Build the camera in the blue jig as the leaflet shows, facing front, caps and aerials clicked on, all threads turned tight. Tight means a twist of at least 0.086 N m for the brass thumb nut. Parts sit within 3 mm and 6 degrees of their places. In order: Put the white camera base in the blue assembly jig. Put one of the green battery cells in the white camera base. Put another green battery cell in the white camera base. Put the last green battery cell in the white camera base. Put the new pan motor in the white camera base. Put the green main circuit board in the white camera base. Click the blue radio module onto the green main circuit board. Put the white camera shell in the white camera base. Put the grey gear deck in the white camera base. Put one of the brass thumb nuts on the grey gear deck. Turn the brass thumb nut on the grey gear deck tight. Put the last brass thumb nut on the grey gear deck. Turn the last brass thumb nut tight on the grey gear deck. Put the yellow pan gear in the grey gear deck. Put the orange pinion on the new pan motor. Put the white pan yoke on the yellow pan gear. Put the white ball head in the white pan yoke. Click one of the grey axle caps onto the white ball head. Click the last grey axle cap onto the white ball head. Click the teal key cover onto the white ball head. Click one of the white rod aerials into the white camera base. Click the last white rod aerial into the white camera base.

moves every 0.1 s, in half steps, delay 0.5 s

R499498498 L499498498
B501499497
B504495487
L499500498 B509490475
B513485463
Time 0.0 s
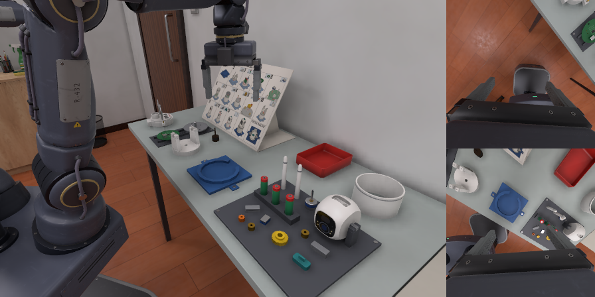C529 R502549405500600500594500467110e445491351 L357556473500600500594500467110e304491415

B516482452
B519478443
B521475436
B523472429
B524470425
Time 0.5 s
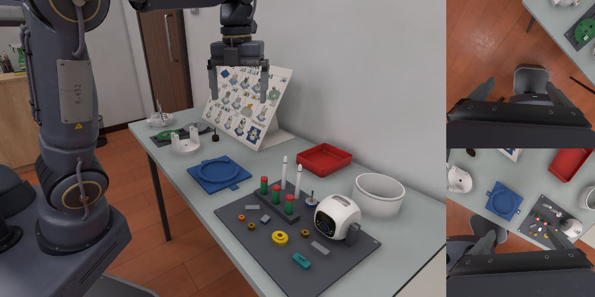C529 R510549397500600500592500461110e449491348 L369556476500600500592500461110e313491421

B524470424
B523470425
B523472429
B522474433
B519477441
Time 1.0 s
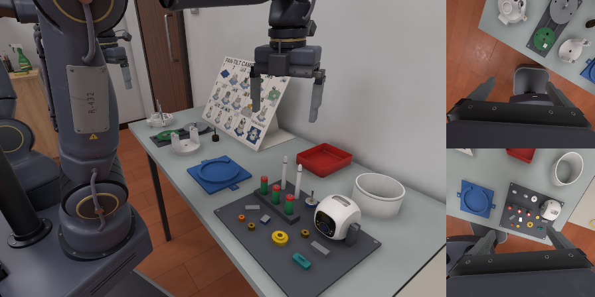C529 R531549366500600500579500439110e461491332 L415556476500600500579500439110e347491438

B516480448
B513484459
B510489471
B506494483
hold
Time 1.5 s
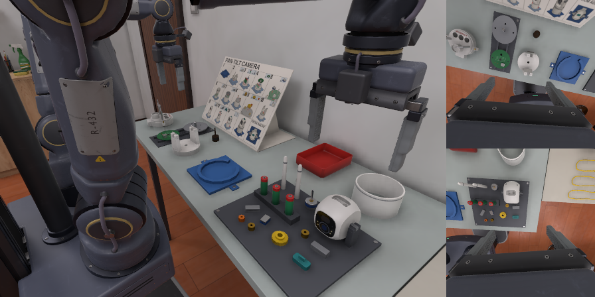C529 R545549327500600500561500420110e468491314 L461556465500600500561500420110e385491445

hold
hold
hold
R491494524500492500493 L485488518500496500500
R480492549500482500483 L467482540500492500500
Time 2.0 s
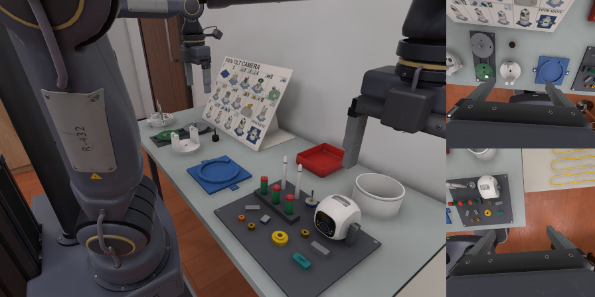C529 R547549312500600500553500415110e469491307 L477556457499600500553500415110e400491445

R469512571500476500500 L452496560500490500500
R466536582500472500472 L444516571500488500500
R465546587500470500500 L440526576500486500500
R465548587500470500484 L439530574500484500500
R466550584502470499500 L441530573500486500500
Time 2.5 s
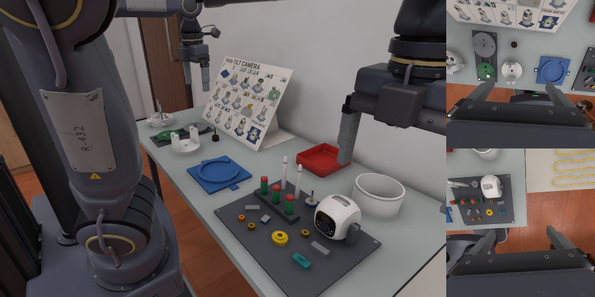C529 R545549318500600500558500419110e468491306 L474554461500600500555500417110e397491445

R467552586502470499490 L442530575502486499500
R467550586500470500500 L440530576502486499500
R467548583500470500489 L441530573500486500500
R466550584503470501500 L441530573501486502500
R465550587503470501490 L440530576501486502500
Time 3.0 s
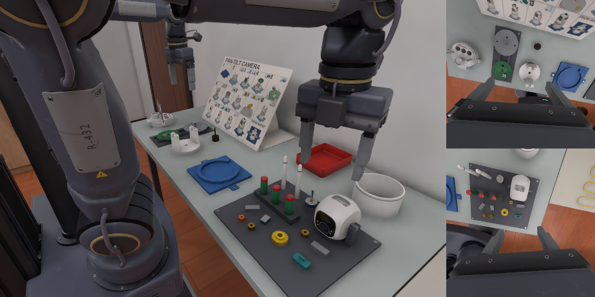C529 R536561341500600500578500438071e467491306 L458561482500600499565500424110e391491444

R467548583500470500500 L441528573500486500500
R467550583500470500491 L440530576502484499500
R471550577502472499500 L441530573502486499500
R473552569502476499500 L442530572502486499500
R482548545502484499500 L447532568501486502500
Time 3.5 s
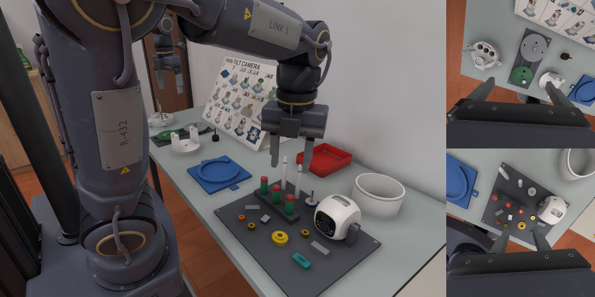C529 R528575365500600500593500463040e477492310 L442569503500600499575500434110e391492447

R491538521501492502500 L453536559501488502500
R496520505 L468536537
R497506499 L484532516502496499500
L495518503
L498504501
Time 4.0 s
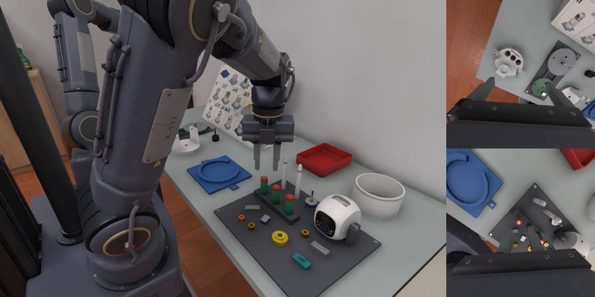C529 R521588384500600499599500485031e489495319 L428577521500600500583500444110e396494453

hold
hold
hold
hold
R501498497 L500496496
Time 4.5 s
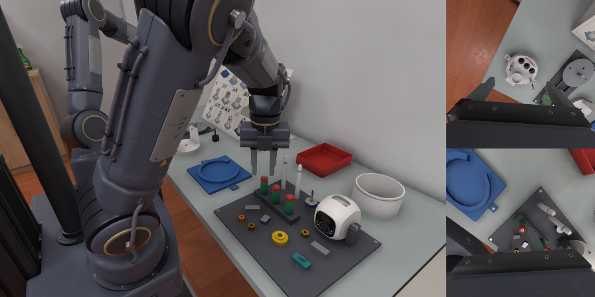C529 R520592385499600500599500486031e492496322 L422585529500600500585500448110e400497459

R500498496
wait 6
L502526496
L507554496
L505572497
L501578497
L499570498
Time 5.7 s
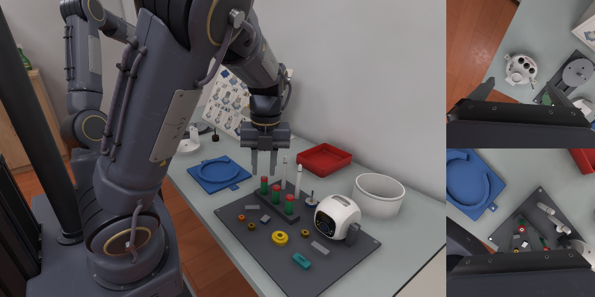C529 R520592385499600500599500486031e492496322 L423585528500600500585500448110e400497459

L499554498
L499540498
L499526498
L499512498
L499508498500502500487
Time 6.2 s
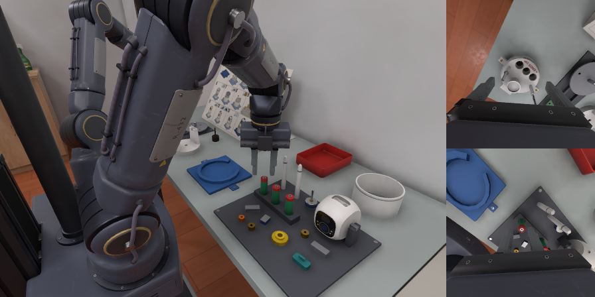C529 R520592385499600500599500486031e492496322 L424600528500600500585500448110e403500464

hold
hold
hold
hold
hold
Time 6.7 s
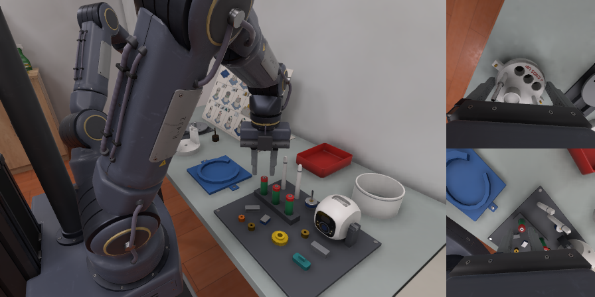C529 R520592385499600500599500486031e492496322 L424609528500600500585500448110e405503468

L498498497500500500490
L498484497
L499450498
L501418495500504500500
L513408474500518500500
L529420451500536500500
L542448429501552502500
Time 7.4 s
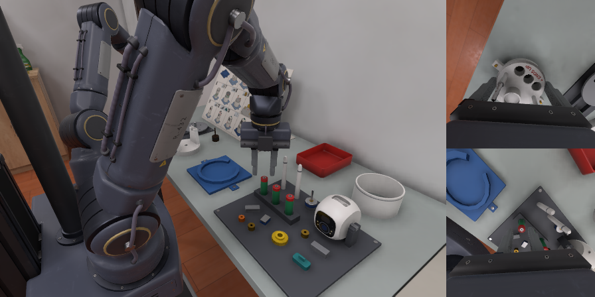C529 R520592385499600500599501486031e492496322 L424608528500600500585500447103e405503467

L550470414498564501500
L552484410498568501500
L554488406500570500500
L554488406500568500500
L552488410499566498500
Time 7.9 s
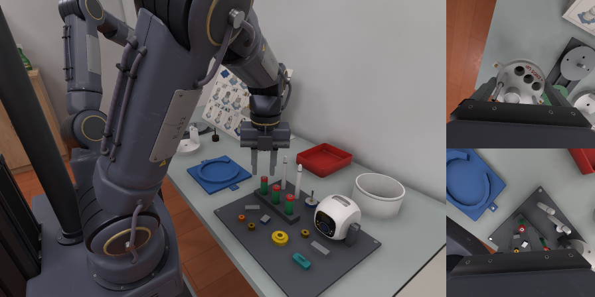C529 R520592385499600500599500486031e492496322 L429589518500600501569500428102e398495455

L552490410499568498500
L554490409500568500500
L552490410498568501500
L554488409498568501500
L552488410500568500500
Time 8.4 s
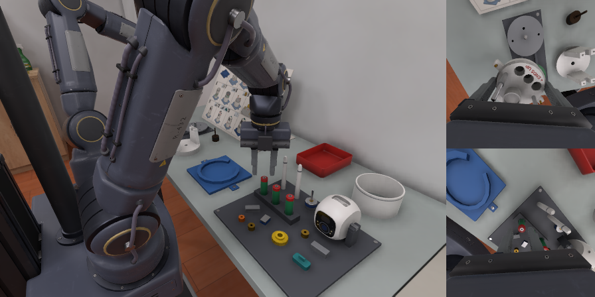C529 R520592385499600500599501486031e492496322 L444585494500600500511500401102e391492447

L553490407499570498500
L552490410499566498500
L554490409500568500500
L552488410500568500500
L552488410498568501500
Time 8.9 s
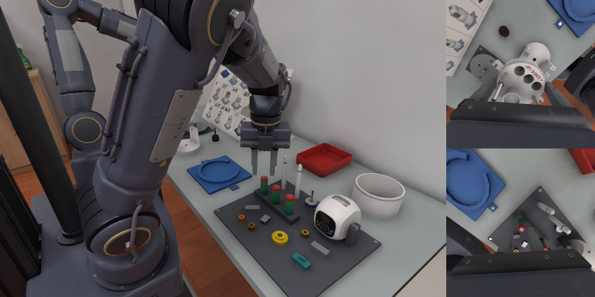C529 R520592385499600500599501486031e492496322 L459583469499600501447500415102e392491446

L554488409497568499500
L554490409499568498500
L553492407499568498500
L550500411500566500500
L543526427500556500500
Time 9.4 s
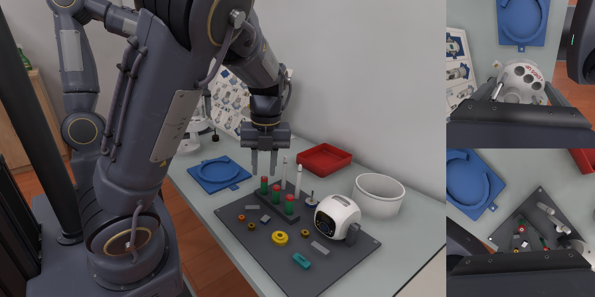C529 R520592385499600500599500486031e492496322 L472580447500600501409500459102e399491447

L533554444499542498500
L518574471499522498500
L504582491
L496572500
L497548502
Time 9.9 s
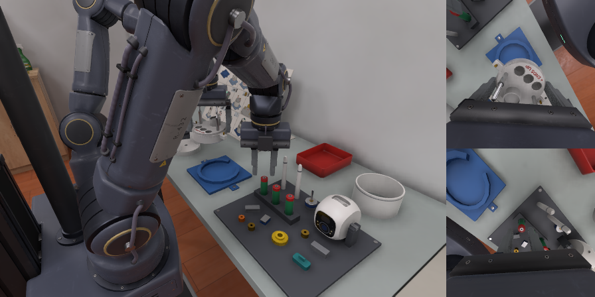C529 R520592385500600500599500486031e492496322 L487580422499600500402499521102e416493447

L497524502
L498506501
hold
hold
hold
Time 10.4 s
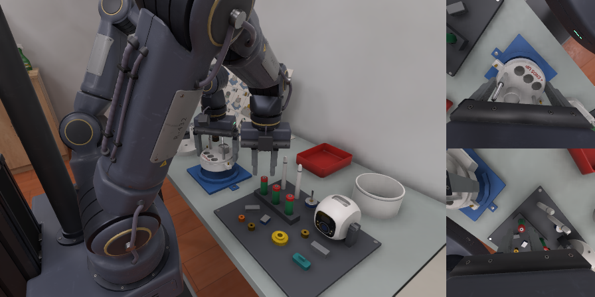C529 R520592385499600500599501486031e492496322 L490600417500600500406500535102e432499447

hold
hold
L497498502
hold
hold
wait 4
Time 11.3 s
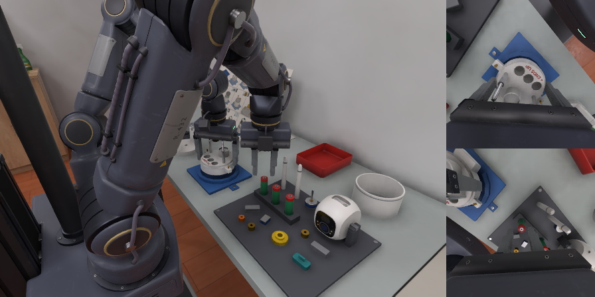C529 R520592385499600500599501486031e492496322 L490601417500600500406500535102e432499447

L499500498
L499506498
L500508500
L498510501
L498510501
L499510498
L499510498
L497508499
L498506501
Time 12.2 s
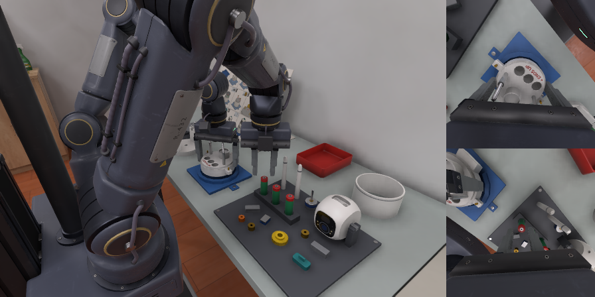C529 R520592385499600500599501486031e492496322 L490603417500600500406500535102e433499447

L498504501
hold
hold
L497502499500500500510
hold
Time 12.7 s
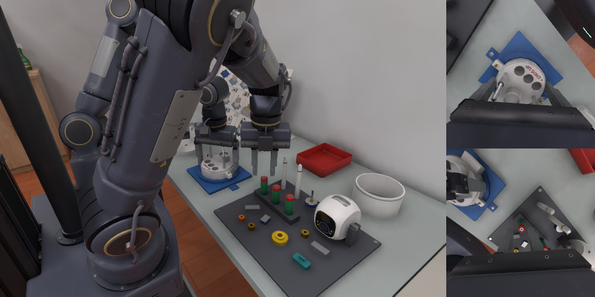C529 R520592385499600500599501486031e492496322 L490606417500600500406500535102e435500447

hold
hold
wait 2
R500506500 L498490501
R502524499501500497500 L498464501
R501536497 L498434501
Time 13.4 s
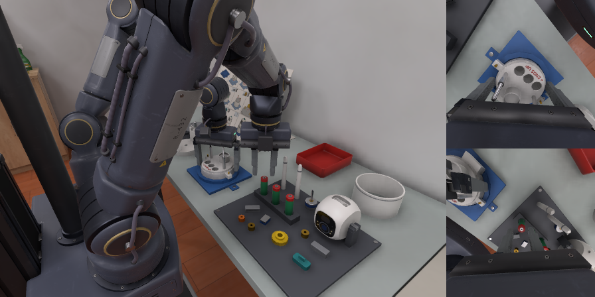C529 R520592385499600500599501486031e492496322 L490606417500600500406500535110e436500447

R497534499 L493410504502498499500
R498522501500500500482 L482406517502494499490
R497510499 L466416538500486500500
L450440557498476501478
L437474571500470500500
L434502577500468500483
R500498500500500500493 L430512579500468500500
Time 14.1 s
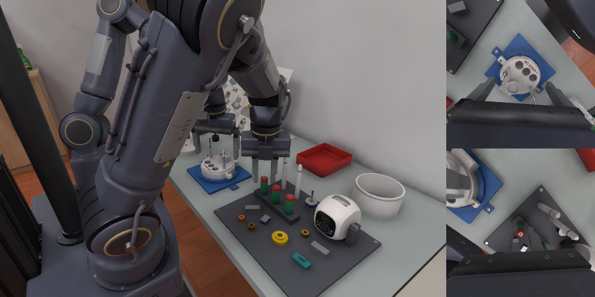C529 R521599384500600500599500486031e495497324 L490594418500600500406500534110e428497447

L430512579501468502489
L429512580501466502500
L430512582500466500488
L430512579500466500500
L432512578501468502488
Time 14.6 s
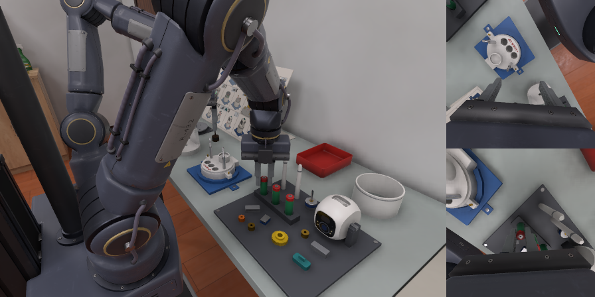C529 R520600384500600500599500486017e495498324 L476581434500600500401500512076e405492448

L430510579501468502500
L430514579502468499489
L434520577502468499500
L443530565501472502496
L457546550501480502500
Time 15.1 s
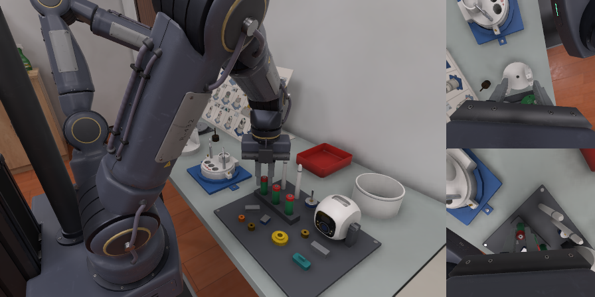C529 R521600385500600500599500486017e496498324 L456585458500600499403500477046e387491443

L471556530501488502500
L486554512502494499500
L497538502502498499500
L499518498
hold
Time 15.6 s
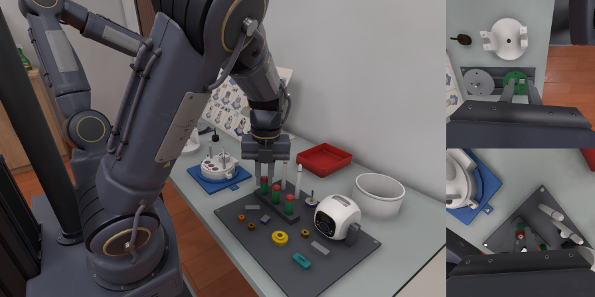C529 R521600385500600500599500486017e496498324 L440591477500600499412500452026e384491441

hold
hold
hold
hold
L501500497
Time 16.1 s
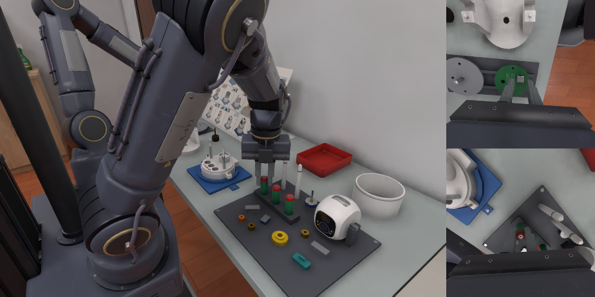C529 R521600385500600500599500486017e496498324 L436602481500600500415500447026e389492446

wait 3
R499474498
R497446499
R496426500
R495416503
R489410509
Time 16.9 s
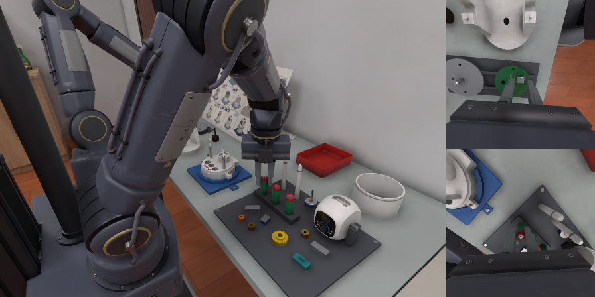C529 R521600385500600500599500486017e496498324 L437602481500600500415500447026e389492446

R478410517
R461424532
R448444546
R436470558
R429492562
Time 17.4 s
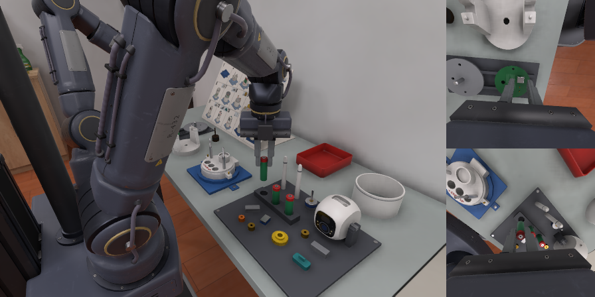C529 R520583385500600500599500486017e489495320 L437602481500600500415500447026e389492446

R428502563e520506542
R426504564
R427506565 L499498498
R430510563
R439528554
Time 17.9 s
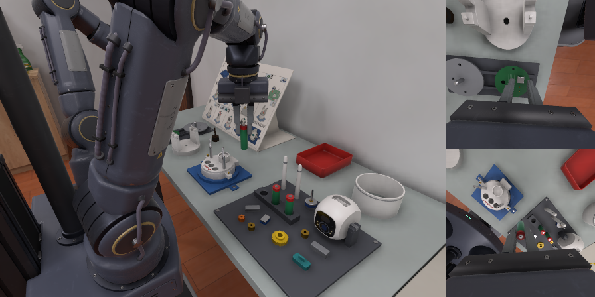C529 R505568399500600500599500486017e486493325 L437602481500600500415500447026e389492446

R451548542
R472566523
R490572506
R498560497
R501544497 L499498498
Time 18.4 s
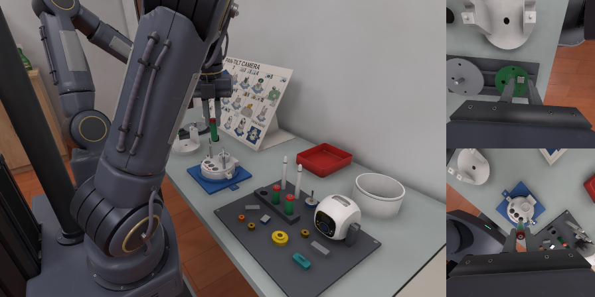C529 R488571415500600500599499486017e490495337 L437602481500600500415500447026e389492446

R501522497500502500500
hold
hold
hold
hold
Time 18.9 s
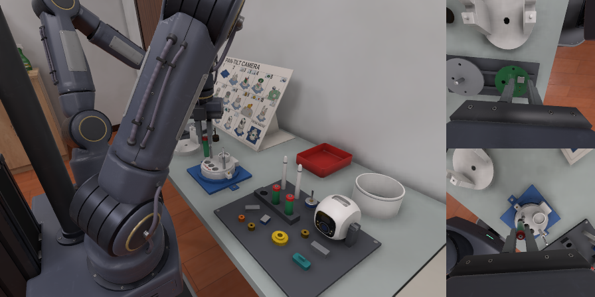C529 R482588420500600500599500486017e493498349 L437602481500600500415500447026e389492446

hold
R498500497
R498504497
R498508497
R499510498
R499510498
R499510498
R499510498
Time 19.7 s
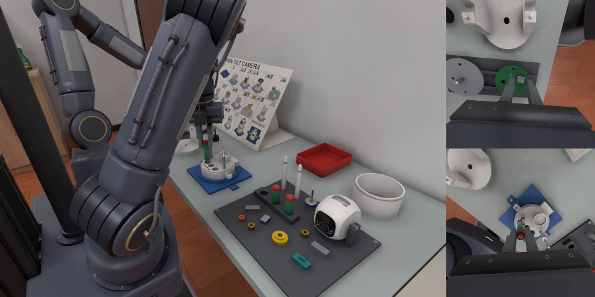C529 R482590419500600500599500485017e493498349 L437602481500600500415500447026e389492446

R499510498
R501510497
R501510497
R498510497
R498508497
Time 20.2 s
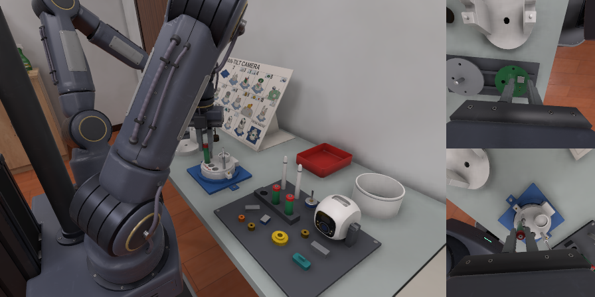C529 R482593419500600500599500485017e494499350 L437602481500600500415500447026e389492446

R499508498
R500510500
R499510498
R499508498
R499504498
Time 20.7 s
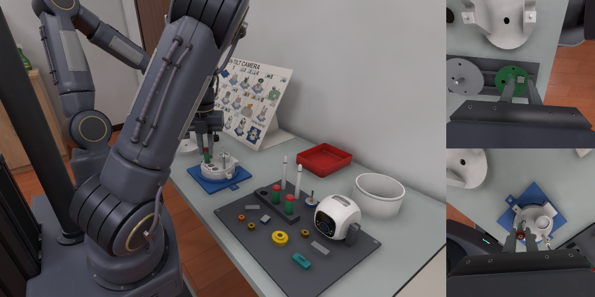C529 R482596419500600500599500485017e494500351 L437602481500600500415500447026e389492446

hold
hold
R499502498500500500510
R499502498500500500507
hold
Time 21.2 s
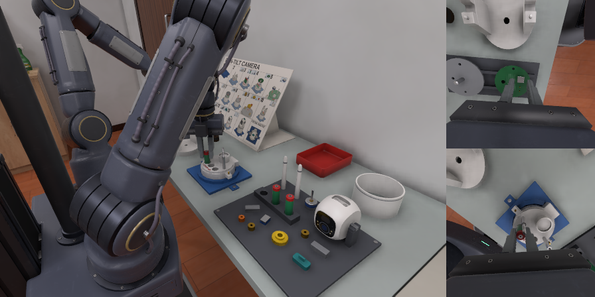C529 R482598419500600500599500485017e495500353 L437602481500600500415500447026e389492446

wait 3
R499486498
R499464498
R501440495
R507420492
R523422475
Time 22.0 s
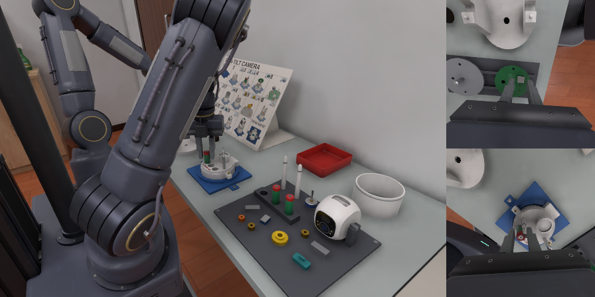C529 R482599419500600500599500485024e495501353 L437602481500600500415500447026e389492446

R544444452
R561472437500500500503e499492431
R567494432
R567506429500498500500
R567508429
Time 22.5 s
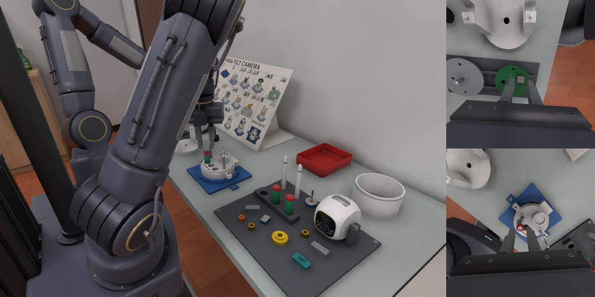C529 R483584418500600500599500486024e491496344 L437602481500600500415500447026e389492446

R570508430500500500504
R570508430
R568508431
R566510430
R560518436
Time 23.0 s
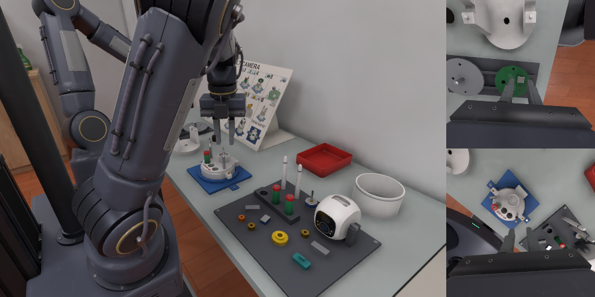C529 R499580403500600500599500486024e490495329 L437602481500600500415500447026e389492446

R555530443
R538538462
R519540480
R505530493
hold
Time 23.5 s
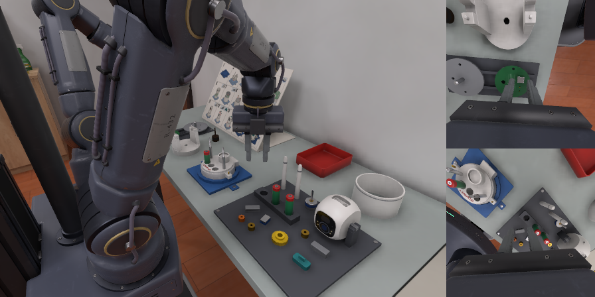C529 R518582384500600500599500486028e487494318 L437602481500600500415500447026e389492446

hold
R497498499
hold
hold
hold
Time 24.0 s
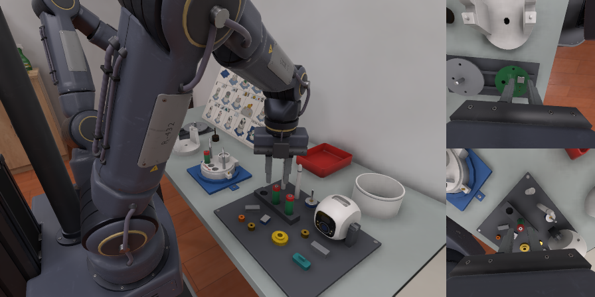C529 R527592375500600500599500486028e490496317 L437602481500600500415500447026e389492446

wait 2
R499520498
R499538498
R499538498
R499526498
R499514498
hold
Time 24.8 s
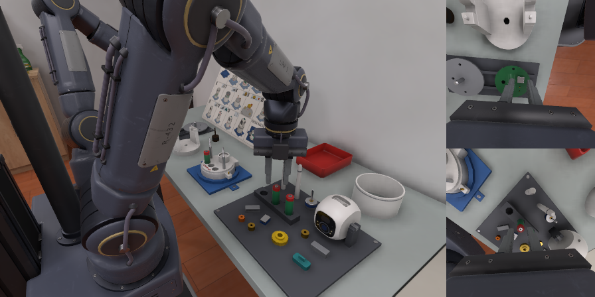C529 R527594375500600500599500486028e490496317 L437602481500600500415500447026e389492446

hold
R497498499500498500485
hold
hold
hold
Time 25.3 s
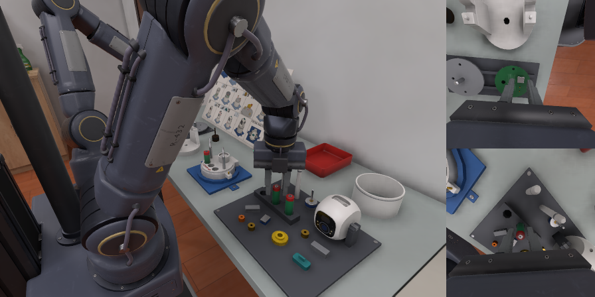C529 R527600375500600500599500486028e494498319 L437602481500600500415500447026e389492446

hold
R499498498500500500493
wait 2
R500474500
R497448502
R482434513502494499500
R468432528500486500500
R452436544500476500500
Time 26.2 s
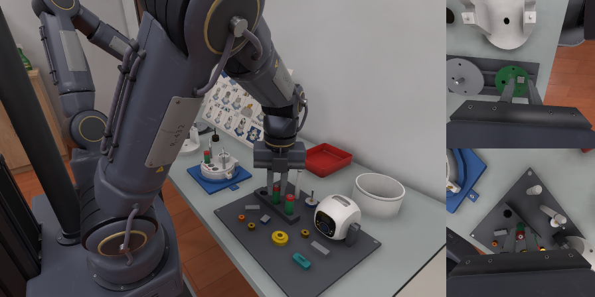C529 R526600375500600500599500487017e494498319 L437602481500600500415500447026e389492446

R443446554500472500500
R438452557500472500500
R436454558500470500500
R436454558500470500500
R434454559500470500500
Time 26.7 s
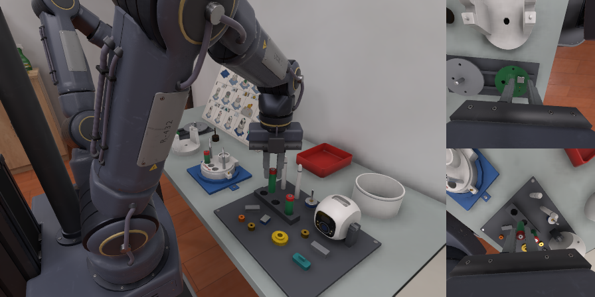C529 R522585379500600500600500494017e487494317 L437602481500600500415500447026e389492446

R436454558500470500500
R437456559501468502500
R439476558501470502500e523508547
R438504557500472500500e527512554
R454542540500480500500
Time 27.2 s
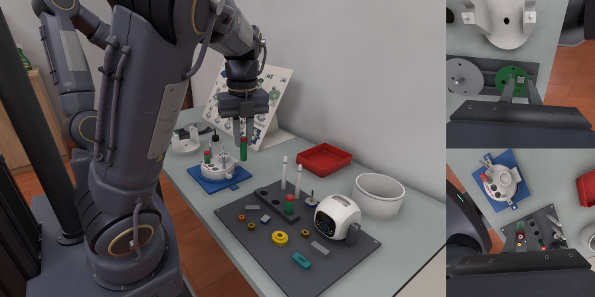C529 R505572396501600500597499523017e487494323 L437602481500600500415500447026e389492446

R472572523502486499500
R487584510
R495580503501498502500
R497564499
R499544498
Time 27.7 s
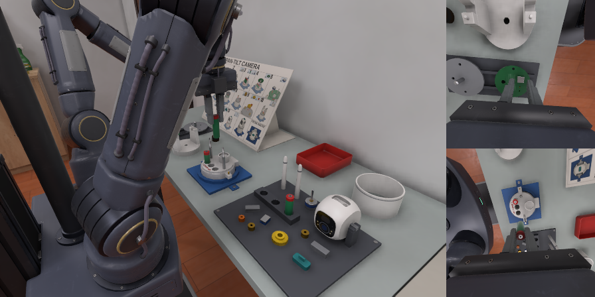C529 R490566410500600500588500547017e491495333 L437602481500600500415500447026e389492446

R499522498
hold
hold
hold
hold
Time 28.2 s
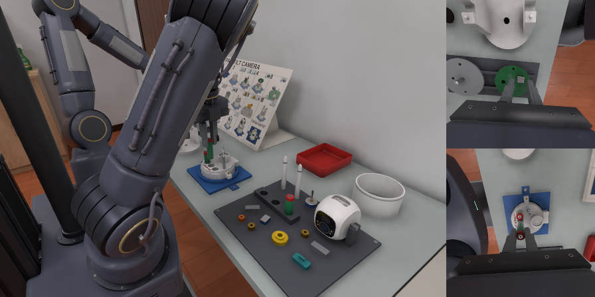C529 R485588414500600500585500552017e497499343 L437602481500600500415500447026e389492446

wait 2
R499500498
R499504498
R498508497
R498510497
R501510497
R502510499
R499510498
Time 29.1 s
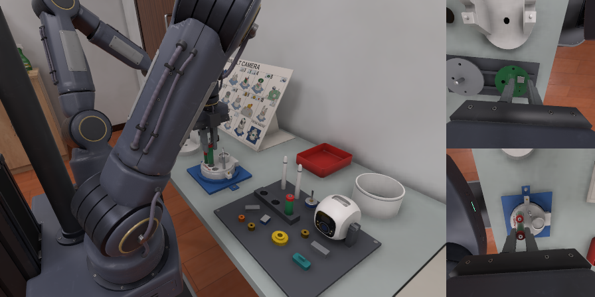C529 R485590414500600500585500552017e497500343 L437602481500600500415500447026e389492446

R499510498
R499510498
R499510498
R499508498
R499510498
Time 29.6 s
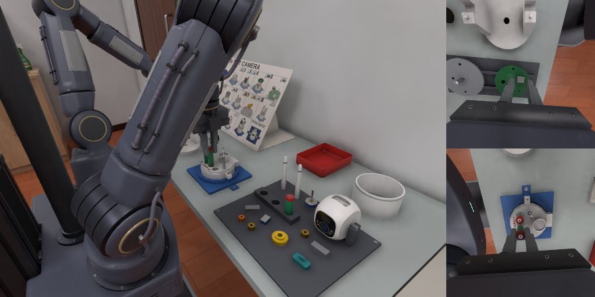C529 R486593414500600500585500552017e498500344 L437602481500600500415500447026e389492446

R499510498
R499510498
R499508498
R499508498
hold
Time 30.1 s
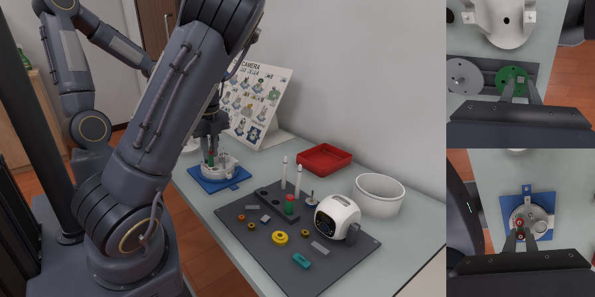C529 R486596414500600500585500552017e499501346 L437602481500600500415500447026e389492446

R501502497
hold
hold
R499498498
hold
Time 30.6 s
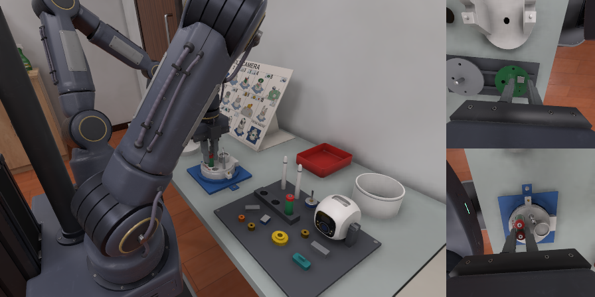C529 R485598414500600500585500552017e499502347 L437602481500600500415500447026e389492446

hold
hold
R499500498500500500510
R499500498500500500507
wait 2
R499490498
R501470497
R501446497
R501420497
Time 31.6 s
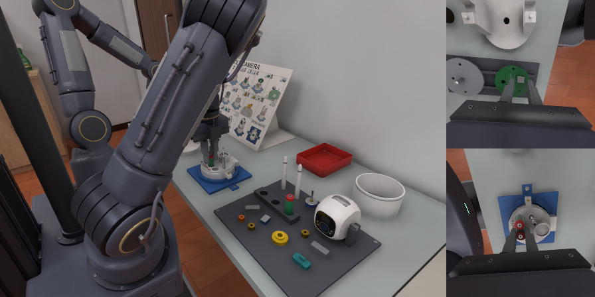C529 R485598414500600500585500552024e499502347 L437602481500600500415500447026e389492446

R509410488
R532428463
R554458441500498500500
R567488429
R570510425500500500503
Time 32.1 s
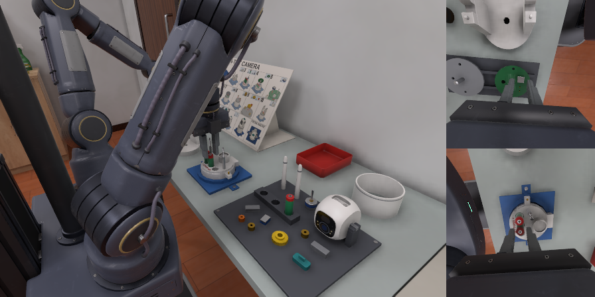C529 R486590414500600500585500552024e496499342 L437602481500600500415500447026e389492446

R572518421
R574520420499500498504
R573520423
R573520423
R572518424
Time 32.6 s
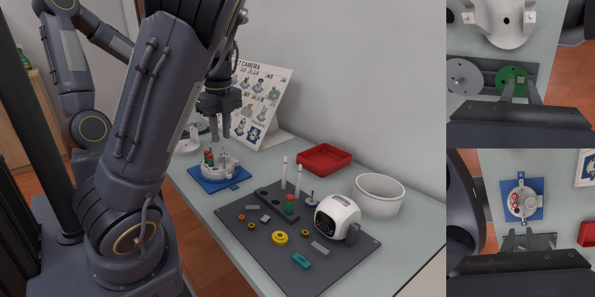C529 R498577401500600500585500553024e491495325 L437602481500600500415500447026e389492446

R570520425
R566524430
R552528442
R534532462
R513528483
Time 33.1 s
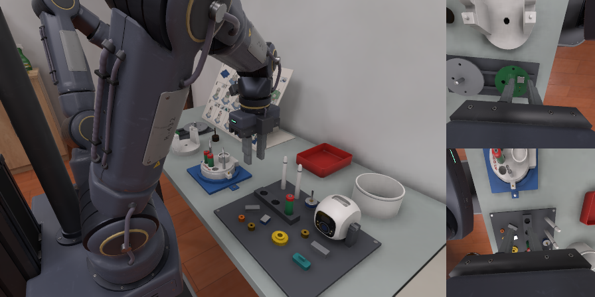C529 R518583380500600500585500553028e486495314 L437602481500600500415500447026e389492446

R503516494
hold
hold
R500498500
hold
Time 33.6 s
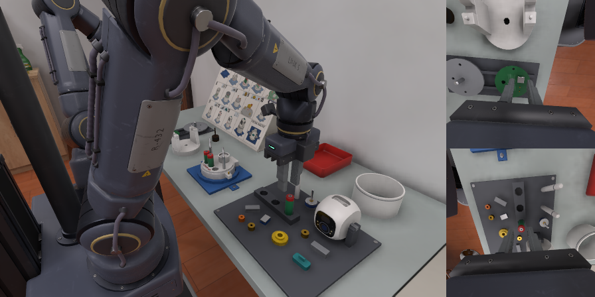C529 R532591366500600500585500553028e488496312 L437602481500600500415500447026e389492446

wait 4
R497520499
R497538499
R499538498
R499526498500498500500
R497514499
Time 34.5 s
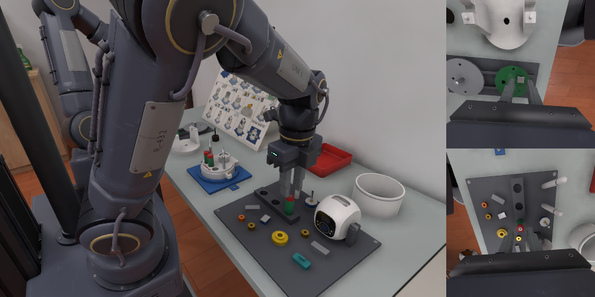C529 R533592365500600500585500553028e489496312 L437602481500600500415500447026e389492446

hold
hold
R499498498500500500485
hold
hold
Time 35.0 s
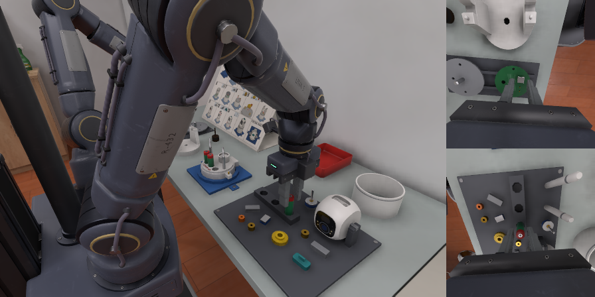C529 R532600365500600500584500554028e493498313 L437602481500600500415500447026e389492446

hold
hold
R500500500500500500493
hold
hold
hold
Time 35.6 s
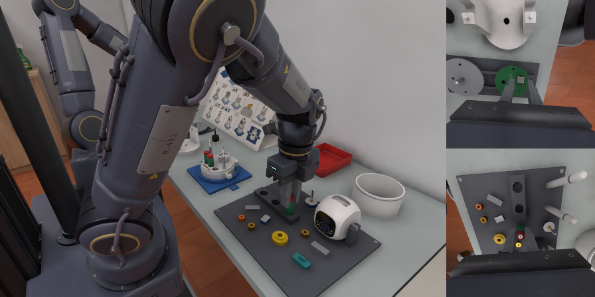C529 R532600365500600500584500554017e493498313 L437602481500600500415500447026e389492446

R499474498
R497448502
R479434516
R462434534500496500500
R447438552500494500500
R438450561500494500500
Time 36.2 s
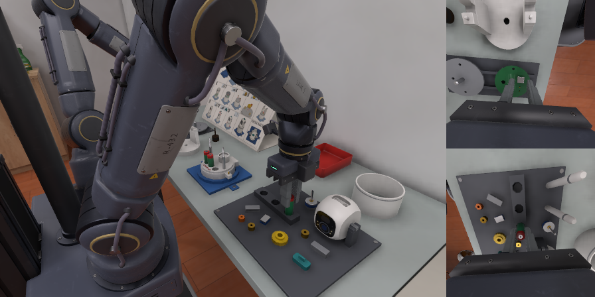C529 R533598365500600500584500554017e492498313 L437602481500600500415500447026e389492446

R431456565500492500500
R430458566501492502500
R430458566501492502500
R432460567500494500500e517502525
R432460567500494500500e521504532
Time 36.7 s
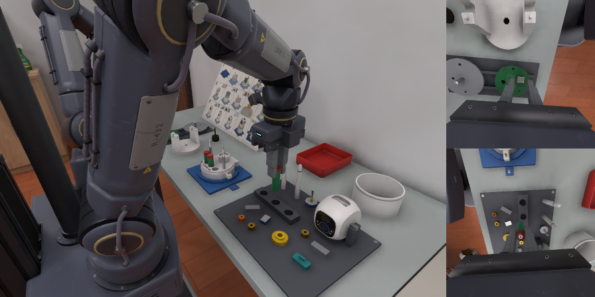C529 R524583374500600500583500556017e485495313 L437602481500600500415500447026e389492446

R431460565501492502500e519504537
R428466567501492502500
R433482564500492500500
R451524547
R471564526502498499500
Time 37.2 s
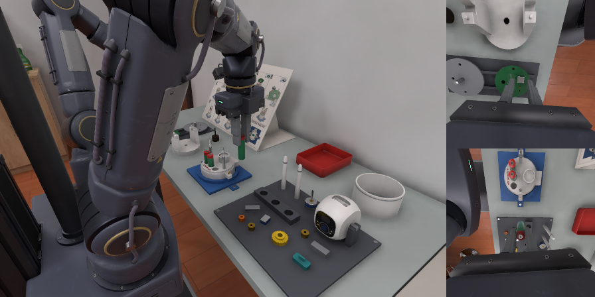C529 R505572393500600500579500562017e486494318 L437602481500600500415500447026e389492446

R489586509
R497584499
R498566497
R501548497
R501524497
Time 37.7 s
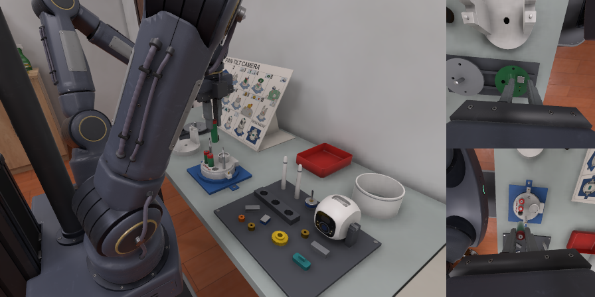C529 R489573409500600500575500566017e493496333 L437602481500600500415500447026e389492446

hold
R499498498
hold
hold
hold
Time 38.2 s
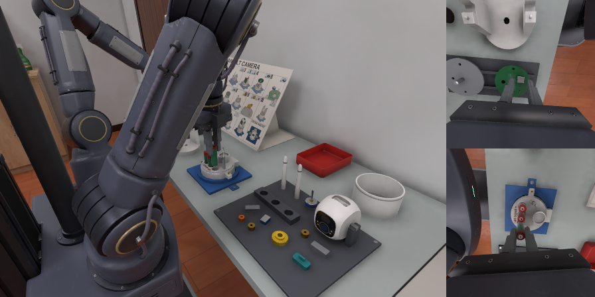C529 R488589409500600500575500566017e496499338 L437602481500600500415500447026e389492446

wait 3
R499500498
R499504498
R499508498
R499510498
R499510498500498500500
R499510498
R500510496
R498510497
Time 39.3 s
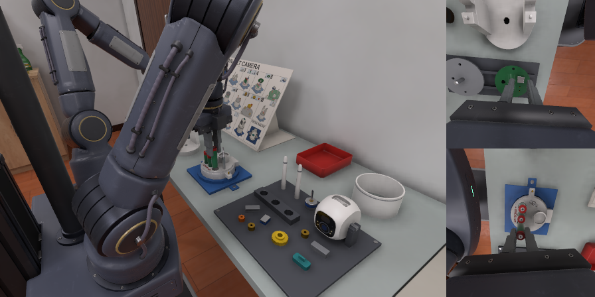C529 R488590409500600500575500566017e497499339 L437602481500600500415500447026e389492446

R499510498
R499510498
R499510498
R499508498
R499508498
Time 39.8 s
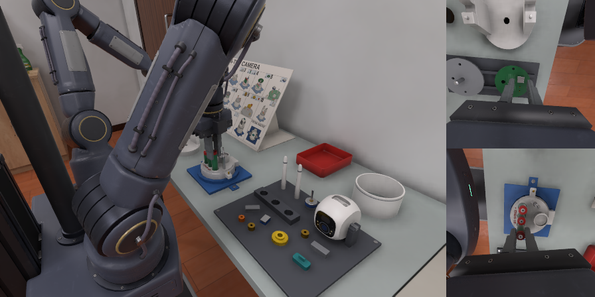C529 R488593409500600500574500567017e498500340 L437602481500600500415500447026e389492446

R499510498
R499510498
R499508498
R499506498
hold
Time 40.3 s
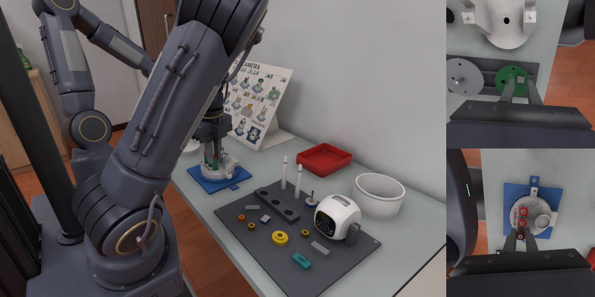C529 R488596409500600500574500567017e499500341 L437602481500600500415500447026e389492446

R499498498
hold
hold
hold
hold
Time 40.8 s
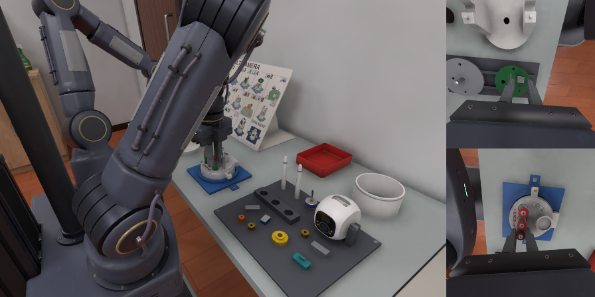C529 R488598409500600500574500567017e499501342 L437602481500600500415500447026e389492446

hold
R499500498500500500510
R499500498500500500507
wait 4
R499488498
R499466498
R499442498
R500418500
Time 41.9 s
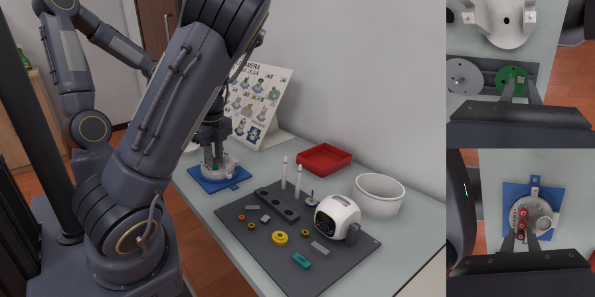C529 R488598409500600500574500567024e499501342 L437602481500600500415500447026e389492446

R504406495500502500500
R515408489500506500500
R532426479500514500503
R558458464500524500500
R576488452500532500505
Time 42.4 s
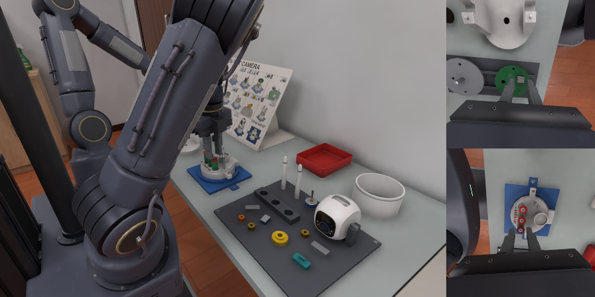C529 R488586409500600500574500567024e496498337 L437602481500600500415500447026e389492446

R583506448500534500500
R585514447500536500507
R586516448500536500500
R582516450500534500500
R581514449499534498500
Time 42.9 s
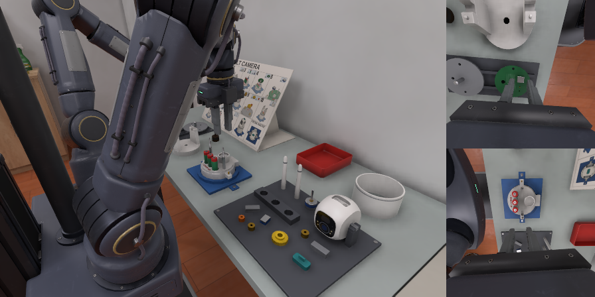C529 R500571402500600500585500553024e490495326 L437602481500600500415500447026e389492446

R585514447499536498504
R582516450500534500500
R582520450500534500500
R579528452499534498500
R565540460499528498500
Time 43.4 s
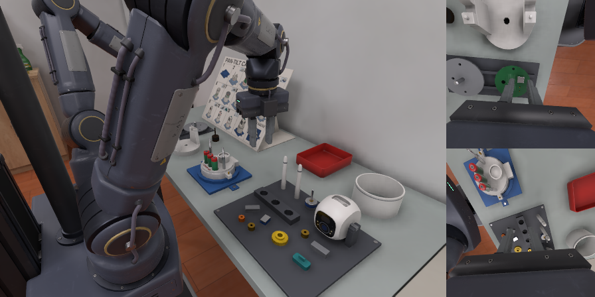C529 R524575388500600500598500522031e490496320 L437602481500600500415500447026e389492446

R546560471500518500500
R523564484500510500503
R506552494
R499534498
hold
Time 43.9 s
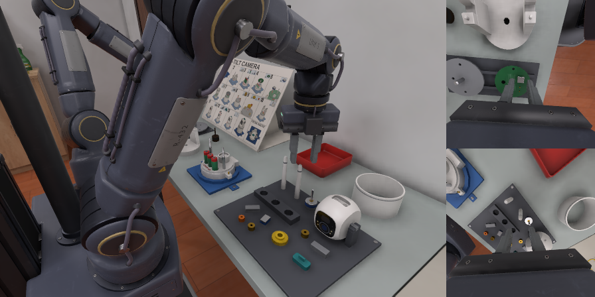C529 R544581376500600500600500493035e495498319 L437602481500600500415500447026e389492446

R497502499
hold
hold
hold
hold
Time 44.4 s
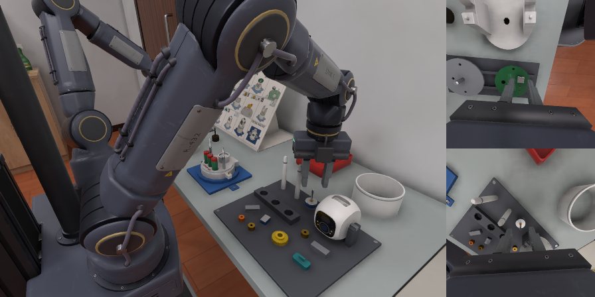C529 R548595373499600500599501487037e501502321 L437602481500600500415500447026e389492446

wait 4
R499524498e512510497
R499548498
R499554498
R499544498
R499534498
R499524498
R499510498
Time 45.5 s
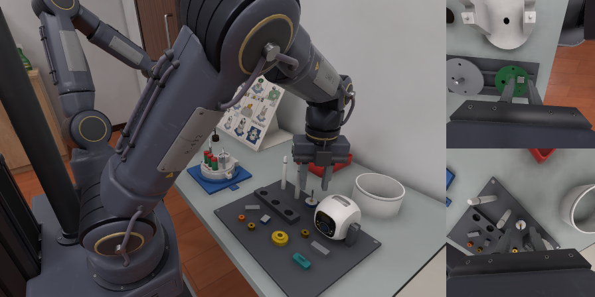C529 R548600373499600500599501487038e504504321 L437602481500600500415500447026e389492446

hold
hold
R497498499502500499481
hold
hold
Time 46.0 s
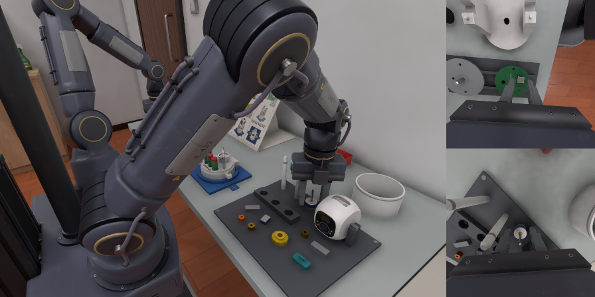C529 R548608373499600500599501487038e507507323 L437602481500600500415500447026e389492446

hold
hold
hold
hold
hold
R499500498500500500490
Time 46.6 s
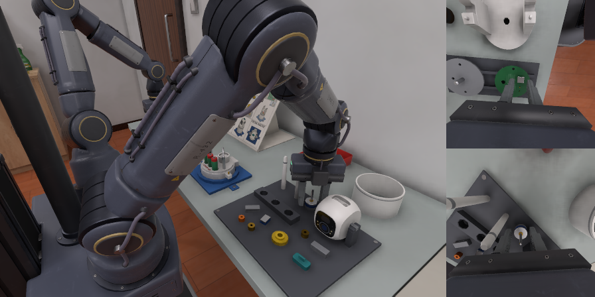C529 R548608373500600501599500487032e507506323 L437602481500600500415500447026e389492446

R499498498
R499490498
R500474500
R498446501
R497418502
R491402505500502500500
R485396511500504500500
R474398519498508501500
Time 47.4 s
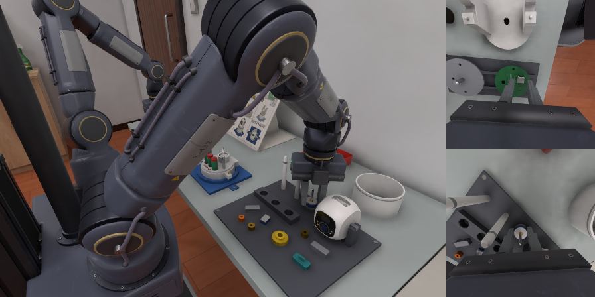C529 R548607373500600500599500487026e507506322 L437602481500600500415500447026e389492446

R462412531498510501500
R445444545500516500500
R428478560500520500500
R420502569500522500500
R418510570500522500500
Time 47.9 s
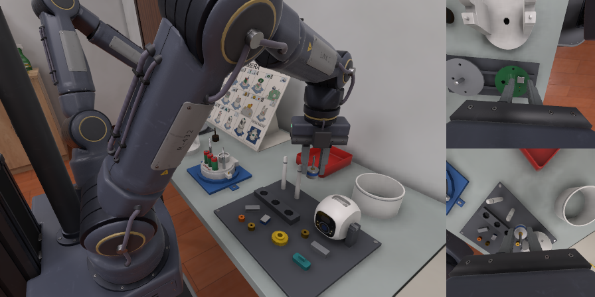C529 R546583375500600501599500484026e498500320 L437602481500600500415500447026e389492446

R421512567500522500500
R419512568501524502500
R420512569501524502500
R420514569500524500500e507504549
R421518567502522499500
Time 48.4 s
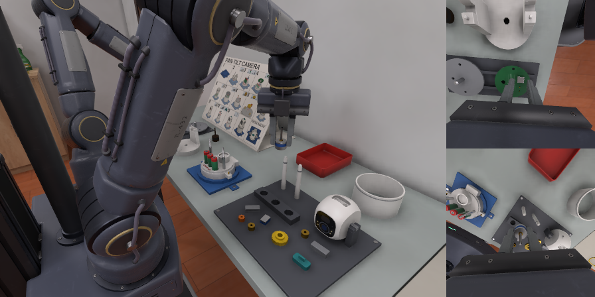C529 R526574393500600500594499466026e492496325 L437602481500600500415500447026e389492446

R427524561503520501500
R443538549501516502500
R460552535500512500500
R478554517
R492544502
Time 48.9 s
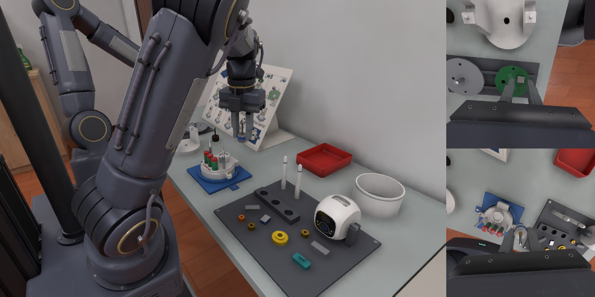C529 R507578410500600499585499448026e493496335 L437602481500600500415500447026e389492446

R500524496
R501508497
R499500498500502500500
hold
hold
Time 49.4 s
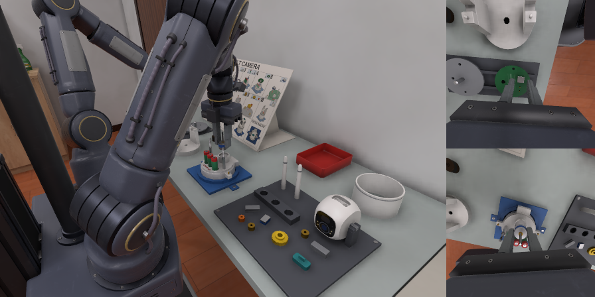C529 R495591420500600500579500439026e494499349 L437602481500600500415500447026e389492446

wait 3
R499500498
R499504498
R499508498
R501508497
R501510497
R499510498
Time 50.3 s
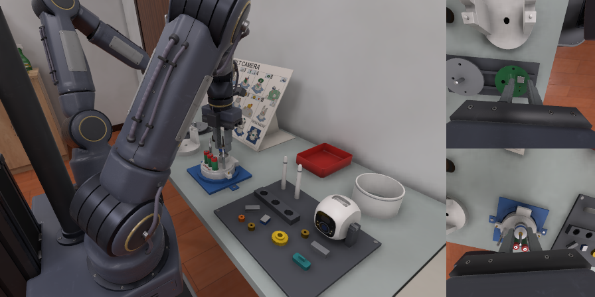C529 R495593420500600500578500438026e494499350 L437602481500600500415500447026e389492446

R499508498
R499508498
R499512498
R499512498
R499514498
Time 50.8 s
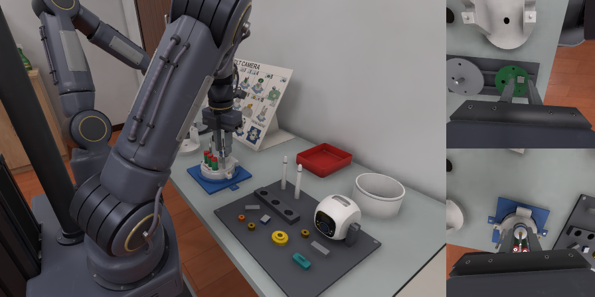C529 R495595420500600500578500438026e495500351 L437602481500600500415500447026e389492446

R499516498
R499516498
R499520498
R499498498
hold
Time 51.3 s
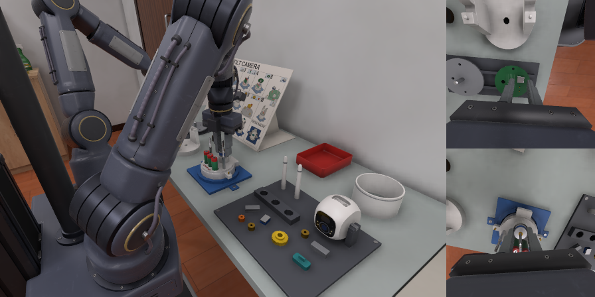C529 R495596420500600500578500438026e495500352 L437602481500600500415500447026e389492446

hold
hold
hold
hold
R499498498
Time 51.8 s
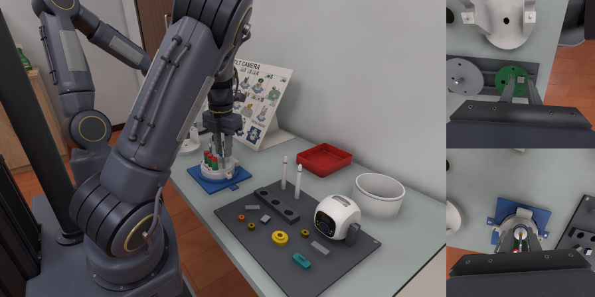C529 R495597420500600500578500438026e495501352 L437603481500600500415500447026e389492446

R499502498
R499506498
R500508496
R500512496
R500516496
R500518496
R500522496
R500524496
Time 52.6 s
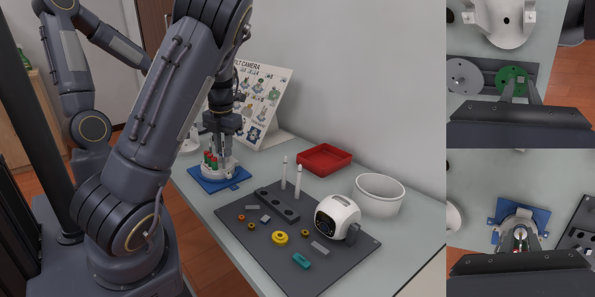C529 R495597420500600500578500438026e495500352 L437602481500600500415500447026e389492446

R500526496
R498526497
R499500498500500500500
hold
L499498498
R498500497
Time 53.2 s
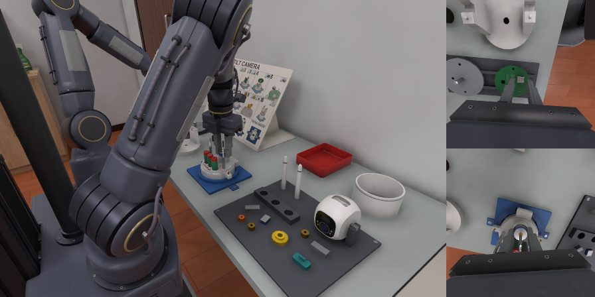C529 R495598420500600500579500438026e495501352 L436602481500600500415500447026e389492446

hold
hold
R498500497500500500510
R498500497498500501508
hold
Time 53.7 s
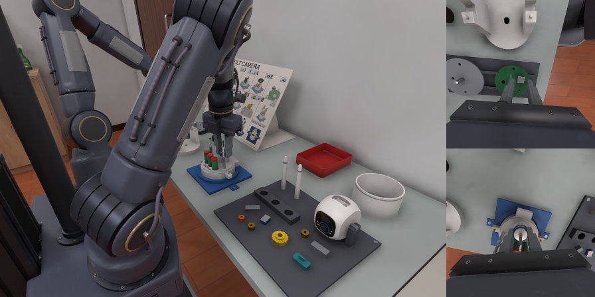C529 R495598421501600501579500438026e495501352 L437602481500600500415500447026e389492446

hold
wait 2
R498496497 L499500498
R498474497 L499512498
R501444497 L500526496
R502420496 L500528496
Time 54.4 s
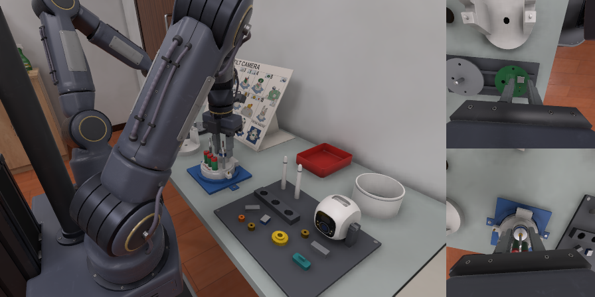C529 R495598420500600500579500438034e495501352 L437602481500600500415500447026e389492446

R505412488500500500497 L499522498500500500484
R514436460500502500497 L499512498
R526472429
R535508413500504500500
R538528409500504500500
R534536411500504500500 L500498500500500500493
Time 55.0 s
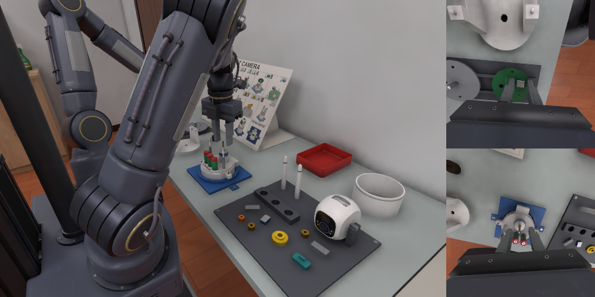C529 R496582419500600500579500438034e492497346 L436608481500600500415500447026e392493449

R534538411500504500496
R535538413
R536538410500504500500
R533536414
R533538414500504500500
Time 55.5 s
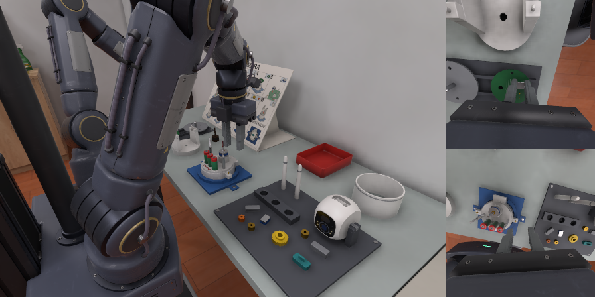C529 R504584397500600500576500436031e487493328 L437609481500600500415500447015e393493450

R531540422
R527540431499502498497
R519540452499502498500
R508534474
R501520490
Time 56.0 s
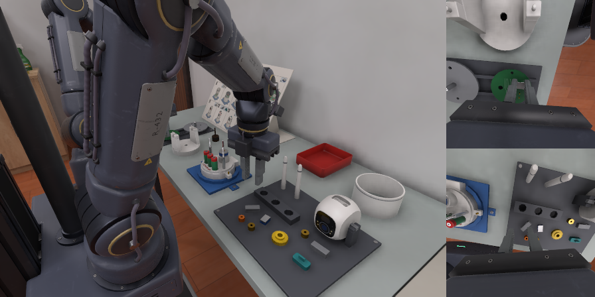C529 R513593376500600501575501433027e483493318 L437609481500600499415500447015e393493450

R498506497
hold
hold
hold
hold
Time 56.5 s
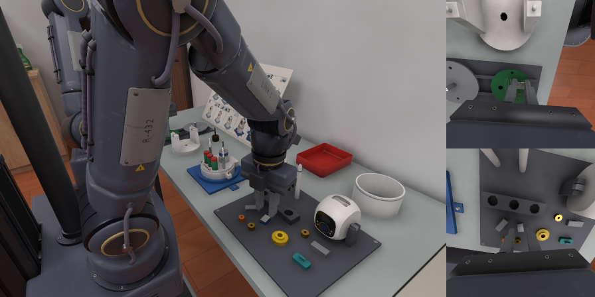C529 R519604363500600500573500432024e484494315 L437609481500600500415500447015e393493450

R500500500
L499498498
L499490498
L499478498
L502452496
L506428490
L516418475
L529420458
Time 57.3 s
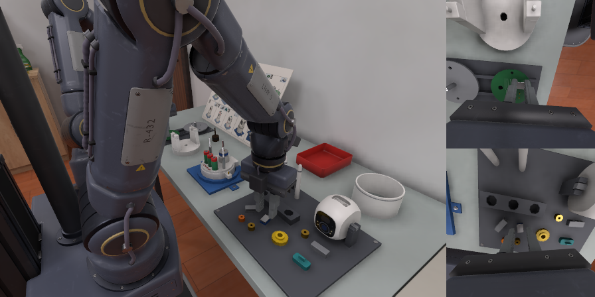C529 R519604363500600500573500432024e484494315 L437609481500600500415500447015e393493450

L543442438
L552464426500500500500
L558478420
L560484417
L559488418
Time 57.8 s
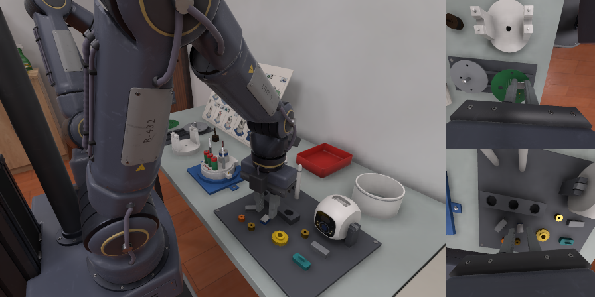C529 R519604363500600500573500432024e484494315 L439594478500600500415500447015e385491442

L559486418
L558486420
L560486419
L560486417
L559486418
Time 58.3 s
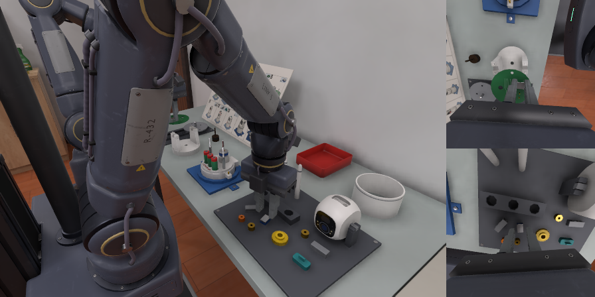C529 R519604363500600500573500432024e484494315 L455584456500600500415500447015e387491443

L559486418
L558488420
L555492422
L550498430
L536510450
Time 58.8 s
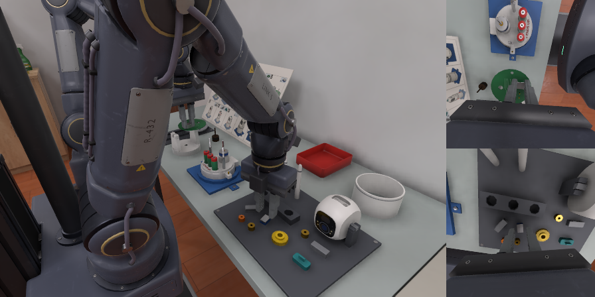C529 R519604363500600500573500432024e484494315 L470581436500600500415500447015e399491446

L519522473
L506518490
hold
hold
L498498501
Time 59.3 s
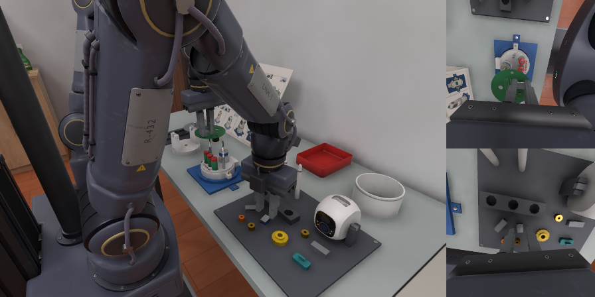C529 R519604363500600500573500432024e484494315 L486579413500600500415500447015e421493444

hold
hold
hold
L497500502
hold
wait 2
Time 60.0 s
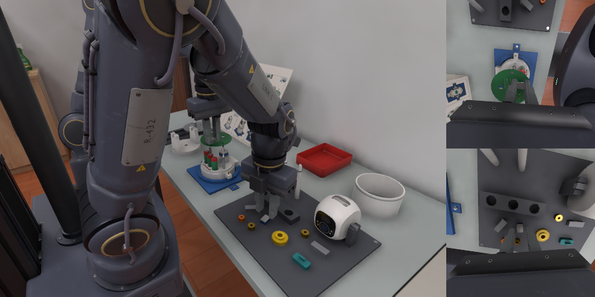C529 R519604363500600500573500432024e484494315 L488582411500600500415500447015e423494444

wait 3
L497500499
L496504498
L498506497
L499508498
L497510499
L498510501
L498510501
L497510499
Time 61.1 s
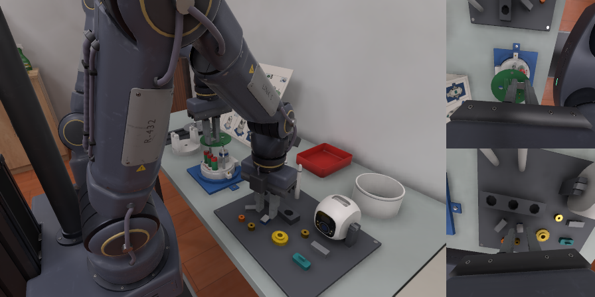C529 R519604363500600500573500432024e484494315 L488582411500600500415500447015e423494444

L497510499
L497510499
L498510501
L498510501
L497510499
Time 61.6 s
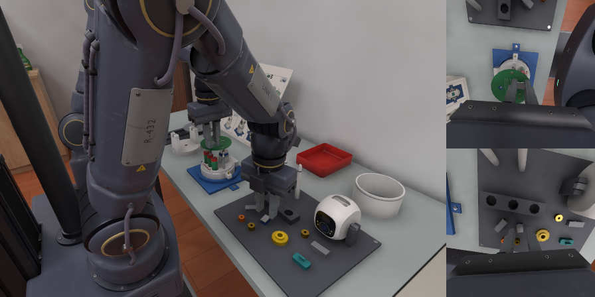C529 R519604363500600500573500432024e484494315 L488585411500600500415500447015e424494444

L497510499
L499510498
L499510498
L498510501
L498508501
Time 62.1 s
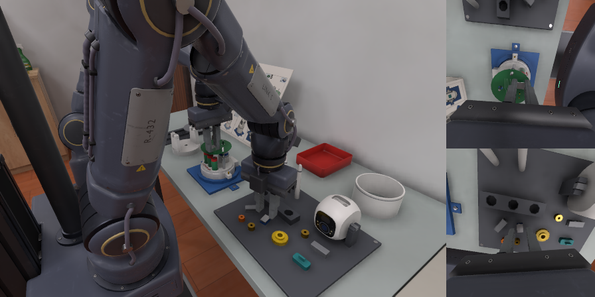C529 R519604363500600500573500432024e484494315 L488588411500600500415500447015e426495444

L498506501
hold
hold
L497500499500500500510
L497500499500500500507
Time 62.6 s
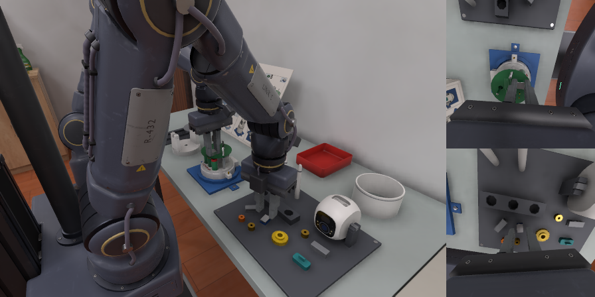C529 R519604363500600500573500432024e484494315 L488591411500600500415500447015e427495444

hold
hold
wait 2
R497500499 L498496501
R496512500 L498484501
R497526502 L498470501
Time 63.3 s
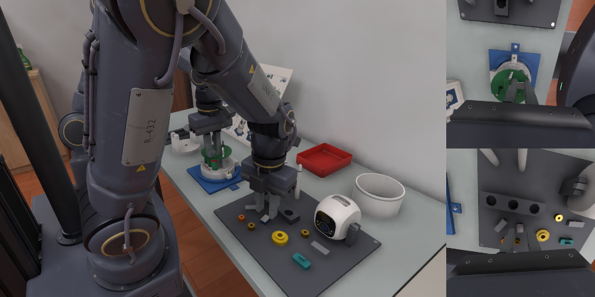C529 R519604363500600500573500432024e484494315 L488592411500600500415500447022e428496444

R497528502 L495446512500498500500
R497522499500502500484 L491430528500494500500
R497512499 L484442556500486500500
R498502501500500500500 L478472582500480500500
L476494595500478500500
L473506597500476500500
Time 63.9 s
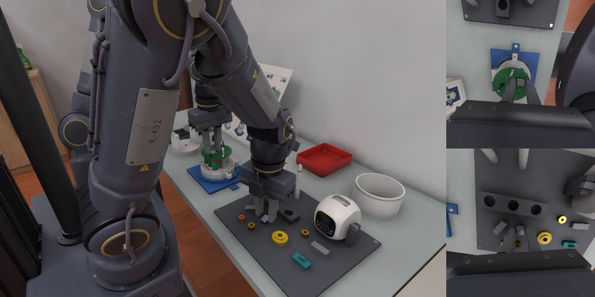C529 R518608363500600500573500432024e486494317 L488588412500600500415500447022e426495444

L473510597500476500500
L474510596500476500500
L475510600502476499500
L475510597502476499500
L474510596501476502500
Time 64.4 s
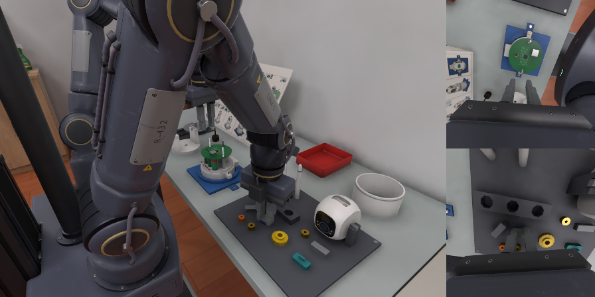C529 R518611363500600500573500432014e489495318 L483578431500600500424500434022e412493447

L474510596501476502500
L476510595502476499500
L476510595502476499500
L474510598500476500500
L474512598500476500500
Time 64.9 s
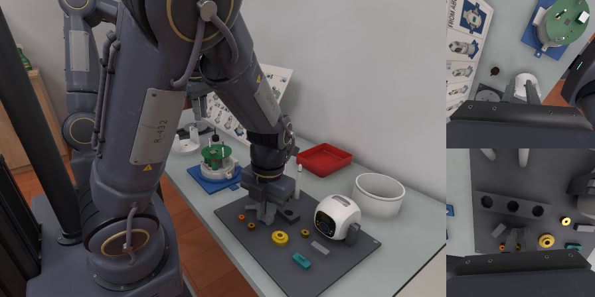C529 R518610363500600500573500432014e489495318 L476581458500600500442500419022e404493450

L476516595502478499500
L478524586502480499503
L481544567501482502500
L487560545501488502500
L493556520
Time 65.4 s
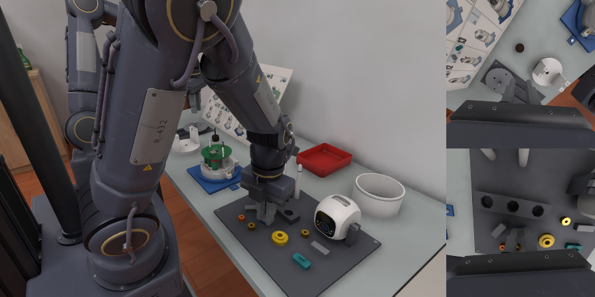C529 R518610363500600500573500432014e489495318 L470585485500600499462499408022e404495454

L498542504
L499522498
hold
hold
L499498498
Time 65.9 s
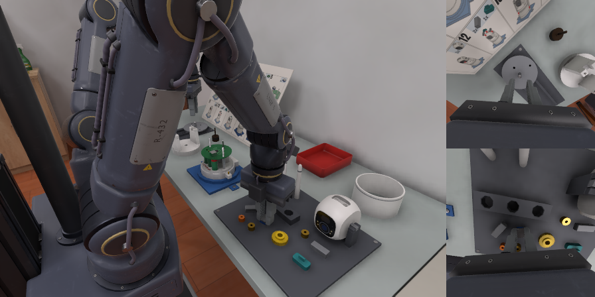C529 R518610363500600500573500432014e488495318 L465596503499600500476499403025e409500462

hold
hold
hold
L501498497
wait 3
R499490498
R499476498
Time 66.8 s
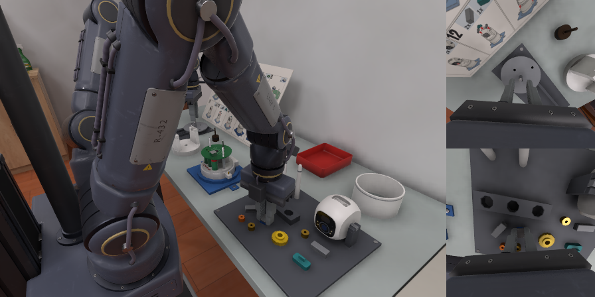C529 R518610363500600500573500432014e488495318 L465600503500600500476500403025e411501464

R497448502500498500500
R492426507500494500500
R484416521500484500500
R475418537500474500500
R464434558500462500500
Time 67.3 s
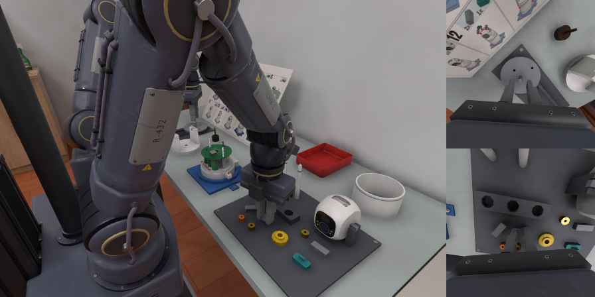C529 R518608363500600500573500432014e487494317 L465600503500600500476500403025e411501464

R453458571500452500500
R446472579500444500500
R446478579502444499500
R447480584502442499500
R447482581502444499500
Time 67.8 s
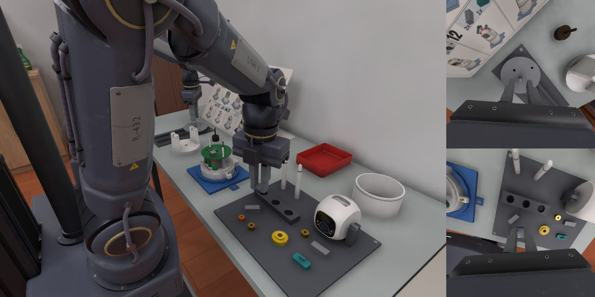C529 R513588371500600500585500447014e477492312 L465600503500600500476500403025e411501464

R447482581502444499500e537510552
R444480583499442498500
R447484581499444498500
R449494576502448499500
R459518561502458499500
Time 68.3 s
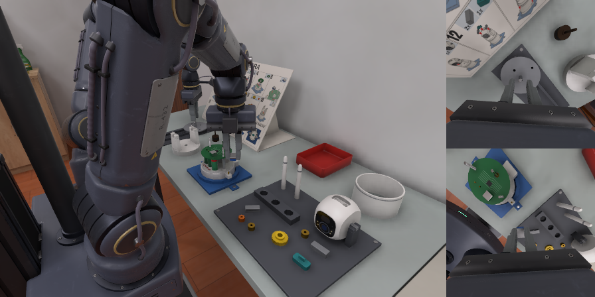C529 R500582392501600500600499493014e482492320 L465600503500600500476500403025e411501464

R469540543502470499500
R484546521500484500500
R496540505
R501522497
R501506497
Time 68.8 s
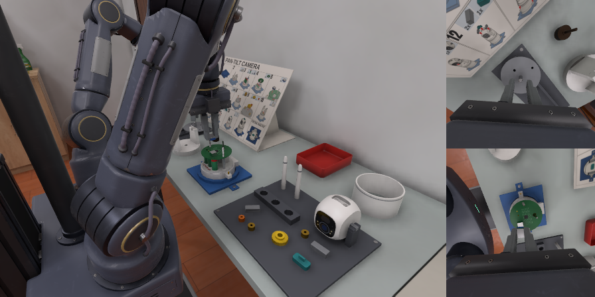C529 R486579414502600501590498543014e491495337 L465600503500600500476500403025e411501464

hold
hold
hold
hold
hold
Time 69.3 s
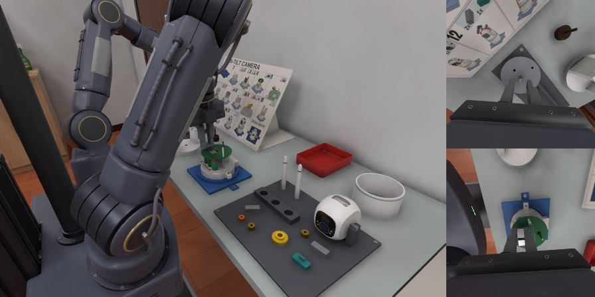C529 R484588418502600501585498553014e495499347 L465600503500600500476500403025e411501464

R498502497
R498506497499500503500
R501508497
R501508497499500503500
R499510498
R499510498
R499508498
R499508498
R499510498
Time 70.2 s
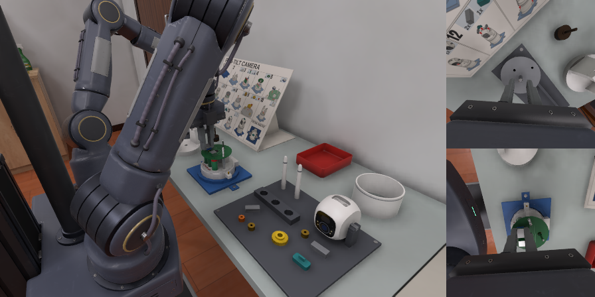C529 R484590418501600500585499552014e495499347 L465600503500600500476500403025e411501464

R499512498
R499516498
R500520496
R500522496
R499500498
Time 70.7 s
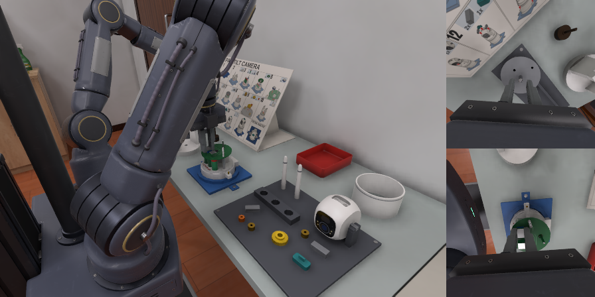C529 R484592418500600500585499552014e496500348 L465600503500600500476500403025e411501464

hold
R499500498
hold
hold
hold
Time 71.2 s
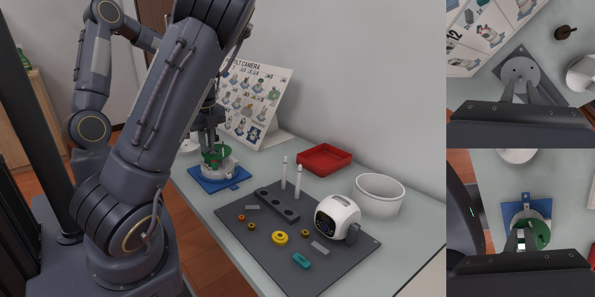C529 R484592418501600501585499553014e496500348 L465600503500600500476500403025e411501464

R500500496500500500510
R500500496500500500507
hold
R499500498
hold
hold
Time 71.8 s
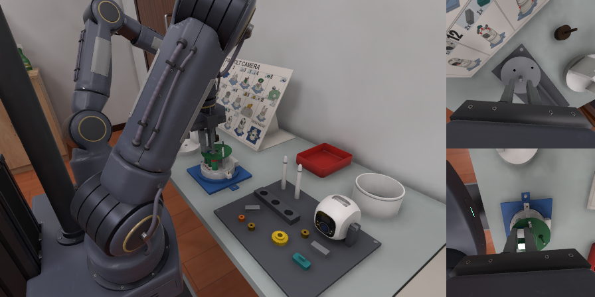C529 R484592418500600500585500553014e496500348 L465600503500600500476500403025e411501464

R499492498
R499482498
R502462496
R510432494
R530420487500500500509
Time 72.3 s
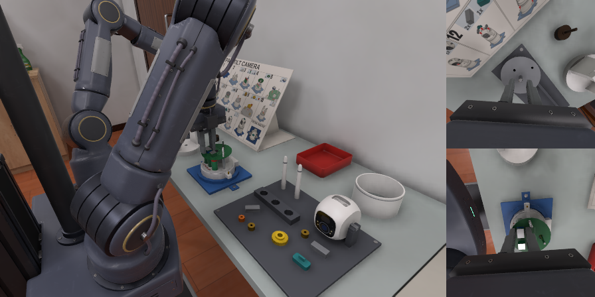C529 R484592418500600500585500552021e496500348 L465600503500600500476500403025e411501464

R558434476
R581460465500500500519
R594486459
R602502457500500500528
R604510456
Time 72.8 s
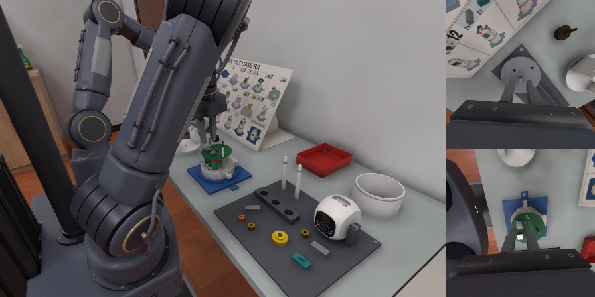C529 R485581417500600500585500553021e494498344 L465600503500600500476500403025e411501464

R599510459500500500512
R599508459
R599508459499500498509
R601508458
R598510457502500499509
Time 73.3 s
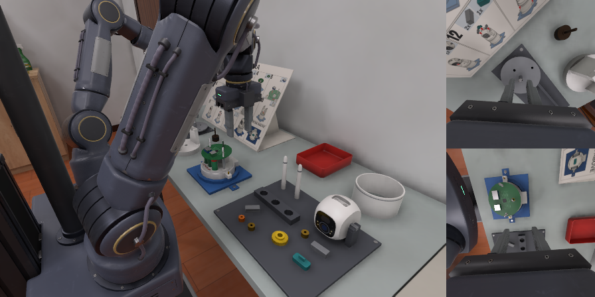C529 R510575408500600500585500553049e495497333 L465600503500600500476500403025e411501464

R602510457
R599508459499500498510
R597508460499498498500
R597508460500498500509
R602508457
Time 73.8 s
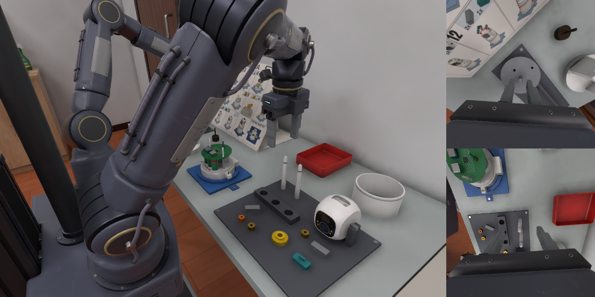C529 R540578395500600500585500553077e503502328 L465600503500600500476500403025e411501464

R597512460499500498509
R596516458
R586526464502500499505
R566544474
R545556481499500498500
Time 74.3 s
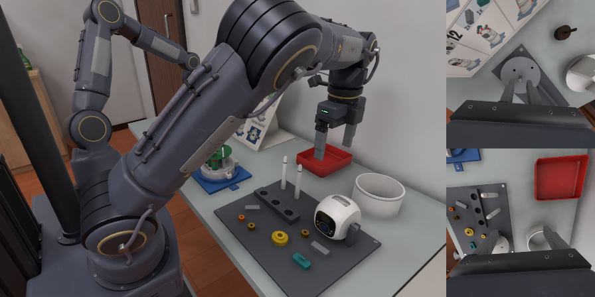C529 R565580385499600500584501554096e510509329 L465600503500600500476500403025e411501464

R522554490e522534499
R505536497
R497518499
hold
hold
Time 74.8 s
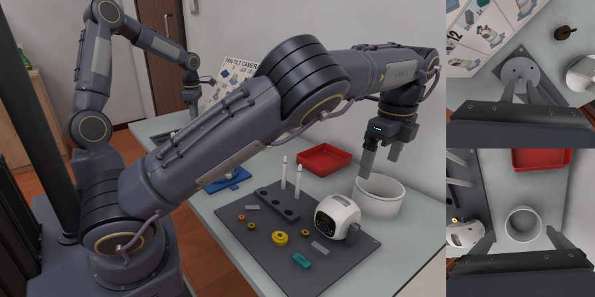C529 R588590376499600500584501554110e523524333 L465600503500600500476500403025e411501464

hold
hold
hold
R498496501
hold
hold
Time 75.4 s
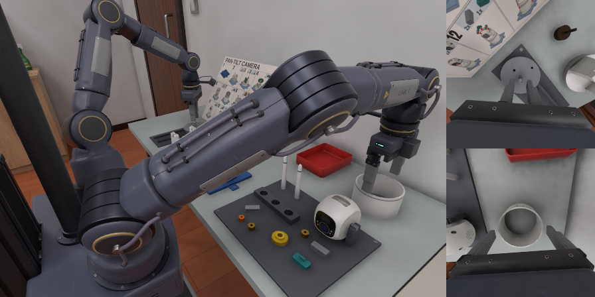C529 R589595376500600500584500554110e525527332 L465600503500600500476500403025e411501464

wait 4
R498522497
R498542497
R496542498
R497530499
R497514499
hold
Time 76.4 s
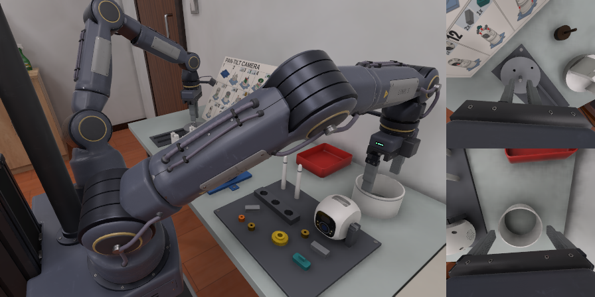C529 R589596376500600500584500554110e525527332 L465600503500600500476500403025e411501464

R499498498
R499498498500500500490
hold
hold
hold
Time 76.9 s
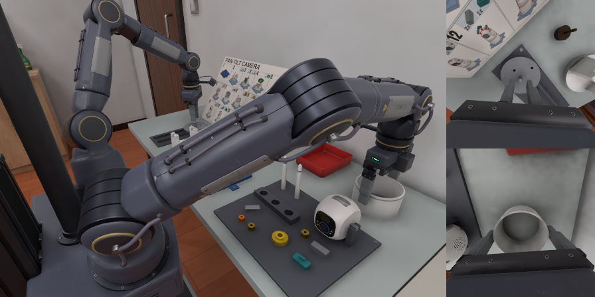C529 R589604376500600500584500554110e526529332 L465600503500600500476500403025e411501464

hold
hold
R500498500500500500497
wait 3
R497488499
R497474499
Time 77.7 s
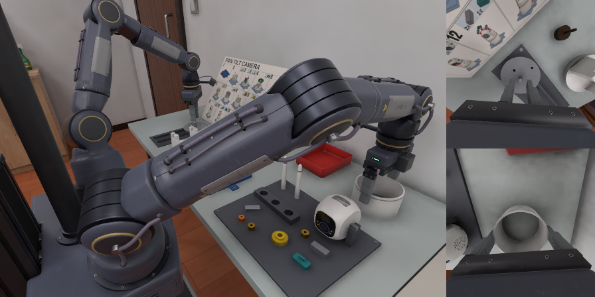C529 R589604376500600500584500554102e526529332 L465600503500600500476500403025e411501464

R496446500
R492420502
R479402508
R466404513500498500500
R443418521
R423440531500496500500
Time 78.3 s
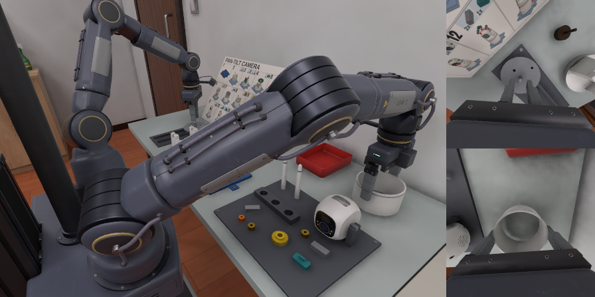C529 R589600376500600500584501554102e526528332 L465600503500600500476500403025e411501464

R408460537500496500500
R402474538500496500500
R400482539500496500500
R399482542501494502500
R405482539501494502500
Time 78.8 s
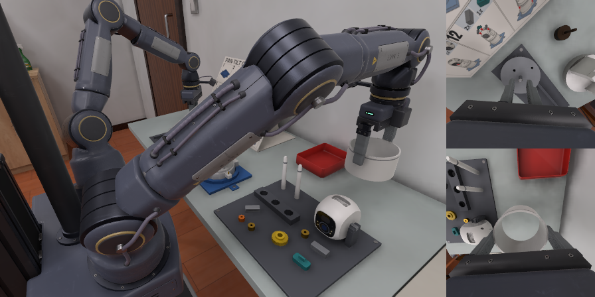C529 R577576381500600500583500555102e516515331 L465600503500600500476500403025e411501464

R400480539
R400480539500496500500
R403482540500494500500
R401482541e481488507
R400482539501496502500
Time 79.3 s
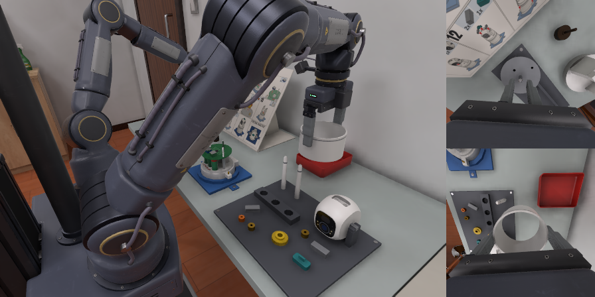C529 R553571391500600500581500559102e507505329 L465600503500600500476500403025e411501464

R400480539501494502500
R400480539500494500500
R402482538500496500500
R404486537501496502500
R408502537501496502500
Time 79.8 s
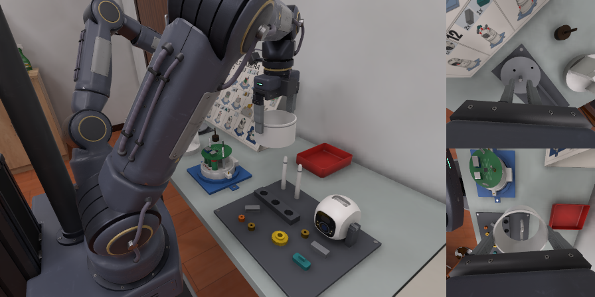C529 R524566403500600500578500562102e497499330 L465600503500600500476500403025e411501464

R418524534500496500500
R446556519
R478582506
R497594499
R501590497
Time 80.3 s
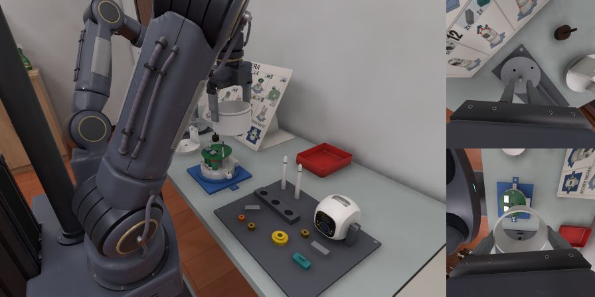C529 R497563414500600500576500565102e493496336 L465600503500600500476500403025e411501464

R501568497
R499548498
R499524498
hold
hold
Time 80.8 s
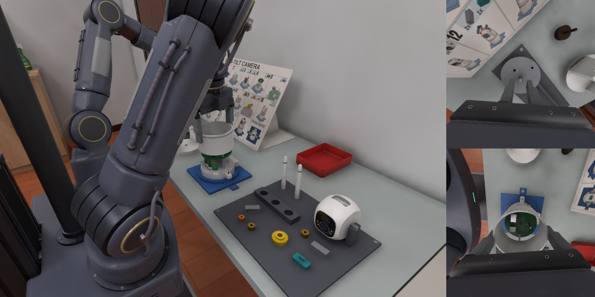C529 R490584417500600500575500566102e496499344 L465600503500600500476500403025e411501464

hold
hold
hold
R501498497
hold
hold
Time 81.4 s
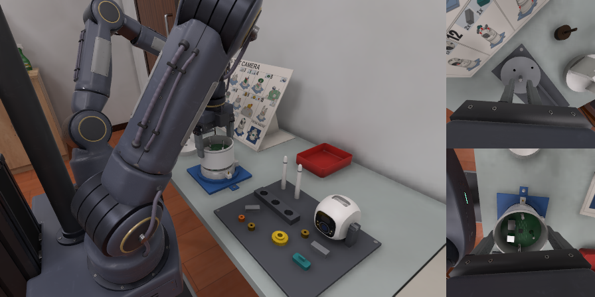C529 R490591417500600500575500566102e497500346 L465600503500600500476500403025e411501464

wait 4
R499502498
R499506498
R499508498
R499510498
R499510498
R501510497
R501508497
R499508498
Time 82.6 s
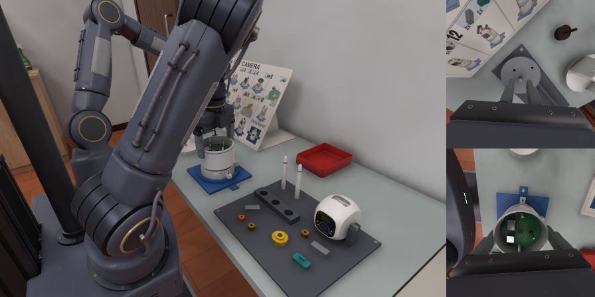C529 R490592417500600500575500566102e498501346 L465600503500600500476500403025e411501464

hold
R499498498
hold
hold
hold
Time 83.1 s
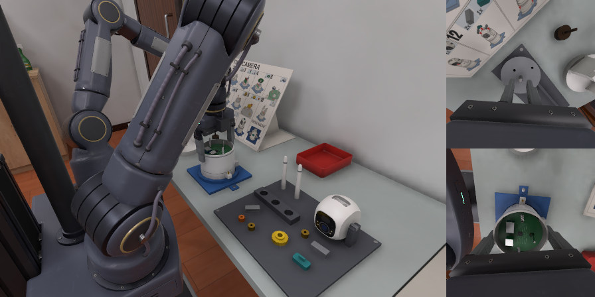C529 R490595417500600500575500566102e498501347 L465600503500600500476500403025e411501464

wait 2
R499498498500500500508
hold
R498500497
hold
R499498498
R499478498 L499512498
R499452498500498500494 L499532498
R504432486 L499536498
R509426472500500500481 L499528498500500500475
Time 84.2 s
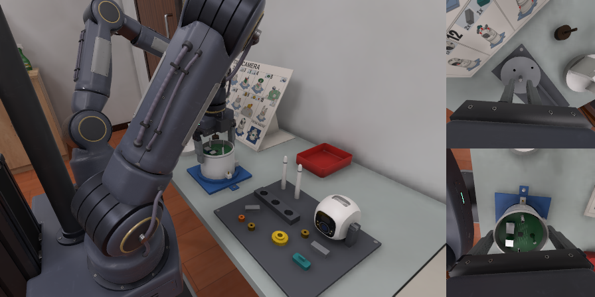C529 R490595417500600500575500566110e498501347 L465600503500600500476500403025e411501464

R516448447 L498516497
R523486424500500500479
R528516412
R530528411500500500486
R527532415
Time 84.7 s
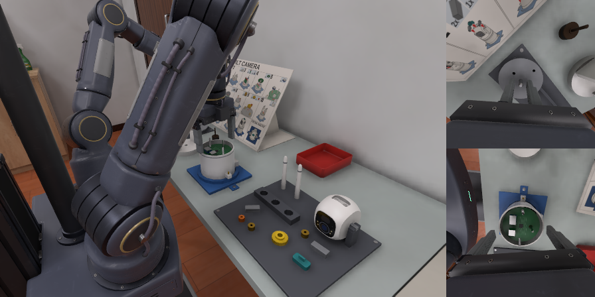C529 R491584415500600500574500567106e496499343 L465607503500600500476500403025e413503465

R528532412500500500487
R528532412
R527532415498500501486
R525532416
R525532416500500500490
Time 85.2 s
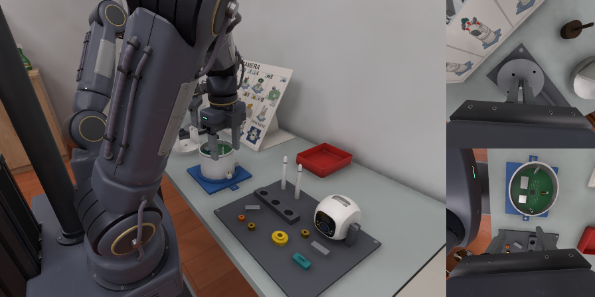C529 R498584395500600501574500567064e489495325 L465608503500600500476500403009e414503466

R524534422
R523536431
R516538452499498498500
R507534473
R502522487
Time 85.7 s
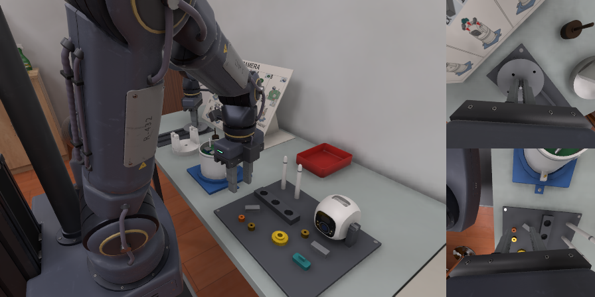C529 R506595369499600500574500567028e477492310 L465608503500600500476500403009e414503466

R500508496500500500497
R497500499500502500497
R498498501500502500497
hold
R500500500500500500497
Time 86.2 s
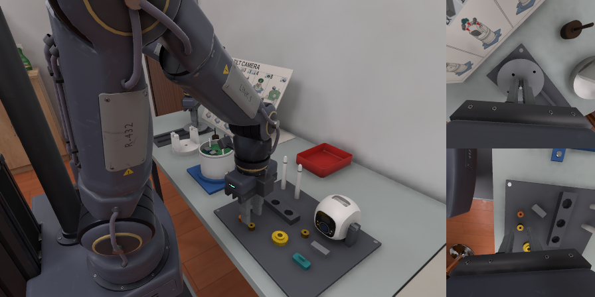C529 R510604358500600500574500568028e477493309 L465608503500600500476500403009e414503466

hold
R499498498
hold
hold
L500490500
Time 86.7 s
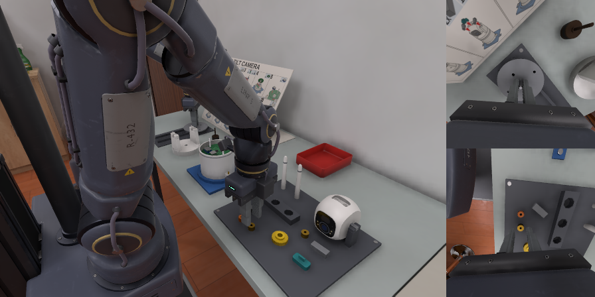C529 R510604358499600500574500567025e478493309 L465608503500600500476500403009e414503466

L500476500
L499448498
L500424496
L503412482
L509416463
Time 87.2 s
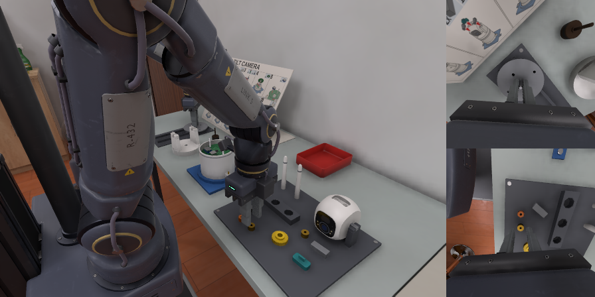C529 R510604358499600500574500567025e478493309 L465608503499600500476500403009e414503466

L516436440
L522458418
L525476407
L526482402
L525484403
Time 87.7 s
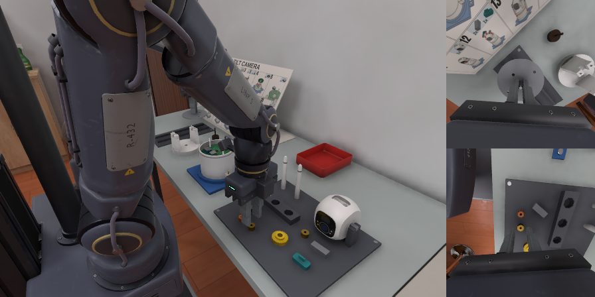C529 R510604358499600500574500567025e478493309 L466591500500600500476500403009e409499461

L525484403
L526484404
L527484406
L526484404
L526484402
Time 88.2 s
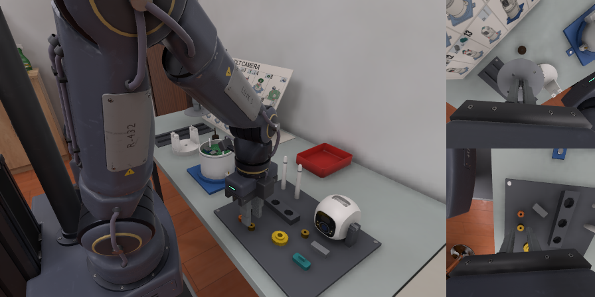C529 R510604358499600500574500567025e478493309 L473581475499600500476500403009e404494452

L524484405
L525484403
L527486406
L527490406
L523504415
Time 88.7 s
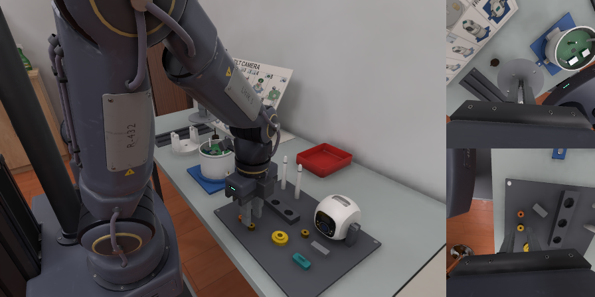C529 R510604358499600500574500567025e478493309 L481577449499600500476500403009e407492448

L516518428
L509528456
L503532482
L501522497
hold
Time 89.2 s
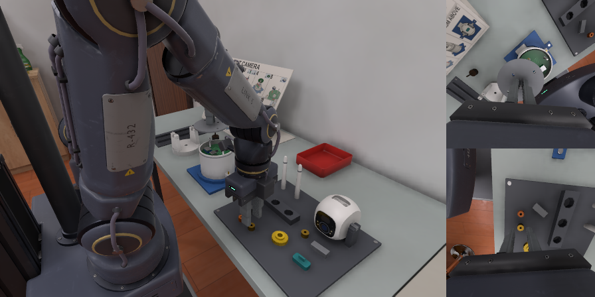C529 R510604357499600500574500567025e478493309 L488575423499600500476500403009e417492444

hold
hold
hold
hold
L497498502
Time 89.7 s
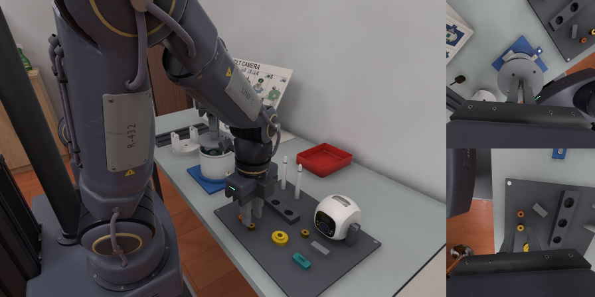C529 R510604357499600500574500567025e478493309 L490581417500600500476500403009e422493442

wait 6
L499500498
L500504500
L500508500
L500510500
L500510500
L498510501
L497510499
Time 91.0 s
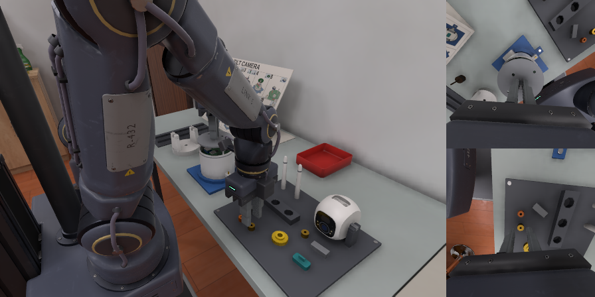C529 R510604357499600500574500567025e478493309 L490581417500600500476500403009e422493442

L497510499
L497510499
L498510501
L498510501
L497508499
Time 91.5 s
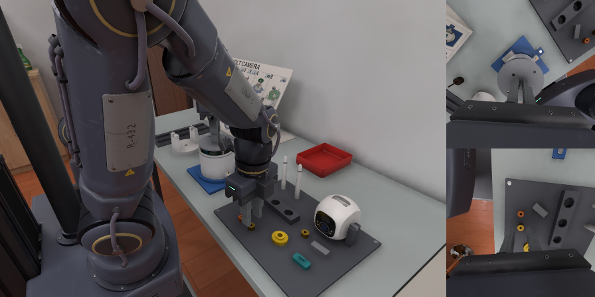C529 R510604357499600500574500567025e478493309 L490584417500600500476500403009e423494442

L497504499
hold
hold
L498502501500500500510
L498502501500500500507
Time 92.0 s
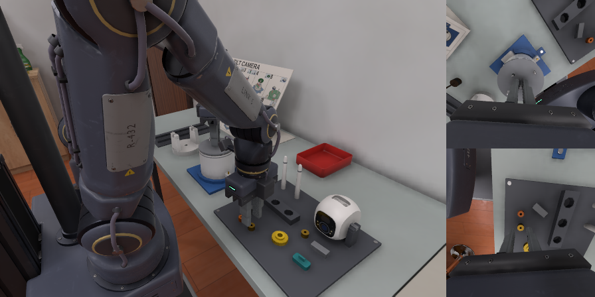C529 R510604357499600500574500567025e478493309 L490587417499600500476500403009e425494442

hold
hold
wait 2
R497508499 L497486499
R498522501 L499464498
R498530501 L494442506500504500508
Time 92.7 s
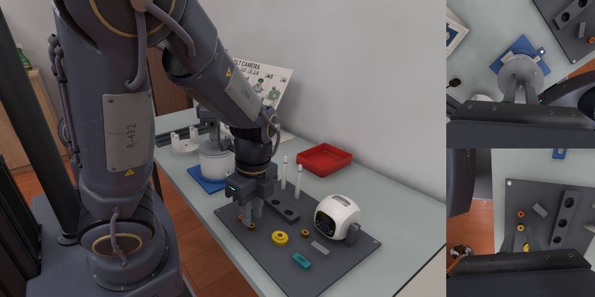C529 R510604357499600500574500567025e478493309 L490588417499600500476500403019e425494442

R497526499 L483428523500508500500
R497516499499498498484 L468434544500516500524
L454456564500526500500
L445476578500532500520
L442488584500532500500
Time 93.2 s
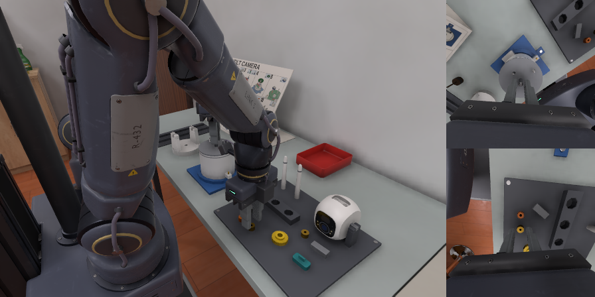C529 R510608358499600500574500567025e482494311 L490581418499600500475500403016e421493442

L443492581500532500520
L442492584500534500500
L442494584502534499520
L442494584503532501500
L445496578501532502517
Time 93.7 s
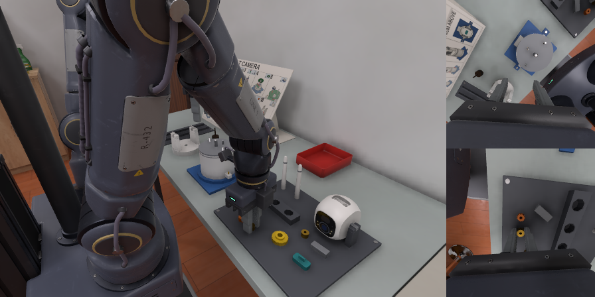C529 R510610358500600500574500568015e484494311 L478570435500600500453500412057e403491446

L448500574500532500500
R497500499 L460510558500524500503
L474522536503514501500
L487522514503506501500
hold
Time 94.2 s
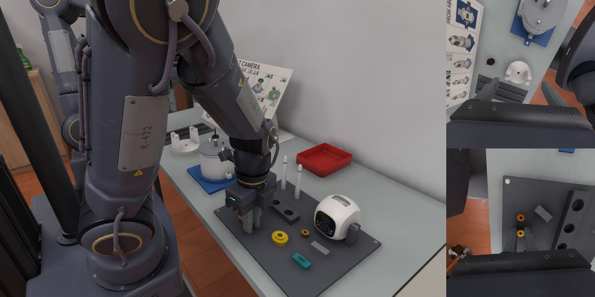C529 R510610358500600500574500568014e484494311 L463569458500600500428500430105e388491443

hold
hold
hold
hold
L501500497
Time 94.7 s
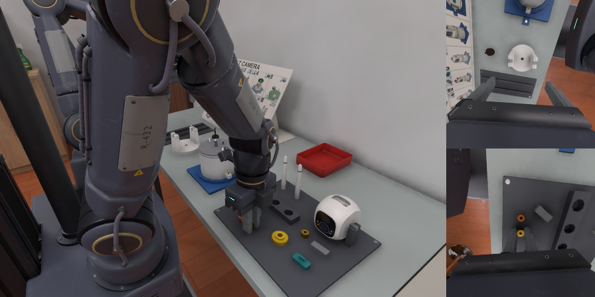C529 R510611358500600500574500568014e484494312 L457573467500600500420500440108e386491442

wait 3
R500490500
R499476503500498500500
R490456519502484499500
R484440540502464499500
R476438562500444500500
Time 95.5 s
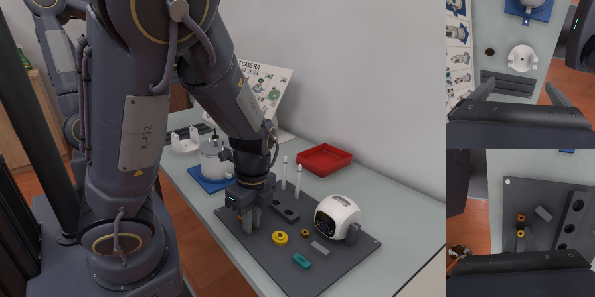C529 R510611358500600500574500568014e484494312 L457573467500600500420500439108e386491443

R469444578498430501500
R467452583501426502500
R467454583501426502500
R467452583500424500500
R467452586502424499500
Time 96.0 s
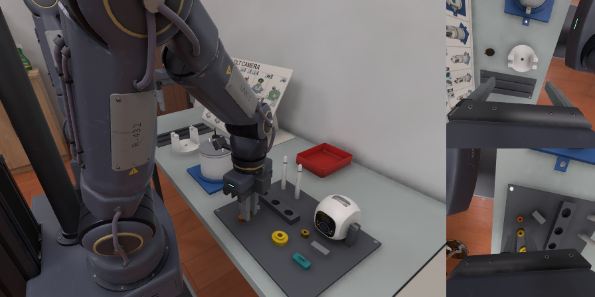C529 R508600364501600500559499580014e478493311 L457573467500600500420500439108e386491443

R467452586503424501500
R467452586501422502500e551520556
R467454583500424500500
R467454586500422500500
R467458586502422499500
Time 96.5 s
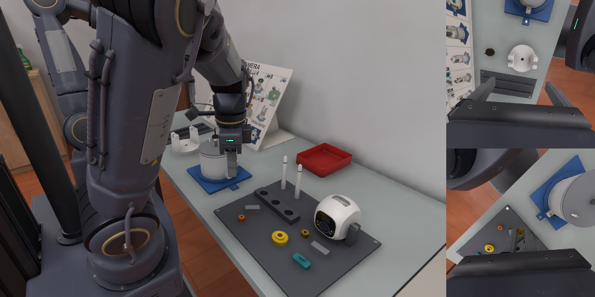C529 R499586387500600499492501600014e487494319 L457573467500600500420500439108e386491443

R467470583502424499500
R473508566501440502500
R481544550501454502500
R490554527502476499500
R495544507502492499500 L499498498
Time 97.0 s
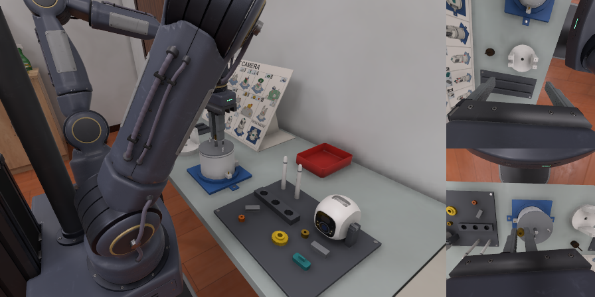C529 R491575409500600499433500574014e498499333 L457573467500600500420500439108e386491442

R499524498
hold
R499500498500500500500
hold
hold
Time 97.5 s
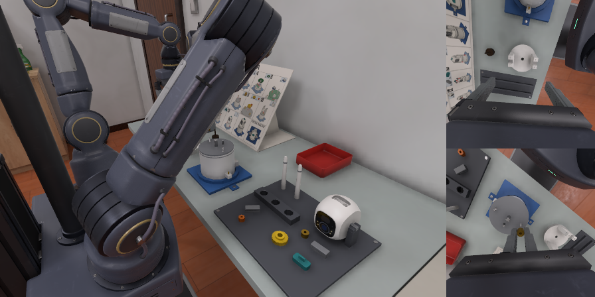C529 R485580425500600500405500531014e505507351 L457573467500600500420500439108e386491442

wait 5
R499500498
R501502497
R502506499
R500510500
R499510498
R499510498
R499510498
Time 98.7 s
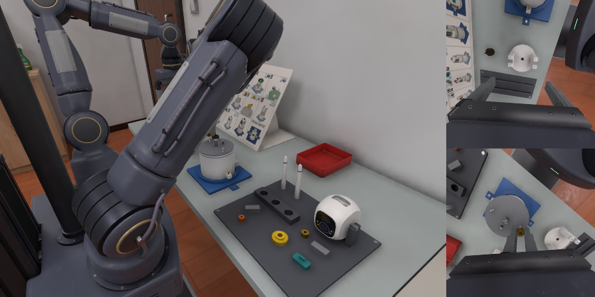C529 R485583425500600500405500531014e505508351 L457573467500600500420500439108e386491442

R499510498
R499508498
R499506498
hold
R499498498
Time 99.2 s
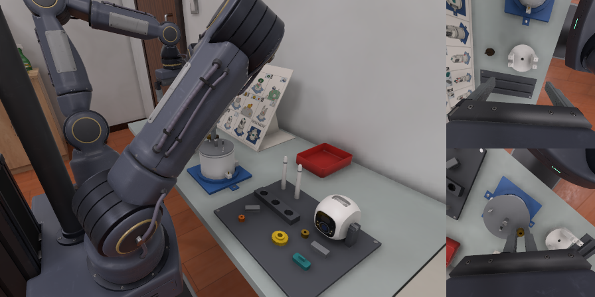C529 R485586426500600500405500531014e506509352 L457573467500600500420500439108e386491442

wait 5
R499500498500546500500
R499500498500592500500
R498500497500608500500
R500500496500610500500
R501500497500608500500
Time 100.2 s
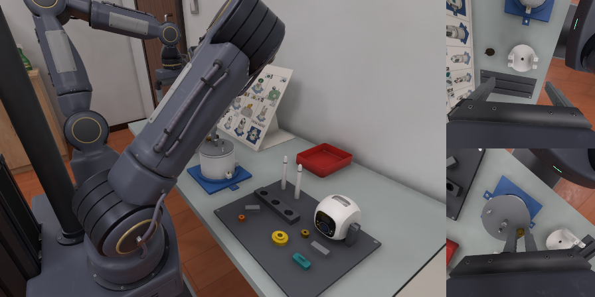C529 R485587426500600500405500531014e506509353 L457573467500600500420500439108e386491442

R501500497500610500500
R501500497500610500500
R499500498499606498500
R499500498499608498500
R499500498500608500500
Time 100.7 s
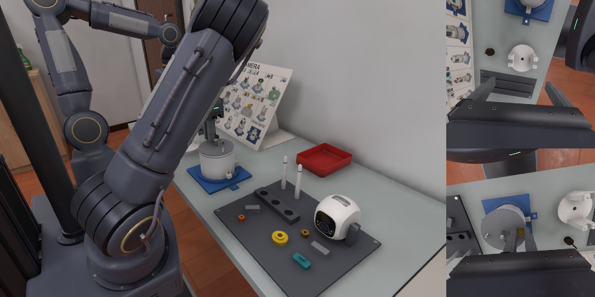C529 R485587425500600500470500595014e499503352 L457573467500600500420500439108e386491442

R499500498500608500500
R499500498500608500500
R499500498500608500500
R499500498500608500500
R499500498500610500500
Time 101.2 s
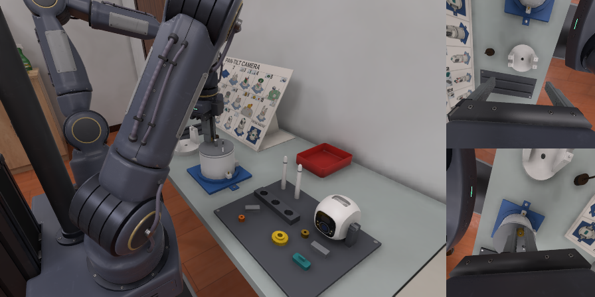C529 R485587425500600500560500580014e492499353 L457573467500600500420500439108e386491443

R499500498500604500500
R499500498500576500500
R499500498500550500500
R499500498500540500500
R499500498500536500500
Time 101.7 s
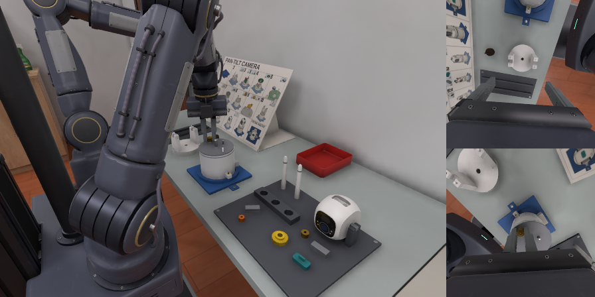C529 R485587425500600500600500490014e485496354 L457573467500600500420500439108e386491443

R499500498500536500500
R499500498500540500500
R499500498500564500500
R499500498500592500500
R500500500500608500500
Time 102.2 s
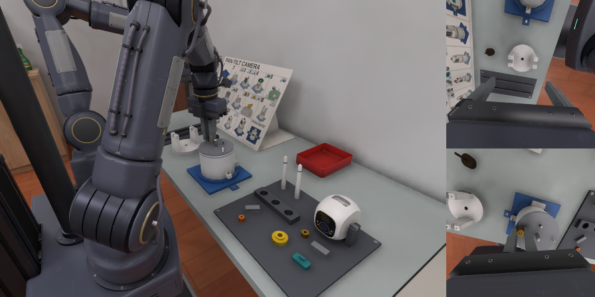C529 R485587425500600500577500436014e480494355 L457573467500600500420500439108e386491443

R500500500500606500500
R499500498500578500500
R499500498500550500500
R501500497500538500500
R501500497500536500500
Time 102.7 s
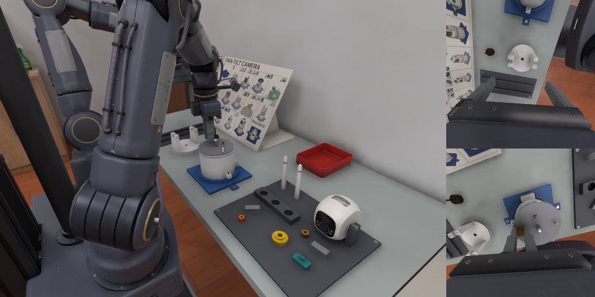C529 R485587425500600500513500401014e474493357 L457573467500600500420500439108e386491443

R501500497500536500500
R499500498499540498500
R499500498499566498500
R499500498500594500500
R499500498500606500500
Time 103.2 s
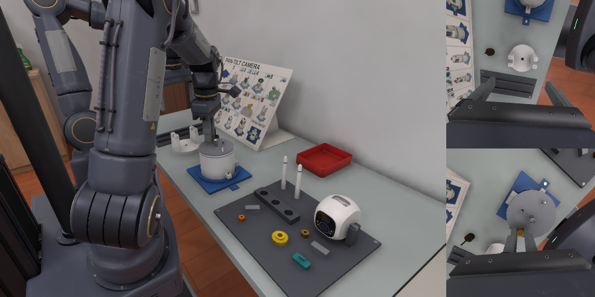C529 R485587426500600500464500407014e470492358 L457573467500600500420500439108e386491443

R501500497500610500500
R501500497500608500500
R501500497500606500500e451504519
R501502497499592498500e434508529
R500502496499574498500e411520542
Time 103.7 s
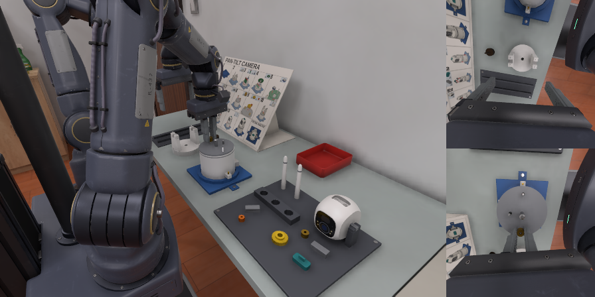C529 R485587426500600500411500455014e464492360 L457573467500600500420500439108e386491443

R500502496498566501500e383540561
R499500498500544500500e404542553
R500500500501518497500
hold
hold
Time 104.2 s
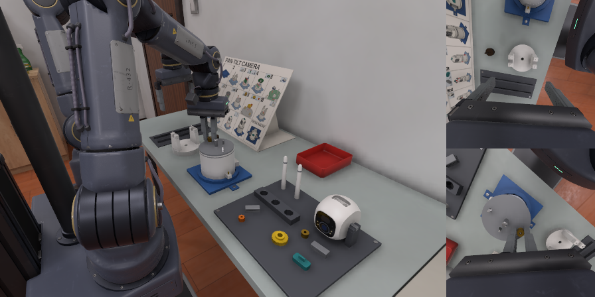C529 R485587426500600500409500542014e448494366 L457573467500600500420500439108e386491443

R501500497500500500510
R501500497500500500506
hold
hold
R498500497500498500500
R498498497500468500500e493504504
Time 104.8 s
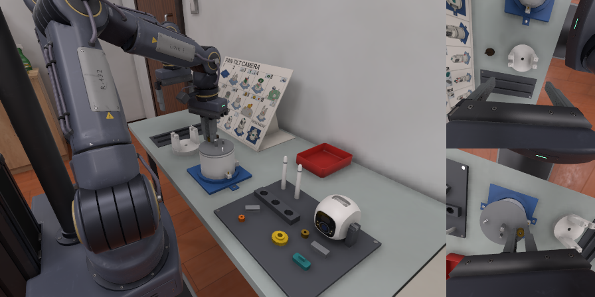C529 R485587426500600500420500560014e435499373 L457573467500600500420500439108e386491443

R499498498500426500500
R499498498500402500500
R501498497500398500500
R499498498502396499500
R496498498500396500500
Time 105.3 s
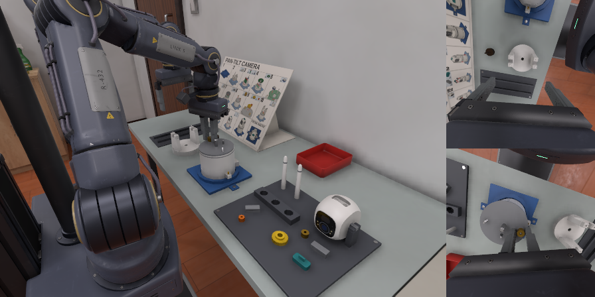C529 R485587425500600500414500552020e435499373 L457573467500600500420500439108e386491443

R498498497500396500500
R499498498501394502500
R499498498501396502500
R499498498500398500500
R498498497500398500500
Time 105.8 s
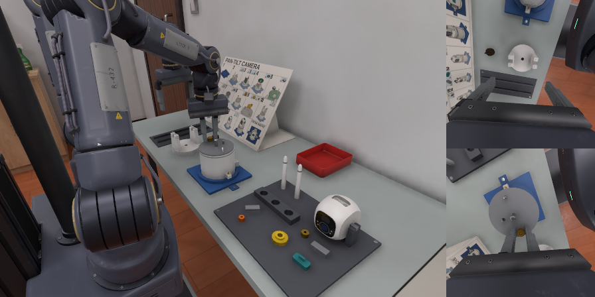C529 R485587426500600500408500460020e445495368 L457573467500600500420500439108e386491443

R500498496500398500500
R500500496500398500500
R499500498500396500500
R499498498501396502500
R501498497501398502500
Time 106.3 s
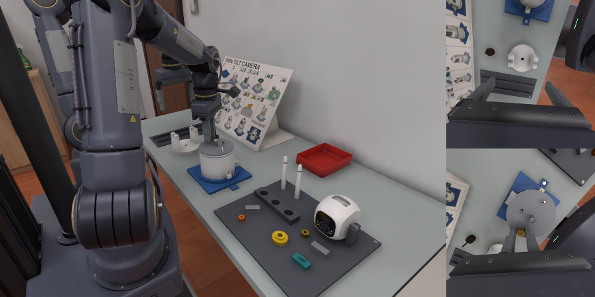C529 R485587426500600500483500401020e456492363 L457573467500600500420500439108e386491443

R501498497500398500500
R499498498500394500500
R499498498500394500500
R500500496500398500500e523504491
R500500496500398500500
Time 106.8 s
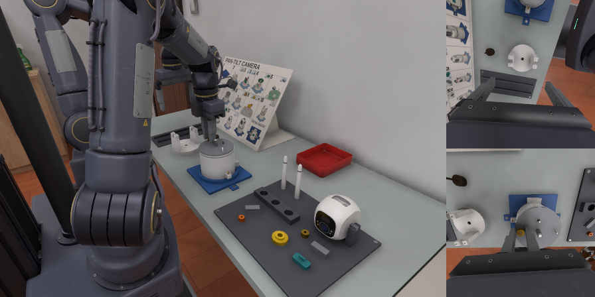C529 R485587425500600500572500431020e466492359 L457573467500600500420500439108e386491443

R499498498500398500500
R500498500500396500500
R499498498501398502500
R499500498501396502500
R501500497502396499500
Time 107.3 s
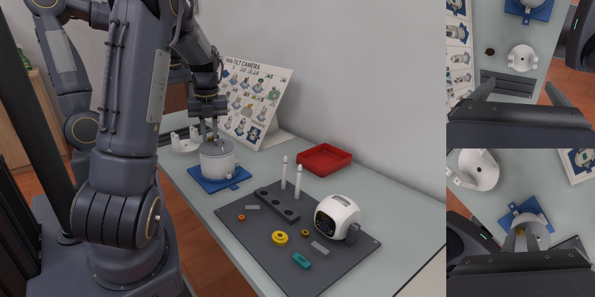C529 R485587425500600500597500523020e474493356 L457573467500600500420500439108e386491442

R501498497502396499500
R499498498500396500500e520506498
R499498498500396500500
R497498499500396500500
R499500498500396500500
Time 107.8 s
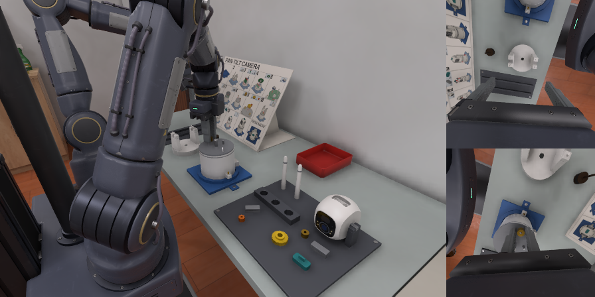C529 R486587425500600500535500594020e482495355 L457573467500600500420500439108e386491442

R500500500500398500500
R499498498500398500500
R499498498501398502500
R499500498501426502500
R499500498502468499500
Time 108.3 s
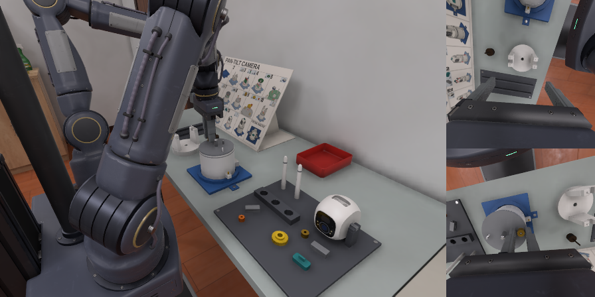C529 R485587425500600500441500580020e488497354 L457573467500600500420500439108e386491443

hold
R499498498
R499498498500502500479
hold
hold
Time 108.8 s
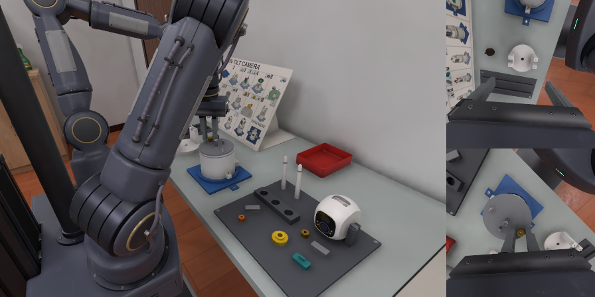C529 R485587426500600500402500522020e494500353 L457573467500600500420500439108e386491442

hold
hold
R501500497500532500500
R501500497500574500500
R501500497500596500500
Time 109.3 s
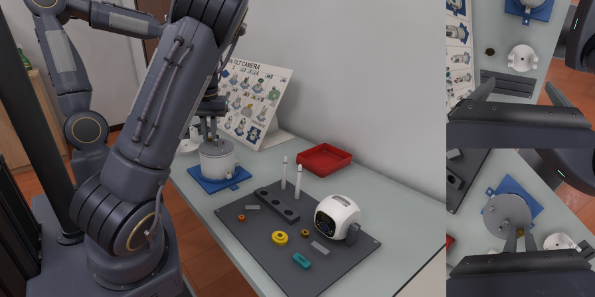C529 R485587425500600500402500522015e494500353 L457573467500600500420500439108e386491442

R499500498500602500500
R499500498500606500500e468486505
R501500497500606500500
R500500496500606500500
R500500496500602500500
R499500498500602500500
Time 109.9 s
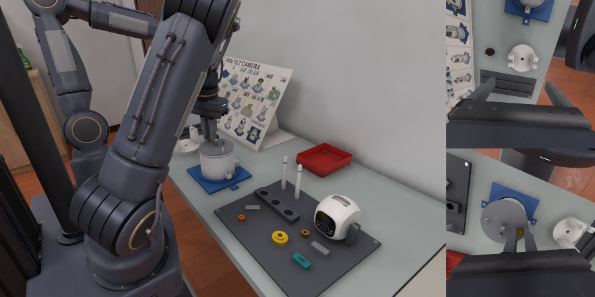C529 R485587426500600500428500570014e490498353 L457573467500600500420500439108e386491443

R499500498500604500500
R498500497500604500500
R498500497500604500500
R498500497498606501500
R499500498498604501500e468494512
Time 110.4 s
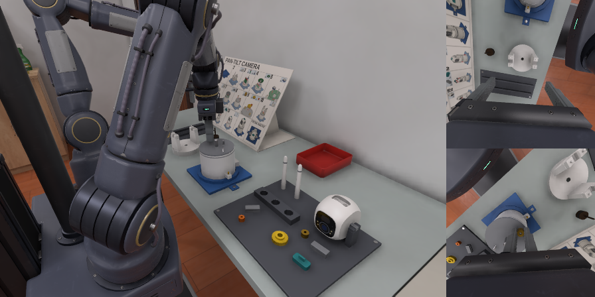C529 R485587425500600500510500600014e483495354 L457573467500600500420500439108e386491443

R499500498500604500500
R498500497500604500500
R498500497500604500500
R499500498500604500500
R499500498500606500500
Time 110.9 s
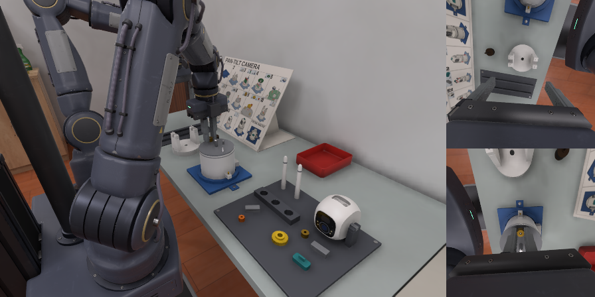C529 R485587425500600500593500538014e474493356 L457573467500600500420500439108e386491443

R499500498500606500500
R499500498500604500500
R497500499500602500500
R497500499500604500500e460502519
R498500501500604500500
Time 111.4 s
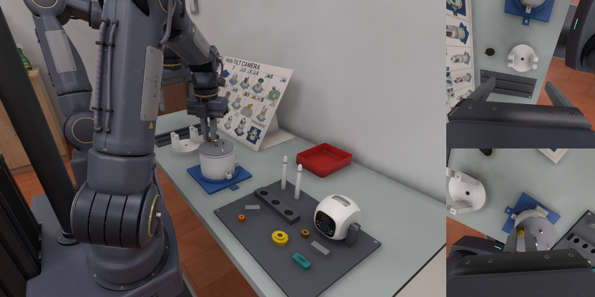C529 R485587425500600500583500445014e467492358 L457573467500600500420500439108e386491443

R500500500500604500500
R500500500500604500500
R499500498500604500500
R499500498500604500500
R499500498500604500500
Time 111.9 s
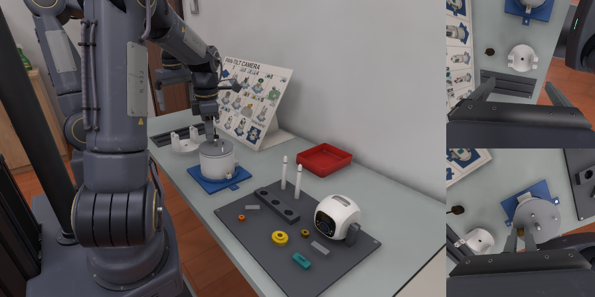C529 R485587425500600500500500400014e457492362 L457573467500600500420500439108e386491443

R499500498500602500500
R500500500500604500500
R501500497500604500500e453520527
R501500497500604500500
R501500497499604498500e438538540
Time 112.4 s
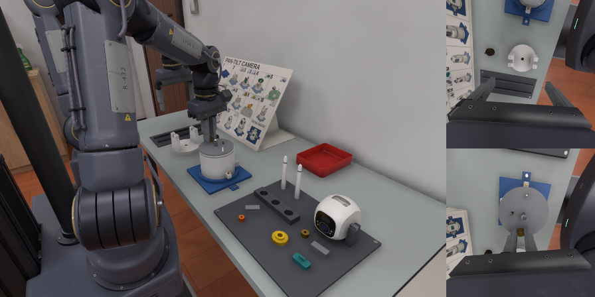C529 R485587425500600500416500445014e447494366 L457573467500600500420500439108e386491443

R501498497500572500500e443538537
R499498498500530500500
hold
hold
R501498497500498500510
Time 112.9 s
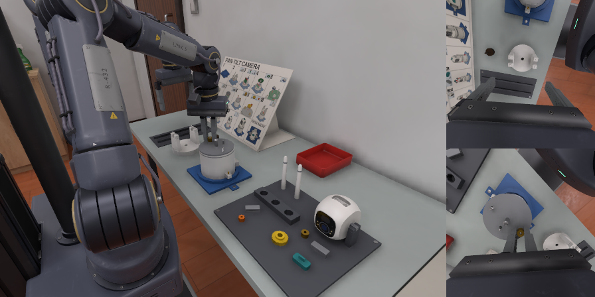C529 R485587426500600500405500531014e438498372 L457573467500600500420500439108e386491443

R501498497500500500506
hold
hold
hold
R498500497
R498500497500486500500
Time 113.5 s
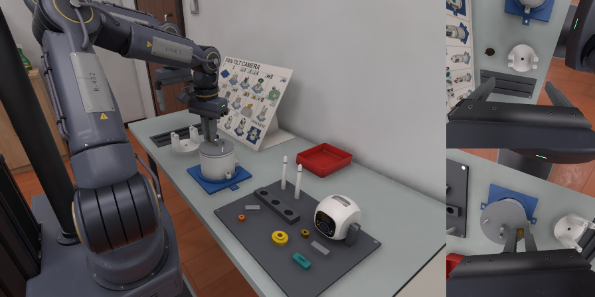C529 R485587426500600500420500559014e430502376 L457573467500600500420500439108e386491443

R499498498500446500500
R499498498500412500500
R499498498500398500500
R498498497500398500500
R498498497500398500500
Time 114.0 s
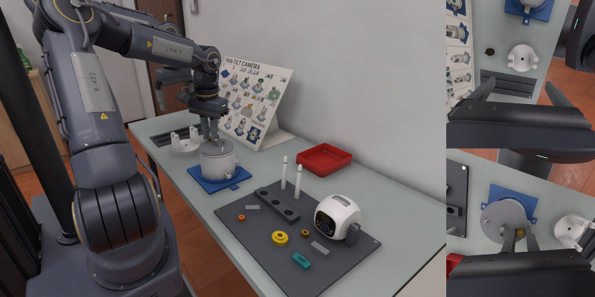C529 R486587426500600500420500560020e430502376 L457573467500600500420500439108e386491443

R499500498502398499500
R499498498501396502500
R500498496500396500500
R500498496500396500500e536490482
R498498497500394500500
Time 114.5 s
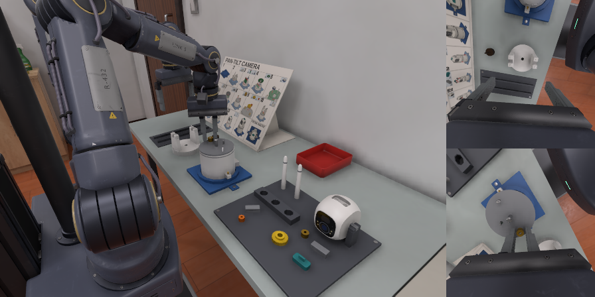C529 R485587426500600499401500488020e439497371 L457573467500600500420500439108e386491443

R499498498500396500500
R499500498501398502500
R498500497501398502500
R500498496500398500500
R501498497500394500500
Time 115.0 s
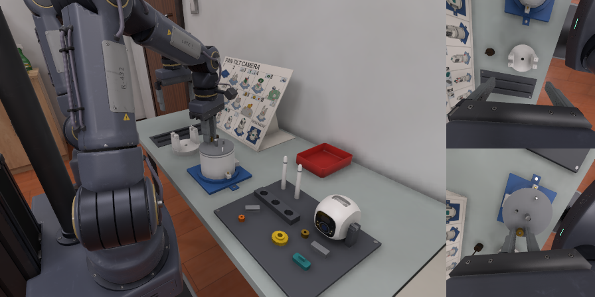C529 R485587425500600500464500407020e452493364 L457573467500600500420500439108e386491443

R499498498500398500500e527500491
R499498498500398500500
R498500497500396500500
R501500497500396500500
R501498497500396500500
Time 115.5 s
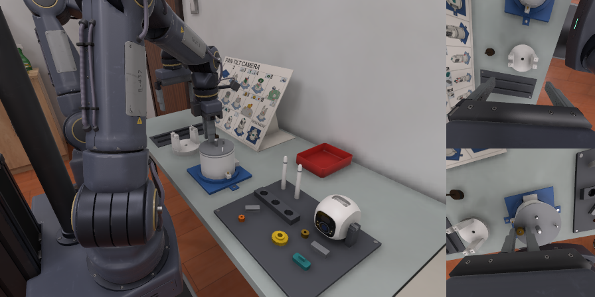C529 R485587425500600500550500413020e461492361 L457573467500600500420500439108e386491443

R501498497500394500500
R499500498500396500500e524504493
R499500498501398502500
R499498498501396502500
R501498497502396499500
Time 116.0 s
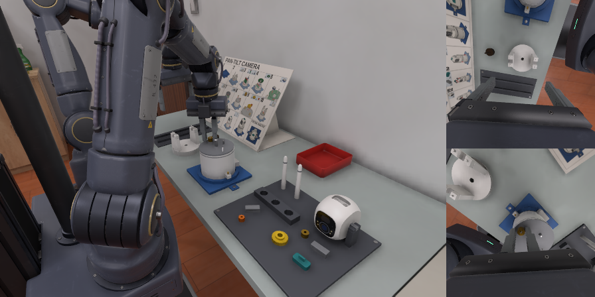C529 R485587425500600500600500503020e471492357 L457573467500600500420500439108e386491443

R499498498502396499500
R499498498500396500500
R500500500500396500500
R500500500500396500500e521508497
R499500498500396500500
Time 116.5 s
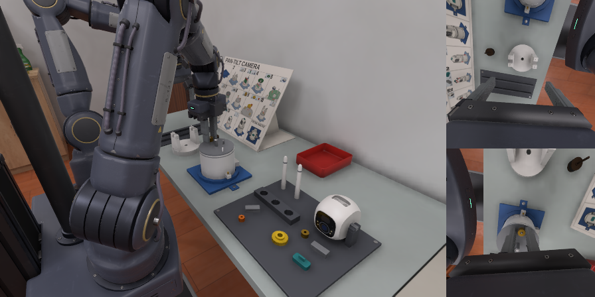C529 R485587425500600500553500585020e478494355 L457573467500600500420500439108e386491442

R499498498500396500500
R499498498500396500500
R499500498500396500500
R499500498501410502500
R499498498501450502500
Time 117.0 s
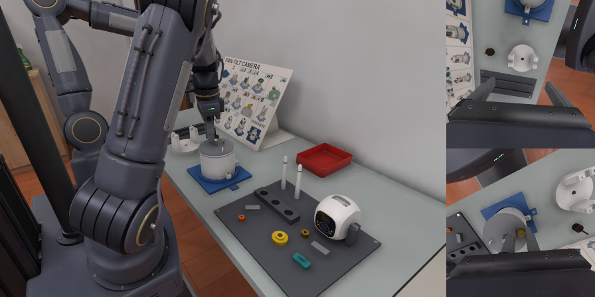C529 R486587425500600500467500595020e484496354 L457573467500600500420500439108e386491442

hold
hold
hold
hold
R499500498500500500479
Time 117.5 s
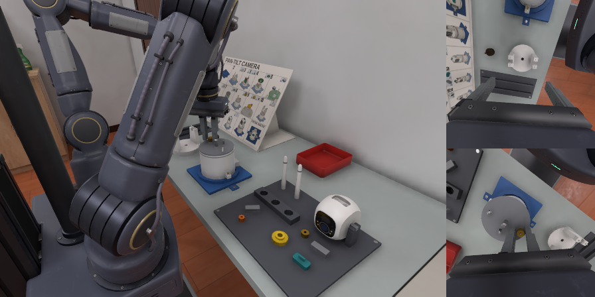C529 R486587426500600500404500529020e491499353 L457573467500600500420500439108e386491442

hold
hold
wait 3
R498498497500514500500
R498498497500552500500
R499498498500586500500e472486504
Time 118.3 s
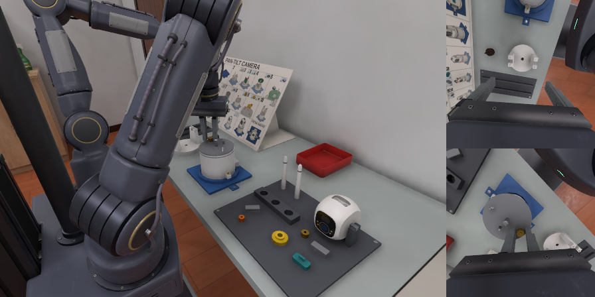C529 R485587426500600500402500522020e492499353 L457573467500600500420500439108e386491442

R501498497499602498500
R501498497499604498500
R501498497500604500500
R501498497500604500500
R500498496499604498500
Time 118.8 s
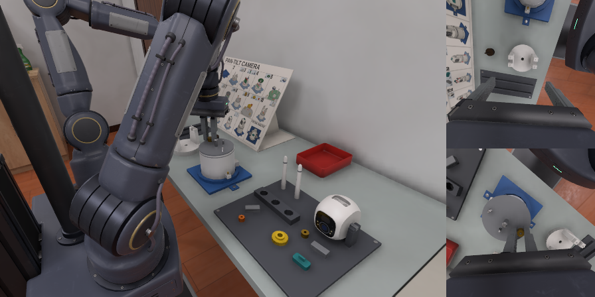C529 R485587426500600500408500538014e491498353 L457573467500600500420500439108e386491442

R500500496499604498500
R501498497499606498500
R501498497500604500500
R499498498500602500500e468492509
R498498497500602500500
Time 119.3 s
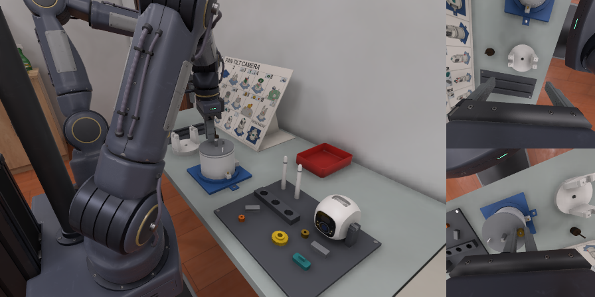C529 R485587426499600500480499598014e483495354 L457573467500600500420500439108e386491443

R498498497500602500500
R499498498500604500500
R499498498498604501500
R499498498498604501500
R499498498500604500500
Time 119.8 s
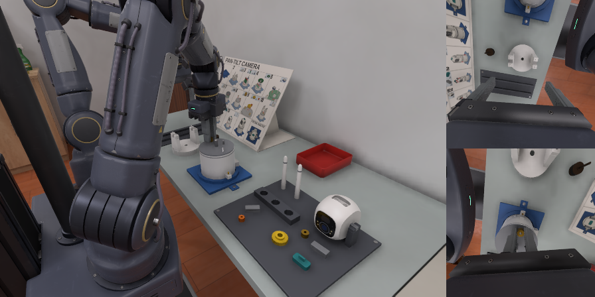C529 R485587425500600500577500564014e474492356 L457573467500600500420500439108e386491443

R499498498500602500500e463500512
R499498498500604500500
R497498499500596500500
R499498498500572500500
R499498498500546500500
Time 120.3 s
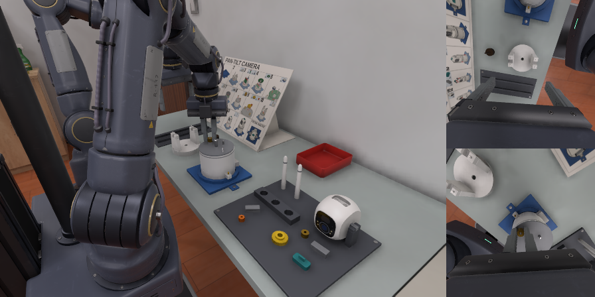C529 R485587425500600500596500471014e467492359 L457573467500600500420500439108e386491443

R499498498499536498500
R499498498500534500500
R499498498500532500500
R499498498500542500500
R499498498500570500500
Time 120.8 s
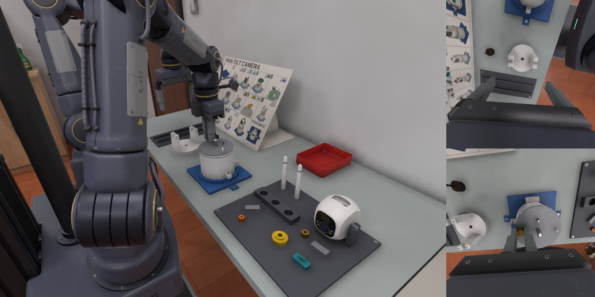C529 R485587425500600500544500410014e459492361 L457573467500600500420500439108e386491442

R499498498500594500500
R499498498500602500500e456508521
R499498498499602498500
R499498498499602498500
R499498498500604500500
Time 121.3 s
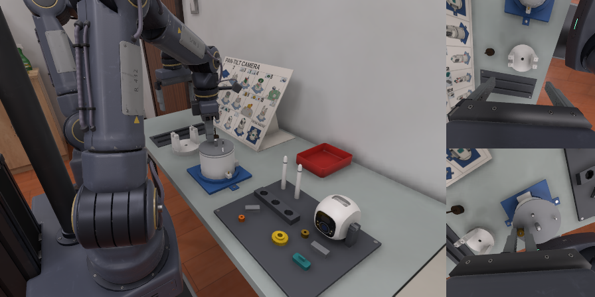C529 R485587425500600500514500401014e457492362 L457573467500600500420500439108e386491442

R499498498500604500500
R500498500500606500500
R502498499500606500500
R501498497502602499500
R501498497501604497500
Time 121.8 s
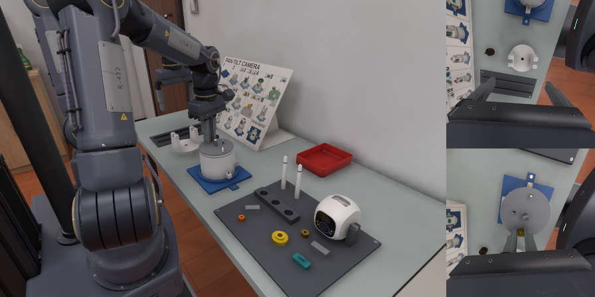C529 R485587425500600500422500437014e444495368 L457573467500600500420500439108e386491443

R499498498500588500500e453534531
R499498498500552500500
R499498498499516498500
R499498498500502500500
hold
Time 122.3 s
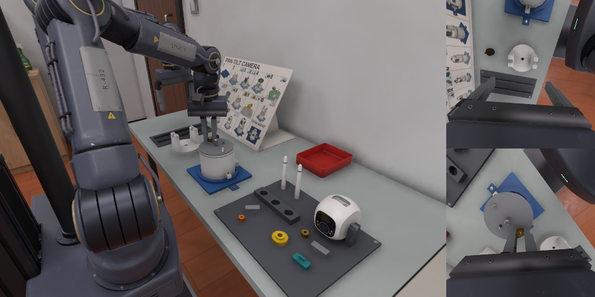C529 R485587426500600500405500530014e433500374 L457573467500600500420500439108e386491443

R500498496500500500510
R498498497500500500506
hold
hold
hold
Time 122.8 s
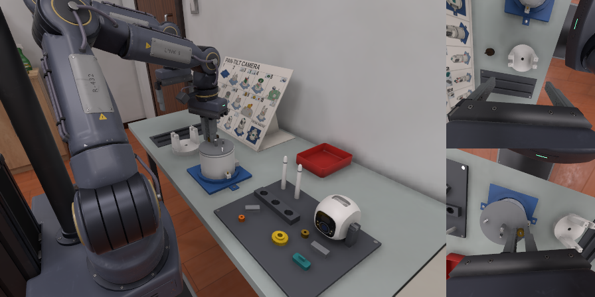C529 R485587426500600500420500560014e429504377 L457573467500600500420500439108e386491443

hold
R501498497500486500500
R501500497500448500500
R499500498500412500500
R501498497500400500500
R499498498500396500500
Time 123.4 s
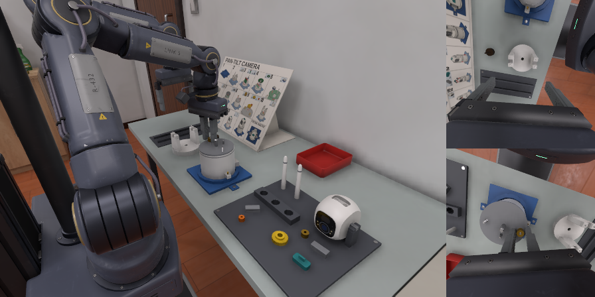C529 R485587426500600500420500560020e429503377 L457573467500600500420500439108e386491443

R498498497500396500500
R498498497501398502500
R500498496501398502500e536484479
R501498497502396499500
R499500498502398499500
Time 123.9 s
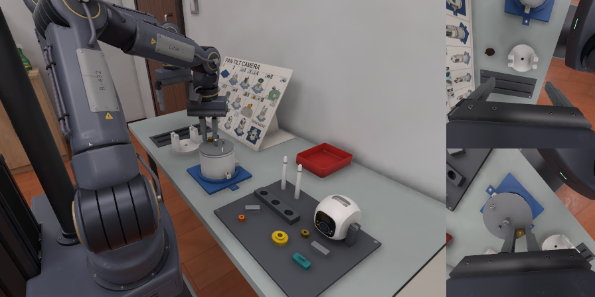C529 R485587426500600500400500498020e438498372 L457573467500600500420500439108e386491443

R498498497500396500500
R498498497500398500500
R499498498500396500500
R499498498500396500500
R499498498500398500500
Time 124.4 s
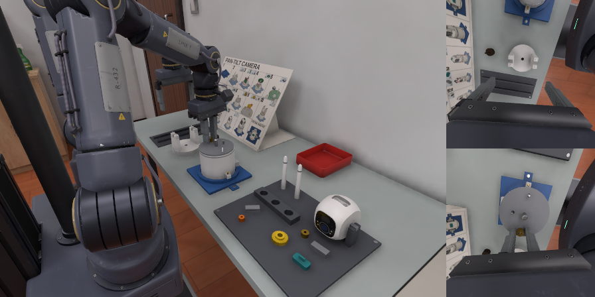C529 R485587426500600500438500421020e446494367 L457573467500600500420500439108e386491443

R498500497500396500500e531498489
R500500496500394500500
R501498497500396500500
R501498497500396500500
R499500498500398500500
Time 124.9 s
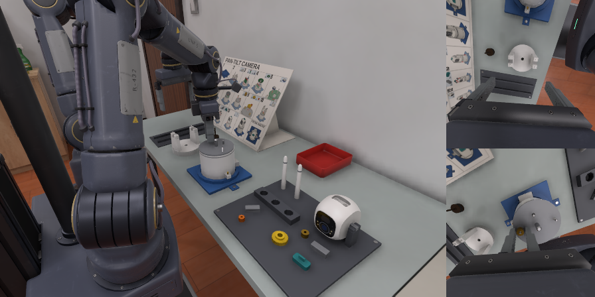C529 R485587426500600500531500405020e457492362 L457573467500600500420500439108e386491443

R499498498500398500500
R499498498500396500500e526504492
R501500497500396500500
R499500498500398500500
R499498498500398500500
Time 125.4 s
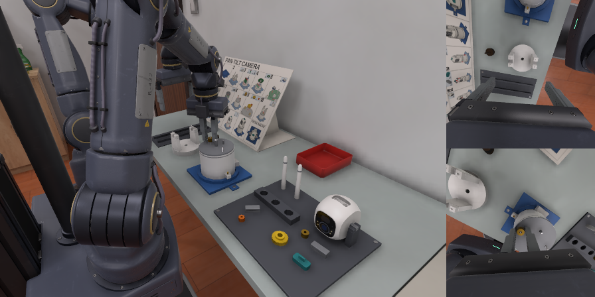C529 R485587425500600500599500484020e468492358 L457573467500600500420500439108e386491443

R501498497500398500500
R501498497500396500500
R499498498500396500500e523506496
R499500498500396500500
R499500498500396500500
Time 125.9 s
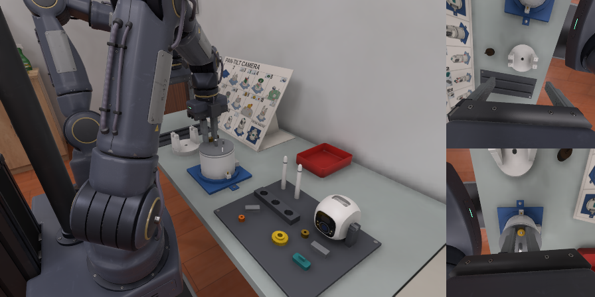C529 R485587425500600500568500573020e476493356 L457573467500600500420500439108e386491442

R499500498500396500500
R499498498501398502500
R499498498501396502500
R499498498500396500500e520510498
R499500498500410500500
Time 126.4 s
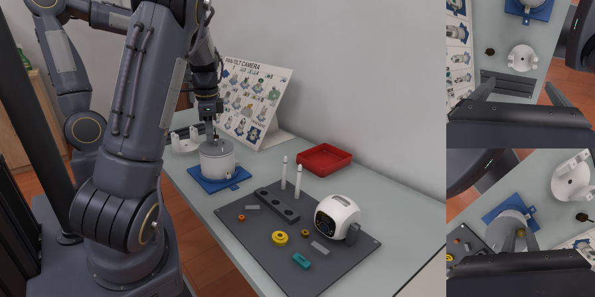C529 R485587425500600500476500597020e483495354 L457573467500600500420500439108e386491442

R497500499500448500500
hold
R499498498
hold
R499498498502500499479
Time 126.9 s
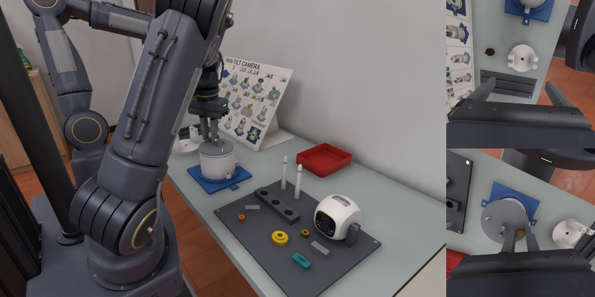C529 R485587425500600500407500535020e490498353 L457573467500600500420500439108e386491442

hold
hold
hold
hold
hold
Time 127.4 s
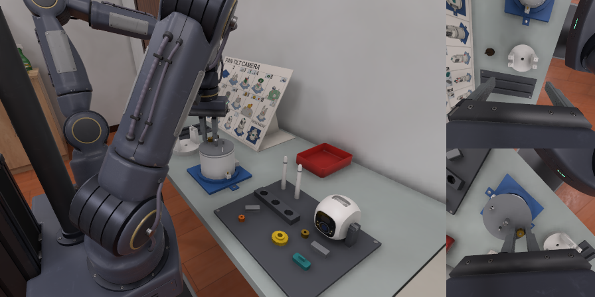C529 R485587426500600500402500522020e490498353 L457573467500600500420500439108e386491442

R499498498500512500500
R499500498500552500500
R499500498500588500500
R499498498500602500500
R501498497500602500500
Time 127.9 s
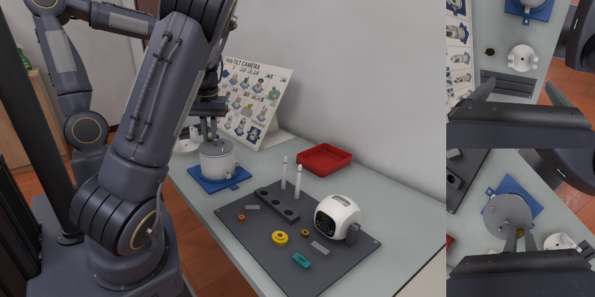C529 R485587425500600500402500522014e490498353 L457573467500600500420500439108e386491442

R501500497500602500500
R501500497498602501500
R500500496498606501500e468490509
R500500496499604498500
R500500496499604498500
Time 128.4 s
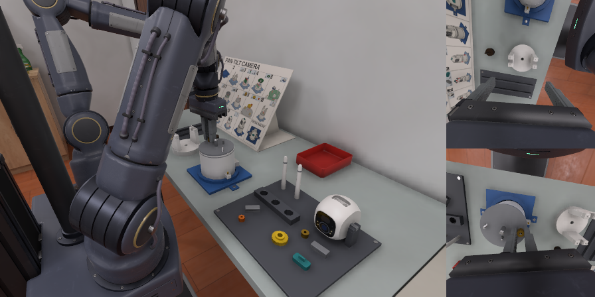C529 R485587426500600501444499583014e485496354 L457573467500600500420500439108e386491442

R501498497500602500500
R500498496498604501500
R500500496498606501500
R501500497499602498500
R499500498499604498500
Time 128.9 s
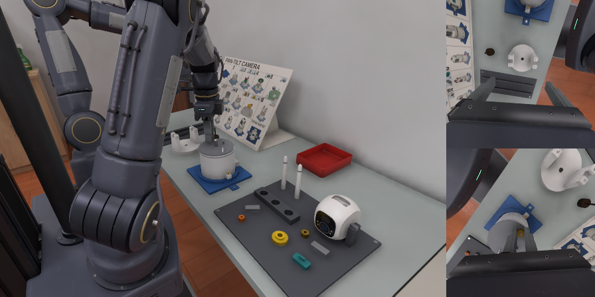C529 R485587426500600500529500596014e479494355 L457573467500600500420500439108e386491442

R499498498500606500500e466496513
R498498497500604500500
R498500497500602500500
R499500498500604500500
R499500498500604500500
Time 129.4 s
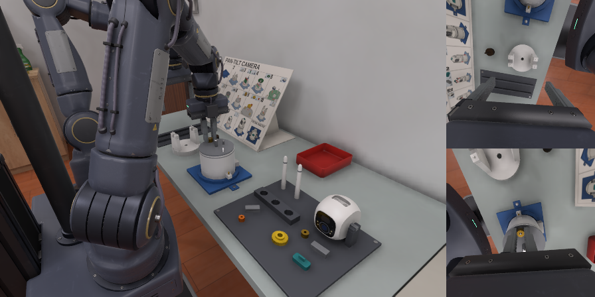C529 R485587425500600500598500519014e471492357 L457573467500600500420500439108e386491443

R499498498500604500500e462502515
R497498499500606500500
R497500499500604500500
R499498498500602500500
R500498500500602500500
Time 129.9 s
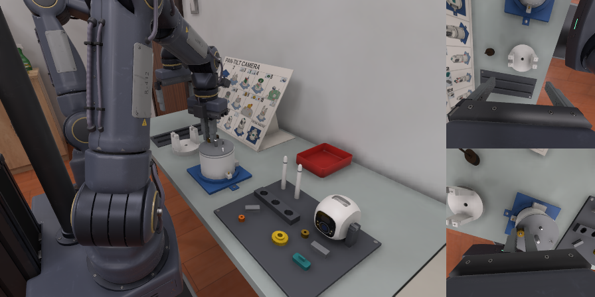C529 R485587425500600500571500429014e462492360 L457573467500600500420500439108e386491443

R498500501500604500500
R497500499500594500500e460510519
R499498498502568499500
R500498500502544499500
R499500498500536500500
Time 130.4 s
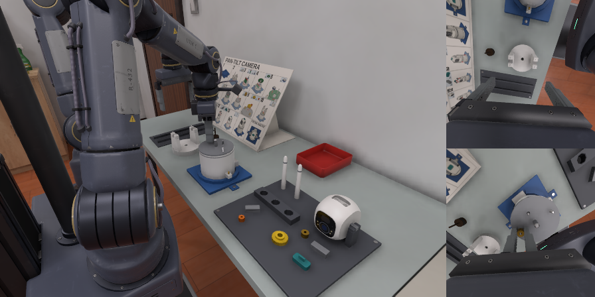C529 R485587425500600500479500402014e452493364 L457573467500600500420500439108e386491443

R499498498500492500500
hold
hold
hold
hold
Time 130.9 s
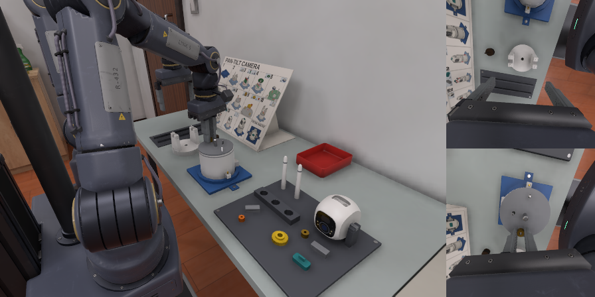C529 R485587426500600500430500429015e445494367 L457573467500600500420500439108e386491443

R499498498500508500500
R499498498502520499500
R498498497500524500500
R498498497500524500500
R499498498500520500500
R499498498500516500500
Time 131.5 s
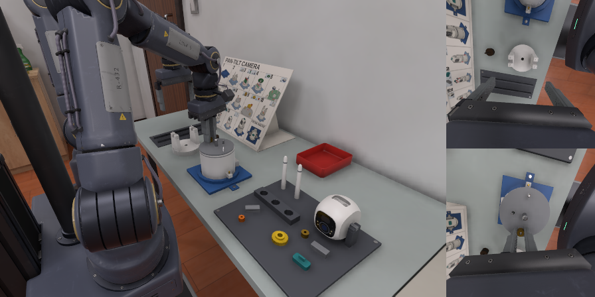C529 R485587425500600500432500426014e446494367 L457573467500600500420500439108e386491443

hold
R498498497500504500500
hold
hold
hold
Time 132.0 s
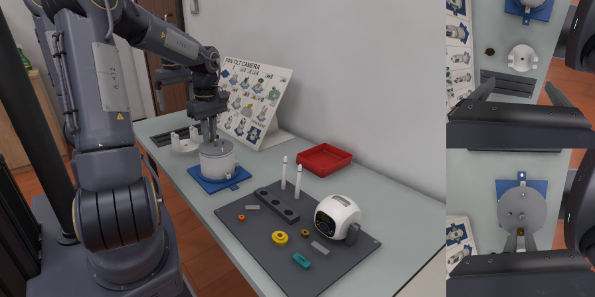C529 R485587426500600500419500441014e443495368 L457573467500600500420500439108e386491442

R499498498500500500510
R499498498500500500507
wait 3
R501500497
R501492497
R500480496
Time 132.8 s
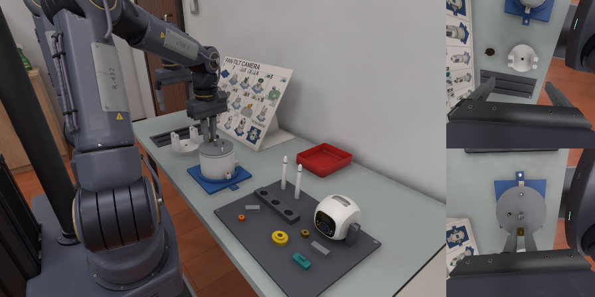C529 R485587426500600500419500442024e443495368 L457573467500600500420500439108e386491442

R504460491
R511438480500496500500
R527444459500490500500
R545474435500484500500
R555504420500480500500
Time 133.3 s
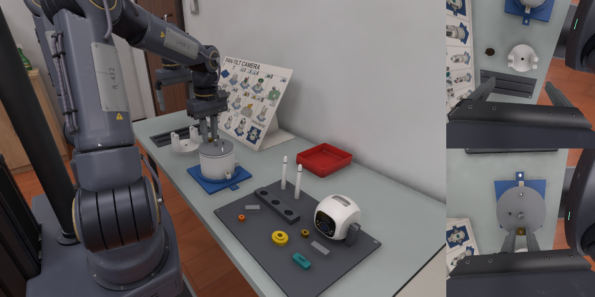C529 R485586426500600500418500442021e443495368 L457573467500600500420500439108e386491443

R559520415500480500500e535486457
R559528418500480500503e535490464
R559530418500480500500e537492465
R558530416500480500500
R558530416500478500500
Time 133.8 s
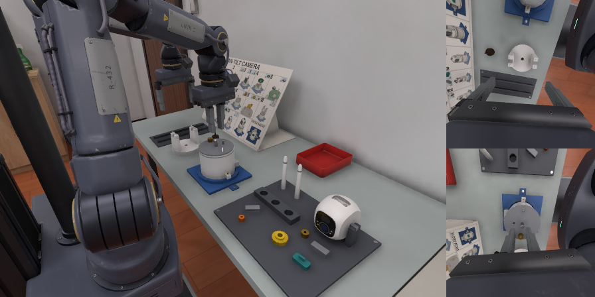C529 R493576415500600500424500435021e447490358 L457573467500600500420500439108e386491443

R556528417499478498500
R555528420499480498500
R557530419500480500500
R559530418500480500500
R558530416499480498500
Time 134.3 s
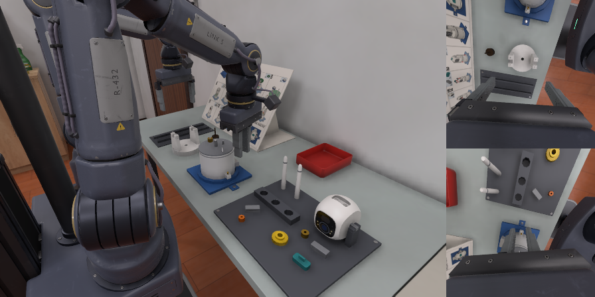C529 R511585390500600501440500420024e460487345 L457573467500600500420500439108e386491443

R555528420499480498500
R555530422500480500500
R551532432500482500500
R538536446499486498500
R522536466499492498500
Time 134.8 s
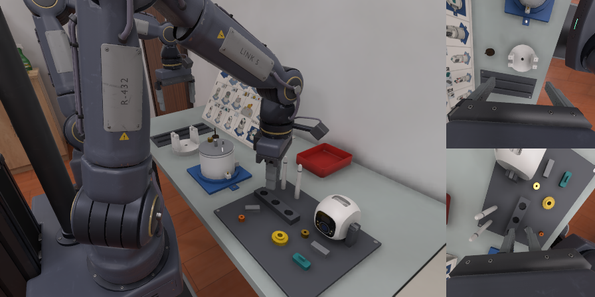C529 R527593368500600501456500410024e471488338 L457573467500600500420500439108e386491443

R507528484
hold
R500500500
R500498500
hold
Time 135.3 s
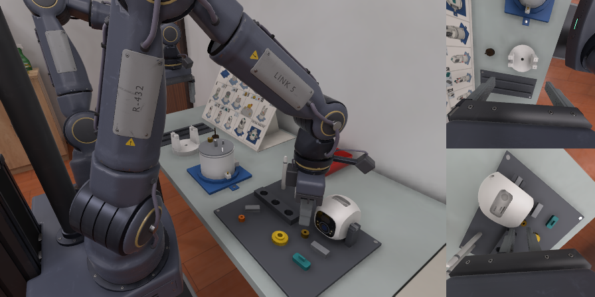C529 R538603352500600500470500405024e482492338 L457573467500600500420500439108e386491442

hold
hold
hold
hold
R496514498
R493528495
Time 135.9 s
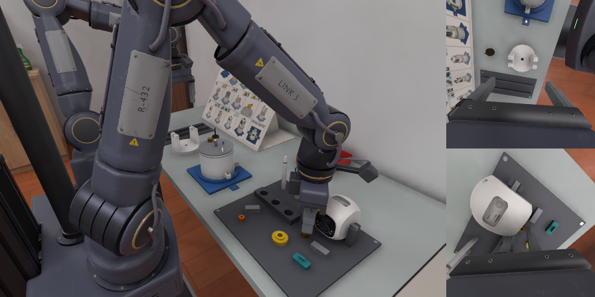C529 R539604351500600500470500405024e483492339 L457573467500600500420500439108e386491442

R494528497
R496522498
R499512498
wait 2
R498498501500500500484
hold
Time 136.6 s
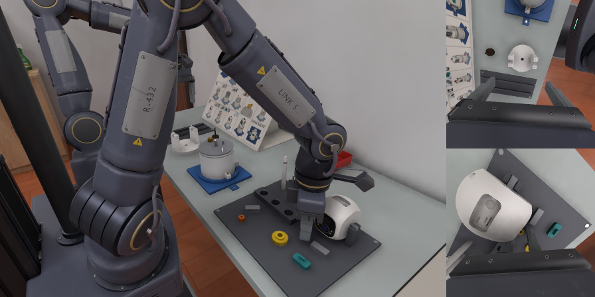C529 R538610351500600500470500405024e486494341 L457573467500600500420500439108e386491442

hold
R499498498
hold
hold
hold
hold
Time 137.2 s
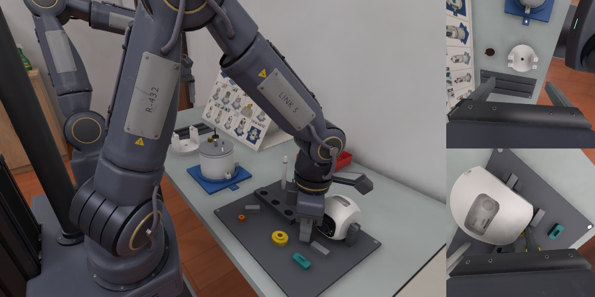C529 R538611351500600500470500405015e486494342 L457573467500600500420500439108e386491442

R499490498
R499474498
R500446500e466484481
R498422504500494500500e453480467
R487418514500470500500e454480453
R479428524500444500500
R474448531500428500500
R474470531500424500500
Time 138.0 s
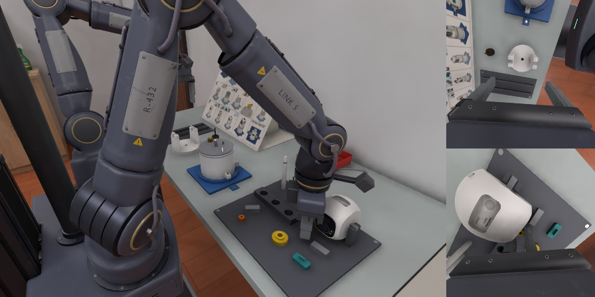C529 R538607351500600500470500405014e482492339 L457573467500600500420500439108e386491442

R472482535500420500500
R472486535500420500500
R472490535500420500500
R472492535500420500500
R473492534500422500500
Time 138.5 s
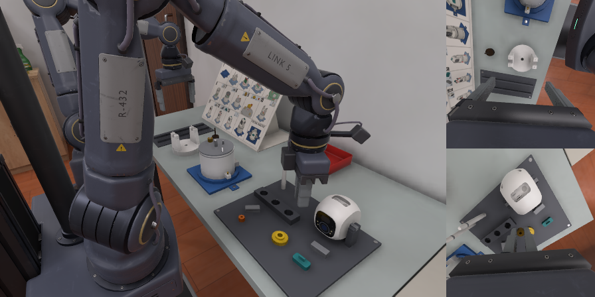C529 R534589357500600500513500401014e474489326 L457573467500600500420500439108e386491443

R472492535500420500500
R472492535500420500500
R472492535500420500500
R473492534501420502500
R472490535501420502500e497498511
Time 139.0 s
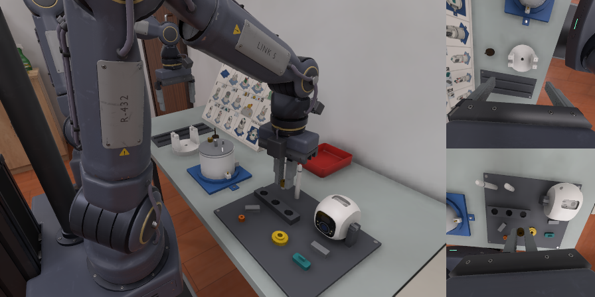C529 R527586366500600500578500437014e473489324 L457573467500600500420500439108e386491443

R473490534502422499500
R472492535502420499500
R472492535500420500500
R472492535500420500500
R473492534500420500500
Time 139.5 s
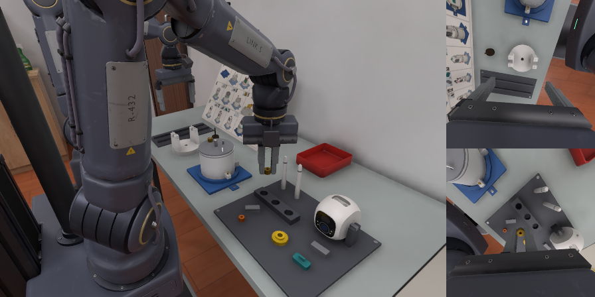C529 R519584376500600500600500509014e473489325 L457573467500600500420500439108e386491443

R473492534500420500500
R472492535500418500500
R473492534502420499500
R473490534503422501500
R472490535500420500500
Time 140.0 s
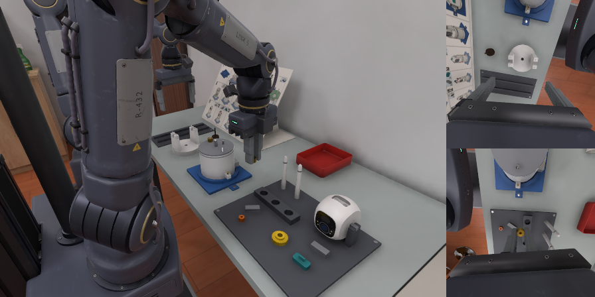C529 R513582385500600500572500570014e473489327 L457573467500600500420500439108e386491443

R473492534500420500500e501502522
R473494534500420500500
R472494532500424500500
R474496531502426499500
R478500529503430501500
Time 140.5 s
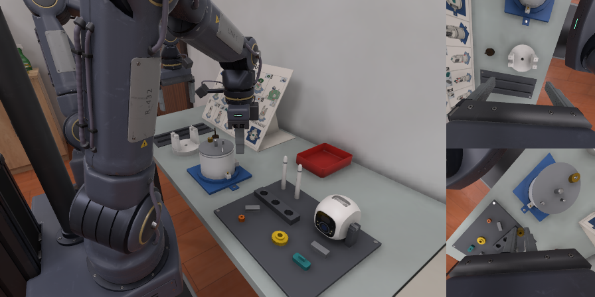C529 R505579396500600500496500600014e476489331 L457573467500600500420500439108e386491443

R480504525500438500500
R485512518500456500500
R490520510500474500500
R493516504500486500500
R497504499
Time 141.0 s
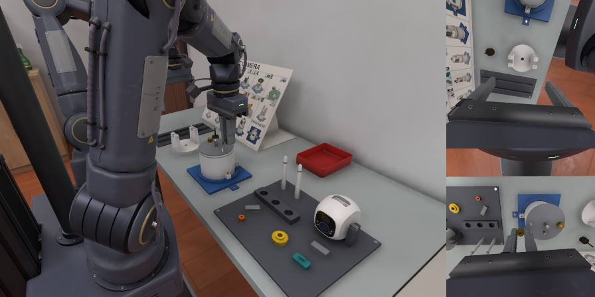C529 R498578405500600500430500571014e477490336 L457573467500600500420500439108e386491442

hold
hold
hold
hold
hold
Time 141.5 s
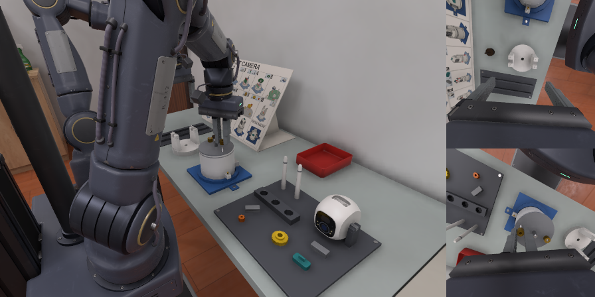C529 R495582409500600500412500547014e479491340 L457573467500600500420500439108e386491442

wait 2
R499502498
R499506498
R499508498
R499510498
R499510498
R499510498
R499510498
R499498498
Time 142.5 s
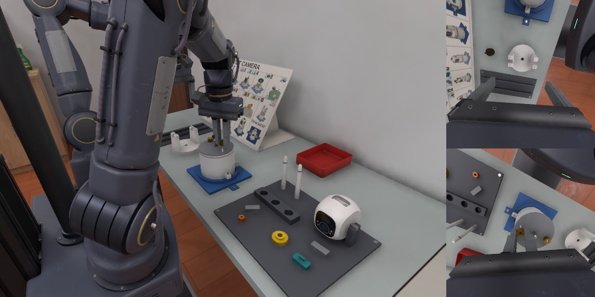C529 R495583409500600500412500547014e479491340 L457573467500600500420500439108e386491442

hold
hold
hold
hold
hold
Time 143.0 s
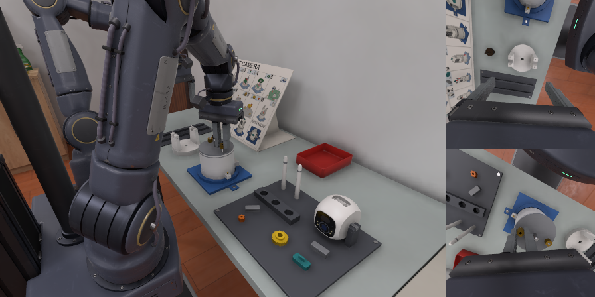C529 R495586409500600500412500547014e479491341 L457573467500600500420500439108e386491443

R499496498
R499494498
R499494498
R499494498
hold
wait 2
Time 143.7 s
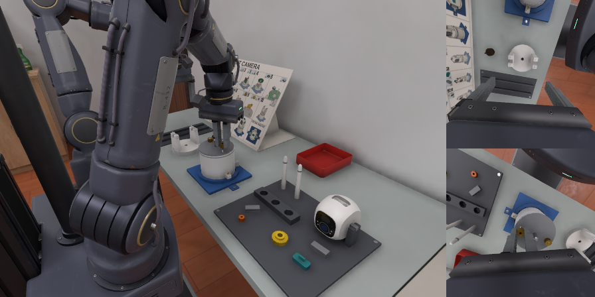C529 R495584409500600500412500547014e479491341 L457573467500600500420500439108e386491442

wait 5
R499500498
R499504498
R499508498
R499510498
R499510498
R499510498
R499508498
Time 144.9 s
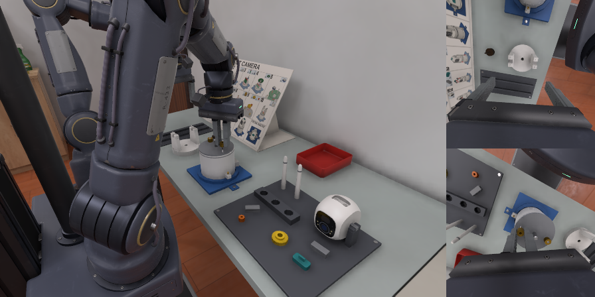C529 R495583409500600500412500547014e479491341 L457573467500600500420500439108e386491442

R499506498
hold
hold
R499504498500544500500
R501504497500588500500
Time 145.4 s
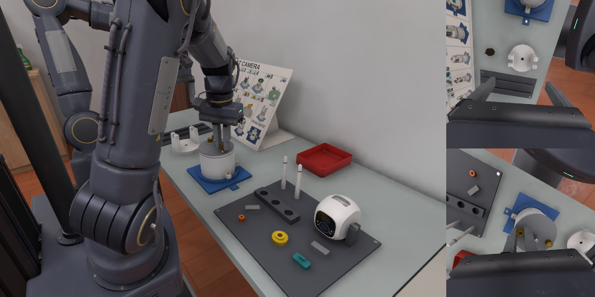C529 R495586409500600500412500547014e480491342 L457573467500600500420500439108e386491442

R501504497500604500500
R501504497500606500500
R501504497500608500500e475494512
R501504497500604500500
R501504497500606500500
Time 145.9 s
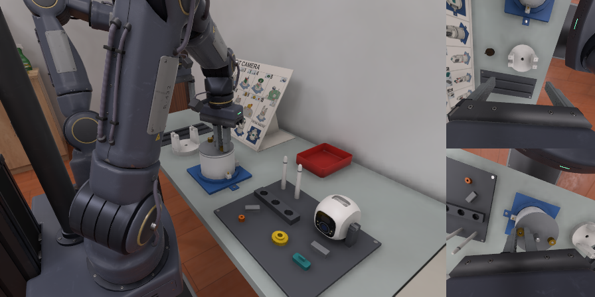C529 R495587409500600500431500572014e479491342 L457573467500600500420500439108e386491443

R500504496500608500500
R500504496499606498500
R500504496499604498500e472498516
R498504497500606500500
R498504497500606500500
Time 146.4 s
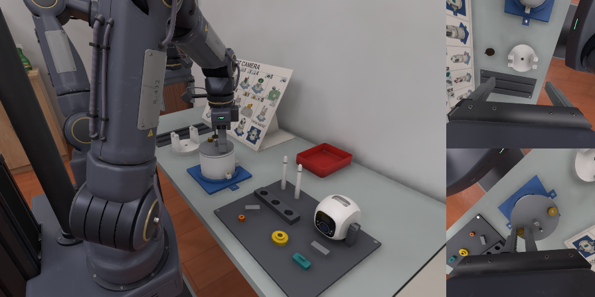C529 R495587409500600500512500599014e474490344 L457573467500600500420500439108e386491443

R498504497500604500500
R499504498500606500500e468500521
R499504498500606500500
R499504498500608500500
R499504498500606500500
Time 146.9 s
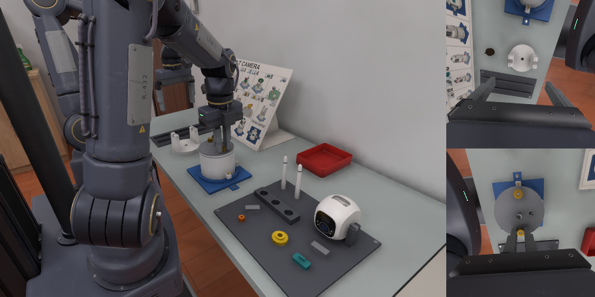C529 R495587409500600501589500545014e468489347 L457573467500600500420500439108e386491443

R499504498500604500500e464504525
R499504498500606500500
R499504498500604500500
R499504498500606500500e458510531
R500504500500606500500
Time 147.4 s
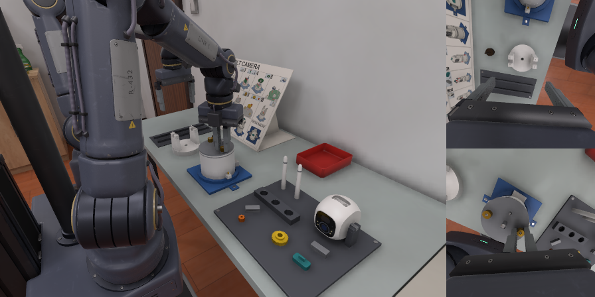C529 R495587409500600500582500442014e458489352 L457573467500600500420500439108e386491443

R500504500500608500500
R500504500500606500500
R502504499500604500500e454522540
R502504499502606499500
R502504499502606499500
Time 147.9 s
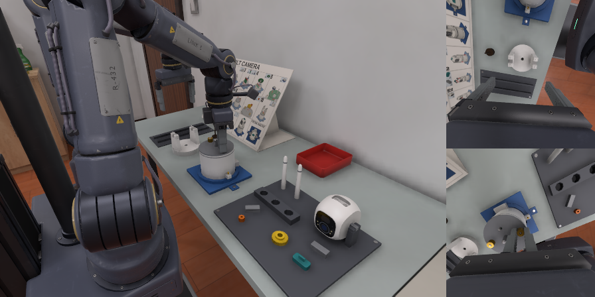C529 R495587409500600500497500400014e448491359 L457573467500600500420500439108e386491443

R502504499500600500500
R502504499500576500500
R502504499500550500500
R500504500500538500500
R500504500500536500500e481518520
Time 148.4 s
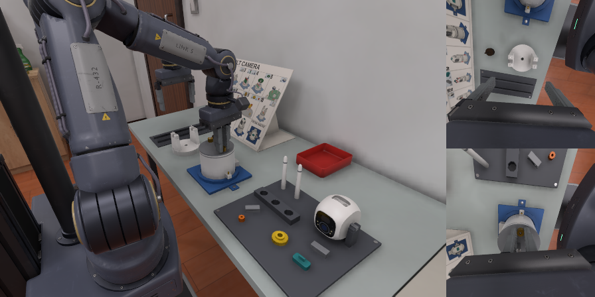C529 R495587409500600500420500440014e438495367 L457573467500600500420500439108e386491443

R502504499502536499500
R502504499500540500500
R502504499500564500500
R502504499499590498500
R501504497500602500500
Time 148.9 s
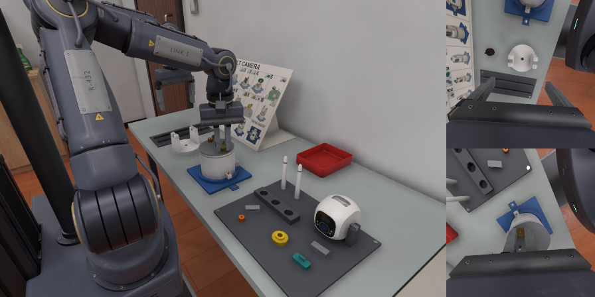C529 R495587409500600500400500493014e432500373 L457573467500600500420500439108e386491443

R501504497500598500500
R501504497500560500500
R501504497499522498500
hold
hold
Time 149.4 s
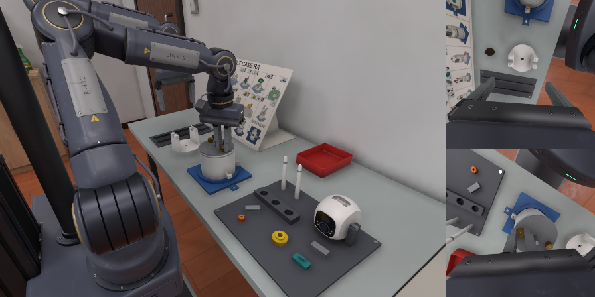C529 R495587409500600500420500560014e425508381 L457573467500600500420500439108e386491443

R501500497
hold
hold
hold
hold
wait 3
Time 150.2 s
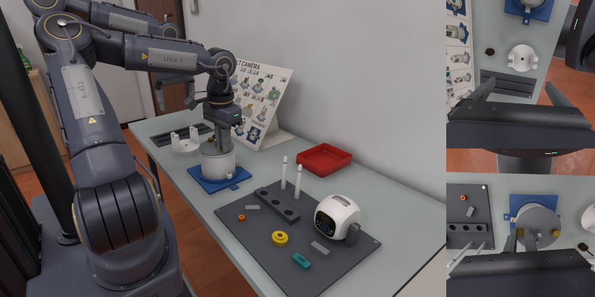C529 R495587409500600500438500579014e423512384 L457573467500600500420500439108e386491443

R499498498500500500510
R499498498500500500506
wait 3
R501502497502474499500
R499504498502430499500
R497502499500404500500
R499500498500398500500
R499498498500396500500
R498498497500396500500e532466463
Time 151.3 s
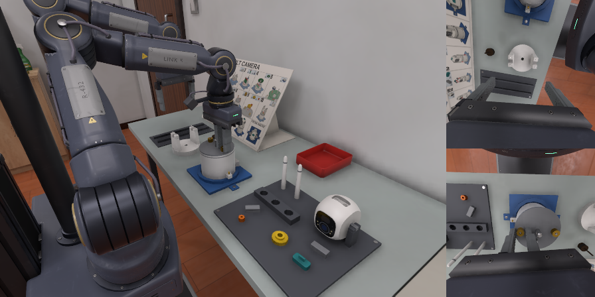C529 R495587409500600500438500579020e423512384 L457573467500600500420500439108e386491443

R498498497500398500500
R498498497500396500500
R498498497500398500500
R498498497500398500500
R498498497500396500500
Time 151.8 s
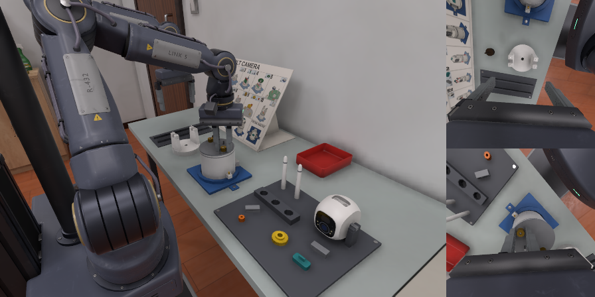C529 R495588409500600500400500497020e432500373 L457573467500600500420500439108e386491443

R498498497500396500500e539484468
R498500497500396500500
R499500498500396500500
R501498497500398500500
R500498496500396500500
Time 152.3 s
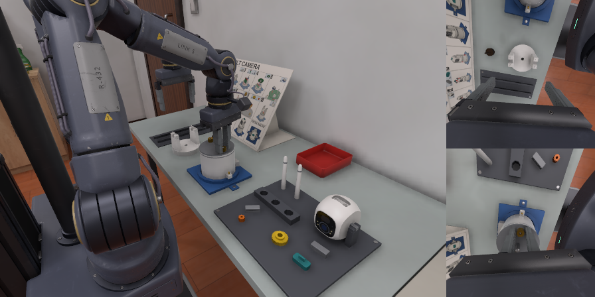C529 R495587409500600500447500415020e444492362 L457573467500600500420500439108e386491443

R498498497500398500500e534494478
R499498498500398500500
R501498497500396500500
R501498497500396500500
R500500496500396500500e526500485
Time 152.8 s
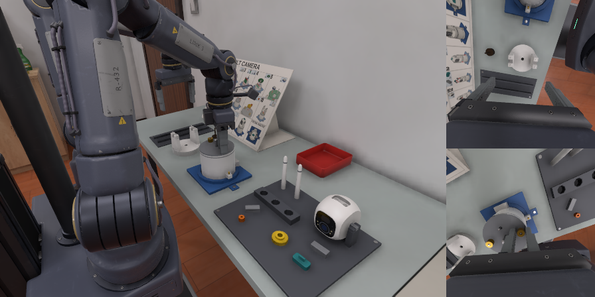C529 R495587409500600500542500409020e455489354 L457573467500600500420500439108e386491442

R501500497500398500500
R499498498500398500500
R499498498500396500500
R499498498500396500500
R500500500500396500500e521502492
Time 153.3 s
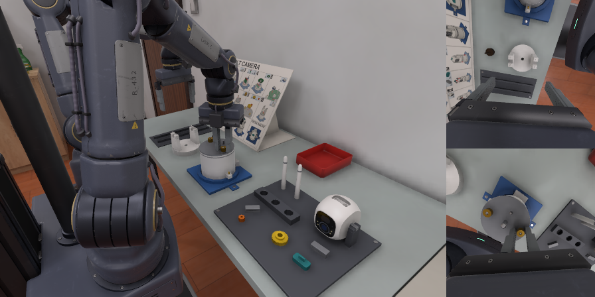C529 R495587409500600500597500475020e463489350 L457573467500600500420500439108e386491443

R500498500500396500500
R500498500500396500500
R502498499502396499500
R500500500502396499500
R497500499500398500500e516504495
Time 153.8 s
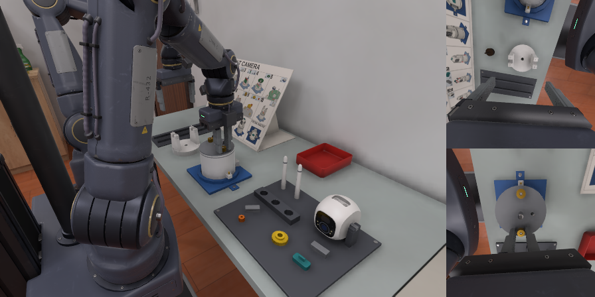C529 R495587409500600500568500573020e471489346 L457573467500600500420500439108e386491442

R499498498500398500500
R499498498500396500500
R499500498500396500500
R497500499500422500500
R497498499500466500500
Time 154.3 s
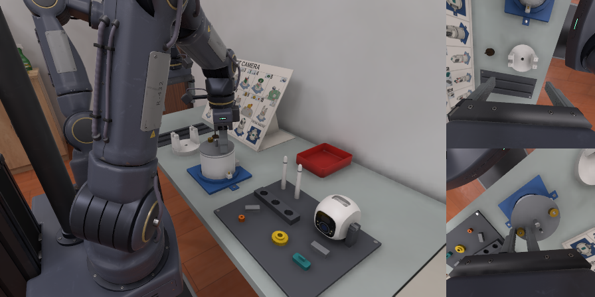C529 R496587409501600500486500599020e476490343 L457573467500600500420500439108e386491442

R499498498500492500500
hold
R499500498500500500479
hold
hold
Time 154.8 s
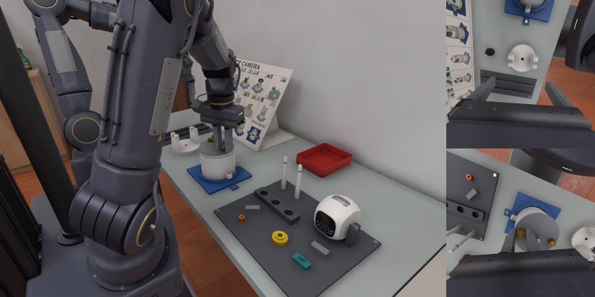C529 R496587409500600500414500550020e481492342 L457573467500600500420500439108e386491442

hold
hold
hold
R499498498500502500500
R499498498500528500500
R499498498500570500500e481494507
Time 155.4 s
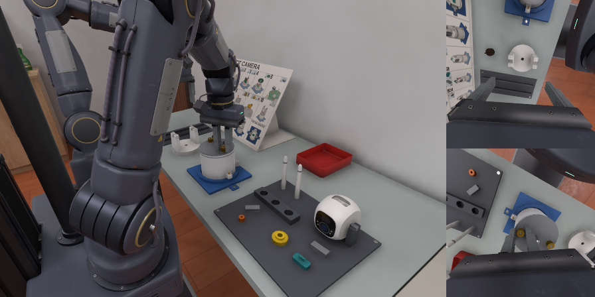C529 R495587409500600500412500547015e481492342 L457573467500600500420500439108e386491442

R499498498500596500500
R501498497500604500500
R501498497500604500500
R501498497500604500500
R498498497500604500500
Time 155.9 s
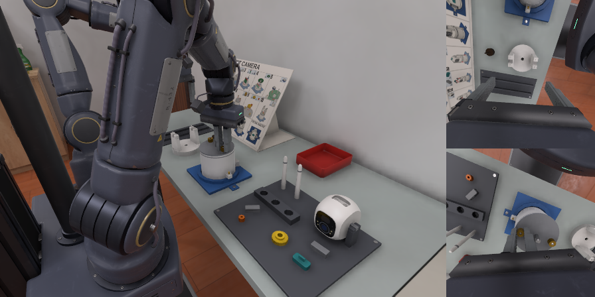C529 R495587409500600500426500567014e479491342 L457573467500600500420500439108e386491442

R498498497500602500500e474494511
R499498498500584500500
R499498498500558500500
R499498498500540500500
R499498498500534500500
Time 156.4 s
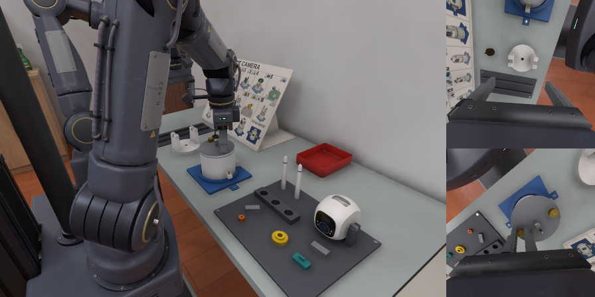C529 R496587409500600500515500599014e474490344 L457573467500600500420500439108e386491442

R499498498500534500500
R498498497500534500500
R498498497500552500500
R498498497500580500500
R498498497500598500500e471498514
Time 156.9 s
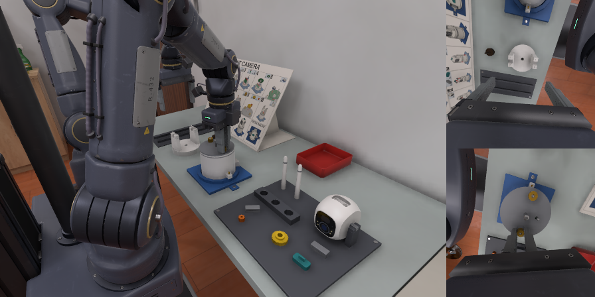C529 R496587409500600500566500576014e470489346 L457573467500600500420500439108e386491442

R496498498500604500500
R497498499500602500500
R499498498500604500500
R499498498500606500500
R497498499500604500500e463504524
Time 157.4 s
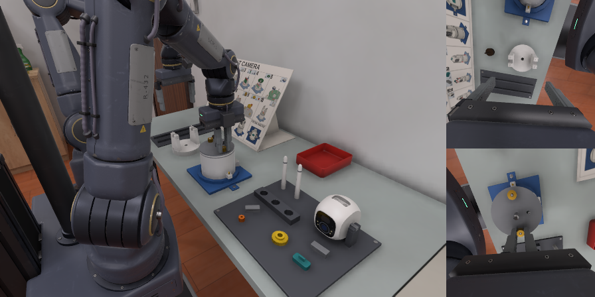C529 R495587409500600500595500533014e468489347 L457573467500600500420500439108e386491443

R497498499500602500500
R497498499500606500500
R500498500500606500500
R500498500500602500500e460510530
R500498500500604500500
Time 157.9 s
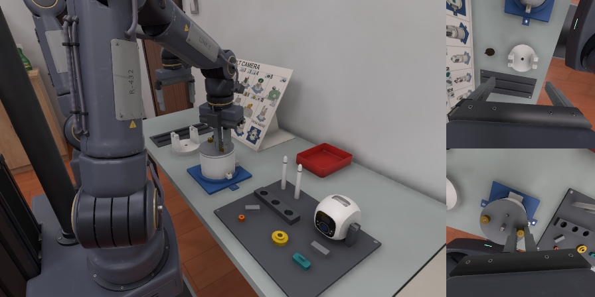C529 R495587409500600500580500440014e460489351 L457573467500600500420500439108e386491442

R500498500500604500500
R499498498500604500500
R499498498500604500500e455522538
R499498498500606500500
R502498499500602500500
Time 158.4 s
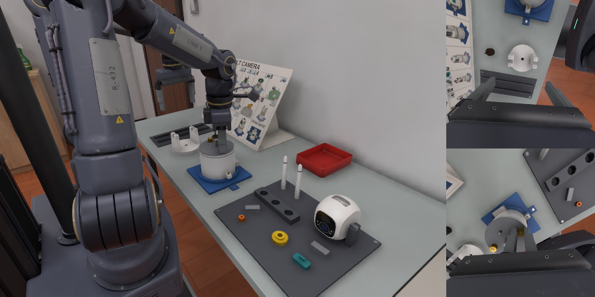C529 R495587409500600500484500401014e447491360 L457573467500600500420500439108e386491442

R502498499500604500500
R501498497500602500500
R501500497500604500500e459540542
R501500497500602500500
R499498498500604500500
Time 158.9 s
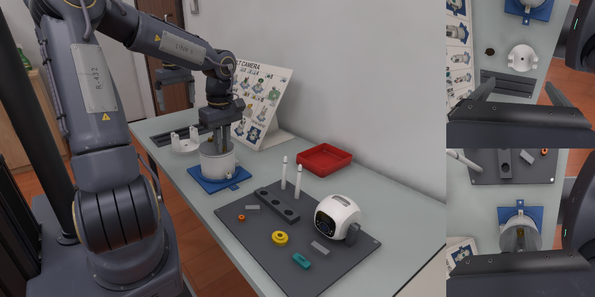C529 R495587409500600500409500459014e436497369 L457573467500600500420500439108e386491443

R501498497500604500500
R501498497500578500500
R501498497500534500500
hold
hold
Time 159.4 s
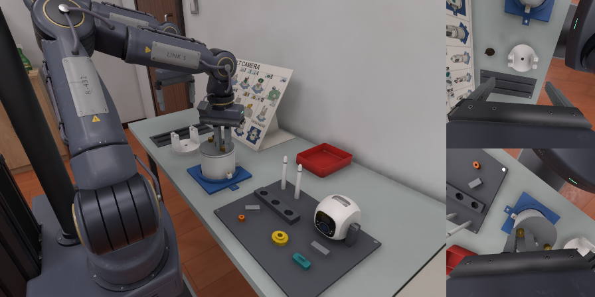C529 R495588409500600500410500544014e428505378 L457573467500600500420500439108e386491442

R498498497500500500510
R498498497500500500507
hold
hold
R499500498500490500500
R499500498500452500500
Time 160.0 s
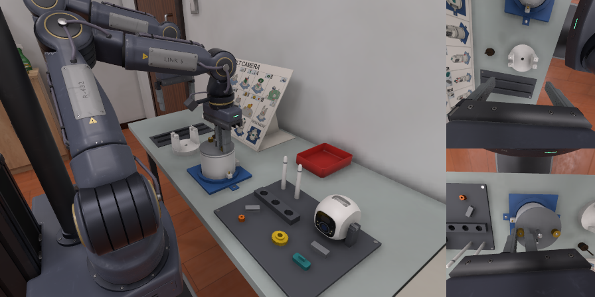C529 R496587409500600500439500579014e424511384 L457573467500600500420500439108e386491442

R499498498500414500500
R499498498500398500500e525462467
R499498498500396500500
R498500497500394500500
R498500497500396500500
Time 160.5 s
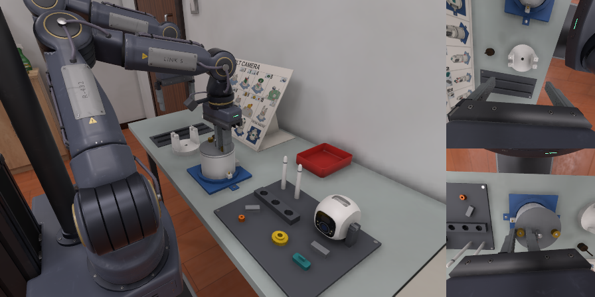C529 R495588409500600500433500574021e425509382 L457573467500600500420500439108e386491442

R498498497502398499500
R499498498502396499500
R498498497500394500500e538476466
R498498497500398500500
R498498497500398500500
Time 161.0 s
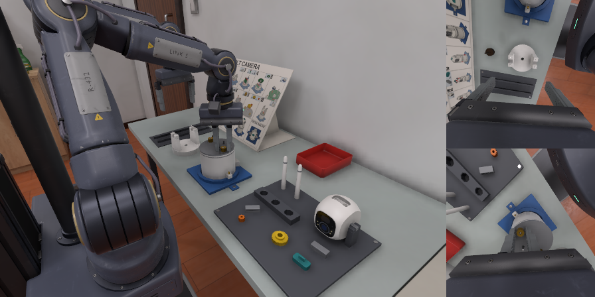C529 R495588409500600500401500488021e434499372 L457573467500600500420500439108e386491443

R498498497500396500500
R501498497500398500500
R500500496500398500500
R498500497500396500500e534494476
R498498497500396500500
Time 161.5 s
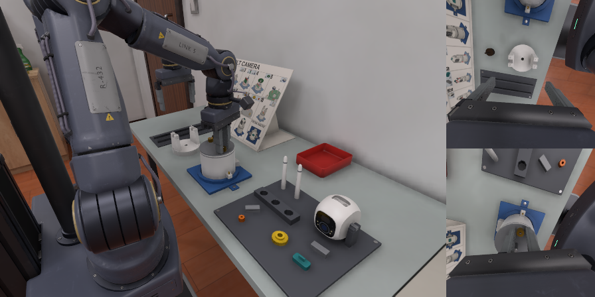C529 R495587409500600500446500416021e442493364 L457573467500600500420500439108e386491443

R499498498500396500500
R501498497500398500500
R501498497500398500500
R501498497500398500500e526498485
R501500497500394500500
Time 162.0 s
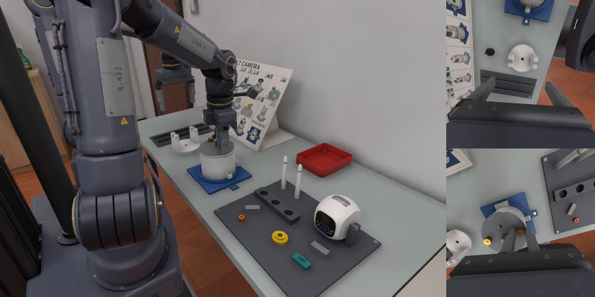C529 R495588409500600500541500409021e454490355 L457573467500600500420500439108e386491443

R499500498500396500500
R499500498500398500500
R499498498502398499500
R499498498500394500500e519502489
R499498498500394500500
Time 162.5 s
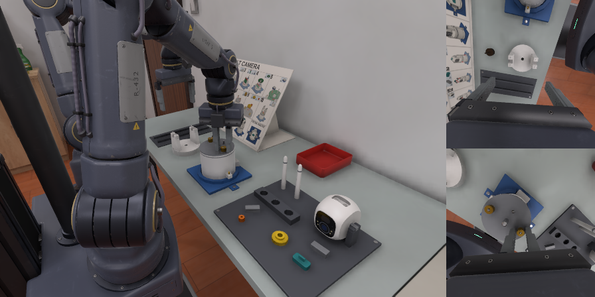C529 R495587409500600500599500484021e463489349 L457573467500600500420500439108e386491442

R500500500500396500500
R502500499500398500500
R500498500500398500500
R500498500500396500500
R499498498500396500500e515504494
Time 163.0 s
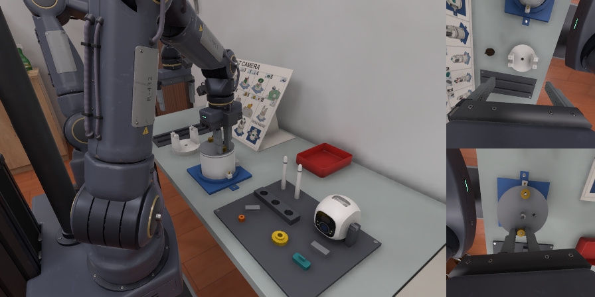C529 R495587409500600500560500580021e471490345 L457573467500600500420500439108e386491442

R497500499500396500500
R497500499500398500500
R497500499501406502500
R499498498501444502500
hold
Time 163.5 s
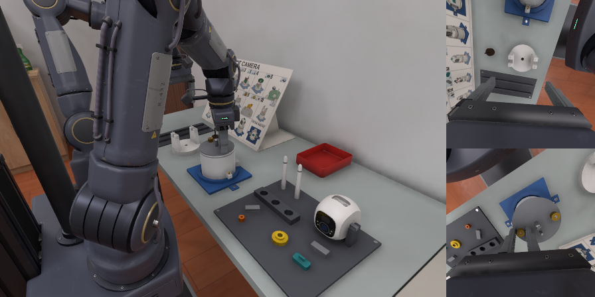C529 R496587409500600500467500594021e477491343 L457573467500600500420500439108e386491442

hold
R499500498502500499478
hold
R499498498
hold
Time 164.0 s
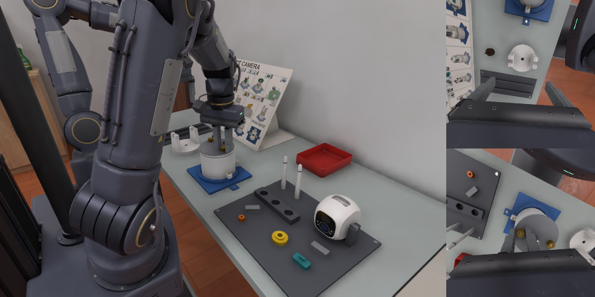C529 R495587409500600500412500547021e481492342 L457573467500600500420500439108e386491442

hold
hold
hold
R499500498500528500500
R499500498500570500500
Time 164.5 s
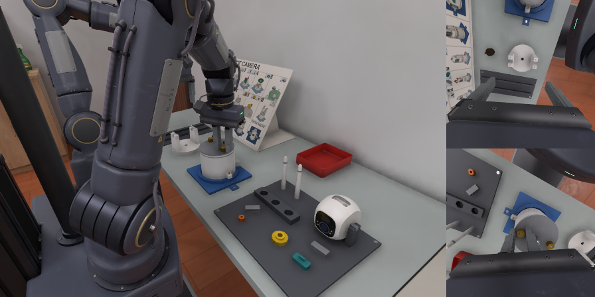C529 R495587409500600501412500547017e481492341 L457573467500600500420500439108e386491442

R499500498500596500500e477494513
R499500498500604500500
R501500497500606500500
R501500497500604500500
R500500496500604500500
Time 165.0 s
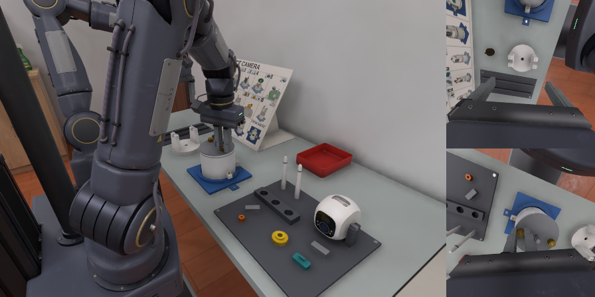C529 R495587409500600501426500567014e480491342 L457573467500600500420500439108e386491442

R498500497500602500500e476496511
R498500497500602500500
R498500497500604500500
R498498497500604500500
R498500497500604500500e473498513
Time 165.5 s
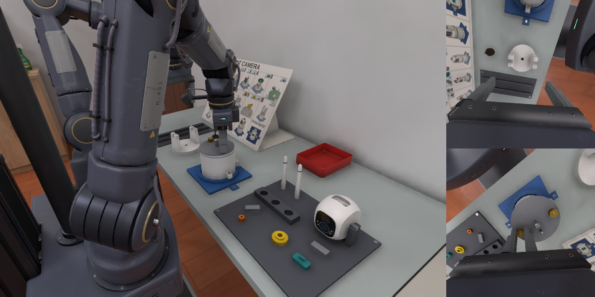C529 R496587409500600501515499599014e474490344 L457573467500600500420500439108e386491442

R498500497500604500500
R498498497500604500500
R498498497500604500500
R497500499500602500500e468500521
R497500499501604502500
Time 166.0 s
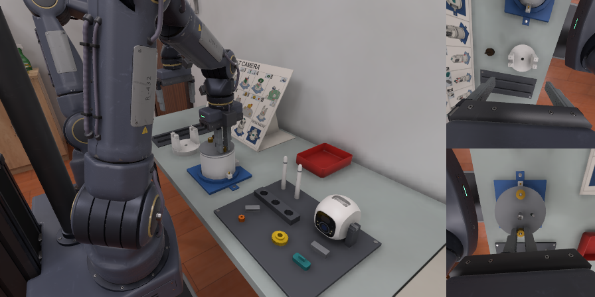C529 R495587409500600500591499542014e468489347 L457573467500600500420500439108e386491442

R497500499500604500500
R497500499500604500500e463504524
R497500499500604500500
R498500501500604500500
R500500500500604500500
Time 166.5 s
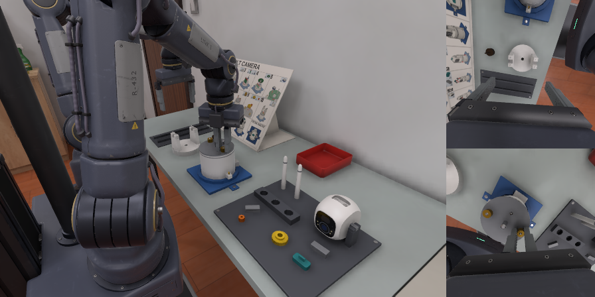C529 R495588409500600500585500447014e460489351 L457573467500600500420500439108e386491442

R500500500500606500500e456512532
R500500500500606500500
R500498500502586499500
R500498500501556497500
R499498498500538500500
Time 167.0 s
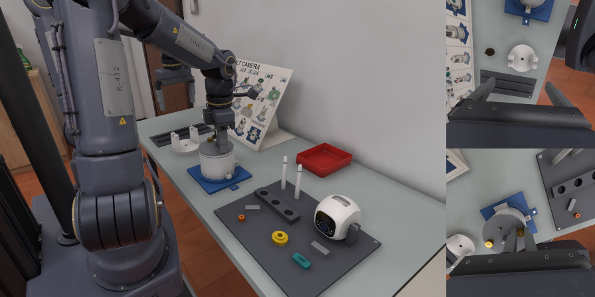C529 R495588409500600500514500401014e452490356 L457573467500600500420500439108e386491442

R499498498500534500500
R499500498500534500500
R499500498500534500500
R499498498500552500500e475516524
R502498499500580500500
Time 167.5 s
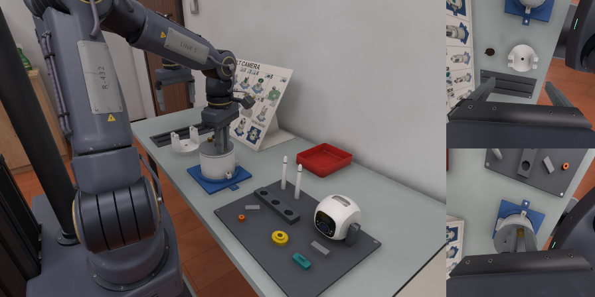C529 R495588409500600500441500419014e442493363 L457573467500600500420500439108e386491443

R502500499500598500500
R501500497500602500500
R499500498500602500500
R499500498500604500500
R501498497500604500500e465544543
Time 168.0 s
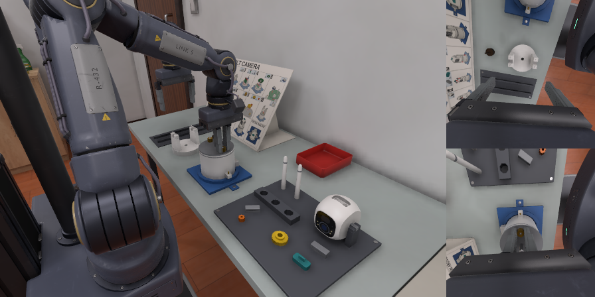C529 R495588409500600500408500460014e436497370 L457573467500600500420500439108e386491443

R501498497500604500500
R501498497500574500500
R501498497500534500500
hold
hold
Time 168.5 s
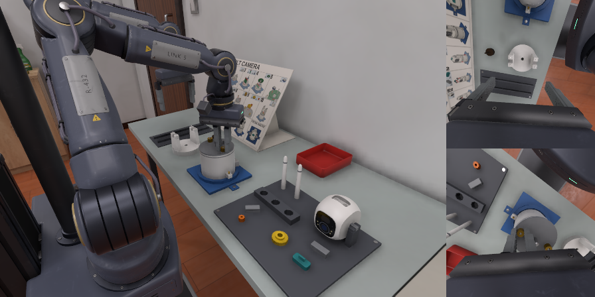C529 R495588409500600500416500554014e426507380 L457573467500600500420500439108e386491443

R498498497500500500510
R498498497500500500506
hold
hold
hold
R499500498500472500500
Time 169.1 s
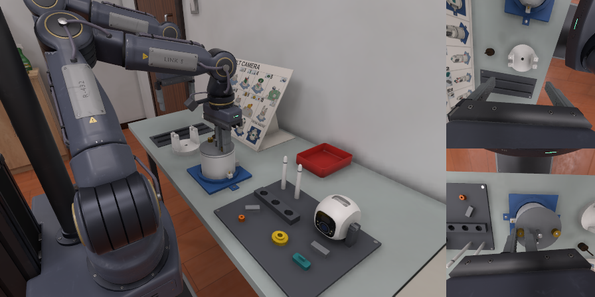C529 R496588409500600500439500579014e424511384 L457573467500600500420500439108e386491443

R499500498500430500500
R499498498500406500500
R499498498500398500500
R499500498500398500500
R498500497502396499500e529468462
R498498497502396499500
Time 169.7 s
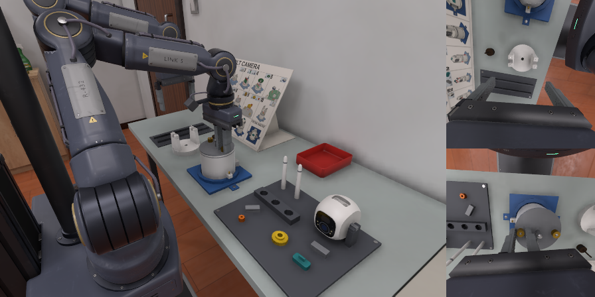C529 R495588409500600500427500568020e426508381 L457573467500600500420500439108e386491443

R498498497500396500500
R499498498500398500500
R498498497500398500500
R498498497500394500500
R498498497500396500500
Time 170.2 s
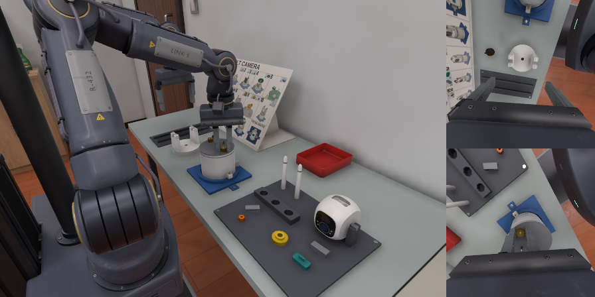C529 R495588409500600500401500488020e433500373 L457573467500600500420500439108e386491443

R498498497500396500500e537486472
R498500497500398500500
R498500497500398500500
R501498497500396500500
R501498497500398500500
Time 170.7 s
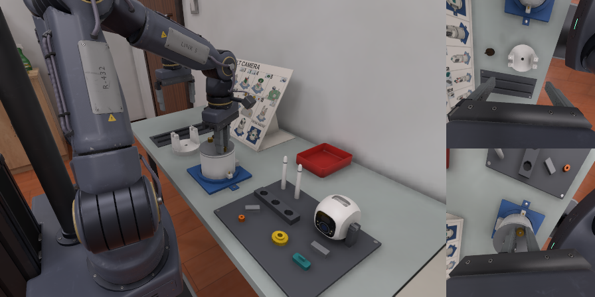C529 R495588409500600500465500406020e447491360 L457573467500600500420500439108e386491443

R500498496500398500500e532496479
R500500496500396500500
R499500498500396500500
R499498498500398500500
R501498497500396500500e526502485
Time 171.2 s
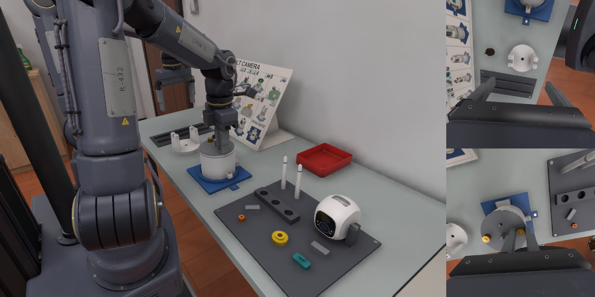C529 R495588409500600500550500414020e455489354 L457573467500600500420500439108e386491443

R501500497500396500500
R499498498500396500500
R499498498500396500500
R500500500500396500500e521502492
R500500500500398500500
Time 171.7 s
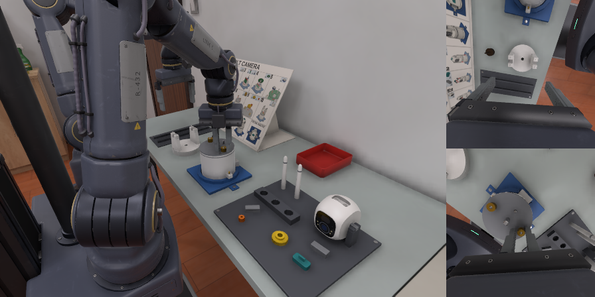C529 R495588409500600500600500503020e466489348 L457573467500600500420500439108e386491442

R500498500500398500500
R502498499500396500500
R499498498500396500500
R497498499501398502500e515504494
R499500498501396502500
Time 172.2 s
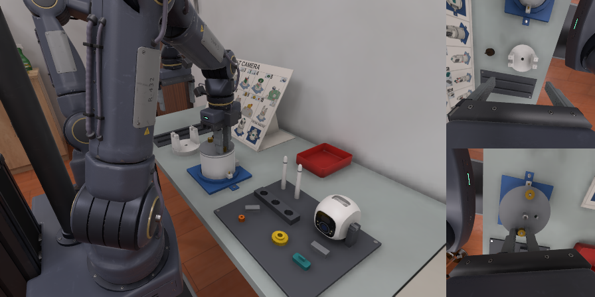C529 R495588409500600500552500585020e472490345 L457573467500600500420500439108e386491442

R498500501500394500500
R499498498502396499500
R497498499502424499500
R499500498500466500500
hold
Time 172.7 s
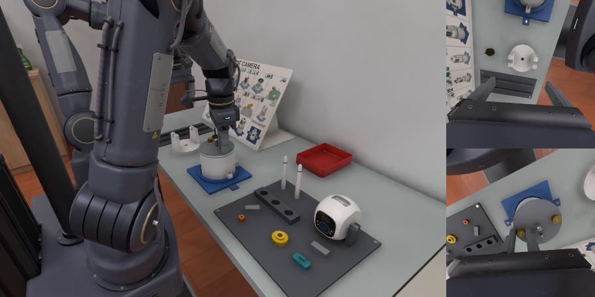C529 R496587409500600500458500591020e478491343 L457573467500600500420500439108e386491442

hold
R499498498500502500479
hold
hold
hold
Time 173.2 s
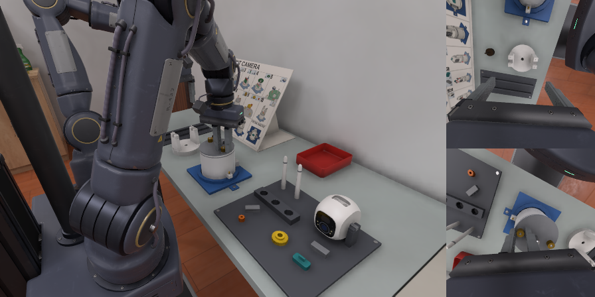C529 R495588409500600500412500547020e481492342 L457573467500600500420500439108e386491442

hold
R499500498500526500500
R499500498500570500500
R499500498500596500500e477494509
R499500498500602500500
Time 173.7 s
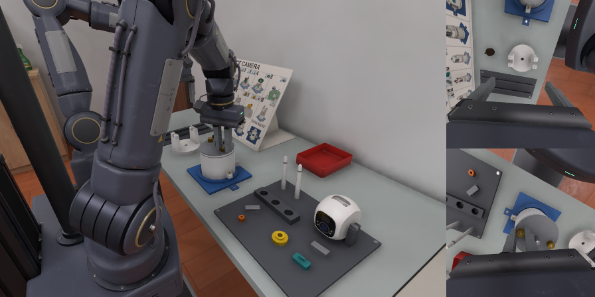C529 R495588409500600500412500547015e481492342 L457573467500600500420500439108e386491442

R501500497500602500500
R500500496500604500500
R500500496500606500500
R498500497500606500500
R498500497499606498500e473494513
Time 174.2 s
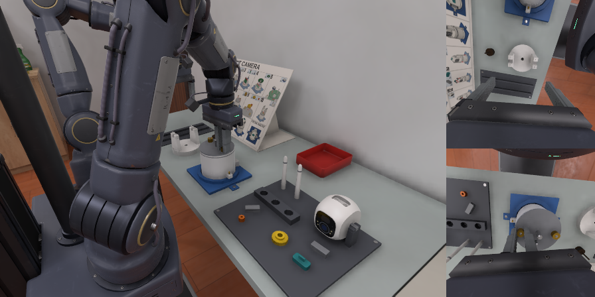C529 R495588409500600500448500586014e477491343 L457573467500600500420500439108e386491442

R498500497500604500500
R498500497500602500500
R498500497500602500500
R498500497500606500500e470498515
R498500497500604500500
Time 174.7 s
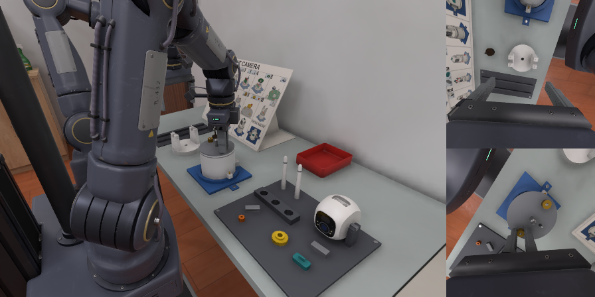C529 R495588409500600500544500590014e472490345 L457573467500600500420500439108e386491442

R496500498500604500500
R498500497500602500500
R496500498500604500500e466502522
R497500499500604500500
R497500499500604500500
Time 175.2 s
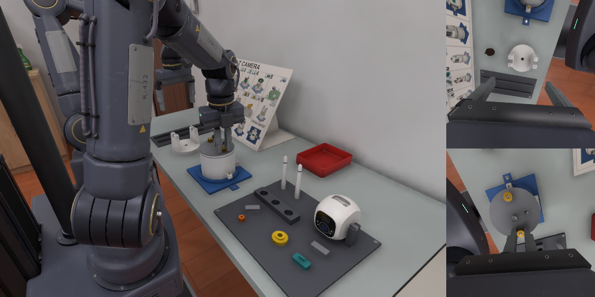C529 R495588409500600501599500513014e465489349 L457573467500600500420500439108e386491442

R499500498500606500500
R499500498500602500500e460508527
R498500501500604500500
R498500501500602500500
R500500500500604500500
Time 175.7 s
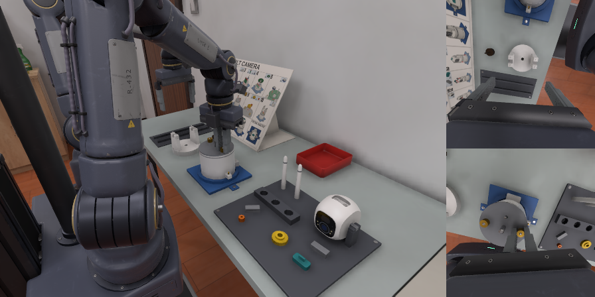C529 R495588409500600500566500425014e456489353 L457573467500600500420500439108e386491442

R500500500500604500500e455518535
R500500500500602500500
R500498500500586500500
R500500500502556499500
R502500499502540499500
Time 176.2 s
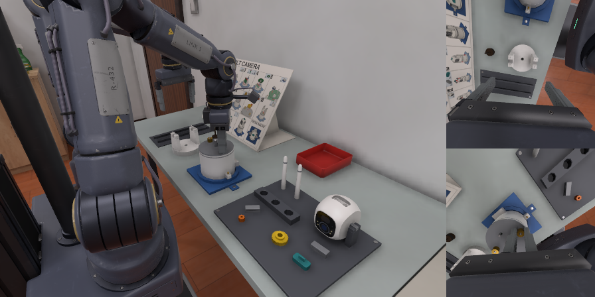C529 R495588409500600500474500403014e446492361 L457573467500600500420500439108e386491443

R499498498500494500500
hold
hold
hold
hold
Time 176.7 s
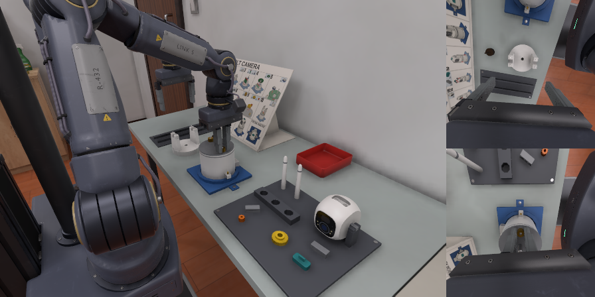C529 R495588409500600500415500447014e438496368 L457573467500600500420500439108e386491442

R499498498500508500500
R499498498500518500500
R499498498500524500500
R501498497500524500500
R501498497500520500500
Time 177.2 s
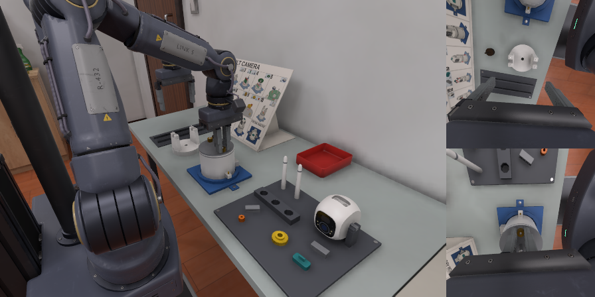C529 R495588409500600500418500442014e439495367 L457573467500600500420500439108e386491442

R500498500500516500500
R500498500500510500500
hold
hold
hold
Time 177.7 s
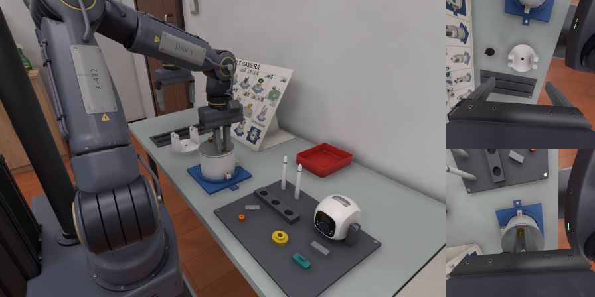C529 R495588409499600500409499458014e437497368 L457573467500600500420500439108e386491442

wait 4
R499500498502506499500
R499500498502514499500
R499498498500514500500
R501498497500512500500
hold
R499498498
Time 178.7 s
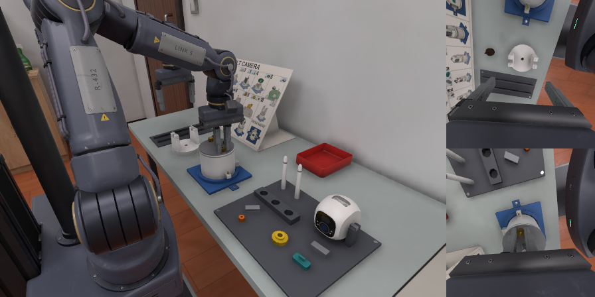C529 R495588409499600500407499462014e436497369 L457573467500600500420500439108e386491442

hold
hold
hold
hold
hold
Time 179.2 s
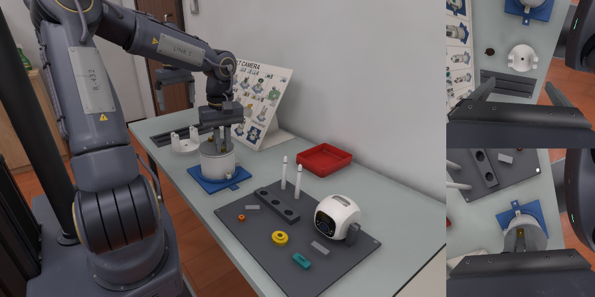C529 R495588409500600500404500471014e435498370 L457573467500600500420500439108e386491442

hold
R501498497500496500500
R501498497500494500500
R501498497500494500500
R499498498500494500500
hold
R498498497500498500510
R498498497500500500507
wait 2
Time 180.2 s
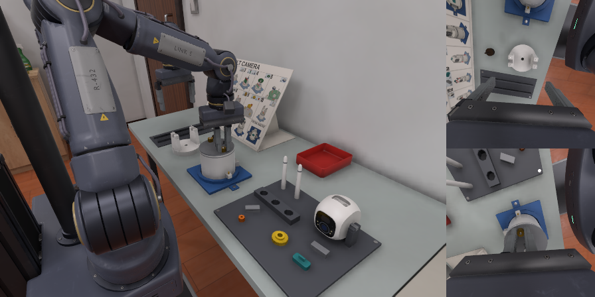C529 R495588409500600500405500468014e436497370 L457573467500600500420500439108e386491442

hold
R501500497
R501498497
R499486498
R500470496
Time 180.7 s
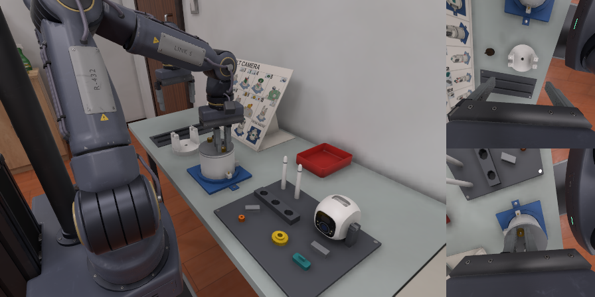C529 R495588409500600500406500467022e436497369 L457573467500600500420500439108e386491442

R507448484500494500500
R515438466500488500505e503482461
R526464441500478500500
R536502419500470500508
R541524412500468500500
R541534412500468500504
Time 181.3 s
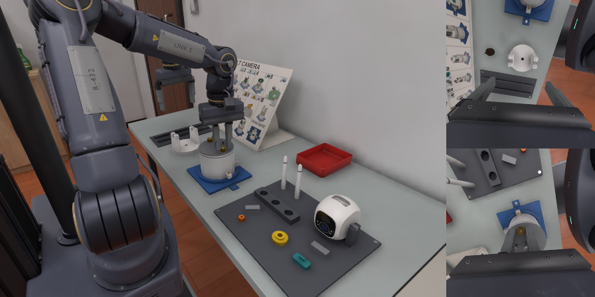C529 R495585409500600500406500467021e436496368 L457573467500600500420500439108e386491442

R541538414500468500500
R541538412499466498503
R540538413499468498500
R540538413500468500503
R541538412500468500500
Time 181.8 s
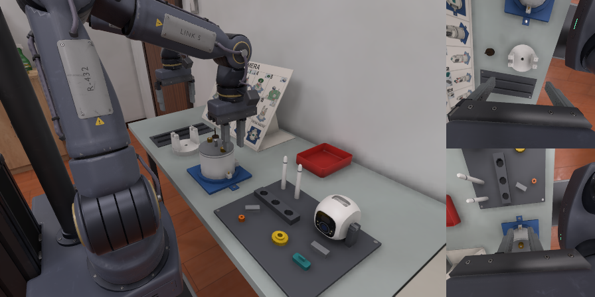C529 R504580390499600500417500445033e445489352 L457573467500600500420500439108e386491442

R541538414499468498503
R536540422499470498500
R531540434499474498500
R520540454500482500500
R511536475
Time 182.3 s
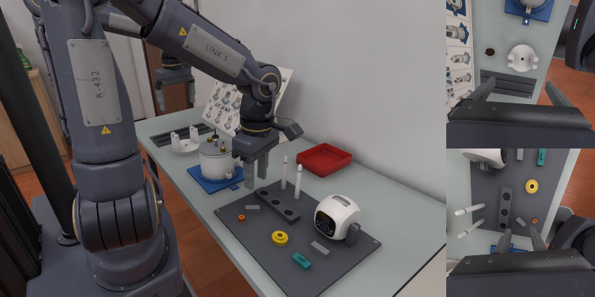C529 R515590369499600500436500424039e456487342 L457573467500600500420500439108e386491442

R504520491499498498500
hold
hold
R497498499500500500500
hold
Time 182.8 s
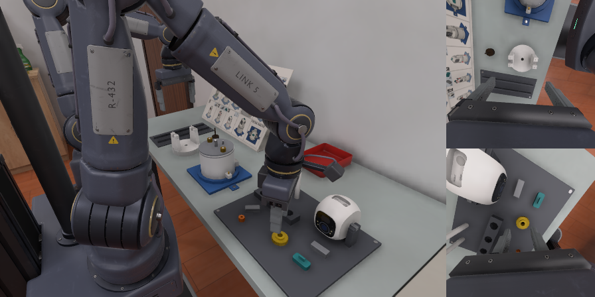C529 R524603350499600500457500410042e471489337 L457573467500600500420500439108e386491442

hold
hold
R498500501
hold
hold
R499498498
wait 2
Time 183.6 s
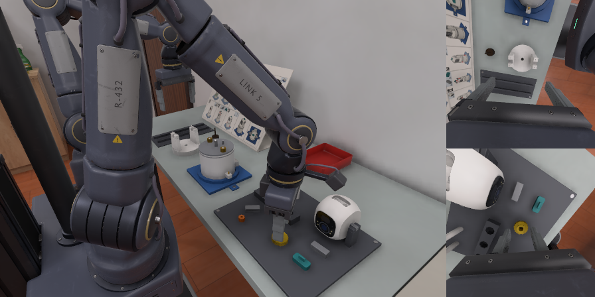C529 R524604349500600500458500409042e472489338 L457573467500600500420500439108e386491442

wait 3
R496514498
R496528498
R496530498
R499522498
R498512497
hold
hold
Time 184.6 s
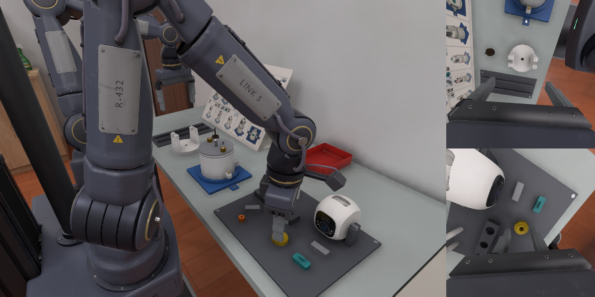C529 R524606349500600500458500409042e474489340 L457573467500600500420500439108e386491442

R500498500500502500486
hold
hold
hold
hold
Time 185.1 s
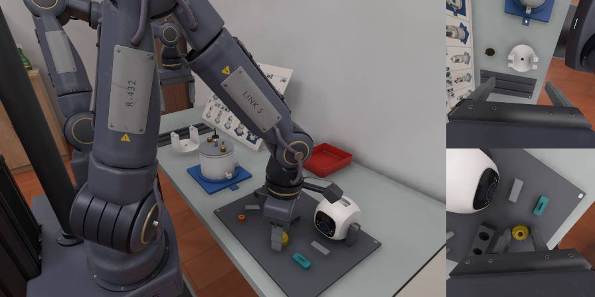C529 R524611349500600500458500409042e476490341 L457573467500600500420500439108e386491442

hold
R497500499500500500495
hold
hold
R499490498
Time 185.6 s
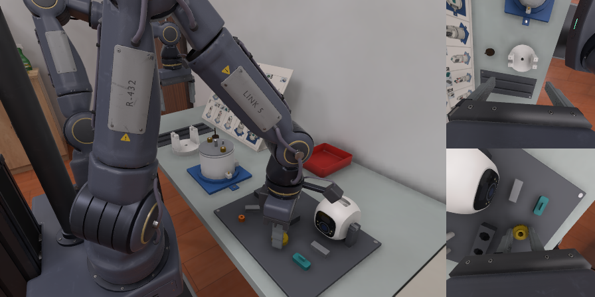C529 R524611349500600500457500410032e476490342 L457573467500600500420500439108e386491442

R497478502500498500500
R490458519502496499500
R481442539500496500500
R468444557500494500500e447488492
R461452573500490500500e453492502
R456458581500488500500
R456460583500490500500
R456460583500490500500
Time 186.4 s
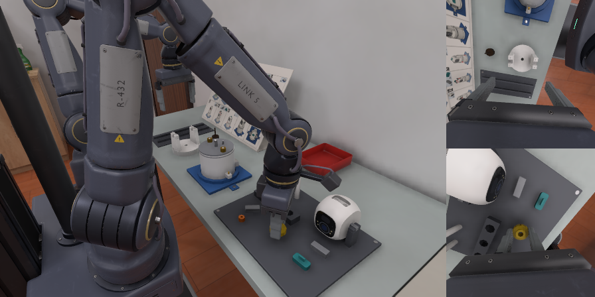C529 R523604352500600500459500409032e472489339 L457573467500600500420500439108e386491442

R457460582501490502500
R458462580501490502500
R456462581503490501500
R458462580502490499500
R458460580500488500500
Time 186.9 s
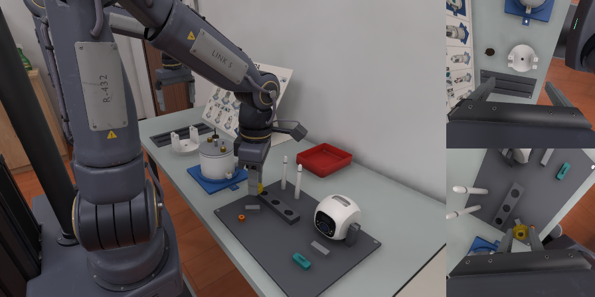C529 R511590375501600499468500405032e457487340 L457573467500600500420500439108e386491443

R456462581501488502500e475508540
R456464581501490502500e476510542
R459478577500490500500
R465496567500492500500
R479518540
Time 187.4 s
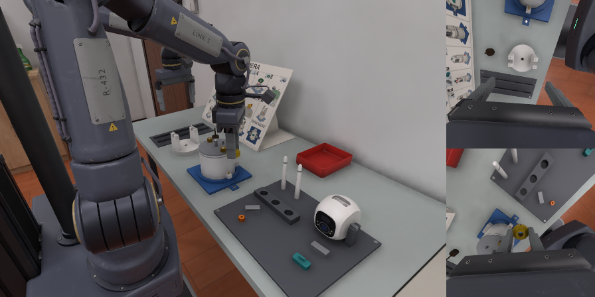C529 R499580398500600500477500403032e451488347 L457573467500600500420500439108e386491442

R493530516503498501500
R497520502
R499506498
hold
R501498497
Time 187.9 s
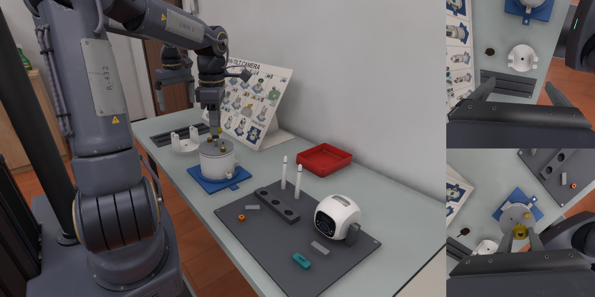C529 R490577417500600499485499401032e446491358 L457573467500600500420500439108e386491442

hold
hold
R500498496
hold
hold
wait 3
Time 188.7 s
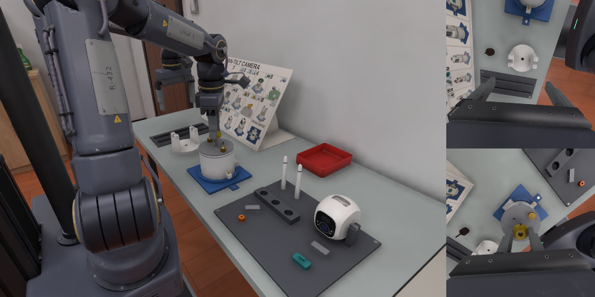C529 R490580417500600500486500401032e446491359 L457573467500600500420500439108e386491443

hold
R501500497
R501506497
R499510498
R499510498
R499510498
R499510498
R499510498
R498510497
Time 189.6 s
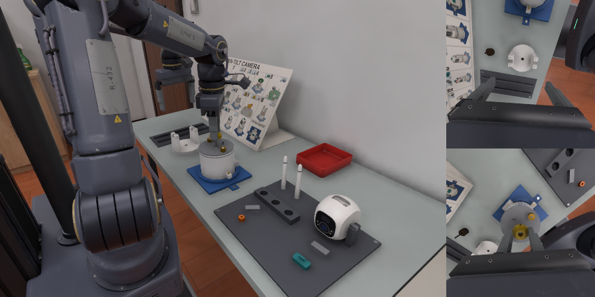C529 R490581417500600500485500401032e446491359 L457573467500600500420500439108e386491443

R498510497
R499510498
R499510498
R501510497
R501510497
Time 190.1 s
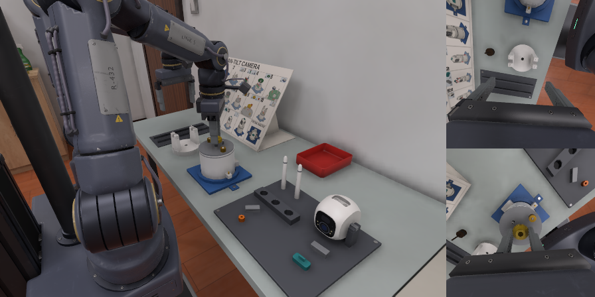C529 R490584417500600500485500401032e447492361 L457573467500600500420500439108e386491442

R499508498
R499506498
hold
hold
R499498498
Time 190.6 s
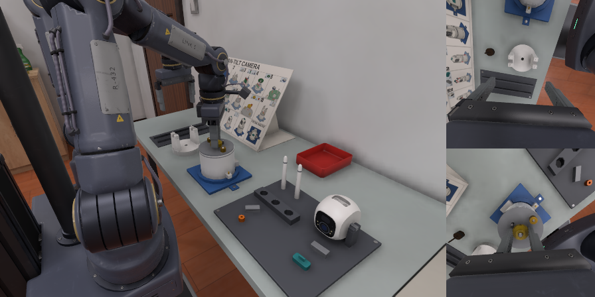C529 R490587417500600500485500401032e447492363 L457573467500600500420500439108e386491442

hold
hold
hold
R499498498500500500510
R499500498500500500507
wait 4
R501496497
R500484496
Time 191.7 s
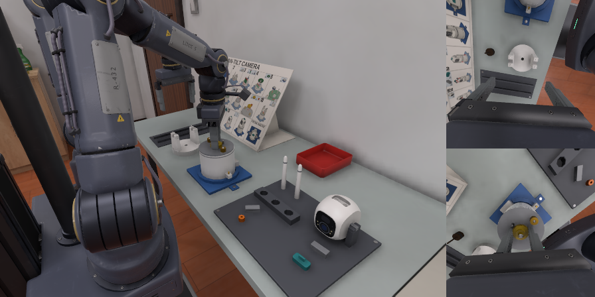C529 R490588417500600500485500401033e447493363 L457573467500600500420500439108e386491442

R500468496
R500442488500496500500
R505424476500492500497
R514450448500480500500
R524494417499470498500
R527528406500466500500
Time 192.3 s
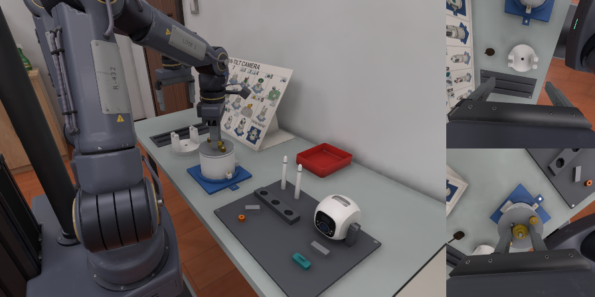C529 R490585417500600500486500401039e447492362 L457573467500600500420500439108e386491442

R527544406500466500494e530490439
R526552409499466498500
R524554410499466498500
R528554408500466500500
R526552409500468500495
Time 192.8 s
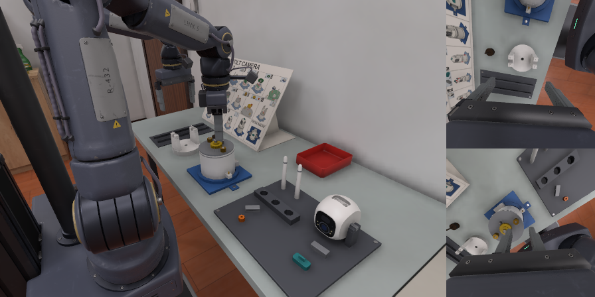C529 R495577401500600500507500400036e452487343 L457573467500600500420500439108e386491443

R524552417499470498500
R522554425499472498500
R515548450500482500500
R506542471498490501500
R501524490
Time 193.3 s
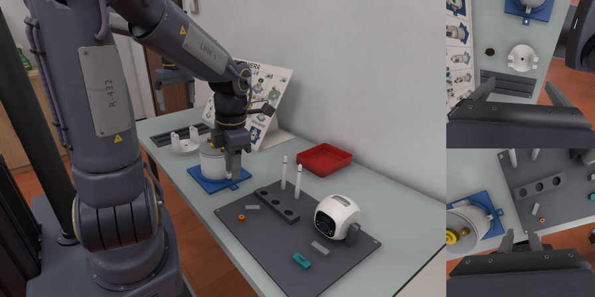C529 R502592377500600501538501407025e461487328 L457573467500600500420500439108e386491443

R500508496499498498500
hold
hold
hold
hold
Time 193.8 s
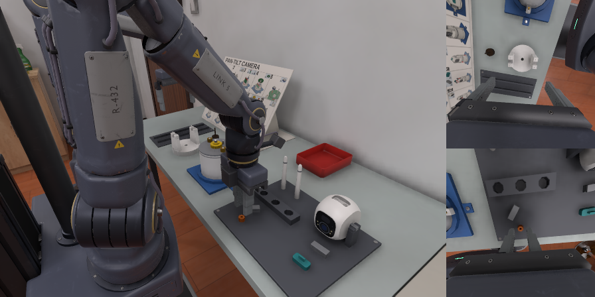C529 R506604365499600500552500414025e466487330 L457573467500600500420500439108e386491443

R498500501
R499500503
hold
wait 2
R497498499
hold
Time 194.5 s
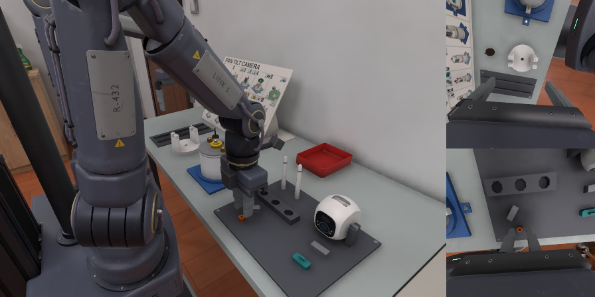C529 R506604365500600500552500415025e466487330 L457573467500600500420500439108e386491443

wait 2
R499516498
R497530499
R497532499
R497522499
R499510498
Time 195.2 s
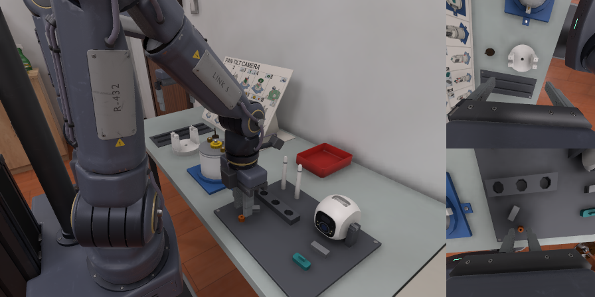C529 R506604365500600500552500415025e466487331 L457573467500600500420500439108e386491443

R499502498
hold
R499500498500500500484
hold
R499498498
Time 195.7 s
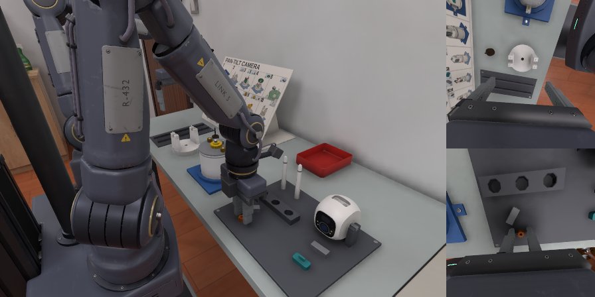C529 R505610365500600500552500414025e469488338 L457573467500600500420500439108e386491443

hold
hold
hold
hold
R497500499500500500496
hold
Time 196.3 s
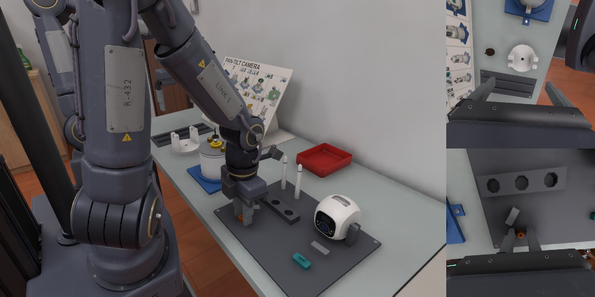C529 R505611365500600500552500415018e469488338 L457573467500600500420500439108e386491443

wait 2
R499490498
R500476500
R499448503e473494449
R498424508e469496423
R493414520500498500500e482500420
R491414537500496500500e491502445
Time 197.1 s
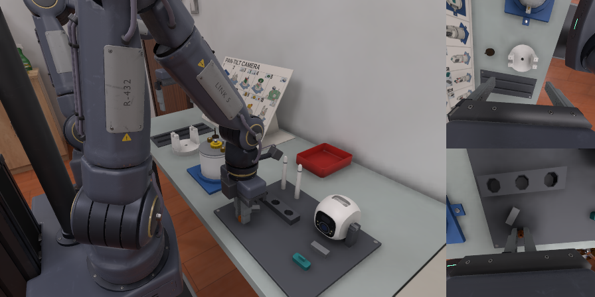C529 R505610365500600499552500415012e469488337 L457573467500600500420500439108e386491443

R488428560500494500500e489498497
R485444578500492500500e482494545
R482464589500492500500
R482472596500492500500
R483476595501490502500
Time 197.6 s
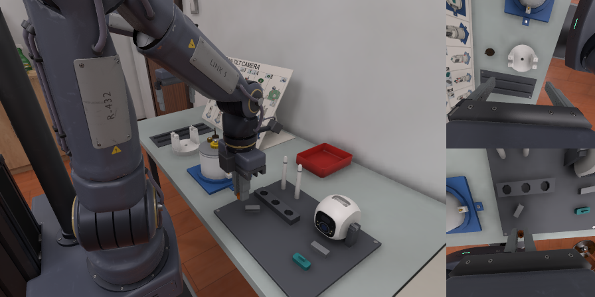C529 R505591370500600500553500415012e464488320 L457573467500600500420500439108e386491443

R482476593503490501500
R482478593502490499500
R481482592500490500500
R484496585501492502500e489518573
R487510574503494501500
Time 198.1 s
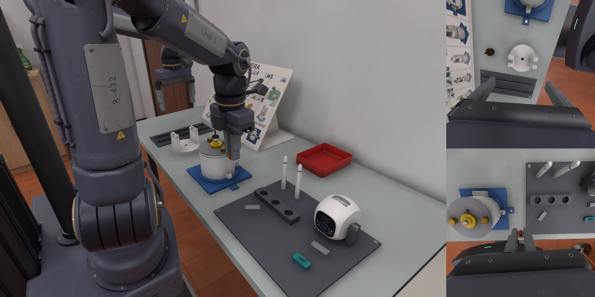C529 R500580394500600499560499420012e459487338 L457573467500600500420500439108e386491443

R491524544502496499500
R496530516
R498522501
hold
hold
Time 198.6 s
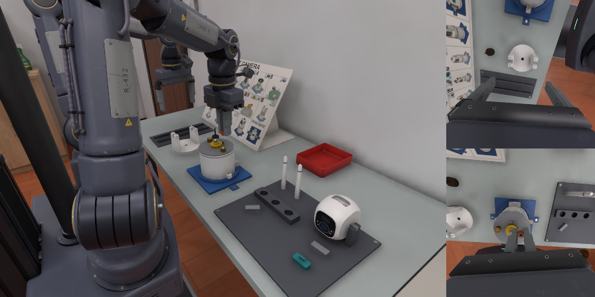C529 R497578417500600499566500425012e456490355 L457573467500600500420500439108e386491442

hold
hold
R501498497
R500498496
hold
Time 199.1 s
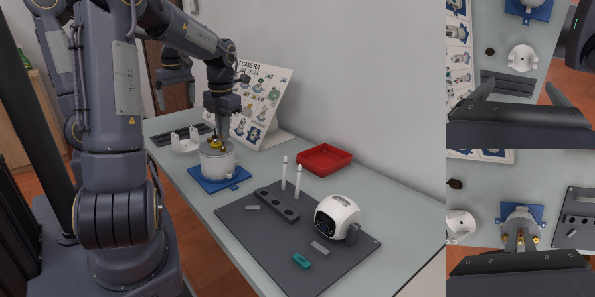C529 R496583421500600500567500425012e456492362 L457573467500600500420500439108e386491442

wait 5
R501500497500504500500
R502504499500512500500
R500508500500514500500
R499510498500508500500
R501510497
R501510497
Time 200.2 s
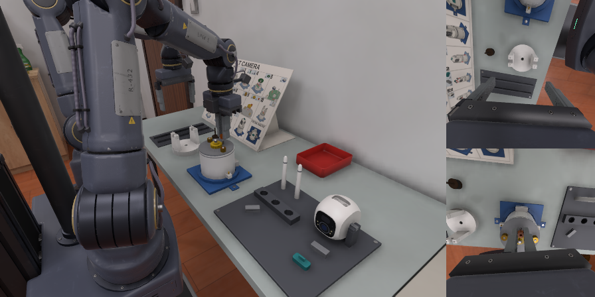C529 R496583421500600500566500425012e456492361 L457573467500600500420500439108e386491442

R498510497
R498510497
R499508498
R499508498
hold
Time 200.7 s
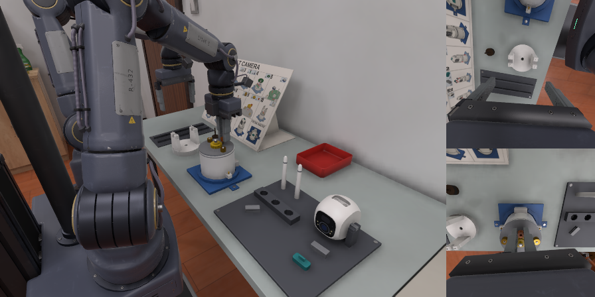C529 R496586421500600500561500420012e456493363 L457573467500600500420500439108e386491442

R499498498
hold
hold
hold
hold
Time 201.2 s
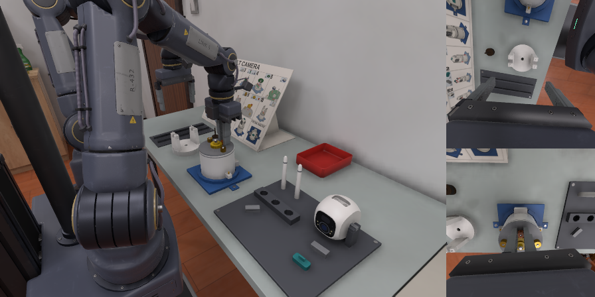C529 R496588421500600500561500421012e456493364 L457573467500600500420500439108e386491442

hold
R499500498500500500510
R499500498500500500507
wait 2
R499498498
R499488498 L503514489
R500474496502500499504 L509534479
R513454483 L513552474
R527440466500502500511 L514562471
R546454444 L510556478
R562478427500504500508 L505542485
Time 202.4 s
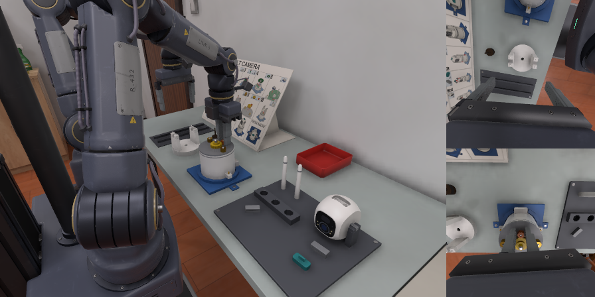C529 R496587421500600499561500421019e456493364 L457574466500600500420500439108e386491443

R570496418 L500524493
R571504415500504500508e527494463
R568506417e524496470
R569506416500504500507e527498471
R569506416e529502474
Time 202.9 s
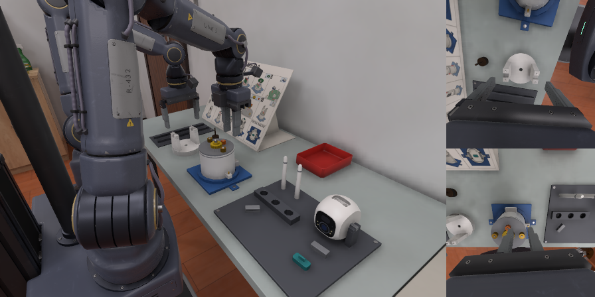C529 R505576410500600500559500419038e460489353 L460589461500600500420500439108e393492446

R569506416499504498508
R569504416
R572504417500504500508
R572506417
R569506416499504498506
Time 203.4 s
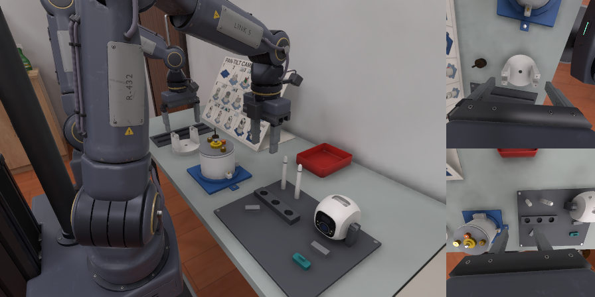C529 R525578387499600501557501418053e468489343 L460590461500600500420500439108e394492447

R565508421499504498500
R559512429
R545522446500502500500e534514515
R526530469
R509522488
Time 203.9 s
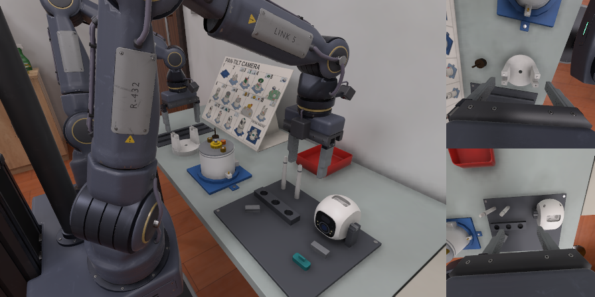C529 R543579367499600500554501416074e475490340 L460590461500600500420500439108e394492447

R501508497499500498503
hold
hold
R497498499
hold
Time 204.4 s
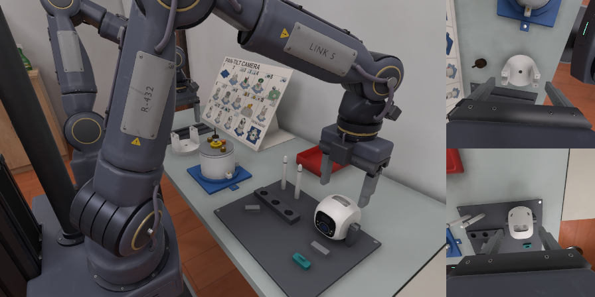C529 R555586352499600500552501415075e485494341 L460590461500600500420500439108e394492447

hold
hold
hold
hold
R498498501
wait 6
L498518501
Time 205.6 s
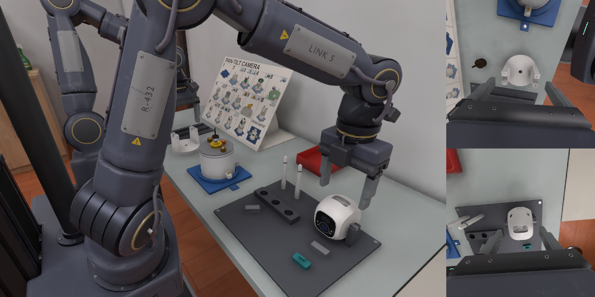C529 R555585353500600500553500415078e485493342 L460590460500600500420500439108e394492447

L498536501
L498538501
L497530499
L497524499
L499518498
L499510498
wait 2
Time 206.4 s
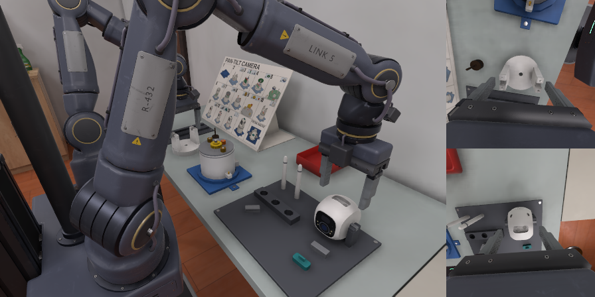C529 R555586353500600500553500415078e485493342 L460597461500600500420500439108e398493449

L497498499500500500478
hold
hold
L500500500
hold
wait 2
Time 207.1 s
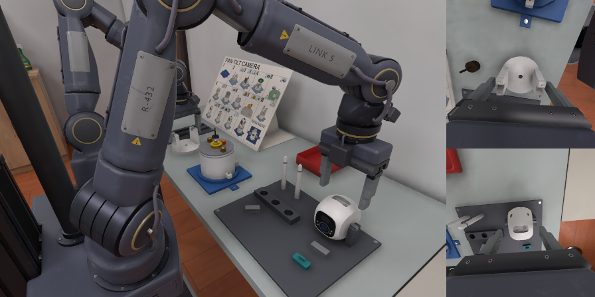C529 R555585353500600500553500415078e485493342 L460600461500600500420500439108e399493450

hold
L499488498
L499474498500498500490
L501448497
L503424494500494500500
L507410484500486500500
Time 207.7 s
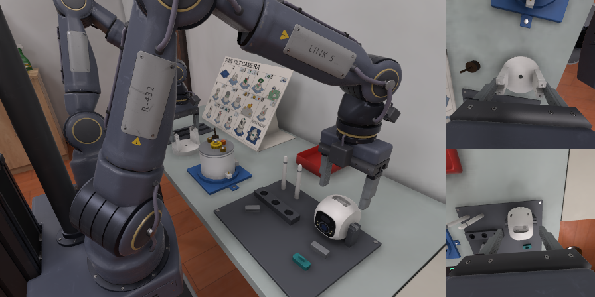C529 R555585353500600500553500415078e485493342 L460600461500600500420500439092e399493450

L516406475500476500500
L528418456500462500500
L539432443500446500500
L545452430500434500500
L549466425499428498500
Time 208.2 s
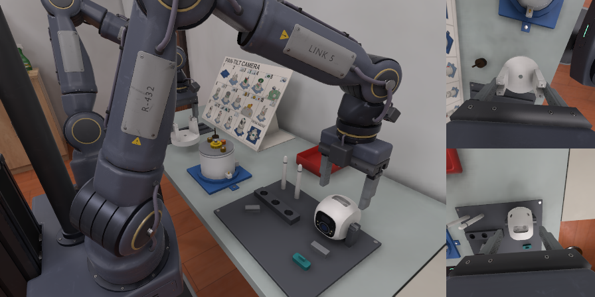C529 R555585353500600500553500415078e485493342 L461585459500600500424500435092e392492445

L552470422499424498500
L553470419500422500500
L552472422500424500500
L550476423499424498500
L546490427499428498500
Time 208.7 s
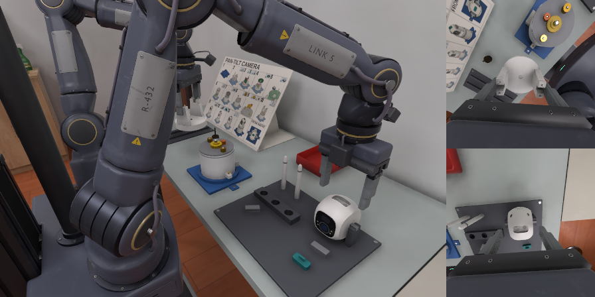C529 R555586353500600500553500415078e485493342 L472568443500600500467500406092e396491445

L540506438500438500500
L525522463500462500500
L509532483499482498500
L501520497
L498506501
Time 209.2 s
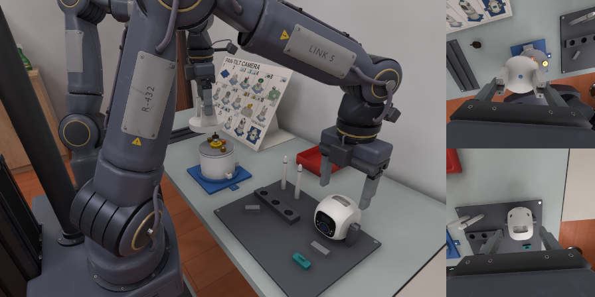C529 R555586353500600500553500415078e485493342 L486562422499600500537501407092e412491442

hold
hold
hold
hold
hold
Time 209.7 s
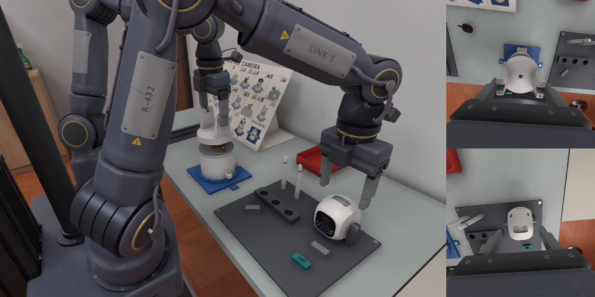C529 R555586353500600500553500415078e485493342 L490567417500600500553500415092e417492440

L496498500
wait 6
L498500501
L499504498
L499508498
L499510498
L498510501
L498510501
L497508499
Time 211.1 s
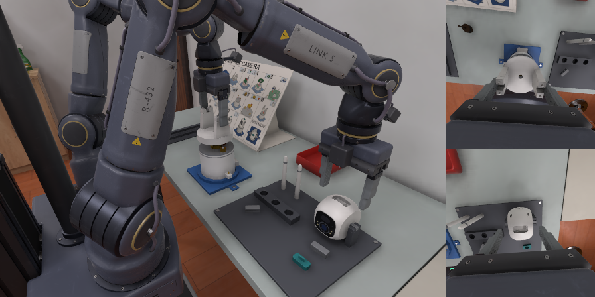C529 R555586353500600500553500415078e485493342 L490568417500600500553500415092e417492440

L497508499
L498510501
L498510501
L497510499
L497510499
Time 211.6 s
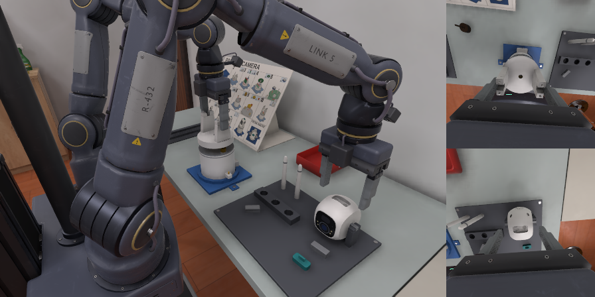C529 R555586353500600500553500415078e485493342 L490571417500600500553500415092e418492440

L498508501
L498506501
L498504501
hold
hold
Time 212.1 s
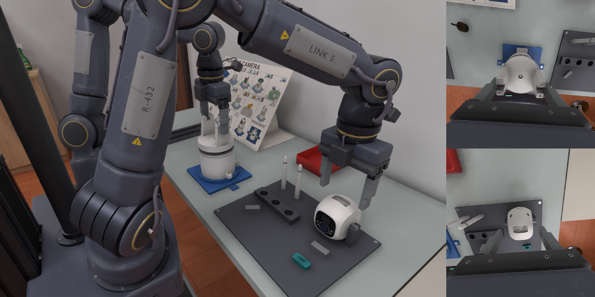C529 R555586353500600500553500415078e485493342 L490574417500600500553500415092e419492440

L497498499
hold
R497498499
hold
L498500501500500500510
L498500501500500500506
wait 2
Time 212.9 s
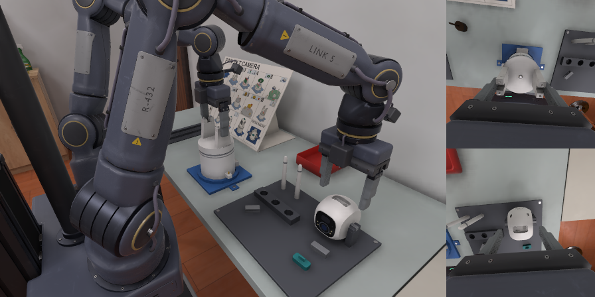C529 R555586353500600500553500415078e485493342 L490575417500600500553500415092e419492440

R497506499 L497488499
R497524499 L497462499
R497536499 L496438505
R497534499 L488424516
R497528499 L477430532
R497524499 L461456557
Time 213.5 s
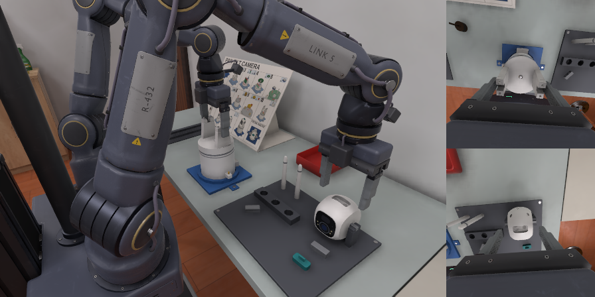C529 R555586353500600500553500415078e485493342 L490574417500600500553500415098e419492441

R498516501500500500477 L452486576500500500497
L448504583
L447512584
L447516584
L447516581503500501495
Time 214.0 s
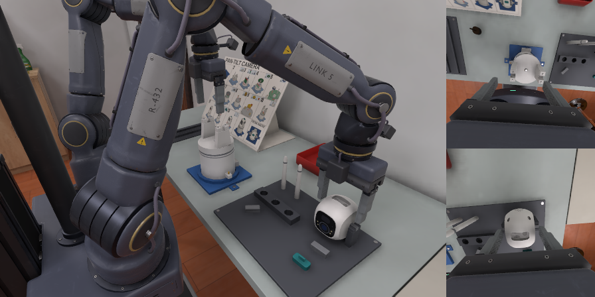C529 R555595352500600500553500415078e488495344 L485558425500600500553500415098e409491442

L447514584
L448514583
R498498501500500500490 L447514581500500500500
L448514583500500500497
L449514580
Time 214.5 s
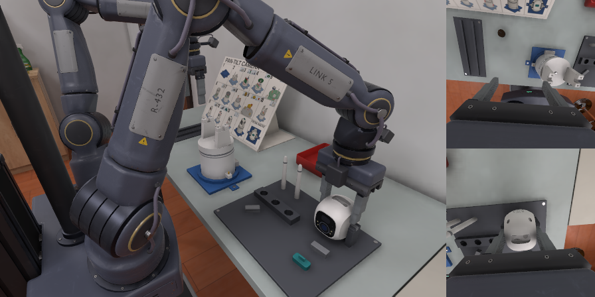C529 R555596353500600500553500415060e489496344 L473561445500600500553500415091e396491444

R499498498 L450516577
L453520571
L464524558
L479528535
L488526516
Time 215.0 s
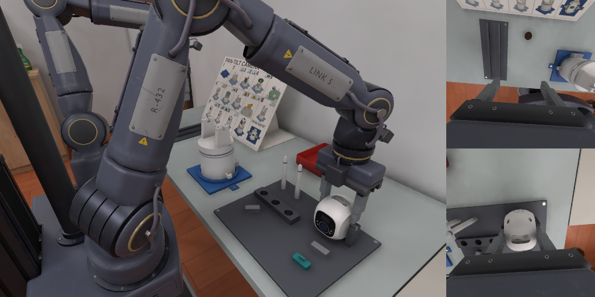C529 R555596353500600500553500415061e489496345 L457565470500600500553500415087e386491442

L495514503
hold
hold
hold
hold
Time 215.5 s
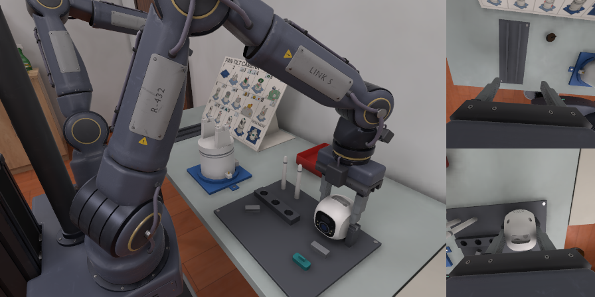C529 R555596353500600500553500415060e489496344 L450572484500600500553500415087e386491443

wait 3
R499488498
R499474498
R497448499
R498420501
R497402499
R495400503e469486479
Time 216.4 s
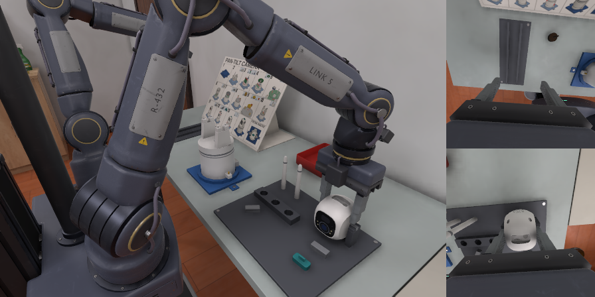C529 R555596353500600500553500415060e489496344 L449573484500600500553500415087e386491443

R480406518e464486482
R463418535e461486481
R445438553e458486480
R434460561e462488483
R427470570e464490486
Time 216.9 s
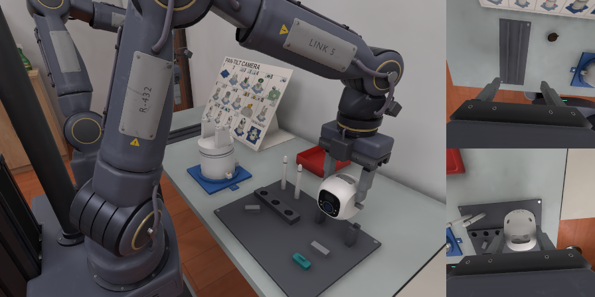C529 R555580353500600500552500415060e483492339 L449573484500600500553500415087e386491443

R427474570e469494490
R429476569e474496494
R427474570e477496500
R425474571e476496507
R425474571e477496513
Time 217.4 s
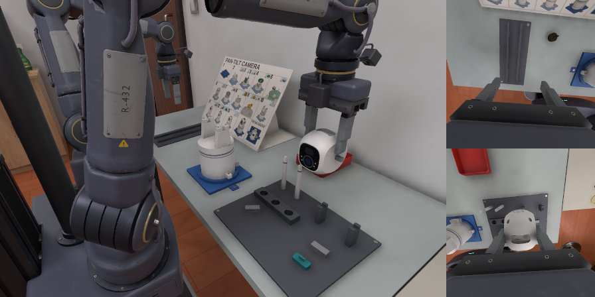C529 R541560366500600500552500415060e471488333 L449573484500600500553500415087e386491443

R427474570e479498519
R429474569e477498525
R427474570e474500531
R429476569
R427478570
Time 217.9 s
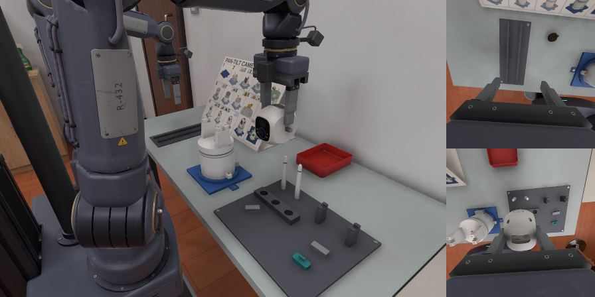C529 R522553386500600500552500415060e464487333 L449573484500600500553500415087e386491443

R431484568
R441510557
R453534543
R472544523 L501498497
R490538506
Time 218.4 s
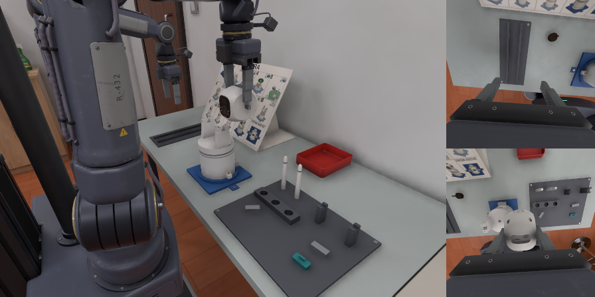C529 R502546405500600500552500415060e457487342 L449573484500600500553500415087e386491443

R497522499
hold
hold
hold
hold
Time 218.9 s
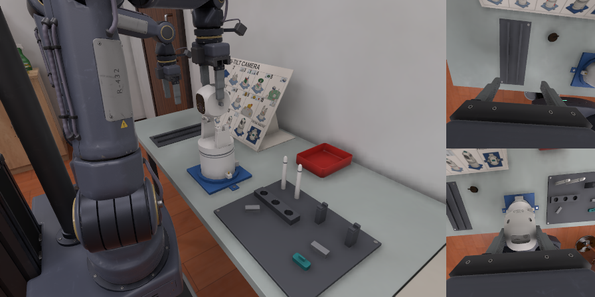C529 R490553417500600499553500415060e453488349 L449573484500600500553500415087e387491443

hold
R501498495
hold
hold
hold
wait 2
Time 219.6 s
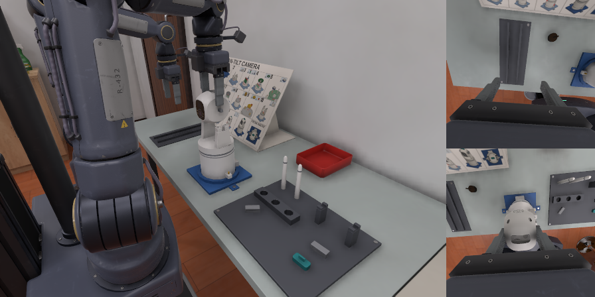C529 R490555417500600500553500415060e453488349 L449573484500600500553500415087e387491443

hold
R499500498
R498504497
R498508497
R498508497
R499508498
R499510498
R499510498
R498510497
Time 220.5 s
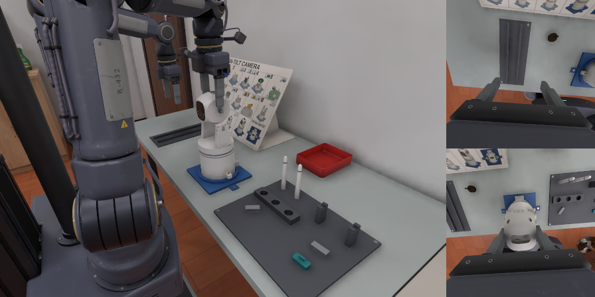C529 R490556417500600500553500415060e454488348 L449573484500600500553500415087e387491443

R498508497
R501508497
R501510497e493500504
R499510498
R497510499
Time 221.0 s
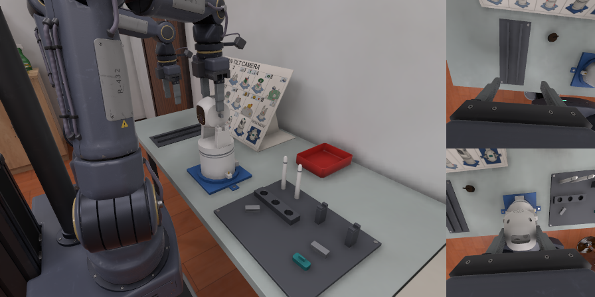C529 R490559417500600500553500415060e454488349 L449573484500600500553500415087e387491443

R499510498
R500508496
R500508496
R499510498
R499510498
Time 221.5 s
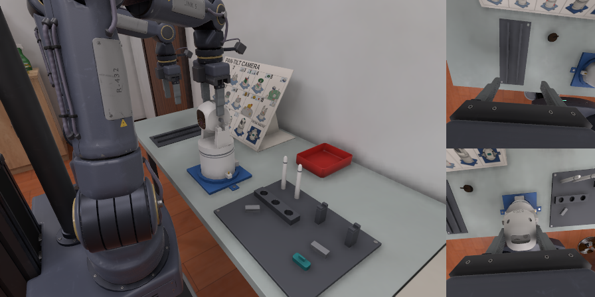C529 R490562417500600500552500415060e453488350 L449573484500600500553500415087e387491443

R499510498
R498508497
R499508498
R501508497
hold
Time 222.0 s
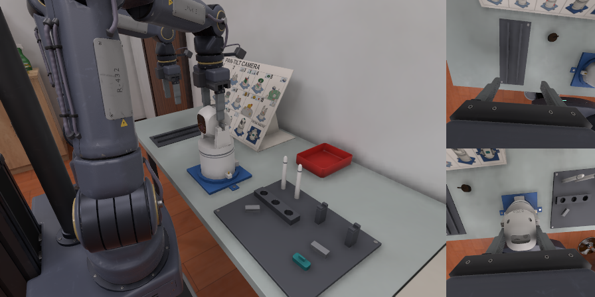C529 R490565417500600500553500415060e453488350 L449573484500600500553500415087e387491443

R498500497
R499498498
hold
hold
hold
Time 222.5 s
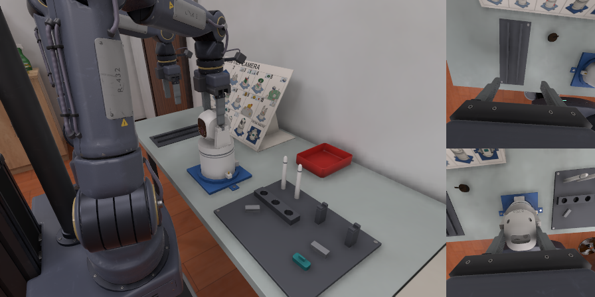C529 R490567417500600500553500415060e453489351 L449573484500600500553500415087e387491443

hold
hold
R498498497502500499510
R498498497502500499506
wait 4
R499484498
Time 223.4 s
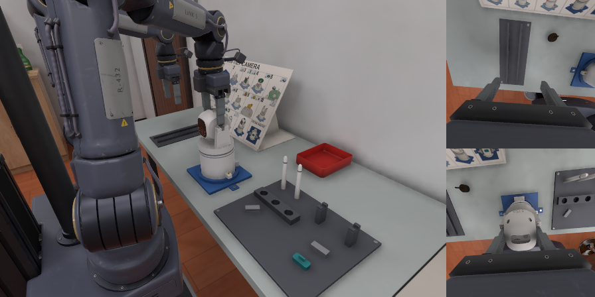C529 R490567417500600500553500415060e453489351 L449573484500600500553500415087e387491443

R499456498
R502428492500496500500
R507412480500490500500
R517430458500476500494
R532476431500458500500
R541518414498450501490
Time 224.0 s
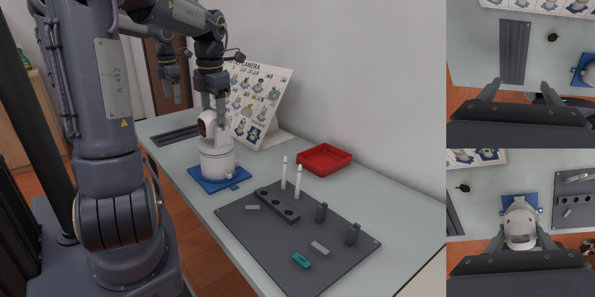C529 R490565417500600500553500415066e453488350 L449573484500600500553500415087e387491443

R543542411500446500500
R539550415500448500486
R539550415499448498500
R540550417499450498496
R538554418500450500500
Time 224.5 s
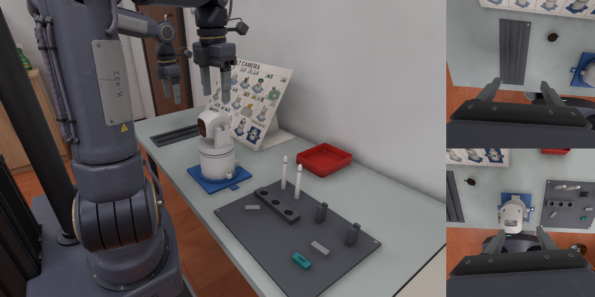C529 R495551406500600500571500430066e459487335 L449573484500600500553500415087e387491443

R535562424500454500497
R529572437499462498500
R517580458499474498500
R509590479e499492547
R501592495500498500500
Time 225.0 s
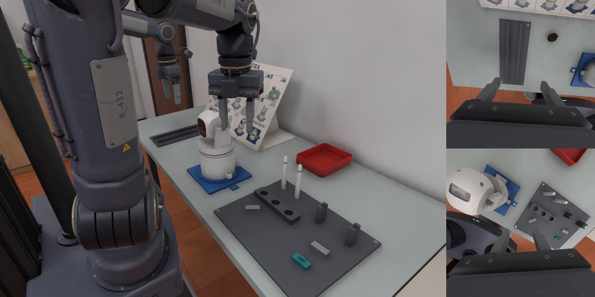C529 R505563385500600500594500467048e465488320 L450573484500600500553500415087e387491443

R500592500
R499578498
R499560498
R497536499
R497514499
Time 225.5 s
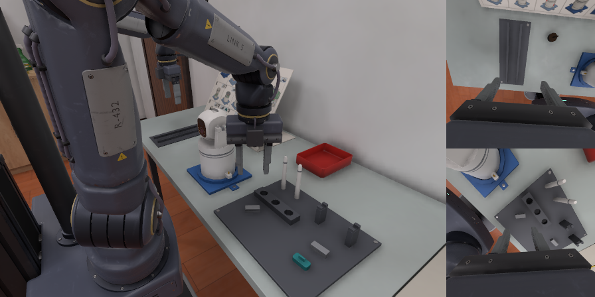C529 R512587371500600500600500496045e468488324 L450573484500600500553500415087e387491443

hold
hold
hold
hold
R498500501
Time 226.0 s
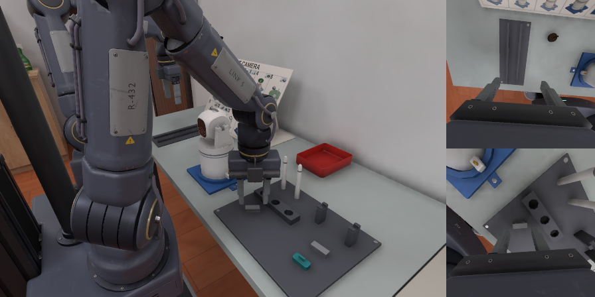C529 R512604371500600500600500496045e472489336 L450573484500600500553500415087e387491443

hold
R500498500
hold
hold
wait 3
R497516499
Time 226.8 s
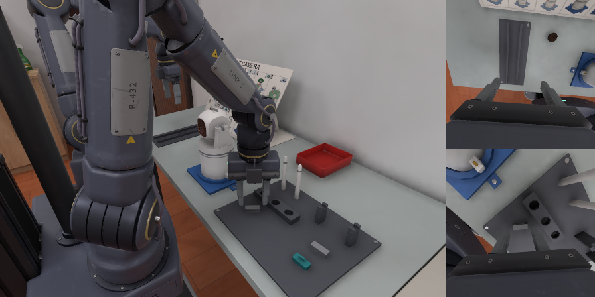C529 R512604372500600500600500496045e471489337 L449573484500600500553500415087e387491443

R496530498
R498530497
R499522498
R499512498
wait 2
R499500498500500500481
hold
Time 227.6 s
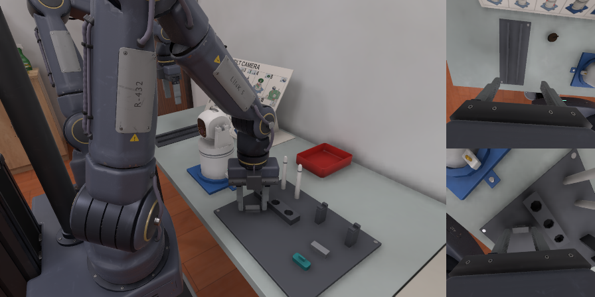C529 R512610372500600500600500496045e474490342 L450573484500600500553500415087e387491443

hold
R499498498
hold
hold
hold
hold
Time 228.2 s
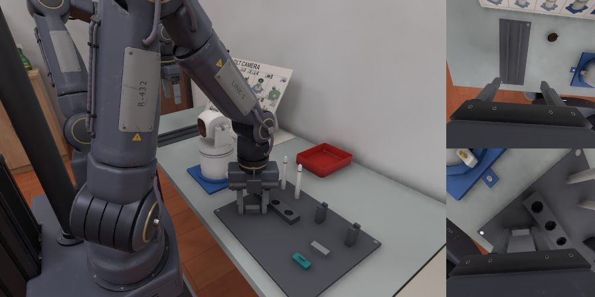C529 R512611372500600500600500496040e475490342 L449573484500600500553500415087e387491443

R499490498
R499474498
R498448501
R498422504500502500500e465488439
R498408504500508500500e466492429
R495400507500512500500e478498425
R491398512500520500500e486502432
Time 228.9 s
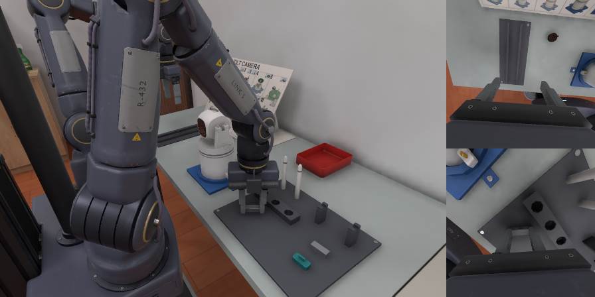C529 R512609371500600500600500496035e473489340 L450573484500600500553500415087e387491443

R488400519500528500500
R483404531500544500500
R477416544498558501500
R471434554498570501500
R468454557500576500500
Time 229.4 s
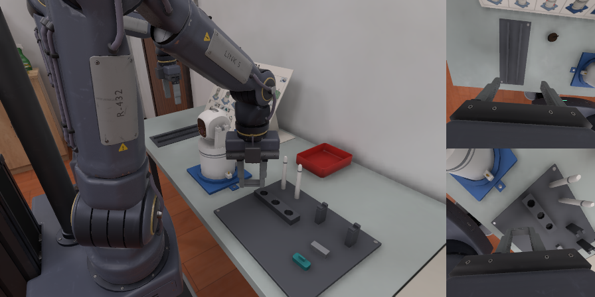C529 R511586373500600500599500489035e466488321 L449573484500600500553500415087e387491443

R468466557500576500500e474492547
R470468556501578502500e468494553
R468466557502580499500e466496554
R468468557502578499500
R468468557500580500500
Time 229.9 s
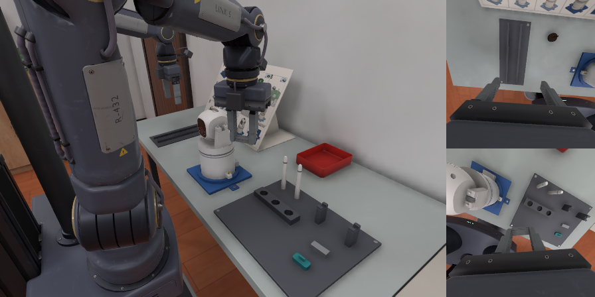C529 R506565383500600500585500448035e464488319 L450573484500600500553500415087e387491443

R470468556501580502500
R470468556502578499500
R469468555502578499500
R469470555500578500500e458514563
R471478554501576502500e460518567
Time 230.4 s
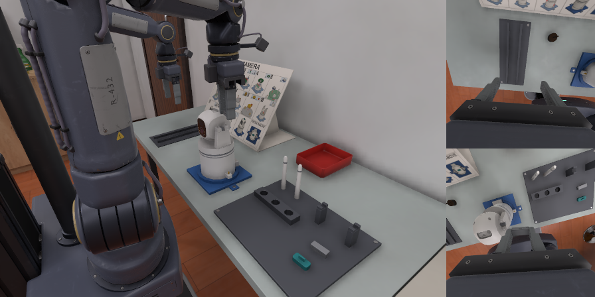C529 R498556399500600500528500404035e456486333 L449573484500600500553500415087e387491443

R471504554500576500500
R474532547500568500500
R481558534502548499500
R489574518502528499500
R496566505503514501500
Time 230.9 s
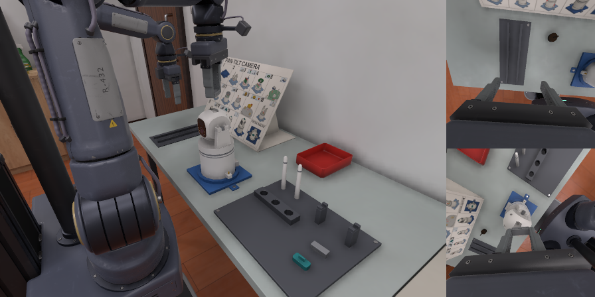C529 R489547416500600500448500415035e444490354 L449573484500600500553500415087e387491443

R499546498
R500524496500500500500
hold
hold
hold
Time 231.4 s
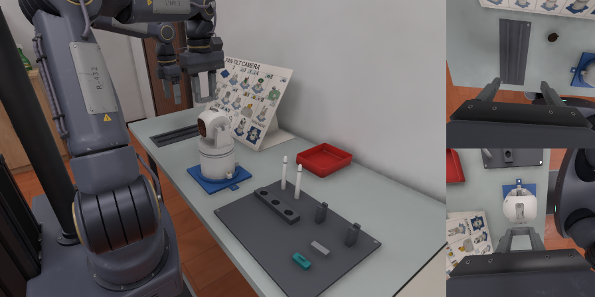C529 R484560427500600499415500447035e437495365 L449573484500600500553500415087e387491443

hold
hold
R500500496
hold
R500498496
hold
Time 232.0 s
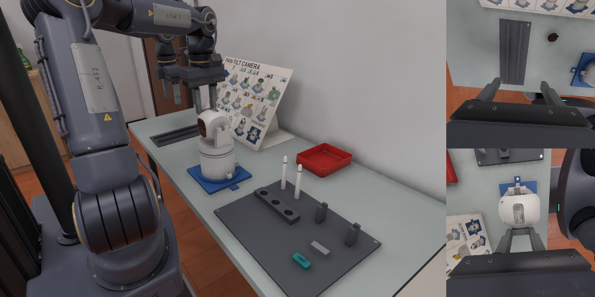C529 R484565427500600500415500447035e437495365 L449573484500600500553500415087e387491443

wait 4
R499502498
R499504498
R500508496
R500510496
R498508497
R498506497
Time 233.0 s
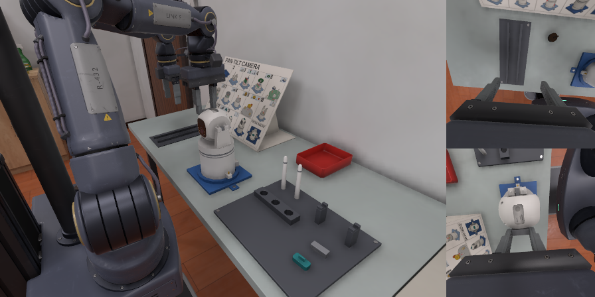C529 R484565426500600500415500447035e437495365 L449573484500600500553500415087e387491443

R499506498
R501506497
R501508497
R500510496500502500500
R500514496
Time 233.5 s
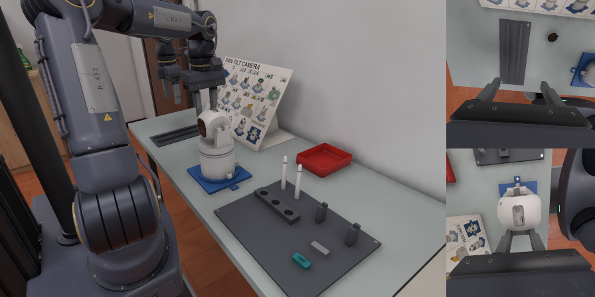C529 R484568426500600500415500448035e437495365 L449573484500600500553500415087e387491443

R500518496
R500520496
R500524496
R501500497500500500500
hold
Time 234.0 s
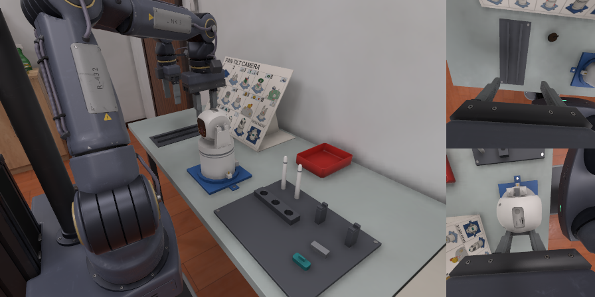C529 R484568426500600500415500448035e437495366 L449573484500600500553500415087e387491443

hold
hold
hold
hold
R500500496501500502510
R500500496501500502507
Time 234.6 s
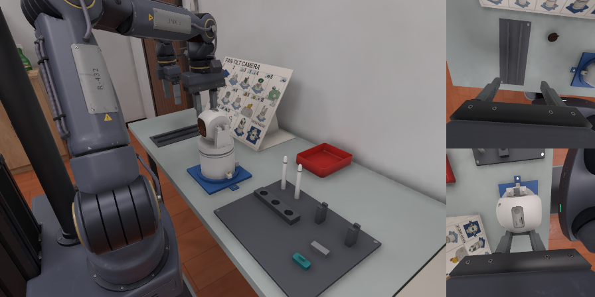C529 R484569426500600500415500448035e437495366 L449573484500600500553500415087e387491443

R500500496500500500500
hold
R498494497
R499482498
R499464498
R501434497
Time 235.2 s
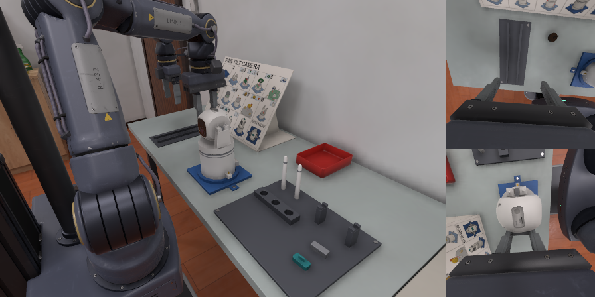C529 R484569426500600500415500448042e437495366 L449573484500600500553500415087e387491443

R505418488500496500500
R521430465500482500500
R537460440500468500500
R547502425500460500500
R553534419500456500500
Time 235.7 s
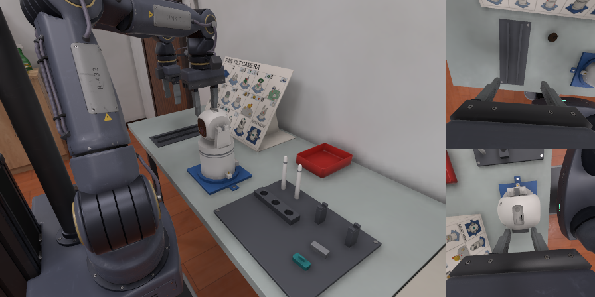C529 R484565426500600500415500448042e437495365 L449573484500600500553500415087e387491443

R553548416500454500500e535484445
R552548417500456500500
R553550416500456500500
R553550419499454498500
R553548419499454498500
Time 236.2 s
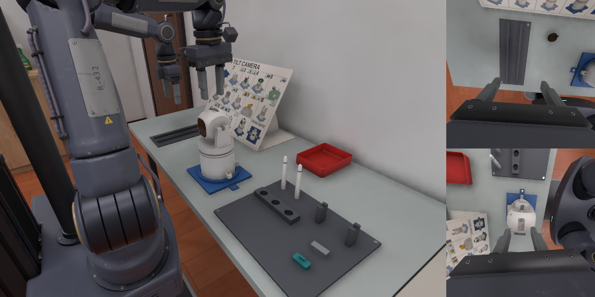C529 R493553413500600500431500428042e446488350 L449573484500600500553500415087e387491443

R552548417500454500503
R552548417500456500500
R553548419499456498500
R554550418499454498500
R553550416500454500500
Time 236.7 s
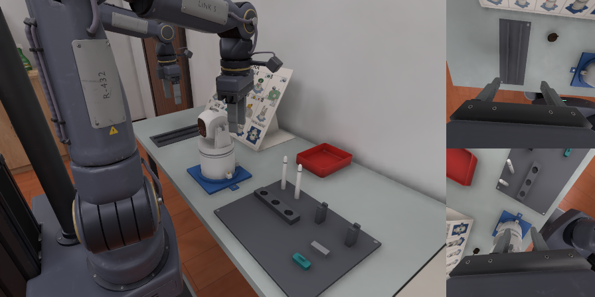C529 R508567391500600500467500406042e457486335 L449573484500600500553500415087e387491443

R552548417500454500500
R553548419499454498500
R553548419499454498500
R550548423500456500500e541510518
R548552424500458500500e547514521
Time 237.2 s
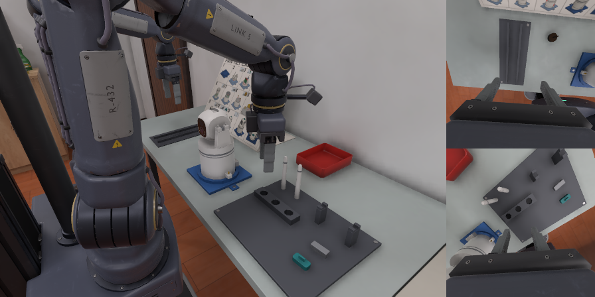C529 R523581369500600500509500400045e467487327 L450573484500600500553500415087e387491443

R540550438499466498500e548514519
R524544461501478497500e540514516
R511536480502488499500
R502518492
R499504498
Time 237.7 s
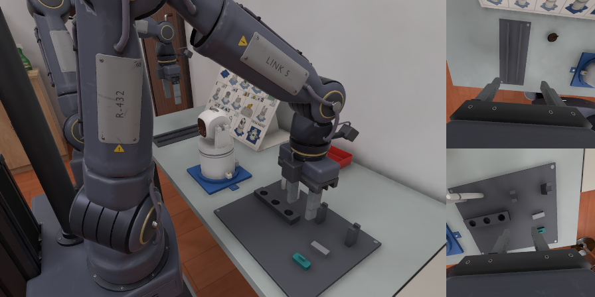C529 R537595347499600500549501413045e478490331 L450573484500600500553500415087e387491443

R498498501499500498500
hold
hold
hold
hold
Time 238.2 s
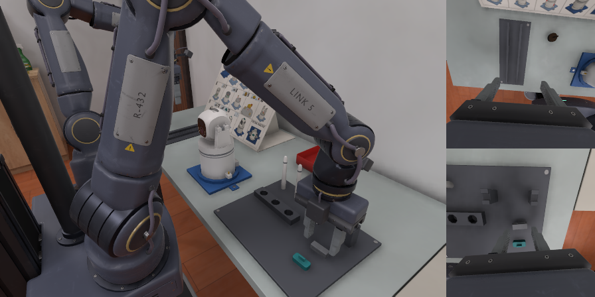C529 R542604339500600501561501421045e485493333 L450573484500600500553500415087e387491443

R498500501
hold
hold
hold
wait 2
R497514499
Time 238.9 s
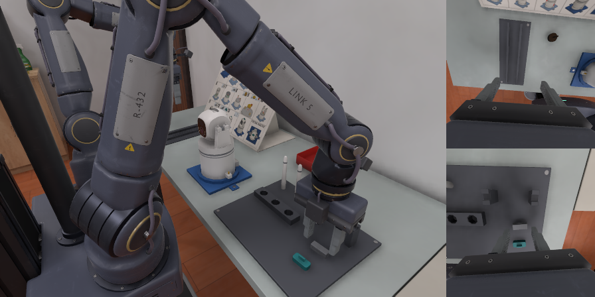C529 R542604340500600500561500421045e485492334 L450573484500600500553500415087e387491443

R497528499
R499528498
R499520498
R498512501
hold
R499498498
R499498498500500500482
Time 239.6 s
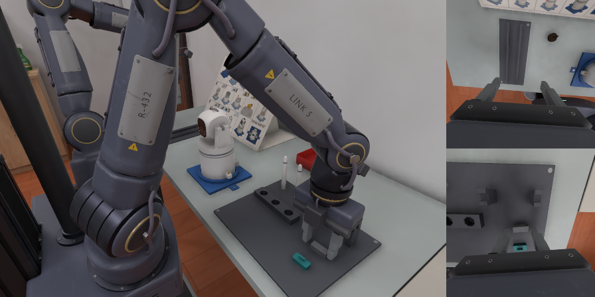C529 R542609340500600500561500421045e488494335 L450573484500600500553500415087e387491443

hold
hold
hold
hold
hold
hold
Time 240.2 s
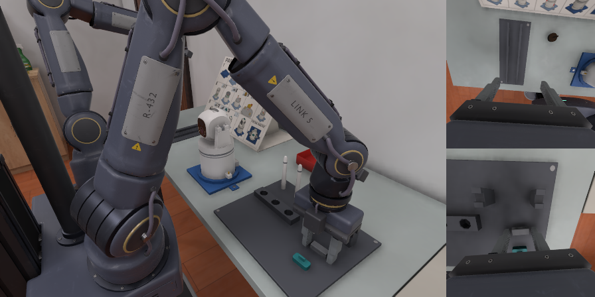C529 R542611340500600500562500421045e489494336 L450573484500600500553500415087e387491443

hold
R499488498
R497476502500498500500
R486456520500488500500
R472436539500476500500
R457434557500464500500
R449442571500456500500
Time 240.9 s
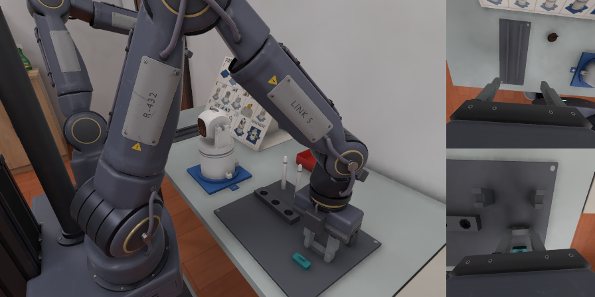C529 R542610340500600500561500421035e488494336 L450573484500600500553500415087e387491443

R445448578500452500500
R445448578501450502500
R445450578501452502500
R445448580500450500500
R444448579500450500500
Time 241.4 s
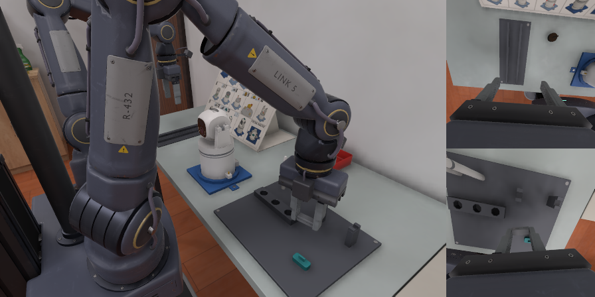C529 R533595352501600500580500440035e476489327 L449573484500600500553500415087e387491443

R444448579501450502500
R445450578501452502500
R444450579500452500500e488496528
R442450580500452500500e487496533
R444452576501452502500e490496536
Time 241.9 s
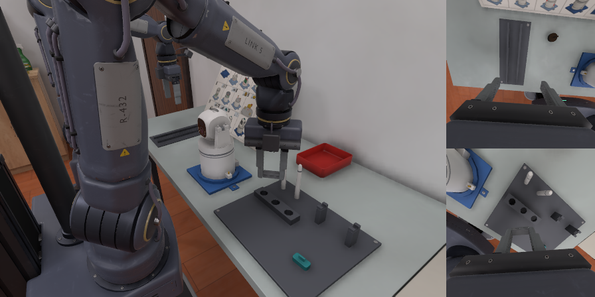C529 R520582372501600500598499478035e471489323 L450573484500600500553500415087e387491443

R448456574501454502500
R451464567500456500500
R463488549500468500500
R478508529502482499500
R492512509503494501500
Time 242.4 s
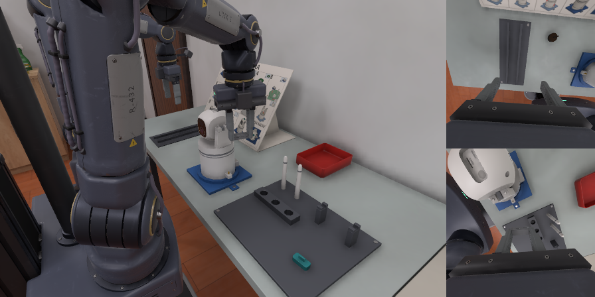C529 R504567396500600500596500529035e468487330 L449573484500600500553500415087e387491443

hold
hold
hold
hold
hold
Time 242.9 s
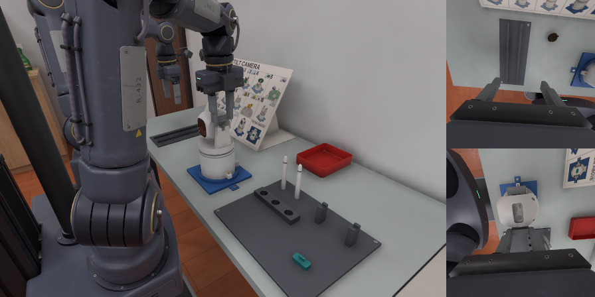C529 R495565408500600500585500552035e467487338 L449573484500600500553500415087e387491443

hold
R499502498500498500500
R500506500
R500508500
R499510498
R499510498
R501506497
R499506498
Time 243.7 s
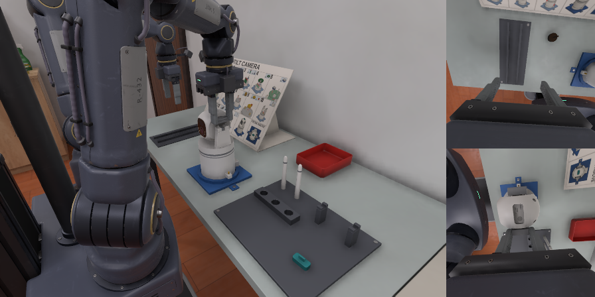C529 R496566408500600500585500553035e467487338 L449573484500600500553500415087e387491443

R499506498
R499508498
R499510498
R499514498
R499518498
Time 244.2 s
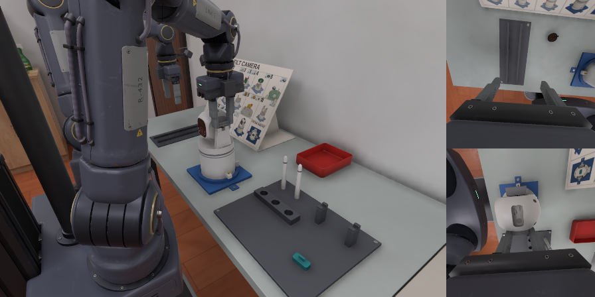C529 R496568408500600500585500553035e467488339 L449573484500600500553500415087e387491443

R499520498
R499524498
R500500500
hold
R499500498
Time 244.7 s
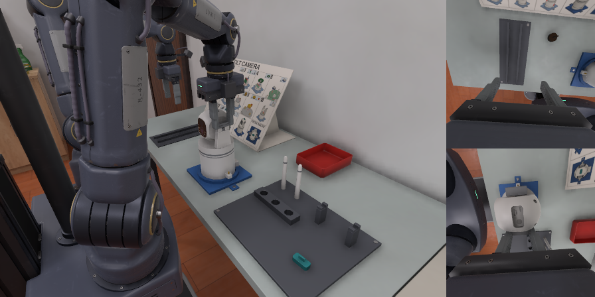C529 R496569408500600501585500553035e467488339 L449573484500600500553500415087e387491443

hold
hold
hold
R498500497500500500510
R496500498500500500507
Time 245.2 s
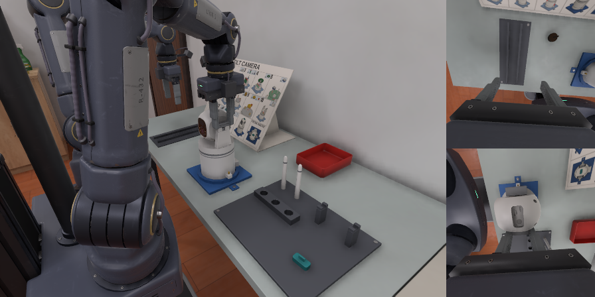C529 R496568408500600500585500553035e467488339 L449573484500600500553500415087e387491443

hold
R499500498
R499496498
R499484498
R504470491
R514460469
R527466443500498500494
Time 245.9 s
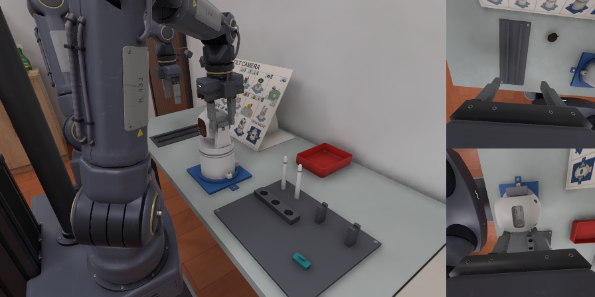C529 R496569408500600500585500553042e467488339 L449573484500600500553500415087e387491443

R536500422500496500500
R540532413500496500497
R542546409
R542548409499498498497
R541546412499496498500
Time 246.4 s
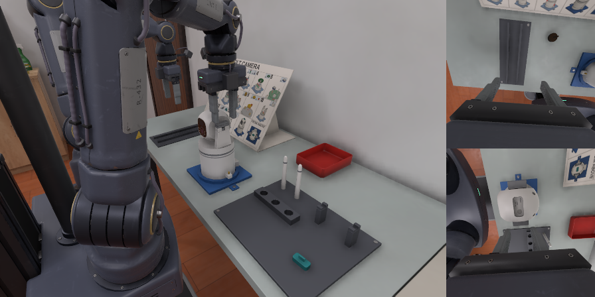C529 R499561402500600500585500553036e468487332 L449573484500600500553500415087e387491443

R540546413500496500497
R541546412
R541546412499498498497
R542548409499496498500
R540546410500496500497
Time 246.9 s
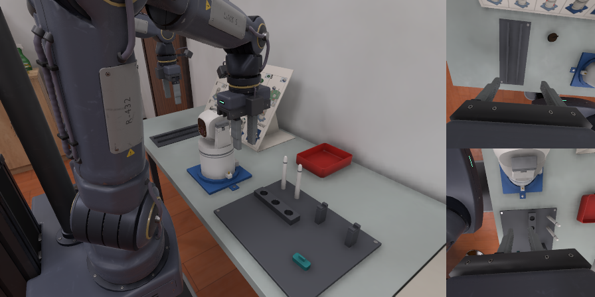C529 R510573378500600500583500556030e469489316 L450573484500600500553500415087e387491443

R542546409
R541546414499498498497
R536548422499496498500
R530550432e525496539
R520544458
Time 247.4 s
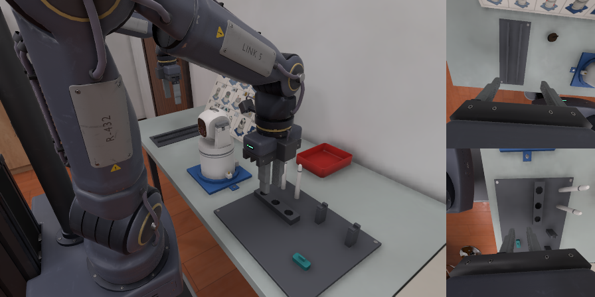C529 R522586354499600500581500558021e469490310 L450573484500600500553500415087e387491443

R511536480
R503520489
hold
hold
R498498501
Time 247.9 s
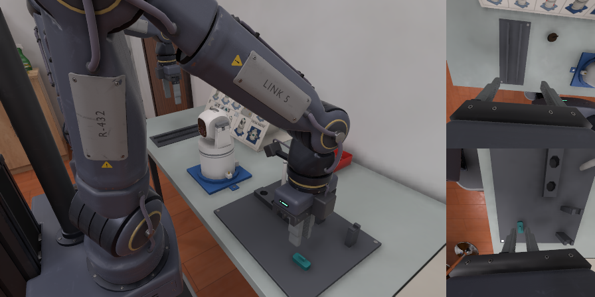C529 R531598335500600500580500560018e473490315 L450573484500600500553500415087e387491443

hold
hold
hold
hold
hold
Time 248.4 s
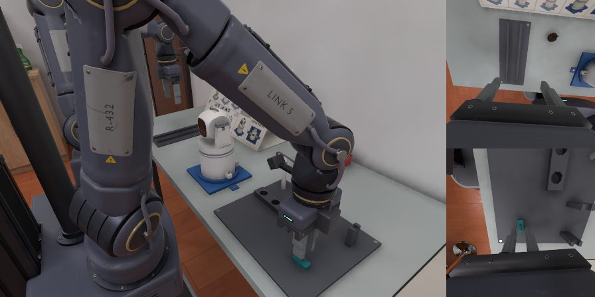C529 R532602334500600500580500560018e476490319 L450573484500600500553500415087e387491443

R497514499
R497528499500498500500
R498530501
R498522501
R499510498
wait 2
R497498499500500500482
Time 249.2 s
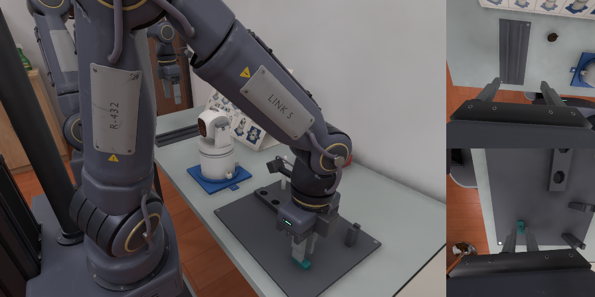C529 R531605334500600500580500561018e478490321 L450573484500600500553500415087e387491443

hold
hold
R500500500
hold
hold
hold
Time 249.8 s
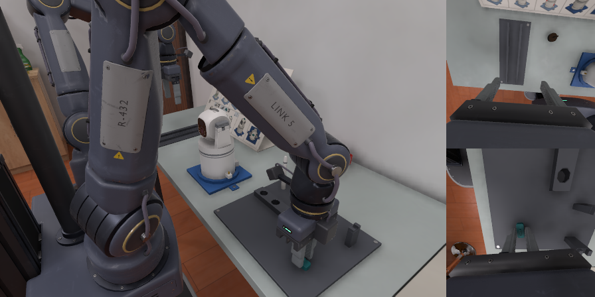C529 R531608334500600500579500561018e481491323 L450573484500600500553500415087e387491443

hold
R499490498
R497476502
R488454519
R478436538500502500500
R469430559
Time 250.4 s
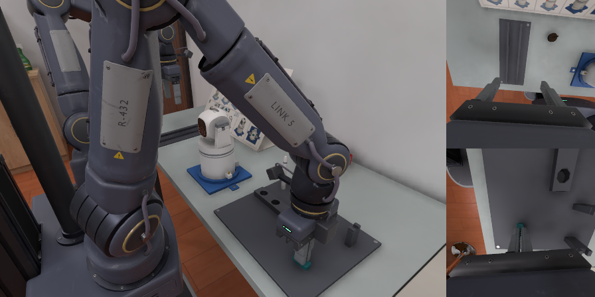C529 R532608334500600500579500561002e481491324 L450573484500600500553500415087e387491443

R463436572500502500500
R459442577500504500500
R458442580
R457442582501502502500
R457442582501504502500
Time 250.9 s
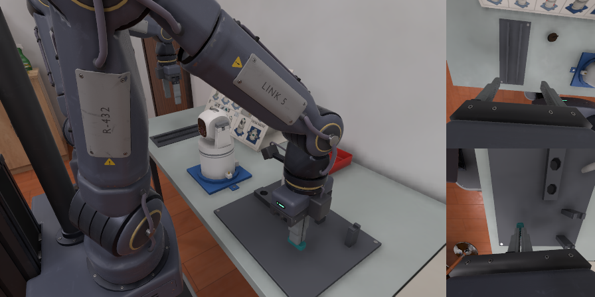C529 R529597340500600500580500560002e474490317 L449573484500600500553500415087e387491443

R456442581
R457444578500502500500
R458444580500502500500
R458444580501504502500
R459444577
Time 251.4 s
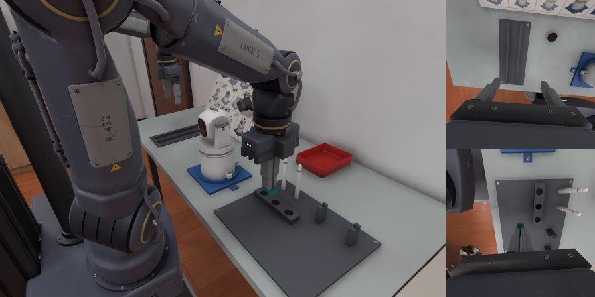C529 R517579364500600500582500557002e469490310 L450573484500600500553500415087e387491443

R456442581503502501500e491492552
R458444580500502500500
R459442581500504500500
R459442581
R459450577502502499500
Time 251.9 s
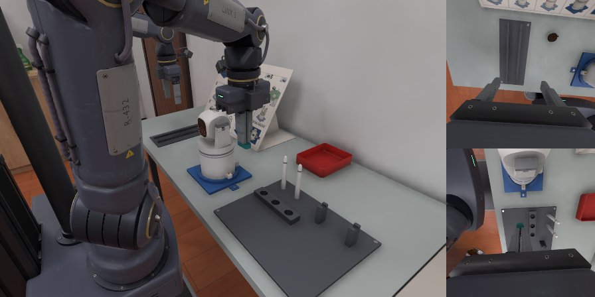C529 R506564386500600500583500555002e469488319 L450573484500600500553500415087e387491443

R460478571502502499500
R466506561
R480528537501502502500
R493536511
R499524498
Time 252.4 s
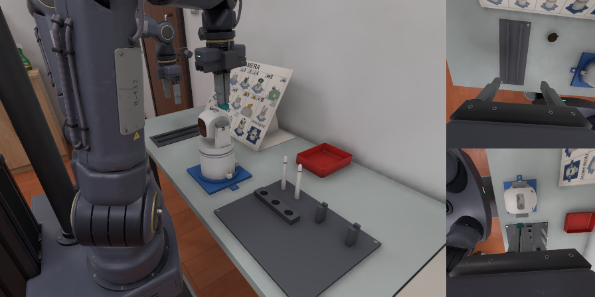C529 R494549408500600500585500553002e466487336 L450573484500600500553500415087e387491443

R499508498
R499500498
hold
hold
hold
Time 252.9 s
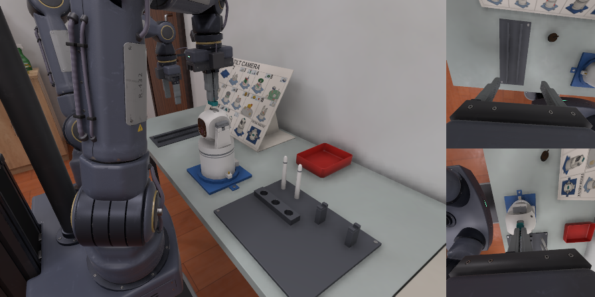C529 R490554417500600500586500552002e465488344 L449573484500600500553500415087e387491443

R500498496
hold
R500500496
hold
hold
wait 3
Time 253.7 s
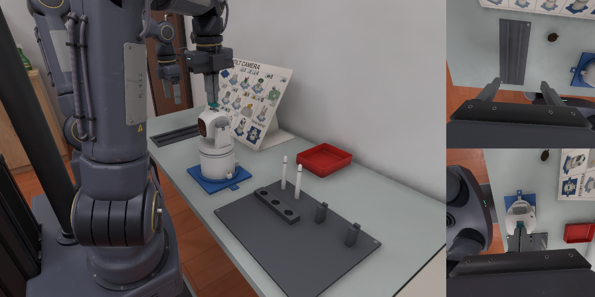C529 R490554417500600500586500552002e465488344 L449573484500600500553500415087e387491443

hold
R499500498
R499504498
R501508497500498500500
R501508497
R499510498
R499510498
R499510498
R499508498
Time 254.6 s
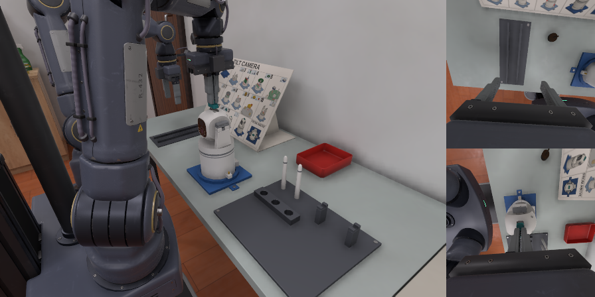C529 R490556417500600500585500552002e465488344 L449573484500600500553500415087e387491443

R499508498
R499506498
R498510497
R499512498
R499514498
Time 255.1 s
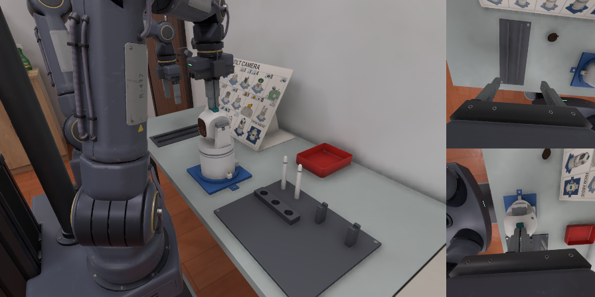C529 R490558417500600500585500553002e465488344 L449573484500600500553500415087e387491443

R501518497
R499500498
hold
R499500498
hold
hold
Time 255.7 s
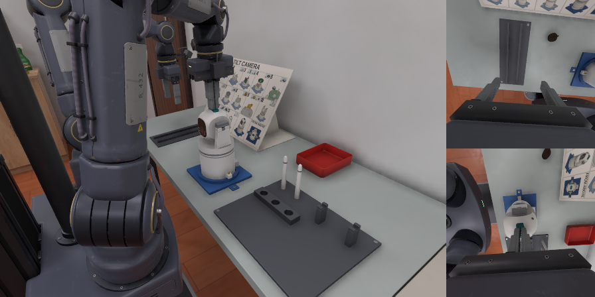C529 R490559417500600500585500553002e465488344 L449573484500600500553500415087e387491443

hold
R500500496
R501500495
hold
R501500497499502498510
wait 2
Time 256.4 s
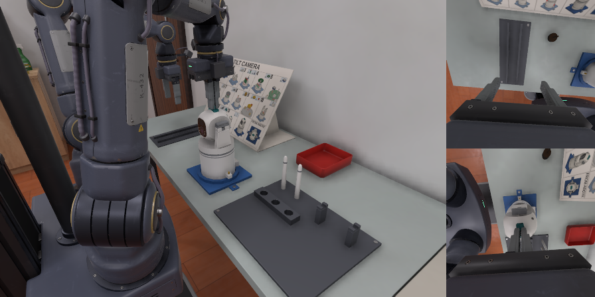C529 R490559417500600500585500553002e465488344 L449573484500600500553500415087e387491443

hold
R498496497
R498486497
R502472496
R513454490502512499500
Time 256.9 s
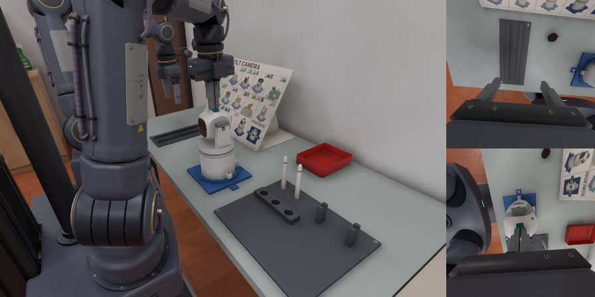C529 R490559417500600500585500552012e465488344 L449573484500600500553500415087e387491443

R528444481503528498503
R554476469507548496500
R571522459509562495505
R578548455509568495500
R576556456510568494500
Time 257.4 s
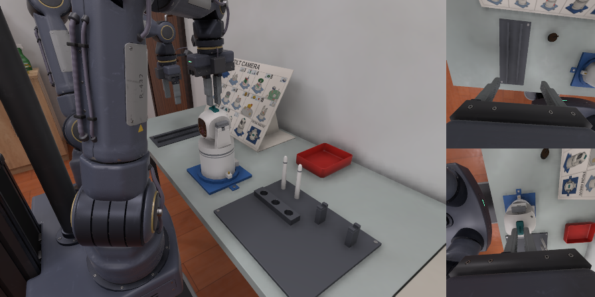C529 R491555417500600500586500551012e465488344 L449573484500600500553500415087e387491443

R573556458511568496500
R572558456512568497503e504500495
R575558457512566497500e505500504
R571556459515564498500e509502508
R566556462513558499500
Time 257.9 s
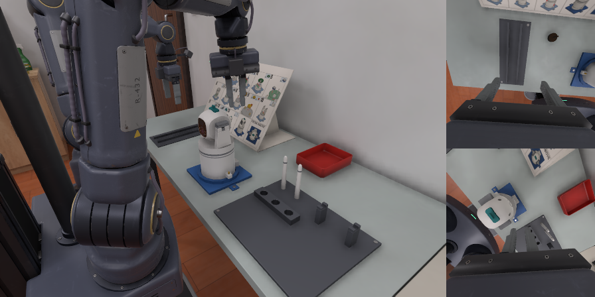C529 R510558407507600506600494495017e467487336 L450573484500600500553500415087e387491443

R555554468512550500500
R534548478509532499500
R516538488504516500500
R504520495
hold
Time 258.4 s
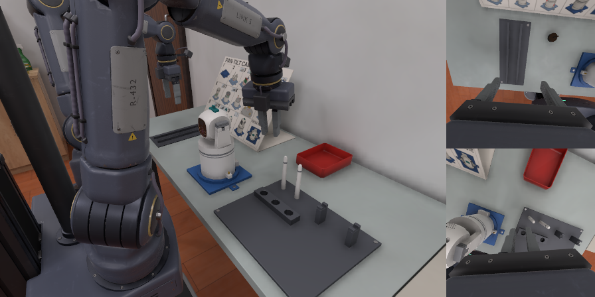C529 R530574396513598512578497438020e470488338 L449573484500600500553500415087e387491443

R499498498
hold
hold
hold
hold
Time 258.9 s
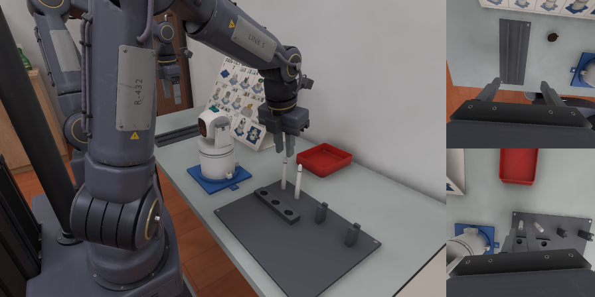C529 R535583393515598514567500426020e472489341 L449573484500600500553500415087e387491443

R497500499
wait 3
R499498498
hold
hold
R499522498
R499542498
R501542497
R499528498
R499514498
hold
hold
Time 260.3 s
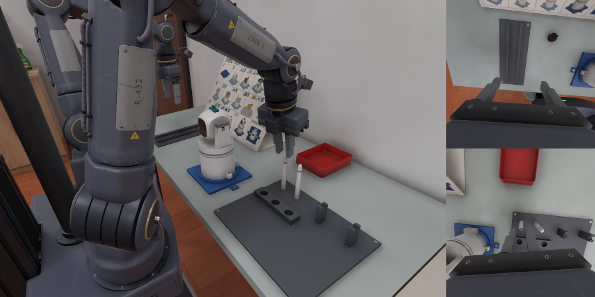C529 R535586393515598514567500426020e474489343 L449573484500600500553500415087e387491443

R499498498499500498479
hold
hold
hold
hold
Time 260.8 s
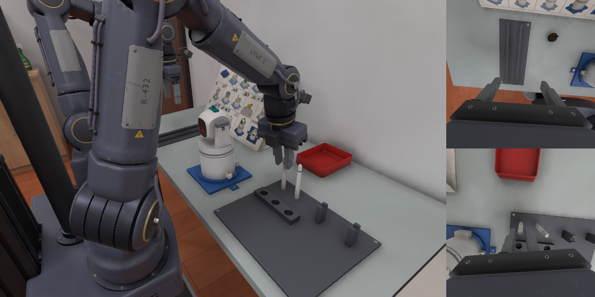C529 R535592393515598514567500426020e475490345 L449573484500600500553500415087e387491443

hold
hold
hold
R497482499
R498464501
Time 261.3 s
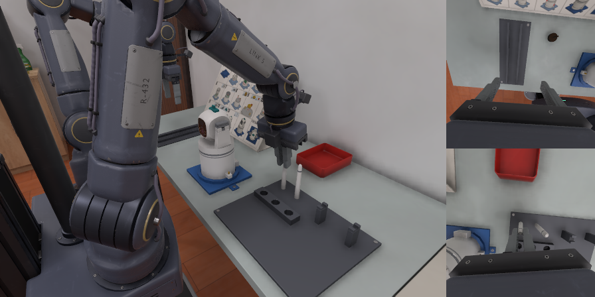C529 R535592393516598513567499426008e475490345 L449573484500600500553500415087e387491443

R498436501
R497414499501502502500
R492402502501506502500
R488398507500510500500
R480398514498516501500
R472402519499524503500e477496500
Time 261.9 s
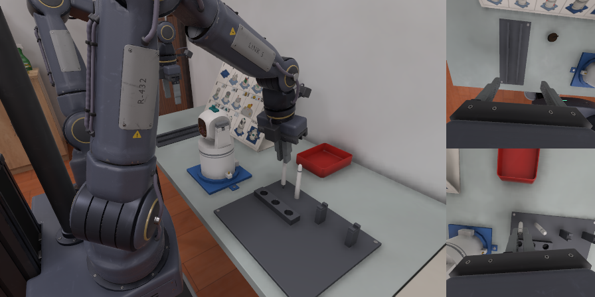C529 R535584393516598514567499426008e473489341 L449573484500600500553500415087e387491443

R457416529499536505500
R439430542499548505500
R428446548499558505500
R424456553499564505500
R423460554498568504500
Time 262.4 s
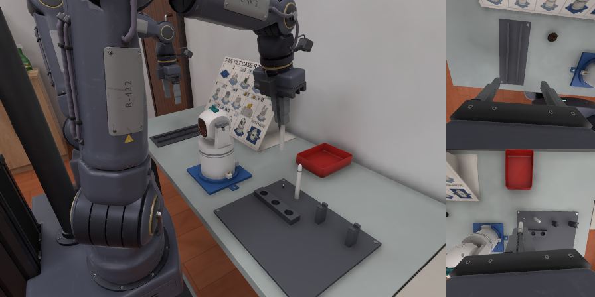C529 R531557396516598512557500418008e467487334 L449573484500600500553500415087e387491443

R419462556497568502500
R419460556497568499500e449516571
R421460555499568498500
R421462555498566497500
R424468553497566495500
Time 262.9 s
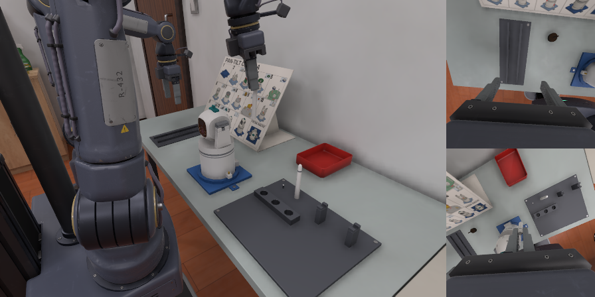C529 R514543408515599503513501401008e459487342 L449573484500600500553500415087e387491443

R427490549499564494500
R436520541499554494500
R461556525498534497500
R488582507
R500596496503502501500
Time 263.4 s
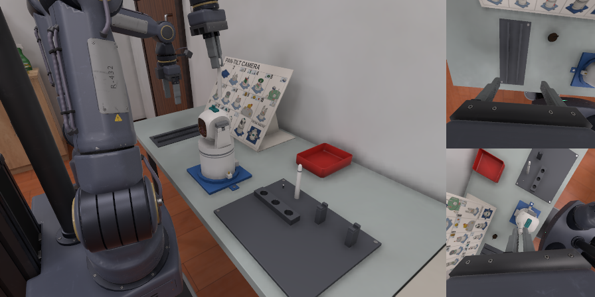C529 R490531426515598489445499416008e445493366 L449573484500600500553500415087e387491443

R500596496e476504498
R498594497e477508509
R499594498
R501590497
R501586497
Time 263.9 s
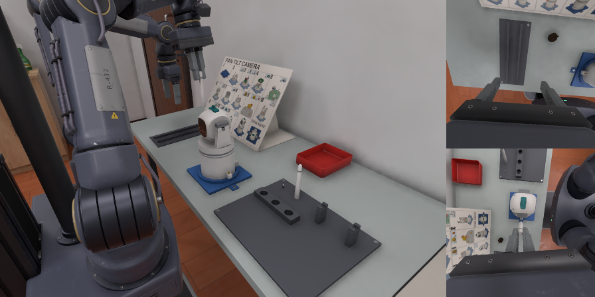C529 R481545432514598483425499434008e439498372 L449573484500600500553500415087e387491443

R501568497
R501548497
R499522498
R498506497
hold
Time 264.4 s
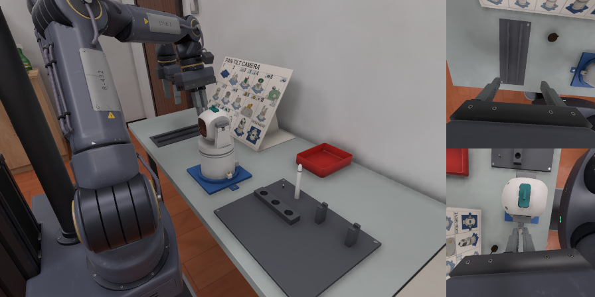C529 R481574432514598484425500434008e434501375 L449573484500600500553500415087e387491443

hold
R501498497
hold
R501498497
R502498496
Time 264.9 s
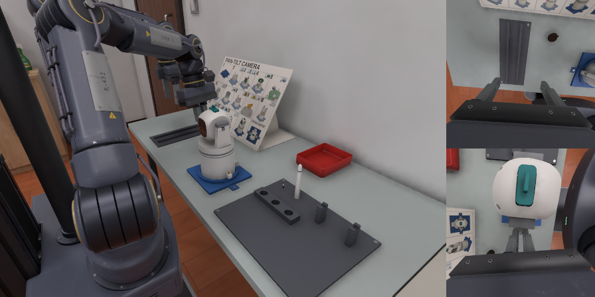C529 R481580432514598484425500434008e433502377 L449573484500600500553500415087e387491443

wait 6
R498500497
R495504496
R495508496
R496510498
R499510498
R499510498
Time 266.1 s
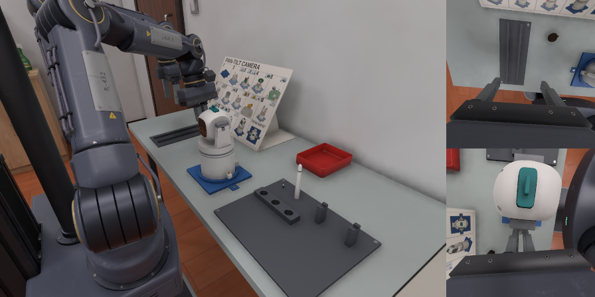C529 R482580431514598484425500434008e433502377 L449573484500600500553500415087e387491443

R499510498
R499510498
R499508498
R501508497
R501510497
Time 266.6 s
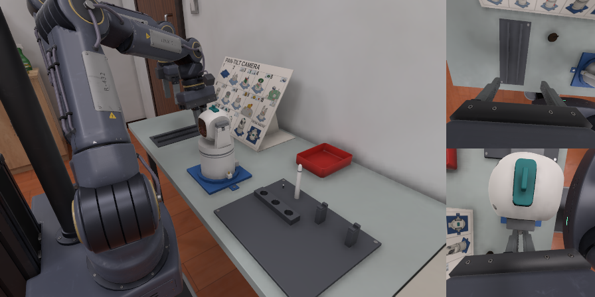C529 R481583431514598484425500434008e433502377 L449573484500600500553500415087e387491443

R501514497
R498518497
R501500497
hold
R501500497
hold
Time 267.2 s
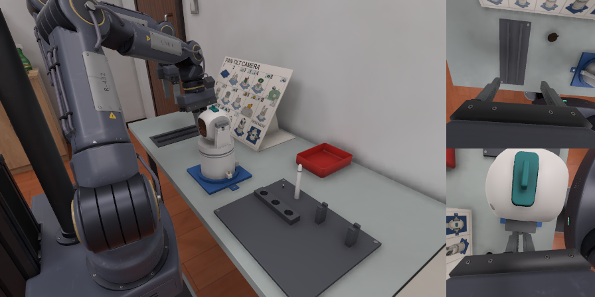C529 R481584431514598484425500434008e433503378 L449573484500600500553500415087e387491443

hold
hold
R498500497500500500510
R498500497500500500508
hold
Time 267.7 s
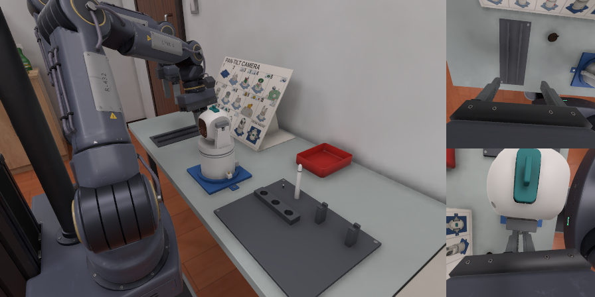C529 R481584431514598484425500434008e433503378 L449573484500600500553500415087e387491443

hold
hold
R501484497
R501468497
R501466497
R501472495
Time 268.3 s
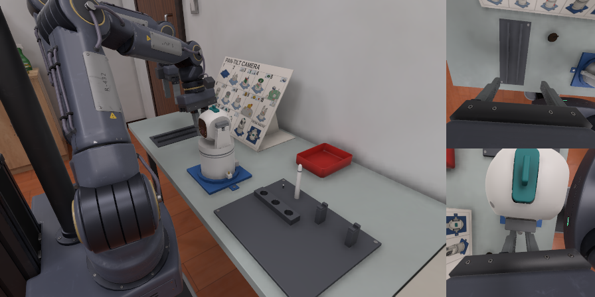C529 R481585431514598484425500434016e433503378 L449573484500600500553500415087e387491443

R502482496
hold
hold
R500500496500500500483
hold
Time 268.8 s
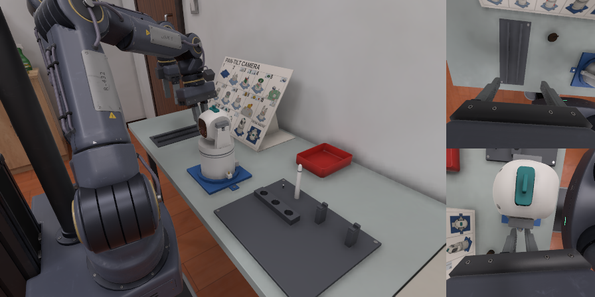C529 R481578431514598484425500434016e434501376 L449573484500600500553500415087e387491443

hold
R499498498
hold
hold
hold
hold
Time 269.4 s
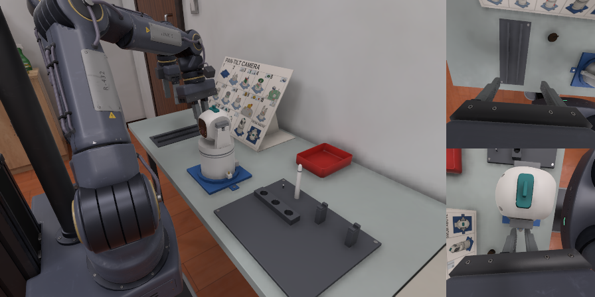C529 R482578431514598484425500434016e434501375 L449573484500600500553500415087e387491443

R499500498
R499504498
R499506498
R501508497
R501508497
R498512497
R498516497
R500518496
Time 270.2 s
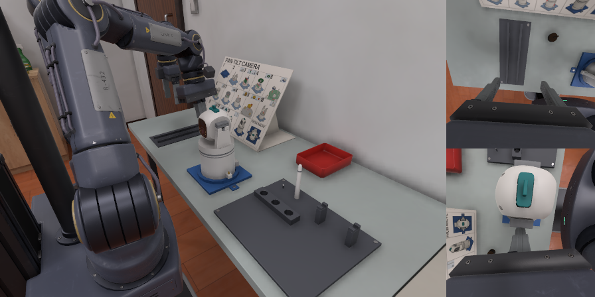C529 R482578431514598484425500434000e434501376 L449573484500600500553500415087e387491443

R500522496
R500526496
R500528496
R501500497500500500500
hold
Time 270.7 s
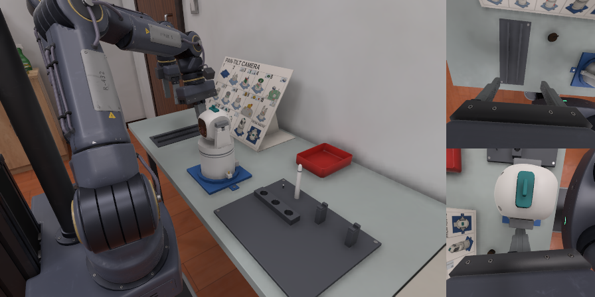C529 R481579431514598485425501433000e434501376 L449573484500600500553500415087e387491443

R502502496
R500500496
hold
hold
R500500496
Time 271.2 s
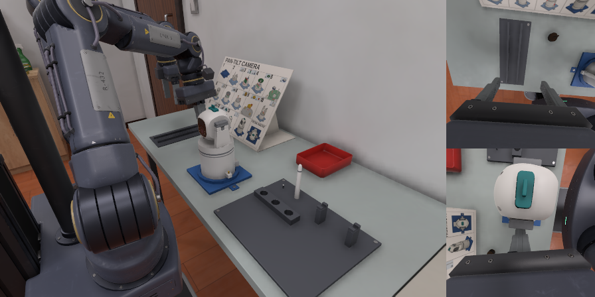C529 R481579431515598484425501433000e433501376 L449573484500600500553500415087e387491443

R500494496499500503500
R500484496
R500454496500500500500
R498424497
R499406498
R502400496500498500500
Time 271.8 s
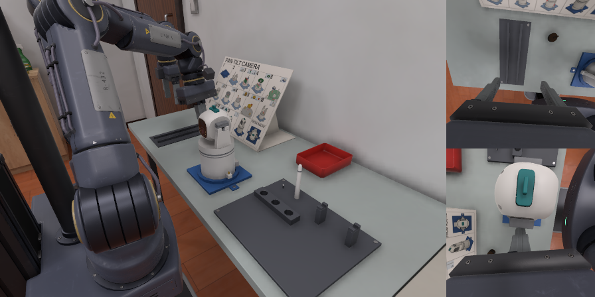C529 R482578431514598484425500433000e434501376 L449573484500600500553500415087e387491443

R512400489501492502500
R522412478501484502510
R546454460502466503507
R567504443501448506509
R576532435501442506500e539472440
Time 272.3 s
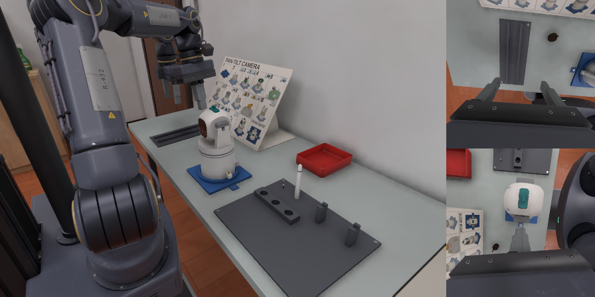C529 R482558431514598485426500433000e436497371 L449573484500600500553500415087e387491443

R576540435502442503510e540476442
R574542436504442502500e545480442
R574544436503444501509
R574544436502444499500
R571542438502444499503
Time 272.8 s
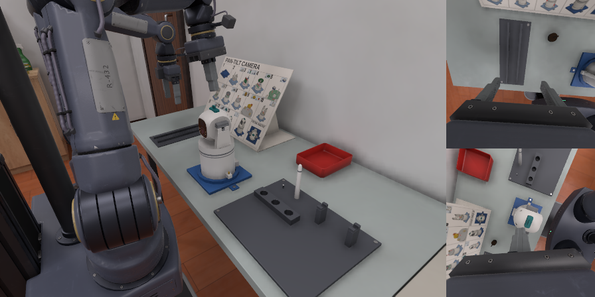C529 R496551420514599491454499411000e446490358 L450573484500600500553500415087e387491443

R571540438502444499500
R572540437502442496504
R571542438502444496500
R572542440501446495500
R567544443501448495500
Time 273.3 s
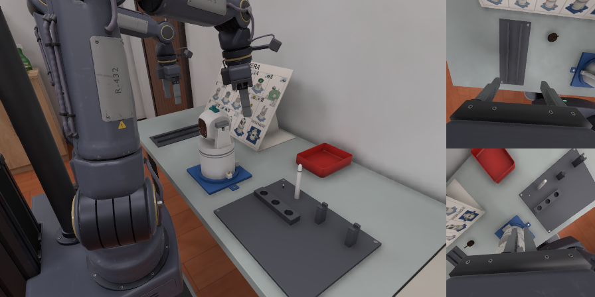C529 R516563403515599501506500400016e459487343 L449573484500600500553500415087e387491443

R557544451501454495500
R538542466501470495500
R518536483500484496503
R505520493
R501506497
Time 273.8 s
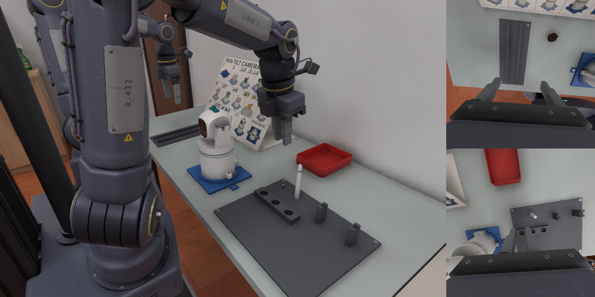C529 R536575387515598511555501416020e471488334 L449573484500600500553500415087e387491443

hold
hold
hold
hold
hold
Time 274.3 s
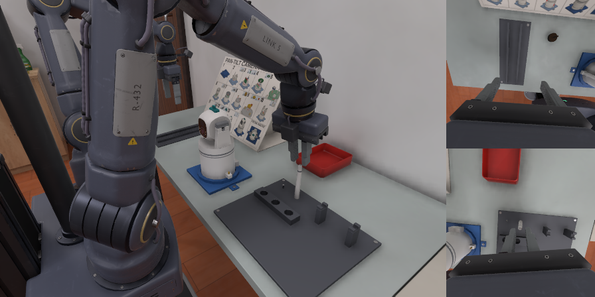C529 R541583382516598514567500426023e475489335 L449573484500600500553500415087e387491443

hold
R497498499
hold
R497500499
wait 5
R499520498
R499540498
R500542500
R498530501
R499514498
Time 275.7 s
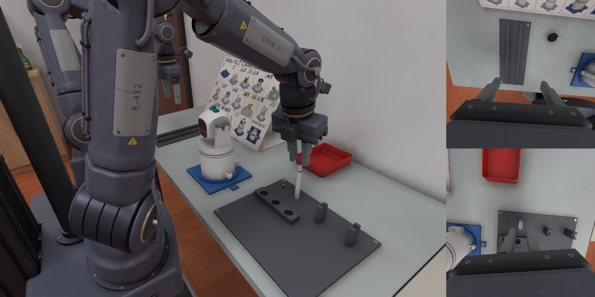C529 R541583382516598513567499426023e475489335 L449573484500600500553500415087e387491443

hold
hold
R497498499500500500477
hold
hold
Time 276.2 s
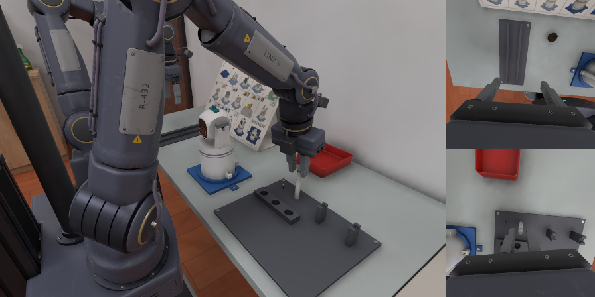C529 R541592382516598513567499426023e478490339 L450573484500600500553500415087e387491443

hold
hold
hold
hold
hold
R499484498
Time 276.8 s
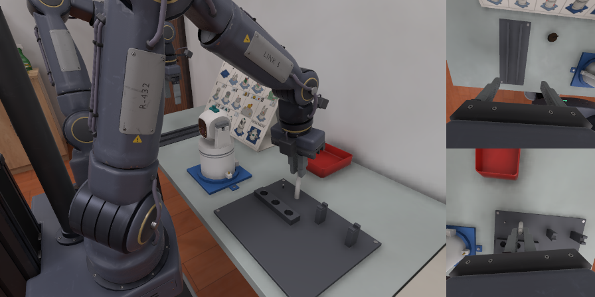C529 R541591382516598513567499426009e478490339 L449573484500600500553500415087e387491443

R496466500500496500500
R475454510498480501500
R452454521497462502500e477492472
R433462532497446502500e480494473
R420474537498436504500e485496474
R416482539498432504500
R415486540499430503500
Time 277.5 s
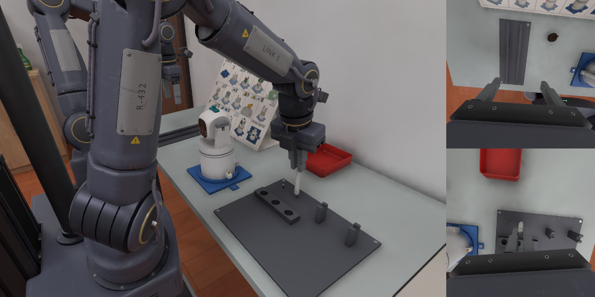C529 R539585383514598514572499430008e476489335 L450573484500600500553500415087e387491443

R415486537501432502500
R415486537504432502500
R423492535505440501500
R433500532505446501500
R454512520504462500500
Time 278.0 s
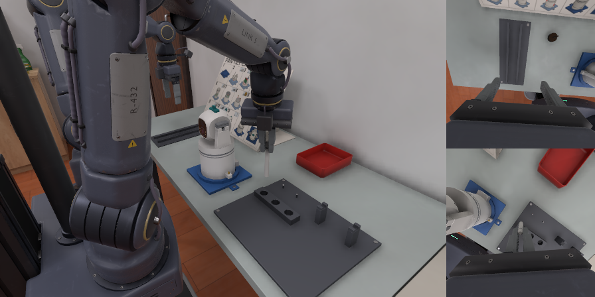C529 R521579392505599516597500475008e472488329 L449573484500600500553500415087e387491443

R475522510503482501500
R489516502
R497504499500498500500
R499498498
hold
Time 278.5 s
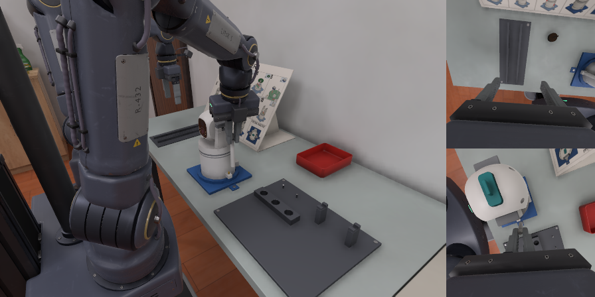C529 R501577402494598519595500532008e471488328 L449573484500600500553500415087e387491443

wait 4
R499502498
R502506499
R502508499
R499510498
R498510497
R499510498
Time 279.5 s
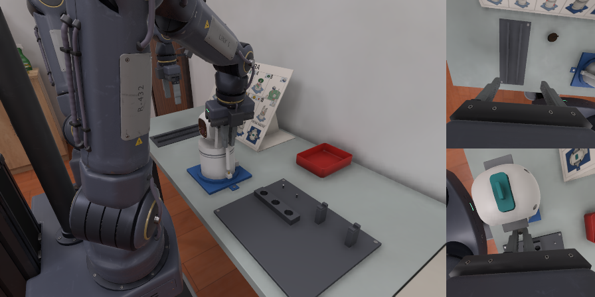C529 R499580403492598519593500537008e472488329 L449573484500600500553500415087e387491443

R499510498
R499510498
R499508498
R499508498
R499512498
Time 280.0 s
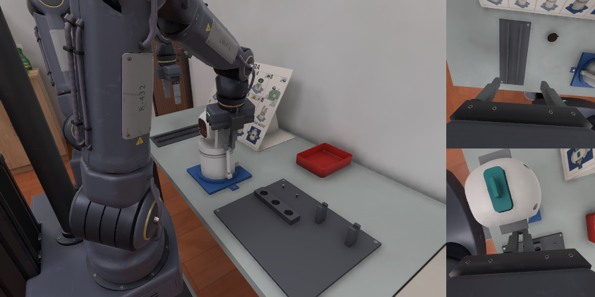C529 R499583403492598519593500537008e472488331 L449573484500600500553500415087e387491443

R499514498
R499516498
R499520498
R499500498
hold
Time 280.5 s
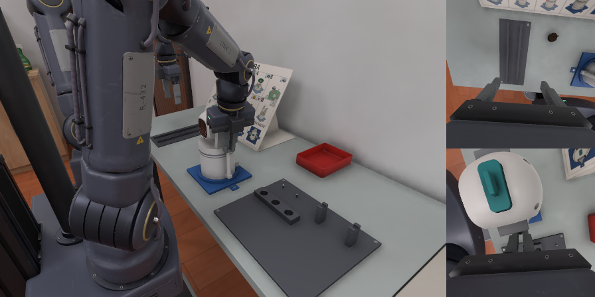C529 R499584403492598519593500537008e473488332 L449573484500600500553500415087e387491443

hold
hold
hold
hold
R499500498500500500510
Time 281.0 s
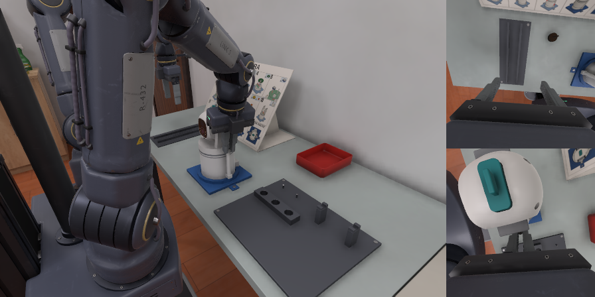C529 R499585403492598519593500537008e473488331 L449573484500600500553500415087e387491443

R499500498500500500508
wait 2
R499488498
R499462498
R505440488500500500508
R517430465
R532432443500500500520
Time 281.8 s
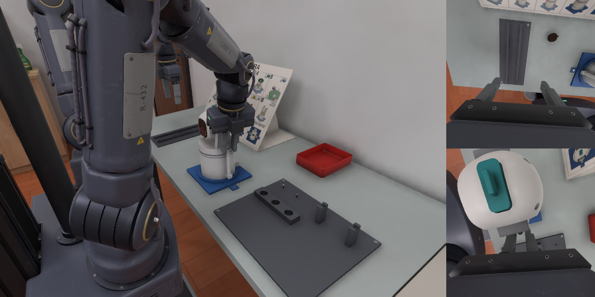C529 R499585403492598519593500537017e473488331 L450573484500600500553500415087e387491443

R541442428
R546454420500500500525
R545464418
R536480431500500500503
R524502454
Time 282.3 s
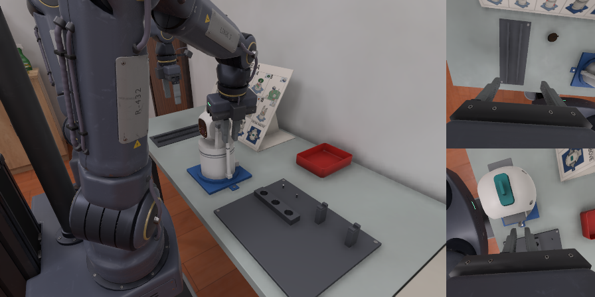C529 R501572398492598519593500537016e471488320 L449573484500600500553500415087e387491443

R512516477
R504512491
R500502496
hold
hold
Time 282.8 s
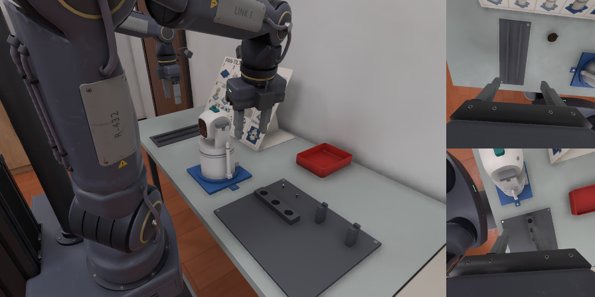C529 R513563379492598520593500537050e468490308 L450573484500600500553500415087e387491443

hold
hold
hold
hold
hold
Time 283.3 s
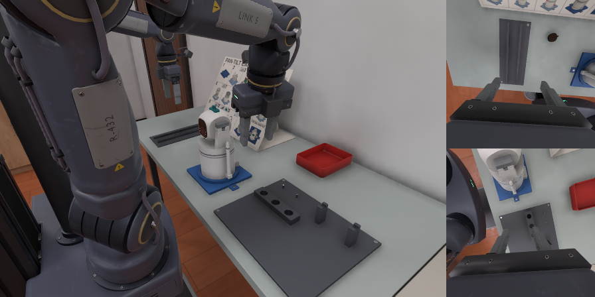C529 R514565377492598520593500537050e468490308 L450573484500600500553500415087e387491443

hold
hold
hold
hold
hold
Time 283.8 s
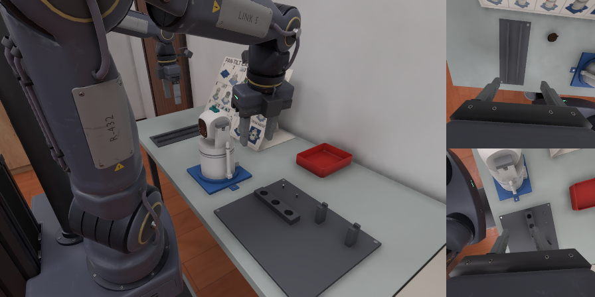C529 R514565377492598520593500537050e468490308 L450573484500600500553500415087e387491443

hold
hold
hold
hold
hold
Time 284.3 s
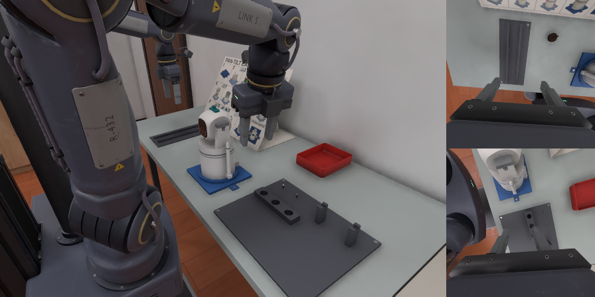C529 R514565377492598520593500537050e468490308 L450573484500600500553500415087e387491443

done
